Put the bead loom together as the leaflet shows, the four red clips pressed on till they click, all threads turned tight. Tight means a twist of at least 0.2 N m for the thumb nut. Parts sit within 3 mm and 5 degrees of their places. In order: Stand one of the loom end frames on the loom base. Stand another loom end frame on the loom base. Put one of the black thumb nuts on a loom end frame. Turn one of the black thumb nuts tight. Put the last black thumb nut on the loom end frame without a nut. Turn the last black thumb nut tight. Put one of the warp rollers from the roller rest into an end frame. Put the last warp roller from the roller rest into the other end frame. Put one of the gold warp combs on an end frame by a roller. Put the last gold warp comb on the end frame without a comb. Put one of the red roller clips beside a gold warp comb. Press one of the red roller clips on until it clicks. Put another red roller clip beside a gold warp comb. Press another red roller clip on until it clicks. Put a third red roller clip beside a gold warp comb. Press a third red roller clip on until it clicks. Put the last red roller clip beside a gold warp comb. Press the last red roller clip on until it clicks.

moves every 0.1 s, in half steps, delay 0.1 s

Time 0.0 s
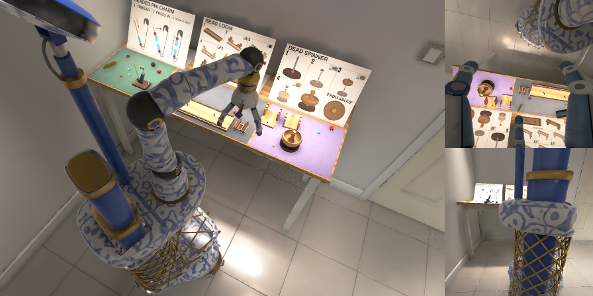C555 R524690421500600500430501572142t500418647i571541647m429541647e456632375

hold
B503499504
B511497514
B521495528
B530494541
B537493551
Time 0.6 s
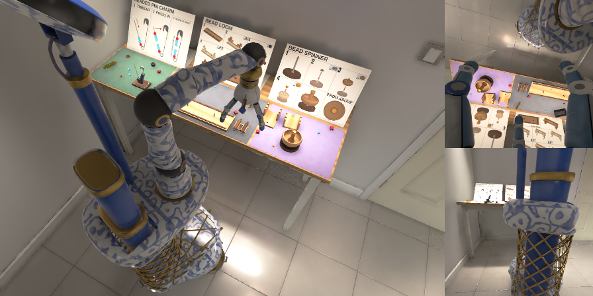C555 R526690428500600500426501568142t500418647i571541647m429541647e460632377

B542492557
B543491559
B542492558
B538493552
B531494542
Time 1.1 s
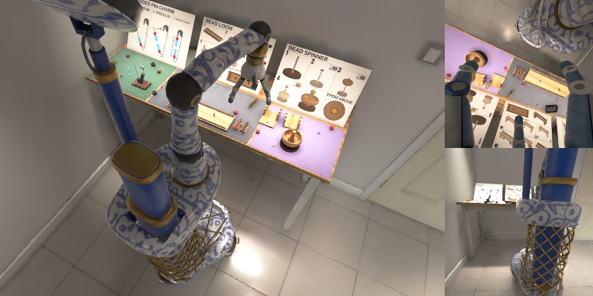C555 R532690457500600500414501551142t500418647i571541647m429541647e478632393

B522495530
B512497516
hold
hold
hold
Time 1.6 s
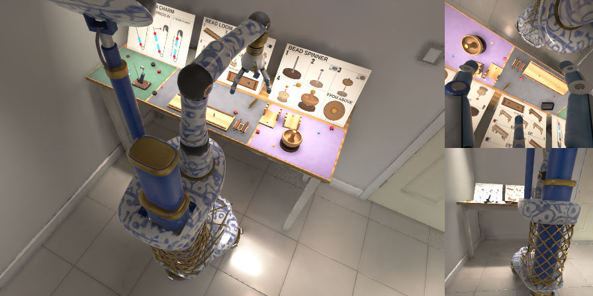C555 R533690468500600500410501544142t500418647i571541647m429541647e485632402

hold
R510516507500512500500t500503500i497499500m503498500
R522532514500526500500t500509500i493496500m507496500
R535552525500540500500t500507501i496498501m503498501
R543564531500550500500t500512503i485491504m515491504
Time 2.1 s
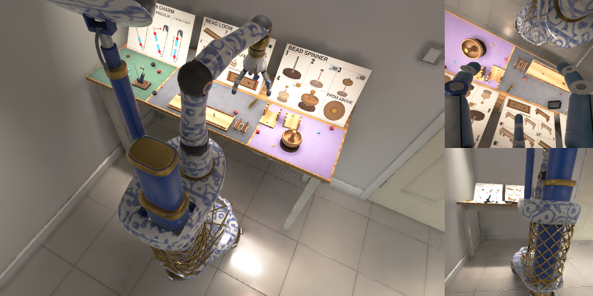C555 R536695470500600500417500555136t500424647i566538647m434538647e485632405

R550578536500560500500t500501499i498499499m502499499
R557586539501566498500
R560588541501568498500t500498498i503501497m497502497
R560590541501570498500t500504501i494496501m506497501
R560590541501570498500t500517502i479487502m522488502
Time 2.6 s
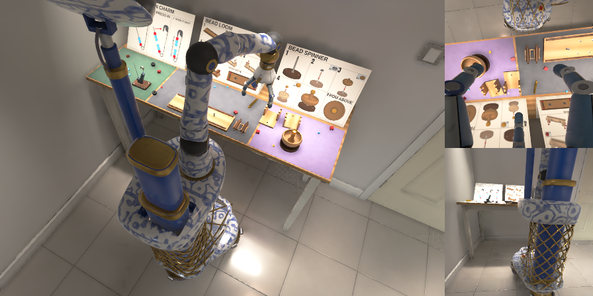C555 R550717480499600499460501592127t500428647i561535647m438536647e489632428

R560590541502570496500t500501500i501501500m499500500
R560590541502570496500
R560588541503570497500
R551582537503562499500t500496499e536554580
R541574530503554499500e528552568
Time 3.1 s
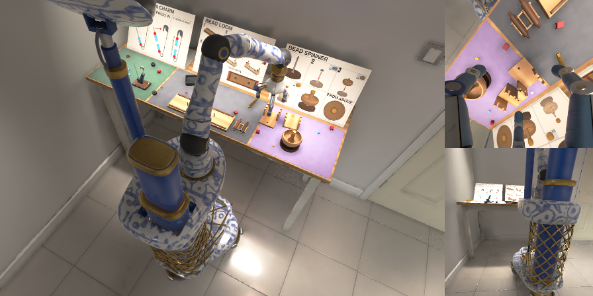C555 R566741490499600499523501597123t500430647i560535647m440535647e499643454

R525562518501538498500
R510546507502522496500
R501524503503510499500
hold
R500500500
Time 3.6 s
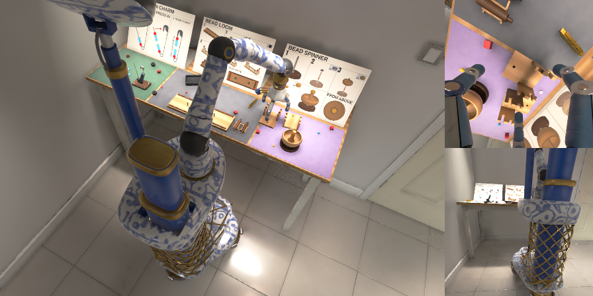C555 R570754493499600500546500589126t500429647i561536647m439535647e504652465

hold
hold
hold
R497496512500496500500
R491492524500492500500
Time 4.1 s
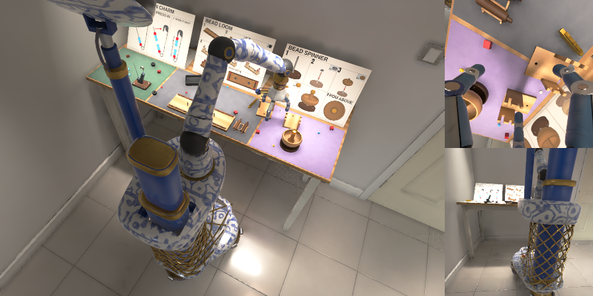C555 R570753494500600500546500589126t500429647i561536647m439535647e504652465

R486490535498490499500
R484490541500488500500
R488502532500490500500
R494514517
R498514508
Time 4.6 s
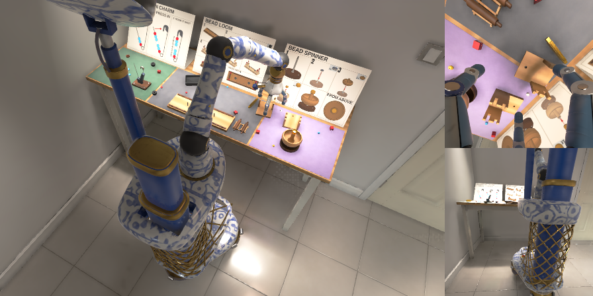C555 R567753502500600499538501593126t500429647i561536647m439535647e503653467

hold
hold
hold
R496492518500494500500
R493488534500488500500
R491498538500488500500
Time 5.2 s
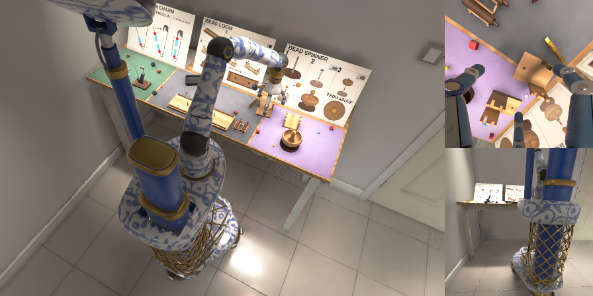C555 R567753504500600500537500593126t500429647i561536647m439535647e503654468

R493510530500490500500
R497508516
hold
R498500499
hold
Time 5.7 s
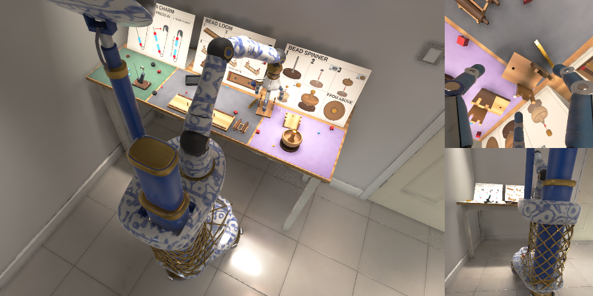C555 R565754510500600499530501595126t500429647i561536647m439535647e503657471

R500502500t500504500i499499500m502500500
R500516500t500510500i494496500m506497500
R500532500t500513500i491494500m509495500
R500542500i491495500m509495500
R501544498t500505500i491495500m509495500
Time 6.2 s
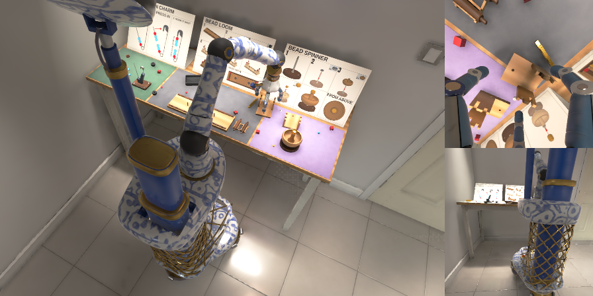C555 R565758510500600499530501595112t500438647i556532647m444532647e504658472

R499538497t500503500i490495500m509494500
R498530499t500504500i496498500m503498500
R500520500t500506500i496498500m504498500
R502510501t500498501i496498500m504498500
R500504500t500505500i485491498m516491498
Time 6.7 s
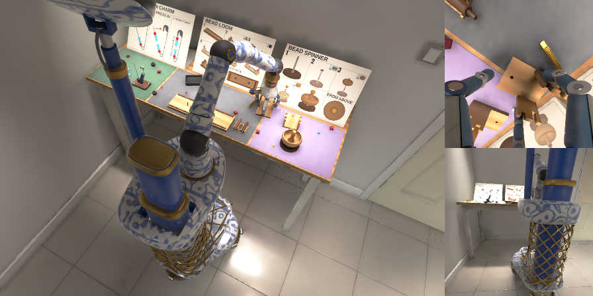C555 R565767510500600499530501595092t500446647i547527647m453527647e506661474

Rt500516498i471484494m528484494
Rt500525496i463480489m537480489
Rt500498500i499503500m501503500
R500500500i500507500m502510500
Ri500509501m502512501
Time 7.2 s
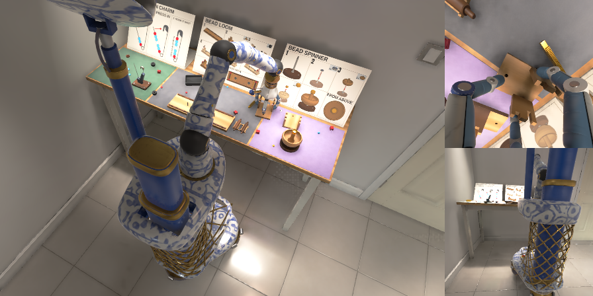C555 R565767510500600500530501595072t500463645i545516646m455515646e506662474

Ri498506500
Ri496506500m504505500
Ri494505500m504503500
Rm505501500
Ri494501500
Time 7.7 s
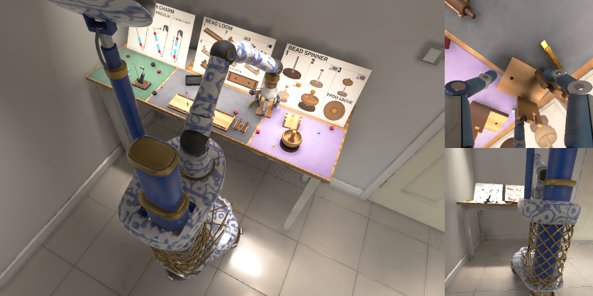C555 R565767510500600500530501595090t500450647i547528646m454529647e506662474

R500488500i493500500m506498500
R500472500i493499500
R485456493500518500500i492498500m507497500e472478489
R463448485500548500500i492497500m508496500e449466486
R431454477500572500500i492496500e430456479
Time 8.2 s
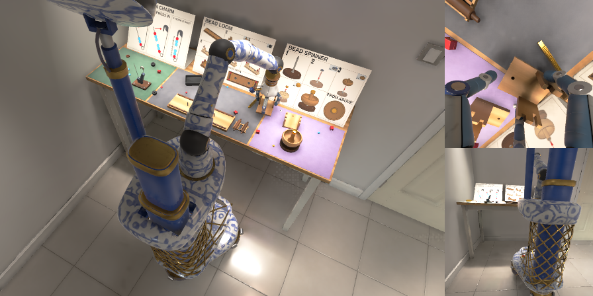C555 R564762510500600500535500594090t500450647i546529647m453528647e503659473

R402470469500588500500i492496500m509496499e415454470
R388482462500594500500i491496500m510497499e407456462
R382484459499598502500m510497499e408460456
R382484459498598504500i490497499m510498499e411464450
R382484459498596504500e414470443
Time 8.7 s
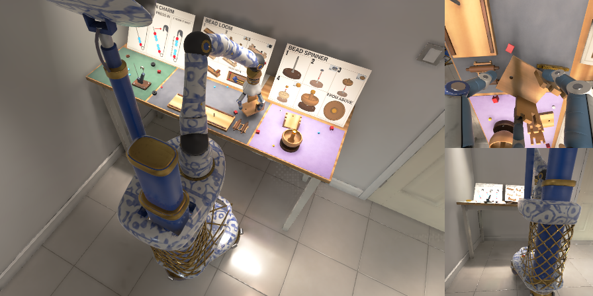C555 R539754501501600501591499542087t500450647i546526647m454525647e481647464

R388488462499592502500i489497499m511498499e420476439
R398492464497584501500e426482444
R427506473497566501500i488498499m512498499e444496468
R458524485499544502500e467510500
R483526494499526502500i487498499e484512515
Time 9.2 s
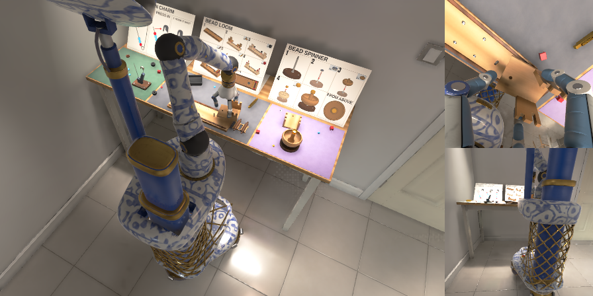C555 R512752492501600501594499465087t500450647i546525647m454525646e461641450

Rm513498499
R500502500
Ri486498499m514498499
hold
Ri485498498
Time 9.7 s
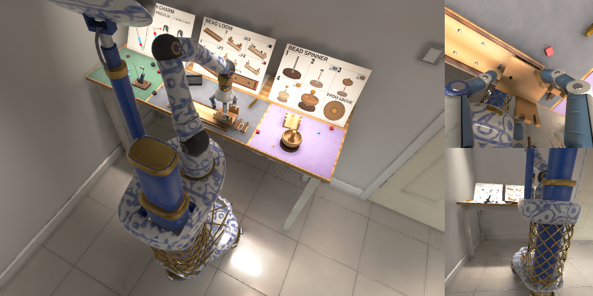C555 R510755491500600500589500455087t500450647i546525647m455525646e459643452

Rm515498499
R489500504
R481500509i484498498m516498499
R476500509
R478500510m517498499
R479502508499500502500
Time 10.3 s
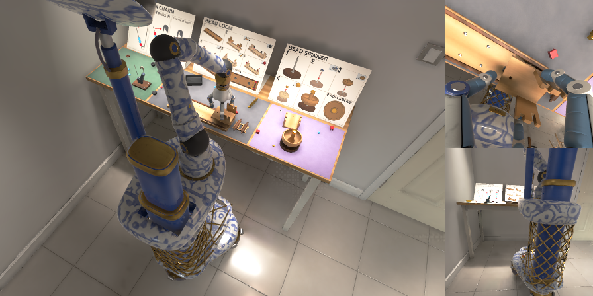C555 R507755493500600500589500455086t500450647i545525646m454525646e457643451

R481504507i483499499m518498499
R489502504
R497500503m518497498
Ri482498498m519497498
hold
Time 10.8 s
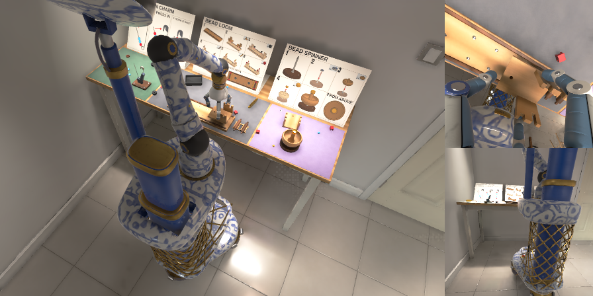C555 R503756494500600500589500455087t500450647i545526647m455526647e456644451

Ri481497498
hold
R500500500501502503500m520497497
R500504500i480497497
R500506500
R500510500m520497497
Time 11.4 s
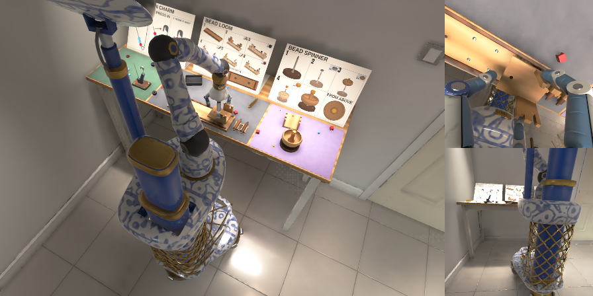C555 R503757494498600500589502454087t500450647i545526647m455525647e456643452

R501512498i479497497m521497497
R501514498
R500514500
R500514500i478496497
R500512500m522497497
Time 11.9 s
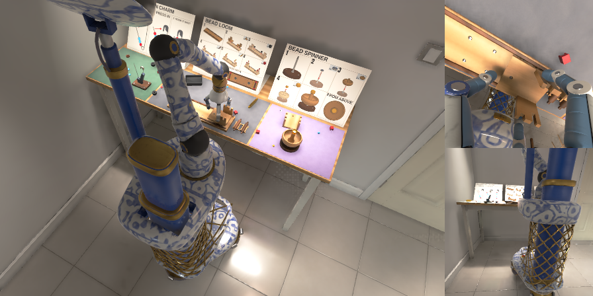C555 R503761494498600500589502454087t500450647i545526647m455525647e457645454

R500512500
R502510501i477496497
R500506500m522496496
Rm523496496
Ri476496497
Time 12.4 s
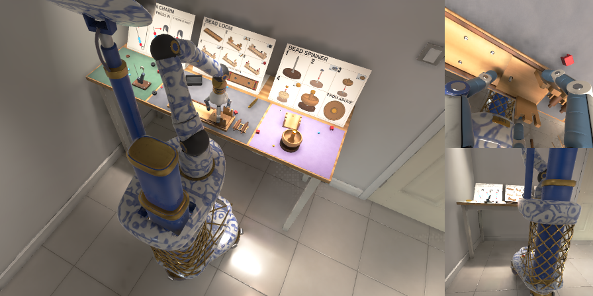C555 R503763494498600500589502454086t500450647i545526646m455525647e457646456

hold
Rt500498500i477496497m522497497
Rt500492500i482500498m517500498
Rt500487500i488503500m511504500
Rt500487500i493506501m507507501
Ri495507502m505507501
Rt500496500i497506501m503507501
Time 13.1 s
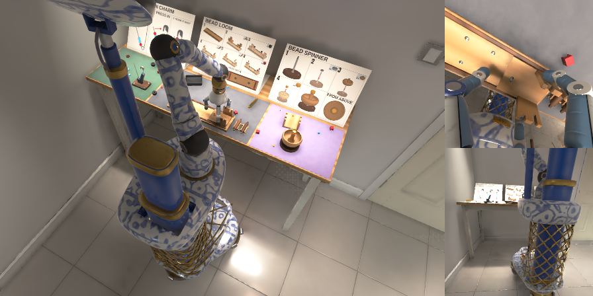C555 R503763494498600500589502454099t500436647i546529647m454529647e457646456

Ri499504501m501505501
Ri500504500m500505500
Ri501504500m499505500
Ri502504499m497503499
Ri505501499m496502499
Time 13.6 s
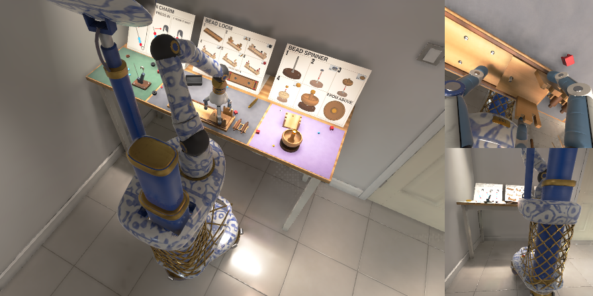C555 R503763494498600500589502454108t500434647i548536648m453538648e457646456

Ri507498499m492496499
Ri508496499m492495499
hold
hold
hold
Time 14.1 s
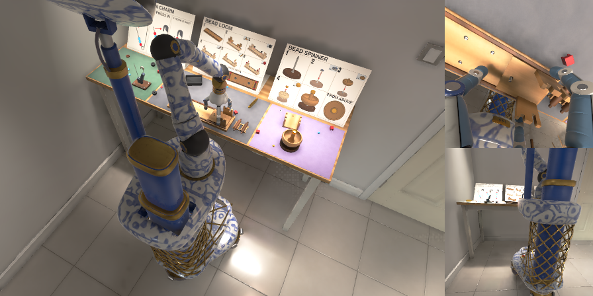C555 R503763494498600500589502454115t500434647i556533647m443533647e457646456

R500482500t500497500i503501500m497501500
R500462500t500495500i505502500m495502500
R504442500500506500500i504502500m496502500
R515434500500514500500
R552446502500528500500e504500500
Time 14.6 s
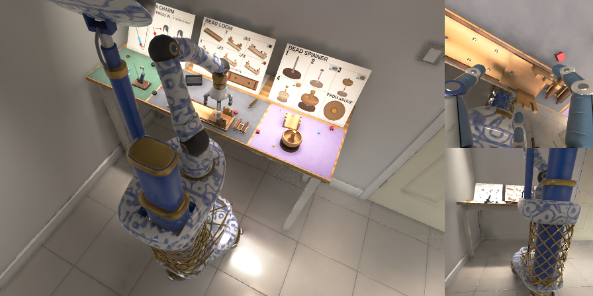C555 R504754495498600501587502451125t500430647i561535647m439535647e457643451

R590466501498540499500
R612484505498546499500
R617494503498546499500
R619496504499546497500
R619498504501546498500
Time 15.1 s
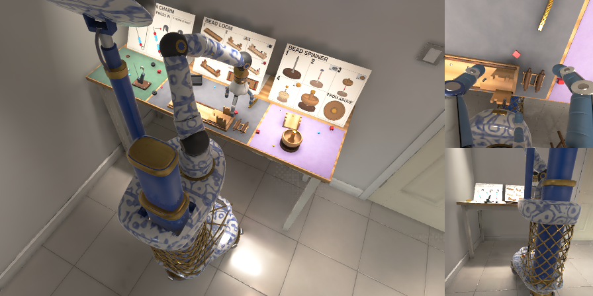C555 R529747495498600500563501423125t500429647i561535647m439535647e464646460

R619498504501546498500
R617498503501544498500
R617496503499544497500e575550552
R617496503499546497500e580554546
R617498505502546496500e588552534
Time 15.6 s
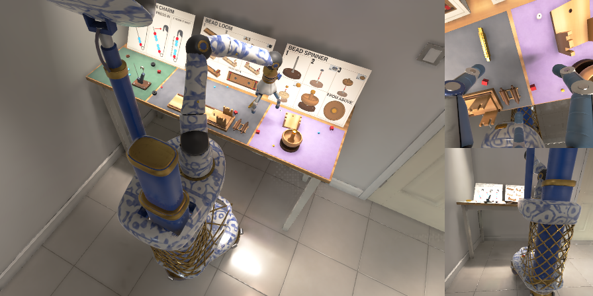C555 R560747496498600499526500403125t500429647i561535647m439535647e484658476

R619498504502546496500e593552523
R619496504501544498500e598556512
R614498506501544498500
R603502505501540498500
R589508503502536496500
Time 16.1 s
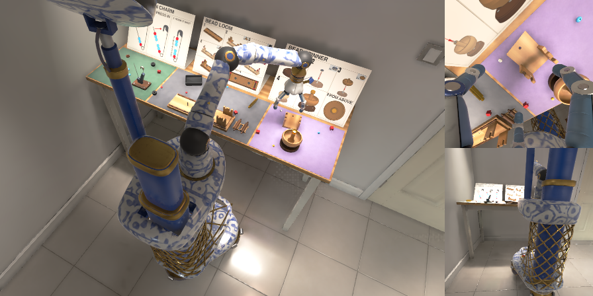C555 R591746497499600499485499401125t500429647i561535647m439535647e510673481

R556522503502524496500
R523532504502514496500
R505524502
hold
hold
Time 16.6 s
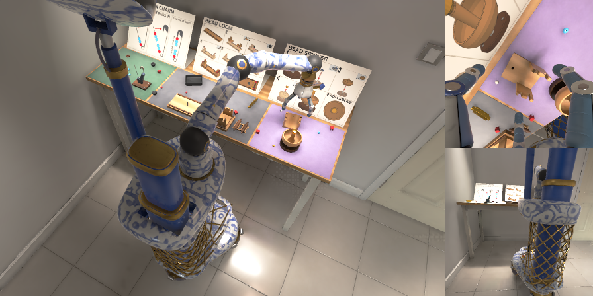C555 R602752497500600500469500405125t500429647i561535647m439535647e522682480

R499498502500500500500
hold
R500500500
R500504500t500504500i498499500m503498500
R497520501t500510500i493496500m508496500
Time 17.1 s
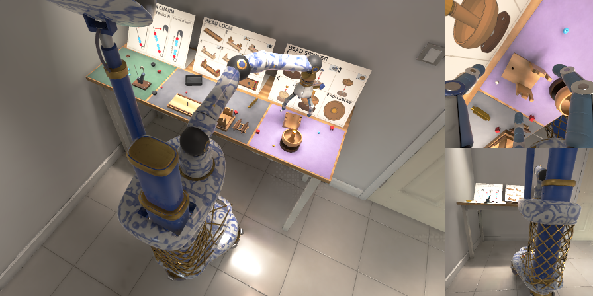C555 R601752497500600500469500405125t500429647i561535647m439535647e522682480

R495538502t500513500i490494500m511494500
R495548502t500509500i490494500m511494500
R497550501500502500500t500505500i490494500m511494500
R499546502t500503500i491495500m505497500e499524511
R499536502t500504500i496498500m504497500e499522511
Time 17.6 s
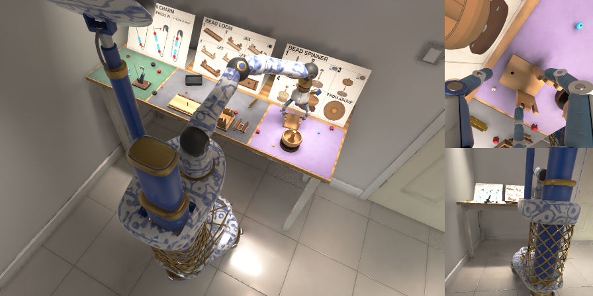C555 R601763497500600500468500405095t500443647i548527647m453527646e522685482

R500522500t500507500i500501500m501500500
R500512500t500501500i491496500m509495500
R500506500t500510500i478488497m522488497
R500504500t500519497i466481491m534481491
hold
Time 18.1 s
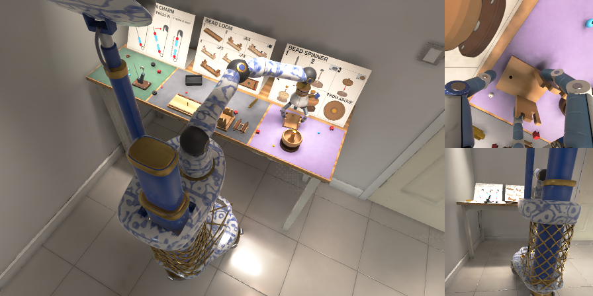C555 R601767497500600500468500405083t500452647i546522647m455522646e522688483

Rt500494500i499504500m500504500
Ri498511501m499509501
Ri497512501m500510501
Ri497507500m502507500
Ri496505500m504507500
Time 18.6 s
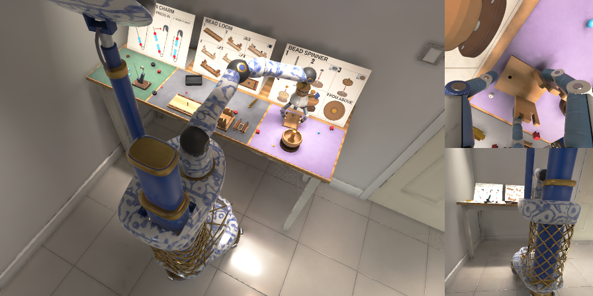C555 R601768498500600500468500405087t500451646i546526647m453524647e522689483

Ri496503500m505506500
Ri495501500m506504500
Rm506501500
Ri494498500m507499500
R500496500m507498500
R500478500i493497500m508497500
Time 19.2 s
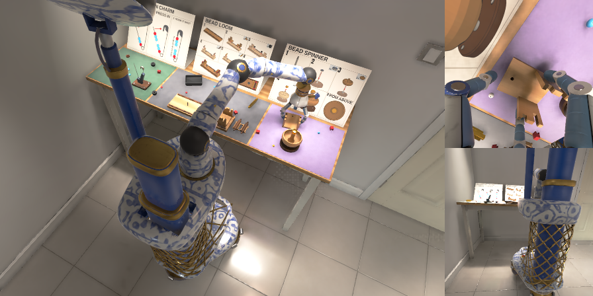C555 R601768498500600500468500405090t500450646i546529647m454530646e522689483

R500456500500496500500i493497500m508497500
R498430499500488500500i492496500m509496500
R489414499500474500500m509496500
R463410505500444500500i491497499
R430422510500414500500i490497499m510496499e434432494
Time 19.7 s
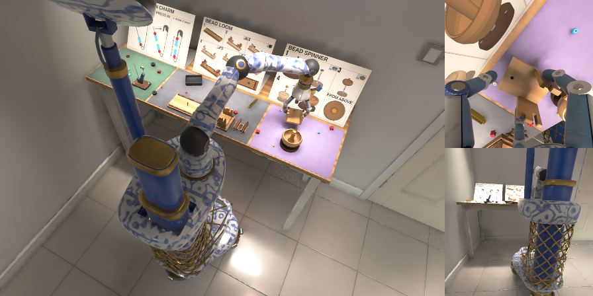C555 R600754498500600500477500403088t500450646i546526647m454527647e520681481

R400452516500402500500e411432497
R383480519499400502500i490497499e400432492
R375496518497400501500i489498499m511497499e403434482
R374500517497400501500e408438471
R373502519497400501500i488498499m512498499e416442462
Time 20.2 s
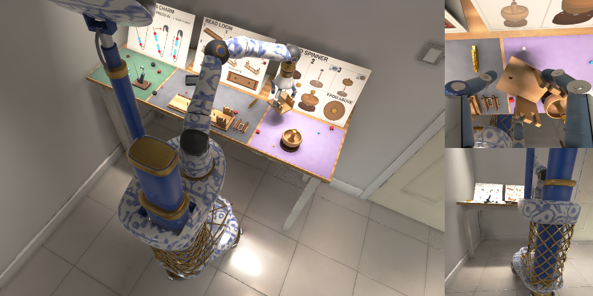C555 R574743502501600501559500419086t500450646i546525646m454525647e497662478

R374502520499400502500e427446453
R374500520499400502500i487498499
R374500517497400501500m513498499
R375500518497400501500
R374500520499400502500i486498499m514498499
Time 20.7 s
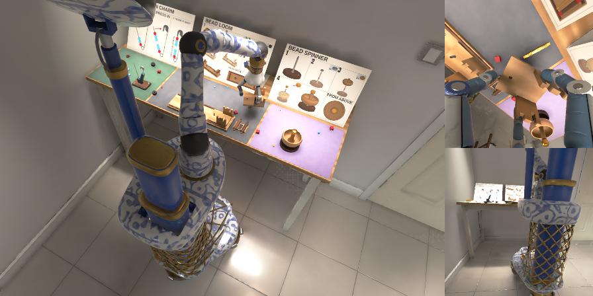C555 R541743507501600500600499499086t500450646i546525646m454525647e478648465

R374500520499398502500
R375500518499400502500i485498499
R375500518499402502500m515498498e477482463
R375500518499400502500i484498499
R374500520500400500500
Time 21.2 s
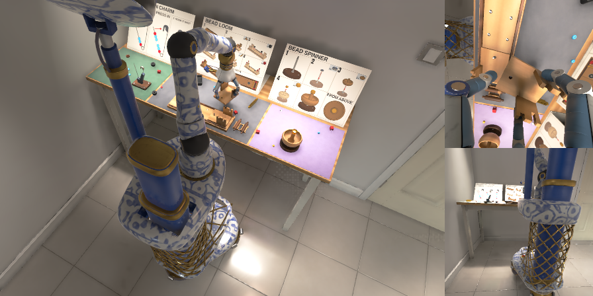C555 R508743512500600500561500580086t500450646i545525646m455525647e471640451

R377500519500402500500m516499499
R377500519499402502500i483498499
R377500519499402502500
R379502519499402502500m517498498
R383508519499402502500i482498498e470512513
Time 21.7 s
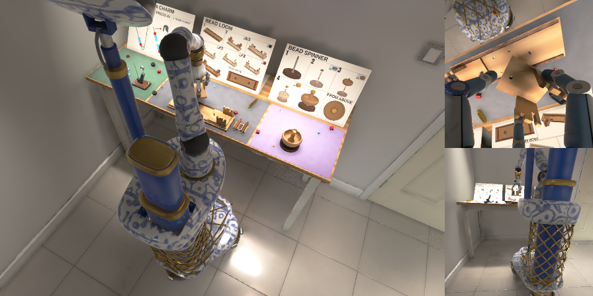C555 R474743517501600500472500596087t500450646i545525647m455526647e466639447

R406530514501412503500e470518522
R436550510501426503500m518497498
R470554504501446503500i481498498
R491546500502466501500m519497498
R500524500502486501500
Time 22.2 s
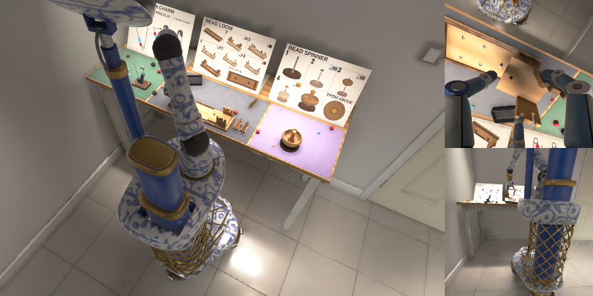C555 R453752520500600499414501552087t500450646i545526647m455526647e460643453

R502508501500496500500i480497498
hold
Ri480497497m520497497
hold
Ri479497497m521497497
R506498496
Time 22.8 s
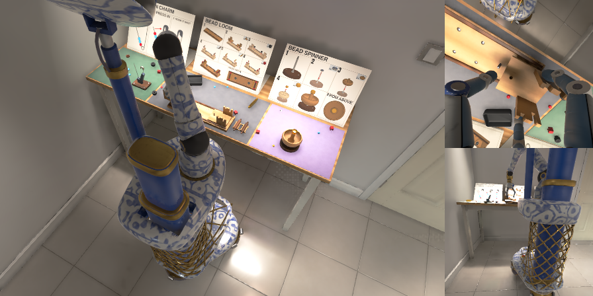C555 R453756520500600500411500545086t500450646i545526647m455526646e459644455

R515498491
R521500488i478497497m522496497
R523500488498502499500
R523500488
R523500488499500497500m523496497
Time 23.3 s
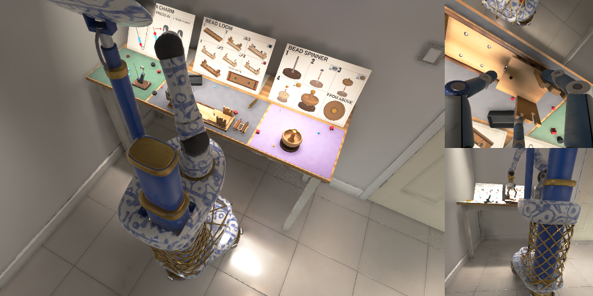C555 R456756518500600499411501546086t500450646i545526647m455525646e461643454

R515500491i477496496
R506500496
hold
Rm524496497
Ri476496496
Rm525496496
R502502501502502501500
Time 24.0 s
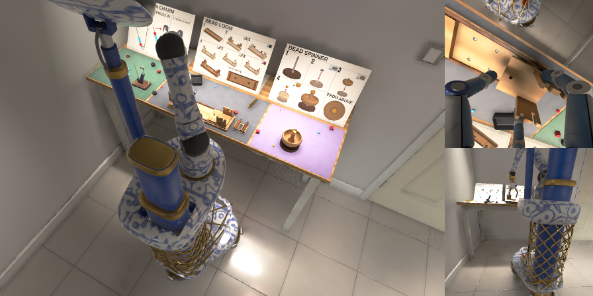C555 R460756517502600499411502546086t500450646i545525647m455526647e462643453

R502504501
R501506498i475496496m526495496
R500510500
R500512500
R500512500
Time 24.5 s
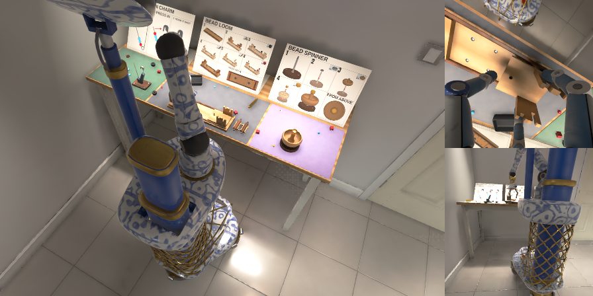C555 R460758517501600500412501547086t500450646i545525647m455526647e462643453

R500514500m527495496
R500514500i474496495
R500514500
R500512500m528495495
R500510500
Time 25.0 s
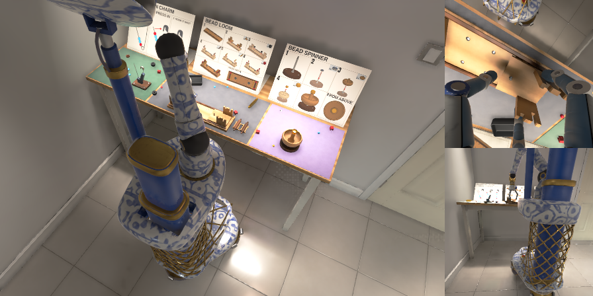C555 R460762517501600500412501547086t500450646i545525646m455525647e462644456

R500506500i473496495
Rm528495495
hold
Ri472496495m529495495
Rt500498500i473496495m528495495
Rt500493500i477499497m523498497
Rt500488500i483503499m518502499
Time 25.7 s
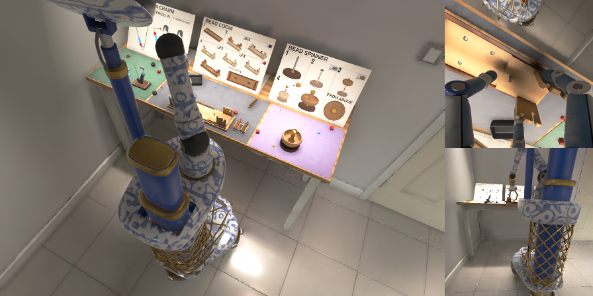C555 R460763517501600500412501547087t500449646i545525646m455525646e461645457

R500500500t500486500i488506501m513505501
Ri490506501m511505501
Ri492506501m508505501
Ri494505500m506505500
Ri496505500m504505500
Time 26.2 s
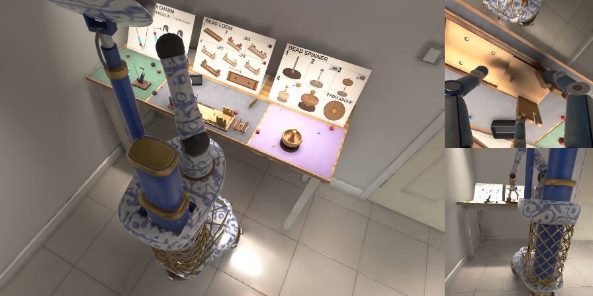C555 R460763516501600500412501547102t500434647i546531648m455531648e461645456

Ri498505500m502505500
Ri499505500m500505500
Ri500505499m499505499
Ri502503499m496501499
Ri503502499m495500499
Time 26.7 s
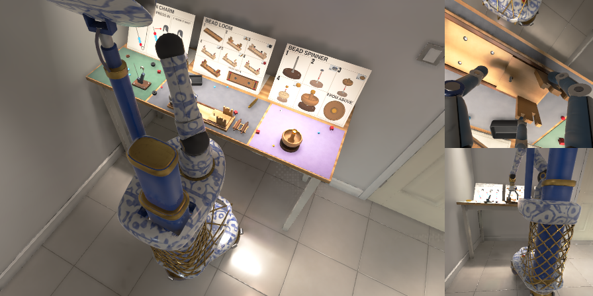C555 R460763517501600500412501547108t500434647i547538647m453537648e461645457

Ri507497499m493497499
Ri508495499m493497499
hold
Rm497499500
Ri502499500
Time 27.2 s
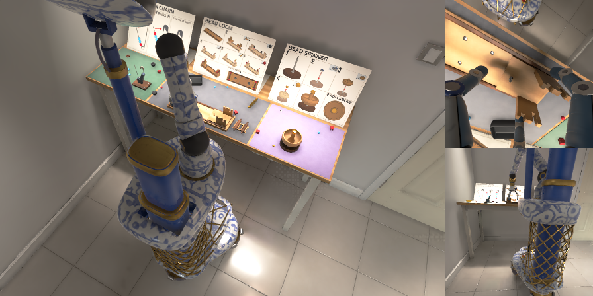C555 R460763517501600500412501547115t500434647i556534646m444533647e461645457

hold
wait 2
R501482498t500504500i496498500m502498500
R501462498t500510500i491495500m507495500
R500440500t500512500i489494500m510494500
R499424502499496502500i489493500m510494500
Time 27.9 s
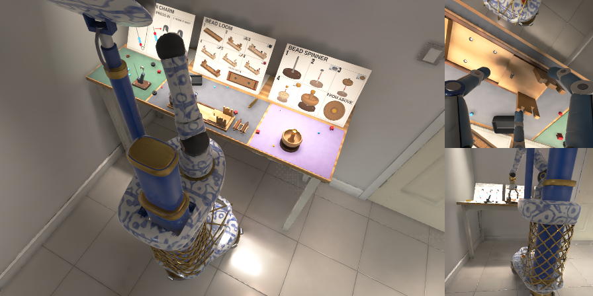C555 R460758516501600500412501547104t500441647i552530646m447531647e462643454

R497406503499480502500t500505500i489494500m510494500
R489396506500462500500t500503500i489494500m510494500e514480460
R460406519500450500500t500505500i489494500m510494500
R431426535498444499500t500507500i491494500m510494500
R410458547498444499500t500509500i496497500m504498500
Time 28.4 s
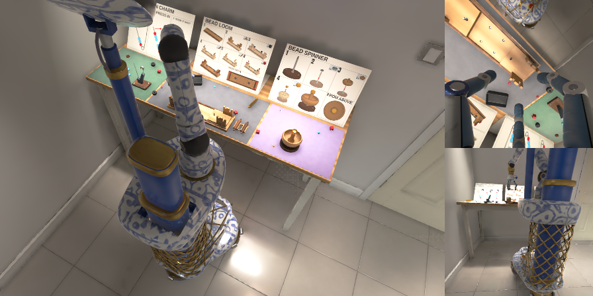C555 R454733519500600500402500519074t500450647i536521646m462522647e466638445

R399484553500444500500t500512500i497498500m505497500
R394498555500442500500t500502499i496498499m504498499
R394506553500442500500t500510498i484491496m517490496
R401526549501444503500t500504500i499500500m502499500
R411550545501442503500t500508499i494497498m507496498
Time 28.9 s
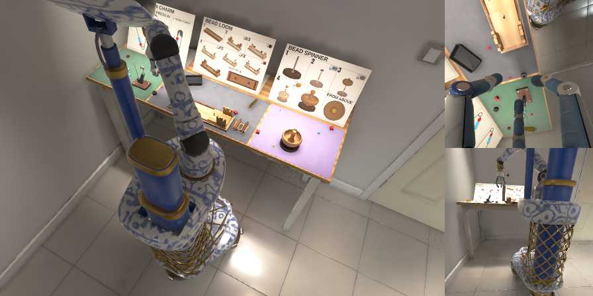C555 R428730533502600500405501468048t500463645i525514645m474515645e456647457

R439582533501442503500t500500501i507504502m494504502e465554548
R468604518501444503500m495503501
R488606508501450503500
R497594501502456501500
R500574500502468501500
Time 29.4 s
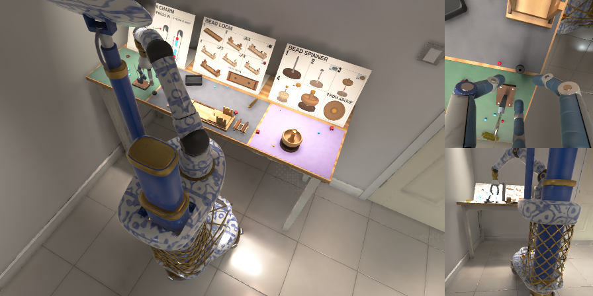C555 R417753539501600499432500427054t500464646i530517646m470518646e449660470

R501552498502482501500
R502528501502492501500
R500510500
hold
hold
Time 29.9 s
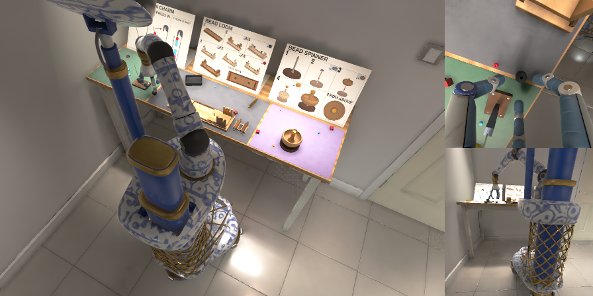C555 R416762539500600500441500419055t500464646i531518646m469518646e449664473

R500512496t500502500i498499500m502499500
R503524493t500505500i496498500m504498500
R503532493
R502532495t500505500i496498500m504498500
R501528498t500505500i496498500m504498500
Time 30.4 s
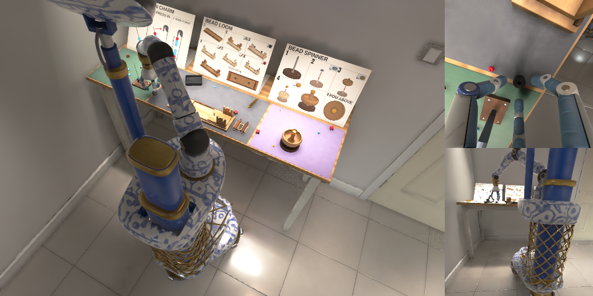C555 R417768538500600500441500419047t500469646i527516646m473516646e449664474

R501522498i496498500m504498500
R500514500t500504500i496498500m504498500
R500506500t500504500i496498500m504497500
R500504500t500504500i496497500
Rt500504500i496497500m504497500
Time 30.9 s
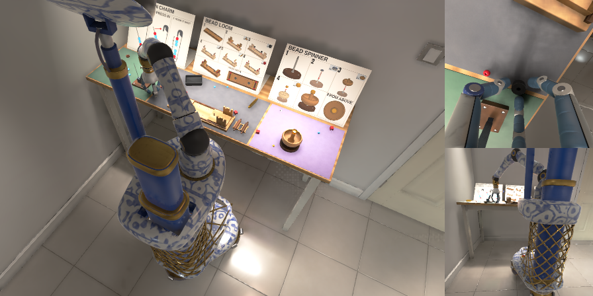C555 R417772538500600500441500419034t500476646i522513646m478513646e448666475

Rt500504500i496497500m504498500
Rt500504500i496498500m504498500
Rt500504500i496498500m504498500
Rt500505500i496498500m504498500
Rt500504499i495497498m505497498
Rt500513493i482490489m517490490
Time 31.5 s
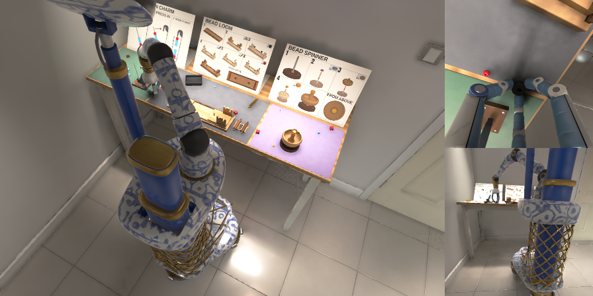C555 R417772538500600500441500419023t500481647i517510647m483510647e448667475

Rt500522486i472484479m528484480
Rt500525485i469482477m530482477
Rt500524486i471483478
hold
hold
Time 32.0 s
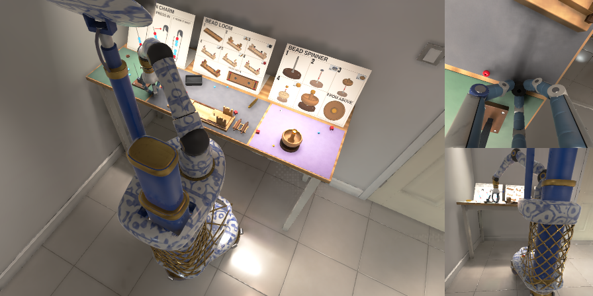C555 R417772538500600500441500419019t500483645i515509645m484510646e448667475

R502484501
R503466499
R501444498e504476482
R503430497e506470478
R526424487e522456471
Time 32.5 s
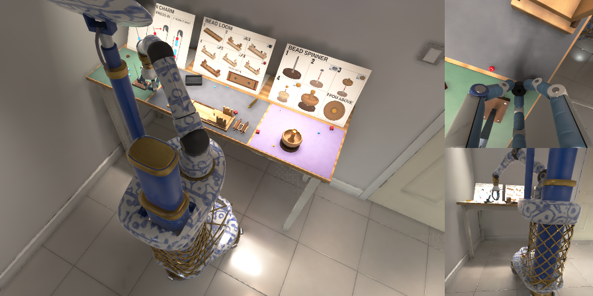C555 R417764537500600501441501419019t500483645i515509645m484510646e449663473

R554430474e537446462
R579452461e546444457
R594478453498500499500e550448459
R602494450e550454459
R605498449e547458460
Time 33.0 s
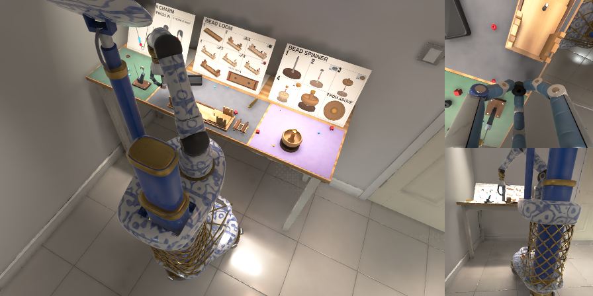C555 R435751529500600501441501419019t500483645i515509645m484510646e458650462

R605500449e544464461
R599504451498502499500
R588512457
R573520465
R545532479
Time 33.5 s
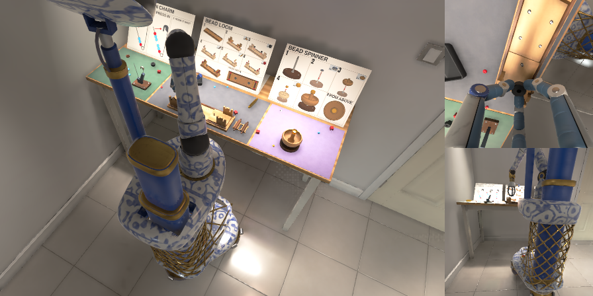C555 R460753516500600501441500419019t500483645i515509645m484510646e470641452

R517536492
R503524499
hold
hold
hold
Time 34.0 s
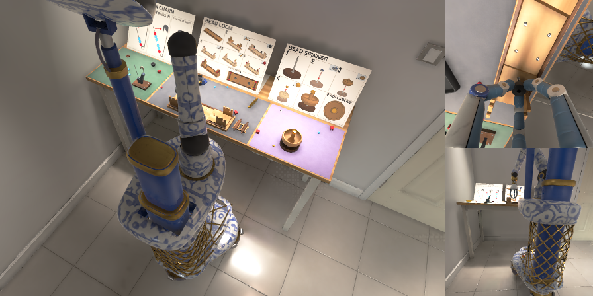C555 R464758514500600500441500419019t500483645i515509645m484510646e472641454

R499512502501500503500
R499522502502500505500
R499522502
R499514502i472482479m530481477
R500512500502500501500
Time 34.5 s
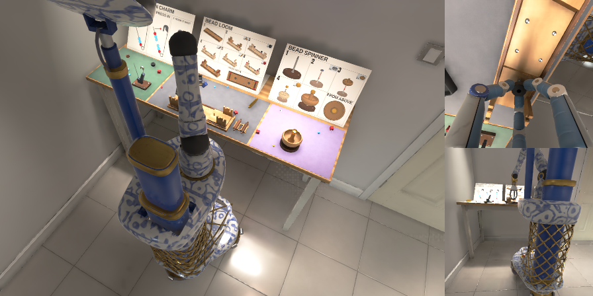C555 R464762515498600501441499420019t500483645i515509645m484510646e472642456

R500512500
R500514500
R500518500
hold
hold
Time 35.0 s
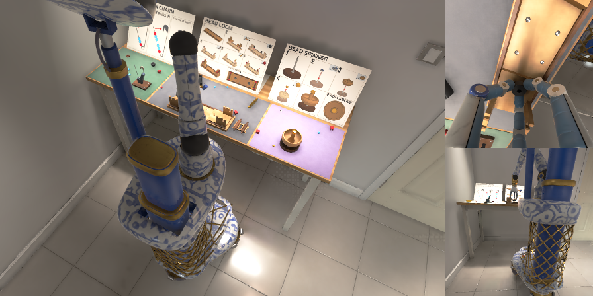C555 R464765515497600501441500419019t500483645i515508645m485510646e472643458

hold
R499504502499486502500
R499504502497480501500
R497504501497508501500
R497504501500544500500
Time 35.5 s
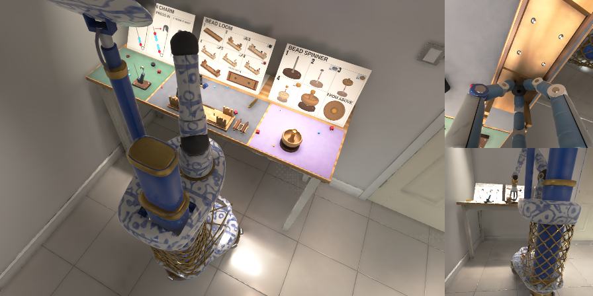C555 R464765515497600500446499416019t500483645i515509645m485509646e473644458

R497504501500562500500i471484479m528481477e477502496
R497504501499562502500
R497502501499540502500
hold
hold
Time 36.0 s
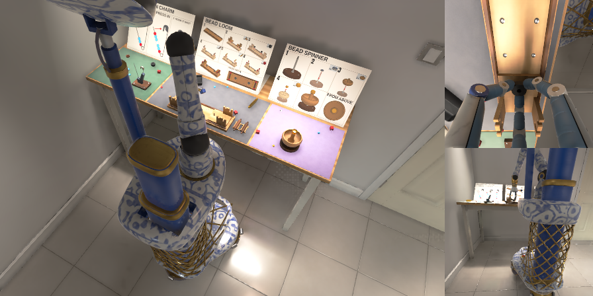C555 R464765515497600501416498446019t500483646i516508645m485510645e470644457

R497504501499508497500t500518490i476488486m522484485
R496502500496516494500t500506497i491496496m508494496
R496502500497518497500t500499500i501500500m500501500
R497502501498518499500i501501500m499501500
R499502502500512500500t500499500i501502500m498501500
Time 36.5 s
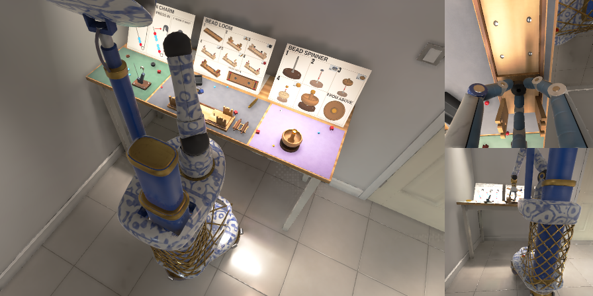C555 R464765515500600500411500455022t500480646i518508646m485510646e468644457

Rt500499500i501502500m498501500
R498500499t500496500i503503500m496502500
Rt500495500i503504500m495502501
Rt500495500
Rm497501501
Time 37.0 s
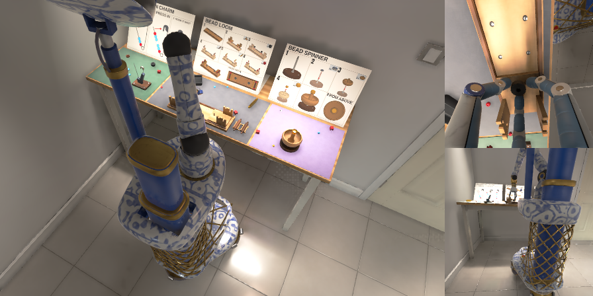C555 R463766515500600500409500458032t500476646i521512646m480512646e467644458

R500492500t500506500i495497500m504497500
R500478500t500511500i491495500m509494500
R500472500500478500500t500511500i490494500m510494500
R500478500500438500500t500500499i498499499m502499499
R502488501500410500500t500506497i492495496m508495496
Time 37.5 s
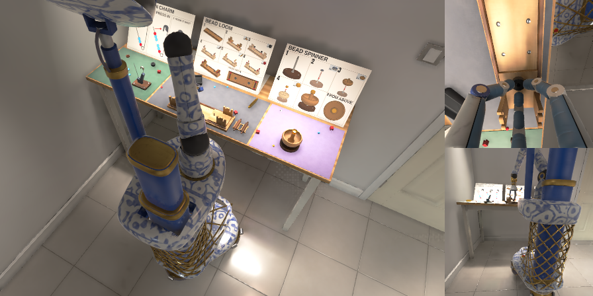C555 R463761515500600500415500447016t500484646i514508646m487508647e468643455

R503494499500402500500t500507498i492495496m509495496e515498500
R501498498500400500500t500502501i498499501m502499501
R498500499500400500500t500500502
R502500501500408500500t500504498i495497497m506497497e532500508
R503502499498420499500t500500501i501501501m498501501e552504511
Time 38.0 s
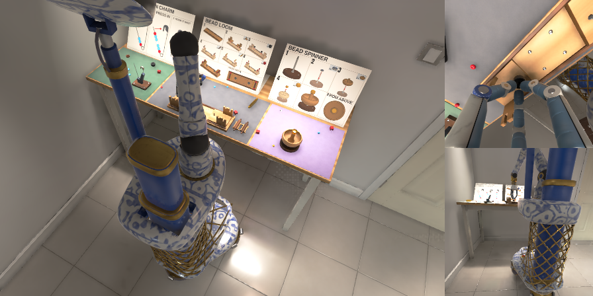C555 R463760515500600500489500401008t500487646i510506645m491505646e473642455

R502504496498428499500t500503499i495497498m505497498e584510519
R502500501500448500500t500507496i490495494m510494494e579512514
Rt500499501i503502502m497502502
hold
hold
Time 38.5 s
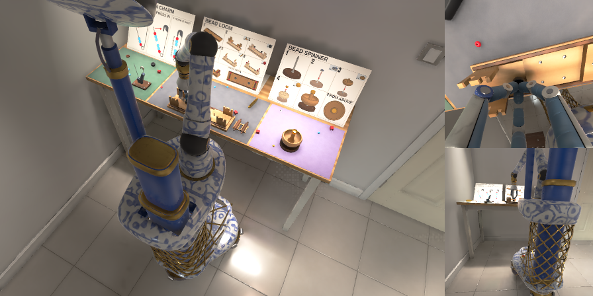C555 R464760515500600500534500406002t500490645i508504645m493504645e488644458

R500502500
R498508499500500500500e506504507
R496514498500508500500e510506511
R498512499500548500500e501504507
R500510500502594501500
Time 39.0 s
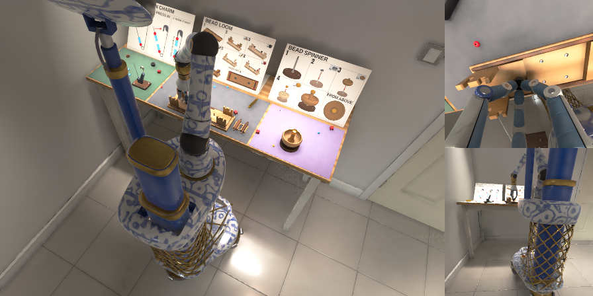C555 R463761515500600500528500404008t500488646i511506646m490506646e489644460

R500510500502616501500m498500501
R500508500500622500500m498501501
R502508501500622500500
R502508501500622500500
R500508500500622500500i500503502m497501502
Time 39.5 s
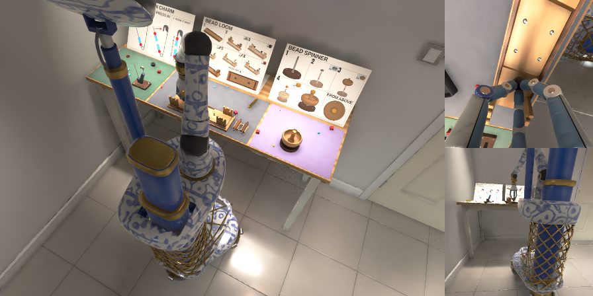C555 R463762515500600500430500428008t500488647i511505646m490506646e484643458

R500508500500622500500
R500508500500622500500i500504502
R499508502500622500500
R499508502500622500500i501505502e465502499
R498508499500620500500m497502502
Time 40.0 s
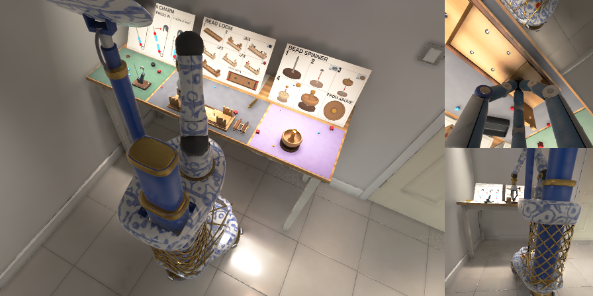C555 R464762515500600500405500530008t500487647i510504646m489506646e477643457

R498508499498620499500i501506502
R498508499498622499500i502506503
R499508502500622500500m497502503
R500508500500622500500i503506503
R498508499499622502500i504506503
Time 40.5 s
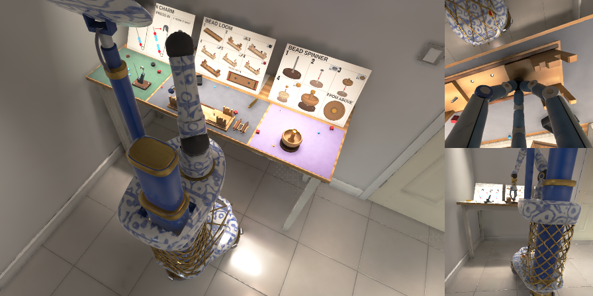C555 R464762515500600500484500599008t500487647i509506646m489506646e470643456

R497510501499620502500
R497510501500620500500i505505502e462508500
R497510501500622500500e461510500
R498510499499622502500e464510501
R498510499499622502500i504502502
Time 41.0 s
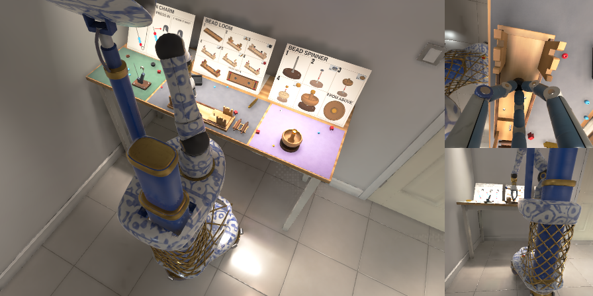C555 R464762515500600500581500559011t500487647i512510648m489507647e462644455

R496510500500622500500i499497499m497500502
R496510500500622500500i498496498m496500502
R497510501500622500500i498496498
R497508503502622501500
R497508503502620501500i498498499m495499503
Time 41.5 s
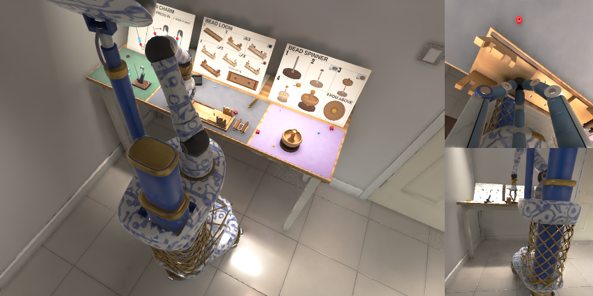C555 R464762514500600499589499454010t500487647i513508647m491507646e453646454

R497508501500622500500e451522497
R497508501500620500500i497497499m494499503e442530498
R495508502500614500500
R497508503502572501500i496498498m493500503
R497508503503528499500i495498498m492500503
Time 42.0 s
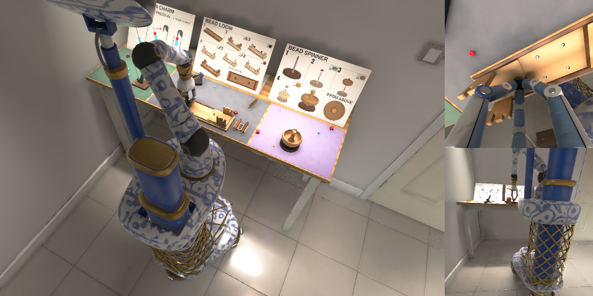C555 R464762514500600499505499400010t500487647i513507648m491506646e442651453

hold
Ri494497497m491500503
R497506503500498500500
R499500502500492500500
R499494502500478500500i493497497m491500504
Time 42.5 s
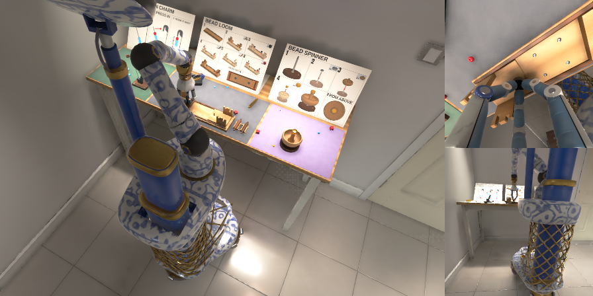C555 R464762514500600500501500400010t500487647i513507647m490506646e440652453

R500494500500442500500m491501503
R500494500502404501500i499500500m501501499
R500496500502386501500i503502502m506500498
R500498500500382500500i504502502m506500498
R500500500500382500500
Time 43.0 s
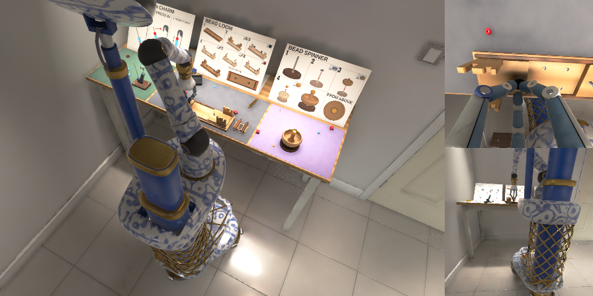C555 R464761514500600500567500426009t500487647i509505646m486506648e447648452

R502500501500382500500m502500499
R500498500502382501500
R500498500500382500500
R500500500500382500500
R499500502500384500500e524496505
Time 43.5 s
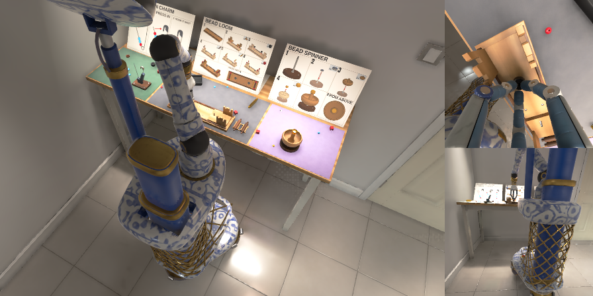C555 R464761514501600500597500526009t500487647i511506647m489506647e457644453

R500500500500384500500
R500500500500382500500
R500500500500382500500
R500500500500382500500
R500500500500382500500
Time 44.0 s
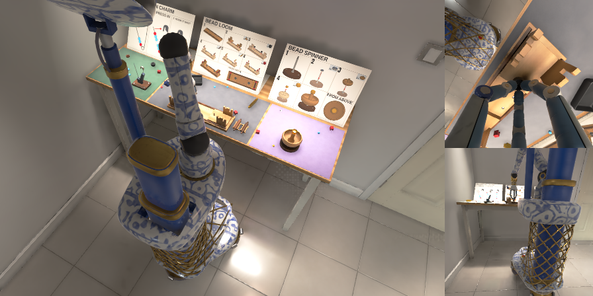C555 R464761515500600500521500598009t500487647i511506647m489506647e465643454

R502500501498382499500
R500500500498382499500
R500500500500382500500
R500500500500384500500
R500500500500384500500e518500504
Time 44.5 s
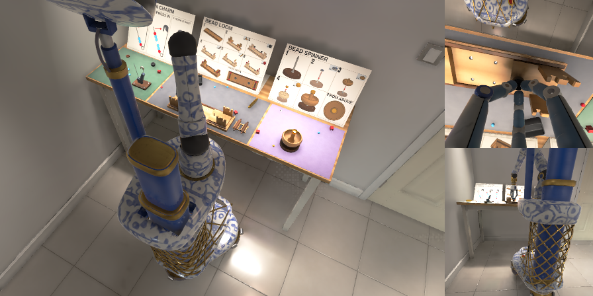C555 R464761515500600500423500564009t500487647i511506647m489506647e472642455

R500500500498382499500
R501500498498380499500
R500500500500382500500
R500500500500382500500
R500500500500382500500
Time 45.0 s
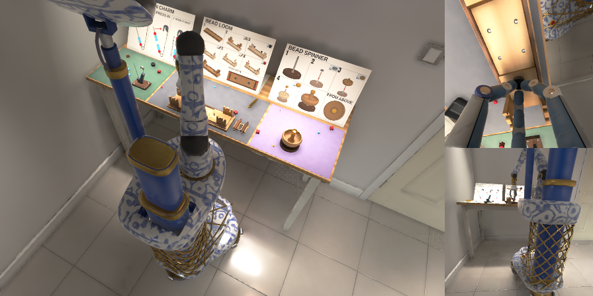C555 R463761515500600500408500461009t500487647i511506647m489506647e478642457

R498500499500382500500
R499500497498382499500
R499500497498382499500e522504506
R500500500499382502500
R500500500499390502500e542510510
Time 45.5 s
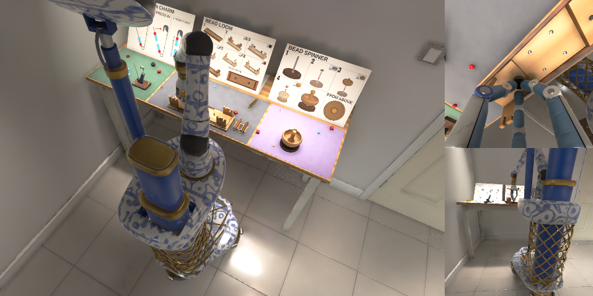C555 R463761514500600500493500400009t500487647i511506647m489506647e485643458

R500500500500432500500
R500500500500474500500
hold
hold
R502508501e510506507
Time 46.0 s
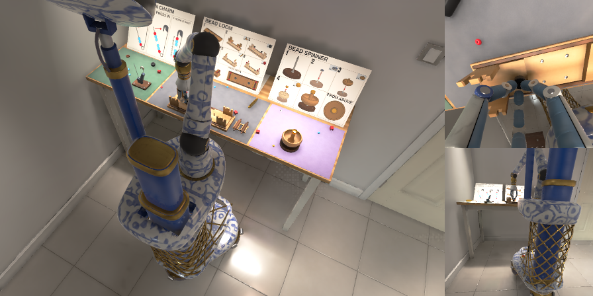C555 R463761514500600500534500406009t500487647i511506647m489506647e490645459

R500514500500510500500e515510511
R500512500500550500500e501504507
R500510500502594501500
R500510500502616501500i502502502
R500508500500620500500
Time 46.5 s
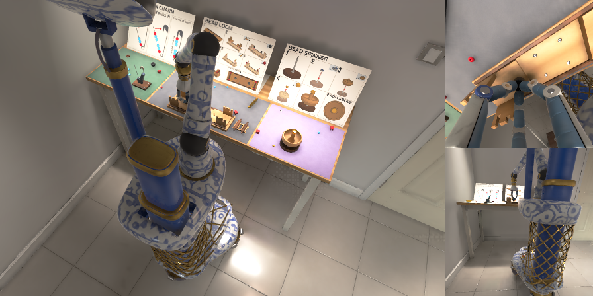C555 R463762515500600500489500401008t500488646i509504645m489507647e490645460

R500508500500622500500i503503503
R500508500500622500500t500499500i503504503
R501508498499620502500m501499500
R500508500499622502500i504505504
R500508500500622500500t500500501
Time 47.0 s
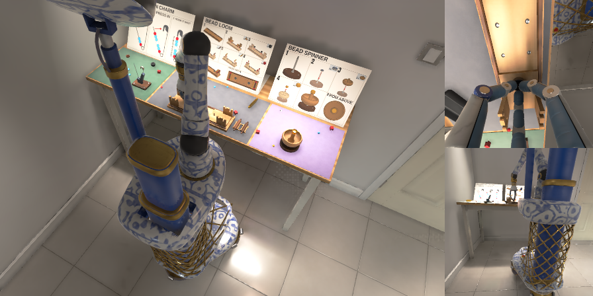C555 R463762515500600500407500464008t500487646i509504645m488506647e483643458

R501508498500622500500i505506504
R501508498500622500500
R498508499500622500500i506507504
R498508499500620500500i507507504m502499499
R498508499500620500500i508508505e465504499
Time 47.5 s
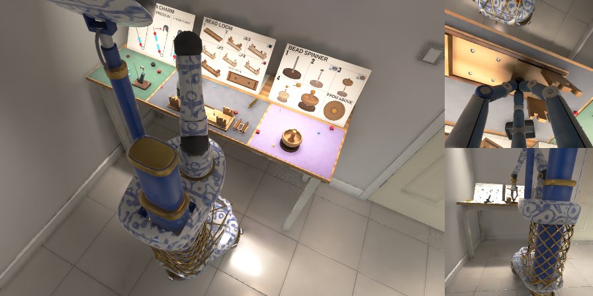C555 R464762515500600500427500568007t500488647i509504645m488507647e476643457

R498508499499622502500e465504499
R498508499499622502500t500499500i508508505
R497508501500622500500i509509505
R496508500500622500500t500498500
R497508501500620500500i510510506m503498499
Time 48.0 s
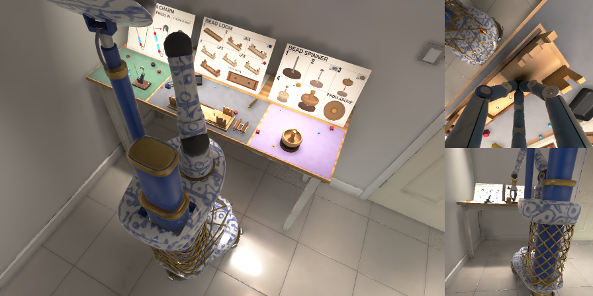C555 R464762514500600500528500596008t500488646i509505645m488507647e468643456

R497508501500622500500i511510506
R497508501500622500500t500501500
R499510502500622500500i512510506m503497498
R499510502500620500500m503496498
R499510502500622500500
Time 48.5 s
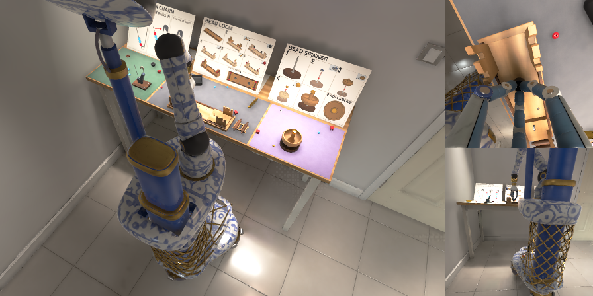C555 R464762514500600500598500518009t500487647i509505646m488508647e461644455

R500510500499622502500i513511506m504495498e458514501
R500510500499622502500
R500510500498622499500i514511506
R500510500498622499500m503495497
R499510502500620500500i514512506e450524499
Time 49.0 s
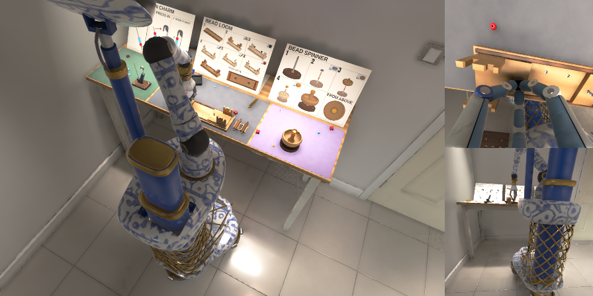C555 R464762514500600500561500420008t500487647i510505645m489507647e451647454

R502510501500614500500i514513507e452526500
R502508501500572500500e469518501
R502508501500528500500
Ri514513507
Ri514513507
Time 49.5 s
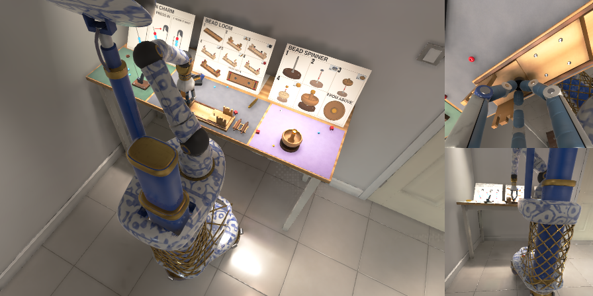C555 R464762515500600500500500400008t500487647i510505646m489506646e443650453

Ri515514507
R501502498500494500500
R501496498500478500500m504497499
R502496496499440502500m501500500
R501498498499404502500i501500500m498503502
R502496501502388501500i490491496
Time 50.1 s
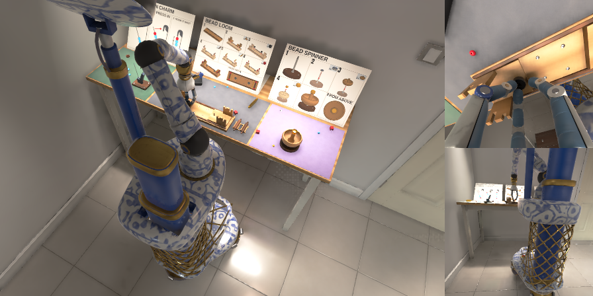C555 R464762514500600499521499402017t500487647i523517652m492503645e445649453

R499498502502384501500i489489495
R499498502500380500500i492492496
R500498500500380500500
R500500500502382501500
R500500500502384501500
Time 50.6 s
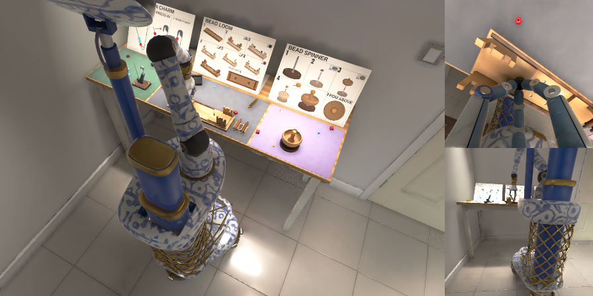C555 R464761514500600499596500472010t500487647i512507647m490506647e455645454

R500500500500382500500
R502500501500382500500
R502500501500382500500
R500500500500382500500
R500500500500382500500e521498503
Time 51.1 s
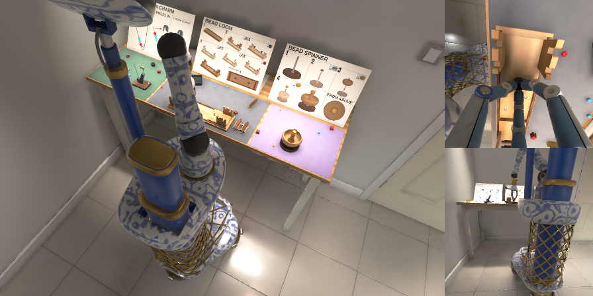C555 R464762515500600500569500572009t500487647i512506647m490506647e464643455

R500500500500382500500
R500500500500382500500
R500500500500382500500
R500500500500382500500
R500500500498384499500
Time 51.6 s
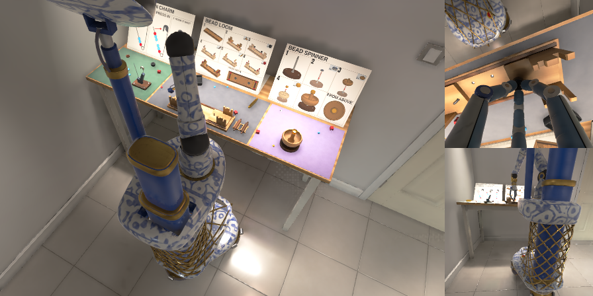C555 R464762515500600500467500594009t500487647i512506647m490506647e470642455

R500500500498384499500
R500500500500382500500
R500500500500382500500
R500500500500382500500
R500500500500382500500
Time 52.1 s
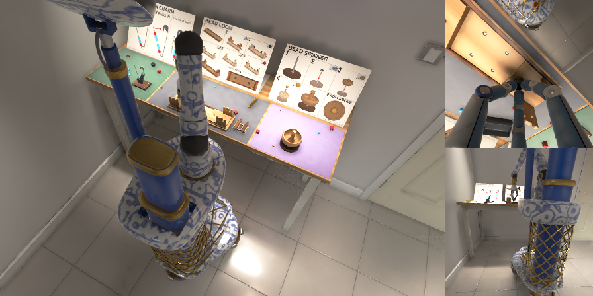C555 R463761515500600500401500514009t500487647i512506647m490506647e477643457

R501500498500380500500e521502503
R501500498500382500500
R498500499500384500500
R498500499498382499500
R498500499498380499500
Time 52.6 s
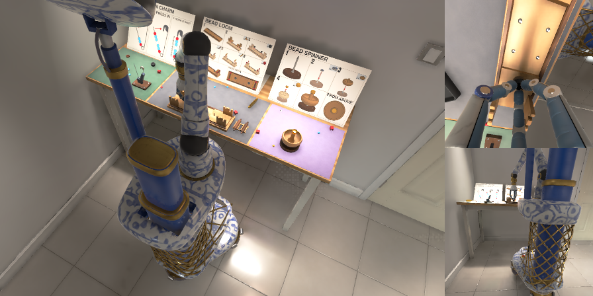C555 R463761515500600500441500419009t500487647i512506647m490506647e484643458

R500500500500382500500
R500500500499392502500
R500500500500430500500e530508507
R500500500500474500500
hold
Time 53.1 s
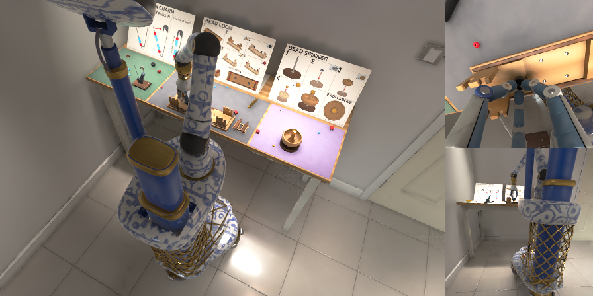C555 R463761515500600500532500405009t500487647i512506647m490506647e492645460

hold
R500508500
R500514500500508500500e508508510
R500512500500550500500e501506507
R500514500502594501500
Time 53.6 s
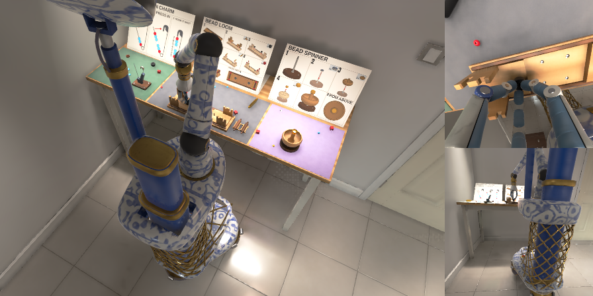C555 R463762515500600500532500405009t500487647i511506646m489506647e493646461

R500512500502616501500i500502501
R500512500500620500500i500502502
R502512501499622502500i500503502
R502510501500622500500
R500510500500622500500i501504503
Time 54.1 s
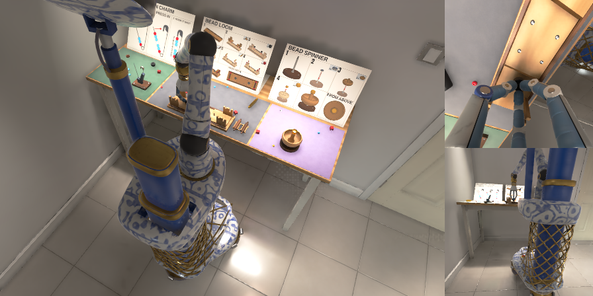C555 R463762515500600500439500421009t500487646i510504645m488506647e487644459

R500510500500622500500
R500510500500622500500
R500510500500622500500i502505503m502500499
R500510500500622500500
R500510500500622500500i503506504m503500499
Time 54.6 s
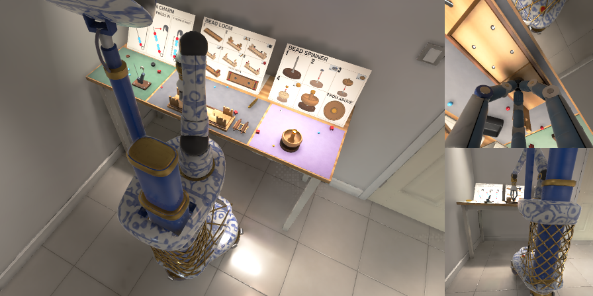C555 R464762515500600500402500519009t500487647i509504645m488506647e480643458

R500510500500622500500e464502501
R500510500500620500500i504507504m504500499
R500510500500620500500i505508504
R500510500500622500500m505500498
R498510499498622499500i506509504
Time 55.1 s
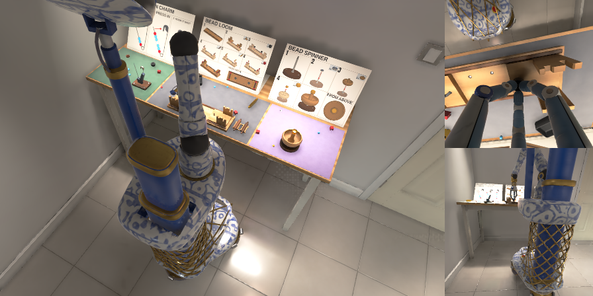C555 R464762515500600500472500596008t500488647i509504646m487507647e472643457

R498510499498622499500m505499498
R500512500500622500500i507509505
R500510500500624500500m506498498
R500510500500622500500i508509505
R500512500500620500500i508509505m506497497
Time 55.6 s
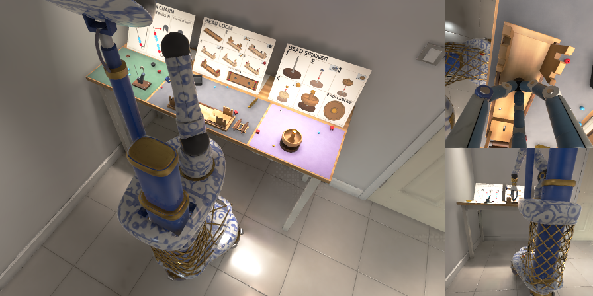C555 R464763514500600500574500567009t500488647i509505646m488508647e465643455

R500512500498622499500i508510505e460512501
R499512502497622501500i508510505m506496497e457514502
R499512502499622502500
R500512500500622500500i509510505m507496497
R500512500498620499500m507495497
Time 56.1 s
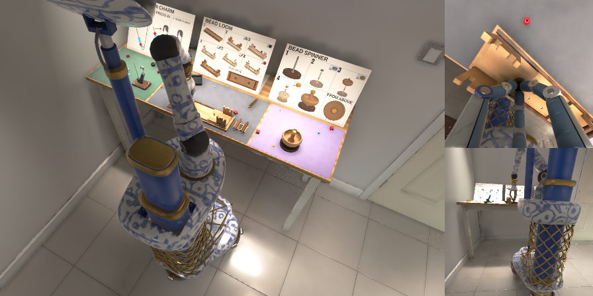C555 R464763514500600500593501464009t500488647i509505646m488508647e457645454

R500512500497622501500i509511506e453522503
R500512500499622502500i509511506e449524501
R500512500500614500500m507495496
R500512500500572500500i510512506
R500512500498528499500
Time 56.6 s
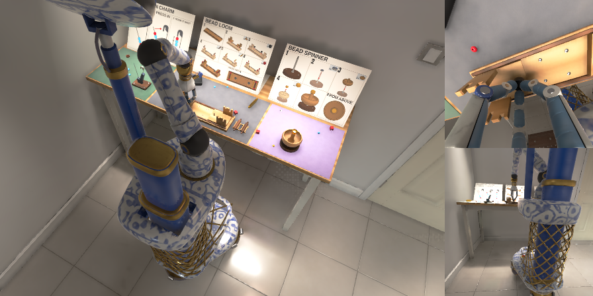C555 R464763515500600500512500401009t500488647i510505646m489508647e446649453

Rm507494496
hold
R501510498i510513506
R501504498501494503500m507494495
R501498498502480501500
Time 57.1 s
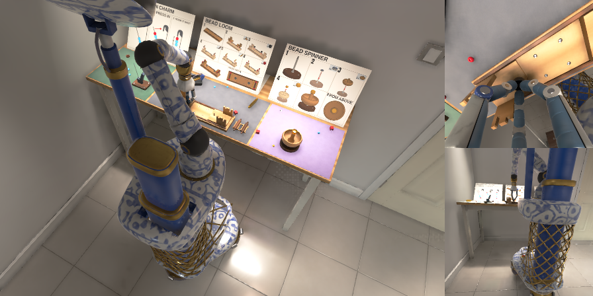C555 R464763515501600500500500400009t500488647i510505646m489507647e444650453

R503496499500442500500i510513506m506495496
R501498498500404500500i508507504m497502502
R500498500500386500500i496493497m495504503
R500498500500382500500i492490495m495504503
R499498502500380500500i493491496
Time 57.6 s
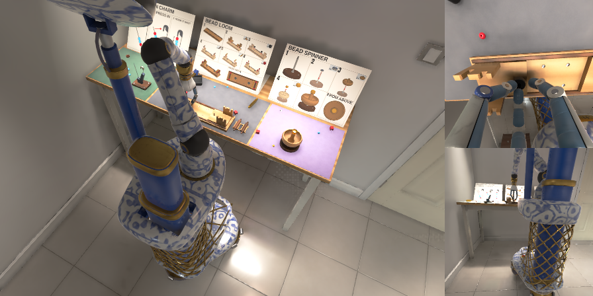C555 R464762514500600500558500419014t500488647i519515651m492504645e451647453

R500500500500382500500i496495498m498501501
R500500500500382500500i498498499
R500500500500382500500
R502500501499382502500
R500500500499384502500
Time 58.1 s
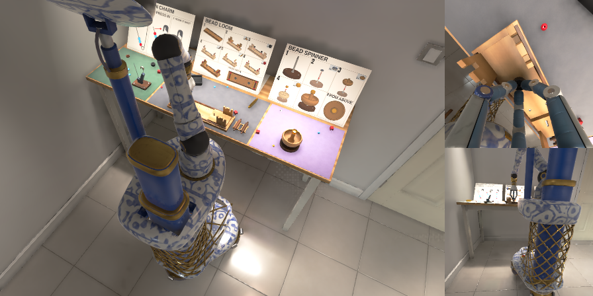C555 R464762514501600500599499516009t500487647i511506647m489506646e460644454

R500500500500382500500
R500500500500382500500
R500500500500382500500
R500500500500382500500e521498503
R500500500500382500500
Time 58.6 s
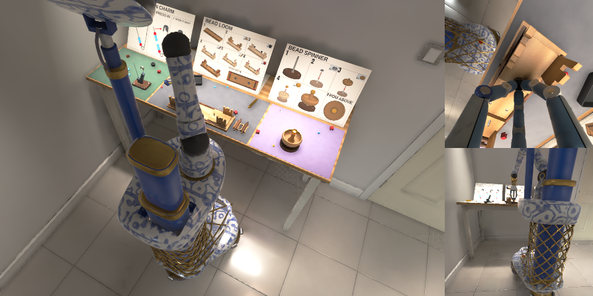C555 R464762515500600500532500595009t500487647i511506647m489506646e468643455

R500500500500382500500
R502500501500382500500
R500500500498382499500
R500500500498382499500
R500500500500382500500
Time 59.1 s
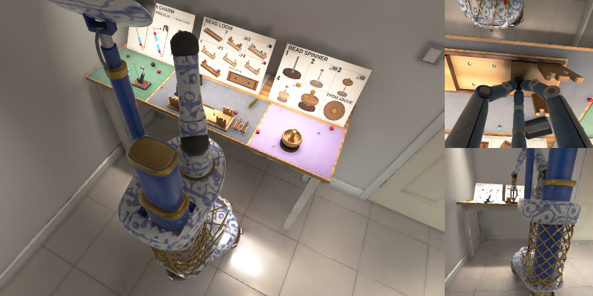C555 R464762515500600500430500572009t500487647i511506647m489506646e474643456

R500500500500382500500
R500500500500382500500
R500500500498382499500
R501500498498382499500e520502505
R500500500500382500500
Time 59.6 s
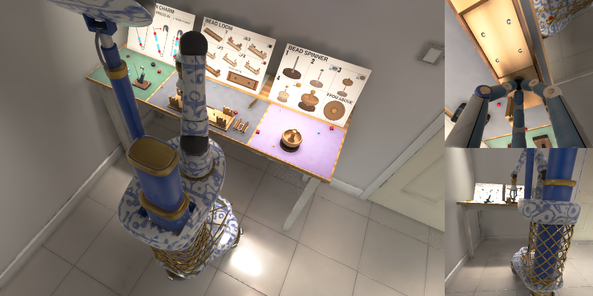C555 R463762515500600500404500471009t500487647i511506647m489506646e481643458

R498500499500382500500
R498500499500382500500
R498500499500382500500
R501500498497384501500
R501500498497390501500
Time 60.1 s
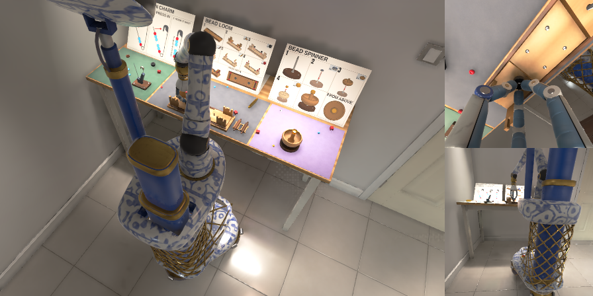C555 R463762515500600500482500402009t500487647i511506647m489506646e488644459

R500502500500430500500e532510508
hold
R500500500500496500500
hold
hold
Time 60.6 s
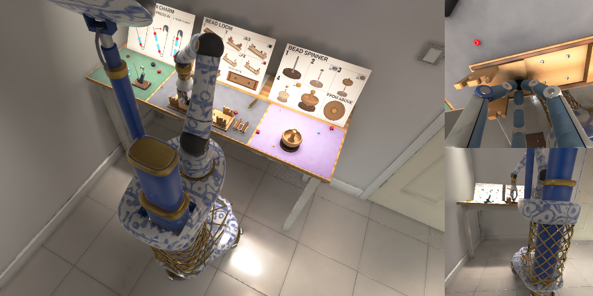C555 R463762515500600500534500406009t500487647i511507647m489506646e494646461

R500508500
R500514500500508500500e508508510
R500514500500550500500e501506507
R500514500502594501500
R500512500502616501500m501500500
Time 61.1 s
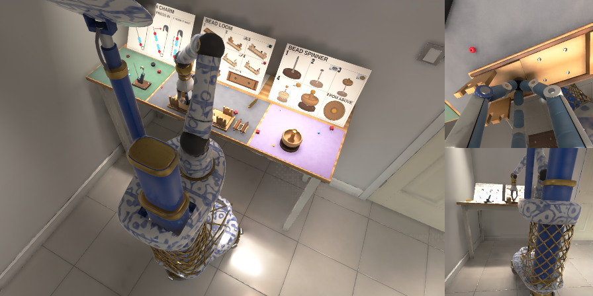C555 R463762515500600500511500401009t500488646i510505645m488506647e494647461

R500512500499622502500
R499512502499622502500i501502502
R500512500500620500500i502502503
R500512500500622500500m502500500
R500512500500622500500i502503503
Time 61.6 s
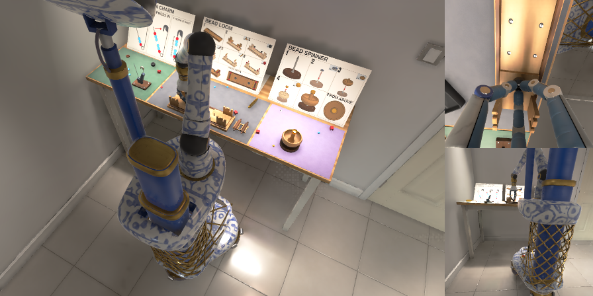C555 R463763515500600500417500445009t500487646i510505645m488506647e486644460

R500512500500622500500
R500512500500622500500i503504503
R500512500500622500500i503504504m503501499
R500512500500620500500
R501512498500620500500i504505504
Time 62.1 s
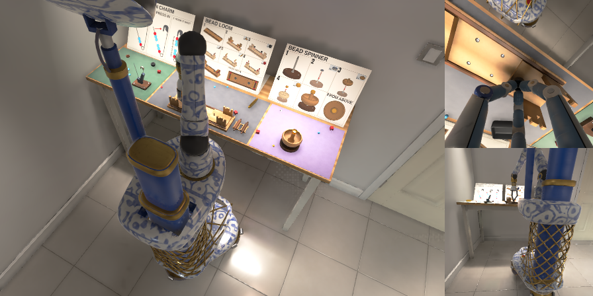C555 R464763515500600500413500550009t500487647i510505645m488506647e479643458

R501512498500622500500
R500512500500622500500i505506505m504500499e464504501
R498512499498622499500e462504502
R498512499498622499500i506507505
R501512498498622499500m505499498
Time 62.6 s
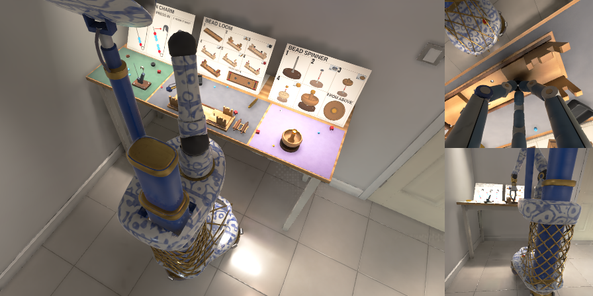C555 R464763515500600500505500600008t500487647i508504646m488508648e472643457

R501514498500622500500i508508505
R501514498500620500500m505498498
R498514499498620499500i509509505
R498516499497622501500m505497497
R498516499499622502500i510509505
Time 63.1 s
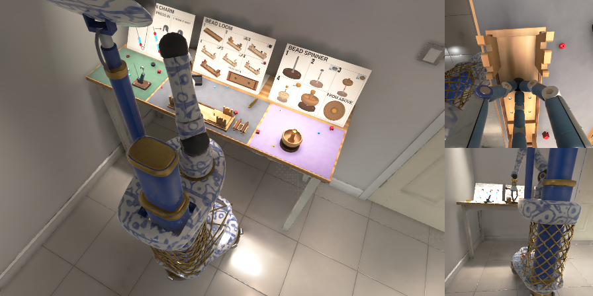C555 R464763515500600500592500540009t500487647i509505646m488509648e464643456

R498516499498622499500m506496497
R498518499498622499500i510509505m506495497e456516504
R500518500497620501500e456518504
R500518500499622502500i510509506m506494497
R498518499500622500500i510510506
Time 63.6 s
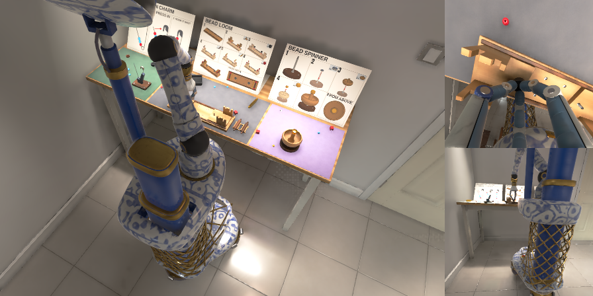C555 R464763514500600500577500436009t500487647i510505645m489508647e456646455

R498518499498622499500e448524503
R499518502497612501500i511511507m505494497e449526505
R499516502499572502500i510512507m505493497
R500518500500528500500i510513507
Ri510514507m505491496
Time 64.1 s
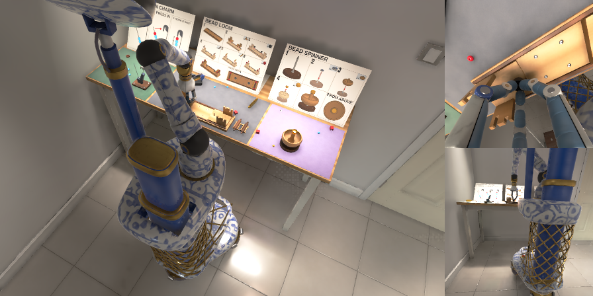C555 R464763514500600500501500400010t500488646i511503645m489509647e445649454

Ri510515507
R497516501t500496500i513517507m502492496
R498506499500494500500t500489500i519521506m496495496
R500498500499480502500t500486500i523525505m492497497
R501496498499450502500t500491500i524524504m491504500
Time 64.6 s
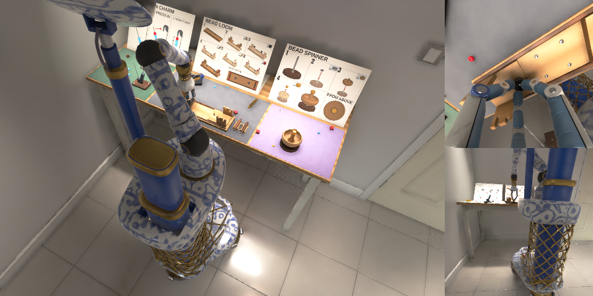C555 R464763515501600500505500400019t500481646i517511648m488504644e445649453

R500494500502420501500t500497500i504501498m492507502
R500496500502404501500i493489497m496506503
R499500502500400500500i489487497m498504502
R500500500500400500500i493492498
R500500500500400500500m500501500
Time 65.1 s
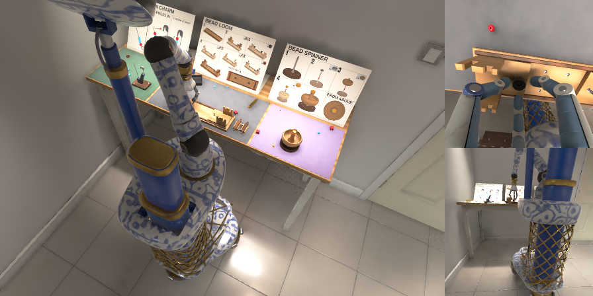C555 R464762515500600500573500432035t500475646i524515648m479511646e452646454

R500500500500402500500
R500502500500408500500
R500510500500442500500
R500520500500480500500
R500522500
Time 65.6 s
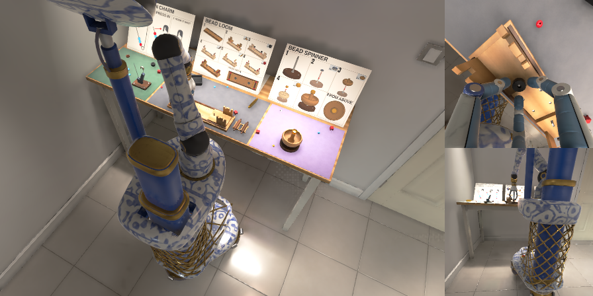C555 R464764515500600500600500497034t500475646i522513647m479512646e459645455

R501518498
hold
R500502500
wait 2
Rt500502500i497498500m502499500
Rt500505500i495497500m504498500
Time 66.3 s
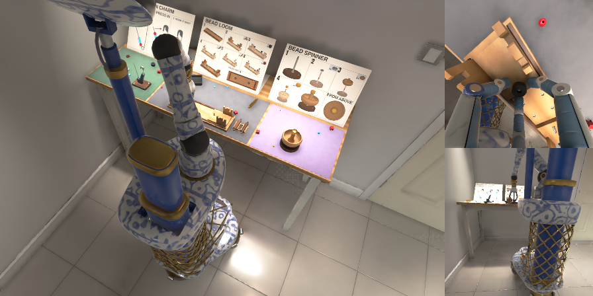C555 R464767514500600500600500496034t500475646i522513647m479512646e458646457

hold
Rt500505500i495497500m504498500
Rt500505500i495497500m504498500
Rt500505500i499500499m504498500
Rt500505498i492495496m507496497
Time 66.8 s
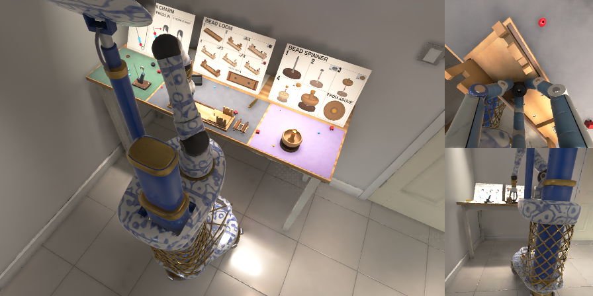C555 R464767514500600500600500496023t500481647i517510648m483510647e458646457

Rt500514492i479488487m519489488
Rt500518489i475485483m523486484
Rt500517490i476486484m522487485
R500498500502502501500t500517491i477486485m522488486
R500498500502514501500
R500498500500526500500
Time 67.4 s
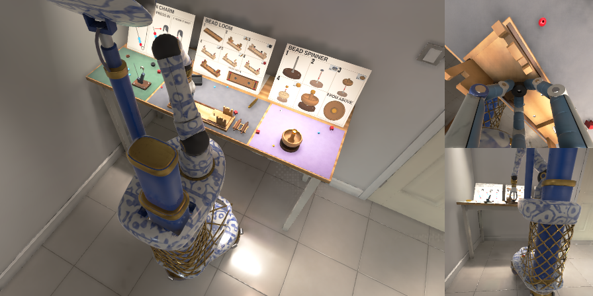C555 R464767514500600500600500496020t500483646i516509646m485509646e458646457

R500498500500532500500
R500498500500536500500
R500498500500536500500i475489485m520485486
R499498502500534500500
R499498502500528500500t500520489i470490482m521480483
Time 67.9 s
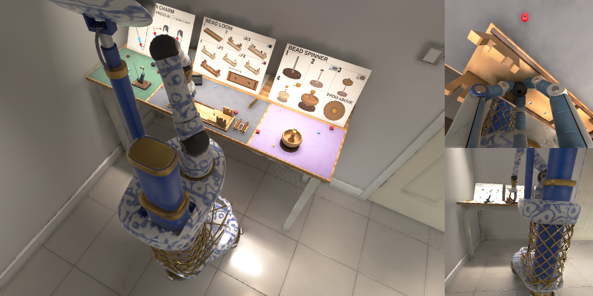C555 R464767514500600500595500468020t500483646i518506646m487512646e456647457

R500498500500524500500t500522488i467489479m523478481
R500498500500522500500t500523486i465488476m525476478
R500498500500520500500
R500498500500520500500
R500498500500522500500i465489476m524475478
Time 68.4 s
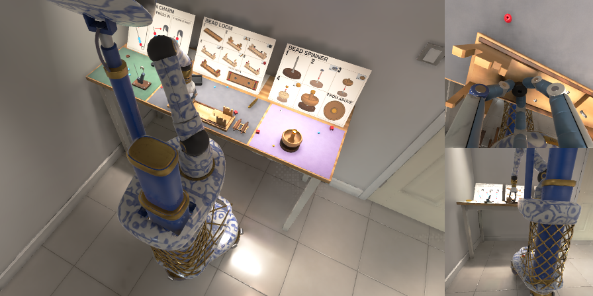C555 R464767514500600500585500448019t500483645i517506646m487512645e454647457

R500498500500522500500
R500498500500520500500
R500498500500520500500i464490477m524474478
R500498500500522500500
R500498500500522500500t501523486i464491476m523473477
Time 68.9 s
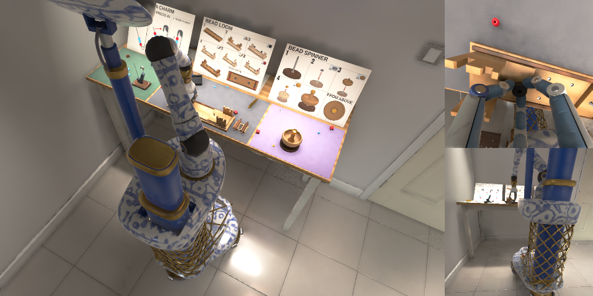C555 R464767514500600500574500433019t500483645i517506646m487512645e453648456

R500498500500520500500e488504497
R500498500500514500500t501523486i463492476m523472477
hold
hold
Rt501523487i462493476m522471477
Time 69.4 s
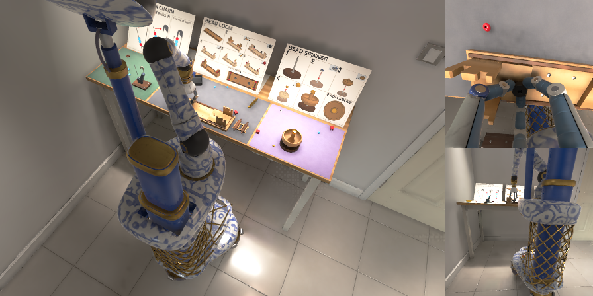C555 R464767514500600500565500424019t500484645i517506646m487512646e451648456

hold
R500496500
Rt501523487i463493476m526478478
hold
hold
R501496498500488500500t501512494i479494490m515488491
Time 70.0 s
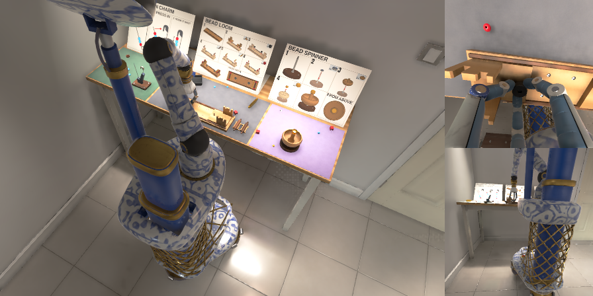C555 R464767515500600500565500424019t500484645i516508646m484506646e451648456

R501496498500474500500t500499500i500499500m500499500
R501496498500470500500i501500500m500501500
R498498499500470500500t500499500i501501500m499501500
R498498499499470502500t500499499i501501499m499501499
R500498500499474502500t500498499i501500499m499502499
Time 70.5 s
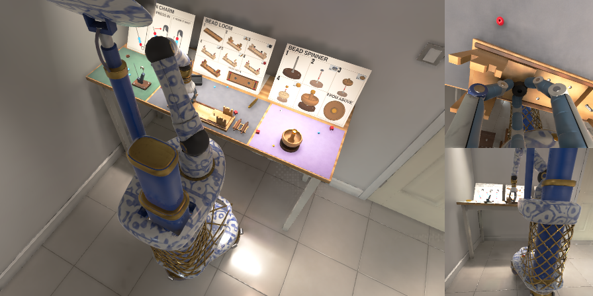C555 R464767515500600500581500442024t500481646i519510647m481507646e453648456

R500498500500484500500t500497500i502500499m498502500
R500498500t500498500
Ri502501500m499502500
Rt500498500i501502500m499502500
Rt500498501m499503500
Rt500498501
R500492500t500493501i505504501m495505501
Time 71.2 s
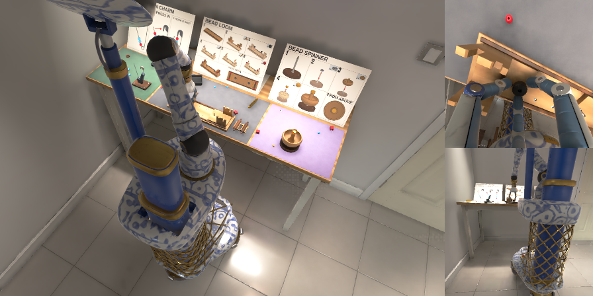C555 R464766515500600500587500450031t500477646i521511646m479511646e454647456

R501476498t500488501i510507501m490507501
R501456498t500489500i509506500
R500438500
R500422500
R501412498
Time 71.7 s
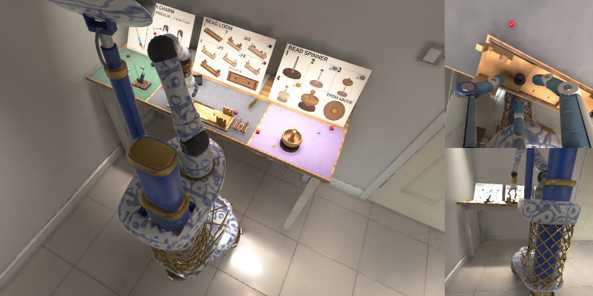C555 R464755515500600500586500450055t500464646i531517646m469518647e456644451

R500408500
R500412500
R502426501
R500442500
R500462500
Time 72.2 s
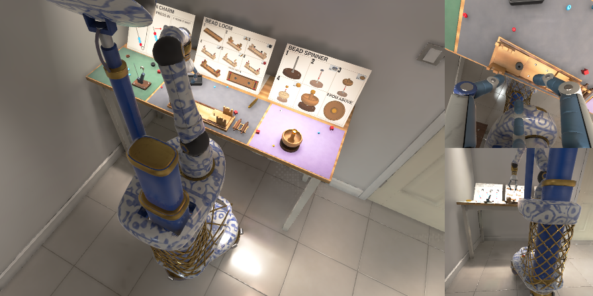C555 R464733514500600500586500450056t500464646i531518646m469518647e463637440

hold
hold
hold
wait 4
B500501500
B500505500
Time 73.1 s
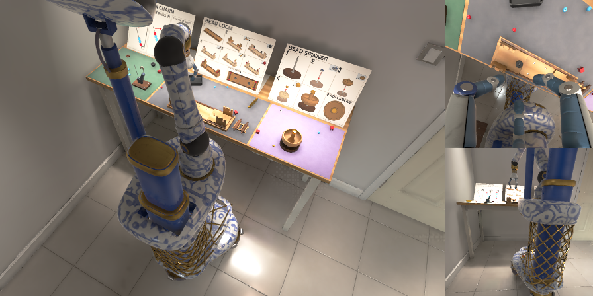C555 R464730514500600500586500450056t500464646i531518646m469518647e464636439

B500511500
B500517500
B499523500
B499528500
B499532500
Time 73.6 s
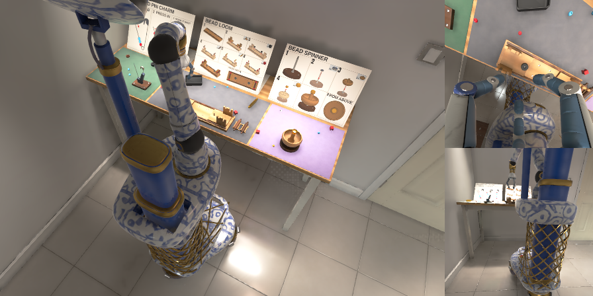C555 R458730517500600500586500450056t500464646i531518646m469518647e458636442

B499537500
B499541499
B499544499
B499546500
B499548500
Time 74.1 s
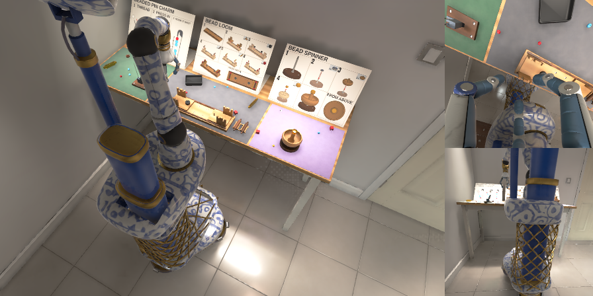C555 R439730526500600500586500450056t500464646i531518646m469518647e439636450

B498550499
B498551499
R500500500 B499551500
B499549500
B499548500
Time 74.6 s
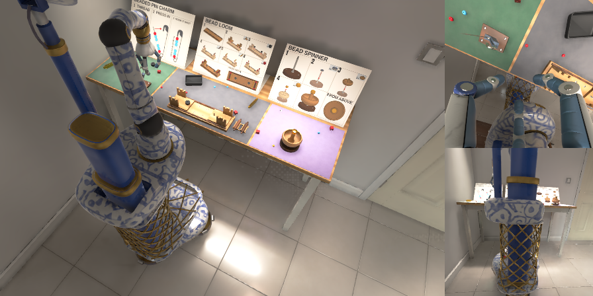C555 R415730537500600500586500450056t500464646i531518646m469518647e415636462

B499546500
B499543499
B499539499
B499535500
B499531500
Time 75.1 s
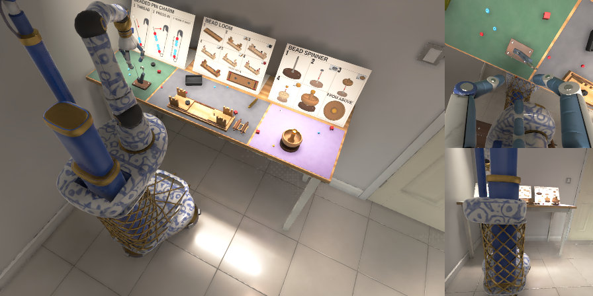C555 R394730548500600500586500449056t500464646i531518646m469518647e394637472

B499526500
B499521500
B500515500
B500509500
hold
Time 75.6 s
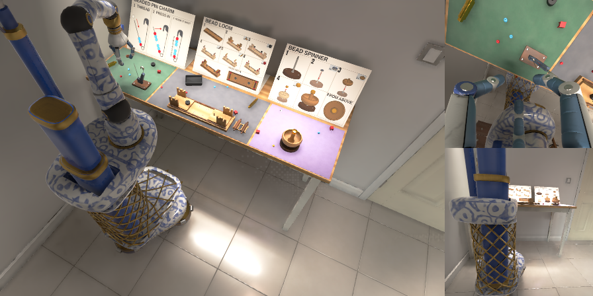C555 R382730553500600500586500449056t500464646i531518646m469518647e382637478

hold
hold
hold
hold
R501500503
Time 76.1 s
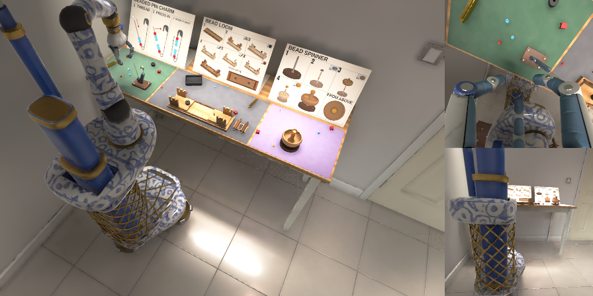C555 R382730554500600500586500449056t500464646i531518646m469518647e382637478

R510500518
R518502537500498500500
R530504560
R538504577500498500500
R546504591502496501500
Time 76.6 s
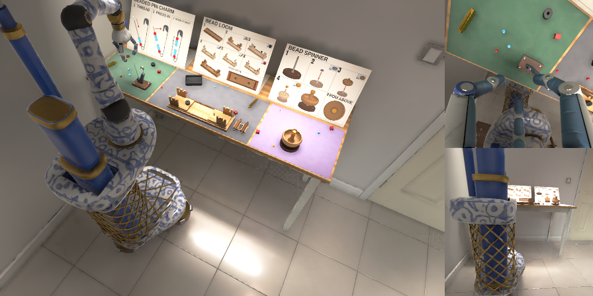C555 R386731563500600499587499450056t500464646i531518646m469518647e379640485

R551504600503496499500
R553504606503496499500
R552508607503496499500
R550516602502496501500
R545532593502496501500
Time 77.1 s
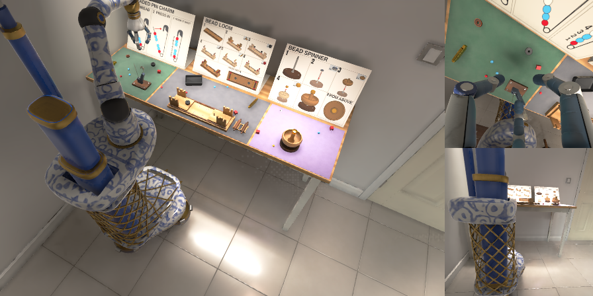C555 R400733590500600499588499453056t500464646i531518646m469518647e381655509

R530566560503496499500
R513598526503496499500
R502602505
R499592502502498501500
R498570499502498501500
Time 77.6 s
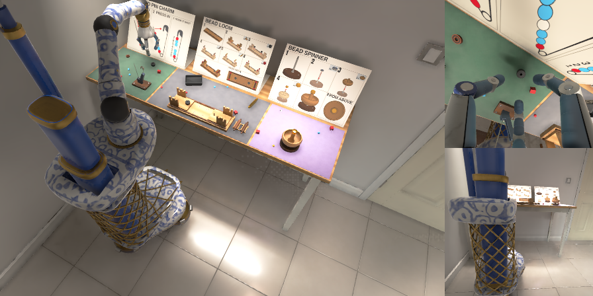C555 R405753601500600499590499456056t500464646i531518646m469518647e386671524

R500550500
R500526500
hold
hold
hold
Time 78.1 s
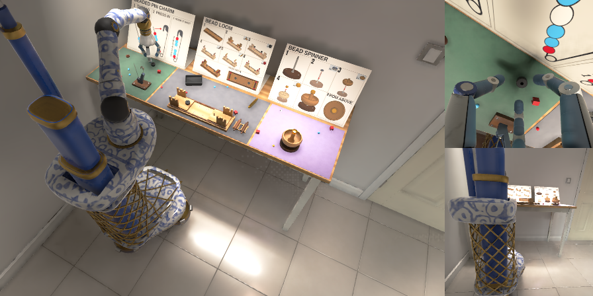C555 R405763601500600500590500457056t500464646i531518646m469518647e386674526

R504506495
R507514490
R508518486e493498497
R508516486
R506508492
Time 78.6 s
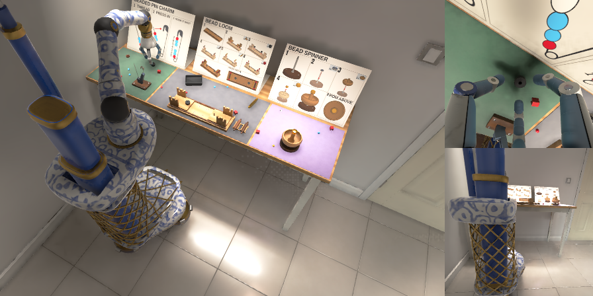C555 R406766599500600500590500457056t500464646i531518646m469518647e385674526

R503502499
hold
hold
R500506500t500502500i498499500m503498499
R500516500t500504500i496498500m505497499
R500520500t500504500m505497500
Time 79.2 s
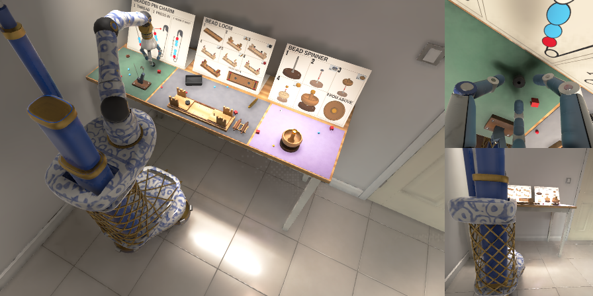C555 R407767598500600500590500457055t500464646i531518646m469518647e385674526

R500520500t500504500i496498500m504498500
R501516498t500504500i496498500m504498500
R500514500t500504500i496498500m504498500
R500508500t500504500i496498500m504498500
R500504500t500504500i496498500m504498500
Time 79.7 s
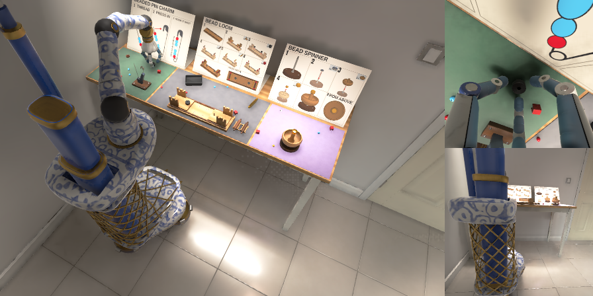C555 R407772598500600500590500457041t500471646i525515646m476514646e385676527

Rt500504500i496498500m504498500
R500502500t500504500i496498500m504497500
Rt500504500i496498500m504497500
Rt500504500i496498500m504497500
Rt500504500i496497500m504498500
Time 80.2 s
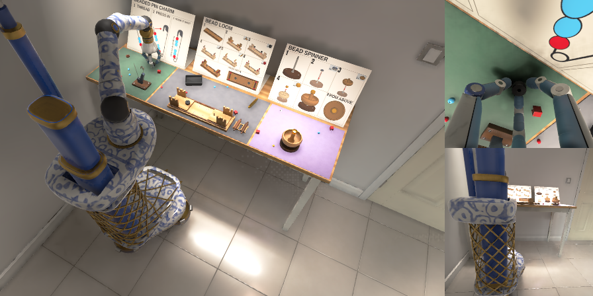C555 R407773598500600500590500457028t500477646i519512646m481511647e385676527

Rt500504500i496497500m504498500
Rt500501500i499499500m502499500
Rt500509495i487493493m513492492
Rt500519490i476486484m525486483
Rt500525485i469482476m531482475
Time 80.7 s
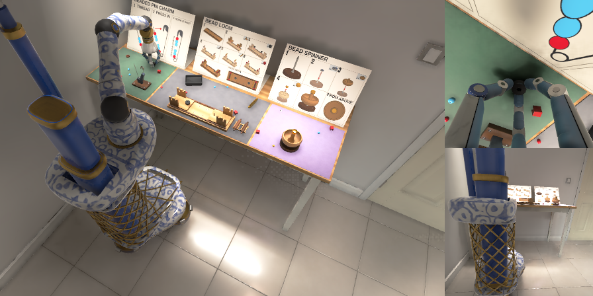C555 R407773598500600500590500457021t500481646i516510646m485508646e385676527

Rt500524486i470482477m530483477
Ri471482478m529484478
Ri472482479
R501496498
R501480498
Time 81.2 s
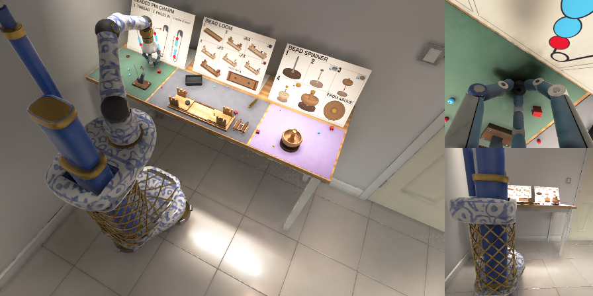C555 R407773598500600500590500457019t500482645i515510645m486507645e385676527

R501460498500498500500
R501438498500488500500
R508420493500474500500
R530422468500450500500
R554438439500430500500
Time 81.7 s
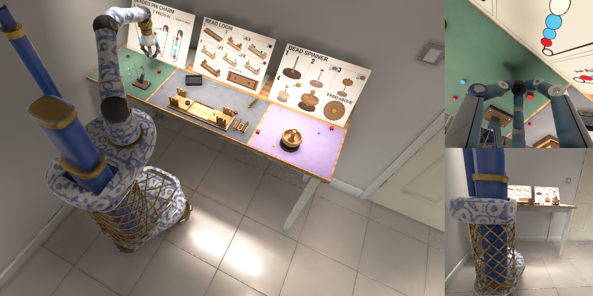C555 R408758597500600500595500470019t500482645i515510645m486507645e386670523

R572464421500422500500
R579486413498418499500i472481479m530485479
R584498408498416499500
R584500408498418499500
R584500407498418499500
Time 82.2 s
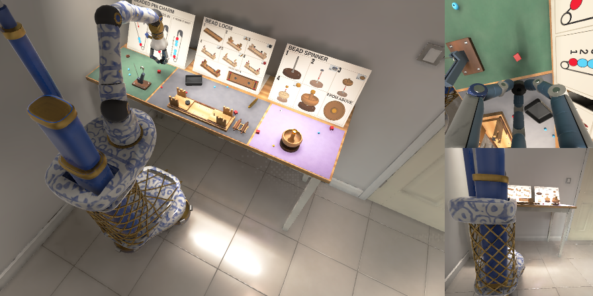C555 R428751575500600501591500542019t500482645i515510645m486508645e397652509

R584500408498416499500
R584500407498416499500
R584500408498418499500
R582502408498418499500
R582502408498418499500
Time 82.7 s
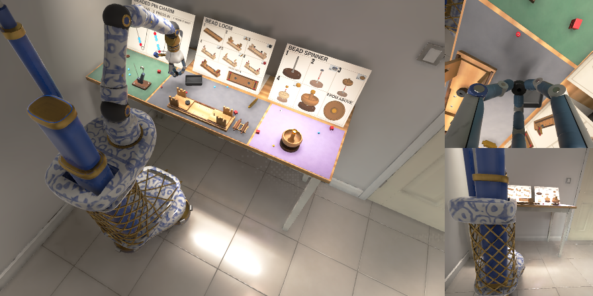C555 R450751551500600501536499593019t500482645i515510645m486508645e410643495

R584500408498418499500
R584500408498418499500i472480478m529485479
R581500409498418499500e532494468
R581500409499418497500
R584500408499416497500
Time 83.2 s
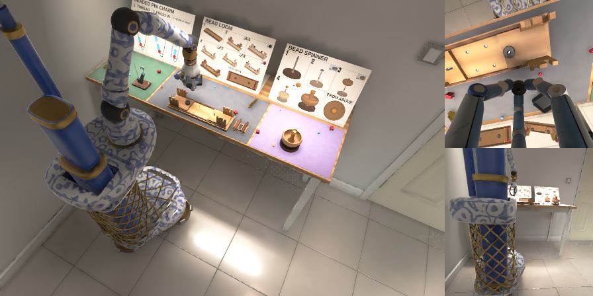C555 R472751526499600500462499593019t500482645i516509645m486508645e421640484

R584500408498416499500
R581500409498418499500
R580502411499418497500
R572508419499424497500
R559518433498436499500
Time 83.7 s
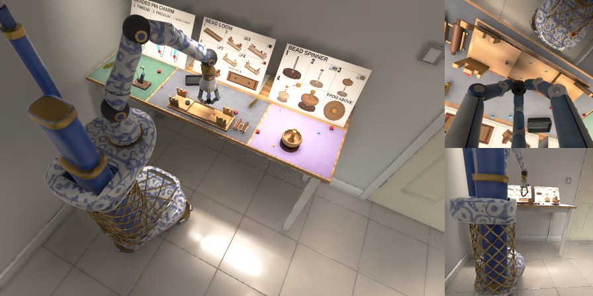C555 R494752502500600500409500541019t500482645i516509645m486508645e432641475

R535530461498454499500
R514536484500470500500
R503524497501486498500
R500510500
hold
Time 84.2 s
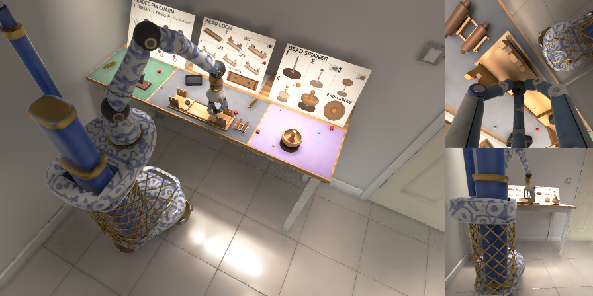C555 R500759494500600500401500511019t500482645i516509645m486508645e440645472

hold
R495506496498500499500
R493512490497498497500
R494516493
R497516497500500500500
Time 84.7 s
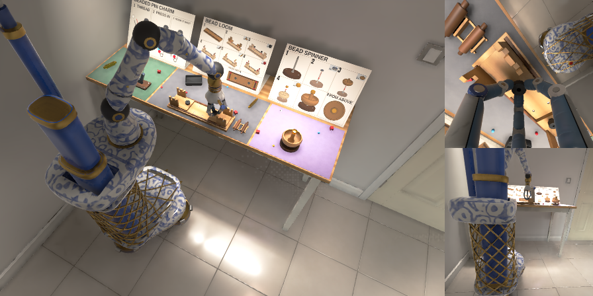C555 R499760493501600499401502510019t500482645i516509645m486508645e440645472

R500516500
R500514500
R499508502
hold
R500500500
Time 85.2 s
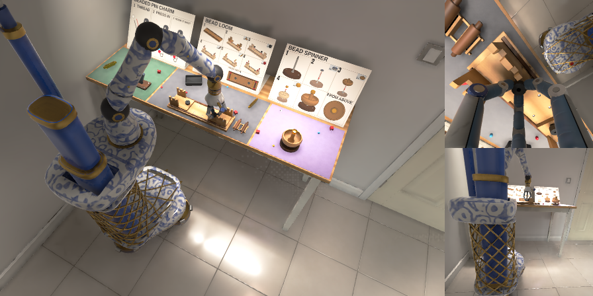C555 R499764493501600499401501511019t500482645i516509645m486508645e442646473

hold
R500500500500498500500
R500500500503486499500
R500500500503480497500
R500500500503508499500
R500500500502544501500
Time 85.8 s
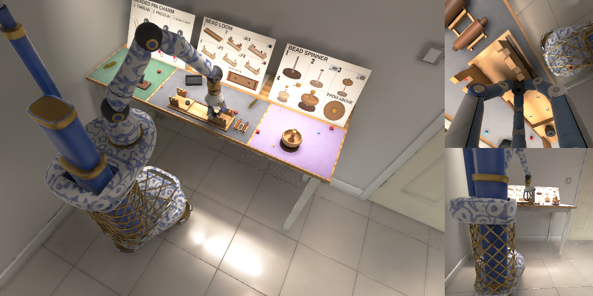C555 R499764493502600501400502503019t500482645i516509645m486508645e442645472

R500500500500564500500
R500500500500562500500
R500500500500538500500
hold
hold
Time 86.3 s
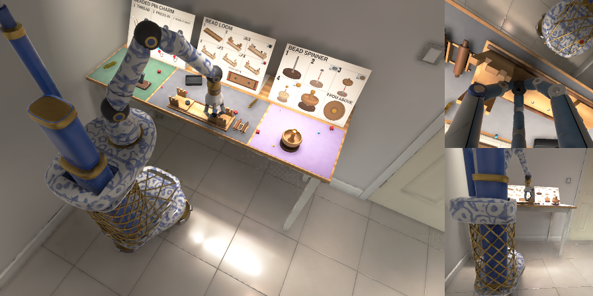C555 R499764493502600501411502545019t500482645i516509645m486508645e441645474

hold
R500500500499508502500t500513494i484489491m515492492
R501500498498516504500t500501500i499500500m501500500
R501500498500520504500t500499500i501500500m499500500
R500500500501518503500t500499500i501500500m499500500e498504510
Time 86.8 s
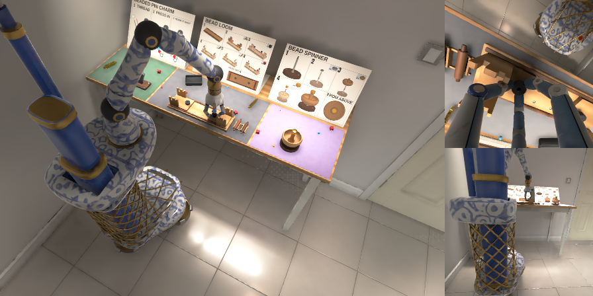C555 R499764493500600500415500552022t500480646i517510646m486509646e441646475

R500500500500510500500t500498499i501500499m498500500
Rt500498499i501501499m498501500
Rt500497499i502502499m496502500
Rt500498500
Rt500497501i502501501m498501501
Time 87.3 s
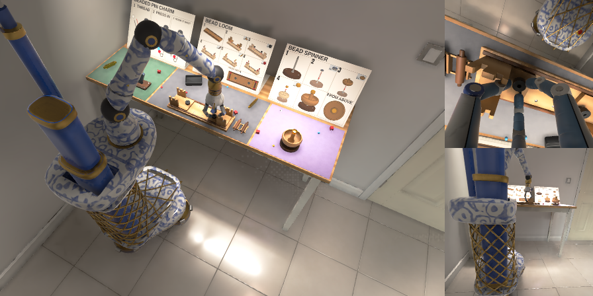C555 R499764493500600500418500557028t500477645i520511645m483510645e441646476

R500490500t500504501i496498501m504498501
R500478500t500509501i492495501m508496501
R500474500500474500500t500510500i491495500m504498500
R500480500500432500500t500504500i496497500m505497500
R500488500500404500500t500504500i497498500
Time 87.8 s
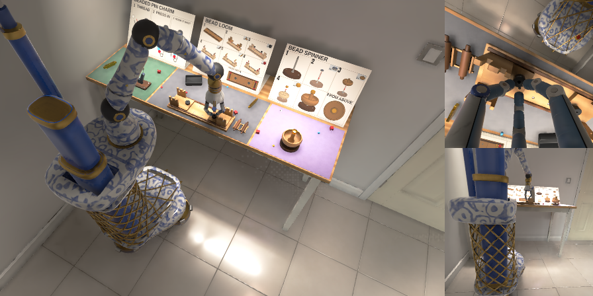C555 R499760493500600500411500545015t500485646i513508647m487508647e439645475

R500496500500396500500t500504499i494496497m507496497
R500500500500406500500t500501501i498499500m501499500e513500471
R499502497499422502500t500503499i495498498m505497498e525502445
R497502497499430502500t500507496i491495495m509495495e540510413
R501500498500448500500t500500501i501501501m498501501e535514415
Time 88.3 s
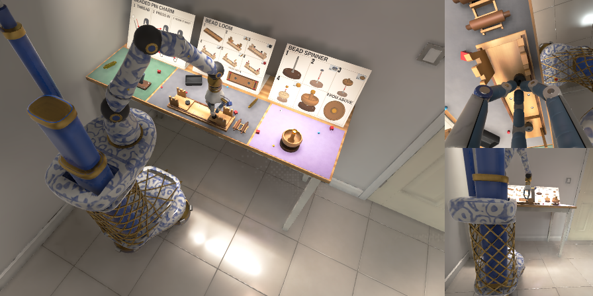C555 R499759493499600499407499463004t500488646i508505645m492505645e442644466

R504496502501474498500t500497502i504502502
Rt500497502
hold
hold
R501508498e509506491
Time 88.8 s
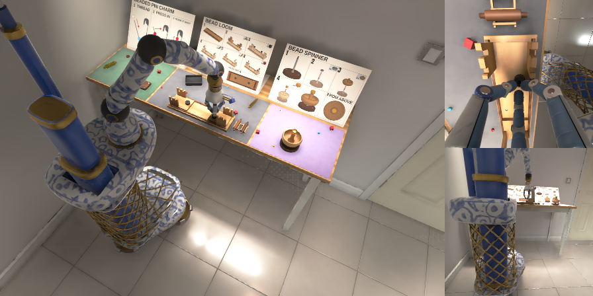C555 R499759493500600500415500447009t500487647i511506646m489506647e446646456

R503516497500510500500e515510487
R503514499500550500500e509506500
R500506500501594498500
R497500501501614498500
R497498501500618500500
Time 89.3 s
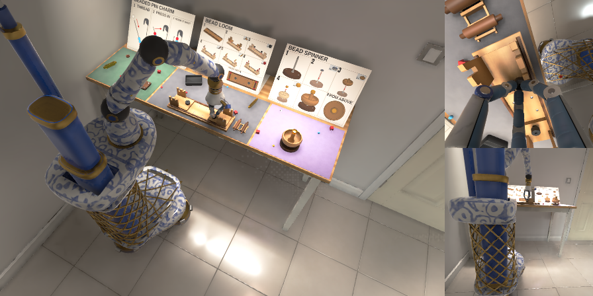C555 R500761493500600500400500491009t500487647i511506646m489506647e448647456

R499500502500620500500
R499500502500620500500
R499498502500620500500
R499498502500618500500
R500500500500618500500
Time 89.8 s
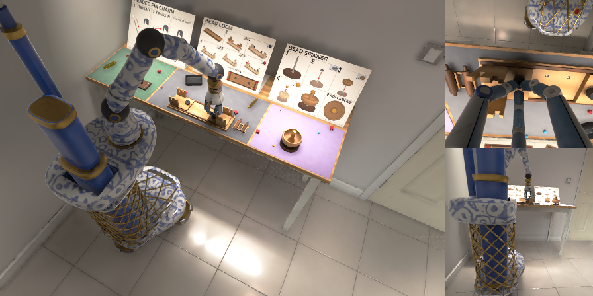C555 R499761493500600500447500585009t500487647i511506646m489506647e444646463

R500500500500620500500
R500500500500620500500
R500500500500620500500
R500500500500620500500
R500500500500618500500
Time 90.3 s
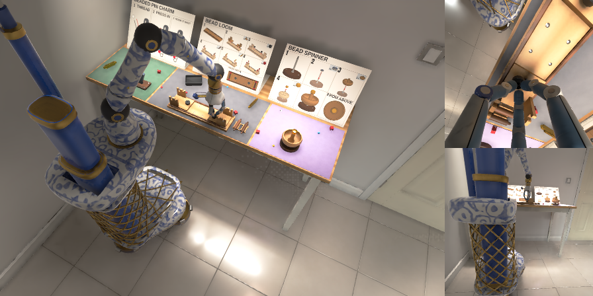C555 R499761493500600500552500585009t500488647i511506646m489506647e442645470

R500500500500620500500
R500500500500620500500
R500500500500620500500
R500500500500620500500
R498500499500618500500
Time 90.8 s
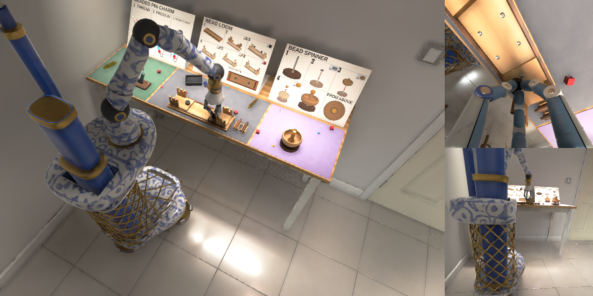C555 R499761493500600500600500491009t500488647i511506646m490507647e439646477

R498500499500618500500m497498500
R497500497500620500500
R500500500500620500500
R499500502500620500500
R499500502500620500500
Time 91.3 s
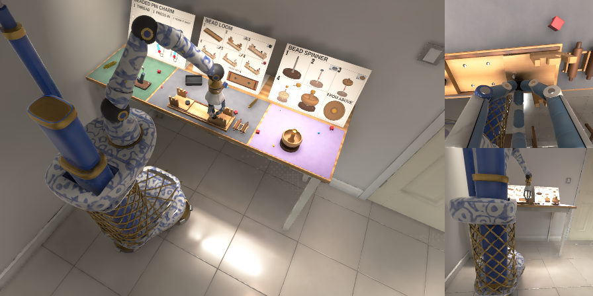C555 R499761493500600500537500407009t500487647i511506646m489506646e436647485

R500500500500620500500
R500500500500618500500
R500500500500618500500
R500502500500620500500
R500500500500620500500e486526549
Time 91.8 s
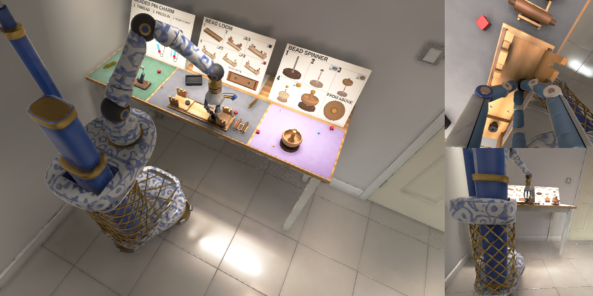C555 R499761493500600500434500425009t500487647i511504646m489506646e433650494

R498500499499612502500
R498500499500570500500i501504501
R500502500500526500500i500501501
hold
hold
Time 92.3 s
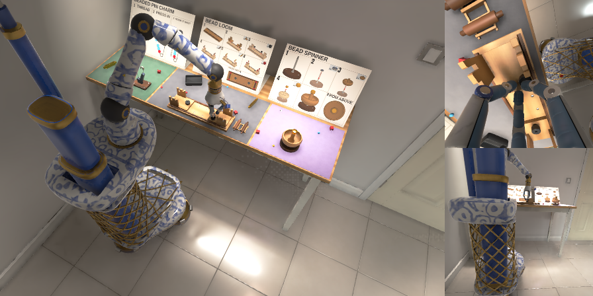C555 R499762493500600500402500481010t500487647i511507647m489506646e431655503

R500492500500492500500
R500486500500478500500
R501490498500440500500
R501494498500402500500
R500498500500384500500
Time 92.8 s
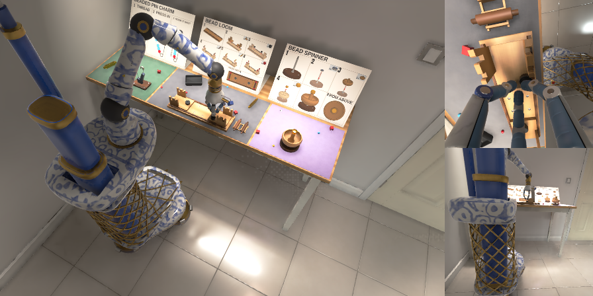C555 R499760493500600500413500451009t500487647i511506647m489506646e431653500

R500498500501382498500
R502498501501382498500i502499500
R503500499500382500500i505498501
R501502498500382500500
R498500499500382500500
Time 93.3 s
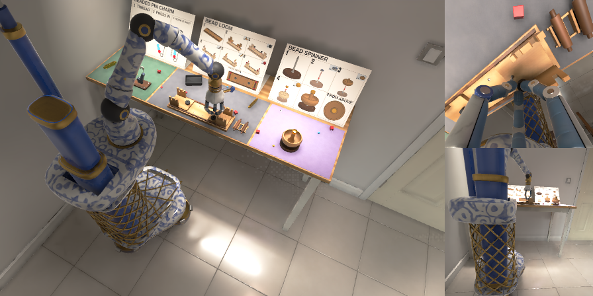C555 R499760493500600500503500400009t500487647i510506647m489506646e434648491

R500498500500382500500
R500498500500380500500
R501500498500382500500
R500500500500382500500
R500500500500382500500
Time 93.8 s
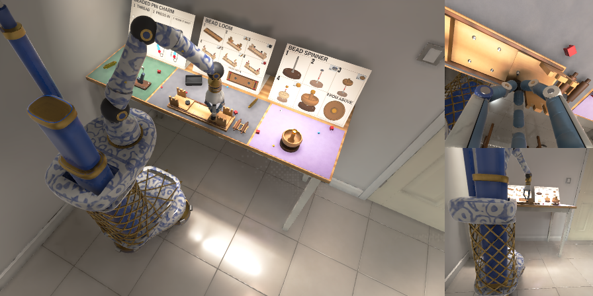C555 R499760493500600500590500457009t500487647i511506647m489506646e436646482

R500500500500382500500
R503500499500382500500
R503502497499382502500m498506502
R501500498499382502500m499503501
R500500500500380500500
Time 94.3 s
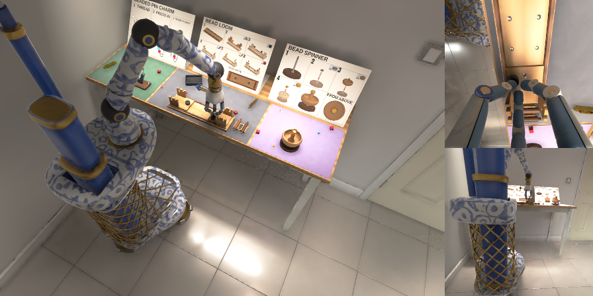C555 R499760493500600499580500560009t500487647i511506647m489506646e439645475

R500500500500382500500
R500500500499384502500
R500500500499382502500
R500500500500382500500
R498500499502382501500
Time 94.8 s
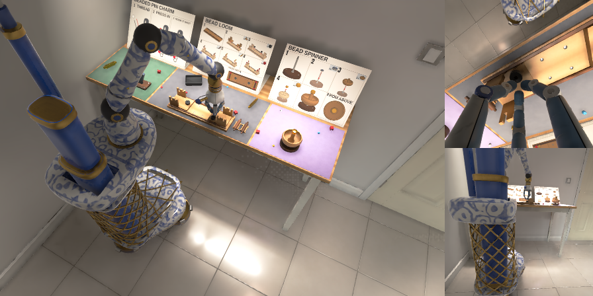C555 R499760493500600500483500599009t500487647i511506647m489507646e441645469

R498500499500382500500
R500500500500382500500
R500500500500380500500
R501500498499382502500
R501500498499382502500
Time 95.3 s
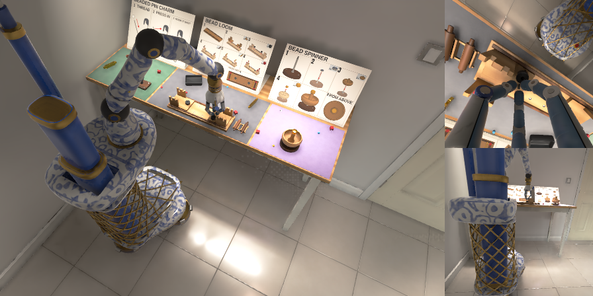C555 R499760493500600500405500530009t500487647i511506647m489507646e444645462

R503500499500382500500
R503500499500390500500e522512453
R501500498500430500500
hold
hold
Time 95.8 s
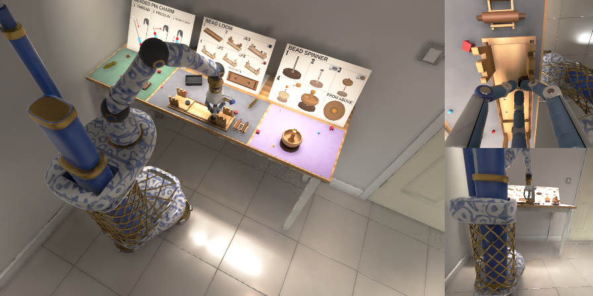C555 R500760492500600500415500448009t500487647i511506647m489507646e448647453

hold
R501508498e509506491
R500514500500508500500e512512488
R500512500500548500500e506506501
R499504502500594500500
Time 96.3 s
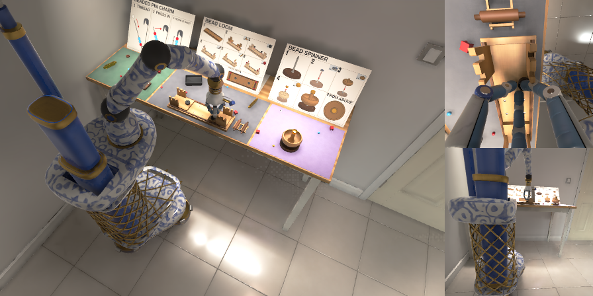C555 R500762493500600500412500453009t500487647i511506647m489507646e450649451

R497500503501616498500
R497500503501620498500
R499500502500618500500
R500500500500618500500
R500500500500618500500
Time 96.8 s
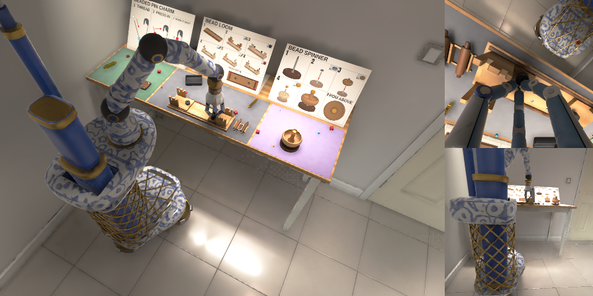C555 R499762493500600500416500554009t500487647i511506647m489507646e447647458

R500498500500620500500
R500498500500620500500
R498500499500620500500
R498502499500620500500
R500500500500618500500
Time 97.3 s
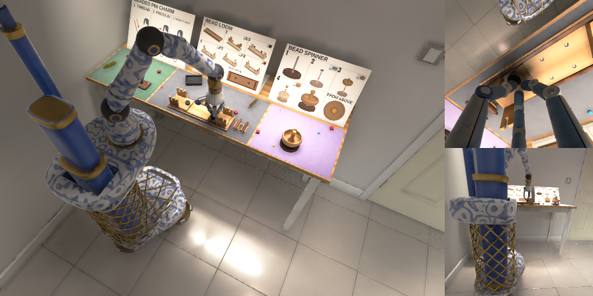C555 R499762493500600500511500599009t500488647i511506647m489507646e444645466

R500500500500620500500
R499500502500620500500
R499500502500618500500
R500500500500618500500
R500500500500618500500
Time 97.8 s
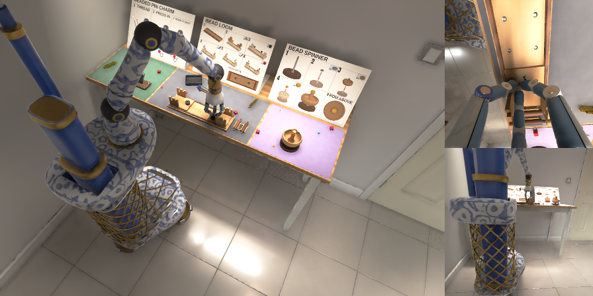C555 R499762493500600500594500535009t500488647i511506647m489507646e441645473

R500500500500620500500
R500500500500620500500m500499500
R498500499500620500500
R497502497500620500500m494498502
R501500498501618498500m497499501
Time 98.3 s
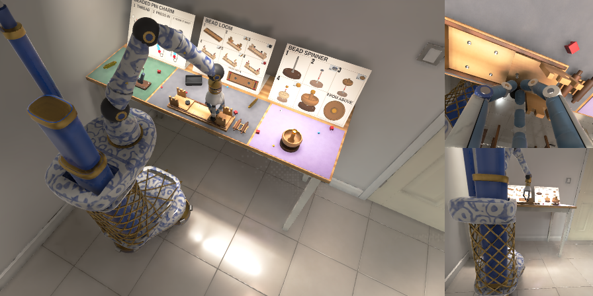C555 R499762493500600500574500432008t500487647i511505647m491507646e438646481

R500500500500620500500
R498500499500620500500
R500500500500620500500
R499500502500618500500
R499500502500618500500
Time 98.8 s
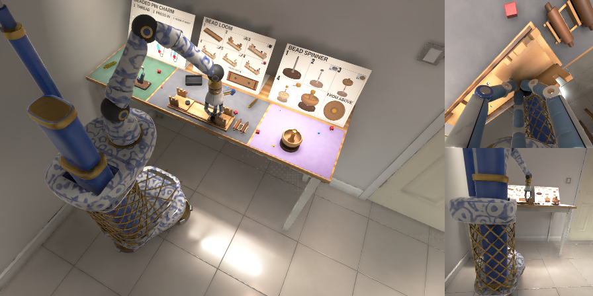C555 R499762493500600500472500404009t500487647i511506647m489506647e435648489

R500500500500620500500i500501500
R500500500500620500500
R496502498499610502500i500505501
R499502497500572500500i501504501
hold
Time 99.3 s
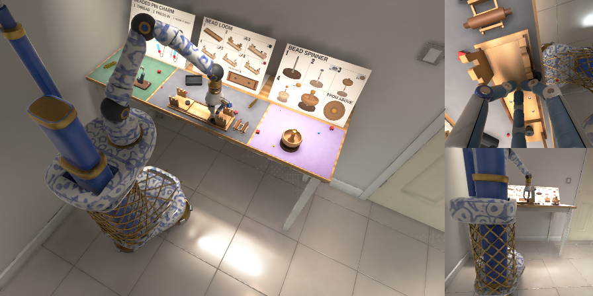C555 R499762493500600500403500475009t500488647i511506647m489506647e432653498

hold
hold
R500494500500492500500
R500488500500478500500
R500488500500440500500
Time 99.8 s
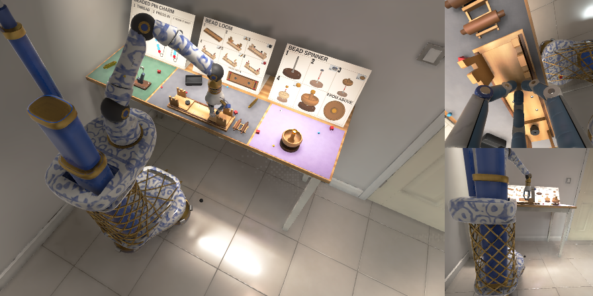C555 R499761493500600500403500476009t500487647i511507647m489506647e432653499

R500494500500404500500
R501498498500386500500i500499500
R501498498500382500500
R503498499500382500500
R505500498500380500500i506498501
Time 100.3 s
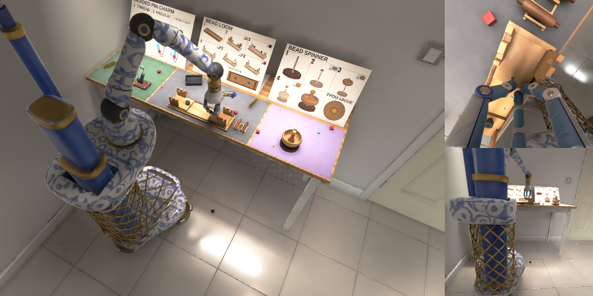C555 R499760493500600500460500408007t500487647i504508645m489506647e433649491

R503502499500380500500i506500502
R498500499500382500500i502500500
R498498499500382500500
R501500498500382500500
R500500500500382500500
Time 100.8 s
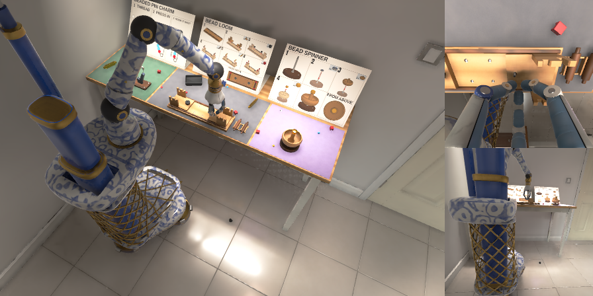C555 R499760493500600500564500423009t500487647i511506646m489506647e436646483

R500500500500384500500
R500500500500384500500
R500500500499382502500
R503500499499380502500
R507500499500382500500m498507502
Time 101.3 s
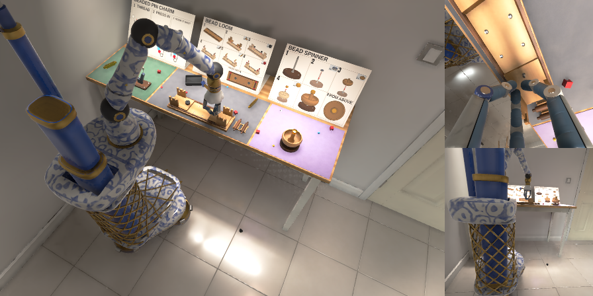C555 R498760493500600499598500521007t500487647i511506646m491500645e438645476

R503500499502382501500m498505501
R498500499500382500500m500502500
R500500500499382502500
R500500500499382502500
R500500500500382500500m500499500
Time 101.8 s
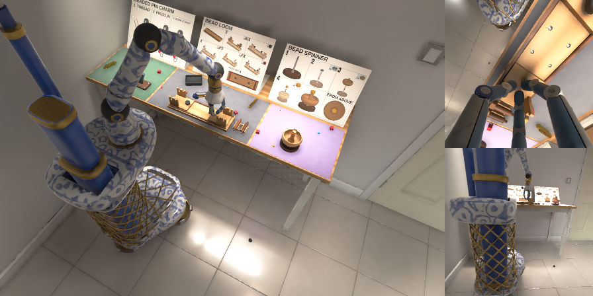C555 R499760493500600500526500596010t500487647i511506646m489507646e441645469

R501500498500382500500
R500500500500382500500
R500500500500382500500
R501500498500380500500
R501500498499382502500
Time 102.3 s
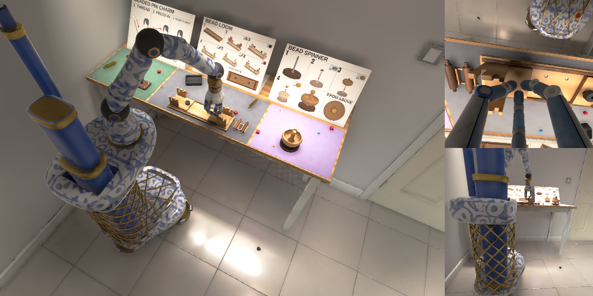C555 R499760493500600500426500568009t500488647i511506646m489506646e444645463

R501500498499382502500
R501500498500382500500
R501500498500382500500
R501502498500390500500e522516453
R501502498500432500500
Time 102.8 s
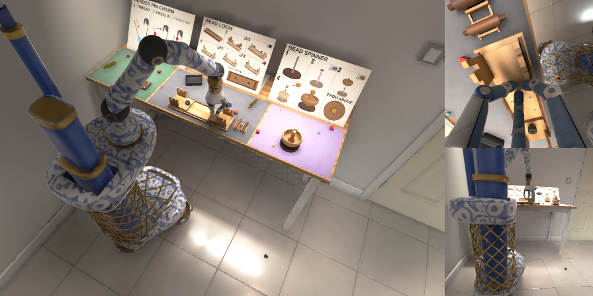C555 R499760493500600499406500466009t500488647i511506646m489506646e447647456

R501500498502474501500
hold
hold
R501498498500502500500i500500501
R500502500
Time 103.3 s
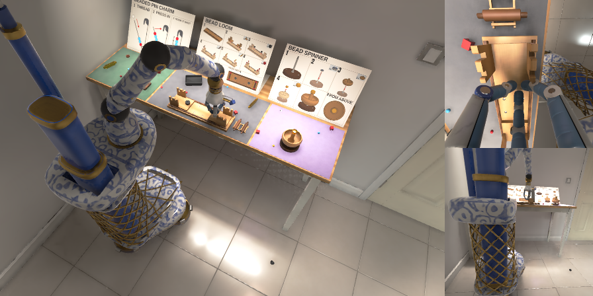C555 R500760493500600500415500447009t500488647i511506646m489506646e450649450

R500510500e510508493
R500514500500522500500e512510492
R500510500500568500500e503500508
R498504504500604500500e491492524
R497500503500618500500
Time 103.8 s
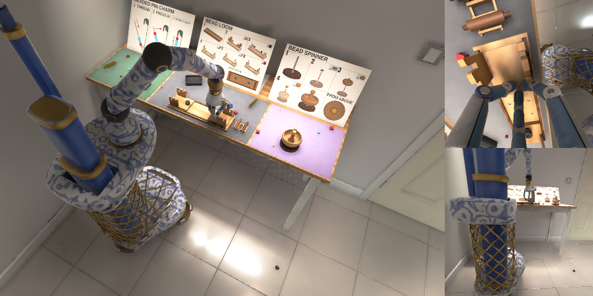C555 R500762493500600500403500477009t500488647i511506647m489506646e451649450

R497498501500620500500i500500499
R499498502498620499500
R499500502498618499500
R500500500501620498500
R500500500501620498500
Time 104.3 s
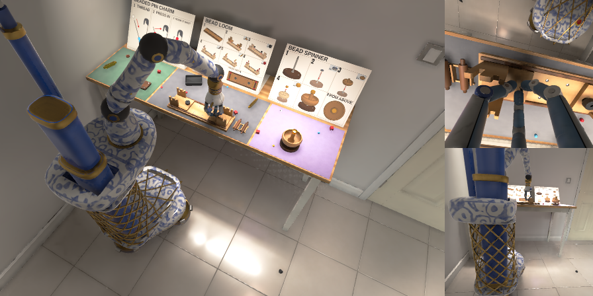C555 R499763493500600500436500577009t500488647i511506646m489506646e447647459

R500500500500620500500
R498500499499620502500
R499500497500620500500
R500500500500618500500
R500500500500618500500
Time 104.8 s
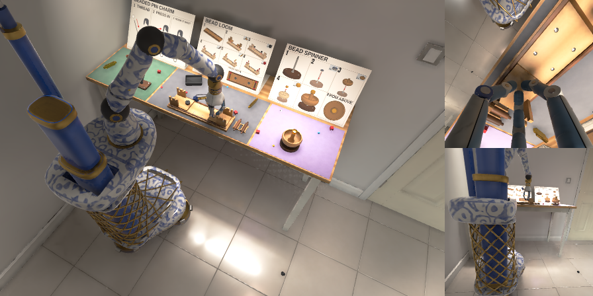C555 R499763493500600500540500591009t500488647i511506646m489506646e444646467

R500500500500618500500
R500498500501620498500
R500500500501620498500
R500500500500620500500
R499500502500620500500
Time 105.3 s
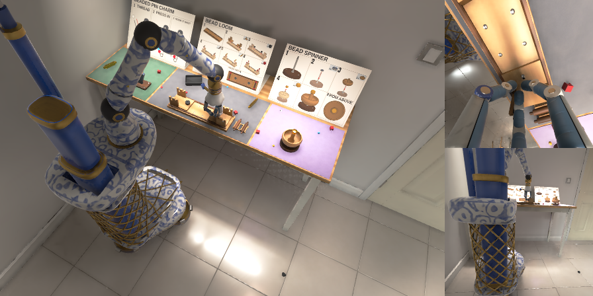C555 R499763493500600500600500505009t500488647i511506646m489507646e441646474

R498500499500618500500
R495502496500620500500m496498501
R500502496502620501500m494498502
R500500500502620501500m498500501
R500500500500618500500
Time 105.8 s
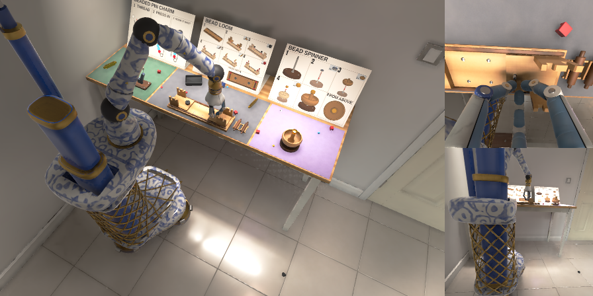C555 R499763493499600500550500413009t500487647i511506646m489506647e438647482

R500500500500620500500
R499500502500620500500e490506526
R499500502500618500500
R500500500500618500500
R500500500500620500500e485518544
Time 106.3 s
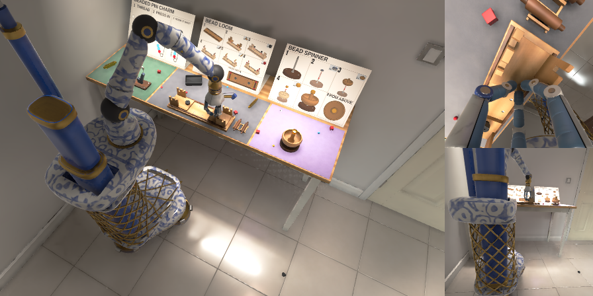C555 R499763493500600501445500417009t500487647i512505646m489506647e436649489

R496500498499620502500i499504501
R495502496500598500500i501507503
R501502498500552500500i500503501
Ri500501500
hold
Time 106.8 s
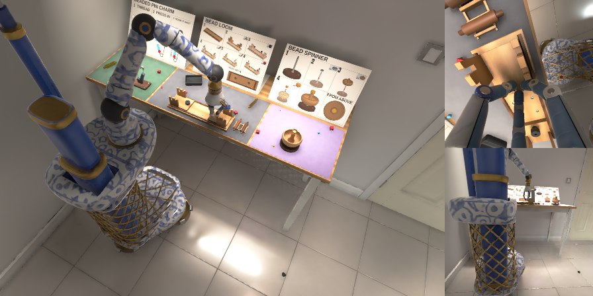C555 R499763493500600500402500480009t500487647i511506647m489506647e433653498

hold
R500492500500492500500
R500488500500478500500
R500490500500440500500
R501494498500404500500
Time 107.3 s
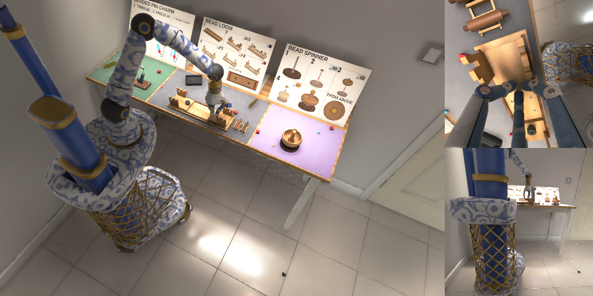C555 R499761493500600500405500468009t500487647i511506647m489506647e432652497

R501496498500386500500
R500498500500382500500
R503500499500382500500
R505502498500380500500i506499502
R503502497500382500500i508499503
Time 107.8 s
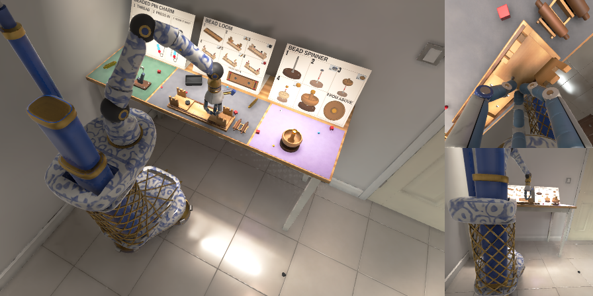C555 R499761493500600499481499402008t500487647i508507645m489506647e434648489

R500500500500382500500i503499501
R500498500500380500500i501499500
R500500500500380500500
R498500499502382501500
R500500500500384500500
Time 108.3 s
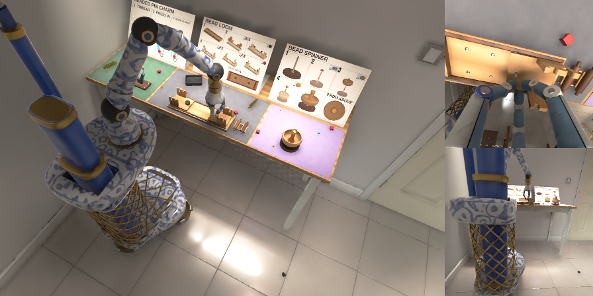C555 R499761493500600500579499439010t500487647i511506647m489506647e437646481

R501500498500384500500
R501500498500382500500
R505500498499380502500m500505501
R507502499499380502500m497508502
R503504499499382502500m497509502
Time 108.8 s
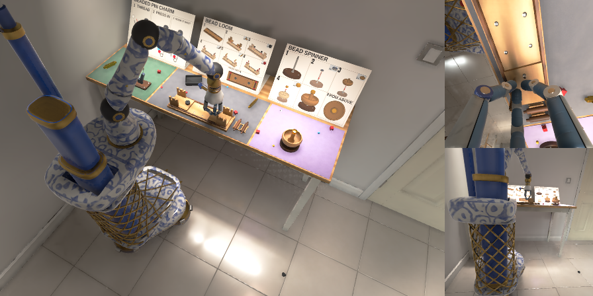C555 R499761493500600499591500542008t500487647i511506647m490503646e439645474

R498498499502382501500m499503501
R500498500500382500500
R500500500500380500500m500499500
R500500500499380502500
R500500500499382502500e514504469
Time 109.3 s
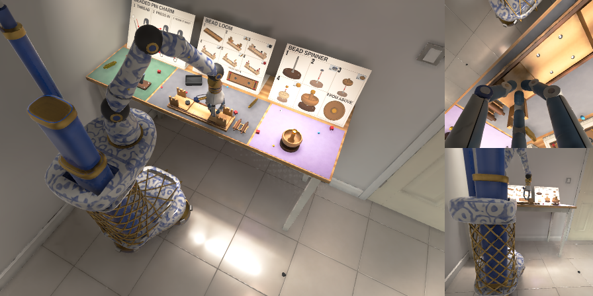C555 R499761493500600500504500600010t500487647i511506647m488507647e442645467

R500500500500384500500
R500500500500382500500
R501502498500382500500
R501502498499380502500
R501500498500382500500
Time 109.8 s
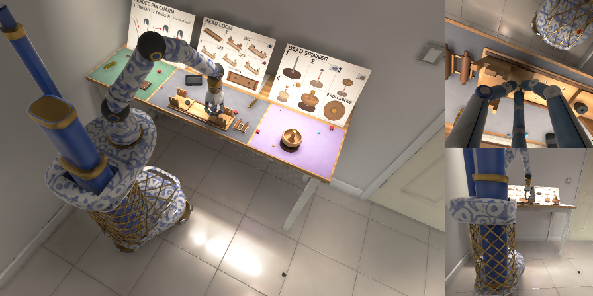C555 R499761493500600500413500550010t500488647i511506647m488507647e446646460

R503500499500382500500
R501500498499382502500
R501500498499390502500e518514460
R501500498502432501500
R501500498502476501500
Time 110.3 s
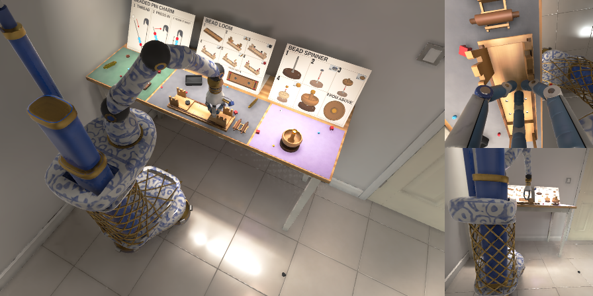C555 R500761493500600499413500451010t500488647i511506647m488507647e450649451

R500500500500496500500
hold
R500502500
R500508500i500499500
R500514500500508500500e512510492
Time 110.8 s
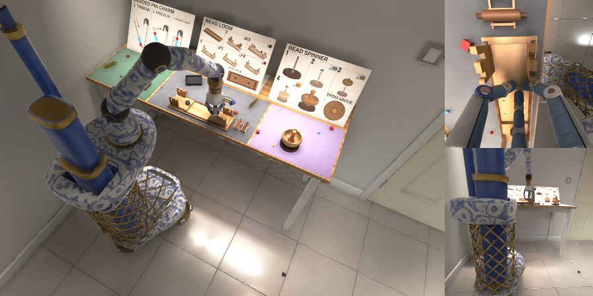C555 R500761492500600500415500447010t500488647i511507647m488507647e450649450

R499512502500550500500e507506499
R499504502501594498500e494494517
R497500503501614498500
R497500501500618500500
R499500502500620500500
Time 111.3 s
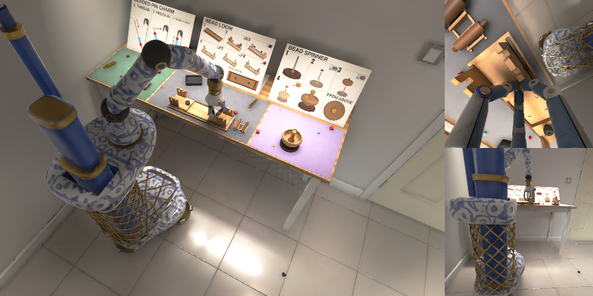C555 R499763493500600500401500512010t500488647i511506647m488507647e450649452

R499498502500620500500
R499498502500620500500
R500498500500618500500
R500500500500620500500
R498500499500620500500
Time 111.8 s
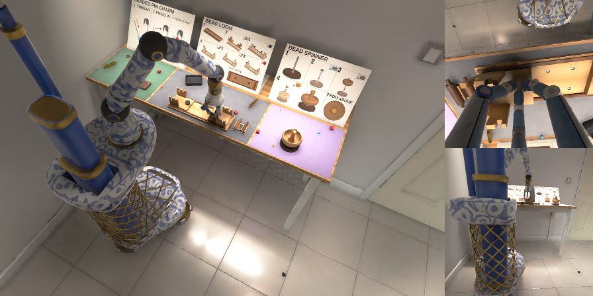C555 R500763493500600500467500594009t500489646i511506647m488507647e447647461

R497502497500620500500t500497501
R501500498500618500500
R500500500500618500500
R500500500500620500500
R500500500500620500500
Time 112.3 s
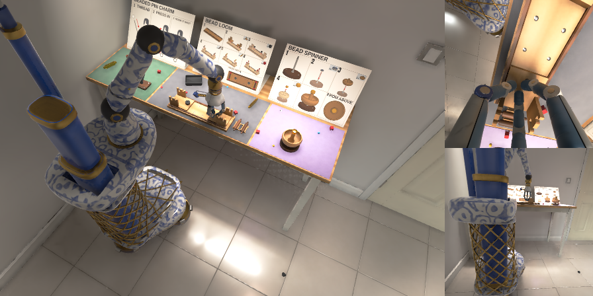C555 R499763493500600500569500572010t500487647i511506647m488507647e444646468

R499500502500620500500
R500500500500618500500
R500500500500618500500
R500500500500620500500m500499500
R495502498500620500500m498497500
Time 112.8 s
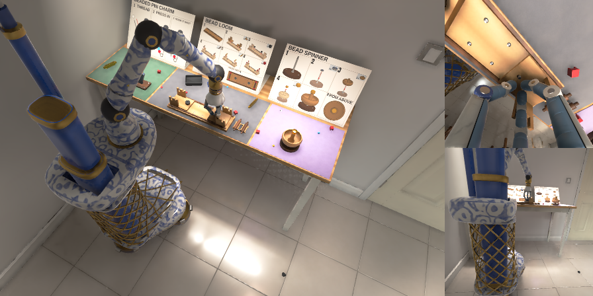C555 R500763494500600500596500471010t500487647i511506647m494512646e441646476

R494504493500622500500
R502504496500622500500i499503500m496498501
R502502501500620500500
R499502502501620498500
R500502500500620500500
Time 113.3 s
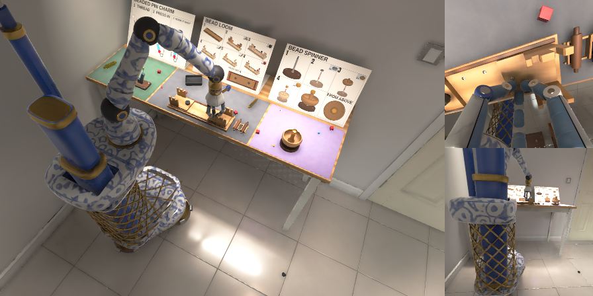C555 R499764493500600500516500401009t500488646i511506646m489506647e438648484

R499502502500618500500e492508527
R499502502500618500500
R498500499500618500500
R498500499499620502500e484520545
R495502498500614500500i498509501
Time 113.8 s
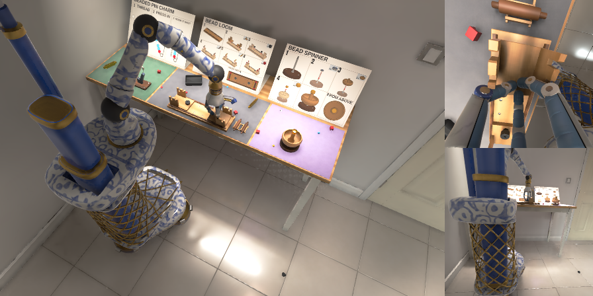C555 R499764494500600500420500440009t500487646i512497645m489506647e436650492

R502502492503574499500i500508502
R501502498502526501500i501502501
hold
Ri500499500
R500498500t500497500i502501500m498502500
R500490500500492500500t500492500i507504500m493505500
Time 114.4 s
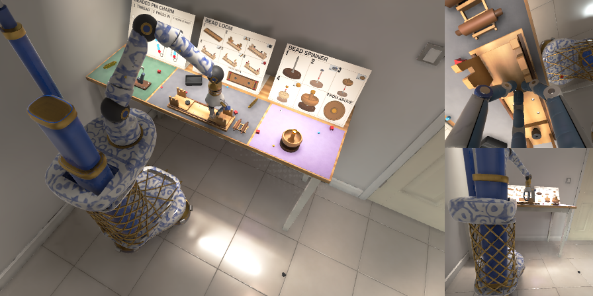C555 R499764493500600500402500480010t500487647i511507647m489506647e434653498

R500482500500480500500t500489500i510505500m490506500
R500484500500450500500
R498492499500420500500
R500498500500406500500
R501500498498404499500
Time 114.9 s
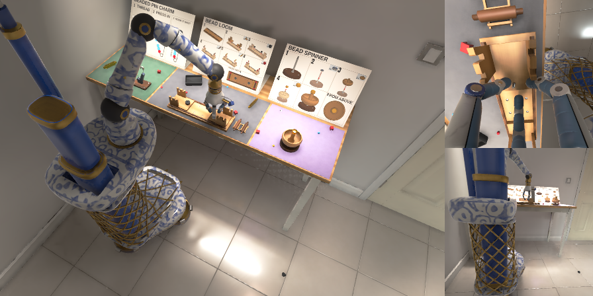C555 R499761493500600500415500447032t500476647i520512647m479512647e433650494

R503500499500404500500
R504500502500404500500i503497500
R505500502501402498500i508491501
R506504505500402500500i513487502
R510504507502400501500i517484504
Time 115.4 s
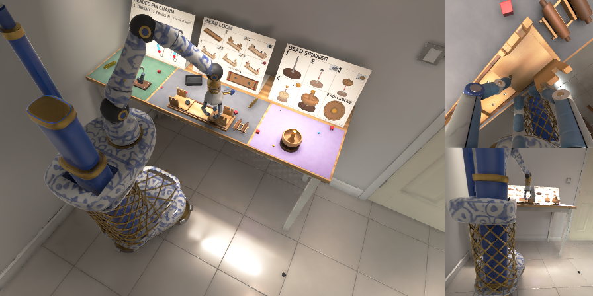C555 R498761492500600499487499401034t500476647i508524643m479512647e435647487

R512508512502406501500i523482505
R515520516501436503500i530480507
R513530524i537481508
R512536527i545483510
R506504505499500502500t500502500i549482511m501499500 B500500500
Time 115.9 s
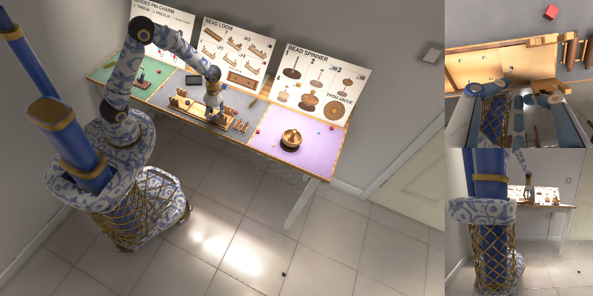C555 R498761489503600500543498410032t500476647i493521637m479512647e436645482

Ri554481511
Rt500501500i554481508
Ri554481505m501500500
Ri556480504
R513510515i558479503
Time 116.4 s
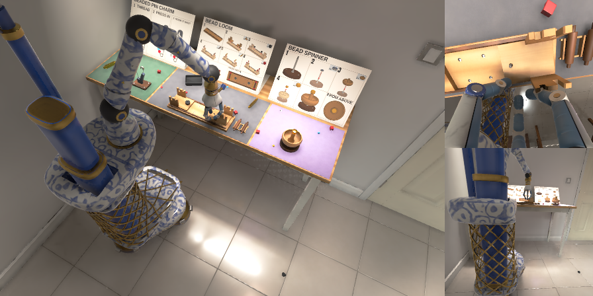C555 R497760488504600499541498409029t500477647i503521642m480511647e434644481

R512510512i559480502
R512508512i560480501
R512508512i560481501
R513508510i559482500
Ri559482500
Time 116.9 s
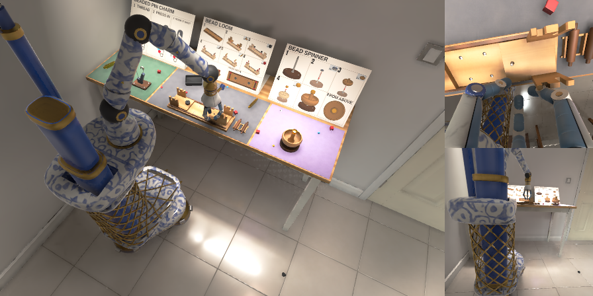C555 R496760488504600499541498409031t500477647i509522645m480512647e433644480

R515506511i557483499
R514506513i557484498
R512506512
hold
R515506511
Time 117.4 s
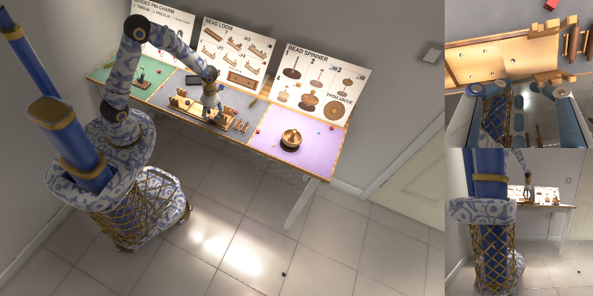C555 R495759487503600499541498409033t500477647i517521647m480512647e432643480

R513506510i551483497
R512506508i549483497
R510506507500494504500
R508506506i544486497
R506506505500494504500i542485496
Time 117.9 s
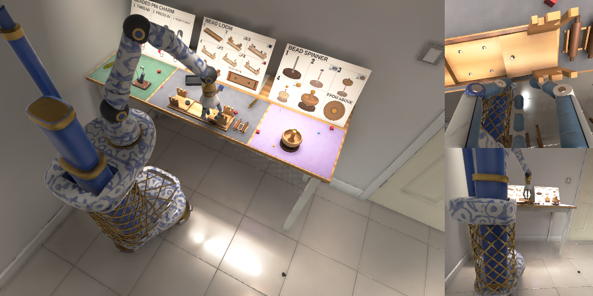C555 R494759485503600499541498409034t500477647i524516648m480512647e432643479

R506506505499494506500i539486496
R506506507i535487496
R504506506500494504500i532488496
R502506505500496504500i529487496
R502506505500496504500i524488497
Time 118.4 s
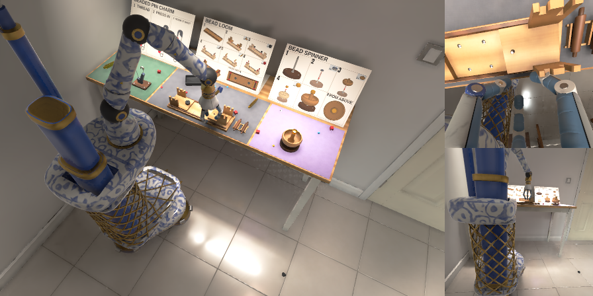C555 R492760483501600500542500409038t500477647i533511648m480512647e432642477

Ri520489498
R505504509i517489498
Ri514489499
Ri511489499
R503502508i509489499
R498492499i506489499
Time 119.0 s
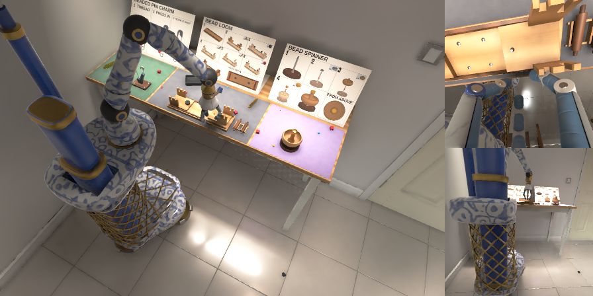C555 R492760482500600500542500409038t500477647i534509648m480512647e432642477

R492478488i504490499
R487464466i500491498
R481458445i496497499
R482462428i487507499
R482468419499500502500i486511500
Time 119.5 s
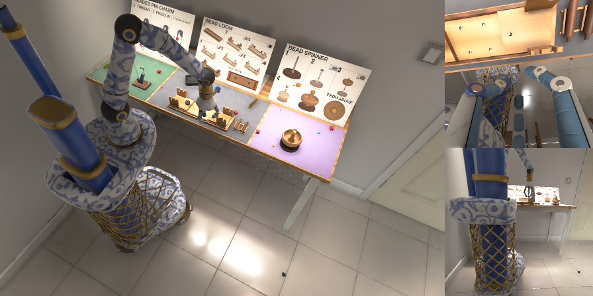C555 R489752474500600500544500410038t500477647i534499647m480512647e427638471

R484474416i488510499
R484476416
R484478420
R486478425i499501500
R490482440
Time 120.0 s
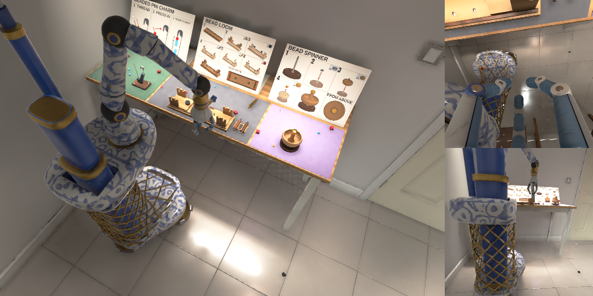C555 R485745452499600500544501410030t500477647i521511646m480512647e420634461

R491488456
R496494476
hold
hold
R502500501
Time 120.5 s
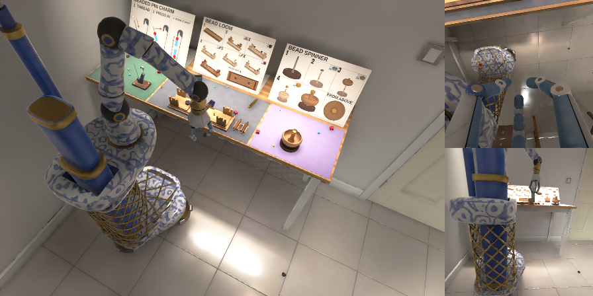C555 R483743444499600500544500410030t500477647i520512647m480512647e418634458

hold
B500497500
B500492500
B500486500
B500481500
B500475499
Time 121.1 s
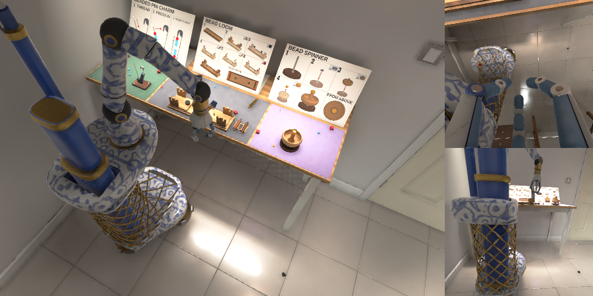C555 R486743443499600500544500410030t500477647i520512647m480512647e421634457

B500470499
B500465500
B501461500
B501457499
B500453499
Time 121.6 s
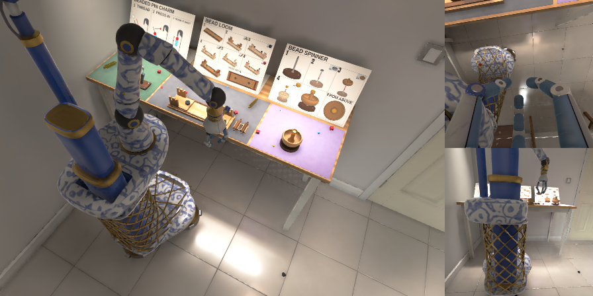C555 R501743435499600500543500410030t500477647i520512647m480512647e436634449

B500449499
B500447499
B500445499
B501444500
B501443500
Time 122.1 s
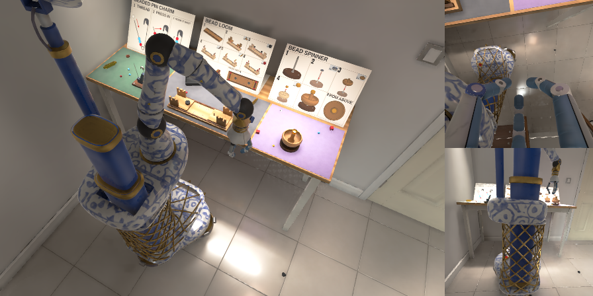C555 R526743422499600500543500410030t500477647i520512647m480512647e460634437

B500442499
B500443499
B500444499
B501446499
B501447499
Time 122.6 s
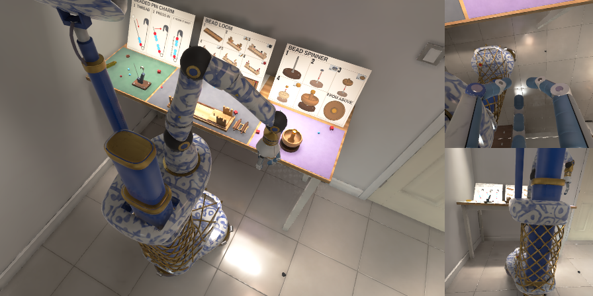C555 R553743408499600500543500410030t500477647i520512647m480512647e488634423

B500450499
B500453500
B500456500
B500460499
B500465499
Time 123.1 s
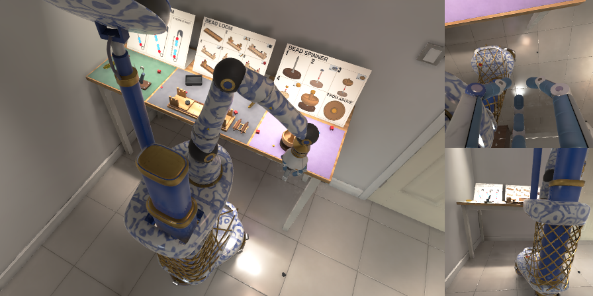C555 R576743396499600500543500410030t500477647i520512647m480512647e511634411

B501470500
B501475500
B500480500
B500486500
B500492500
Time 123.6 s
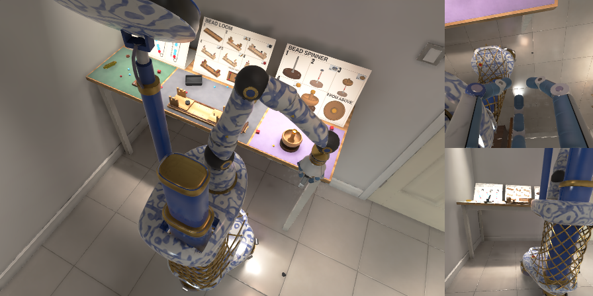C555 R590743389499600500542500409030t500477647i520512647m480512647e525634404

hold
hold
hold
R500502500
R500506500e500508500
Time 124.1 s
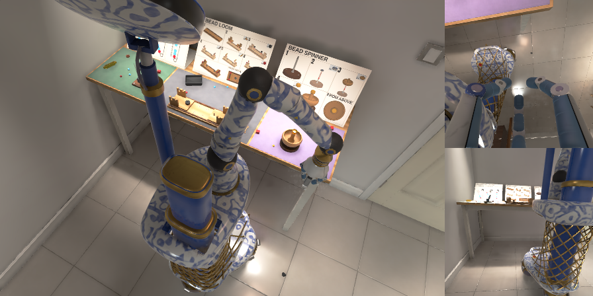C555 R592743388499600500542500409030t500477647i520512647m480512647e527634403

R500514500e500516500
R500520500e498522499
R500526500e500528500
R500532500e500534500
R500540500e500540500
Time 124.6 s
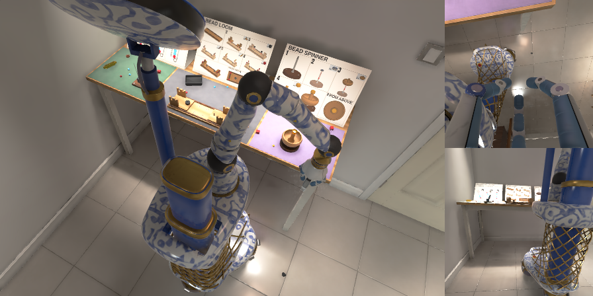C555 R592747388499600500542500409030t500477647i520512647m480512647e527638403

R500544500e502544501
R500550500e504544502
R500552500e507544503
R500546500e504542502
R500540500e498542499
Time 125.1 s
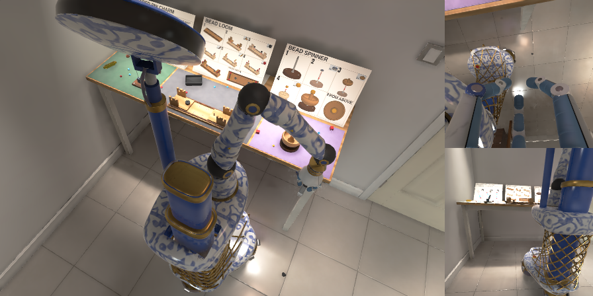C555 R592760388499600500542500409030t500477647i520512647m480512647e528649403

R500540500e498542499
R500544500e500544500
R500544500e500542500
R500542500e500542500
R500540500e498542499
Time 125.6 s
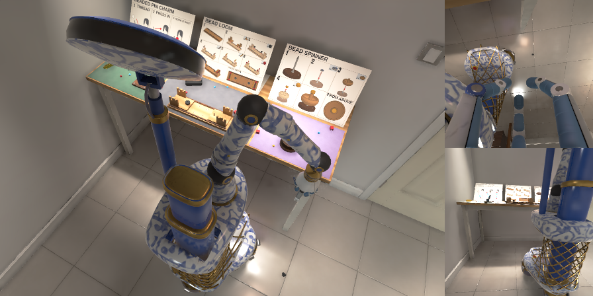C555 R592771388499600500542500409030t500477647i520512647m480512647e528661403

R500542500e498542499
R500544500e500544500
R500542500e500544500
R500542500e500542500
R500542500e500542500
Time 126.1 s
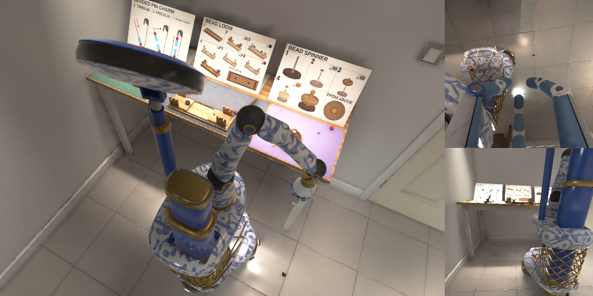C555 R592783388499600500542500409030t500477647i520512647m480512647e528672403

R500542500e500542500
R500540500e498542499
R500542500e500542500
R500542500e500542500
R500542500e500542500
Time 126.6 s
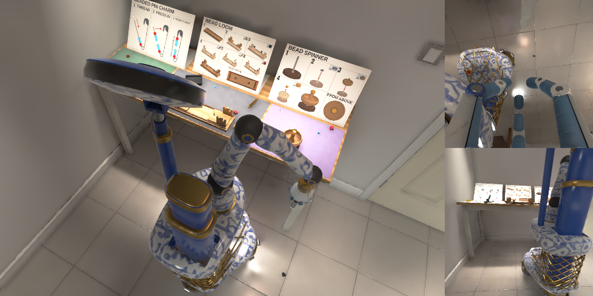C555 R592794388499600500542500409030t500477647i520512647m480512647e528684403

R500540500e498542499
R500542500e500542500
R500540500e500542500
R500544500e500542500
R500542500e498542499
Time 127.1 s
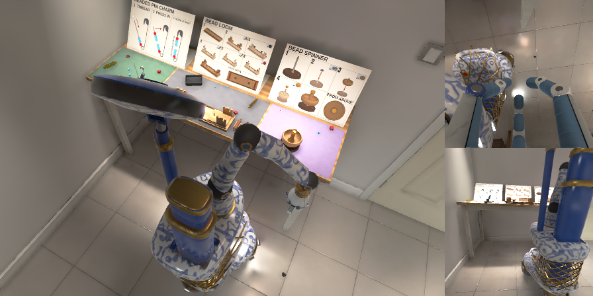C555 R592805388499600500542500409030t500477647i520512647m480512647e528695403

R500542500e500542500
R500538500e498540499
R500540500e500542500
R500540500e500542500
R500540500e500542500
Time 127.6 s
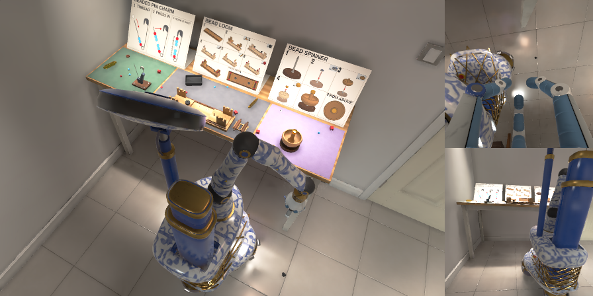C555 R592816388499600500542500409030t500477647i520512647m480512647e528706403

R500542500e500542500
R500542500e500542500
R500542500e500542500
R500542500e500542500
R500542500e500542500
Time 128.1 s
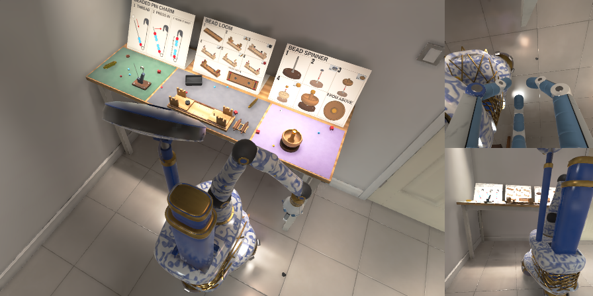C555 R592828388499600500542500409030t500477647i520512647m480512647e528717403

R498540499e498540499
R500538500e498540499
R500536500e498540499
R500532500e495540498
R500524500e493534497
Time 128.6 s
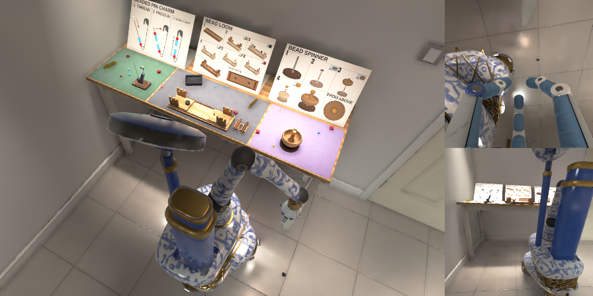C555 R592838388499600500542500409030t500477647i520512647m480512647e527728403

R500516500e496522498
R500510500e500510500
hold
hold
R501504498500502500500t500499500m499500500
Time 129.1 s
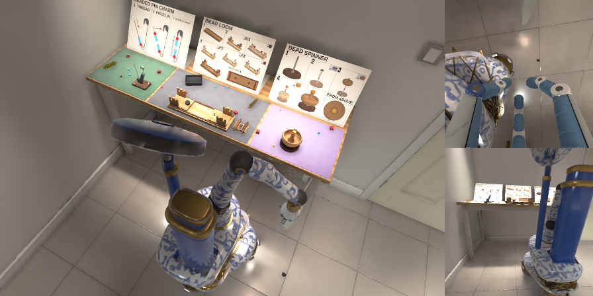C555 R592842388499600500543500409030t500477647i520512647m480512647e526734403

R508516486500508500500t500494500i505503500m495503500
R520530472500516500500t500488500i510506500m490506500
R532548453500524500500
R540560441500532500500
R546568433498536499500
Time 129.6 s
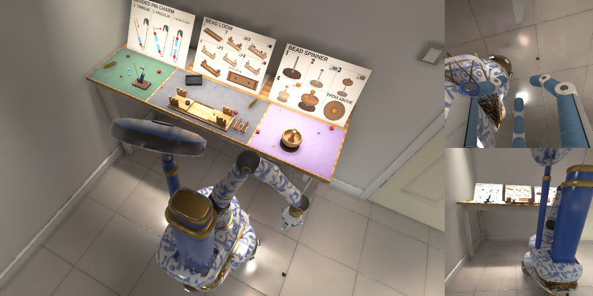C555 R596849382499600500532501405049t500467647i528516647m472516647e536737405

R548572429499538497500
R548574429499540497500
R546576429499540497500
R543582434499540497500
R540588441499540497500
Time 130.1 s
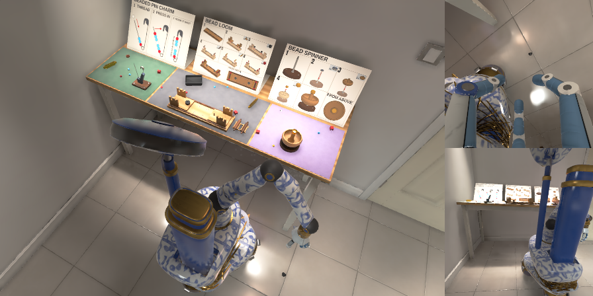C555 R608868364498600501497501400054t500465647i530517647m470517647e561751402

R532596453499540497500
R526604463499540497500
R515608476497540497500
R509612489497540497500
R504612495499540497500
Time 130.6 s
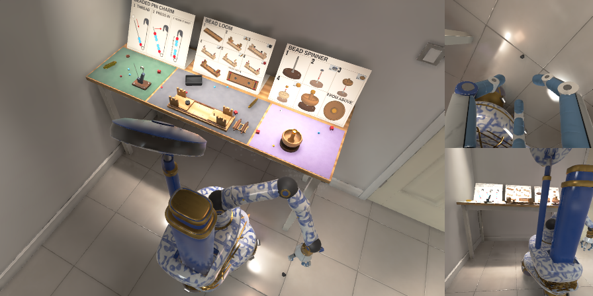C555 R615895352499600501461500408054t500465647i530517647m470517647e579772394

R503614499499540497500
R500614500499540497500
R501614503499536497500
R502614501498526499500
R501612503498514499500
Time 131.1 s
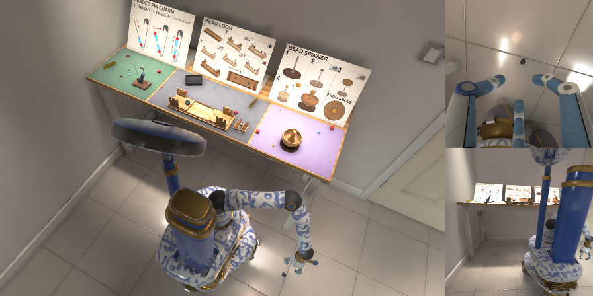C555 R615925352499600501431500428054t500465647i530517647m470517647e588796390

R501606503
R502598501
R502578501
R502556501
R502528501
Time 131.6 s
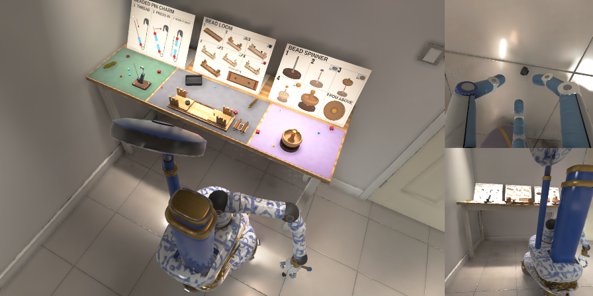C555 R615952352499600500427499432054t500465647i530517647m470517647e590819386

hold
hold
hold
R500500500
hold
R503500499
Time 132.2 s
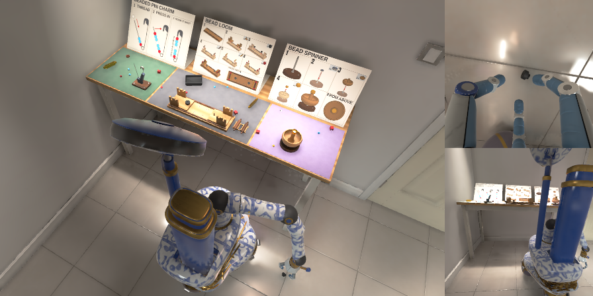C555 R616955352500600500427500432054t500465647i530517647m470517647e590822386

hold
hold
hold
R498512499
R499524497
R499530497
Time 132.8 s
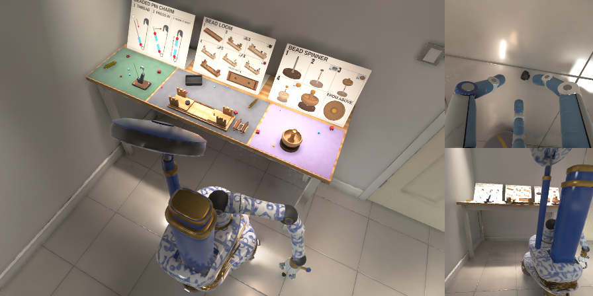C555 R616956352500600500427500432054t500465647i530517647m470517647e590824385

R497530497
R497530497
R499528497501502498500
R499516497
hold
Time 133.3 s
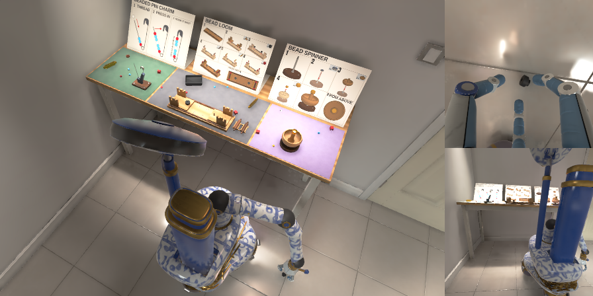C555 R615964351500600500426500432054t500465647i530517647m470517647e588832384

R500500500
hold
R500502500t500503500i498499500m502498500
R501508498t500505500i496497500m504497500
R501518498t500505500m504497500
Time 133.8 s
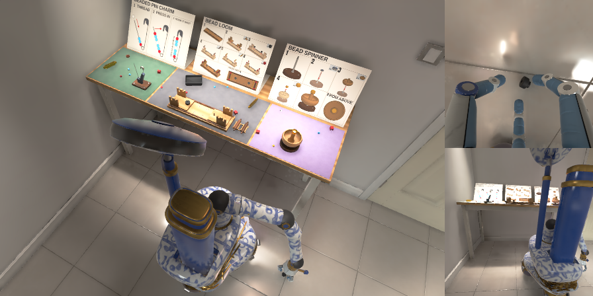C555 R615965351500600500426500433052t500466647i530517647m471517647e588832383

R500522500t500501500i499500500m501500500
R499522502t500506499i493496498m507496498
R499524502t500502500i498499500m502499500
R500522500t500504499i495497499m505497499
R500514500t500499501i501501501m499501501
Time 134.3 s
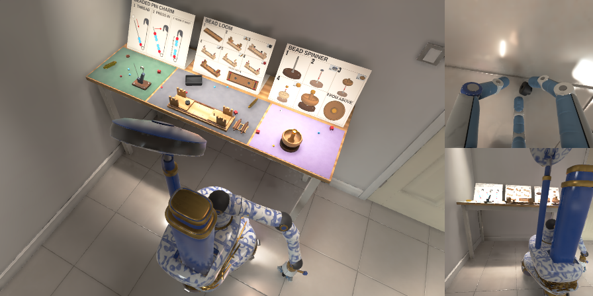C555 R615971351500600500426500433039t500473646i524514646m477513646e587839383

hold
hold
Rt500499500
Rt500504500i498499500m502499500
Rt500510500i493496500m507496500
Rt500513500i490494500m511494500
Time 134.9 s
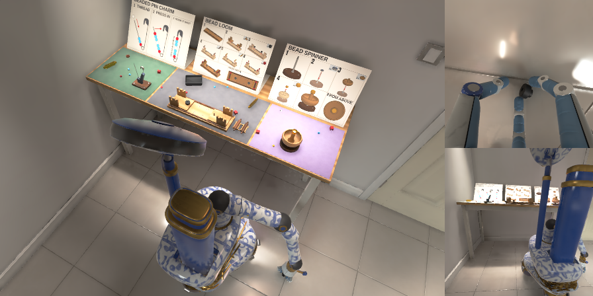C555 R615972351500600500426500433038t500474647i524514647m477513647e586841383

Rt500512500i489494500m511494500
Rt500506499i500500499m500500499
Rt500502499i495498498m505498498
Rt500503497i491496495m510496495
Rt500507496i485493493m515493493
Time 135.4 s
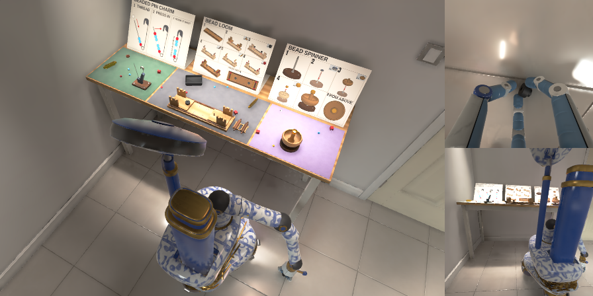C555 R615972351500600500426500433021t500486646i519510647m481509647e586840383

Rt500508496i484493492m516493492
hold
Rt500502499
hold
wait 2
R500492500
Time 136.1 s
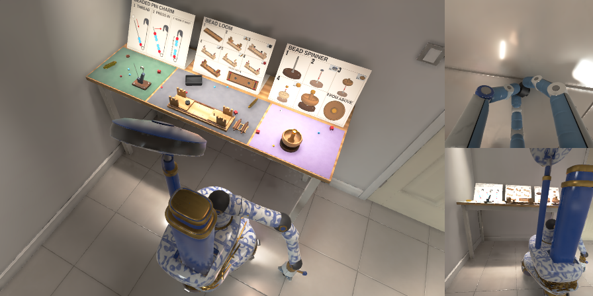C555 R615972351500600500426500433013t500494642i519505646m482504646e586840383

R500486500
R500484500
R500482500
R498478499
R500472500
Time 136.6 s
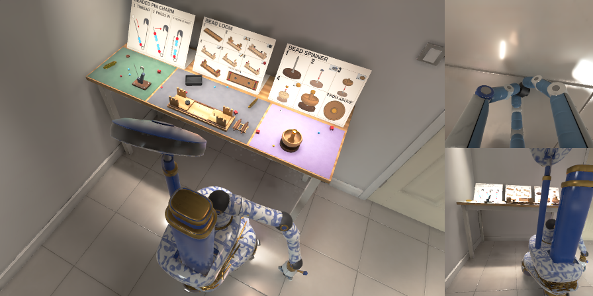C555 R615969351500600500426500433013t500494642i519505646m482504646e587837383

R500464500
R501462498m516497493
R501474498
hold
hold
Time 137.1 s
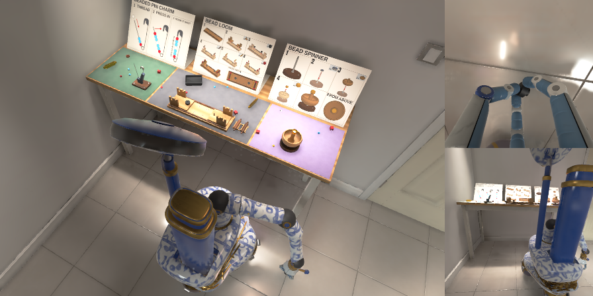C555 R615961350500600500426500433013t500494642i519505646m482504646e589828383

hold
R500498500
R500494500
R500488500e500490504
R500480500e499482502
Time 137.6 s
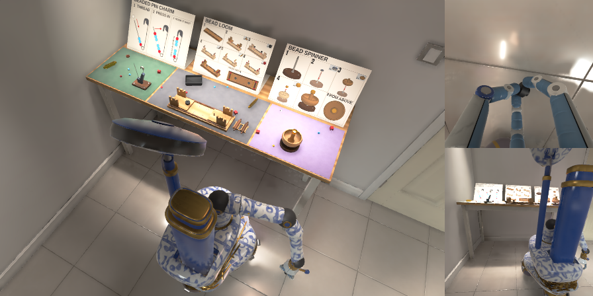C555 R615960350500600500426500433013t500494642i519505646m482504646e589828383

R500474500e499476502
R500468500i484497493e500468500
R500462500e501462498
R500456500e501456498
R498450499e502450501
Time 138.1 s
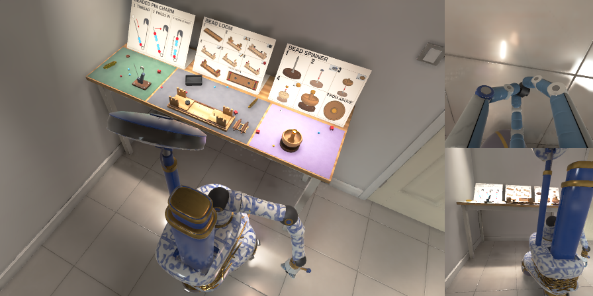C555 R615952350500600500426500433013t500494642i519505646m482504646e589820384

R498452499e502454501
R500458500e500460500
R502460501e500462500
R500460500e500460500
R500462500e500462500
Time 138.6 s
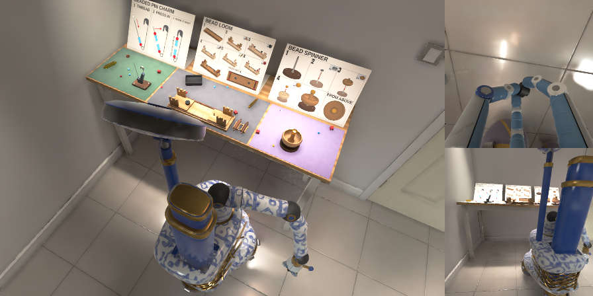C555 R615940350500600500426500433013t500494642i519505646m482504646e589808384

R500464500e500466500
R500460500e500462500
R500458500e500458500
R500458500e500460500
R500458500e500458500
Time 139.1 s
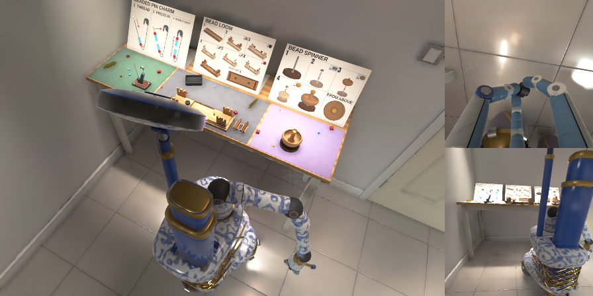C555 R615929350500600500426500433013t500494642i519505646m482504646e589798384

R500462500e500462500
R500464500e500464500
R500464500e500466500
R500458500e500460500
R500458500e500458500
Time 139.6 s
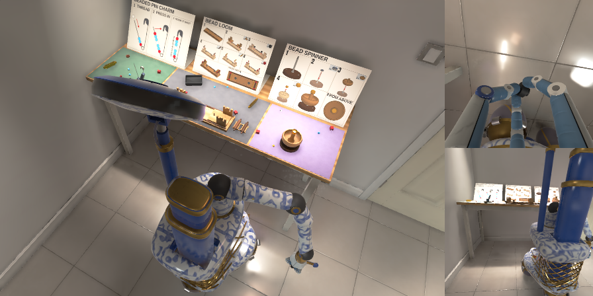C555 R615919350500600500426500433013t500494642i519505646m482504646e589787384

R500462500e500464500
R500460500e500460500
R500460500e500462500
R500458500e500460500
R500454500e500456500
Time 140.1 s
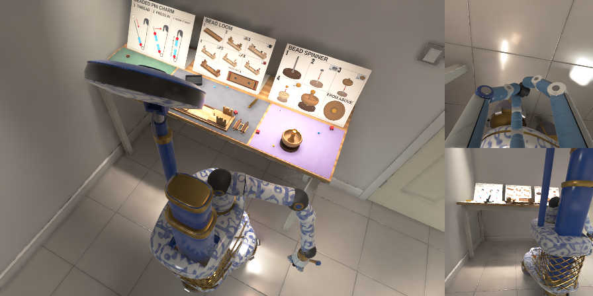C555 R615908350500600500426500433013t500494642i519505646m482504646e589776384

R500452500m516498493e500452500
R500456500e500456500
R500460500e500460500
R500462500e500462500
R500462500e500462500
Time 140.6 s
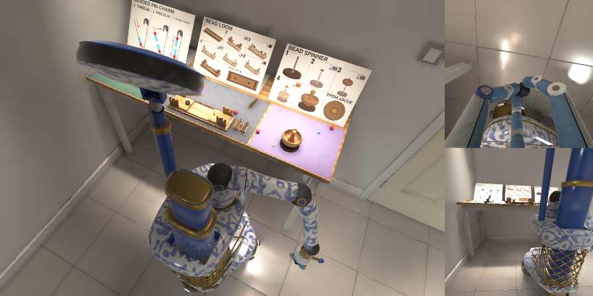C555 R615897350500600500426500433013t500494642i519505646m482505646e589765384

R500462500e500462500
R500462500e500462500
R500462500e500464500
R500460500e500462500
R500460500e500460500
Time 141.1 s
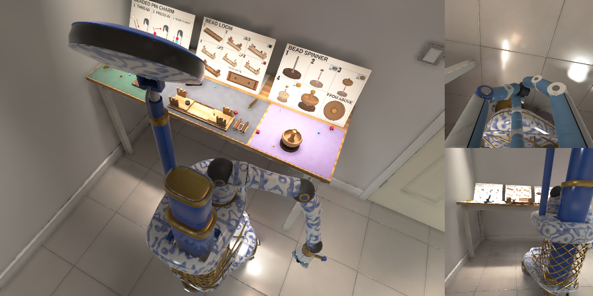C555 R615887350500600500426500433013t500494642i519505646m482505646e589755384

R500462500e500464500
R500458500e500460500
R500456500e500456500
R500458500e500458500
R500460500i484498493e500460500
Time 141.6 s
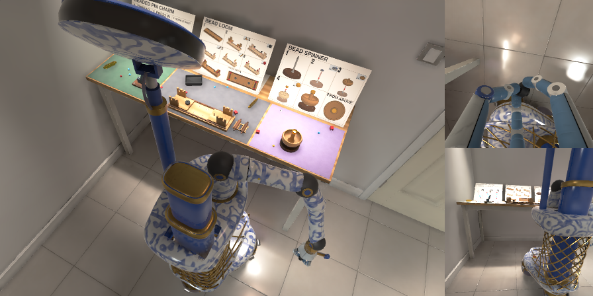C555 R615876350500600500426500433013t500494642i519505646m482505646e589744384

R500460500e500462500
R500460500e500460500
R500462500e500462500
R500466500e500466500
R500472500e499474502
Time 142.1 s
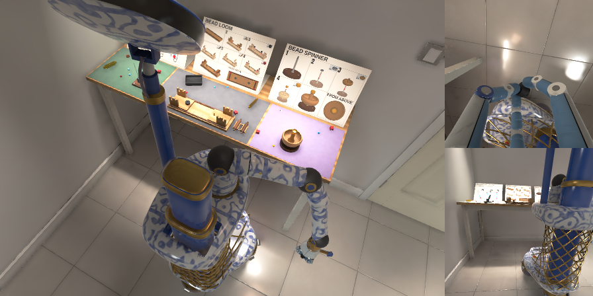C555 R615865350500600500426500433013t500494642i518505646m482505646e589733384

R500478500e498480499
R500486500e498486499
R497494501e499492497
hold
hold
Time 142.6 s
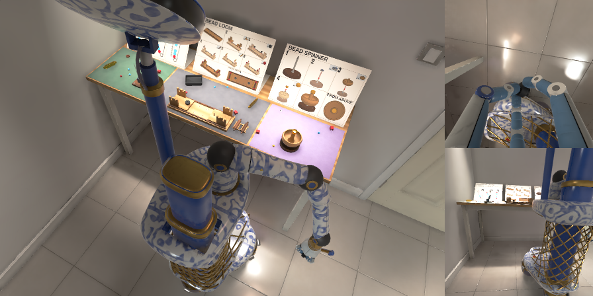C555 R615861351500600500426500433013t500494642i518505646m482505646e589729383

hold
R500474500
R500448500
R500424500i484498494
R500406500
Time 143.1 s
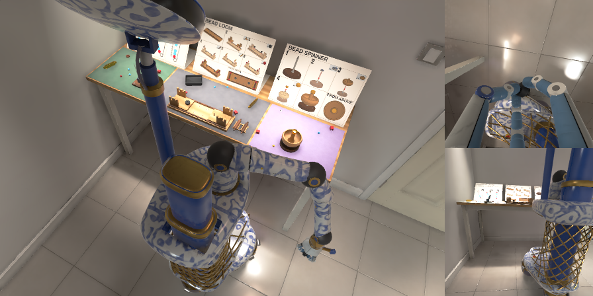C555 R615854350501600500426500433013t500494642i518505646m482505646e590723384

R500388500
R500380500
R499376502
R499378502
R499378502
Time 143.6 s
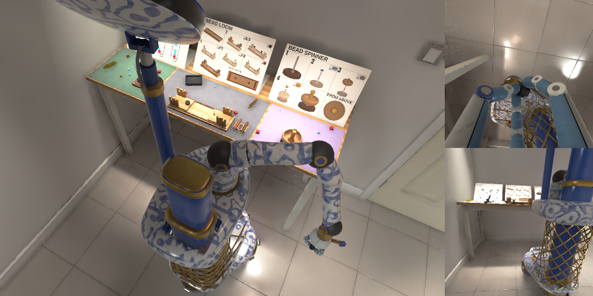C555 R615824351501600500426501433013t500494642i519506646m482505646e588697388

R500376500i483497493
R500376500
R499376502
R499376502501498503500
R500376500501488503500
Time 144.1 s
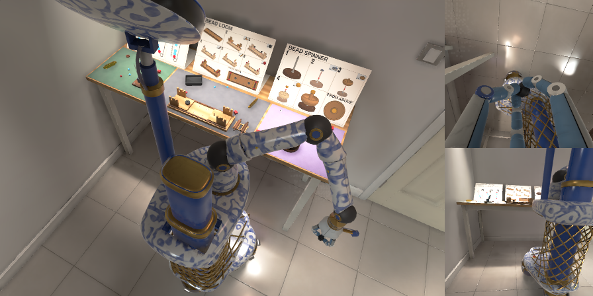C555 R615791351501600500426501432013t500494642i518506646m482505646e580674396

R498376499501454503500
R498376499499420502500
R500378500499404502500
R501380503499402502500
R498380508499400502500
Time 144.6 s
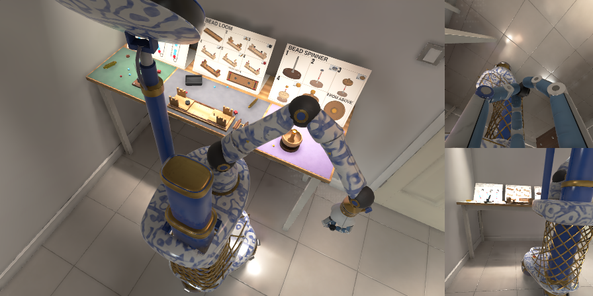C555 R615759351501600500476500403013t500494642i518506646m482505646e565655398

R495384520499400502500m517498493
R489408552499400502500
R483436585501400503500
R480466607501400503500
R476488614499400502500
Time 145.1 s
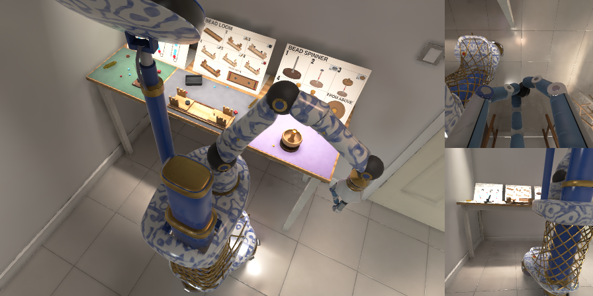C555 R613735364501600500563500422013t500494642i518505646m482505646e547641399

R476498619499400502500
R476498621501400503500
R476500619501402503500
R476500619502402501500
R476500619502402501500
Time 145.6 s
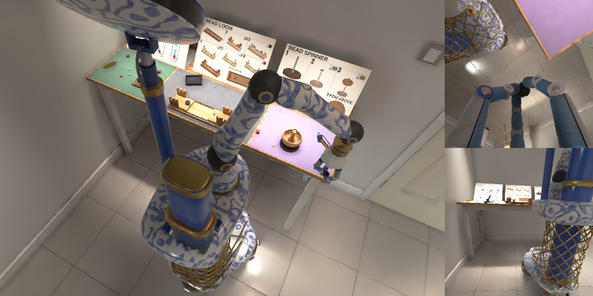C555 R606735396500600499600500503013t500494642i518506646m482505646e534636403

R475498618502402501500
R475500618502402501500
R476500619502402501500
R477500617500400500500
R477500617500402500500
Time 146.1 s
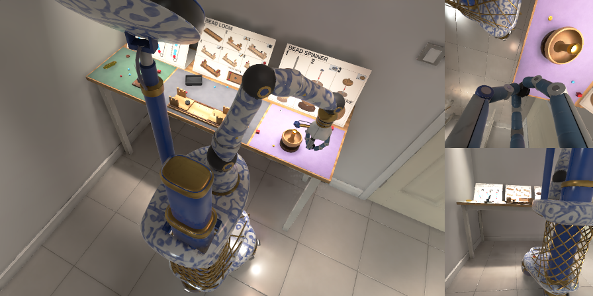C555 R600735428500600499559500581013t500494642i518506646m482505646e529635407

R477500617502402501500
R477500617502402501500
R476500619502402501500
R475502618502402501500
R476512614502402501500
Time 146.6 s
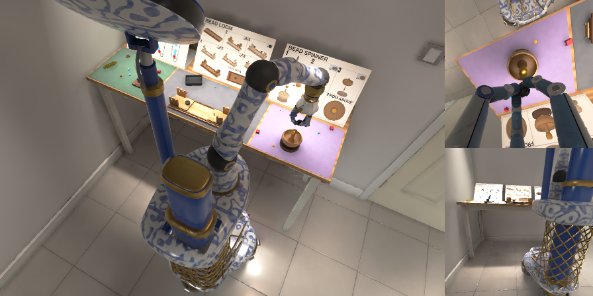C555 R593735459500600499471501596013t500494642i518506646m482505646e533637415

R479526605502404501500
R486550573502414501500m517499493
R493570539502428501500
R500566513503456499500
R501550503501484498500
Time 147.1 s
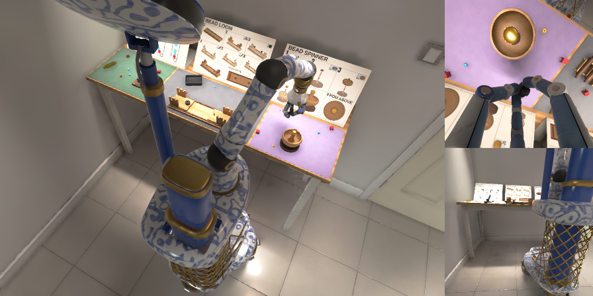C555 R589747479499600499413499548013t500494642i518505646m483505646e542644425

R501526498
R501510498
hold
hold
R495504498497502492500
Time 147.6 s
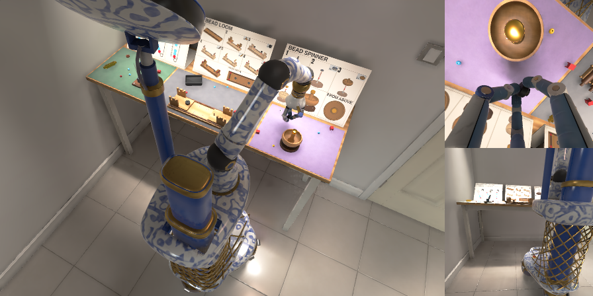C555 R589752479500600500411500546013t500494642i518505646m483505646e544646427

R490510493493502486500
R488514492491502481500
R490514493489502480500
R490514498489502482500
R496512500489502482500
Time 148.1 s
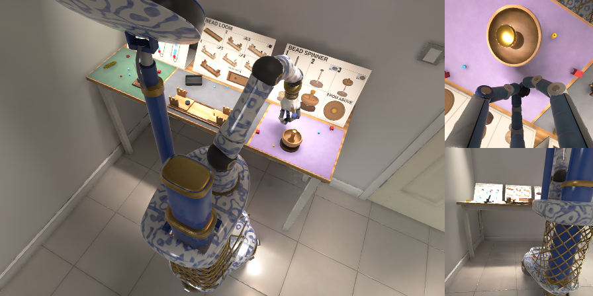C555 R587755478514599493413516547013t500494642i518505646m483505646e539644429

R497512501489500480500
R497512503491500481500m516498493
R495512502491500481500
R497512501489500482500
R497512501489500482500
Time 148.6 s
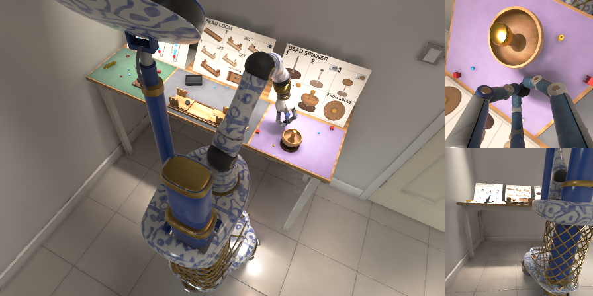C555 R587758478531594484418535545013t500494642i518506646m482505646e534645436

R497514503489500480500
R497512503489500480500
R495512502489500482500
R497514503490500482500
R497514501491500481500
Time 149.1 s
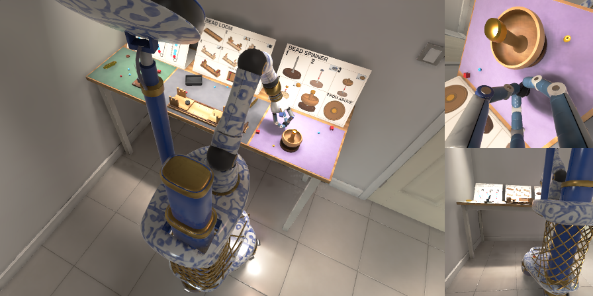C555 R586762478546585475425552540013t500494642i518505646m482505646e529648444

R497512501489500480500
R495512502489500480500
R497512503491500481500
R497512503490500482500
R497510503489500482500
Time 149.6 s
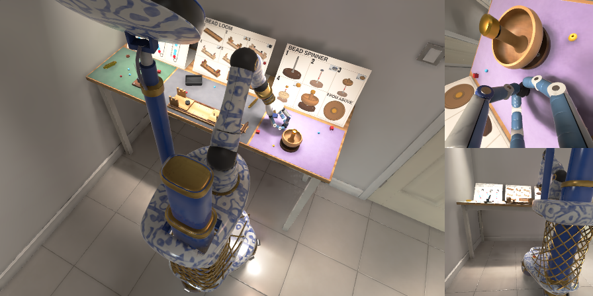C555 R586765478560573468436568535013t500494642i518505646m482505646e523654453

R495508502489500480500
R496506500489500480500
R497508501490500482500
R497508503490500482500
R497508503489500480500t500499500
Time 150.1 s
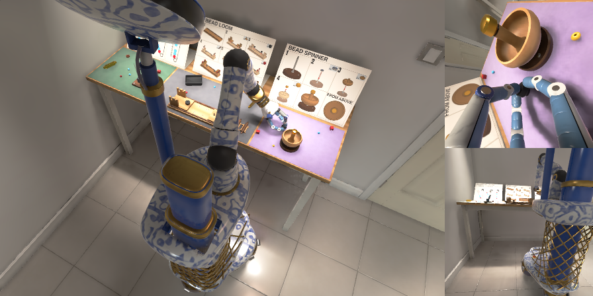C555 R585767479571559461448581528013t500494642i518505646m482505646e518661462

R497508503489500480500
R497510503489500482500t500501500
R497508501490500482500t500502499i484496493m515497493
R496508500491500481500
R495508502491500481500
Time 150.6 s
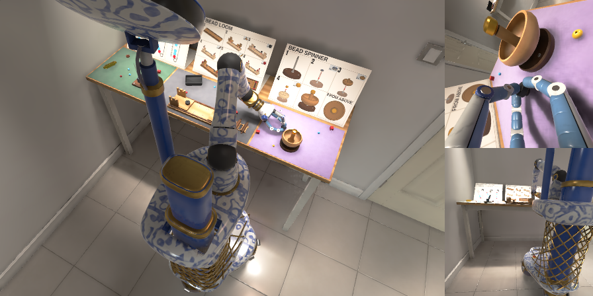C555 R585768479580542456463591520013t500494642i518505646m482504646e513671470

R497508503490500482500
R499506502493500490500
R500502500497500497500
R501500498
hold
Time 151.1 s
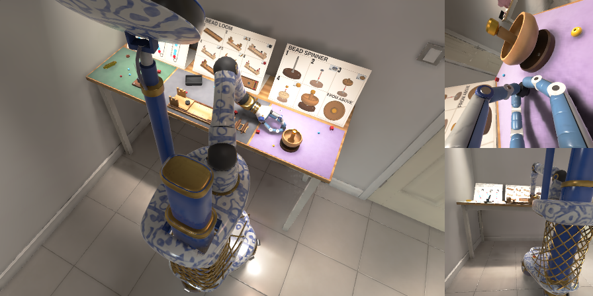C555 R584770479583531454473595515013t500494642i519505646m482504646e509679474

Rm516498494
R500502500
R500506500
R500510500
R501510498
R500508500i484497493
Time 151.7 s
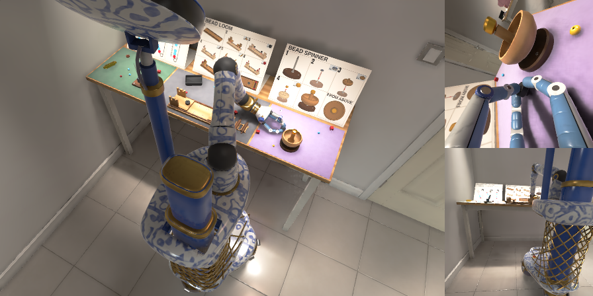C555 R584771479583531454473595515013t500494642i519505646m482504646e509680475

R500506500
R500504500
Rm516498493
hold
Rt500501500
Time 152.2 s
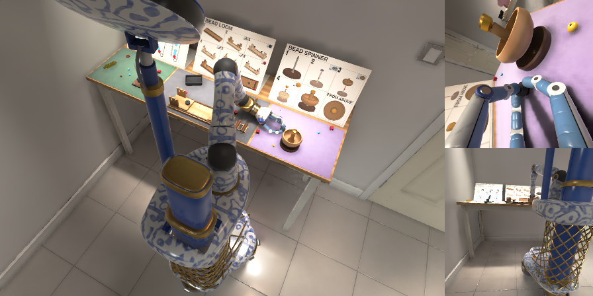C555 R584772479583531454473595515013t500493642i518505646m482504646e509681475

Ri488497496m512497495
Rt500501500i496499499m504500499
Rt500500499i500501500m500501500
Rt500499500i501501500m499501500
Rt500498500i501502500m499502500
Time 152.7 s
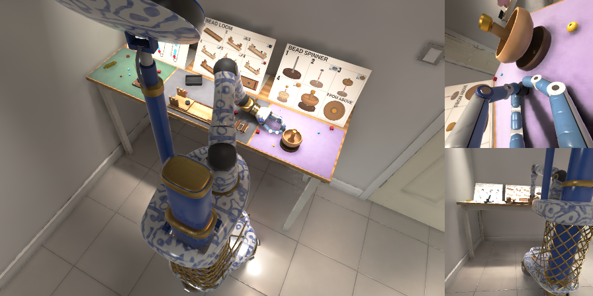C555 R584773479583531454473595515015t500493643i519504646m481504646e509681475

Rt500497500i502502500m498502500
Rt500491501i504505500m496505500
Rt500486502i507509500m494508500
Rt500487503i508510500m497507500
Rt500491503i508511501m497506501
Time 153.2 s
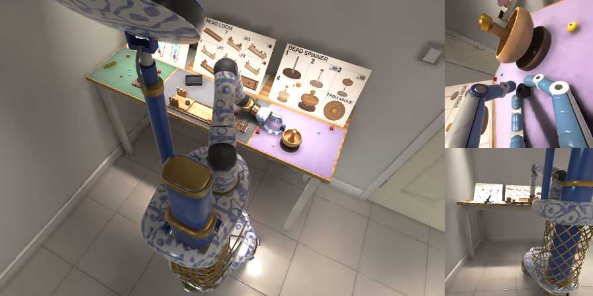C555 R584772479583531454473595515026t500484644i522507645m478507646e509681475

Rt500495502i507511502m498507502
Rt500497501i507511503m498508502
Ri507512502m498508501
Ri506513502m498508501
Ri506513502m498509501
Rt500496500i509516502m494511501
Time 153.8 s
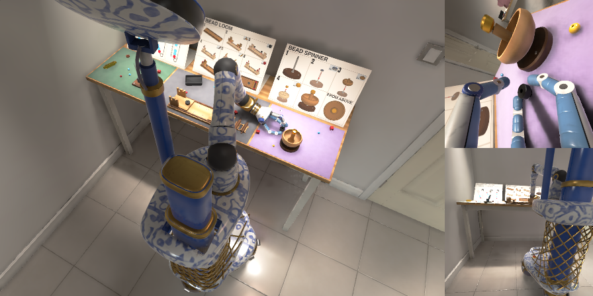C555 R584772479583531454473595515037t500474647i526510645m477511646e509681475

R498502499t500491500i515520501m488515501
R497496501i516521501m487516501
R497490501i515521500m487515500
R497484501t500498500i511519500m490512500
R500478500
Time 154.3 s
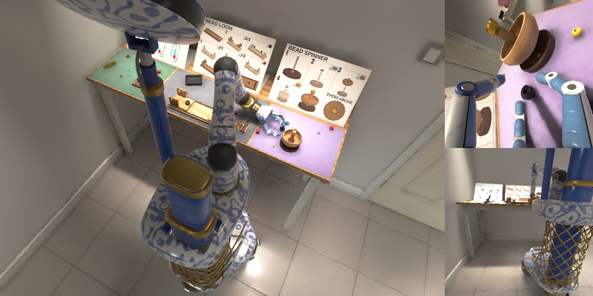C555 R584769479583531454472595515064t500465647i538523647m466523647e509679474

R500472500502500501500i504509499m499499500
R503474497509500515500i499501500m505492500
R506480496515500529500i492488500m507491500
R509484495519500535500i489485500m506493500
R506488496521500536500i491487500
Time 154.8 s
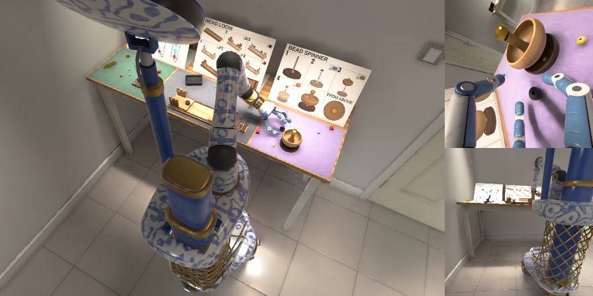C555 R585764479578546458459589522065t500464647i538527647m467520647e512669468

R506490496520500538500
R507490494519500540500
R509490495520500538500
R509492495520502538500
R507492494520502538500
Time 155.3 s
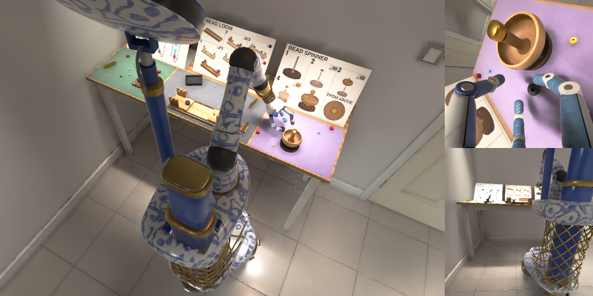C555 R586762478557576469433565536056t500464647i531518647m469518647e523653453

R506492496522500539500
R506494496522500539500
R509494495520500538500
R509496495520500538500
R506496496522500539500
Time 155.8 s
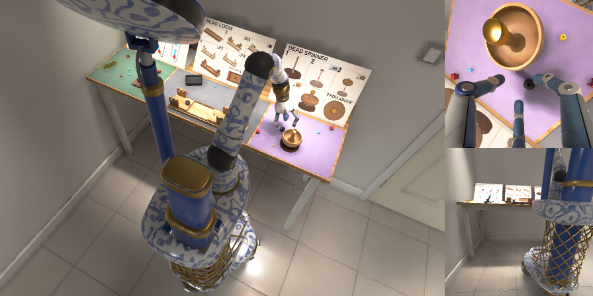C555 R587761477527595485416531545056t500464647i531518647m469518647e534647438

R506496496522500539500
R506496496518500537500
R503498497512500523500
R500500500504500511500
hold
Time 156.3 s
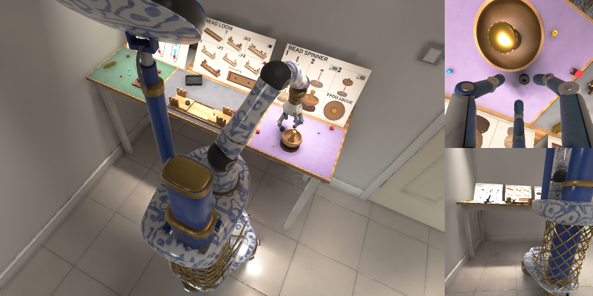C555 R588760477501600500412501548056t500464647i531518647m469518647e546647428

R500502500
hold
hold
R498488499500520500500
R498474499500542500500
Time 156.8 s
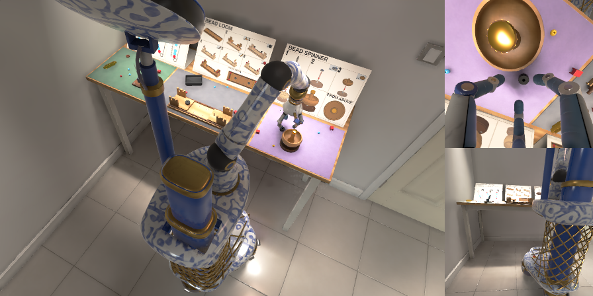C555 R587760477500600499413500549056t500464647i531518647m469518647e546647428

R497474503501568498500
R493482506501590498500
R490494508500600500500
R490504508502600501500
R492512507502602501500
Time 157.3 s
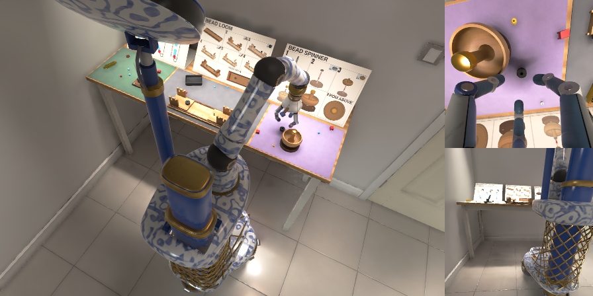C555 R586756479500600500469500595056t500464647i531518647m469518647e541645430

R494516504500600500500
R497520501500600500500
R500522500500598500500
R500522500500582500500
R500522500500562500500
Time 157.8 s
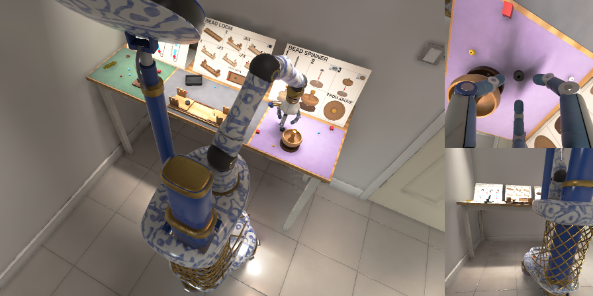C555 R585761479500600500556500583056t500464647i531518647m469518647e538647436

R500516500500534500500
R500506500500512500500
hold
hold
R500510500t500503500i498499500m503498500
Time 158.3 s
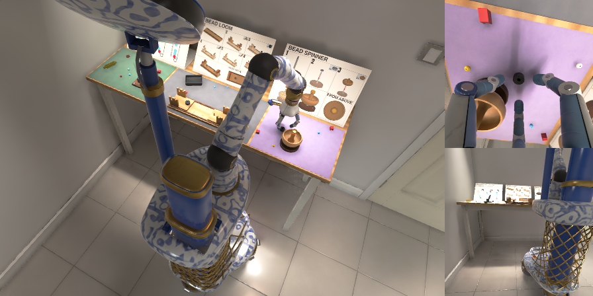C555 R585763479500600500573500568056t500464647i531518647m469518647e537648438

R500524500t500505500i496498500m505497500
R500530500t500505500i496498500
R501532498t500505500i496498500m505497500
R501526498t500505500i496498500m505497500
R500520500t500505500i496498500m505497500
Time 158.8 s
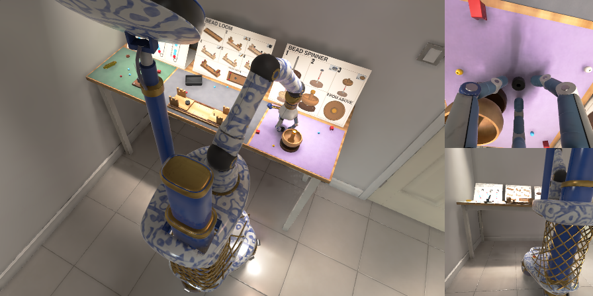C555 R585770479500600500573500568044t500471647i527515647m475515647e540650441

R500512500t500505500i496498500m505497500
R500508500t500505500i496498500m505497500
Rt500505500i496497500m505497500
R500502500t500505500i496497500m505497500
Rt500505500i496497500m505497500
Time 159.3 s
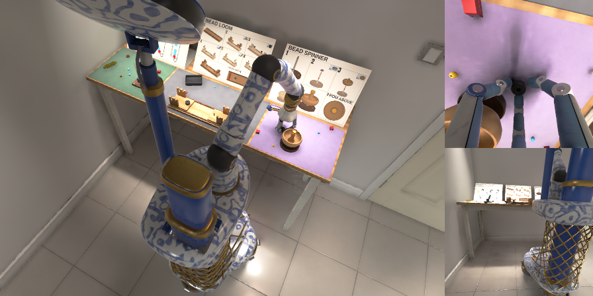C555 R585773479500600500573500568028t500479647i521512647m482510647e541652442

Rt500505500i496498500m505497500
Rt500501500i495498500m501499500
Rt500506498i493496497m508495496
R500498500t500516492i481489489m520488487
R498482499t500520489i477487485m525486483
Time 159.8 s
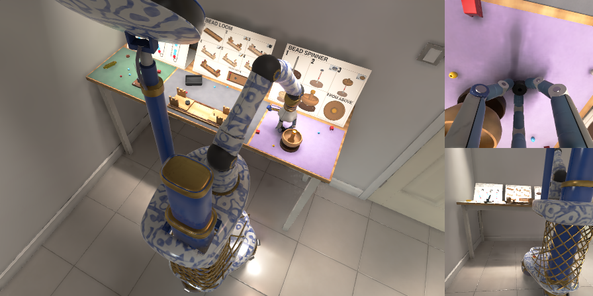C555 R585773479500600500573500568021t500482647i518510647m485508647e541652442

R498462499m524487484
R498440499500494500500t500518490
R496426500500486500500t500517491
R473416505500464500500t500518490i476486485m525486483
R446418513500440500500t500520488i473485482m527484480
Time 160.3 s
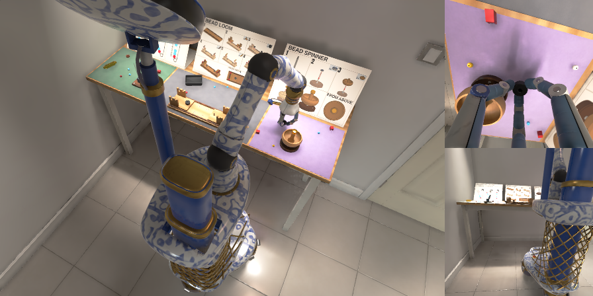C555 R584759479500600500567500574019t500484646i517510646m486508646e537647437

R417444517499428502500t500523486i471483479m530483477
R397472523499424502500t500524486i469483478m531482476
R385492525497424501500i469483477
R384498524500426500500t500523486
R385500525499426502500
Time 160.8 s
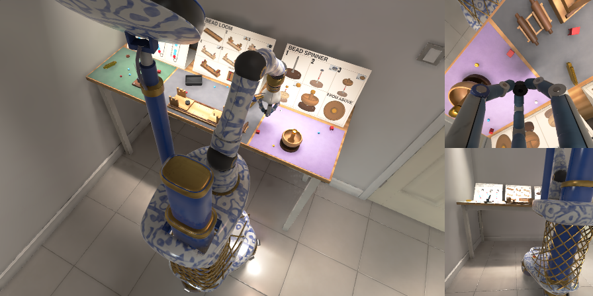C555 R559748484501600500507500600019t500484646i517510646m486508646e525639428

R385500525499426502500
R385500526499426502500
R385500525499426502500
R384500524499426502500
R385500525501428503500
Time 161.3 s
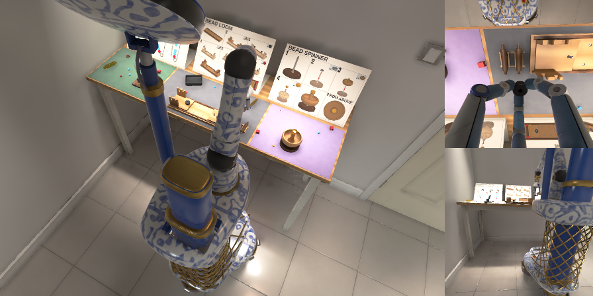C555 R528748491501600499442501581019t500484645i517510646m486508646e517637427

R385502525501428503500
R390508524499428502500
R409526520500434500500
R434542514502444501500
R465548508501458503500
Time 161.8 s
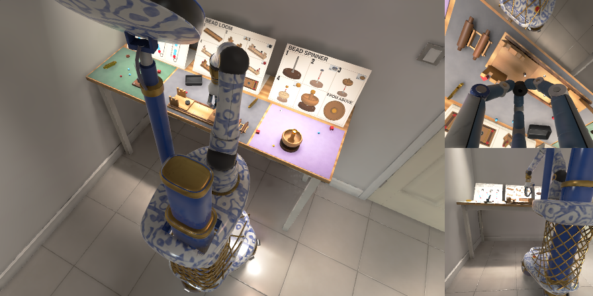C555 R500752497501600500404501530019t500484645i517510646m486508646e513639433

R490544502501474503500
R500526500
R503508499500496500500
Rt500518491i475486484m526486483
Rt500516492i478487486m524488485
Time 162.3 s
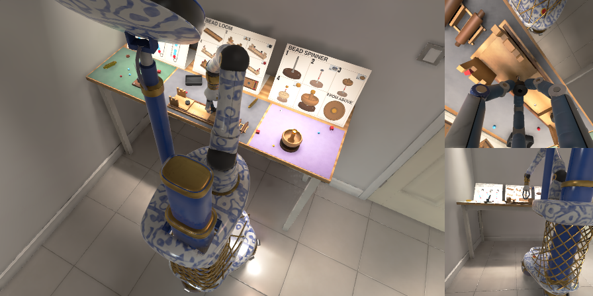C555 R498760498500600500401500512019t500484645i517510646m486508646e513642439

hold
R505506498501498503500
R511514496502494505500
R508516497
R503514499
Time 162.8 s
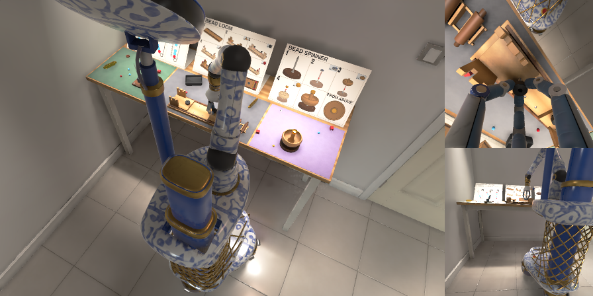C555 R499762497498600500401498510019t500484646i518509646m486509646e515642439

R500512500
R500512500i476488486m523487485
R500512500
R500510500
R501506498
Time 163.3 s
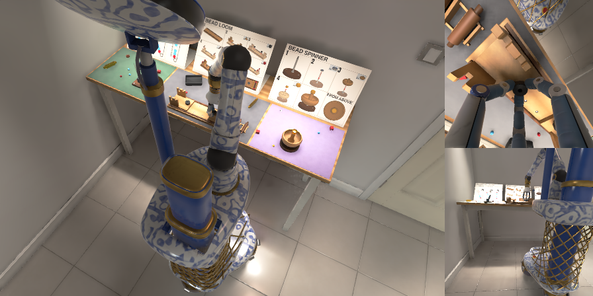C555 R499765497498600500401498510019t500484646i518510646m486509646e515644442

Rt500517491i475487484m525486484
R502502501t500520489i472485481m527484480
Rt500522487i469484478m530483477
R502502501500498500500t500523487i468483477m531482476
R502502501500486500500
R501502503501480503500
R502502501501508503500
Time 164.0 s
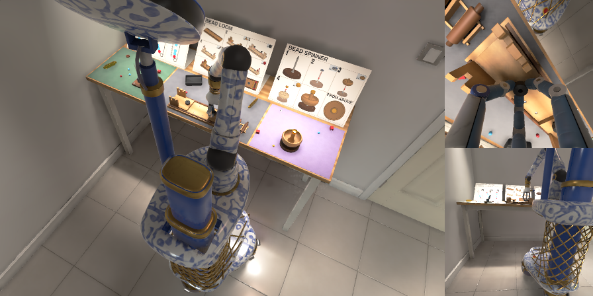C555 R499765497498600501400497506019t500484645i517510646m486508646e516644442

R502502501500544500500
R500502500501564498500
R500502500501562498500
R502502501500540500500
hold
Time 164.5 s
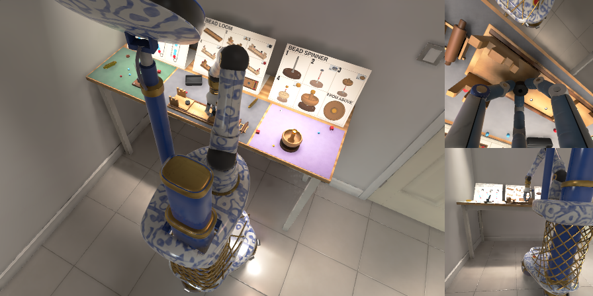C555 R499765497498600502408497539019t500485645i518510646m486509646e513643441

hold
R497502501499508497500t500517491i474487484m524485483
R496502500495514496500t500506498i490495496m509495496
R496500500497518497500t500499500i501500500m500501500
R497500501498518499500i501501500m499501500
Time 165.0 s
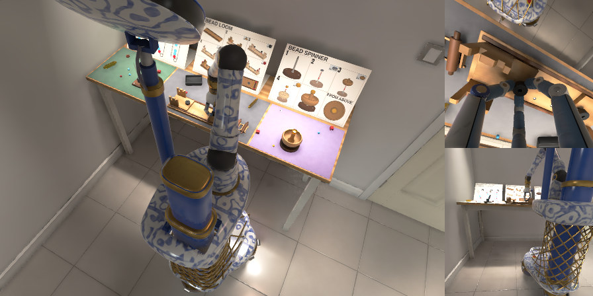C555 R499765497499600500413499549020t500484646i518510646m486509646e512643442

R498500499500512500500t500499499i501502500m499501500
Rt500499499i501502500m499501500
R498500499t500495500i504503500m494504500
Rt500493500m492504500
Ri502501500m494502500
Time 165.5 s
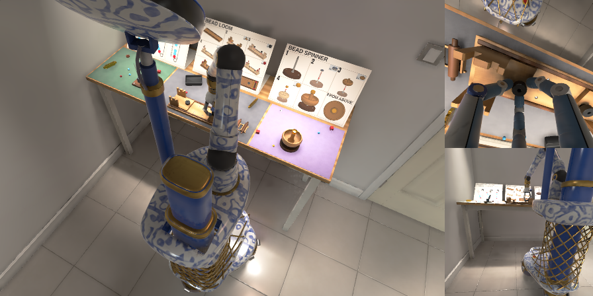C555 R499765497500600500417500556027t500479646i521512646m483511647e511643442

R500492500t500506501i494497500m506495500
R500476500t500511501i490494500m510494500
R500470500500476500500t500511500i489494500m510494500
R500478500500434500500t500502498i496498498m504498498
R502488501498402499500t500507497i491495496m509495496
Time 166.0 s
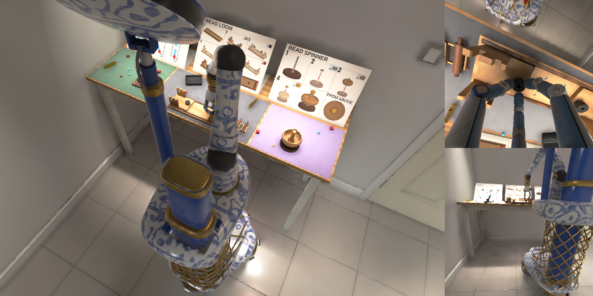C555 R498762497500600500414500551017t500484647i515508647m486508647e511642439

R502494501500392500500t500507497i491495495m509495495
R500500500500390500500t500501501i500500501m499501501
R501502498500390500500t500504498i494497497m506496497
R500500500500390500500t500497502i504502503m496502503
R500500500500392500500t500502499i498499499m503498499
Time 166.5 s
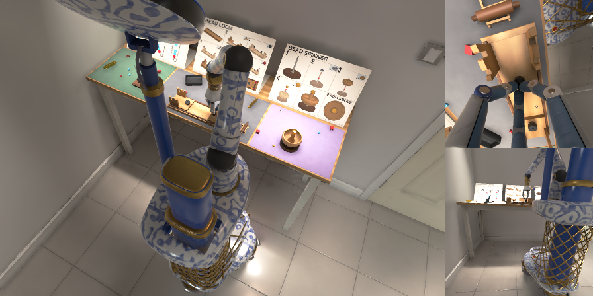C555 R498760497500600500409500458004t500489645i508505644m492505644e517642439

R500500500500392500500t500507497i491495495m509495495
R501500498498392499500t500499500i500500501m500501500
R501500498498392499500t500496503i504503503m495503503
R500500500500392500500e527510504
R500500500499414502500
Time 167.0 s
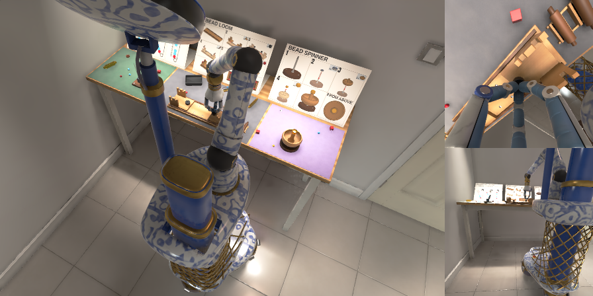C555 R498760497500600500486500401004t500489645i508504645m492504645e525645440

R500500500499458502500
hold
hold
hold
R500508500
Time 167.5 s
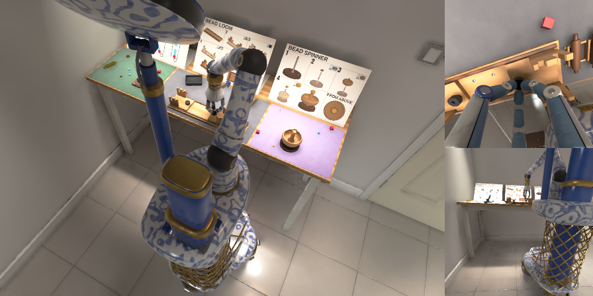C555 R498760497500600500525500403009t500487647i511506646m489506647e528646441

R498514499500508500500
R497512501501548498500
R500508500501594498500
R500508500500616500500
R502508501502620501500
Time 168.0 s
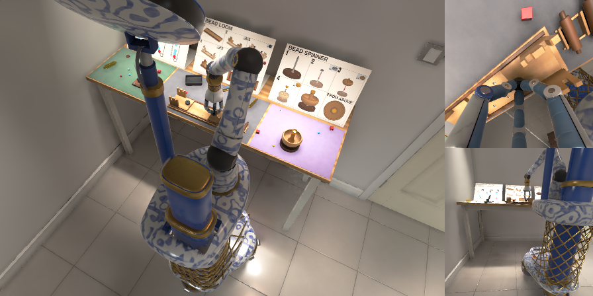C555 R498761497500600500481500402009t500487647i511505646m490506646e525645441

R501508503500622500500m498500501
R501508503500622500500i500501501
R501506503501622498500i500502501
R500506500501624498500m497500502
R502506501500622500500i499502502
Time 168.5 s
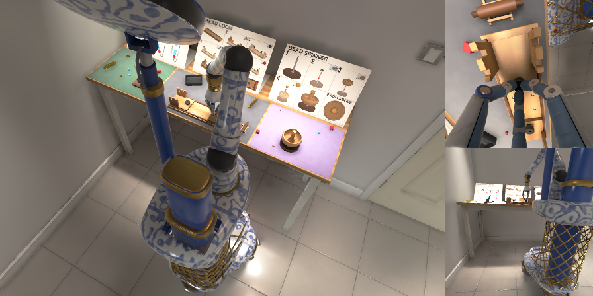C555 R498762497500600500404500473009t500487647i511506646m490506646e517643440

R502506501500622500500
R502506501500622500500m497500502
R501508503500620500500
R501508503500622500500
R501508503500622500500i501503501
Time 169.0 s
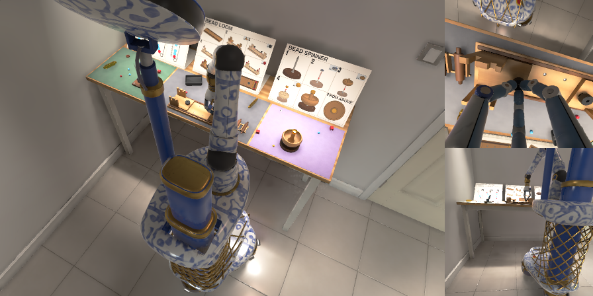C555 R498762497499600500433500574008t500487647i510505647m490506646e510642439

R502508501500622500500i501504501m497501501
R502508501498622499500e466502502
R500508500498620499500i501505502m496502502
R500506500500620500500i501505502
R500506500500622500500
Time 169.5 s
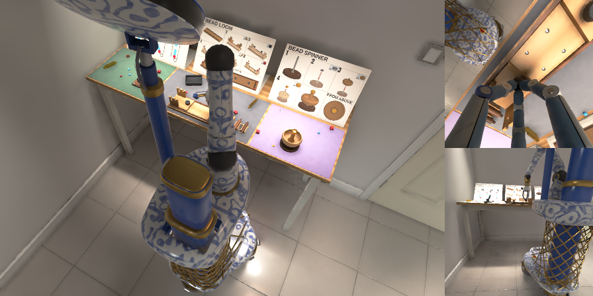C555 R498762497500600500536500593008t500487647i510505646m489506646e502642439

R500506500500622500500i502505502
R500508500500622500500i502505502
R500508500499622502500i502505502
R500508500499622502500
R500508500498622499500i503505501
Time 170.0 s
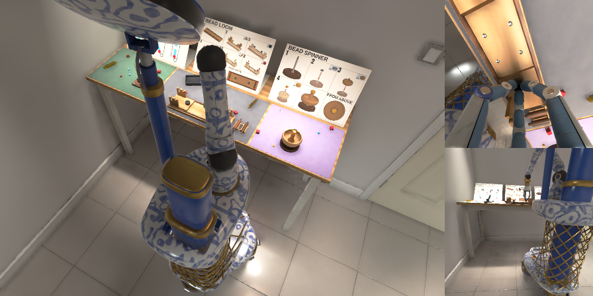C555 R498762497499600500600500510009t500487647i510506646m489507646e496642438

R500508500498622499500
R500508500500622500500i503504502
R498508499500622500500m496500502
R498508499500620500500i502501501
R499506502500620500500i499497499
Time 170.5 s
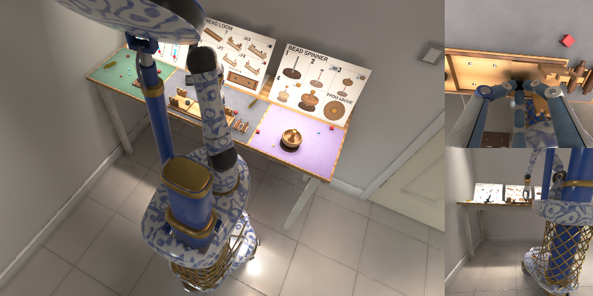C555 R499762497500600499553500415011t500487647i512510648m491507646e488644438

R499506502500614500500m494500503e453516503
R499506502500572500500t500500499i499497499
R497506501501528498500i499498499
R499506502i498498499m493500503
Ri498498499m492500503
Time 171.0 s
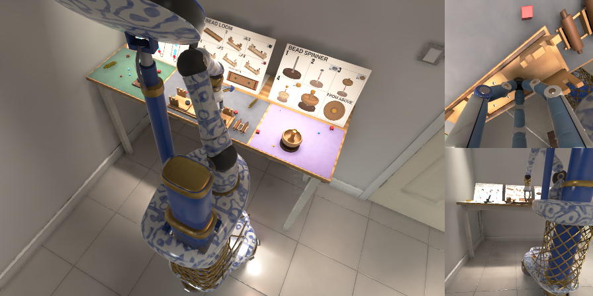C555 R499762496500600500491500400010t500487646i512508647m491507646e480646438

R499504502500498500500m492500504
R501500503500492500500i497498499
R502494501502480501500i497497499m491500504
R500494500502442501500i498498499
R500494500500404500500i501500500m497500501
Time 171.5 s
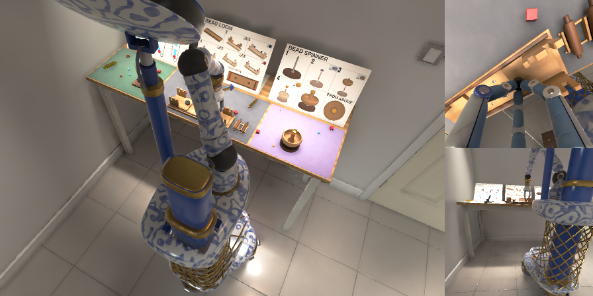C555 R499761497500600500503500400011t500487646i510505646m485506649e481645437

R500496500501386498500i501501500m504500498
R500498500500382500500m506500497
R500500500500382500500
R502500501502382501500
R500500500502382501500
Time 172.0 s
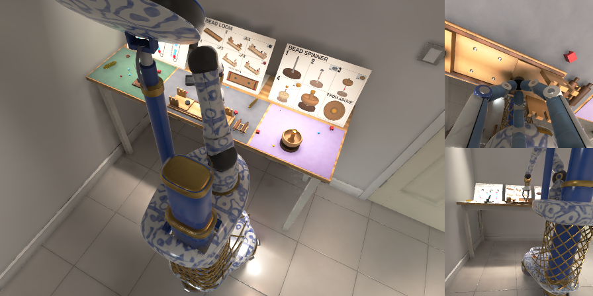C555 R499761497500600500588500453010t500487646i511506646m488506647e489643437

R500500500500382500500
R500500500500382500500
R502498501500380500500
R500498500500382500500
R500500500500382500500
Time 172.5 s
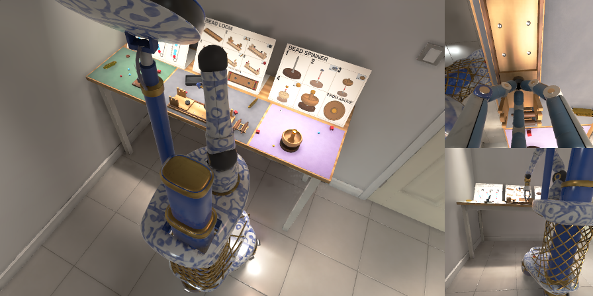C555 R499761497500600500582500557010t500487646i511506646m488506647e497641437

R500500500500382500500
R500500500500382500500
R500500500500382500500
R500500500498382499500
R500500500498382499500
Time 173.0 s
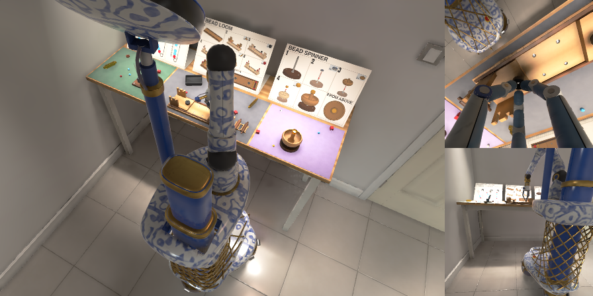C555 R499761497500600500487500599010t500487646i511506646m488506647e503641438

R500500500500382500500
R501500498500382500500
R501500498500382500500
R500502500500382500500e518502504
R500500500500382500500
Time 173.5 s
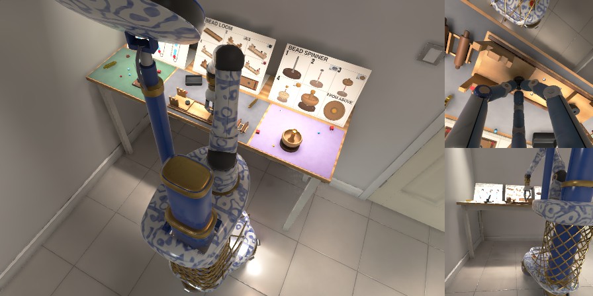C555 R498761497500600500406500534010t500487646i511506646m488506647e509641438

R500500500498382499500
R500500500498382499500
R499500502500382500500
R500500500500382500500
R501500498499382502500
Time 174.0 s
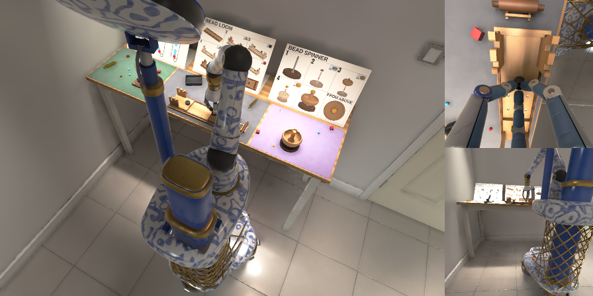C555 R498761497500600500427500432010t500487646i511506646m488506647e516642440

R500500500499382502500
R500500500500382500500
R498500499500390500500
R500500500500432500500
R500500500500474500500
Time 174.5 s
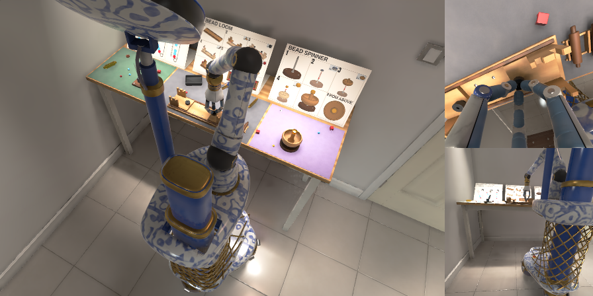C555 R498761497500600500521500402010t500487646i511506646m488506647e524645441

hold
hold
R500508500
R500514500500510500500
R500512500500550500500
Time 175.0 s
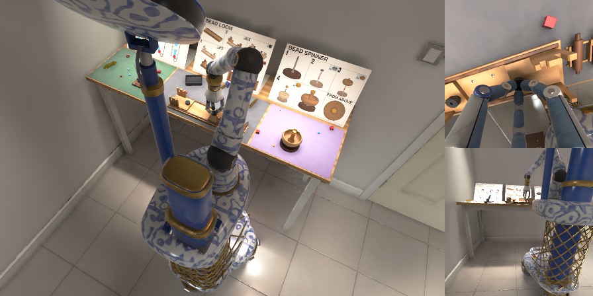C555 R498762497500600500525500403010t500487646i511506646m488507647e525645441

R502510501502594501500
R502510501502616501500i500502501m501499500
R500508500500620500500
R499508502500622500500i501503503m502498500
R501508503500622500500i501504503
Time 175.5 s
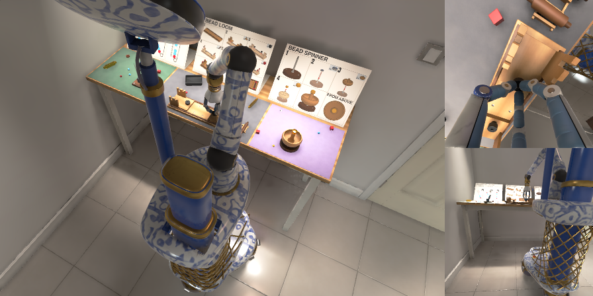C555 R498762497500600500441500419010t500487646i510504645m488507647e519644441

R502508501500622500500i501504503
R502508501500622500500i502505503m503498499
R502508501500622500500m503497499
R502508501500622500500i502505503
R500508500498620499500i502506503m503497498
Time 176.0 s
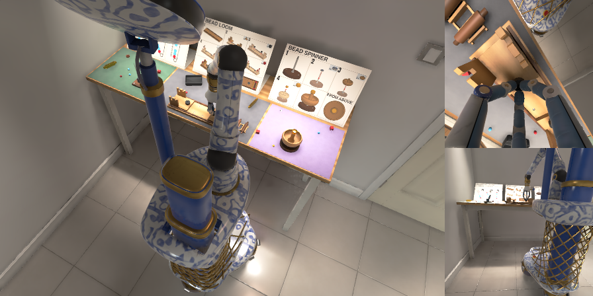C555 R498762497499600500402499517010t500487646i510504646m488508648e512642440

R500508500498622499500m503497498
R500508500501622498500i503506503m504496498
R500508500501620498500i503507503
R502508501500620500500m504496497
R502508501500622500500i503508503
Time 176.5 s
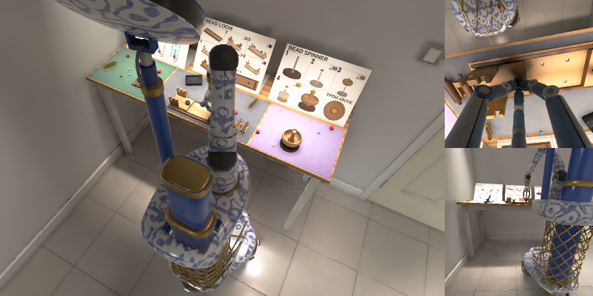C555 R498762497500600500471500596009t500487646i510504646m488507648e505642439

R500508500500622500500i504508503m504496497
R500508500498622499500i504509503m505497497e466506502
R500508500498622499500i504509504e465506504
R500508500500620500500i504510504e468506503
R500508500500622500500m506496497
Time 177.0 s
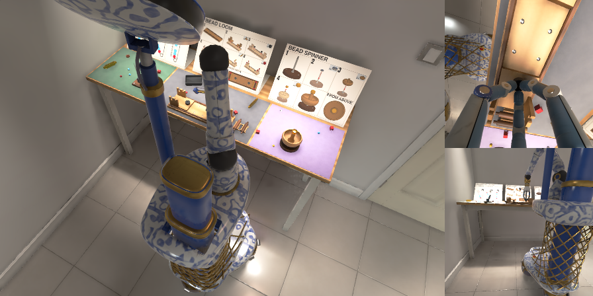C555 R499762497500600500572500569009t500487646i510505645m488507647e498642439

R500508500500622500500
R500508500500620500500i505510505
R500508500500620500500i505511505m507496497
R499508502497622501500
R502508501497622501500i506511505
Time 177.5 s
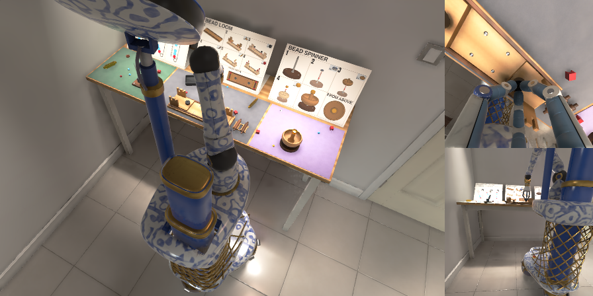C555 R499762497500600501594500466010t500487646i510505646m487507647e490643438

R502508501500622500500m508496496
R500508500500620500500i507511505
R500508500497622501500m509495496
R500510500497614501500i508511505
R500510500500572500500m508495496
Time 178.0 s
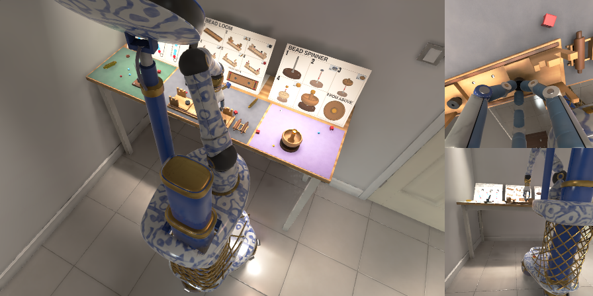C555 R499762497500600500513500401009t500487646i510506646m488507647e482645438

R501510498500528500500m508495495
R503510499
hold
Ri509510505m499501501
R499502497500492500500i510509505m495503503
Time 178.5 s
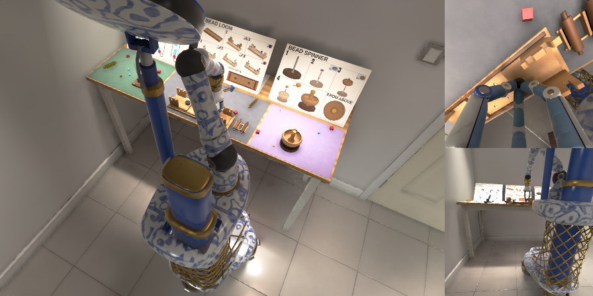C555 R499762497500600500491500400004t500487646i509507646m495502643e479646438

R499496497500478500500m494504503
R499494497500442500500i510508504
R500494500500404500500i502499500
R502496501500384500500i495493497
R500498500500382500500i494492497
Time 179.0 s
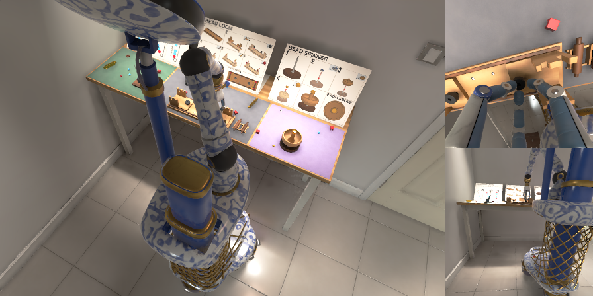C555 R499761497500600500542500409015t500487646i517513650m489506646e483645437

R500500500500382500500i495495497
R500500500502382501500
R500500500502382501500i499499499
R500500500500382500500
R500500500500382500500
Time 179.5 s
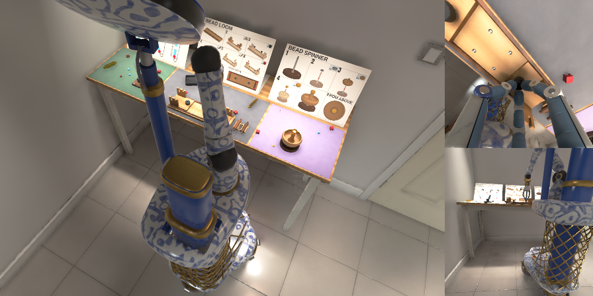C555 R499761497500600500600500496010t500487646i511507647m489506646e492642437

R502500501500384500500
R500498500500382500500
R500500500500382500500
R500500500500382500500
R500500500500382500500
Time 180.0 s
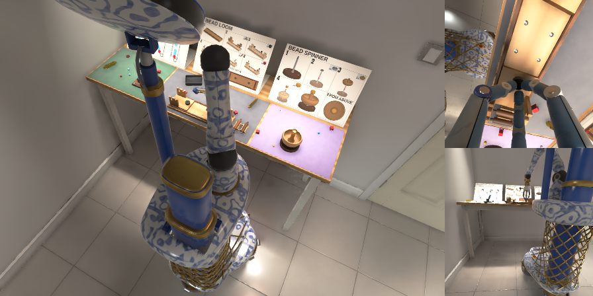C555 R499761497500600500550500587010t500487646i511507647m489506646e499641438

R500500500498382499500e516500503
R501500498498384499500
R500500500500382500500
R502500501500382500500
R500500500500382500500
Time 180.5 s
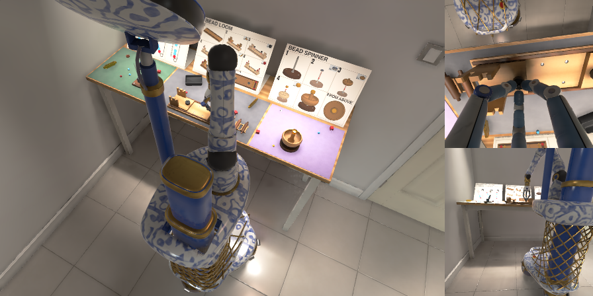C555 R499761497500600500446500584010t500487646i511507647m489506646e504641438

R500500500500382500500
R500500500500380500500
R500500500498380499500
R500500500498384499500
R500500500500384500500
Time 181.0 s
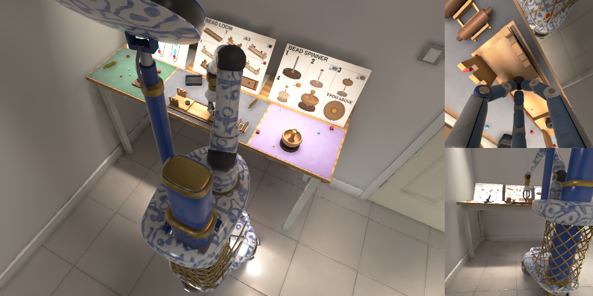C555 R498761497500600500400500490010t500487646i511507647m489506646e511642439

R500500500500382500500
R500500500500382500500
R500500500500382500500
R499500497500380500500
R499500497499382502500e525506503
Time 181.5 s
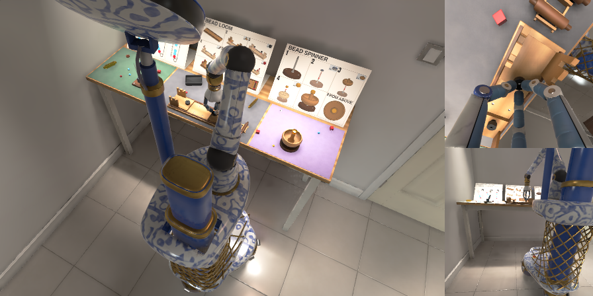C555 R498761497500600500463500407010t500487646i511507647m489506646e518643440

R500502500499390502500
R500500500500430500500e524508505
R500500500
R500500500
hold
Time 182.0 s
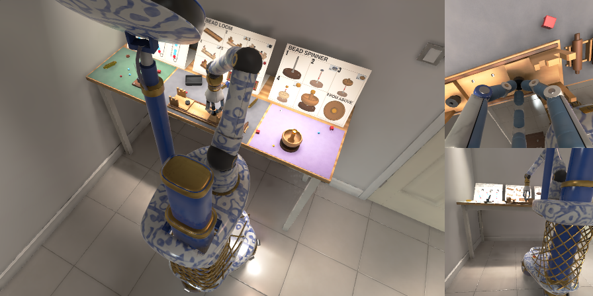C555 R498761497500600500526500403010t500487646i511507647m489506646e524645441

R500500500
R500508500
R500514500500508500500e511510509
R502512501500548500500e503506508
R500510500500594500500m500500501
R500510500500616500500
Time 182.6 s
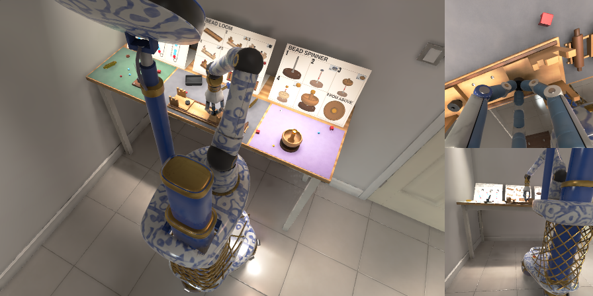C555 R498762497500600500512500401010t500487646i511506646m489506646e525646442

R500510500500622500500
R502510501500622500500i500501502
R502510501500622500500m499501502
R502510501500622500500
R502510501501622498500i500502502
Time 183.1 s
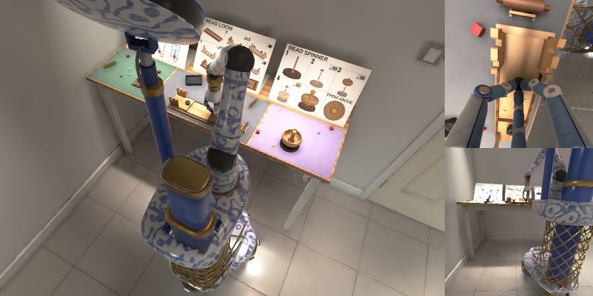C555 R498762497499600500418499443009t500487646i511505646m489506646e517643441

R502510501501622498500
R502510501500622500500i500503502
R502510501500622500500
R502510501500620500500m499502502
R502510501500622500500
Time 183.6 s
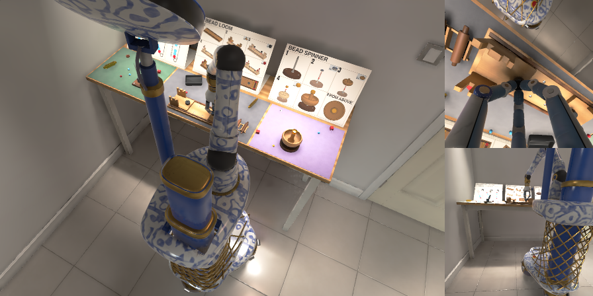C555 R498762497500600500412499548009t500487646i511505647m489506647e510642440

R502510501498622499500i501504501
R502512501498620499500
R500512500500620500500m498502501
R501510498500622500500i500505501
R500510500499622502500i500505502m497503502
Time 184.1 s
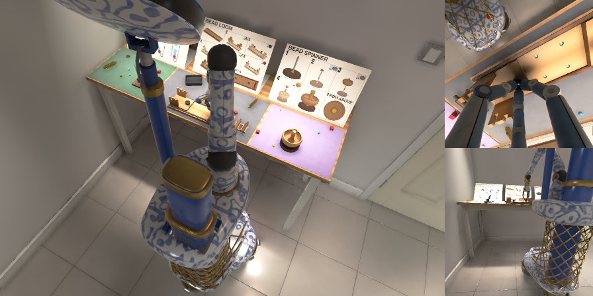C555 R499762497500600500503500600008t500487646i511505646m490505646e503642439

R500510500499622502500e467506505
R500510500500622500500i501505502
R500510500498622499500m497503502
R500510500499620502500
R500510500499622502500i502505502
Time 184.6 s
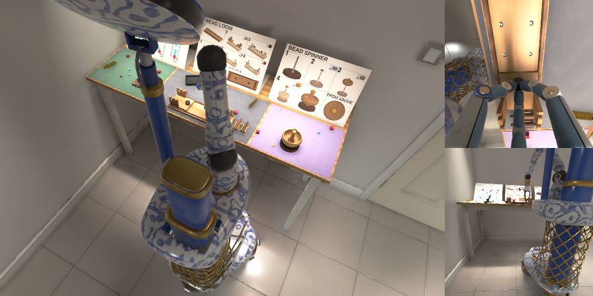C555 R499762497500600500591500542008t500487646i510506646m490506646e495642439

R500510500500622500500
R500510500498622499500i503505502m497502502
R500510500500620500500
R500510500500622500500i504505502
R501510498500622500500e452516504
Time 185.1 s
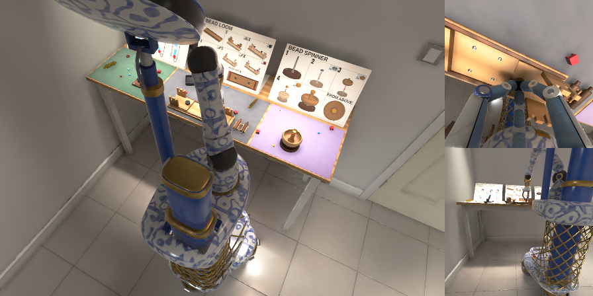C555 R499762497500600500578500438009t500487646i510507646m489507646e488644438

R500510500500622500500e450520504
R500510500500614500500e456520504
R500510500500572500500i504504502m496501502
R500510500500528500500m496500502
hold
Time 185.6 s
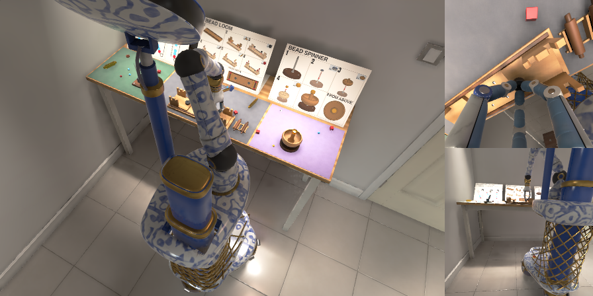C555 R499762497500600500494500400009t500487646i510507646m490507646e478647438

Ri504503503
R500508500m495500503
R500502500500494500500
R500496500500478500500i505503503
R501496498500440500500m495499502
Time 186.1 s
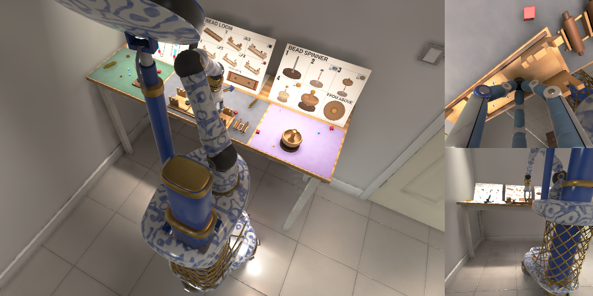C555 R499762497500600500495500400010t500487646i511508647m489507647e478647438

R500496500500404500500i502500500m498500500
R500496500500386500500i498497498m502500498
R500498500500384500500i497497498m503500498
R500500500500382500500
R500500500502382501500
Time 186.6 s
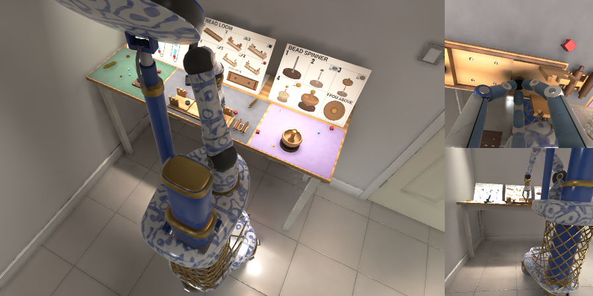C555 R499762496500600499576500436012t500487646i512507647m488507647e486644438

R502500501502382501500m501500500
R503500499500380500500
R500500500500382500500
R500500500500382500500
R500500500500382500500
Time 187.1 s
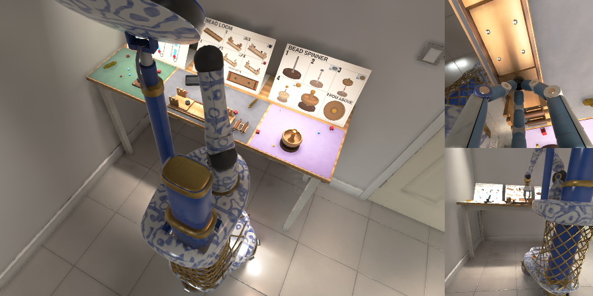C555 R499762497500600500592500538010t500487646i512507647m489507647e494642438

R500498500500382500500
R500498500500382500500
R500500500500382500500
R500502500499382502500
R500500500500382500500
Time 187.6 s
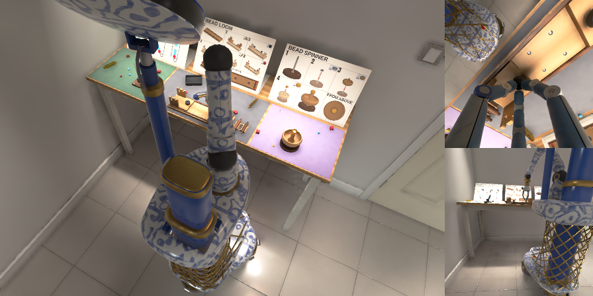C555 R498761497500600500508500600010t500487646i512507647m489507647e501641438

R500500500500382500500
R500500500500384500500
R502500501498382499500
R501500498498382499500
R500500500500382500500
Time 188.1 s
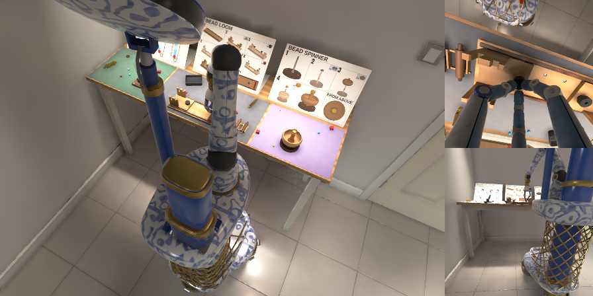C555 R499761497500600500415500553010t500487646i512507647m489507647e507642439

R500500500500382500500e517502501
R500500500500382500500
R500500500500382500500
R500500500500380500500
R500500500500380500500
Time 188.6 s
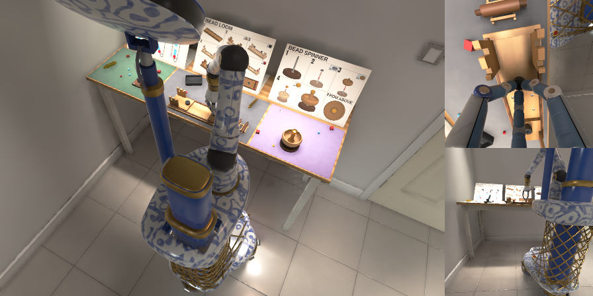C555 R498761497500600500414500449010t500487646i512507647m489507647e513642439

R498500499500382500500
R500500500500384500500
R500500500500382500500
R500502500499388502500
R500502500500430500500
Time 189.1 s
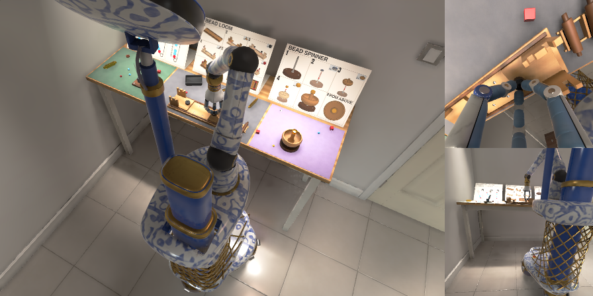C555 R498761497500600500505500400010t500487646i512507647m489507647e521644440

R500500500500474500500
hold
hold
R501508498e508506506
R501514498500510500500e515510511
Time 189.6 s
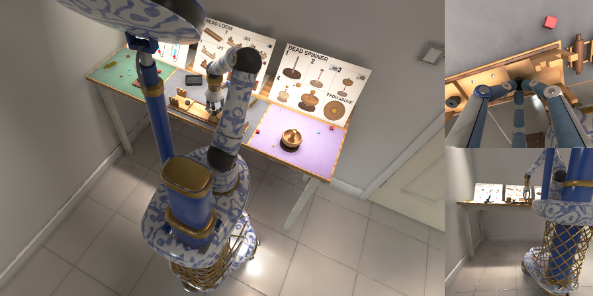C555 R498762497500600500526500403010t500487646i512507647m489507647e524645441

R500512500500550500500e501504507
R502512501500594500500i499500500
R502512501500616500500
R502512501500620500500i499501501
R502512501500620500500i499502501
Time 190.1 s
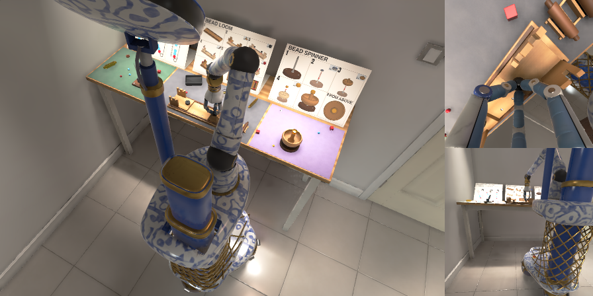C555 R498762497499600500460500408010t500487646i512505646m489506646e522645441

R502512501501622498500
R502512501501622498500
R502512501500622500500i499503501
R502512501500622500500
R502512501498622499500i498503502m500500502
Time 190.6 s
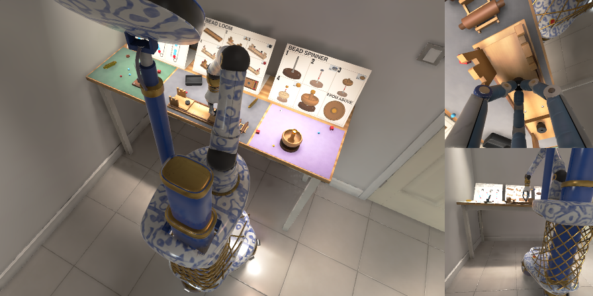C555 R498762497499600500400499495010t500487646i512505646m489506646e514643440

R502510501498622499500
R502512501498622499500
R502512501500622500500i498504501m500501501
R502512501500622500500
R501512498498622499500
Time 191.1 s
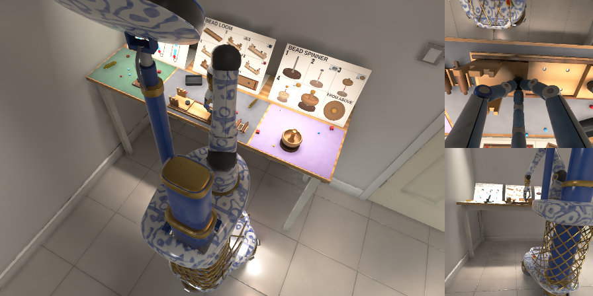C555 R498762497499600500451499587009t500487646i511505647m489506647e507642439

R500512500498620499500m499501501
R500512500498622499500i498505501
R500512500500620500500e464506506
R500514500500622500500m500502501
R500514500500622500500
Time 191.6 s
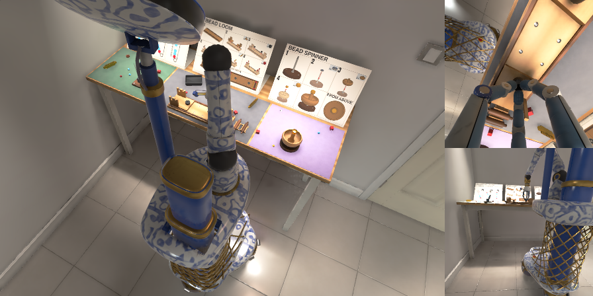C555 R499762497500600500555500583009t500487646i511505647m489506647e500642439

R500514500497622501500i499506501
R500514500499622502500
R500516500500622500500
R501516498500620500500
R500516500499620502500i500506501
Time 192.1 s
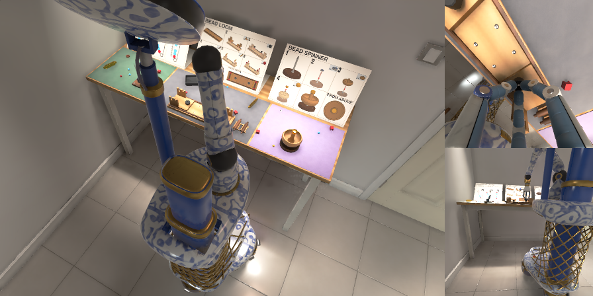C555 R499763497500600500599500488009t500487646i511506647m489506647e492643439

R500518500499622502500
R500518500500622500500
R500518500498622499500i499507501m500501501e450520508
R500518500499622502500e447524506
R498516499500614500500e454522505
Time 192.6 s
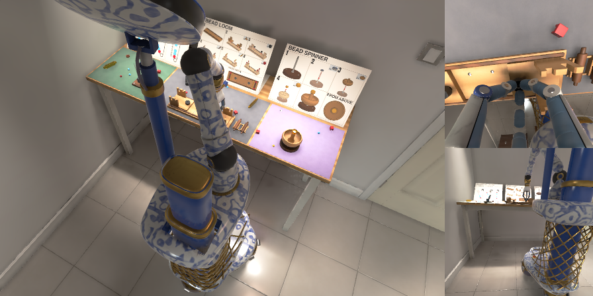C555 R499763497500600500534500406009t500487646i512504646m491508646e483645439

R496516498500572500500i498510502
R497516501500528500500m496498502
Rm495498503
Rm494498503
R498514499t500496500i506510503m490500503
R500504500500492500500t500491500i512514503m483503503
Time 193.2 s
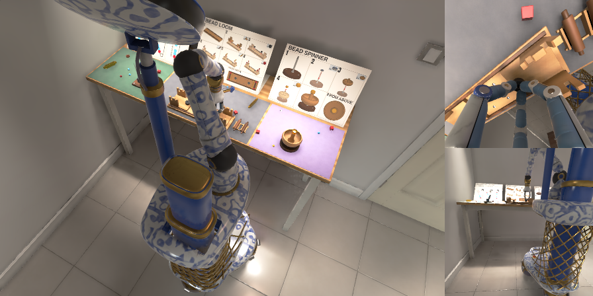C555 R499763497500600500491500400008t500487646i509506645m493509645e477647439

R500496500500478500500t500489500i517516503m478505503
R498494499500442500500i517512503m478505503
R500494500500406500500i505498499m494502500
R499496502502386501500i499493499m503500499
R499498502502382501500m507499499
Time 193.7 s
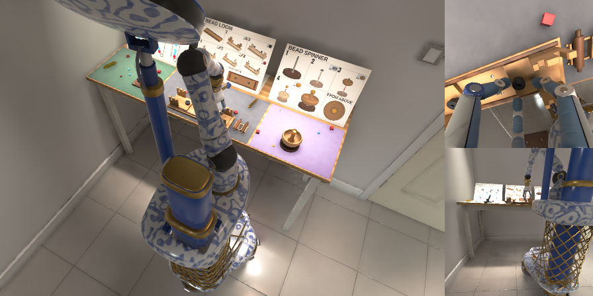C555 R499762496500600499532499405042t500476646i525519648m472513648e481646438

R500500500500384500500i497496499
R501500503503382499500i501496500
R503502508502380501500
R502502501500382500500i504498501
R505500498500382500500i502499500m500505500
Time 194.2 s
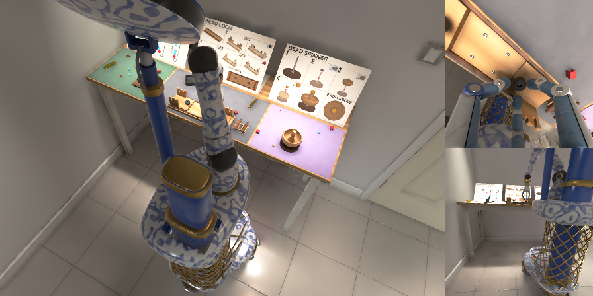C555 R498762497500600500599500484031t500475646i519513646m478506646e490643438

R503502499499382502500m499506500
R500500500500382500500m500502500
R500502500500390500500m500501500
R500510500500430500500
R500520500500474500500
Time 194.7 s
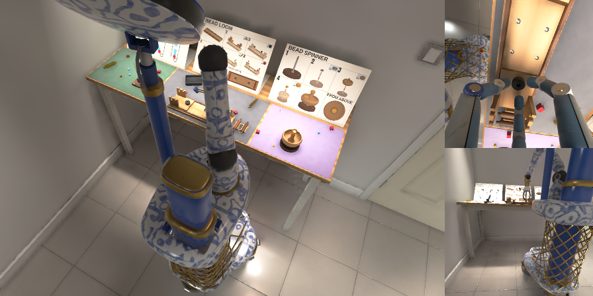C555 R499762497500600500561500579033t500475646i521512646m479513646e498642438

R500522500
R501518498
hold
R500502500
hold
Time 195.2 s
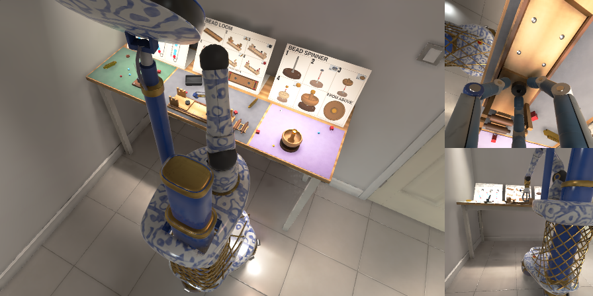C555 R499767497500600500552500585033t500475646i521512646m479512646e498643441

hold
Rt500504500i496498500m504498500
hold
Rt500504500i496498500m504498500
Rt500504500i496498500m504498500
Rt500504500i496498500m504498500
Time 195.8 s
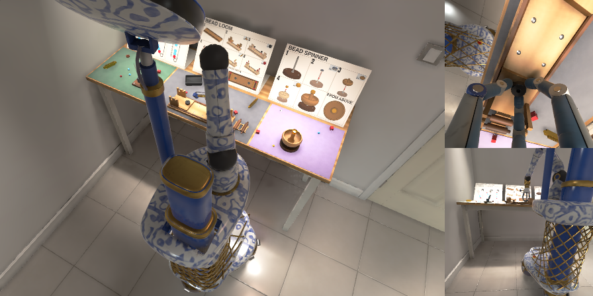C555 R499767497500600500552500585024t500480646i517510647m483510646e498644441

Rt500499500i500501500m504497500
Rt500508496i488493494m511493494
Rt500518490i477486485m522487485
Rt500520490i475485484m524486484
Rt500518491i478487486m521488486
R500498500500508500500
R500498500500520500500
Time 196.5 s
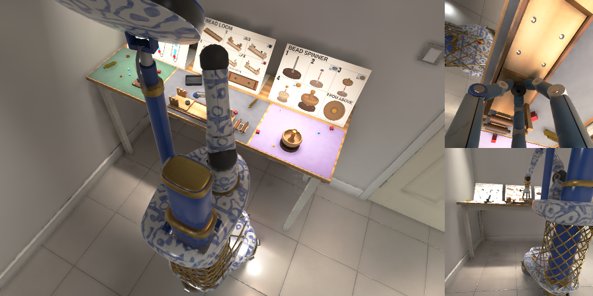C555 R499767497500600500553500585020t500482646i515509646m485508646e498644441

R500498500500530500500
R500498500500534500500t500519491i476486485m522486485
R499498502500536500500t500521489i473486481m524484482
R499498502500536500500t500523487i469485478m526481479
R499498502500532500500t500524486i468486477m526479478
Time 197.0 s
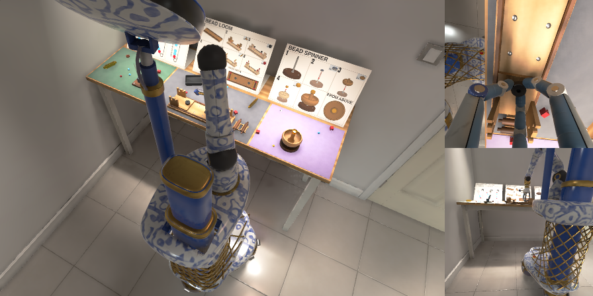C555 R499767497500600500574500567019t500482646i517506646m488511646e496644441

R499498502500526500500i468487478m525478479
R499498502500522500500i468488478
R500498500500520500500
R500498500502520501500i467489478m524477478
R499498502502522501500
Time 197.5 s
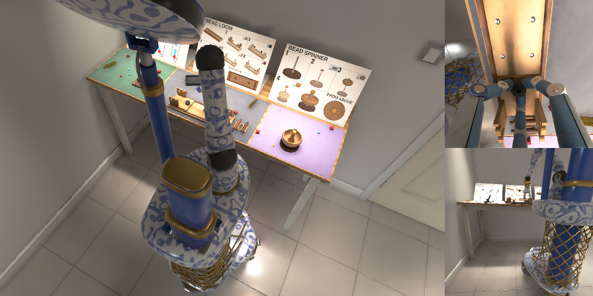C555 R499767497500600500587500549019t500482645i517505646m488511645e495644441

R499498502500522500500m523476478
R499498502500522500500
R499498502500522500500i467490478m523475478e486502498
R499498502500520500500
R499498502500520500500i466491478m523474478
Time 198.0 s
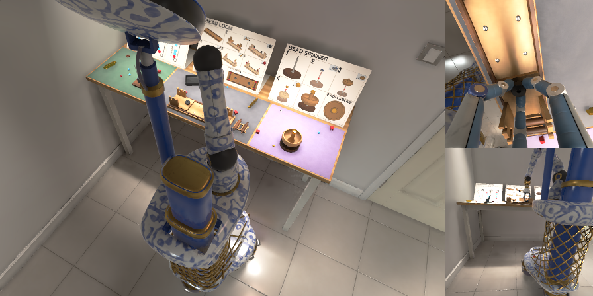C555 R499767497500600500595500531019t500482645i516505646m488511645e493644441

R500498500500522500500
R500498500500518500500
Ri466492478m522473478
hold
Ri466493478m522472478
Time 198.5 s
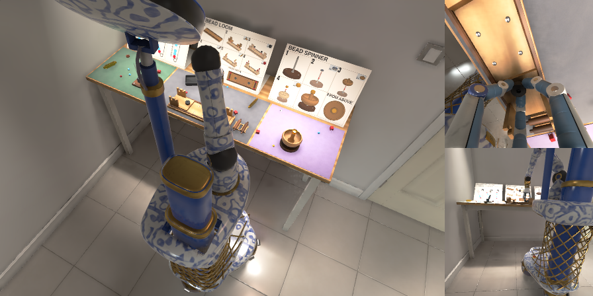C555 R499767497500600500598500519019t500482645i516505646m488511645e491645441

hold
R499498502500494500500t500513494i482494491m513485490
R499498502500482500500t500501500i500499500m501500500
R500498500500472500500t500499500i501500500m500501500
R500498500500468500500t500498500i501500500m500501500
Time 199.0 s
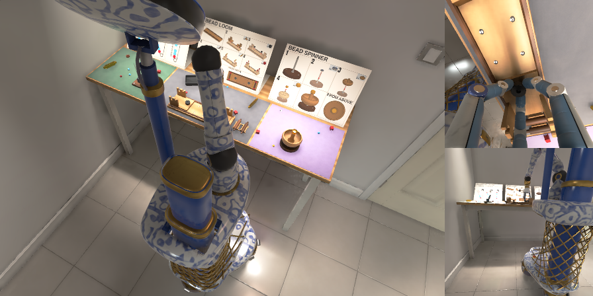C555 R499767497500600500596500528022t500481646i517506646m486512646e492645441

R500500500500470500500t500498499i501500499m499501499
R500498500500470500500t500498499i502501499m499501499
R500498500500478500500i502501499m499501499
R500500500500490500500i502501500
Ri502502500m498501500
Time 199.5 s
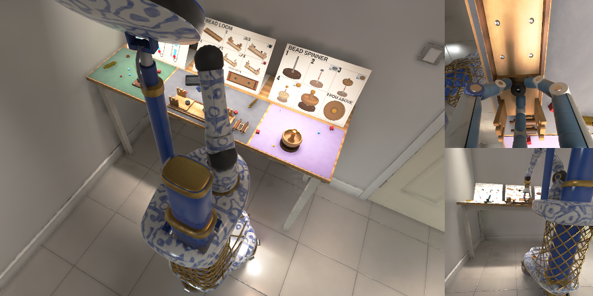C555 R499766497500600500586500551027t500478645i520508645m484514646e494644441

Rt500500501i501502501m497500501
Rt500499501i501503501m497499501
R500494500m497499501
R501484498t500499500i500502500
R501472498m498499500
R500462500i500501500
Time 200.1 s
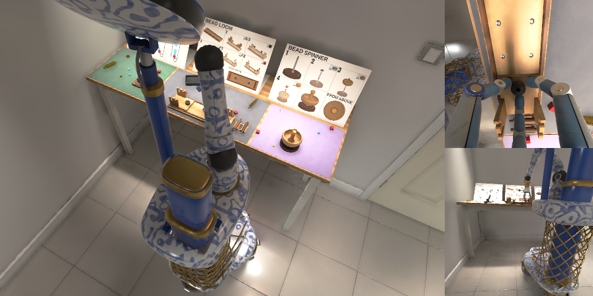C555 R499765497500600500586500551031t500477646i521511646m480513646e494643440

R500458500
R500460500
R500472500
R500486500
hold
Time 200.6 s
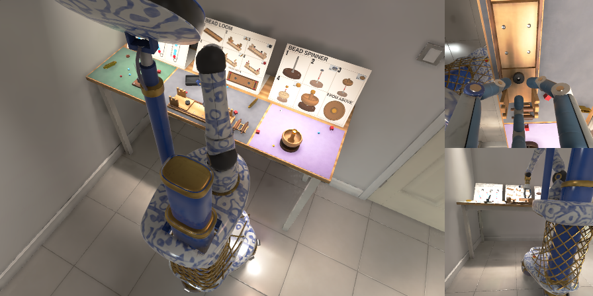C555 R499755497500600500586500551032t500476646i521512646m479512646e495640434

hold
hold
Rt500496501i503502501m497502501
Rt500483505i515509504m485508504
Rt500466506i532519505m468519505
Rt500452500i542525500m459524500
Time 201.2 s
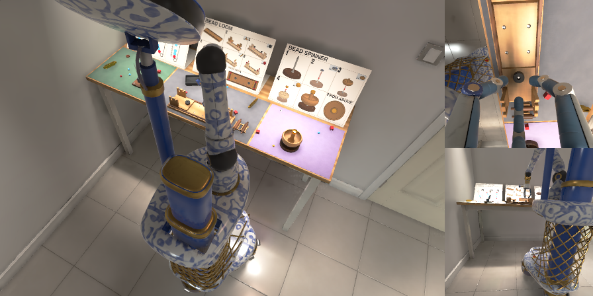C555 R499755497500600500586500551052t500465650i529517649m471517649e495640434

Rt500459496i536521496m464521496
Rt500476495
Rt500490497
hold
hold
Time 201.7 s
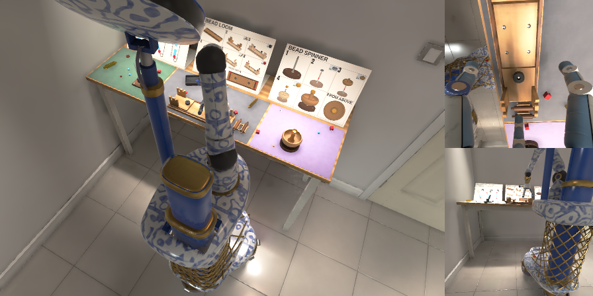C555 R499755497500600500586500551142t500418647i570541647m430541647e495640434

hold
R514500493500478500500t500509500i496497500m505497500
R530500487500456500500t500513500i491494500m510494500
R540500485500446500500t500511500i490494500
R540500485500446500500t500508499i491495499m508495499
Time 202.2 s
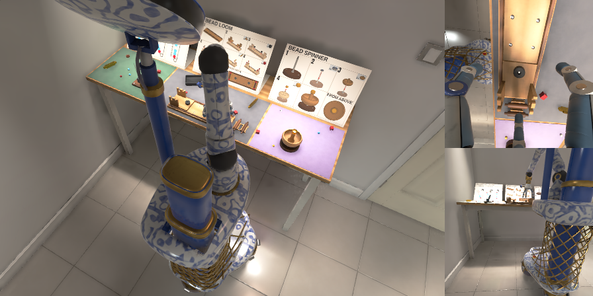C555 R503755495500600500574500568130t500428647i564537647m437536647e498639433

R538500484500446500500t500506499i491495499m509495499
R538500484500446500500t500505500i490495500m509495500
R538500484500446500500t500506500i489494500m510494500
R538502484500446500500t500507500i489494500m510494500
R538500484501446498500t500508500i490494500m510494500
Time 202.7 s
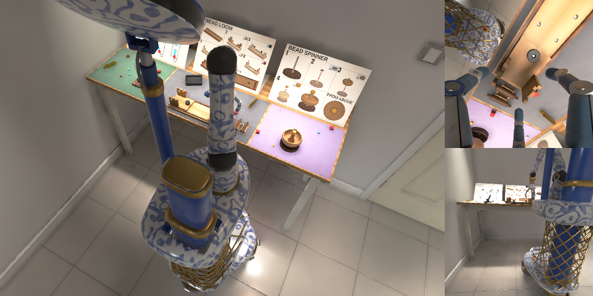C555 R513755491499600500531500595102t500438647i549528647m450529647e504638431

R538500484501446498500t500508500i490494498m510494500
R538500484500446500500t500508500i490494494m510494495
R538500484498446499500t500508500i490494491m510494492
R538500484498444499500t500508500i489494488m510494488
R538502484500444500500t500510496i490494491m510494490
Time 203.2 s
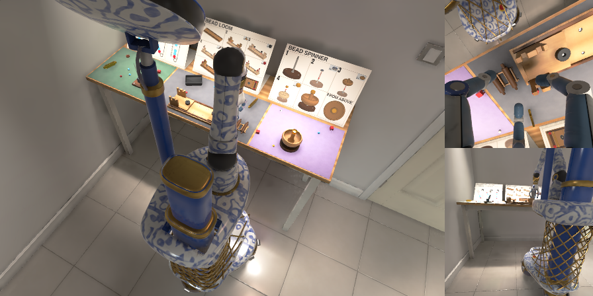C555 R523756487500600500481500598068t500450646i532519639m466519641e509637429

R538502484500446500500t500512492i490494495m510495494
R538500484501446498500t500512489i497498499m508496498
R538502484501446498500t500512490i496498500m503499499
R537508486500446500500t500510494m503498500
R529520489498446499500t500507497
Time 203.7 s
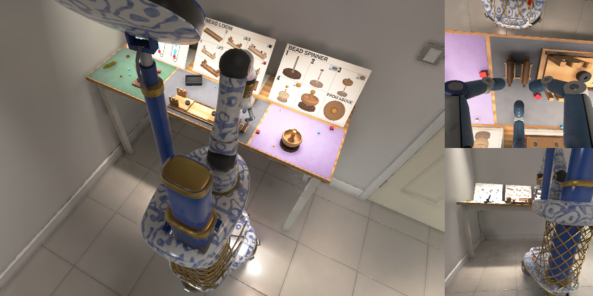C555 R533756482500600500436499577039t500469634i522513633m478513633e513637427

R519530491499448497500t500505499m501499500
R509536495501456498500t500497502i494497497m506497497
R503534497500468500500t500494501i500499500m500500499
R500522500500482500500t500500499i501500500
Rt500505498
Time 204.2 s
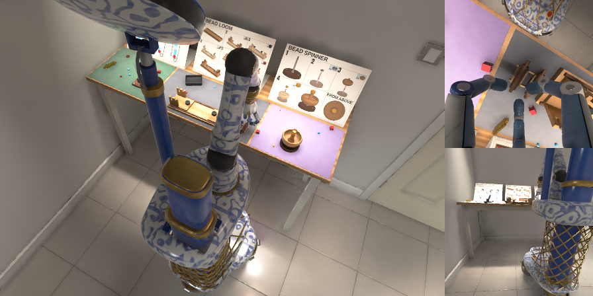C555 R537764481500600500411500546033t500470634i519511632m481511632e518639431

Rt500506499m499501501
hold
R500502500
R499510497
R497522497
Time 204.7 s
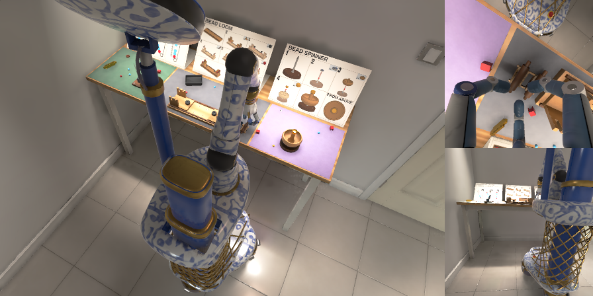C555 R537765481500600500411500545032t500476632i521512632m479512633e518639432

R497528497
R496530498
R498526499
R500520500
R501516498
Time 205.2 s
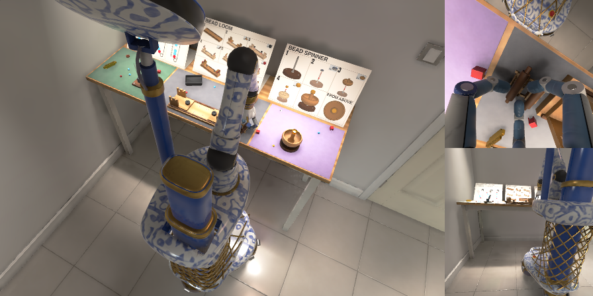C555 R536772480500600500411500545032t500476632i521512632m479512633e520642437

R500514500
hold
R500502500
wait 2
Rt500504500i496498500m504497500
hold
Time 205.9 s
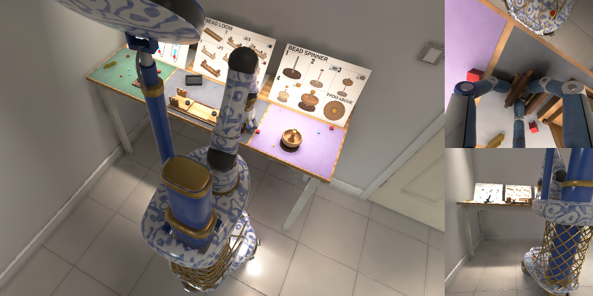C555 R536775480500600500411500545032t500476632i521512632m480512632e521643439

Rt500504500
Rt500504500i496498500m504498500
Rt500499500m504498500
Ri496497500m504497500
Ri501500500m504497500
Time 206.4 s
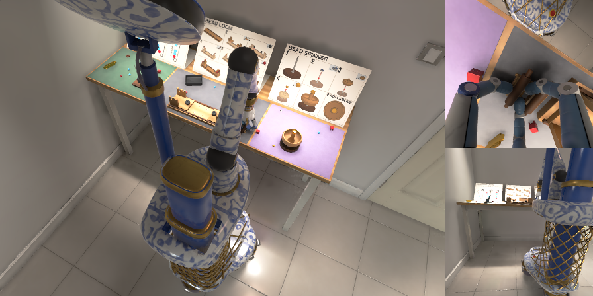C555 R536775480500600500411500545022t500479633i515510632m485510632e521643439

Rt500499500m504497500
Rm504497500
R501502498m504496500
Rm504496500
Rm504496500
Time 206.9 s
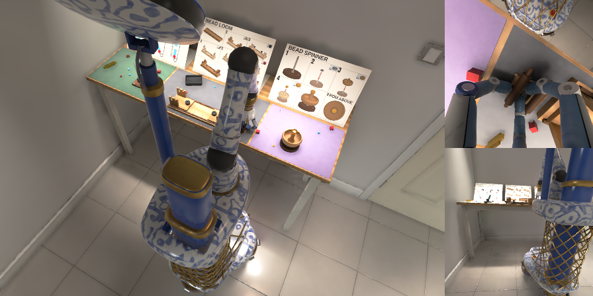C555 R536774481500600500411500545021t500478633i517510632m489508633e521643439

Rm504496500
Rm504495500
Rm504495500
hold
Rt500503499i498499499m501496498
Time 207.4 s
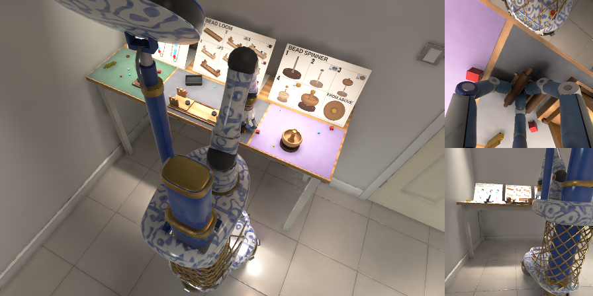C555 R536774481500600500411500545018t500478633i517510632m494507633e521643439

Rt500506498i495497497m503495496
hold
hold
Rm503494497
hold
hold
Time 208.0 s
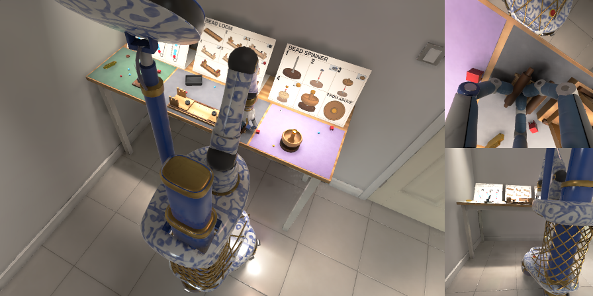C555 R536775480500600500411500545013t500481632i513509630m495507632e521643439

R501494498
R501486498
R500480500
R500480500
R500480500
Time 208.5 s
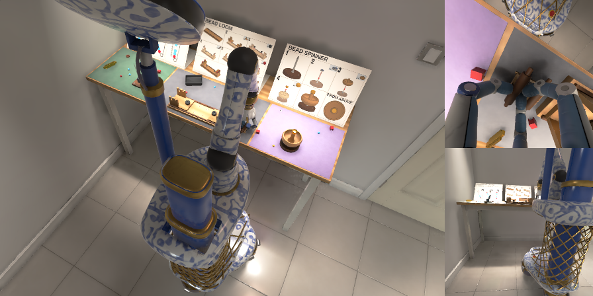C555 R536772480500600500411500546013t500481632i512508630m495507632e520642437

R500480500
R499468502
R497456501
R486436507
R469426515
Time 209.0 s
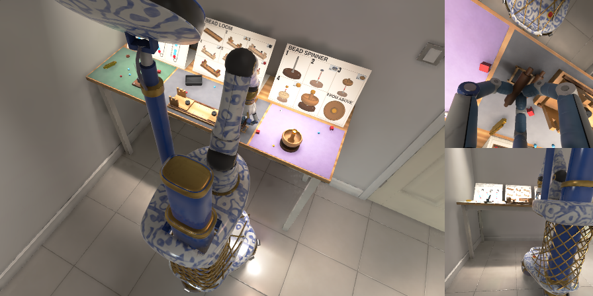C555 R536763481500600500411500546013t500481632i512508630m495507632e518639431

R436438530
R404462546
R387484554
R385494555e466510535
R383498554e463514542
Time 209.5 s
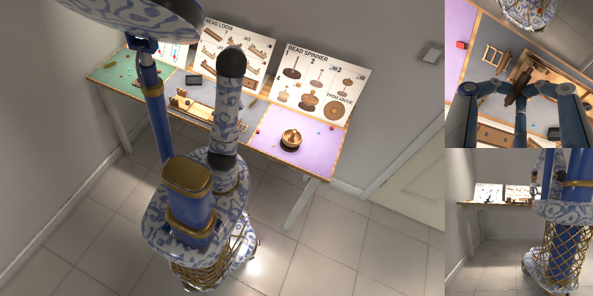C555 R514751491501600500411501545013t500481632i512508630m495507632e511636427

R382500556e465518543
R382500556e464524545
R385500555e461526546
R385500555e458530549
R385500555e453536549
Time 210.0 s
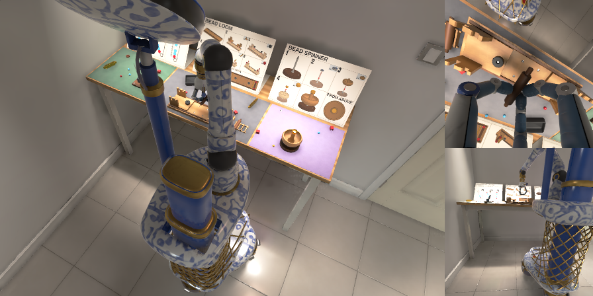C555 R483751506501600499411501546013t500481632i512508630m495507632e500642439

R382500556
R385500555
R393502552
R408508544501498503500
R438522529
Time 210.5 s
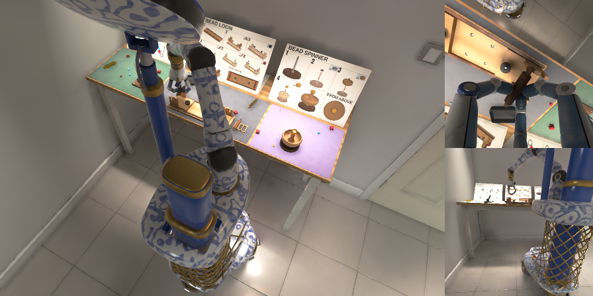C555 R453751520501600499411501545013t500481632i512508630m495507632e487653452

R468532516
R490524508
R498510504502500501500
R502500501
hold
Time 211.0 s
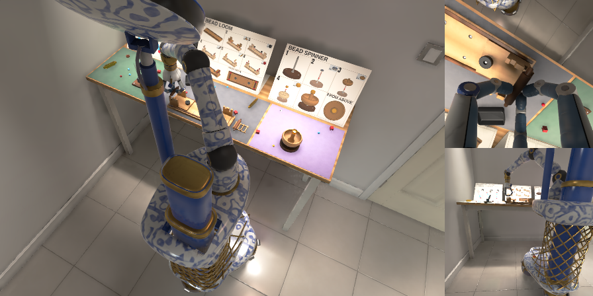C555 R446756523500600499411500545013t500481632i512508630m495507632e482660457

hold
hold
R503506503503502499500
R505512509505502498500
R504514506
R504514502
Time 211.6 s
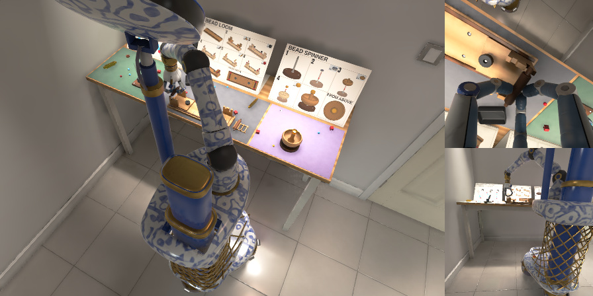C555 R447758524501600502411500546013t500481632i512508630m495507632e482660457

R502512501
R500512500
R500512500
R501514498
R500514500
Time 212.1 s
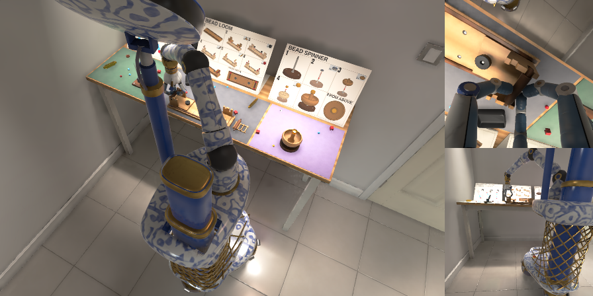C555 R447761524501600502411500546013t500481632i512508630m495507632e481662458

R500512500
hold
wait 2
R501500498
Ri499498500m503495497
Rt500502499i501499501m499497498
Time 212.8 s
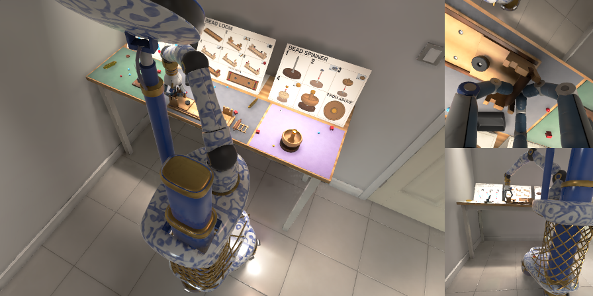C555 R447763524501600502411500546012t500481632i512508630m495507633e481662459

R500498500t500498500i505502502m491502500
R500496500t500496500i508503502m486505500
Rm486505500
Rm490503500
Rm496501500
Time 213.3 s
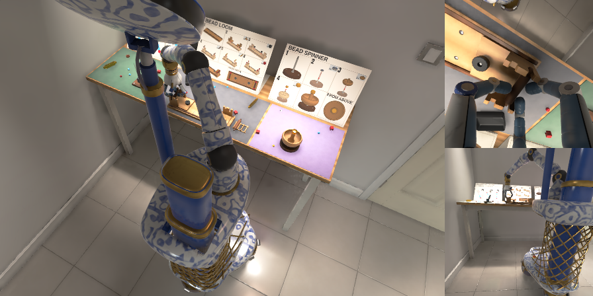C555 R447763524501600502411500546026t500478632i518511632m484511632e481662459

hold
hold
R502478501t500499500i501501500
R503456499
R503432497m499500500
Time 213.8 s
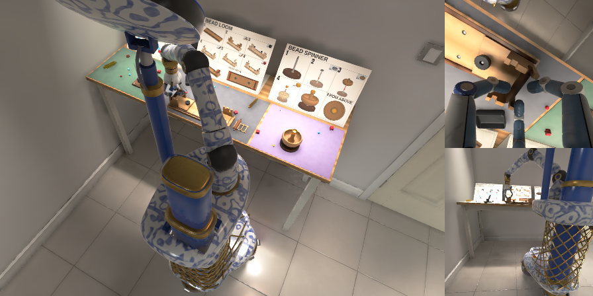C555 R447760524501600502411499546031t500476632i520512633m480512632e481662458

R512422492
R551442475
R591474456497498501500
R610496447
R613506444
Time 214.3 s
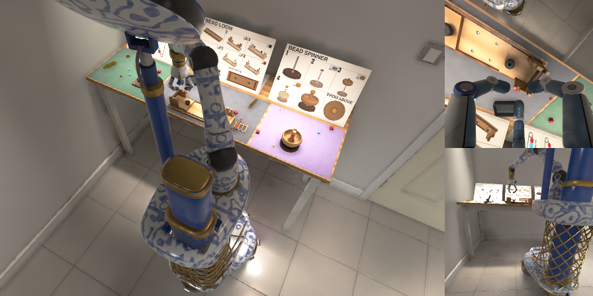C555 R461746518500600502411499545032t500476632i521512633m479512632e489651450

R613512444498498499500
R616512443
R618512444497498501500
R616510443
R616512443500498500500
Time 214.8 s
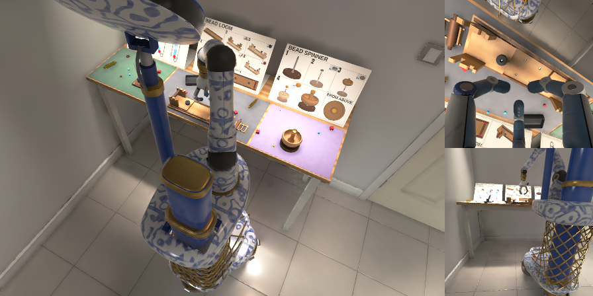C555 R491749503498600502410498543032t500476632i521512633m479512632e503641437

R613512444500498500500
R613510444498498499500
R611514445
R591532456498498499500
R564552470e518510524
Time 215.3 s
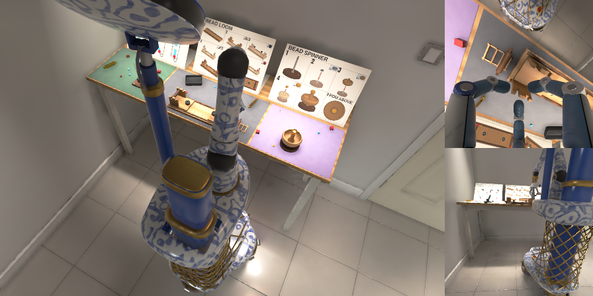C555 R521753488498600502409497542032t500476632i521512633m479512632e512636426

R533558485498500499500e512516536
R511550494e508516535
R503530499
hold
hold
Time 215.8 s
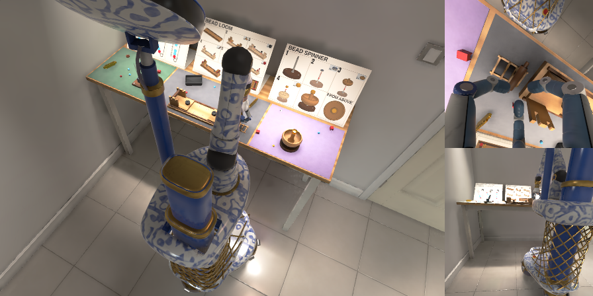C555 R527765485498600501409497542032t500476632i521512633m479512632e515639433

hold
hold
R501510498
R500522496
R499530497
R501530498
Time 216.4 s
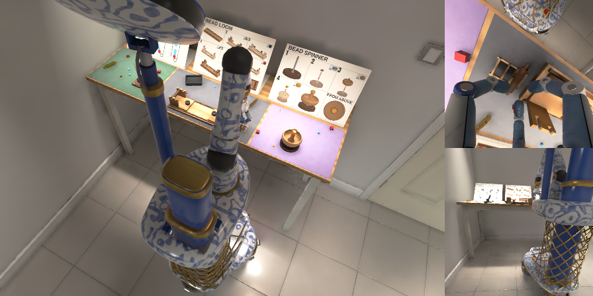C555 R527767485498600501409497542032t500476632i521512633m479512632e516640434

R501526498
R501522498
R500518500
R500516500
hold
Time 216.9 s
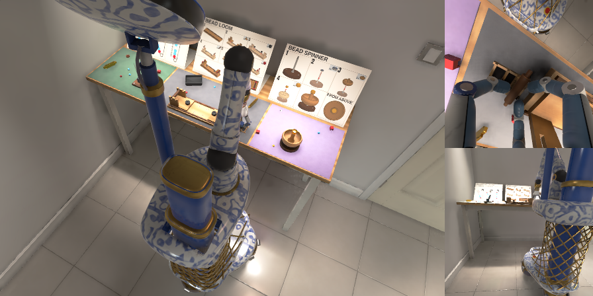C555 R527773484498600501409497542032t500476632i521512633m479512632e517643439

hold
R500500500
hold
Rt500503500i498499500m502499500
Rt500505500i496497500m504498500
hold
Rt500504500i496497500m504498500
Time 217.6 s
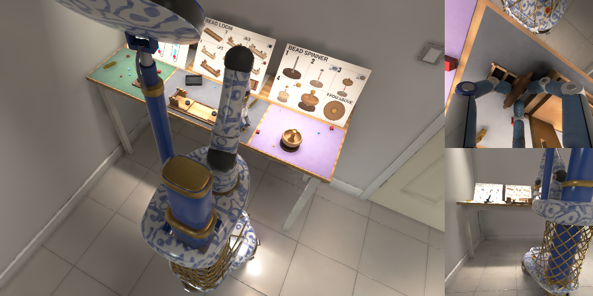C555 R527775484498600501409497542028t500478632i519511632m480511632e518643440

Rt500498500i496497500m504498500
Rt500498500i496497500m504498500
Ri496497500m504497500
Ri496497500m504497500
Ri496496500m501499500
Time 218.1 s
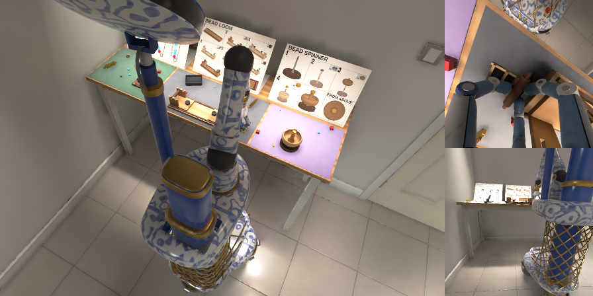C555 R527775484498600501409497542021t500478633i514509633m486509632e518643440

Ri496496500m499500500
Ri496496500
Ri496496500
Ri496495499
Ri496495499
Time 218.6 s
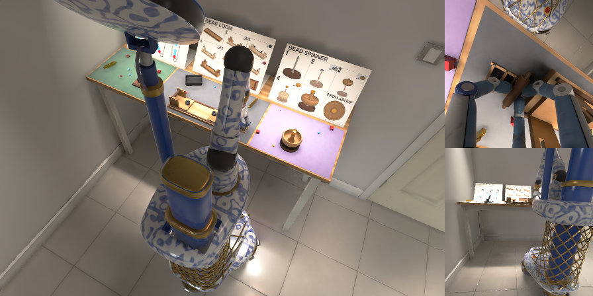C555 R527774484498600501409497542018t500478633i510508633m486509633e517643440

Ri496495499
Ri496495499
Rt500502500i498496499
Rt500504499i498495497m503498498
Rt500506498i497494496m505497497
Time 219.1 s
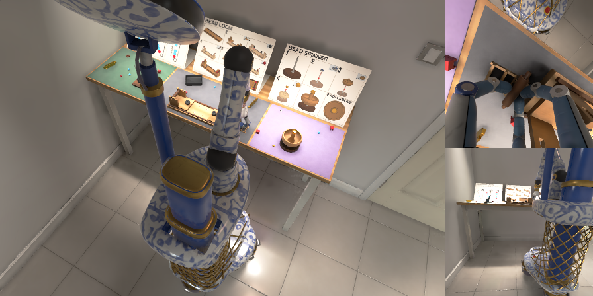C555 R527774484498600501409497542016t500478633i506508633m486509633e517643440

hold
Rm504497498
hold
Rm501498499
hold
hold
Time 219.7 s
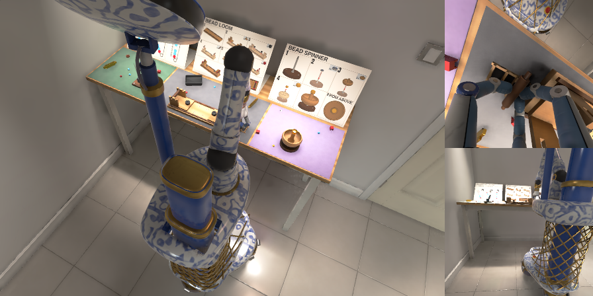C555 R527774484498600501409498542012t500479633i504507631m490507631e517643440

R502494501
R502488501
R500484500
R500482500
R500482500
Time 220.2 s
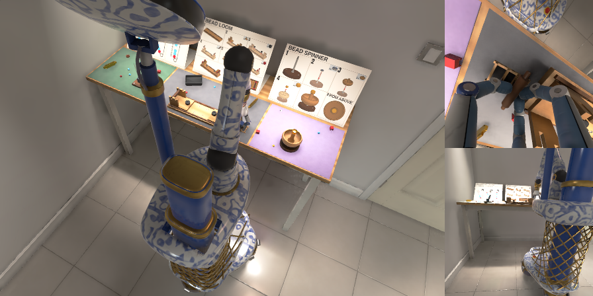C555 R527772484498600501409497542011t500480633i504506631m490507631e517642439

R500480500
R500476500499504502500
R500470500500514500500
R500472500500546500500
R498474499498578499500
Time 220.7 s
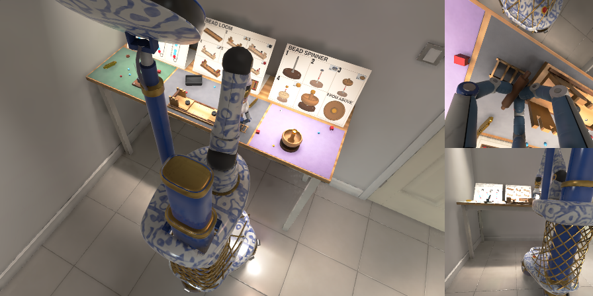C555 R527765484498600502413497549011t500479633i504506631m490507631e516640434

R497478501498594499500
R497478501500598500500
R495478502500598500500t500505497i499496499m501499500
R493478501499598502500
R489480504497598501500
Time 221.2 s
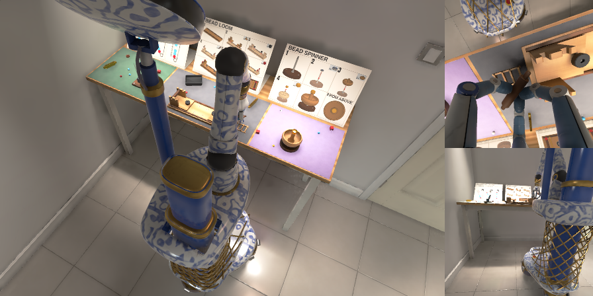C555 R526759485500600502481498598011t500480633i504507632m490507631e510637430

R489480504498598499500t500504498i498495498m502498499
R487484505498598499500e476498495
R484486506500598500500e475498497
R480490506499598502500
R480492506499598502500
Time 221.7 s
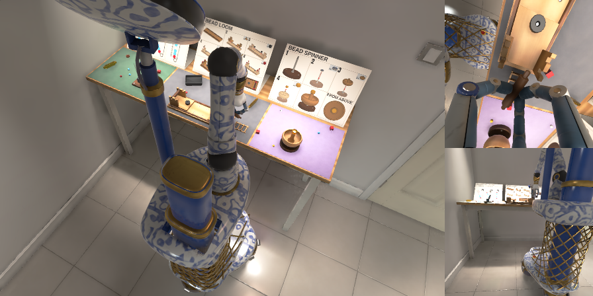C555 R523755486501600501566499575011t500480633i504506632m490507631e505637428

R480494506499598502500
R480496506500598500500
R480498506500598500500
R480500506499596502500
R484508506499584502500
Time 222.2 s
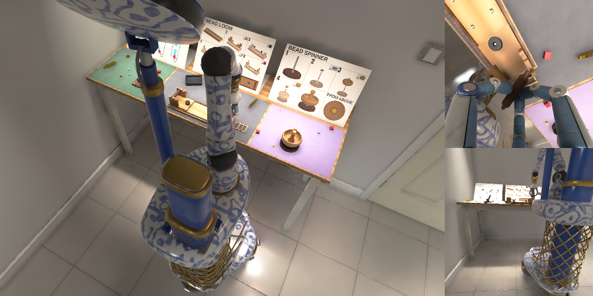C555 R517754488500600500600500494011t500480633i504506632m490507631e500637429

R489514504500566500500
R495510502500538500500
hold
R500500500
hold
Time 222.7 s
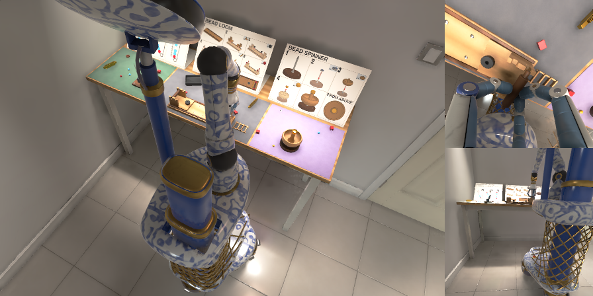C555 R515756488500600500589500455011t500480633i504506632m490507631e497638431

R500502500
R504508500503498499500
R508514502505496498500
R506516501
R502516501
R500516500
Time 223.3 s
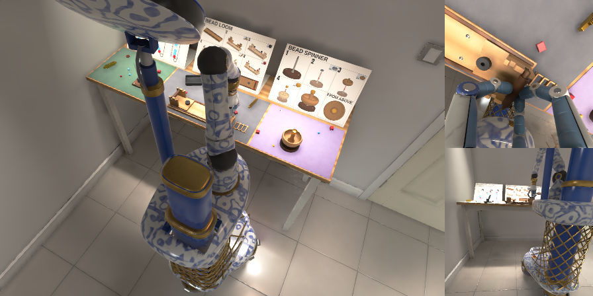C555 R516759488500600502590500457011t500480633i504506632m490507631e497639432

R500514500
R500514500
R500514500
R500510500
hold
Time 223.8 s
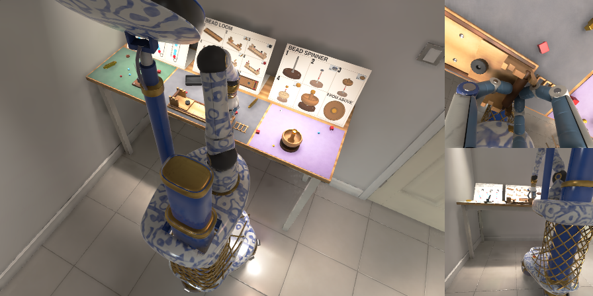C555 R516763489501600502590500457011t500480633i504506632m490507631e496640435

hold
R500498500t500503499i499496498m501499499
Rt500501499i499499499
R500496500t500499500i501500500m499500500
Rt500499500i501501500m499501500
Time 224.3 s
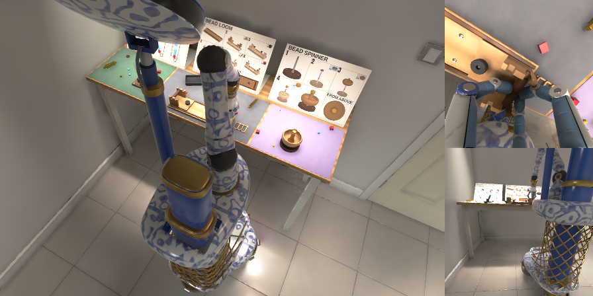C555 R516763489500600502590500457011t500479633i504507632m490507632e496640435

Rt500498500i502501500m498501500
Rt500497500i503501500m497502500
Rt500495499i507503500m494503500
Ri513505500m493504500
Rt500499500m494503501
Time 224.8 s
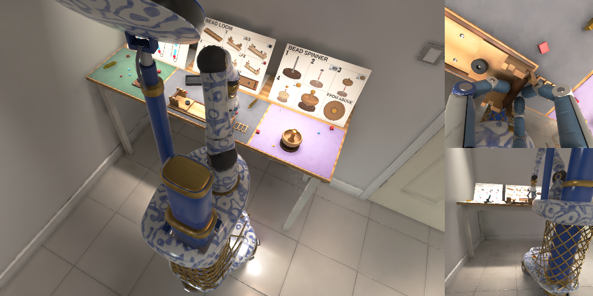C555 R516763489500600502590500457021t500475633i509509632m485509631e496640435

Rt500500501i511504500m493503501
Ri506502500
R501498498
R502498496t500500499
R501498494
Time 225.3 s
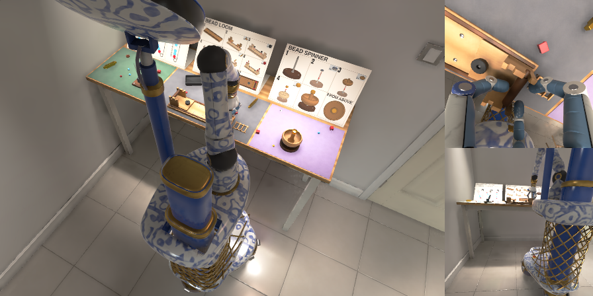C555 R516762488500600502590500457036t500474633i522513632m478513632e497640435

R502500495
hold
R503500499
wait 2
R500498500
R500488500
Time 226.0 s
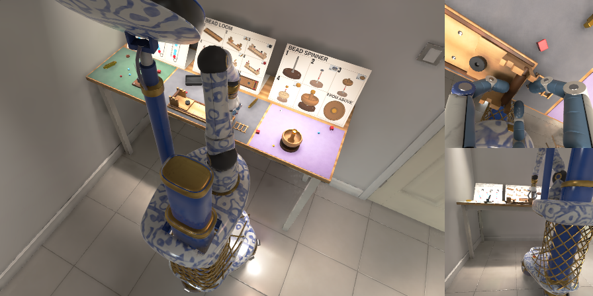C555 R517762488500600502590500457036t500474632i522513632m477513633e497640434

R500478500
R500466500
R500460500
R501460498
R500466500
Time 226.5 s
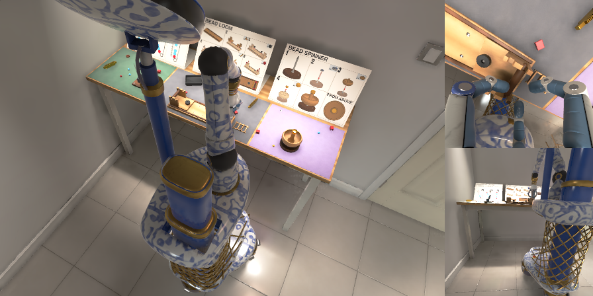C555 R517756488501600502590500457036t500474632i522513632m477513633e498637429

R500480500
R500492500
hold
hold
Rt500500501i501500501
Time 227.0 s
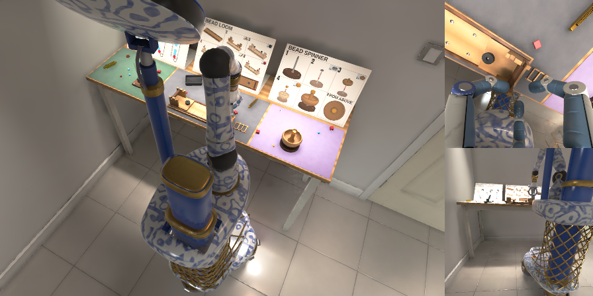C555 R517751487501600502590500457036t500474632i522513632m477513633e499636426

Rt500493506i506503506m494503506
Rt500480513i521512514m479512514
Rt500461515i533519515m467519515
Rt500454508i538521508m463522508
hold
Rt500482498i517510498m483510498
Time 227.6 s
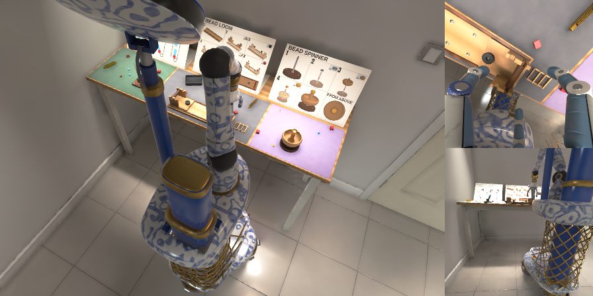C555 R517751487501600502590500457122t500429649i559534649m441534649e499636426

Rt500493498
hold
R502500501t500505499i498499499m502499499
R512500512500502500500t500512500i493495500m508495500
R522500523t500514500i491494500m510494500e490512526
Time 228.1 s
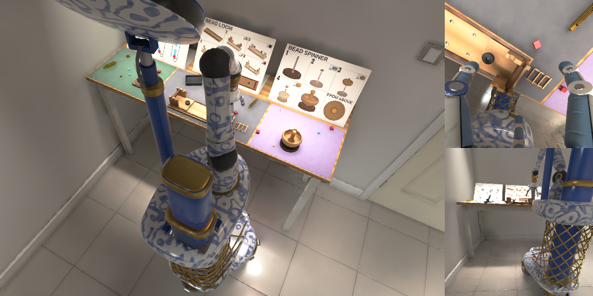C555 R517751488501600502590500457142t500422647i568540647m432540647e499636426

R529502529500504500500t500510500i491494500m509494500
R529502529500504500500t500506500i491495500m509495500
R531502529500504500500t500504500i491495500m509495500
R530502531500504500500t500504500i491495500m509495500
R528500530500506500500t500505500i491495500m509495500
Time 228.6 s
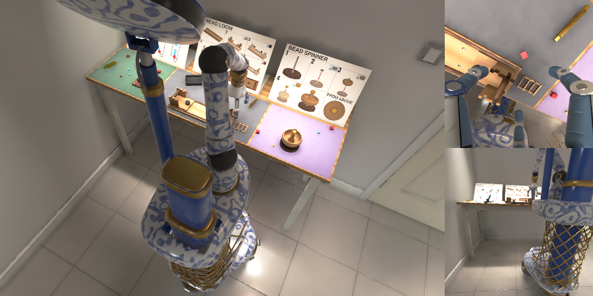C555 R525752495500600501589500454110t500436647i554531647m446531647e498640434

R529500529t500507500i491495500m509494500
R529500529501504498500t500508500i491495500m509494500
R529500529501506498500t500508500i490495500m510494500
R529502529t500508500i490494500m510494500
R529502529500504500500t500508500i490494500m511494500
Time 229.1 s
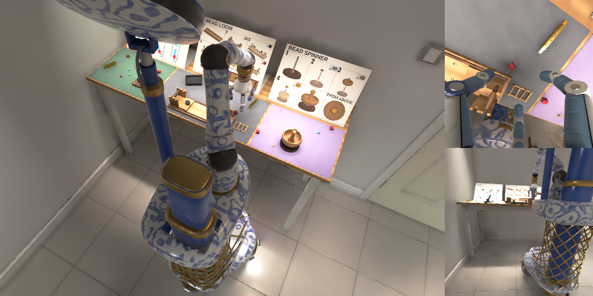C555 R532752503501600501586500450081t500447647i540523647m460523647e499644442

R529502529500504500500t500508500i489494500m511494500
R528500530500504500500t500511500i490494500m506497500
R529500529500504500500t500512500i495497500m506497500
R531502529500504500500t500512500i496498500
R531502529502504501500t500502500i495497499m505497499
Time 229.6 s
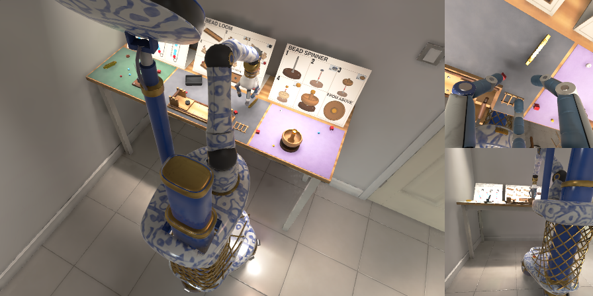C555 R540752511500600500585500447052t500463647i528516647m472516647e502649450

R529502529502506501500t500504498i491495497m508495497
R529500529t500502500i499500500m501500500
R528500530501504498500t500506499i498499499m503498499
R529504529500504500500t500500501i504502501m496502501
R525510527500504500500t500502500
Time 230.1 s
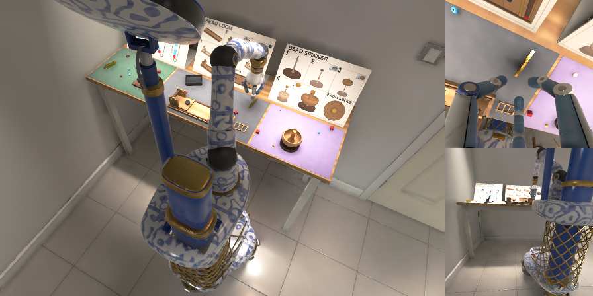C555 R548753519500600500582500443040t500469646i523513646m477513646e506655457

R521520521500504500500
R515530516500506500500
R507536508
R503534503
R501522498
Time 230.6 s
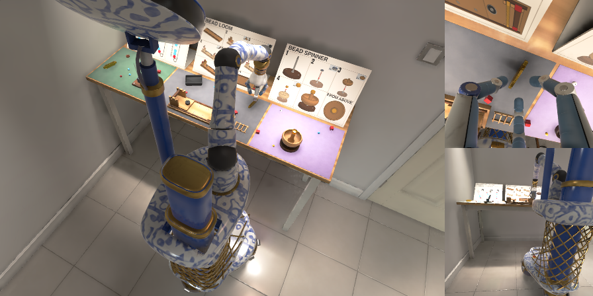C555 R552760523499600499580500440043t500470646i525515646m474515646e510662463

hold
hold
hold
R500512500t500502500i498499500m502499500
R499526497500502500500t500504500i496498500m504498500
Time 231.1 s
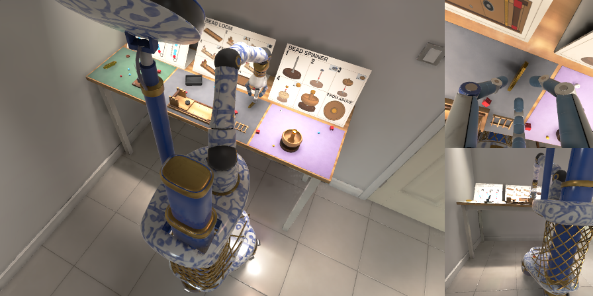C555 R552762523500600500580500440043t500470646i525515646m474515646e510663464

R499534497t500504500
R498534499t500504500i496498500m504498500
R500530500t500504500i496498500m504498500
R500524500t500504500i496498500m504498500
R500514500t500504500i496498500m504498500
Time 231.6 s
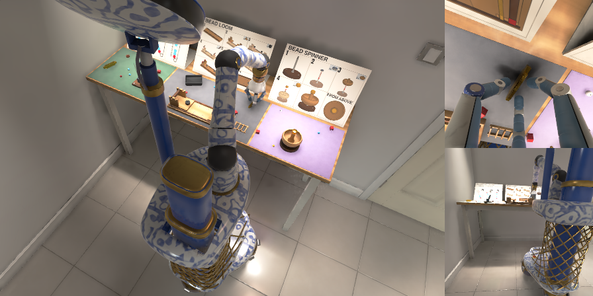C555 R552771523499600499579500439031t500477646i520512646m480512646e510666466

R500508500t500504500i496497500m504498500
Rt500504500i496497500m504498500
R498502499t500504500i496497500m504497500
Rt500504500i496498500m504497500
Rt500504500i496498500m504497500
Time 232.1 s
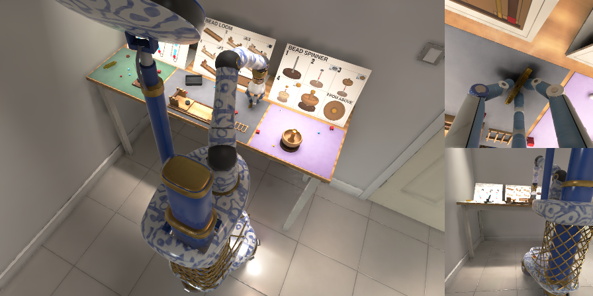C555 R552772523500600500579500439018t500483646i514508647m485509647e511667467

Rt500504500i495498500m504498500
Rt500502500i495497500m505498500
Rt500499500i495497500m505497500
Ri495496500m505496500
R500496500i499499499m505496499
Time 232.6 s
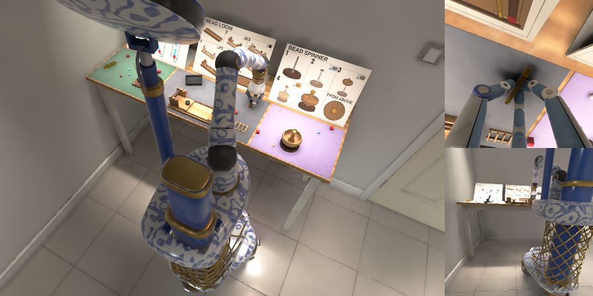C555 R552772523500600500579500439009t500484647i509506648m491506647e511667467

R500480500t500502499i498498498m502498498
R501460498t500506498i494496496m505497496
R499434497500498500500t500509496i490493494m508495494
R491416491500496500500t500510495i489493493m510493493
R462416472500494500500i490493494m510493494
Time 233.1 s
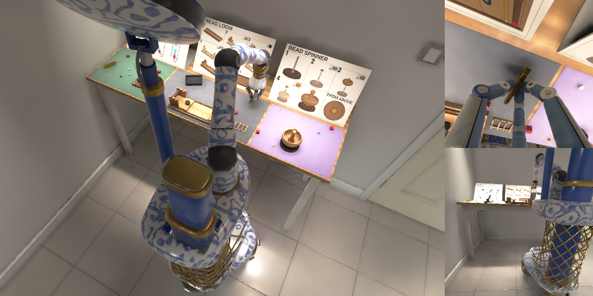C555 R551762523500600500580500440005t500484647i506504646m494504646e510663464

R434430448500490500500
R413454431500488500500t500509496
R401474424498488499500i490493494
R398486420497490501500
R400488421497490501500
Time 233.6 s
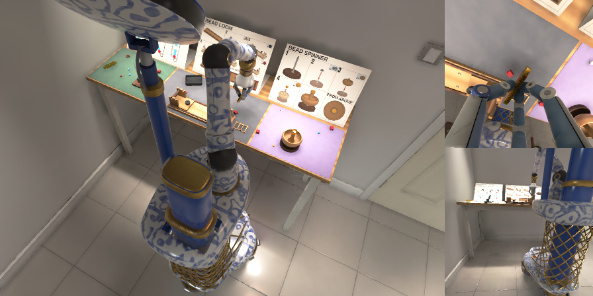C555 R531748507501600501585500448004t500485646i506504646m494504646e500646445

R406492426497490501500
R417500436497490501500
R443514456
R469526477497496501500
R488522492
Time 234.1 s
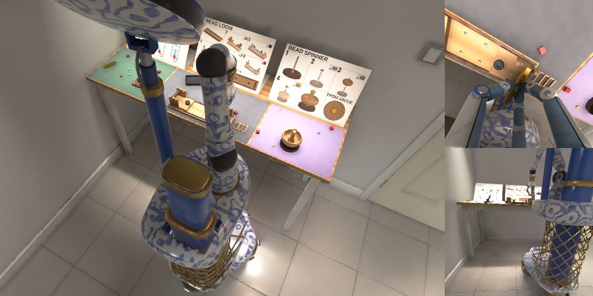C555 R511749491500600501589500454004t500485646i506504646m494504646e496637427

hold
hold
hold
R500506500501498507500
R503512499504496511500
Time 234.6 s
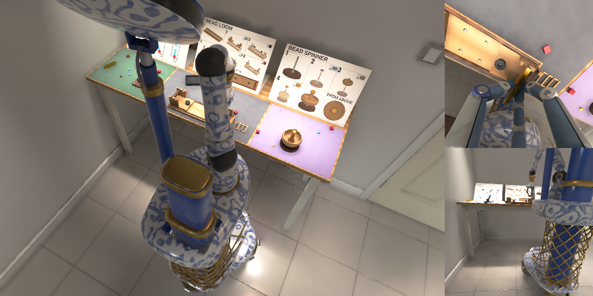C555 R510751491500600500589500455004t500485646i506504646m494504646e496637428

R503514499503498508500
R500514500
R500514500
R502514501
R500514500
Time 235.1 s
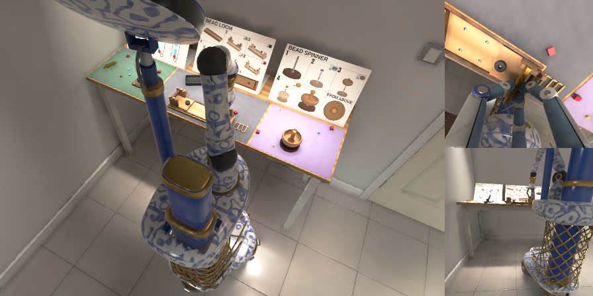C555 R510755491495600501590505456004t500485646i506504646m494504646e497638431

R500512500
R500508500
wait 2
R500500500t500505498i495496497m505497497
R500498500t500499500i499500500m501500500
Ri501500500m499500500
R500498500t500499500i501501500m499501500
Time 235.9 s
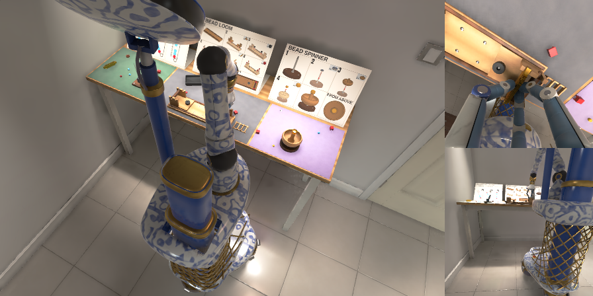C555 R510757491495600501590505456006t500483647i506505647m493505646e497639432

Rt500498499i502501499m498501499
Rt500498499i502501499m498501499
Rt500493500i511505500m491505500
Rt500495501m491505501
Rt500498501
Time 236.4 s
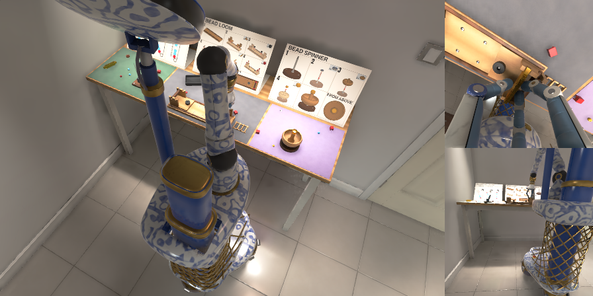C555 R510757491495600501590505456018t500478646i512508646m488508646e497639432

Rt500502500
Rt500500499i503502500m496501500
Rt500499500m497501500
R501500498i502501500
hold
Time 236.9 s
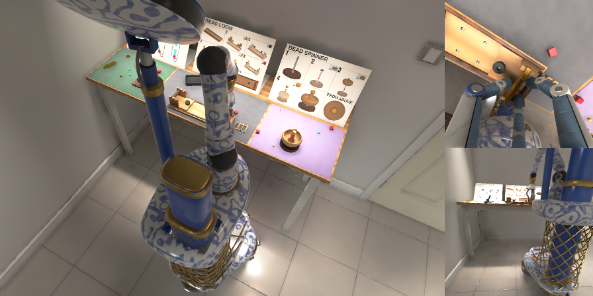C555 R510757491495600501590505456029t500477647i519512646m481511647e497639432

hold
R500496500
R502482501t500494500i506504500m494504500
R502464501t500493500i507504500m493504500
R501444498i505503500
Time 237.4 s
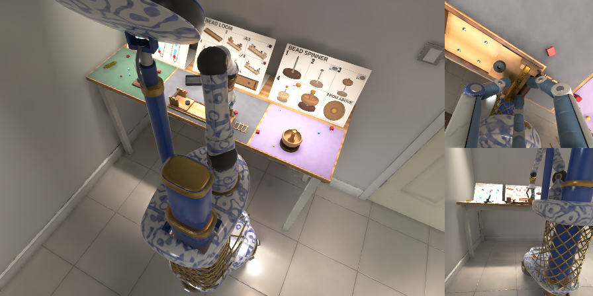C555 R510754491495600501590505456036t500474647i522513646m478513647e497638431

R501428498
R500418500m499500500
R500416500
R500428500
R500448500
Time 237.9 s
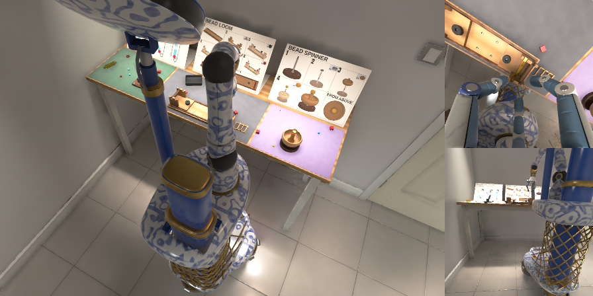C555 R510734491495600502590506456044t500470647i526515646m474515647e501634419

R500472500
hold
hold
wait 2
B500504500
B500510500
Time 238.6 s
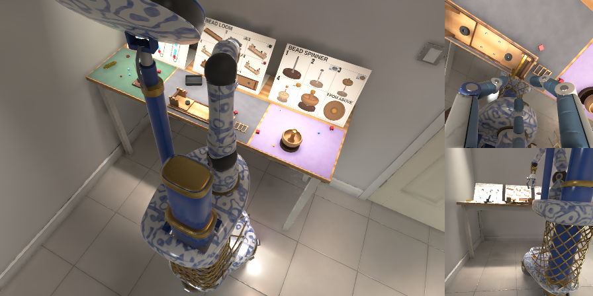C555 R510729491495600501590505456044t500470647i526515646m474515647e503633416

B500515500
R499500502 B500519500
B500524500
B500529501
B500533501
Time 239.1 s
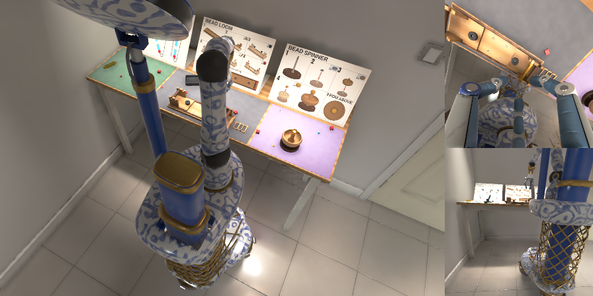C555 R503729495495600501590505456044t500470647i526515646m474515647e495633420

B500537500
B500541500
B500544501
B500547501
B500549501
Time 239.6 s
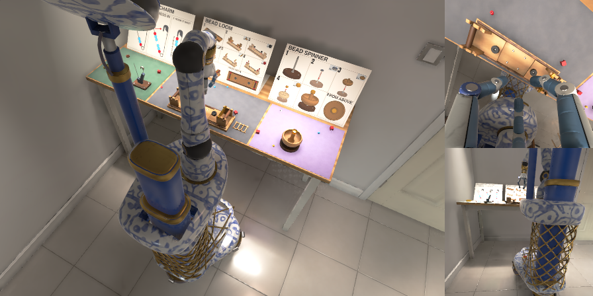C555 R485729504495600501590505457044t500470647i526515646m474515647e477633429

B500551500
B500553500
B500554501
B499554501
B499554501
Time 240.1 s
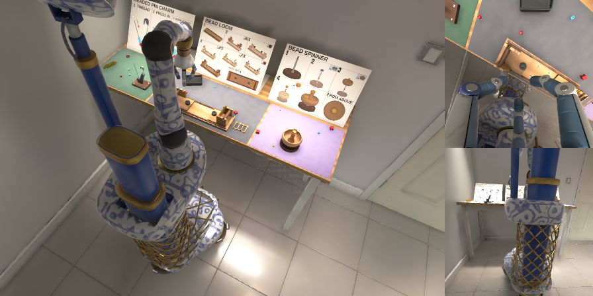C555 R460729517495600501590505457044t500470647i526515646m474515647e452633442

B500554500
B500553501
B500551501
B500549501
B500547500
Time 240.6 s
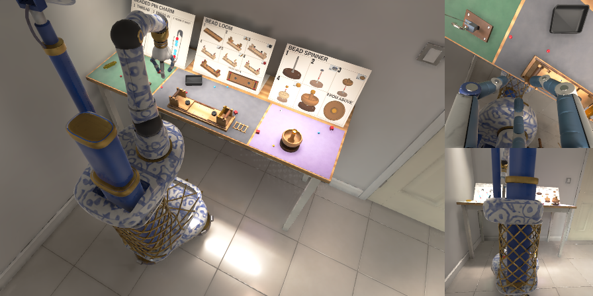C555 R434729530495600501590505457044t500470647i526515646m474515647e427633455

B500544500
B500541500
B500537501
B500534501
B500529500
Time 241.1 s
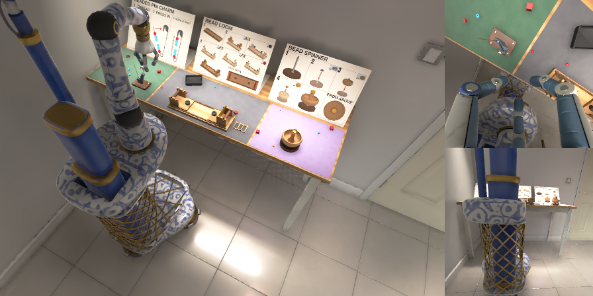C555 R414729541495600501590505457044t500470647i526515646m474515647e407633466

B500525500
B500520500
B500515500
B500510500
hold
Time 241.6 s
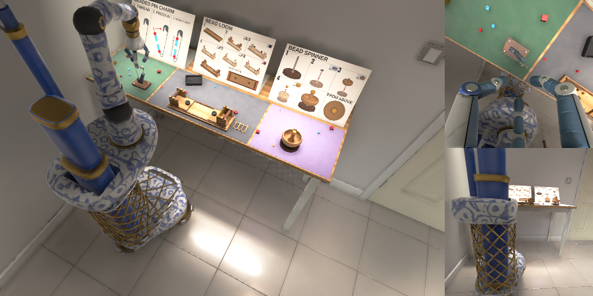C555 R402729546495600501590505457044t500470647i526515646m474515647e395633471

hold
hold
hold
R483502514500480500500
R464506532500458500500
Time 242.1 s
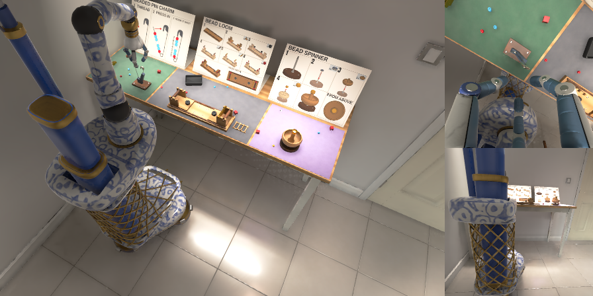C555 R401729547495600501590505457044t500470647i526515646m474515647e394633472

R440510550501436498500
R426512561501420498500
R416514567501410498500
R412516572503402499500
R409516573503400499500
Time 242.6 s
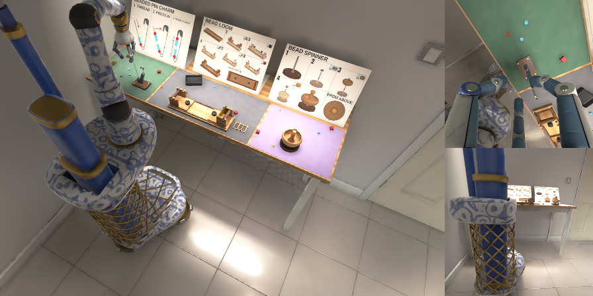C555 R386732560497600498599504517044t500470647i526515646m474515647e386638485

R409516575503400499500
R408516577503398499500
R409516575504398502500
R409516573504398502500
R412520572504398502500
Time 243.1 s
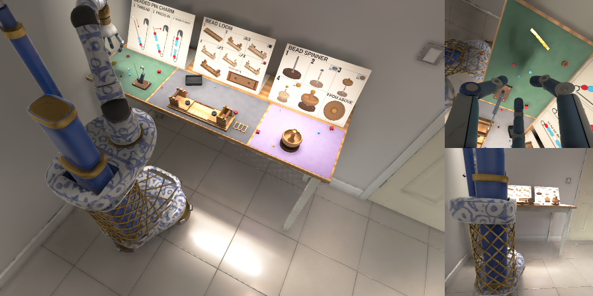C555 R361736580500600497545503589044t500470647i526515646m474515647e378651504

R423542562504400502500
R443566549504400502500
R470586526504406502500
R491594511504414502500
R499578502502438501500
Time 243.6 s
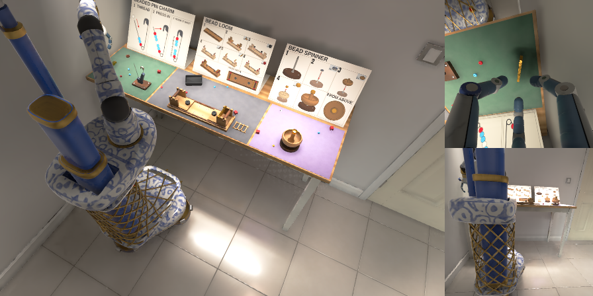C555 R344750594501600499457502590044t500470647i526515646m474515647e372670520

R501558498502462501500
R501530498501482503500e497504501
hold
hold
hold
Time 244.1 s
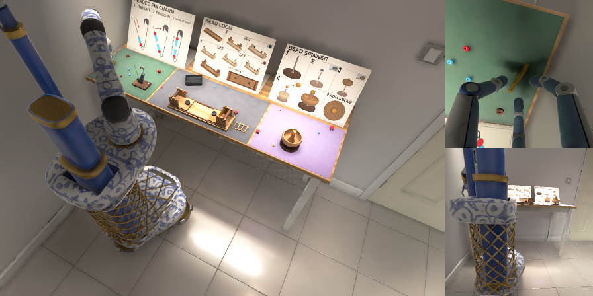C555 R344763594500600500430500571044t500470647i526515646m474515647e373673522

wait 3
R499498502
hold
R500500500
hold
R500502500t500504500i498499500m503499500
R502512501t500506500i496498500m504498500
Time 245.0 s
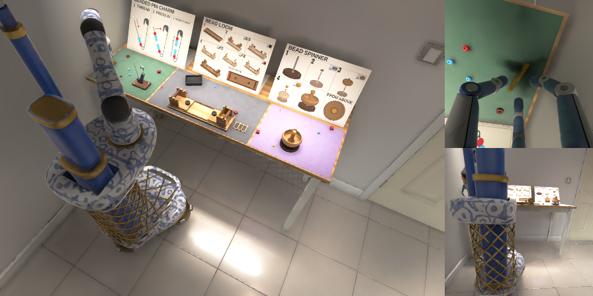C555 R344763594500600500430500571044t500470647i526515646m474515647e372673522

R501524503501502498500t500506500m504498500
R501530503t500506500i496498500m504498500
R499532502500502500500t500506500i496497500m504498500
R501528503t500506500i496497500m504498500
R500522500t500506500i496497500m504498500
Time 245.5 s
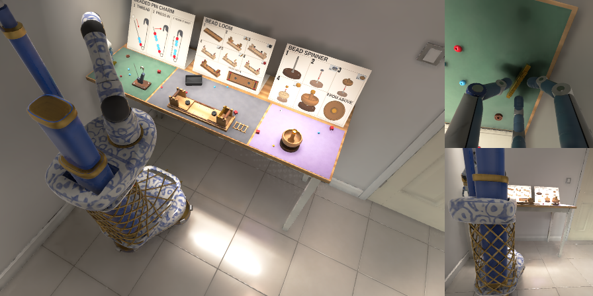C555 R344769594500600500431500572031t500479647i521512646m479512647e372676524

R500514500t500506500i496498500m504497500
R500506500t500506500i496498500m504497500
R500502500t500506500i496498500m504497500
R500502500i496498500m505498500
R500502500t500500499i496497500m501500500
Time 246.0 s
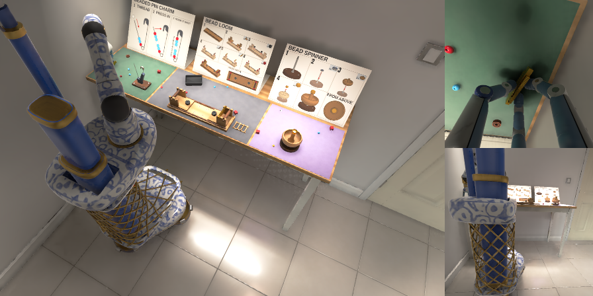C555 R344772595500600500431500572017t500487647i515509647m484509647e372678525

Ri495497500
Ri495496500
Rt500502499i499498499m501498499
Rt500506498i496497497m506496498
Rt500509496i493495494m510494495
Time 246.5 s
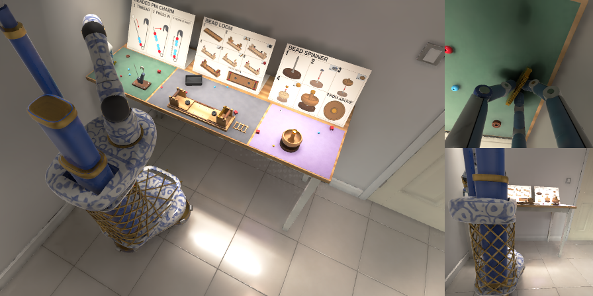C555 R344773595500600500431500572013t500486647i511507648m486509647e371678525

R500496500t500511495i490493494m510493494
R501480498i493492495m507494496
R501460498m503494498
R500436500t500509496i494494496m505494497
R500416500
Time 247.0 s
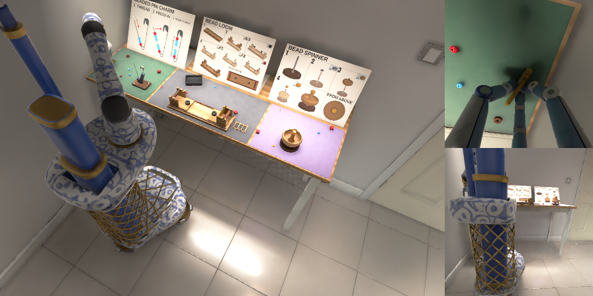C555 R344769594500600500431500572006t500488647i507507645m492507644e372676524

R500398500500498500500
R503386497500496500500
R516386490500496500500
R532394477498494499500
R560422459498492499500
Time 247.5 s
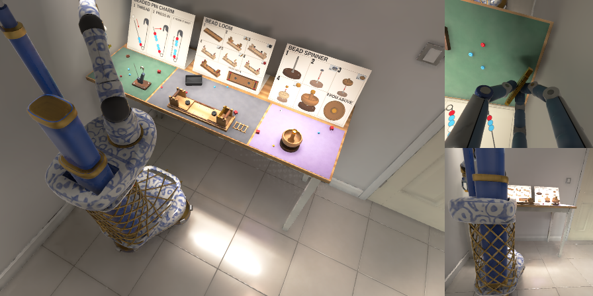C555 R345742594500600501429499571005t500487647i506507644m492507644e375666518

R585458444498492499500
R599480433500494500500
R601494432498494499500
R602500430498494499500
R602502430498492499500
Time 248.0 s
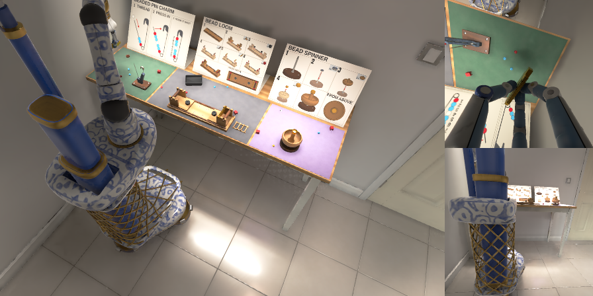C555 R367730579500600501425499566005t500487647i506507644m492507644e387647502

R602500430498492499500
R604500431498494499500
R603502433498494499500
R602502430498492499500
R602502430498492499500
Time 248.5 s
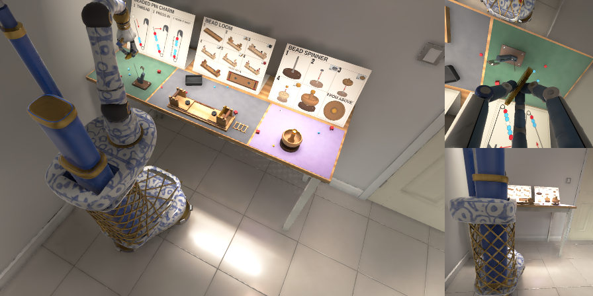C555 R394730561500600501421499561005t500487647i506507644m492507644e398637485

R602502430498494499500
R601500432496494498500
R603500433496492498500
R604502431498492499500
R604502431498494499500
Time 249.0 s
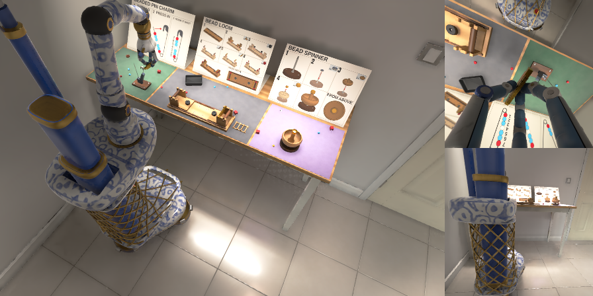C555 R420730543499600500417499555005t500487647i506507644m492507644e402633471

R602502430499494497500
R601506432499494497500
R593528437498492499500
R581554447498492499500
R552574469499494497500t500510495i495493496
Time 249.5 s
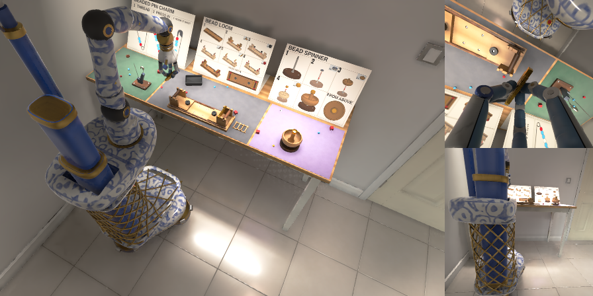C555 R447733525499600500413499550005t500487647i506507644m492507644e406632465

R522582486499496497500
R506574496499496497500
R503554499
R501528498
hold
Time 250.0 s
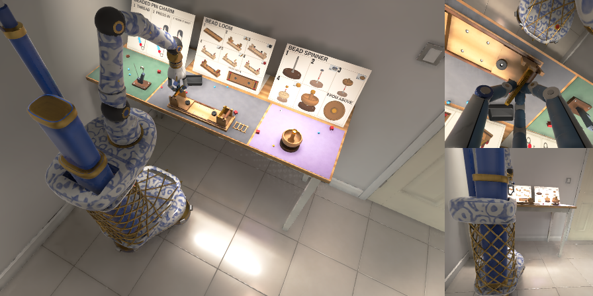C555 R454751521500600500411500546005t500487647i506507644m493507644e412635475

hold
hold
R499502502498498495500
R497504501496498489500
R497504501495500487500
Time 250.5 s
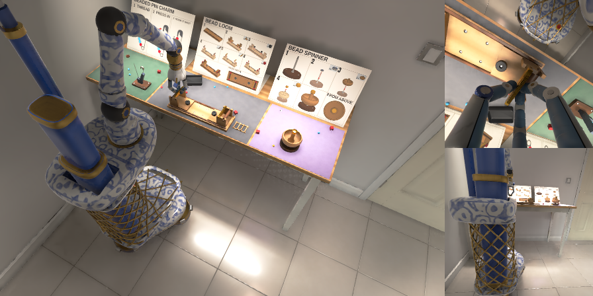C555 R454752520502600499411502545005t500487647i506507644m493507644e412635476

R497504501494500489500
R499508502
R500512500
R500512500e496504514
R500512500
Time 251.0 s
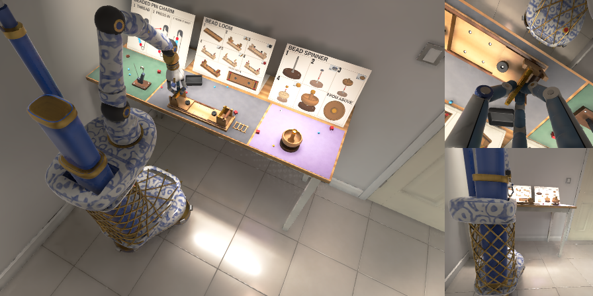C555 R453754521509600496411510545005t500487647i506507644m493507644e411635477

R500512500
R501512498
R500508500
hold
hold
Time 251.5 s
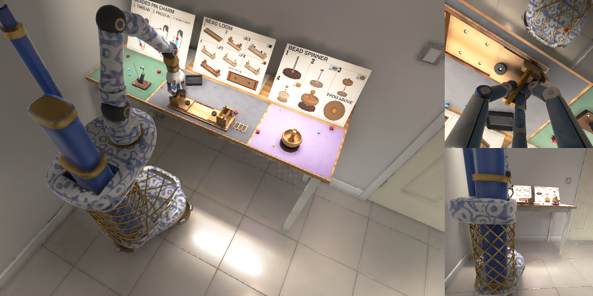C555 R453757521509600496411510545005t500488647i506507644m493507644e411636480

Rt500507496i497494497m504496497
R500498500t500502499i499498499m501498499
Rt500499500i501500500m499500500
R500496500t500499500i501501500m499501500
Rt500499500i502501500m498501500
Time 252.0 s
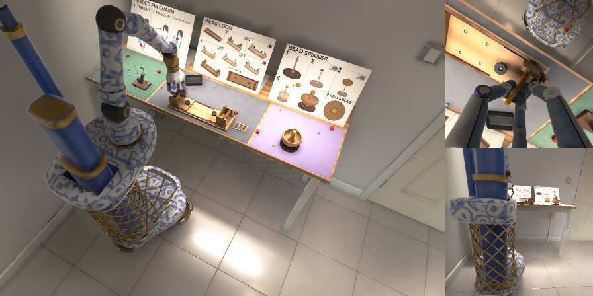C555 R453757521509600496411510545008t500486647i507508645m492507645e410636480

Rt500498500i502501500m497501500
Rt500494499i506503500m494503500
Ri508502501m492503501
Rt500498500i505500502m496500502
Rt500496500i507502502m494502502
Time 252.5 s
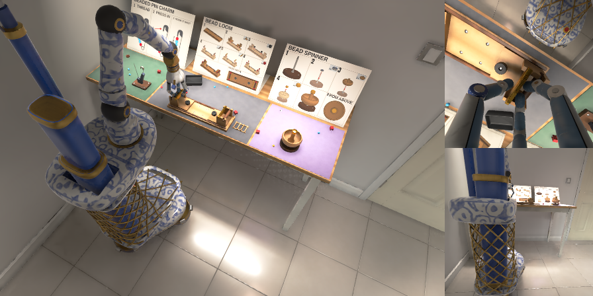C555 R453757521509600496411510545020t500480646i513510645m485510645e410636480

Ri505502501m496501501
hold
Ri503501500
Rm499500500
Ri501500500
hold
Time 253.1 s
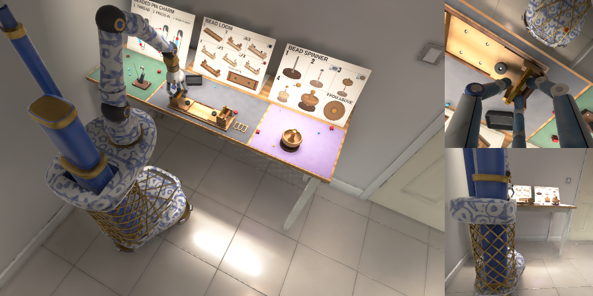C555 R453757521509600496411510545030t500477646i520512646m481511646e410636480

hold
R500482500t500496500i504502500m496502500
R500460500t500491500i508504500m491505500
R512442497500504500500t500491500i508504500
R532438493499510502500
R569460488501518503500
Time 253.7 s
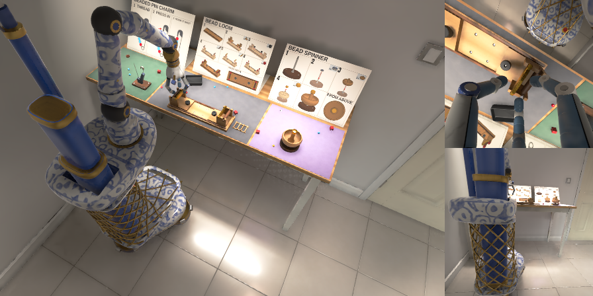C555 R455748520509600496412510547046t500468646i527515646m473515646e409634475

R603492481503522503500
R620510478503522503500
R623512477501522503500
R623512477502524501500
R623514477502524501500
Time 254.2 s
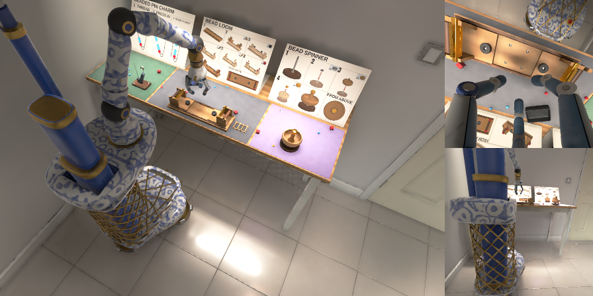C555 R483746515504600496423506563049t500467646i528516646m472516646e419638481

R623514477504522502500
R623514477504522502500
R625514476504524500500
R618518477503522499500
R594536481503520499500
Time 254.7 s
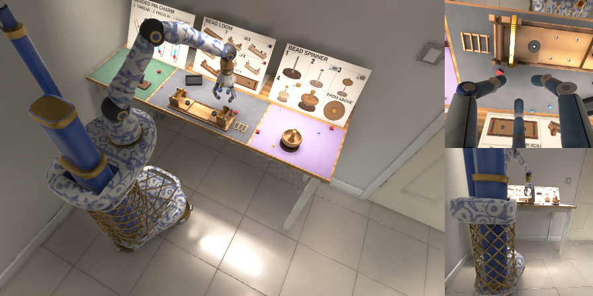C555 R516750509500600498438502579049t500467646i528516646m472516646e442652488

R567556489504518500500
R533558495503514499500e534542511
R512550499501510498500e516524514
R501530503e505510509
hold
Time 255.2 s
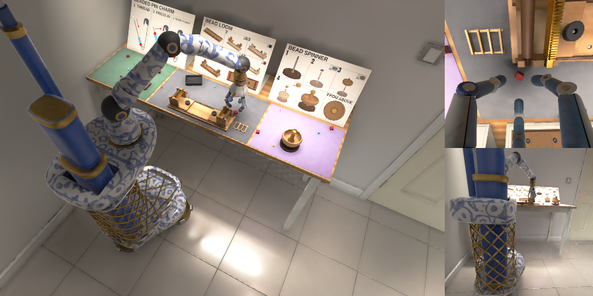C555 R527763507499600499449500586049t500467646i528516646m472516646e455665491

hold
hold
R498512499t500504500i496498500m504498500
R497524497
R500532496t500504500i496498500m504498500
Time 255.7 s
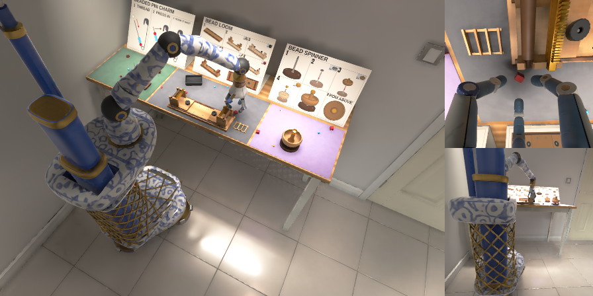C555 R527765506500600500449500586046t500469646i527515646m473515646e456665491

R499532497t500504500i496498500m504498500
R499528497t500504500i496498500m504498500
R500520500t500504500i496498500m504498500
R500512500t500504500i496498500m504497500
R500506500t500504500i496497500m504497500
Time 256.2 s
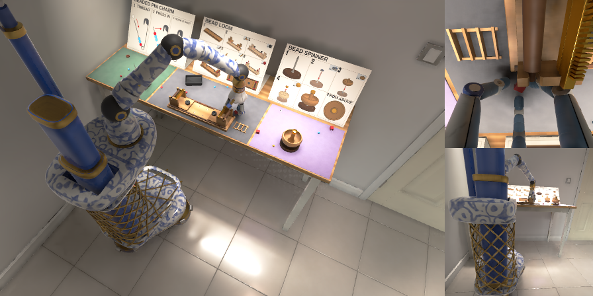C555 R527772506500600500449500586033t500475646i521512646m479512646e458668492

R500504500t500504500i496497500m504497500
Rt500504500i496497500m504498500
Rt500504500i496498500m504498500
Rt500504500i496498500m504498500
Rt500504500i496498500m504498500
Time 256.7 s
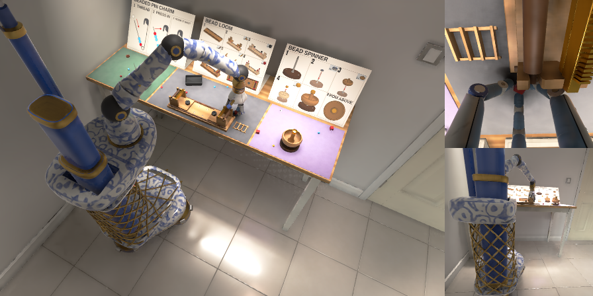C555 R527773506500600500449500586020t500482646i515509647m485509647e458669492

Rt500504500i495498500m504497500
Rt500504501i500500499m500500499
R500498500t500502500m500501499
R500486500t500502498i494497497m506497497
R500468500t500505496i489494495m511494495
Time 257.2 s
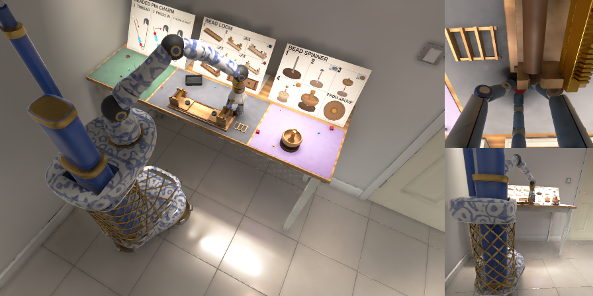C555 R527772506500600500449500586016t500486647i515508646m485508647e458669492

R500448500500496500500t500507496i487493494m513493494
R497436497500486500500
R491422491500464500500
R482418481500444500500
R468434468499440502500
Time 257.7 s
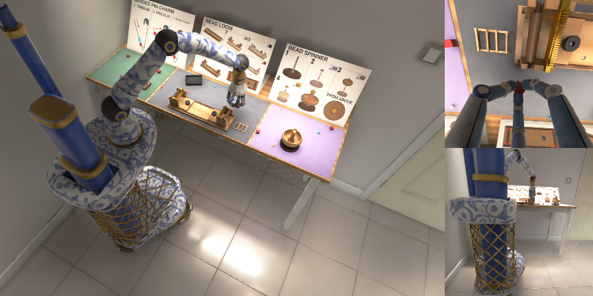C555 R526756505501600500434501575012t500487645i513506646m487506646e454661488

R461460460499448502500e466456469
R468490468499462502500e476472480
R481508480500476500500e490488489
hold
R497502497499498502500
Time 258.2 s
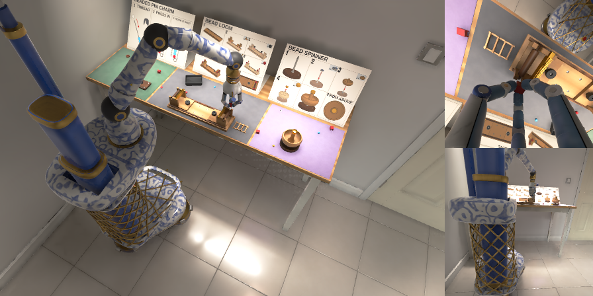C555 R519750497501600500411500546012t500487645i513506646m487506646e447652481

R500500500499500502500
hold
hold
R500502500
R501508498501502503500
R502516496502502505500
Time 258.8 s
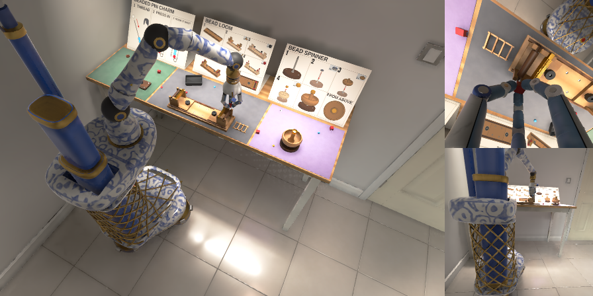C555 R519750497500600500411500546012t500487645i513506646m487506646e447652481

R502516496502502505500
R501512498
R500512500
R500512500
hold
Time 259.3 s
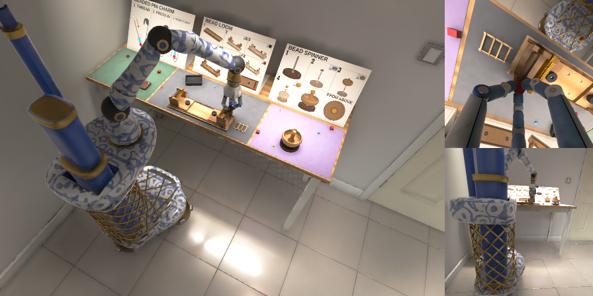C555 R519754497497600501412497547012t500487645i513506646m487506646e450654481

hold
Rt500505498i488495494m512495494
hold
Rt500504499i491496496m509496496
Rt500502500i497499499m503499499
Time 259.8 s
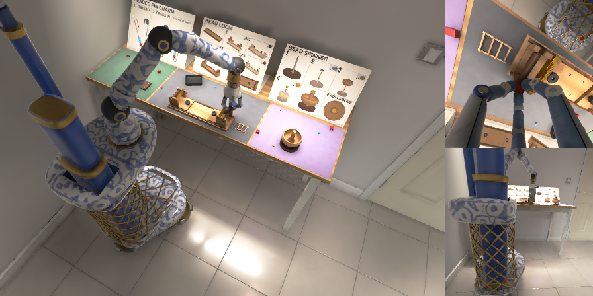C555 R519755497497600501412497547012t500487646i513506646m487506646e450654481

R500498500t500500499i501500500m499500500
R500496500t500499499i501501500m499501500
Rt500498499i501501499m499501499
Rt500497500i502501500m498501500
Rt500495501i504503500m496503500
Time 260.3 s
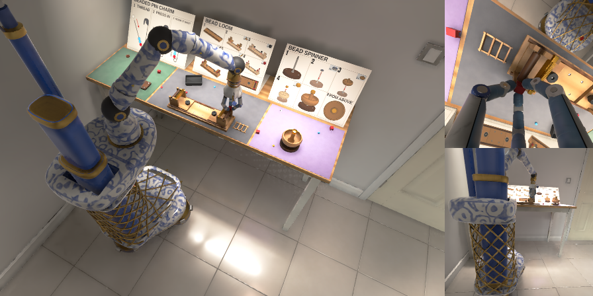C555 R519755497497600501412497547016t500485645i515507646m485507647e450654481

hold
Rt500496501
R500496500t500502500i497500500m503499500
R500484500t500504500i496499500m504498500
R500472500t500505500i496498500m504498500
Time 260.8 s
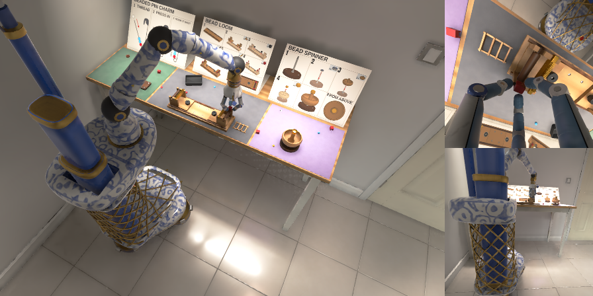C555 R519754497497600501412497547025t500480646i518510646m482510647e450654481

R497476501t500504500i496498500m505498500
R496490505499498497500t500504500i496498500m505498500
R497498503497498497500t500504500i496498500m505498500
R499500502t500504500i496498500m505497500
R500504500499498497500t500504500i496497500m505497500
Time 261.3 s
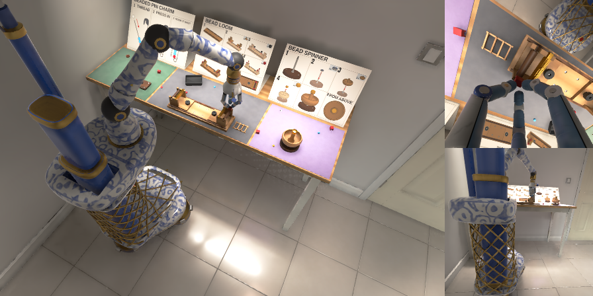C555 R518750497498600500411499546010t500487646i512507647m489507647e447652481

R500504500500498496500t500504500i496497500m505497500
R498504499t500504500i495497500m505497500
R500504500t500505500i495498500
R500506500t500502499i496498498m504497498
R500508500t500505498i494497497m507496496
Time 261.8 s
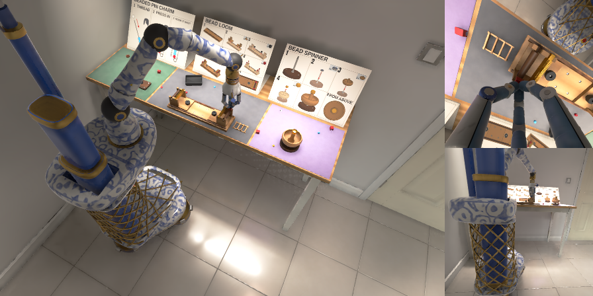C555 R518751497501600500411501545000t500492647i508504648m494504648e447652481

R500512500i493496496
R500516500
R501520498t500506497i492496496m509495496
R501522498t500510495i488494493m513493493
Rt500511495i487493492m514492492
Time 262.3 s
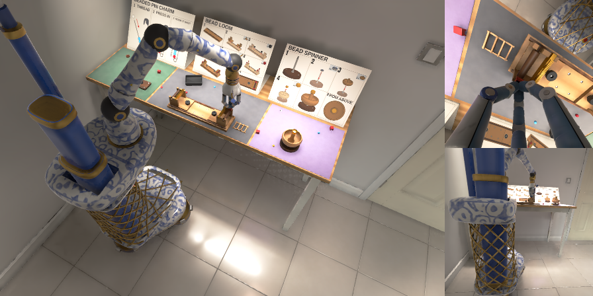C555 R518752497501600500411501545000t500493647i507503647m494503647e447652481

hold
Rt500510495
hold
R499518497t500509495m513492492
R499502497t500501498i496498496m505497496
R502484495t500486499i511506499m489506499
R520468485497496501500t500478500i521512500m479512500
R543464473500492500500t500478500i521512501m478513500
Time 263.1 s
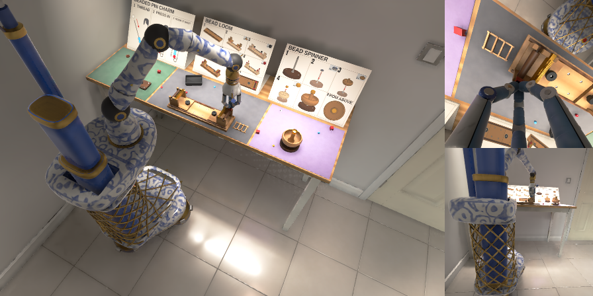C555 R519751497501600500411501546002t500490646i508504646m493504646e447652481

R573494456500490500500t500485501m485509501
R592522443500488500500t500493500m493504500
R602538436500488500500i502502500
R601540438500488500500
R592540443501490498500
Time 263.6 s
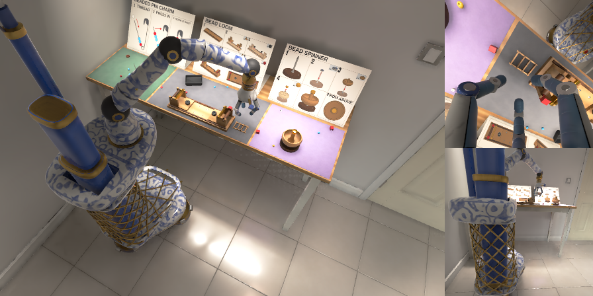C555 R538751485500600500407500537049t500467647i528516647m472516647e461663476

R580540451501490498500
R550542468501492498500
R525544485
R509528495499498497500
hold
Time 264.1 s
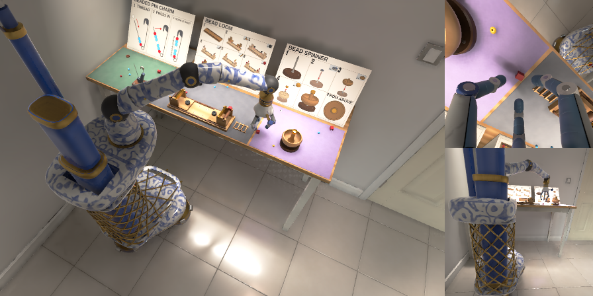C555 R555762474499600500405499530050t500467647i528517647m472516647e475684468

hold
R499500502
R499502502t500503500i498498500m502499500
R499512502500502500500t500505500i496497500m504497500
R497522501t500505500i496497500e498504508
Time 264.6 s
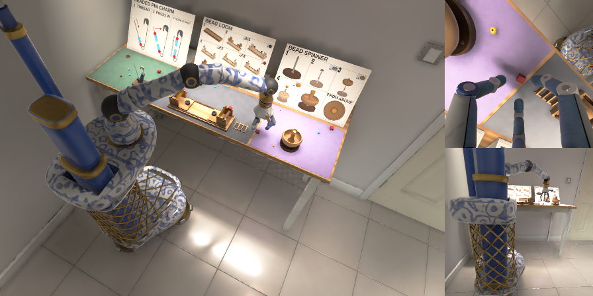C555 R555764474500600500404500529049t500467647i528516647m472516647e475684469

R497530501500504500500t500505500i495498500m504498500e499506511
R497530501t500505500i495498500m504498500
R498526499t500505500i495498500m504498500
R500520500t500505500i496497500m504498500
R500512500t500505500i496497500m504498500
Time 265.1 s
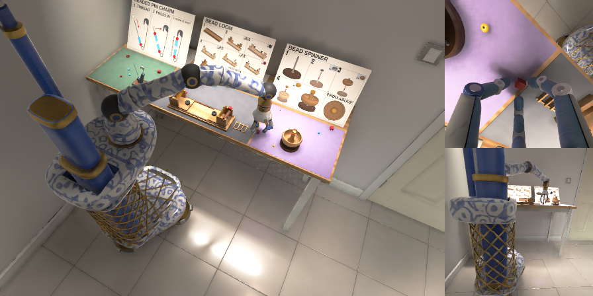C555 R554771475500600500405500532034t500476647i521513647m478513647e476686470

R500506500t500505500i496497500m504498500
R500504500t500505500i495497500m504497500
Rt500505500i495497500m504497500
Rt500505500i495497500m504497500
Rt500505500i495497500m505498500
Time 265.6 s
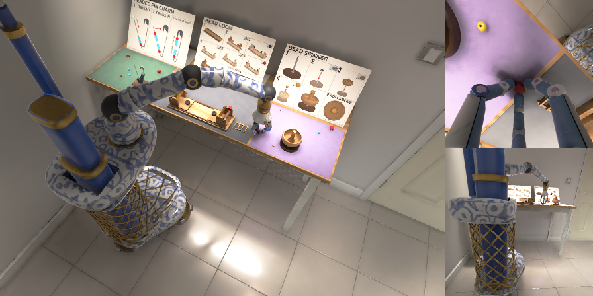C555 R555773475500600500405500532019t500483647i515508647m484509647e476687470

Rt500505500i499500500m501500500
Rt500502499i496498498m504498498
R500498500t500505497i491495495m508495495
R499480502t500507495i487493492m512493493
R497458501500502500500
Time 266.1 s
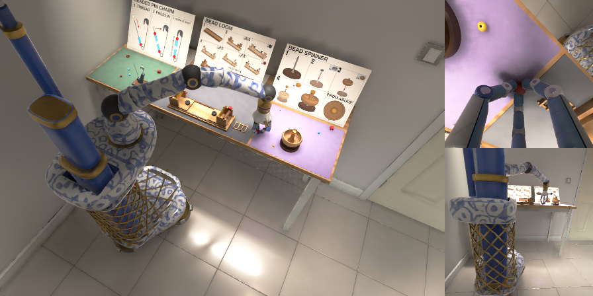C555 R555773475500600500405500532013t500488646i513507647m486507646e476687470

R497434501500510500500m511497495
R493414501500524500500t500505498
R464410512502554501500m511499496
R431420526502580501500
R405446536500592500500
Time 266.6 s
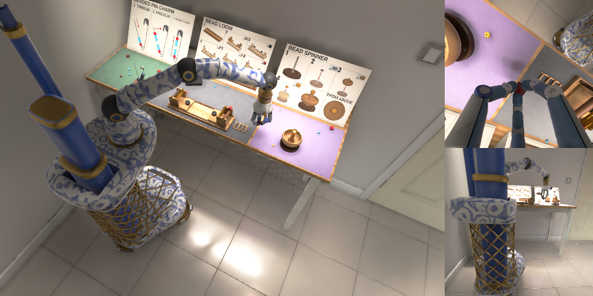C555 R551755476500600500414500550011t500489645i512507646m486505646e471676471

R389476541500596500500m512498495e407410550
R382492543501596503500i490497496e405424549
R379496544501596503500i490498496e407436539
R379498544501596503500m511496495e407444530
R378498545501596503500i488498494e408452524
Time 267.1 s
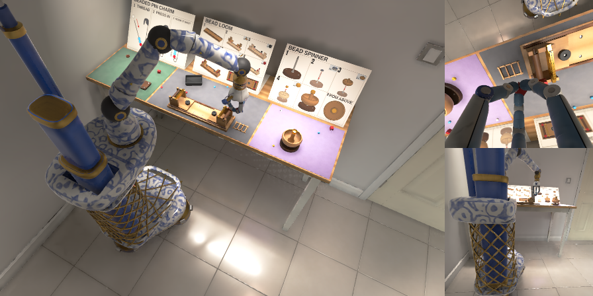C555 R523747487501600500482500598008t500491645i512504646m487507646e447652482

R378498545500596504500i488499495e408458518
R379498544500596504500t500503498
R379498544500596504500i487500494
R377498543500596504500
R379500544498596504500t500502499
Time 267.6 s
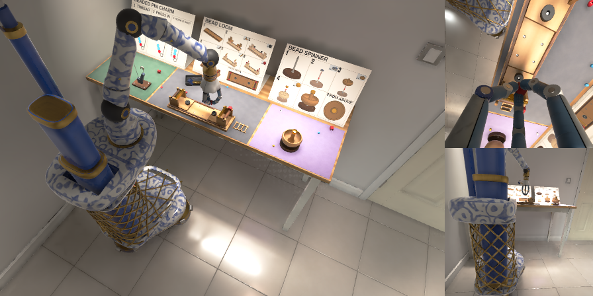C555 R491747498501600501565499576009t500490645i512504646m486507646e422641485

R378500545499596502500i487500495m512496494
R381498544499596502500e433478463
R382498543500594504500e447482458
R390502540500586504500e463486457
R404508533499576502500
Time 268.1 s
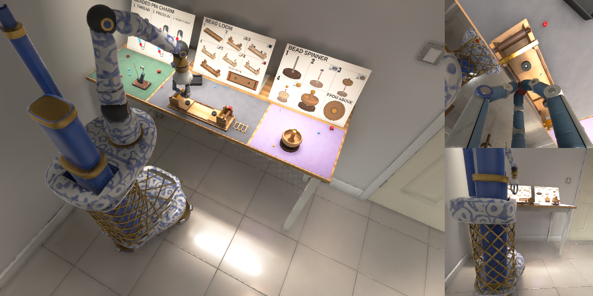C555 R459746510501600500600499498010t500490645i512505646m486507646e403634476

R437520522499558502500
R466528511501538503500t500501499i486500494
R489522506502518501500m513496493
hold
hold
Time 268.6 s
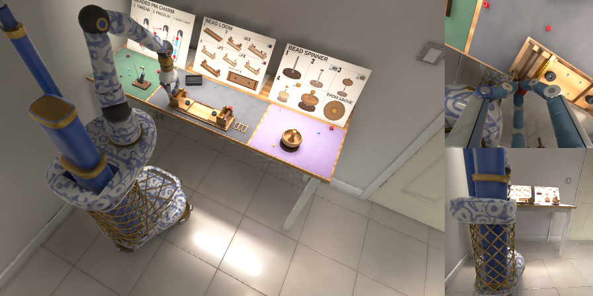C555 R444751515500600500589500454010t500490644i512505646m486507646e399634475

Rt500501500
hold
R497502503496502498500
R494506504492506494500
R494510504
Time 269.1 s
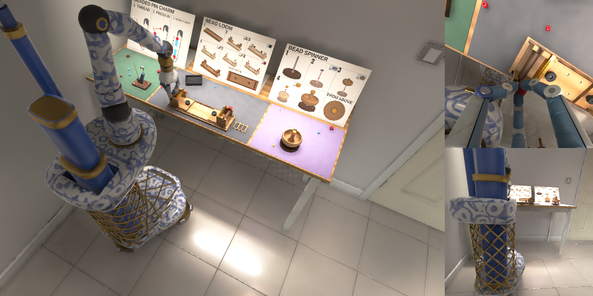C555 R444751515501600499589499454010t500490645i512505646m486507646e398634475

R497512503497502497500
R500512500
R500512500m514496493
hold
hold
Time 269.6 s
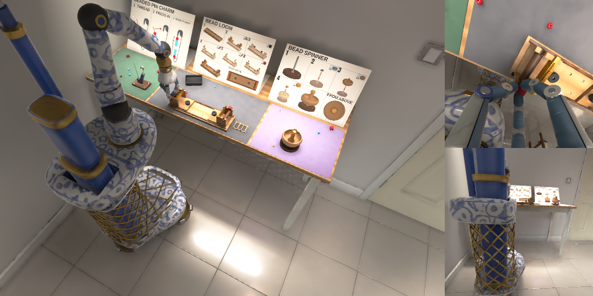C555 R443754516504600496587495452010t500490645i512505646m486507646e396635480

hold
Rt500501500i493500497m507498497
R500498500t500499500i499500500m500499500
R500496500i501501500m499500500
Rt500498500i501501500m499501500
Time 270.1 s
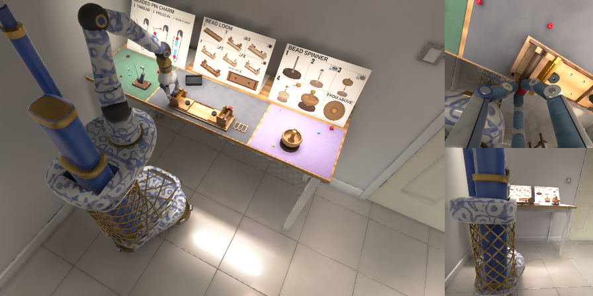C555 R443754516504600496587495452011t500490645i512505646m485507646e396635480

R500498500t500497500i502502500m499501500
Rt500497500i502502500m498502500
Rt500493501i505504500m496503500
Rt500493501m497503500
Rt500494501i503503500m499501500
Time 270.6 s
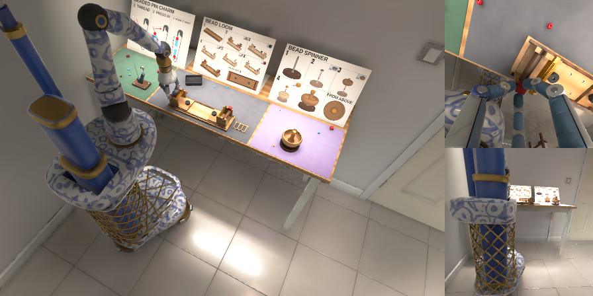C555 R443754516504600496587495452019t500485645i516508646m482509647e396635480

R500490500t500503501i496499501m505498500
R500476500t500504500i496499500m504498500
R502472496502500501500t500505500i496498500m505498500
R506484492503498503500t500505500i495497500m505498500
R508494493503498503500m504497500
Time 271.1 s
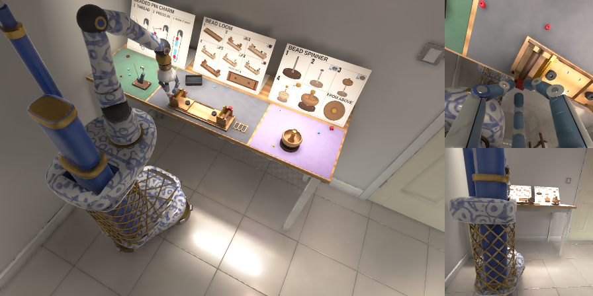C555 R444750516504600497588495452018t500484646i515509647m485509647e397634475

R504500495503498503500t500505500i496497500m505497500
R501502498503498503500t500505500i495497500m505497500
R500504500505498504500t500505500i495497500m505497500
R500504500504498502500t500505500i495497500m505497500
R500504500t500504500i495497499m505497499
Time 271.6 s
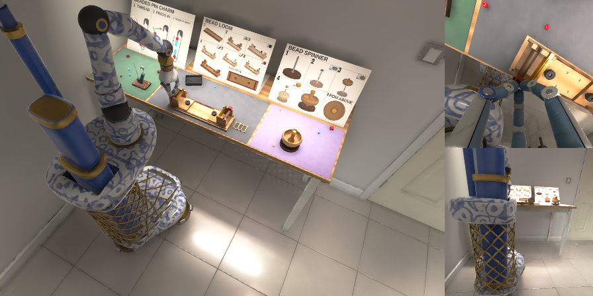C555 R444750515500600500589500454003t500492647i508505647m491505647e399633473

R500504500t500504498i494497497m506497497
R502508501t500505497i493496496m506496496
R502510501m506496496
R500512500t500505498
R498514499t500507497i492496496m508496496
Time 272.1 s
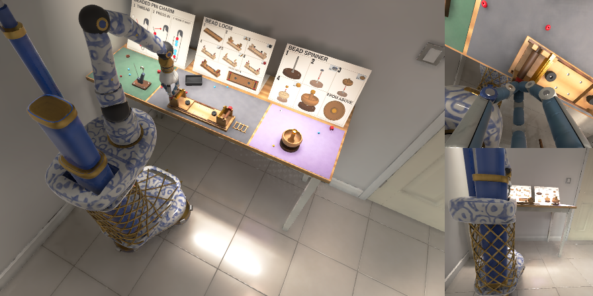C555 R445751515500600501589500454000t500493647i506503647m493504647e399634475

R498518499t500510495i488493493m512494493
R500518500t500511495i487493493m513493493
hold
R498518499i487493493
hold
hold
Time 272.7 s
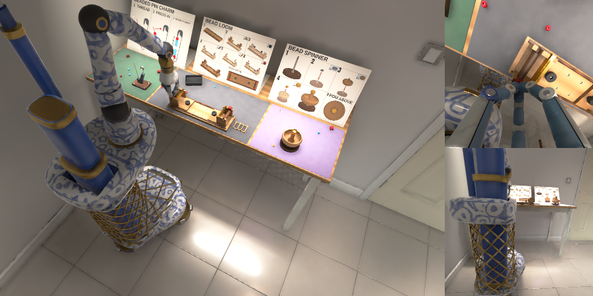C555 R445752515500600501589500454000t500494647i506504647m494503647e399634476

R498502499t500507496i490494494m509495494
R497486501t500493499i503502498m497502498
R494464513500496500500t500480500i518510500m483510500
R488452532500492500500t500476500i522513500m478513500
R475474564500488500500t500481500
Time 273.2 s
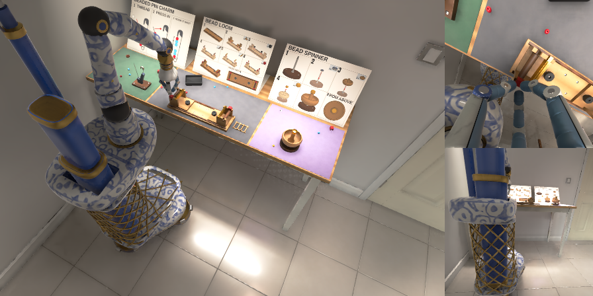C555 R444747517500600501590500456018t500481646i514508646m486508646e400633471

R463502591500486500500t500490500
R458520602500484500500i504502500
R459522604500484500500
R459522604500484500500e464540585
R458522606502484501500e469544578
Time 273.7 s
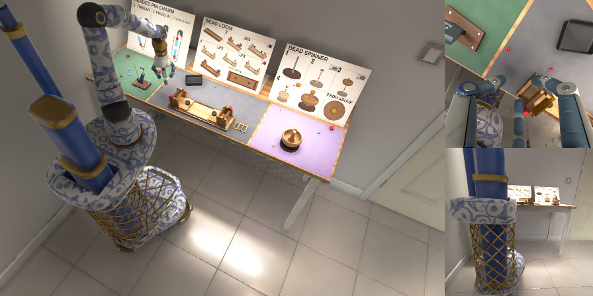C555 R434748541500600500595499468050t500467647i528516647m471517646e392638487

R457520608502484501500
R458520606502484501500
R458522606502484501500
R460522603502484501500
R465522592504484500500
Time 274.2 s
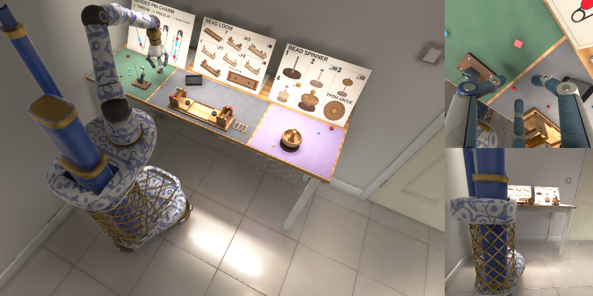C555 R423754569500600499598500482050t500467647i528516647m471517646e386651507

R470526574504488500500
R481534546502492501500
R493538521502494501500
R499524506
R500508500
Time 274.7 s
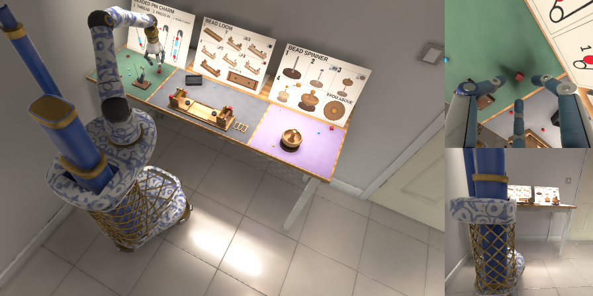C555 R417762583500600499600500491050t500467647i528516647m471517646e385662518

hold
hold
R500510500500502500500t500503500i498499500m502499500
R500524500500504500500t500505500i496498500m504498500
R500532500t500505500
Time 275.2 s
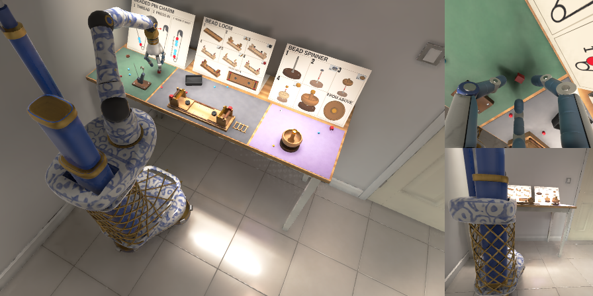C555 R417764583500600500600500490048t500468647i527516647m472516646e385663518

R500532500500502500500t500505500i496498500m503498500
R500526500t500505500i496497500m503498500
R500520500t500505500i496497500m503498500
R500512500t500505500i496497500m503498500
R498508499t500505500i496498500m503498500
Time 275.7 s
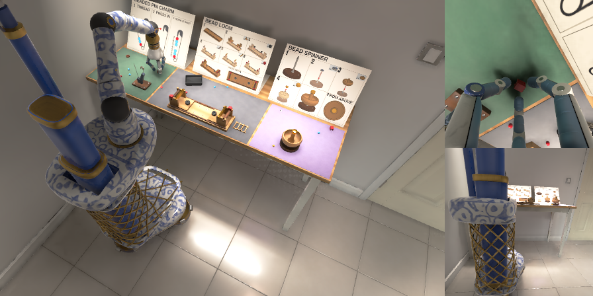C555 R417771583500600500599500489034t500477647i522512647m477513646e385666521

Rt500505500i496498500m503498500
R500502500t500505500i496498500m503498500
Rt500505500i496498500m504498500
Rt500505500i496498500
Rt500505500i496498500m504498500
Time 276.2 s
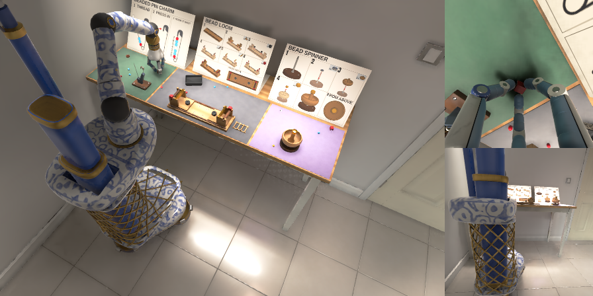C555 R417772583500600500599500489021t500484647i516509647m482511646e385667521

Rt500505500i495497500m504498500
R500498500t500505500i495497500m504498500
R500484500t500501500i499499500m500499500
R502466496t500504498i495497497m505497498
R510452483500504500500t500506496i491495494m509495495
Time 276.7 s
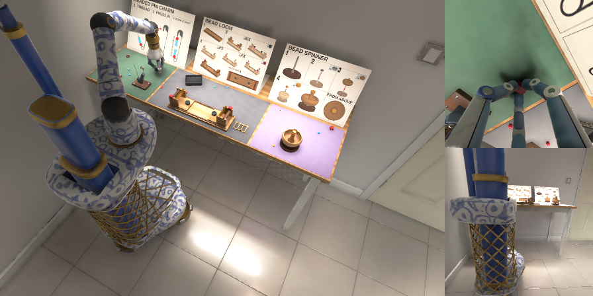C555 R417770583500600500599500489013t500489647i513507648m484509647e385666521

R523446464500510500500t500508495i489494493m511494494
R540452441500514500500t500507496e505454460
R554462421500516500500m510495495e511452457
R560468411500518500500t500506497m510496495e517452453
R565468406497518501500
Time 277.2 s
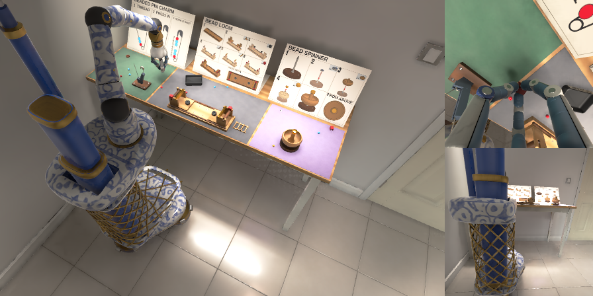C555 R427758569500600501598500479010t500491646i512506646m485508646e386655512

R565468406497518501500
R565468406498518499500
R565468406498518499500
R562468407498516499500
R558474417498516499500
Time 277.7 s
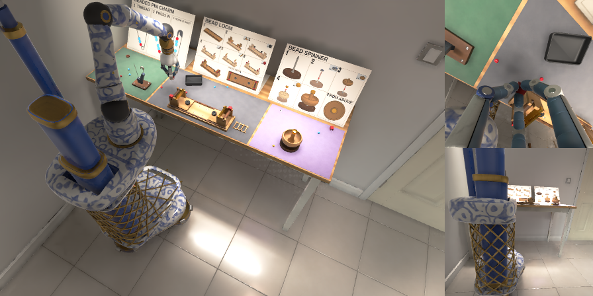C555 R443749544500600501593501463010t500491646i512506646m485508646e393643497

R550484428498514499500
R534506454498510499500
R516524479498506499500
R505520494
R501506498498500499500i490496495
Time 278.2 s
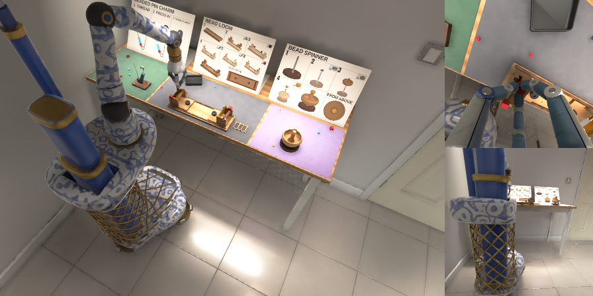C555 R452750531500600501589500454010t500491646i512506646m486508646e398640491

hold
R500500500
hold
hold
R497506503500498496500
R495514506500498491500
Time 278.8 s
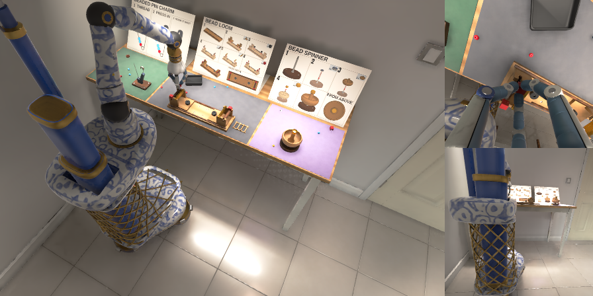C555 R452750531501600500589500455010t500491646i512506646m485508646e398640492

R494516504500498491500
R497514501
R500512500
R500510500
R500506500
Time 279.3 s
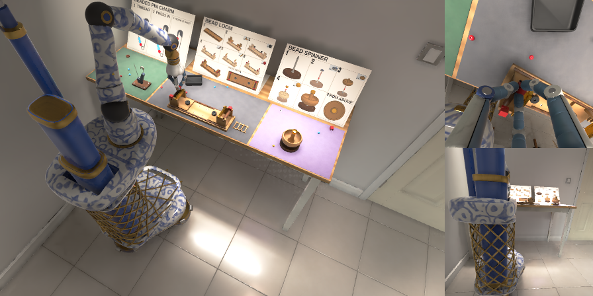C555 R452754532505600500590495456010t500491645i512506646m485508646e396641494

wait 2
Rt500503499i495498498m505498498
R500500500t500499500i499500500m501500500
R500498500i501500500m499500500
Rt500498500i501501500m499501500
Rt500498500i502501500m498501500
Rt500497500m498502500
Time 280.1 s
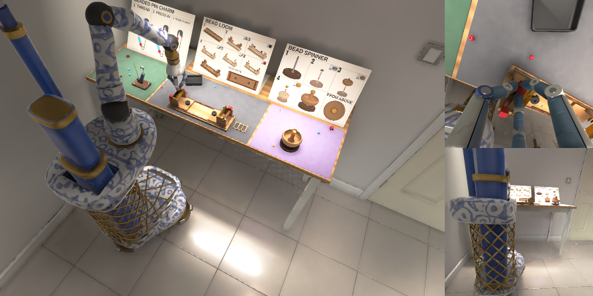C555 R452754532505600500590495456014t500489646i514507647m484509646e397641494

Rt500491500i505503500m495503500
Ri504503500
R500498500t500496501i501501500m499501501
R500488500t500503501i495498500m503498501
R500474500i495498500
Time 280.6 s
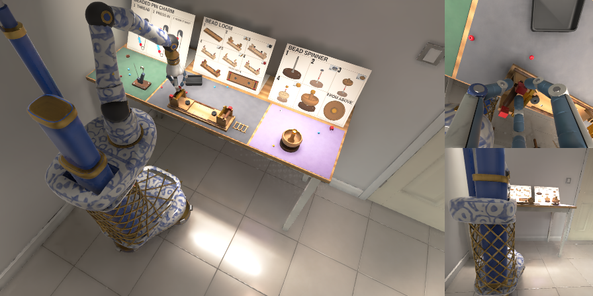C555 R452754532505600500590495456026t500481646i517509647m480512647e397641494

R503474497501500503500t500505500i495498500m505497500e497494488
R508486493500500504500t500505500i495497500m505497500
R509496495500502504500t500505500m505497500
R505500498500502504500t500505500i495497500m505497500
R501502498500502504500t500505500i495497500m505497500
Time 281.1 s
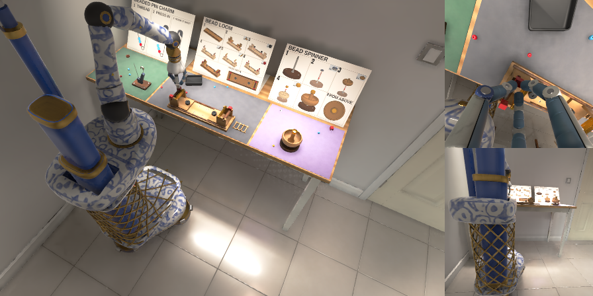C555 R453750531503600501589498455010t500489647i510506647m487508647e397640491

R500504500500502504500t500505500i495497500m505497500
R500504500t500505500i496497500m506497500
R500504500501500503500m506497499
R500504500t500503498i496497497m503498498
R500508500500500500500t500506497i493496496m506497497
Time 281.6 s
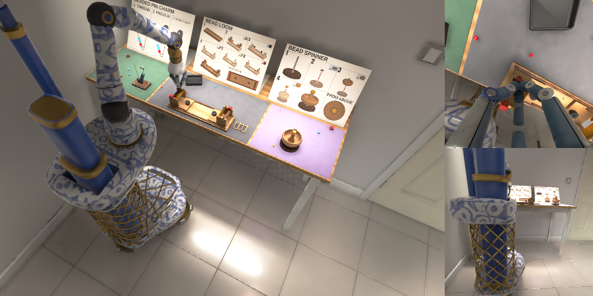C555 R453751531499600501589501454000t500493648i507504648m492504648e398641493

R500510500i493495496m506497497
R500512500m506497497
R500518500t500509496i489493494m510494495
R500520500t500512494i486492491m513493492
R500522500
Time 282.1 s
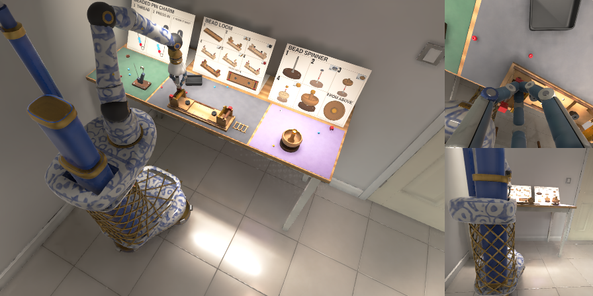C555 R453752531500600501589501454000t500494647i505504647m493504647e398641494

hold
Ri487491492
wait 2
R499512497t500507496i491494494m508495494
R499500497t500492499i505502498m495503498
R499486497t500477501i519510500m482510500
R500470500t500473501i522512501m479512501
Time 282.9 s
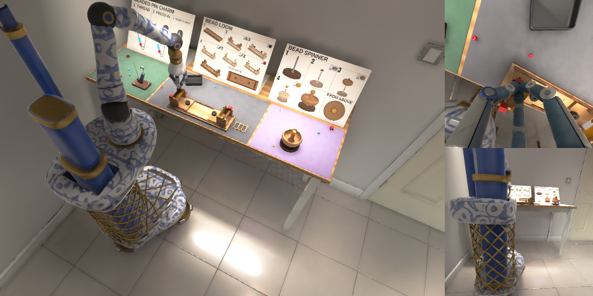C555 R453752531500600501589501454003t500490646i507505646m492505645e398641493

R500472500t500481500i518510501
hold
R500498500
Ri502501500
hold
B500499500
B500494500
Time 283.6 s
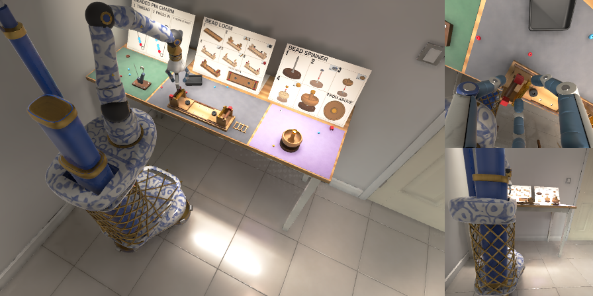C555 R453747531500600501589501454050t500467647i528516647m472516647e398639490

B500488500
B500482500
B500476500
B500470500
B500465500
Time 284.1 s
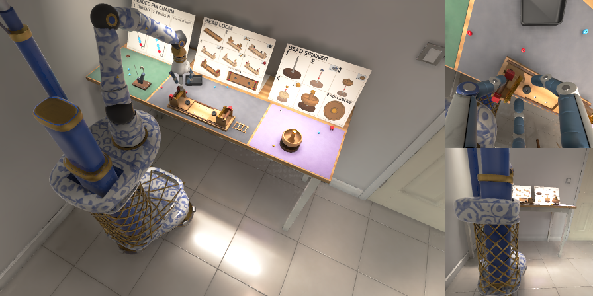C555 R459747528500600501589500454050t500467647i528516647m472516647e404639487

B500461500
B500456500
B500451500
B500447500
B500444499
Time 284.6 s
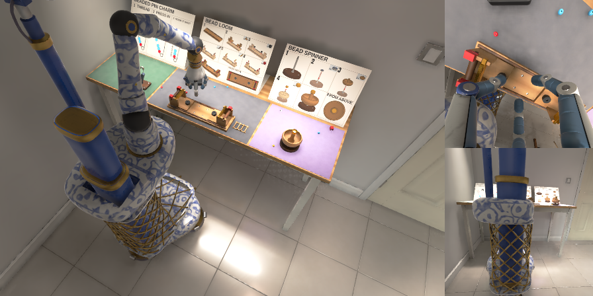C555 R479747518500600501589500454050t500467647i528516647m472516647e424639477

B500442499
B500440500
B500437500
B500436500
B500436500
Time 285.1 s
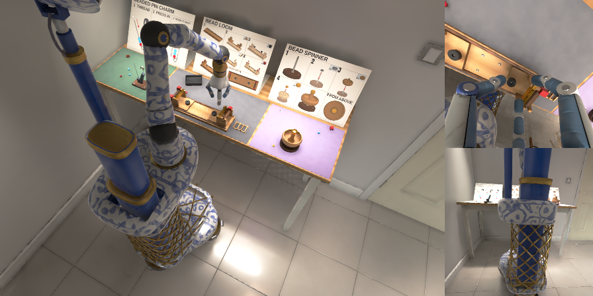C555 R507747503500600501589501454050t500467647i528516647m472516647e452639463

B500437500
B500437500
B500439500
B500440499
B500443499
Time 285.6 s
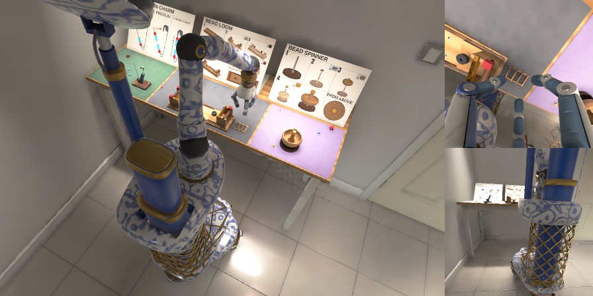C555 R537747487500600501589501454050t500467647i528516647m472516647e482639447

B500445500
B500449500
B500453500
B500458500
B500462500
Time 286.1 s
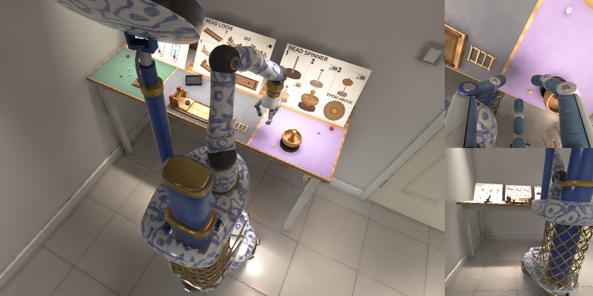C555 R563747474500600501589501454050t500467647i528516647m472516647e508639434

B500467500
B500473500
B500479500
B500485500
B500490500
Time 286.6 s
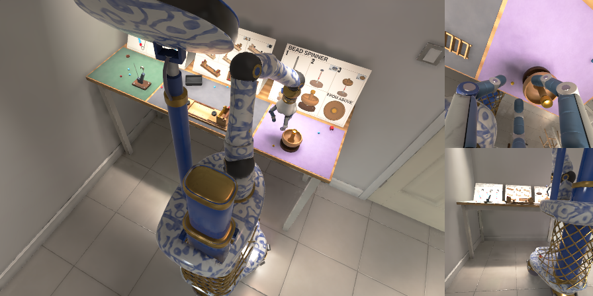C555 R577747467500600501589501454050t500467647i528516647m472516647e522639426

hold
hold
hold
hold
R500496500
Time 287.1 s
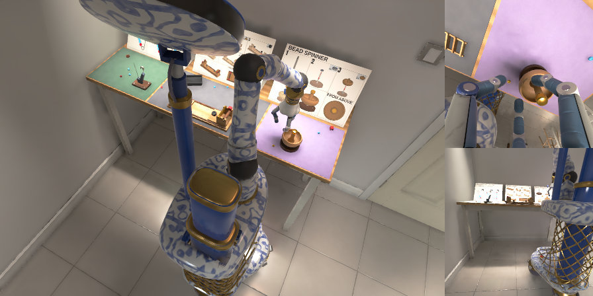C555 R579747466500600501589501454050t500467647i528516647m472516647e524639425

R502478501500496500500
R511460501500488500500
R544460509500468500500
R580472521500448500500
R608488529500434500500
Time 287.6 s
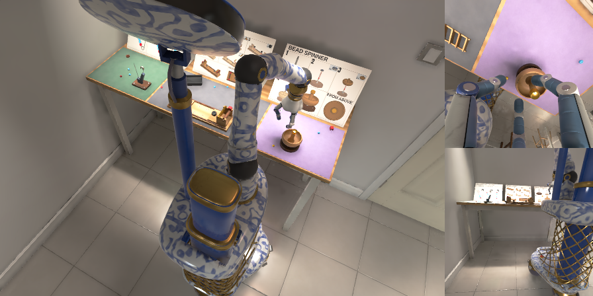C555 R583741466500600501593501464050t500467647i528516647m472516647e526639423

R619496528501428498500
R623500530501428498500
R625500531501426498500
R626500531501426498500
R625500531502426496500
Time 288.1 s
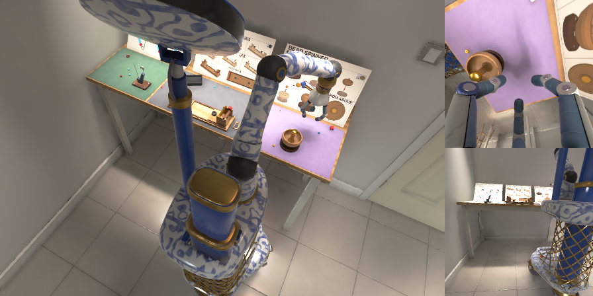C555 R614739474499600500596501528050t500467647i528516647m472516647e547650438

R625500531502426496500
R620504531501426498500
R608530528503426499500
R586560524503426497500
R551582514503432497500
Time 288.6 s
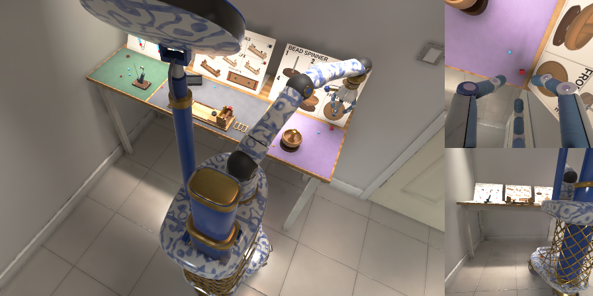C555 R646742482498600499557502582050t500467647i528516647m472516647e576674441

R519592506501440498500
R503580503501456498500
R498560504501472498500
R499530502501488498500
R500510500
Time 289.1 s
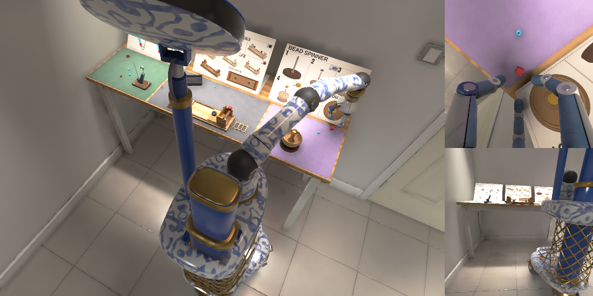C555 R652762484499600500513501599050t500467647i528516647m472516647e584686442

hold
hold
R494506499e488494508
R487514494
R485516493
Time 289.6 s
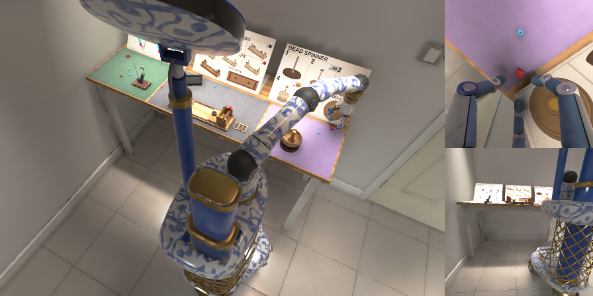C555 R652764483500600500512500599050t500467647i528516647m472516647e583686443

R488514492
R491510496
R496504498
hold
hold
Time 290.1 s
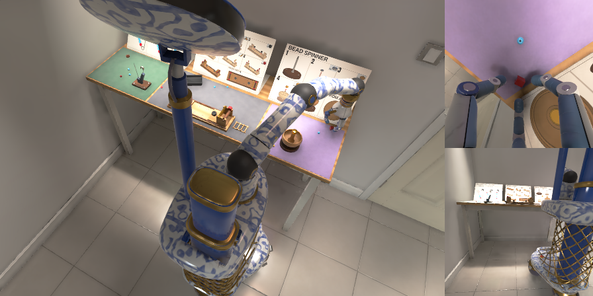C555 R649767482500600500512500599050t500467647i528516647m472516647e580683444

R500506500t500503500i498499500m503498500
R500514500t500505500i496498500m505497500
R500518500t500505500
R500518500t500505500i496497500m505497500
R500516500t500505500i496497500m505497500
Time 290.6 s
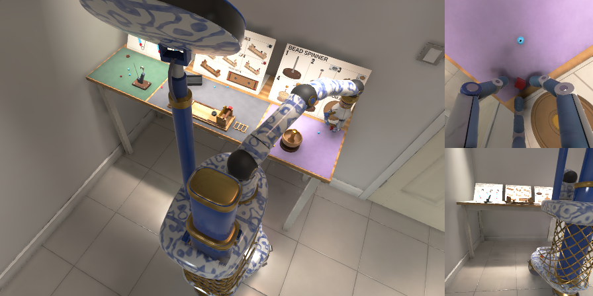C555 R649770482500600500512500599041t500472647i525515647m476514647e581684444

R500512500t500505500i496497500m505497500
Rt500505500i495498500m505497500
R500502500t500505500i495498500m505497500
Rt500505500i495498500m505497500
R500502500t500505500i496497500m505497500
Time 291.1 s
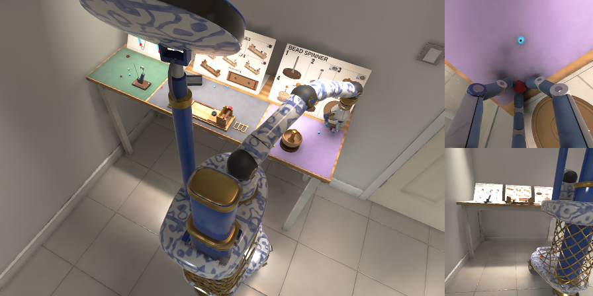C555 R649772482500600500512500599025t500480647i519511647m483510647e581685444

Rt500505500i496497500m505497500
Rt500505500i495497500m505497500
Rt500505500i499500500m502499499
Rt500501500i498499499m503499499
R500498500t500503498i493497497m507496496
R500480500500498500500t500506496i489494494m512494494
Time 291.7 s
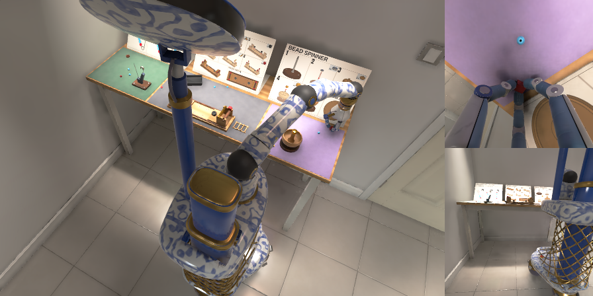C555 R649773482500600500512500599015t500486647i516509647m487507648e581685444

R494462499500496500500t500508495i487493493m513493492
R470452497500490500500t500508496m513494493
R440454497500482500500i488494494
R407464497500476500500t500507497
R383476495500472500500
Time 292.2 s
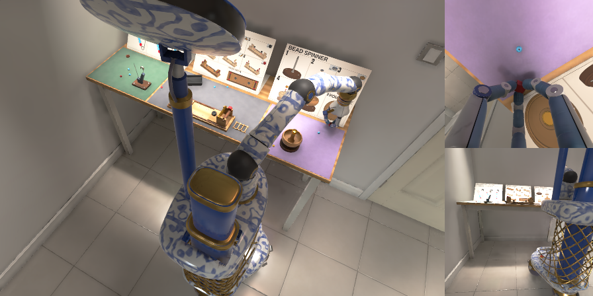C555 R643764482500600500504500600012t500487646i514508646m488506647e575675443

R375482495499470502500
R372482496499470502500
R374484497497470501500e422438478
R372484496497470501500e426446475
R374484497498470504500e433452469
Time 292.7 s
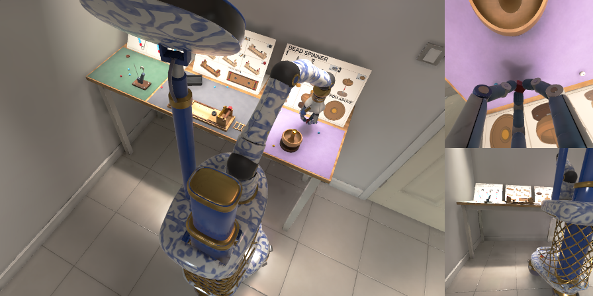C555 R611758481501600501477499597013t500487646i514507646m488506647e554653438

R375484495498470504500
R373484495497470501500
R372484496497470501500
R374484497499470502500
R374484497499470502500
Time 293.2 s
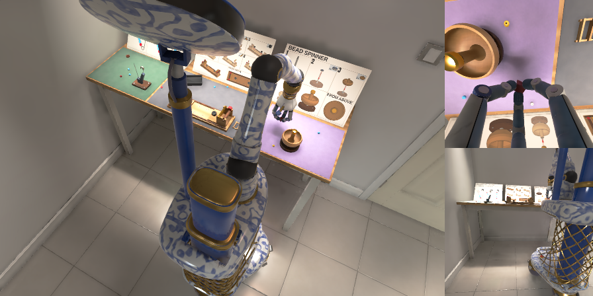C555 R577754480501600500451500587013t500487646i514507646m488506647e537642428

R374482497499470502500
R374482497499470502500
R372484496499470502500
R374484497499470502500
R374484497499470502500
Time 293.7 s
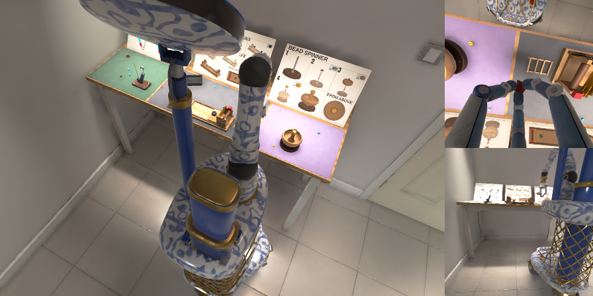C555 R543749479501600501429500571013t500487646i514507646m488506647e527636417

R376484496499470502500
R384488498499472502500
R400494498499476502500
R435512499499482502500
R467528500499488502500
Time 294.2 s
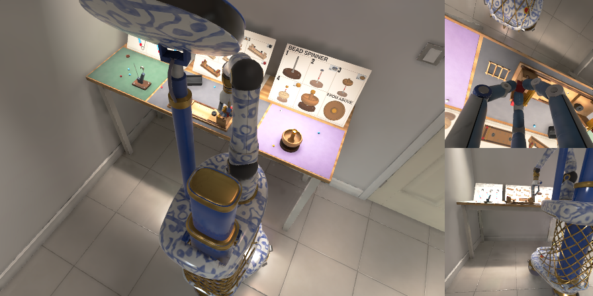C555 R513746478501600501414500550013t500487646i514507646m488506647e521635413

R489522499i487495494m513496494
R498508499
hold
hold
R508506510497502503500
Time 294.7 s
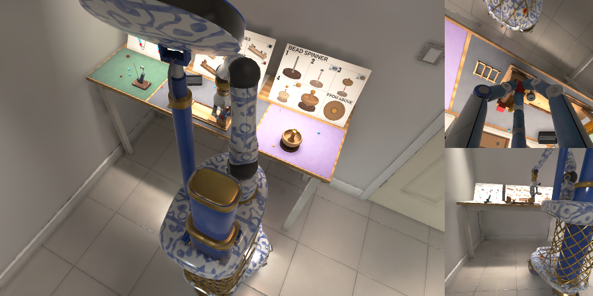C555 R508750478500600500411500546013t500487646i514508646m488506647e519636416

R515512516493504506500
R514514513
R508512506498502504500
R502512501
R501512503500500500500
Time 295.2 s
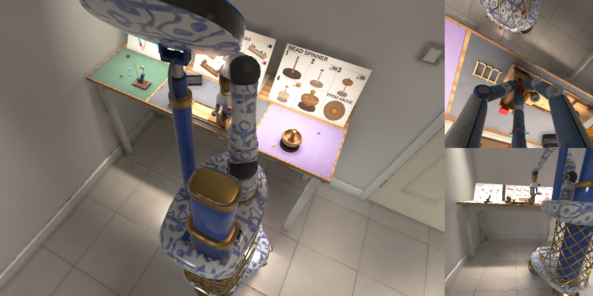C555 R511753480497600497412499547013t500487646i514508646m488507647e520637420

R500508500
hold
hold
hold
Rt500503499i493497497m507497497
R500498500t500499500i499500500m501500500
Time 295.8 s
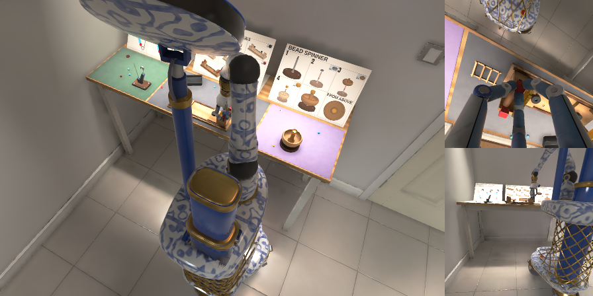C555 R511755481497600497412499547013t500487646i514508646m488507647e520638422

Ri501500500m499500500
R500498500t500499500i501501500m499501500
Rt500498499i501501499m498501499
R500498500t500497499i502502499m498502499
Rt500495500i504503499m494504499
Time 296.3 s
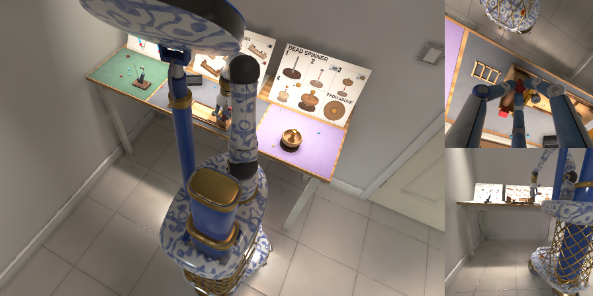C555 R511754481497600497412499547017t500485646i516509647m486508647e520638421

Rt500495501i503502500m495503500
R500496500t500500501i498499500m503498500
R501484498t500503501m504498501
R501472498m504498500
R497478501t500505500i496498500m505497499
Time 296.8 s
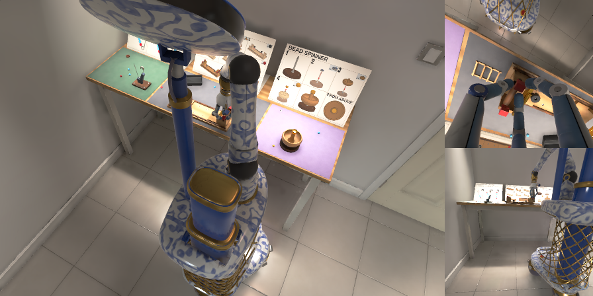C555 R511753481497600497412499547021t500482646i517510646m485509647e520637420

R495490502501498498500t500505500m505497500
R497500501503498497500t500505500i497498501
R498502499503498497500t500505500i496498500m504497500
R500502500502498496500t500505500i496498500m505497500
R500502500502498496500t500505500i495497500m505497500
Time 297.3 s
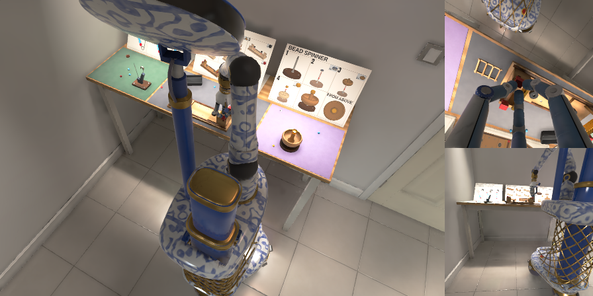C555 R510750481498600499411499546009t500489647i513508647m490505647e520637418

R500504500t500505500i496497500m505497500
R500504500503500499500i495497500
R500506500i495497500
R501508498t500504498i497498498m505497497
R501512498t500506497i495497497m507496496
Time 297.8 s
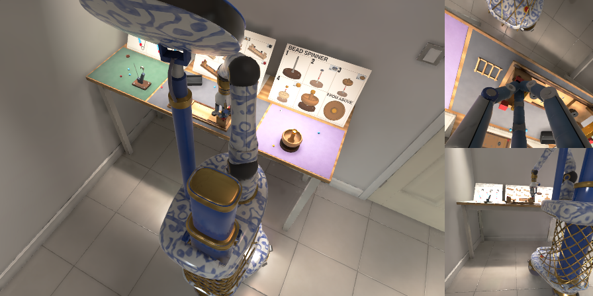C555 R510751481500600500411500546000t500493648i508505648m494504649e519637418

R501516498
R501520498t500509496i491495495m511493494
R501522498t500511494i488493492m514491491
Re490506513
R500522496
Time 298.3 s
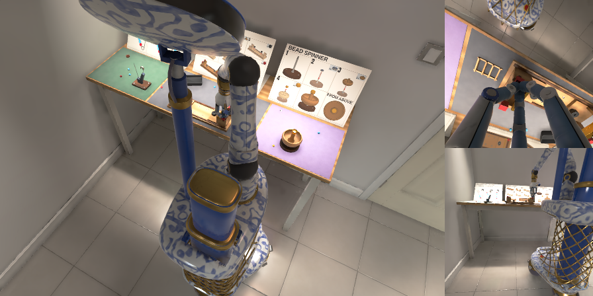C555 R510752481500600501411500546000t500494647i507504647m495505647e519637419

hold
hold
R500506496t500503499i495496497m507494496
R500490496t500473508i521512507m479510507
R500466496t500445506i549528506m452526506
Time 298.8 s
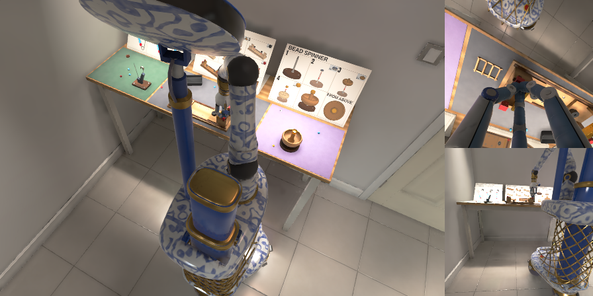C555 R510752481500600501411500546000t500494647i507504646m495505647e518637418

R500440496t500434500i556532502m438535499
R501426487t500450493i546527493m452528493
R504420477t500473493
R505426469t500489496i511507495
R505436465
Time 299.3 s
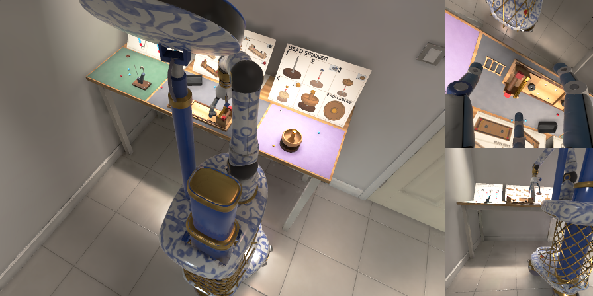C555 R511737478500600501411500546140t500422648i567539648m433539648e521633408

R505450469
R504464477
R501482487
R500494496
hold
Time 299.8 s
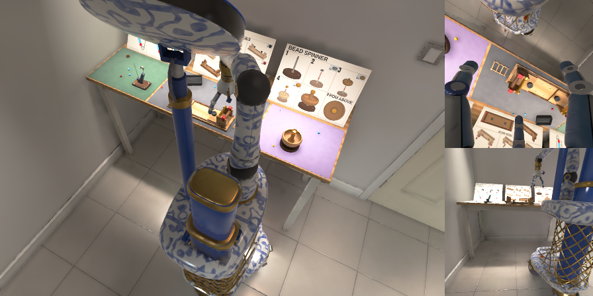C555 R512725472500600501411500546142t500418647i570541647m429541647e524631396

hold
hold
hold
hold
hold
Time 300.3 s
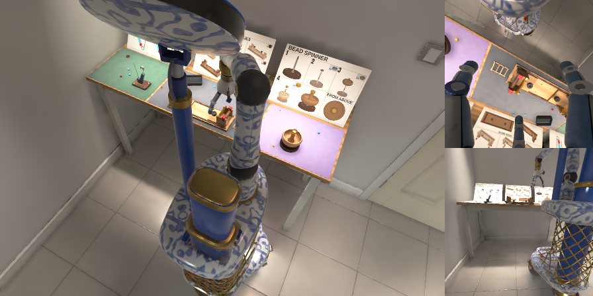C555 R512725471501600500411500546142t500418647i570541647m429541647e524631396

hold
hold
hold
hold
hold
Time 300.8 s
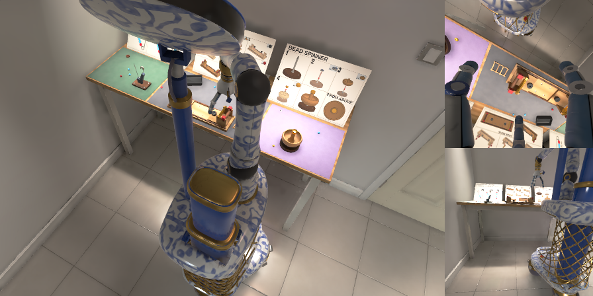C555 R512725471501600500411500546142t500418647i570541647m429541647e524631396

done
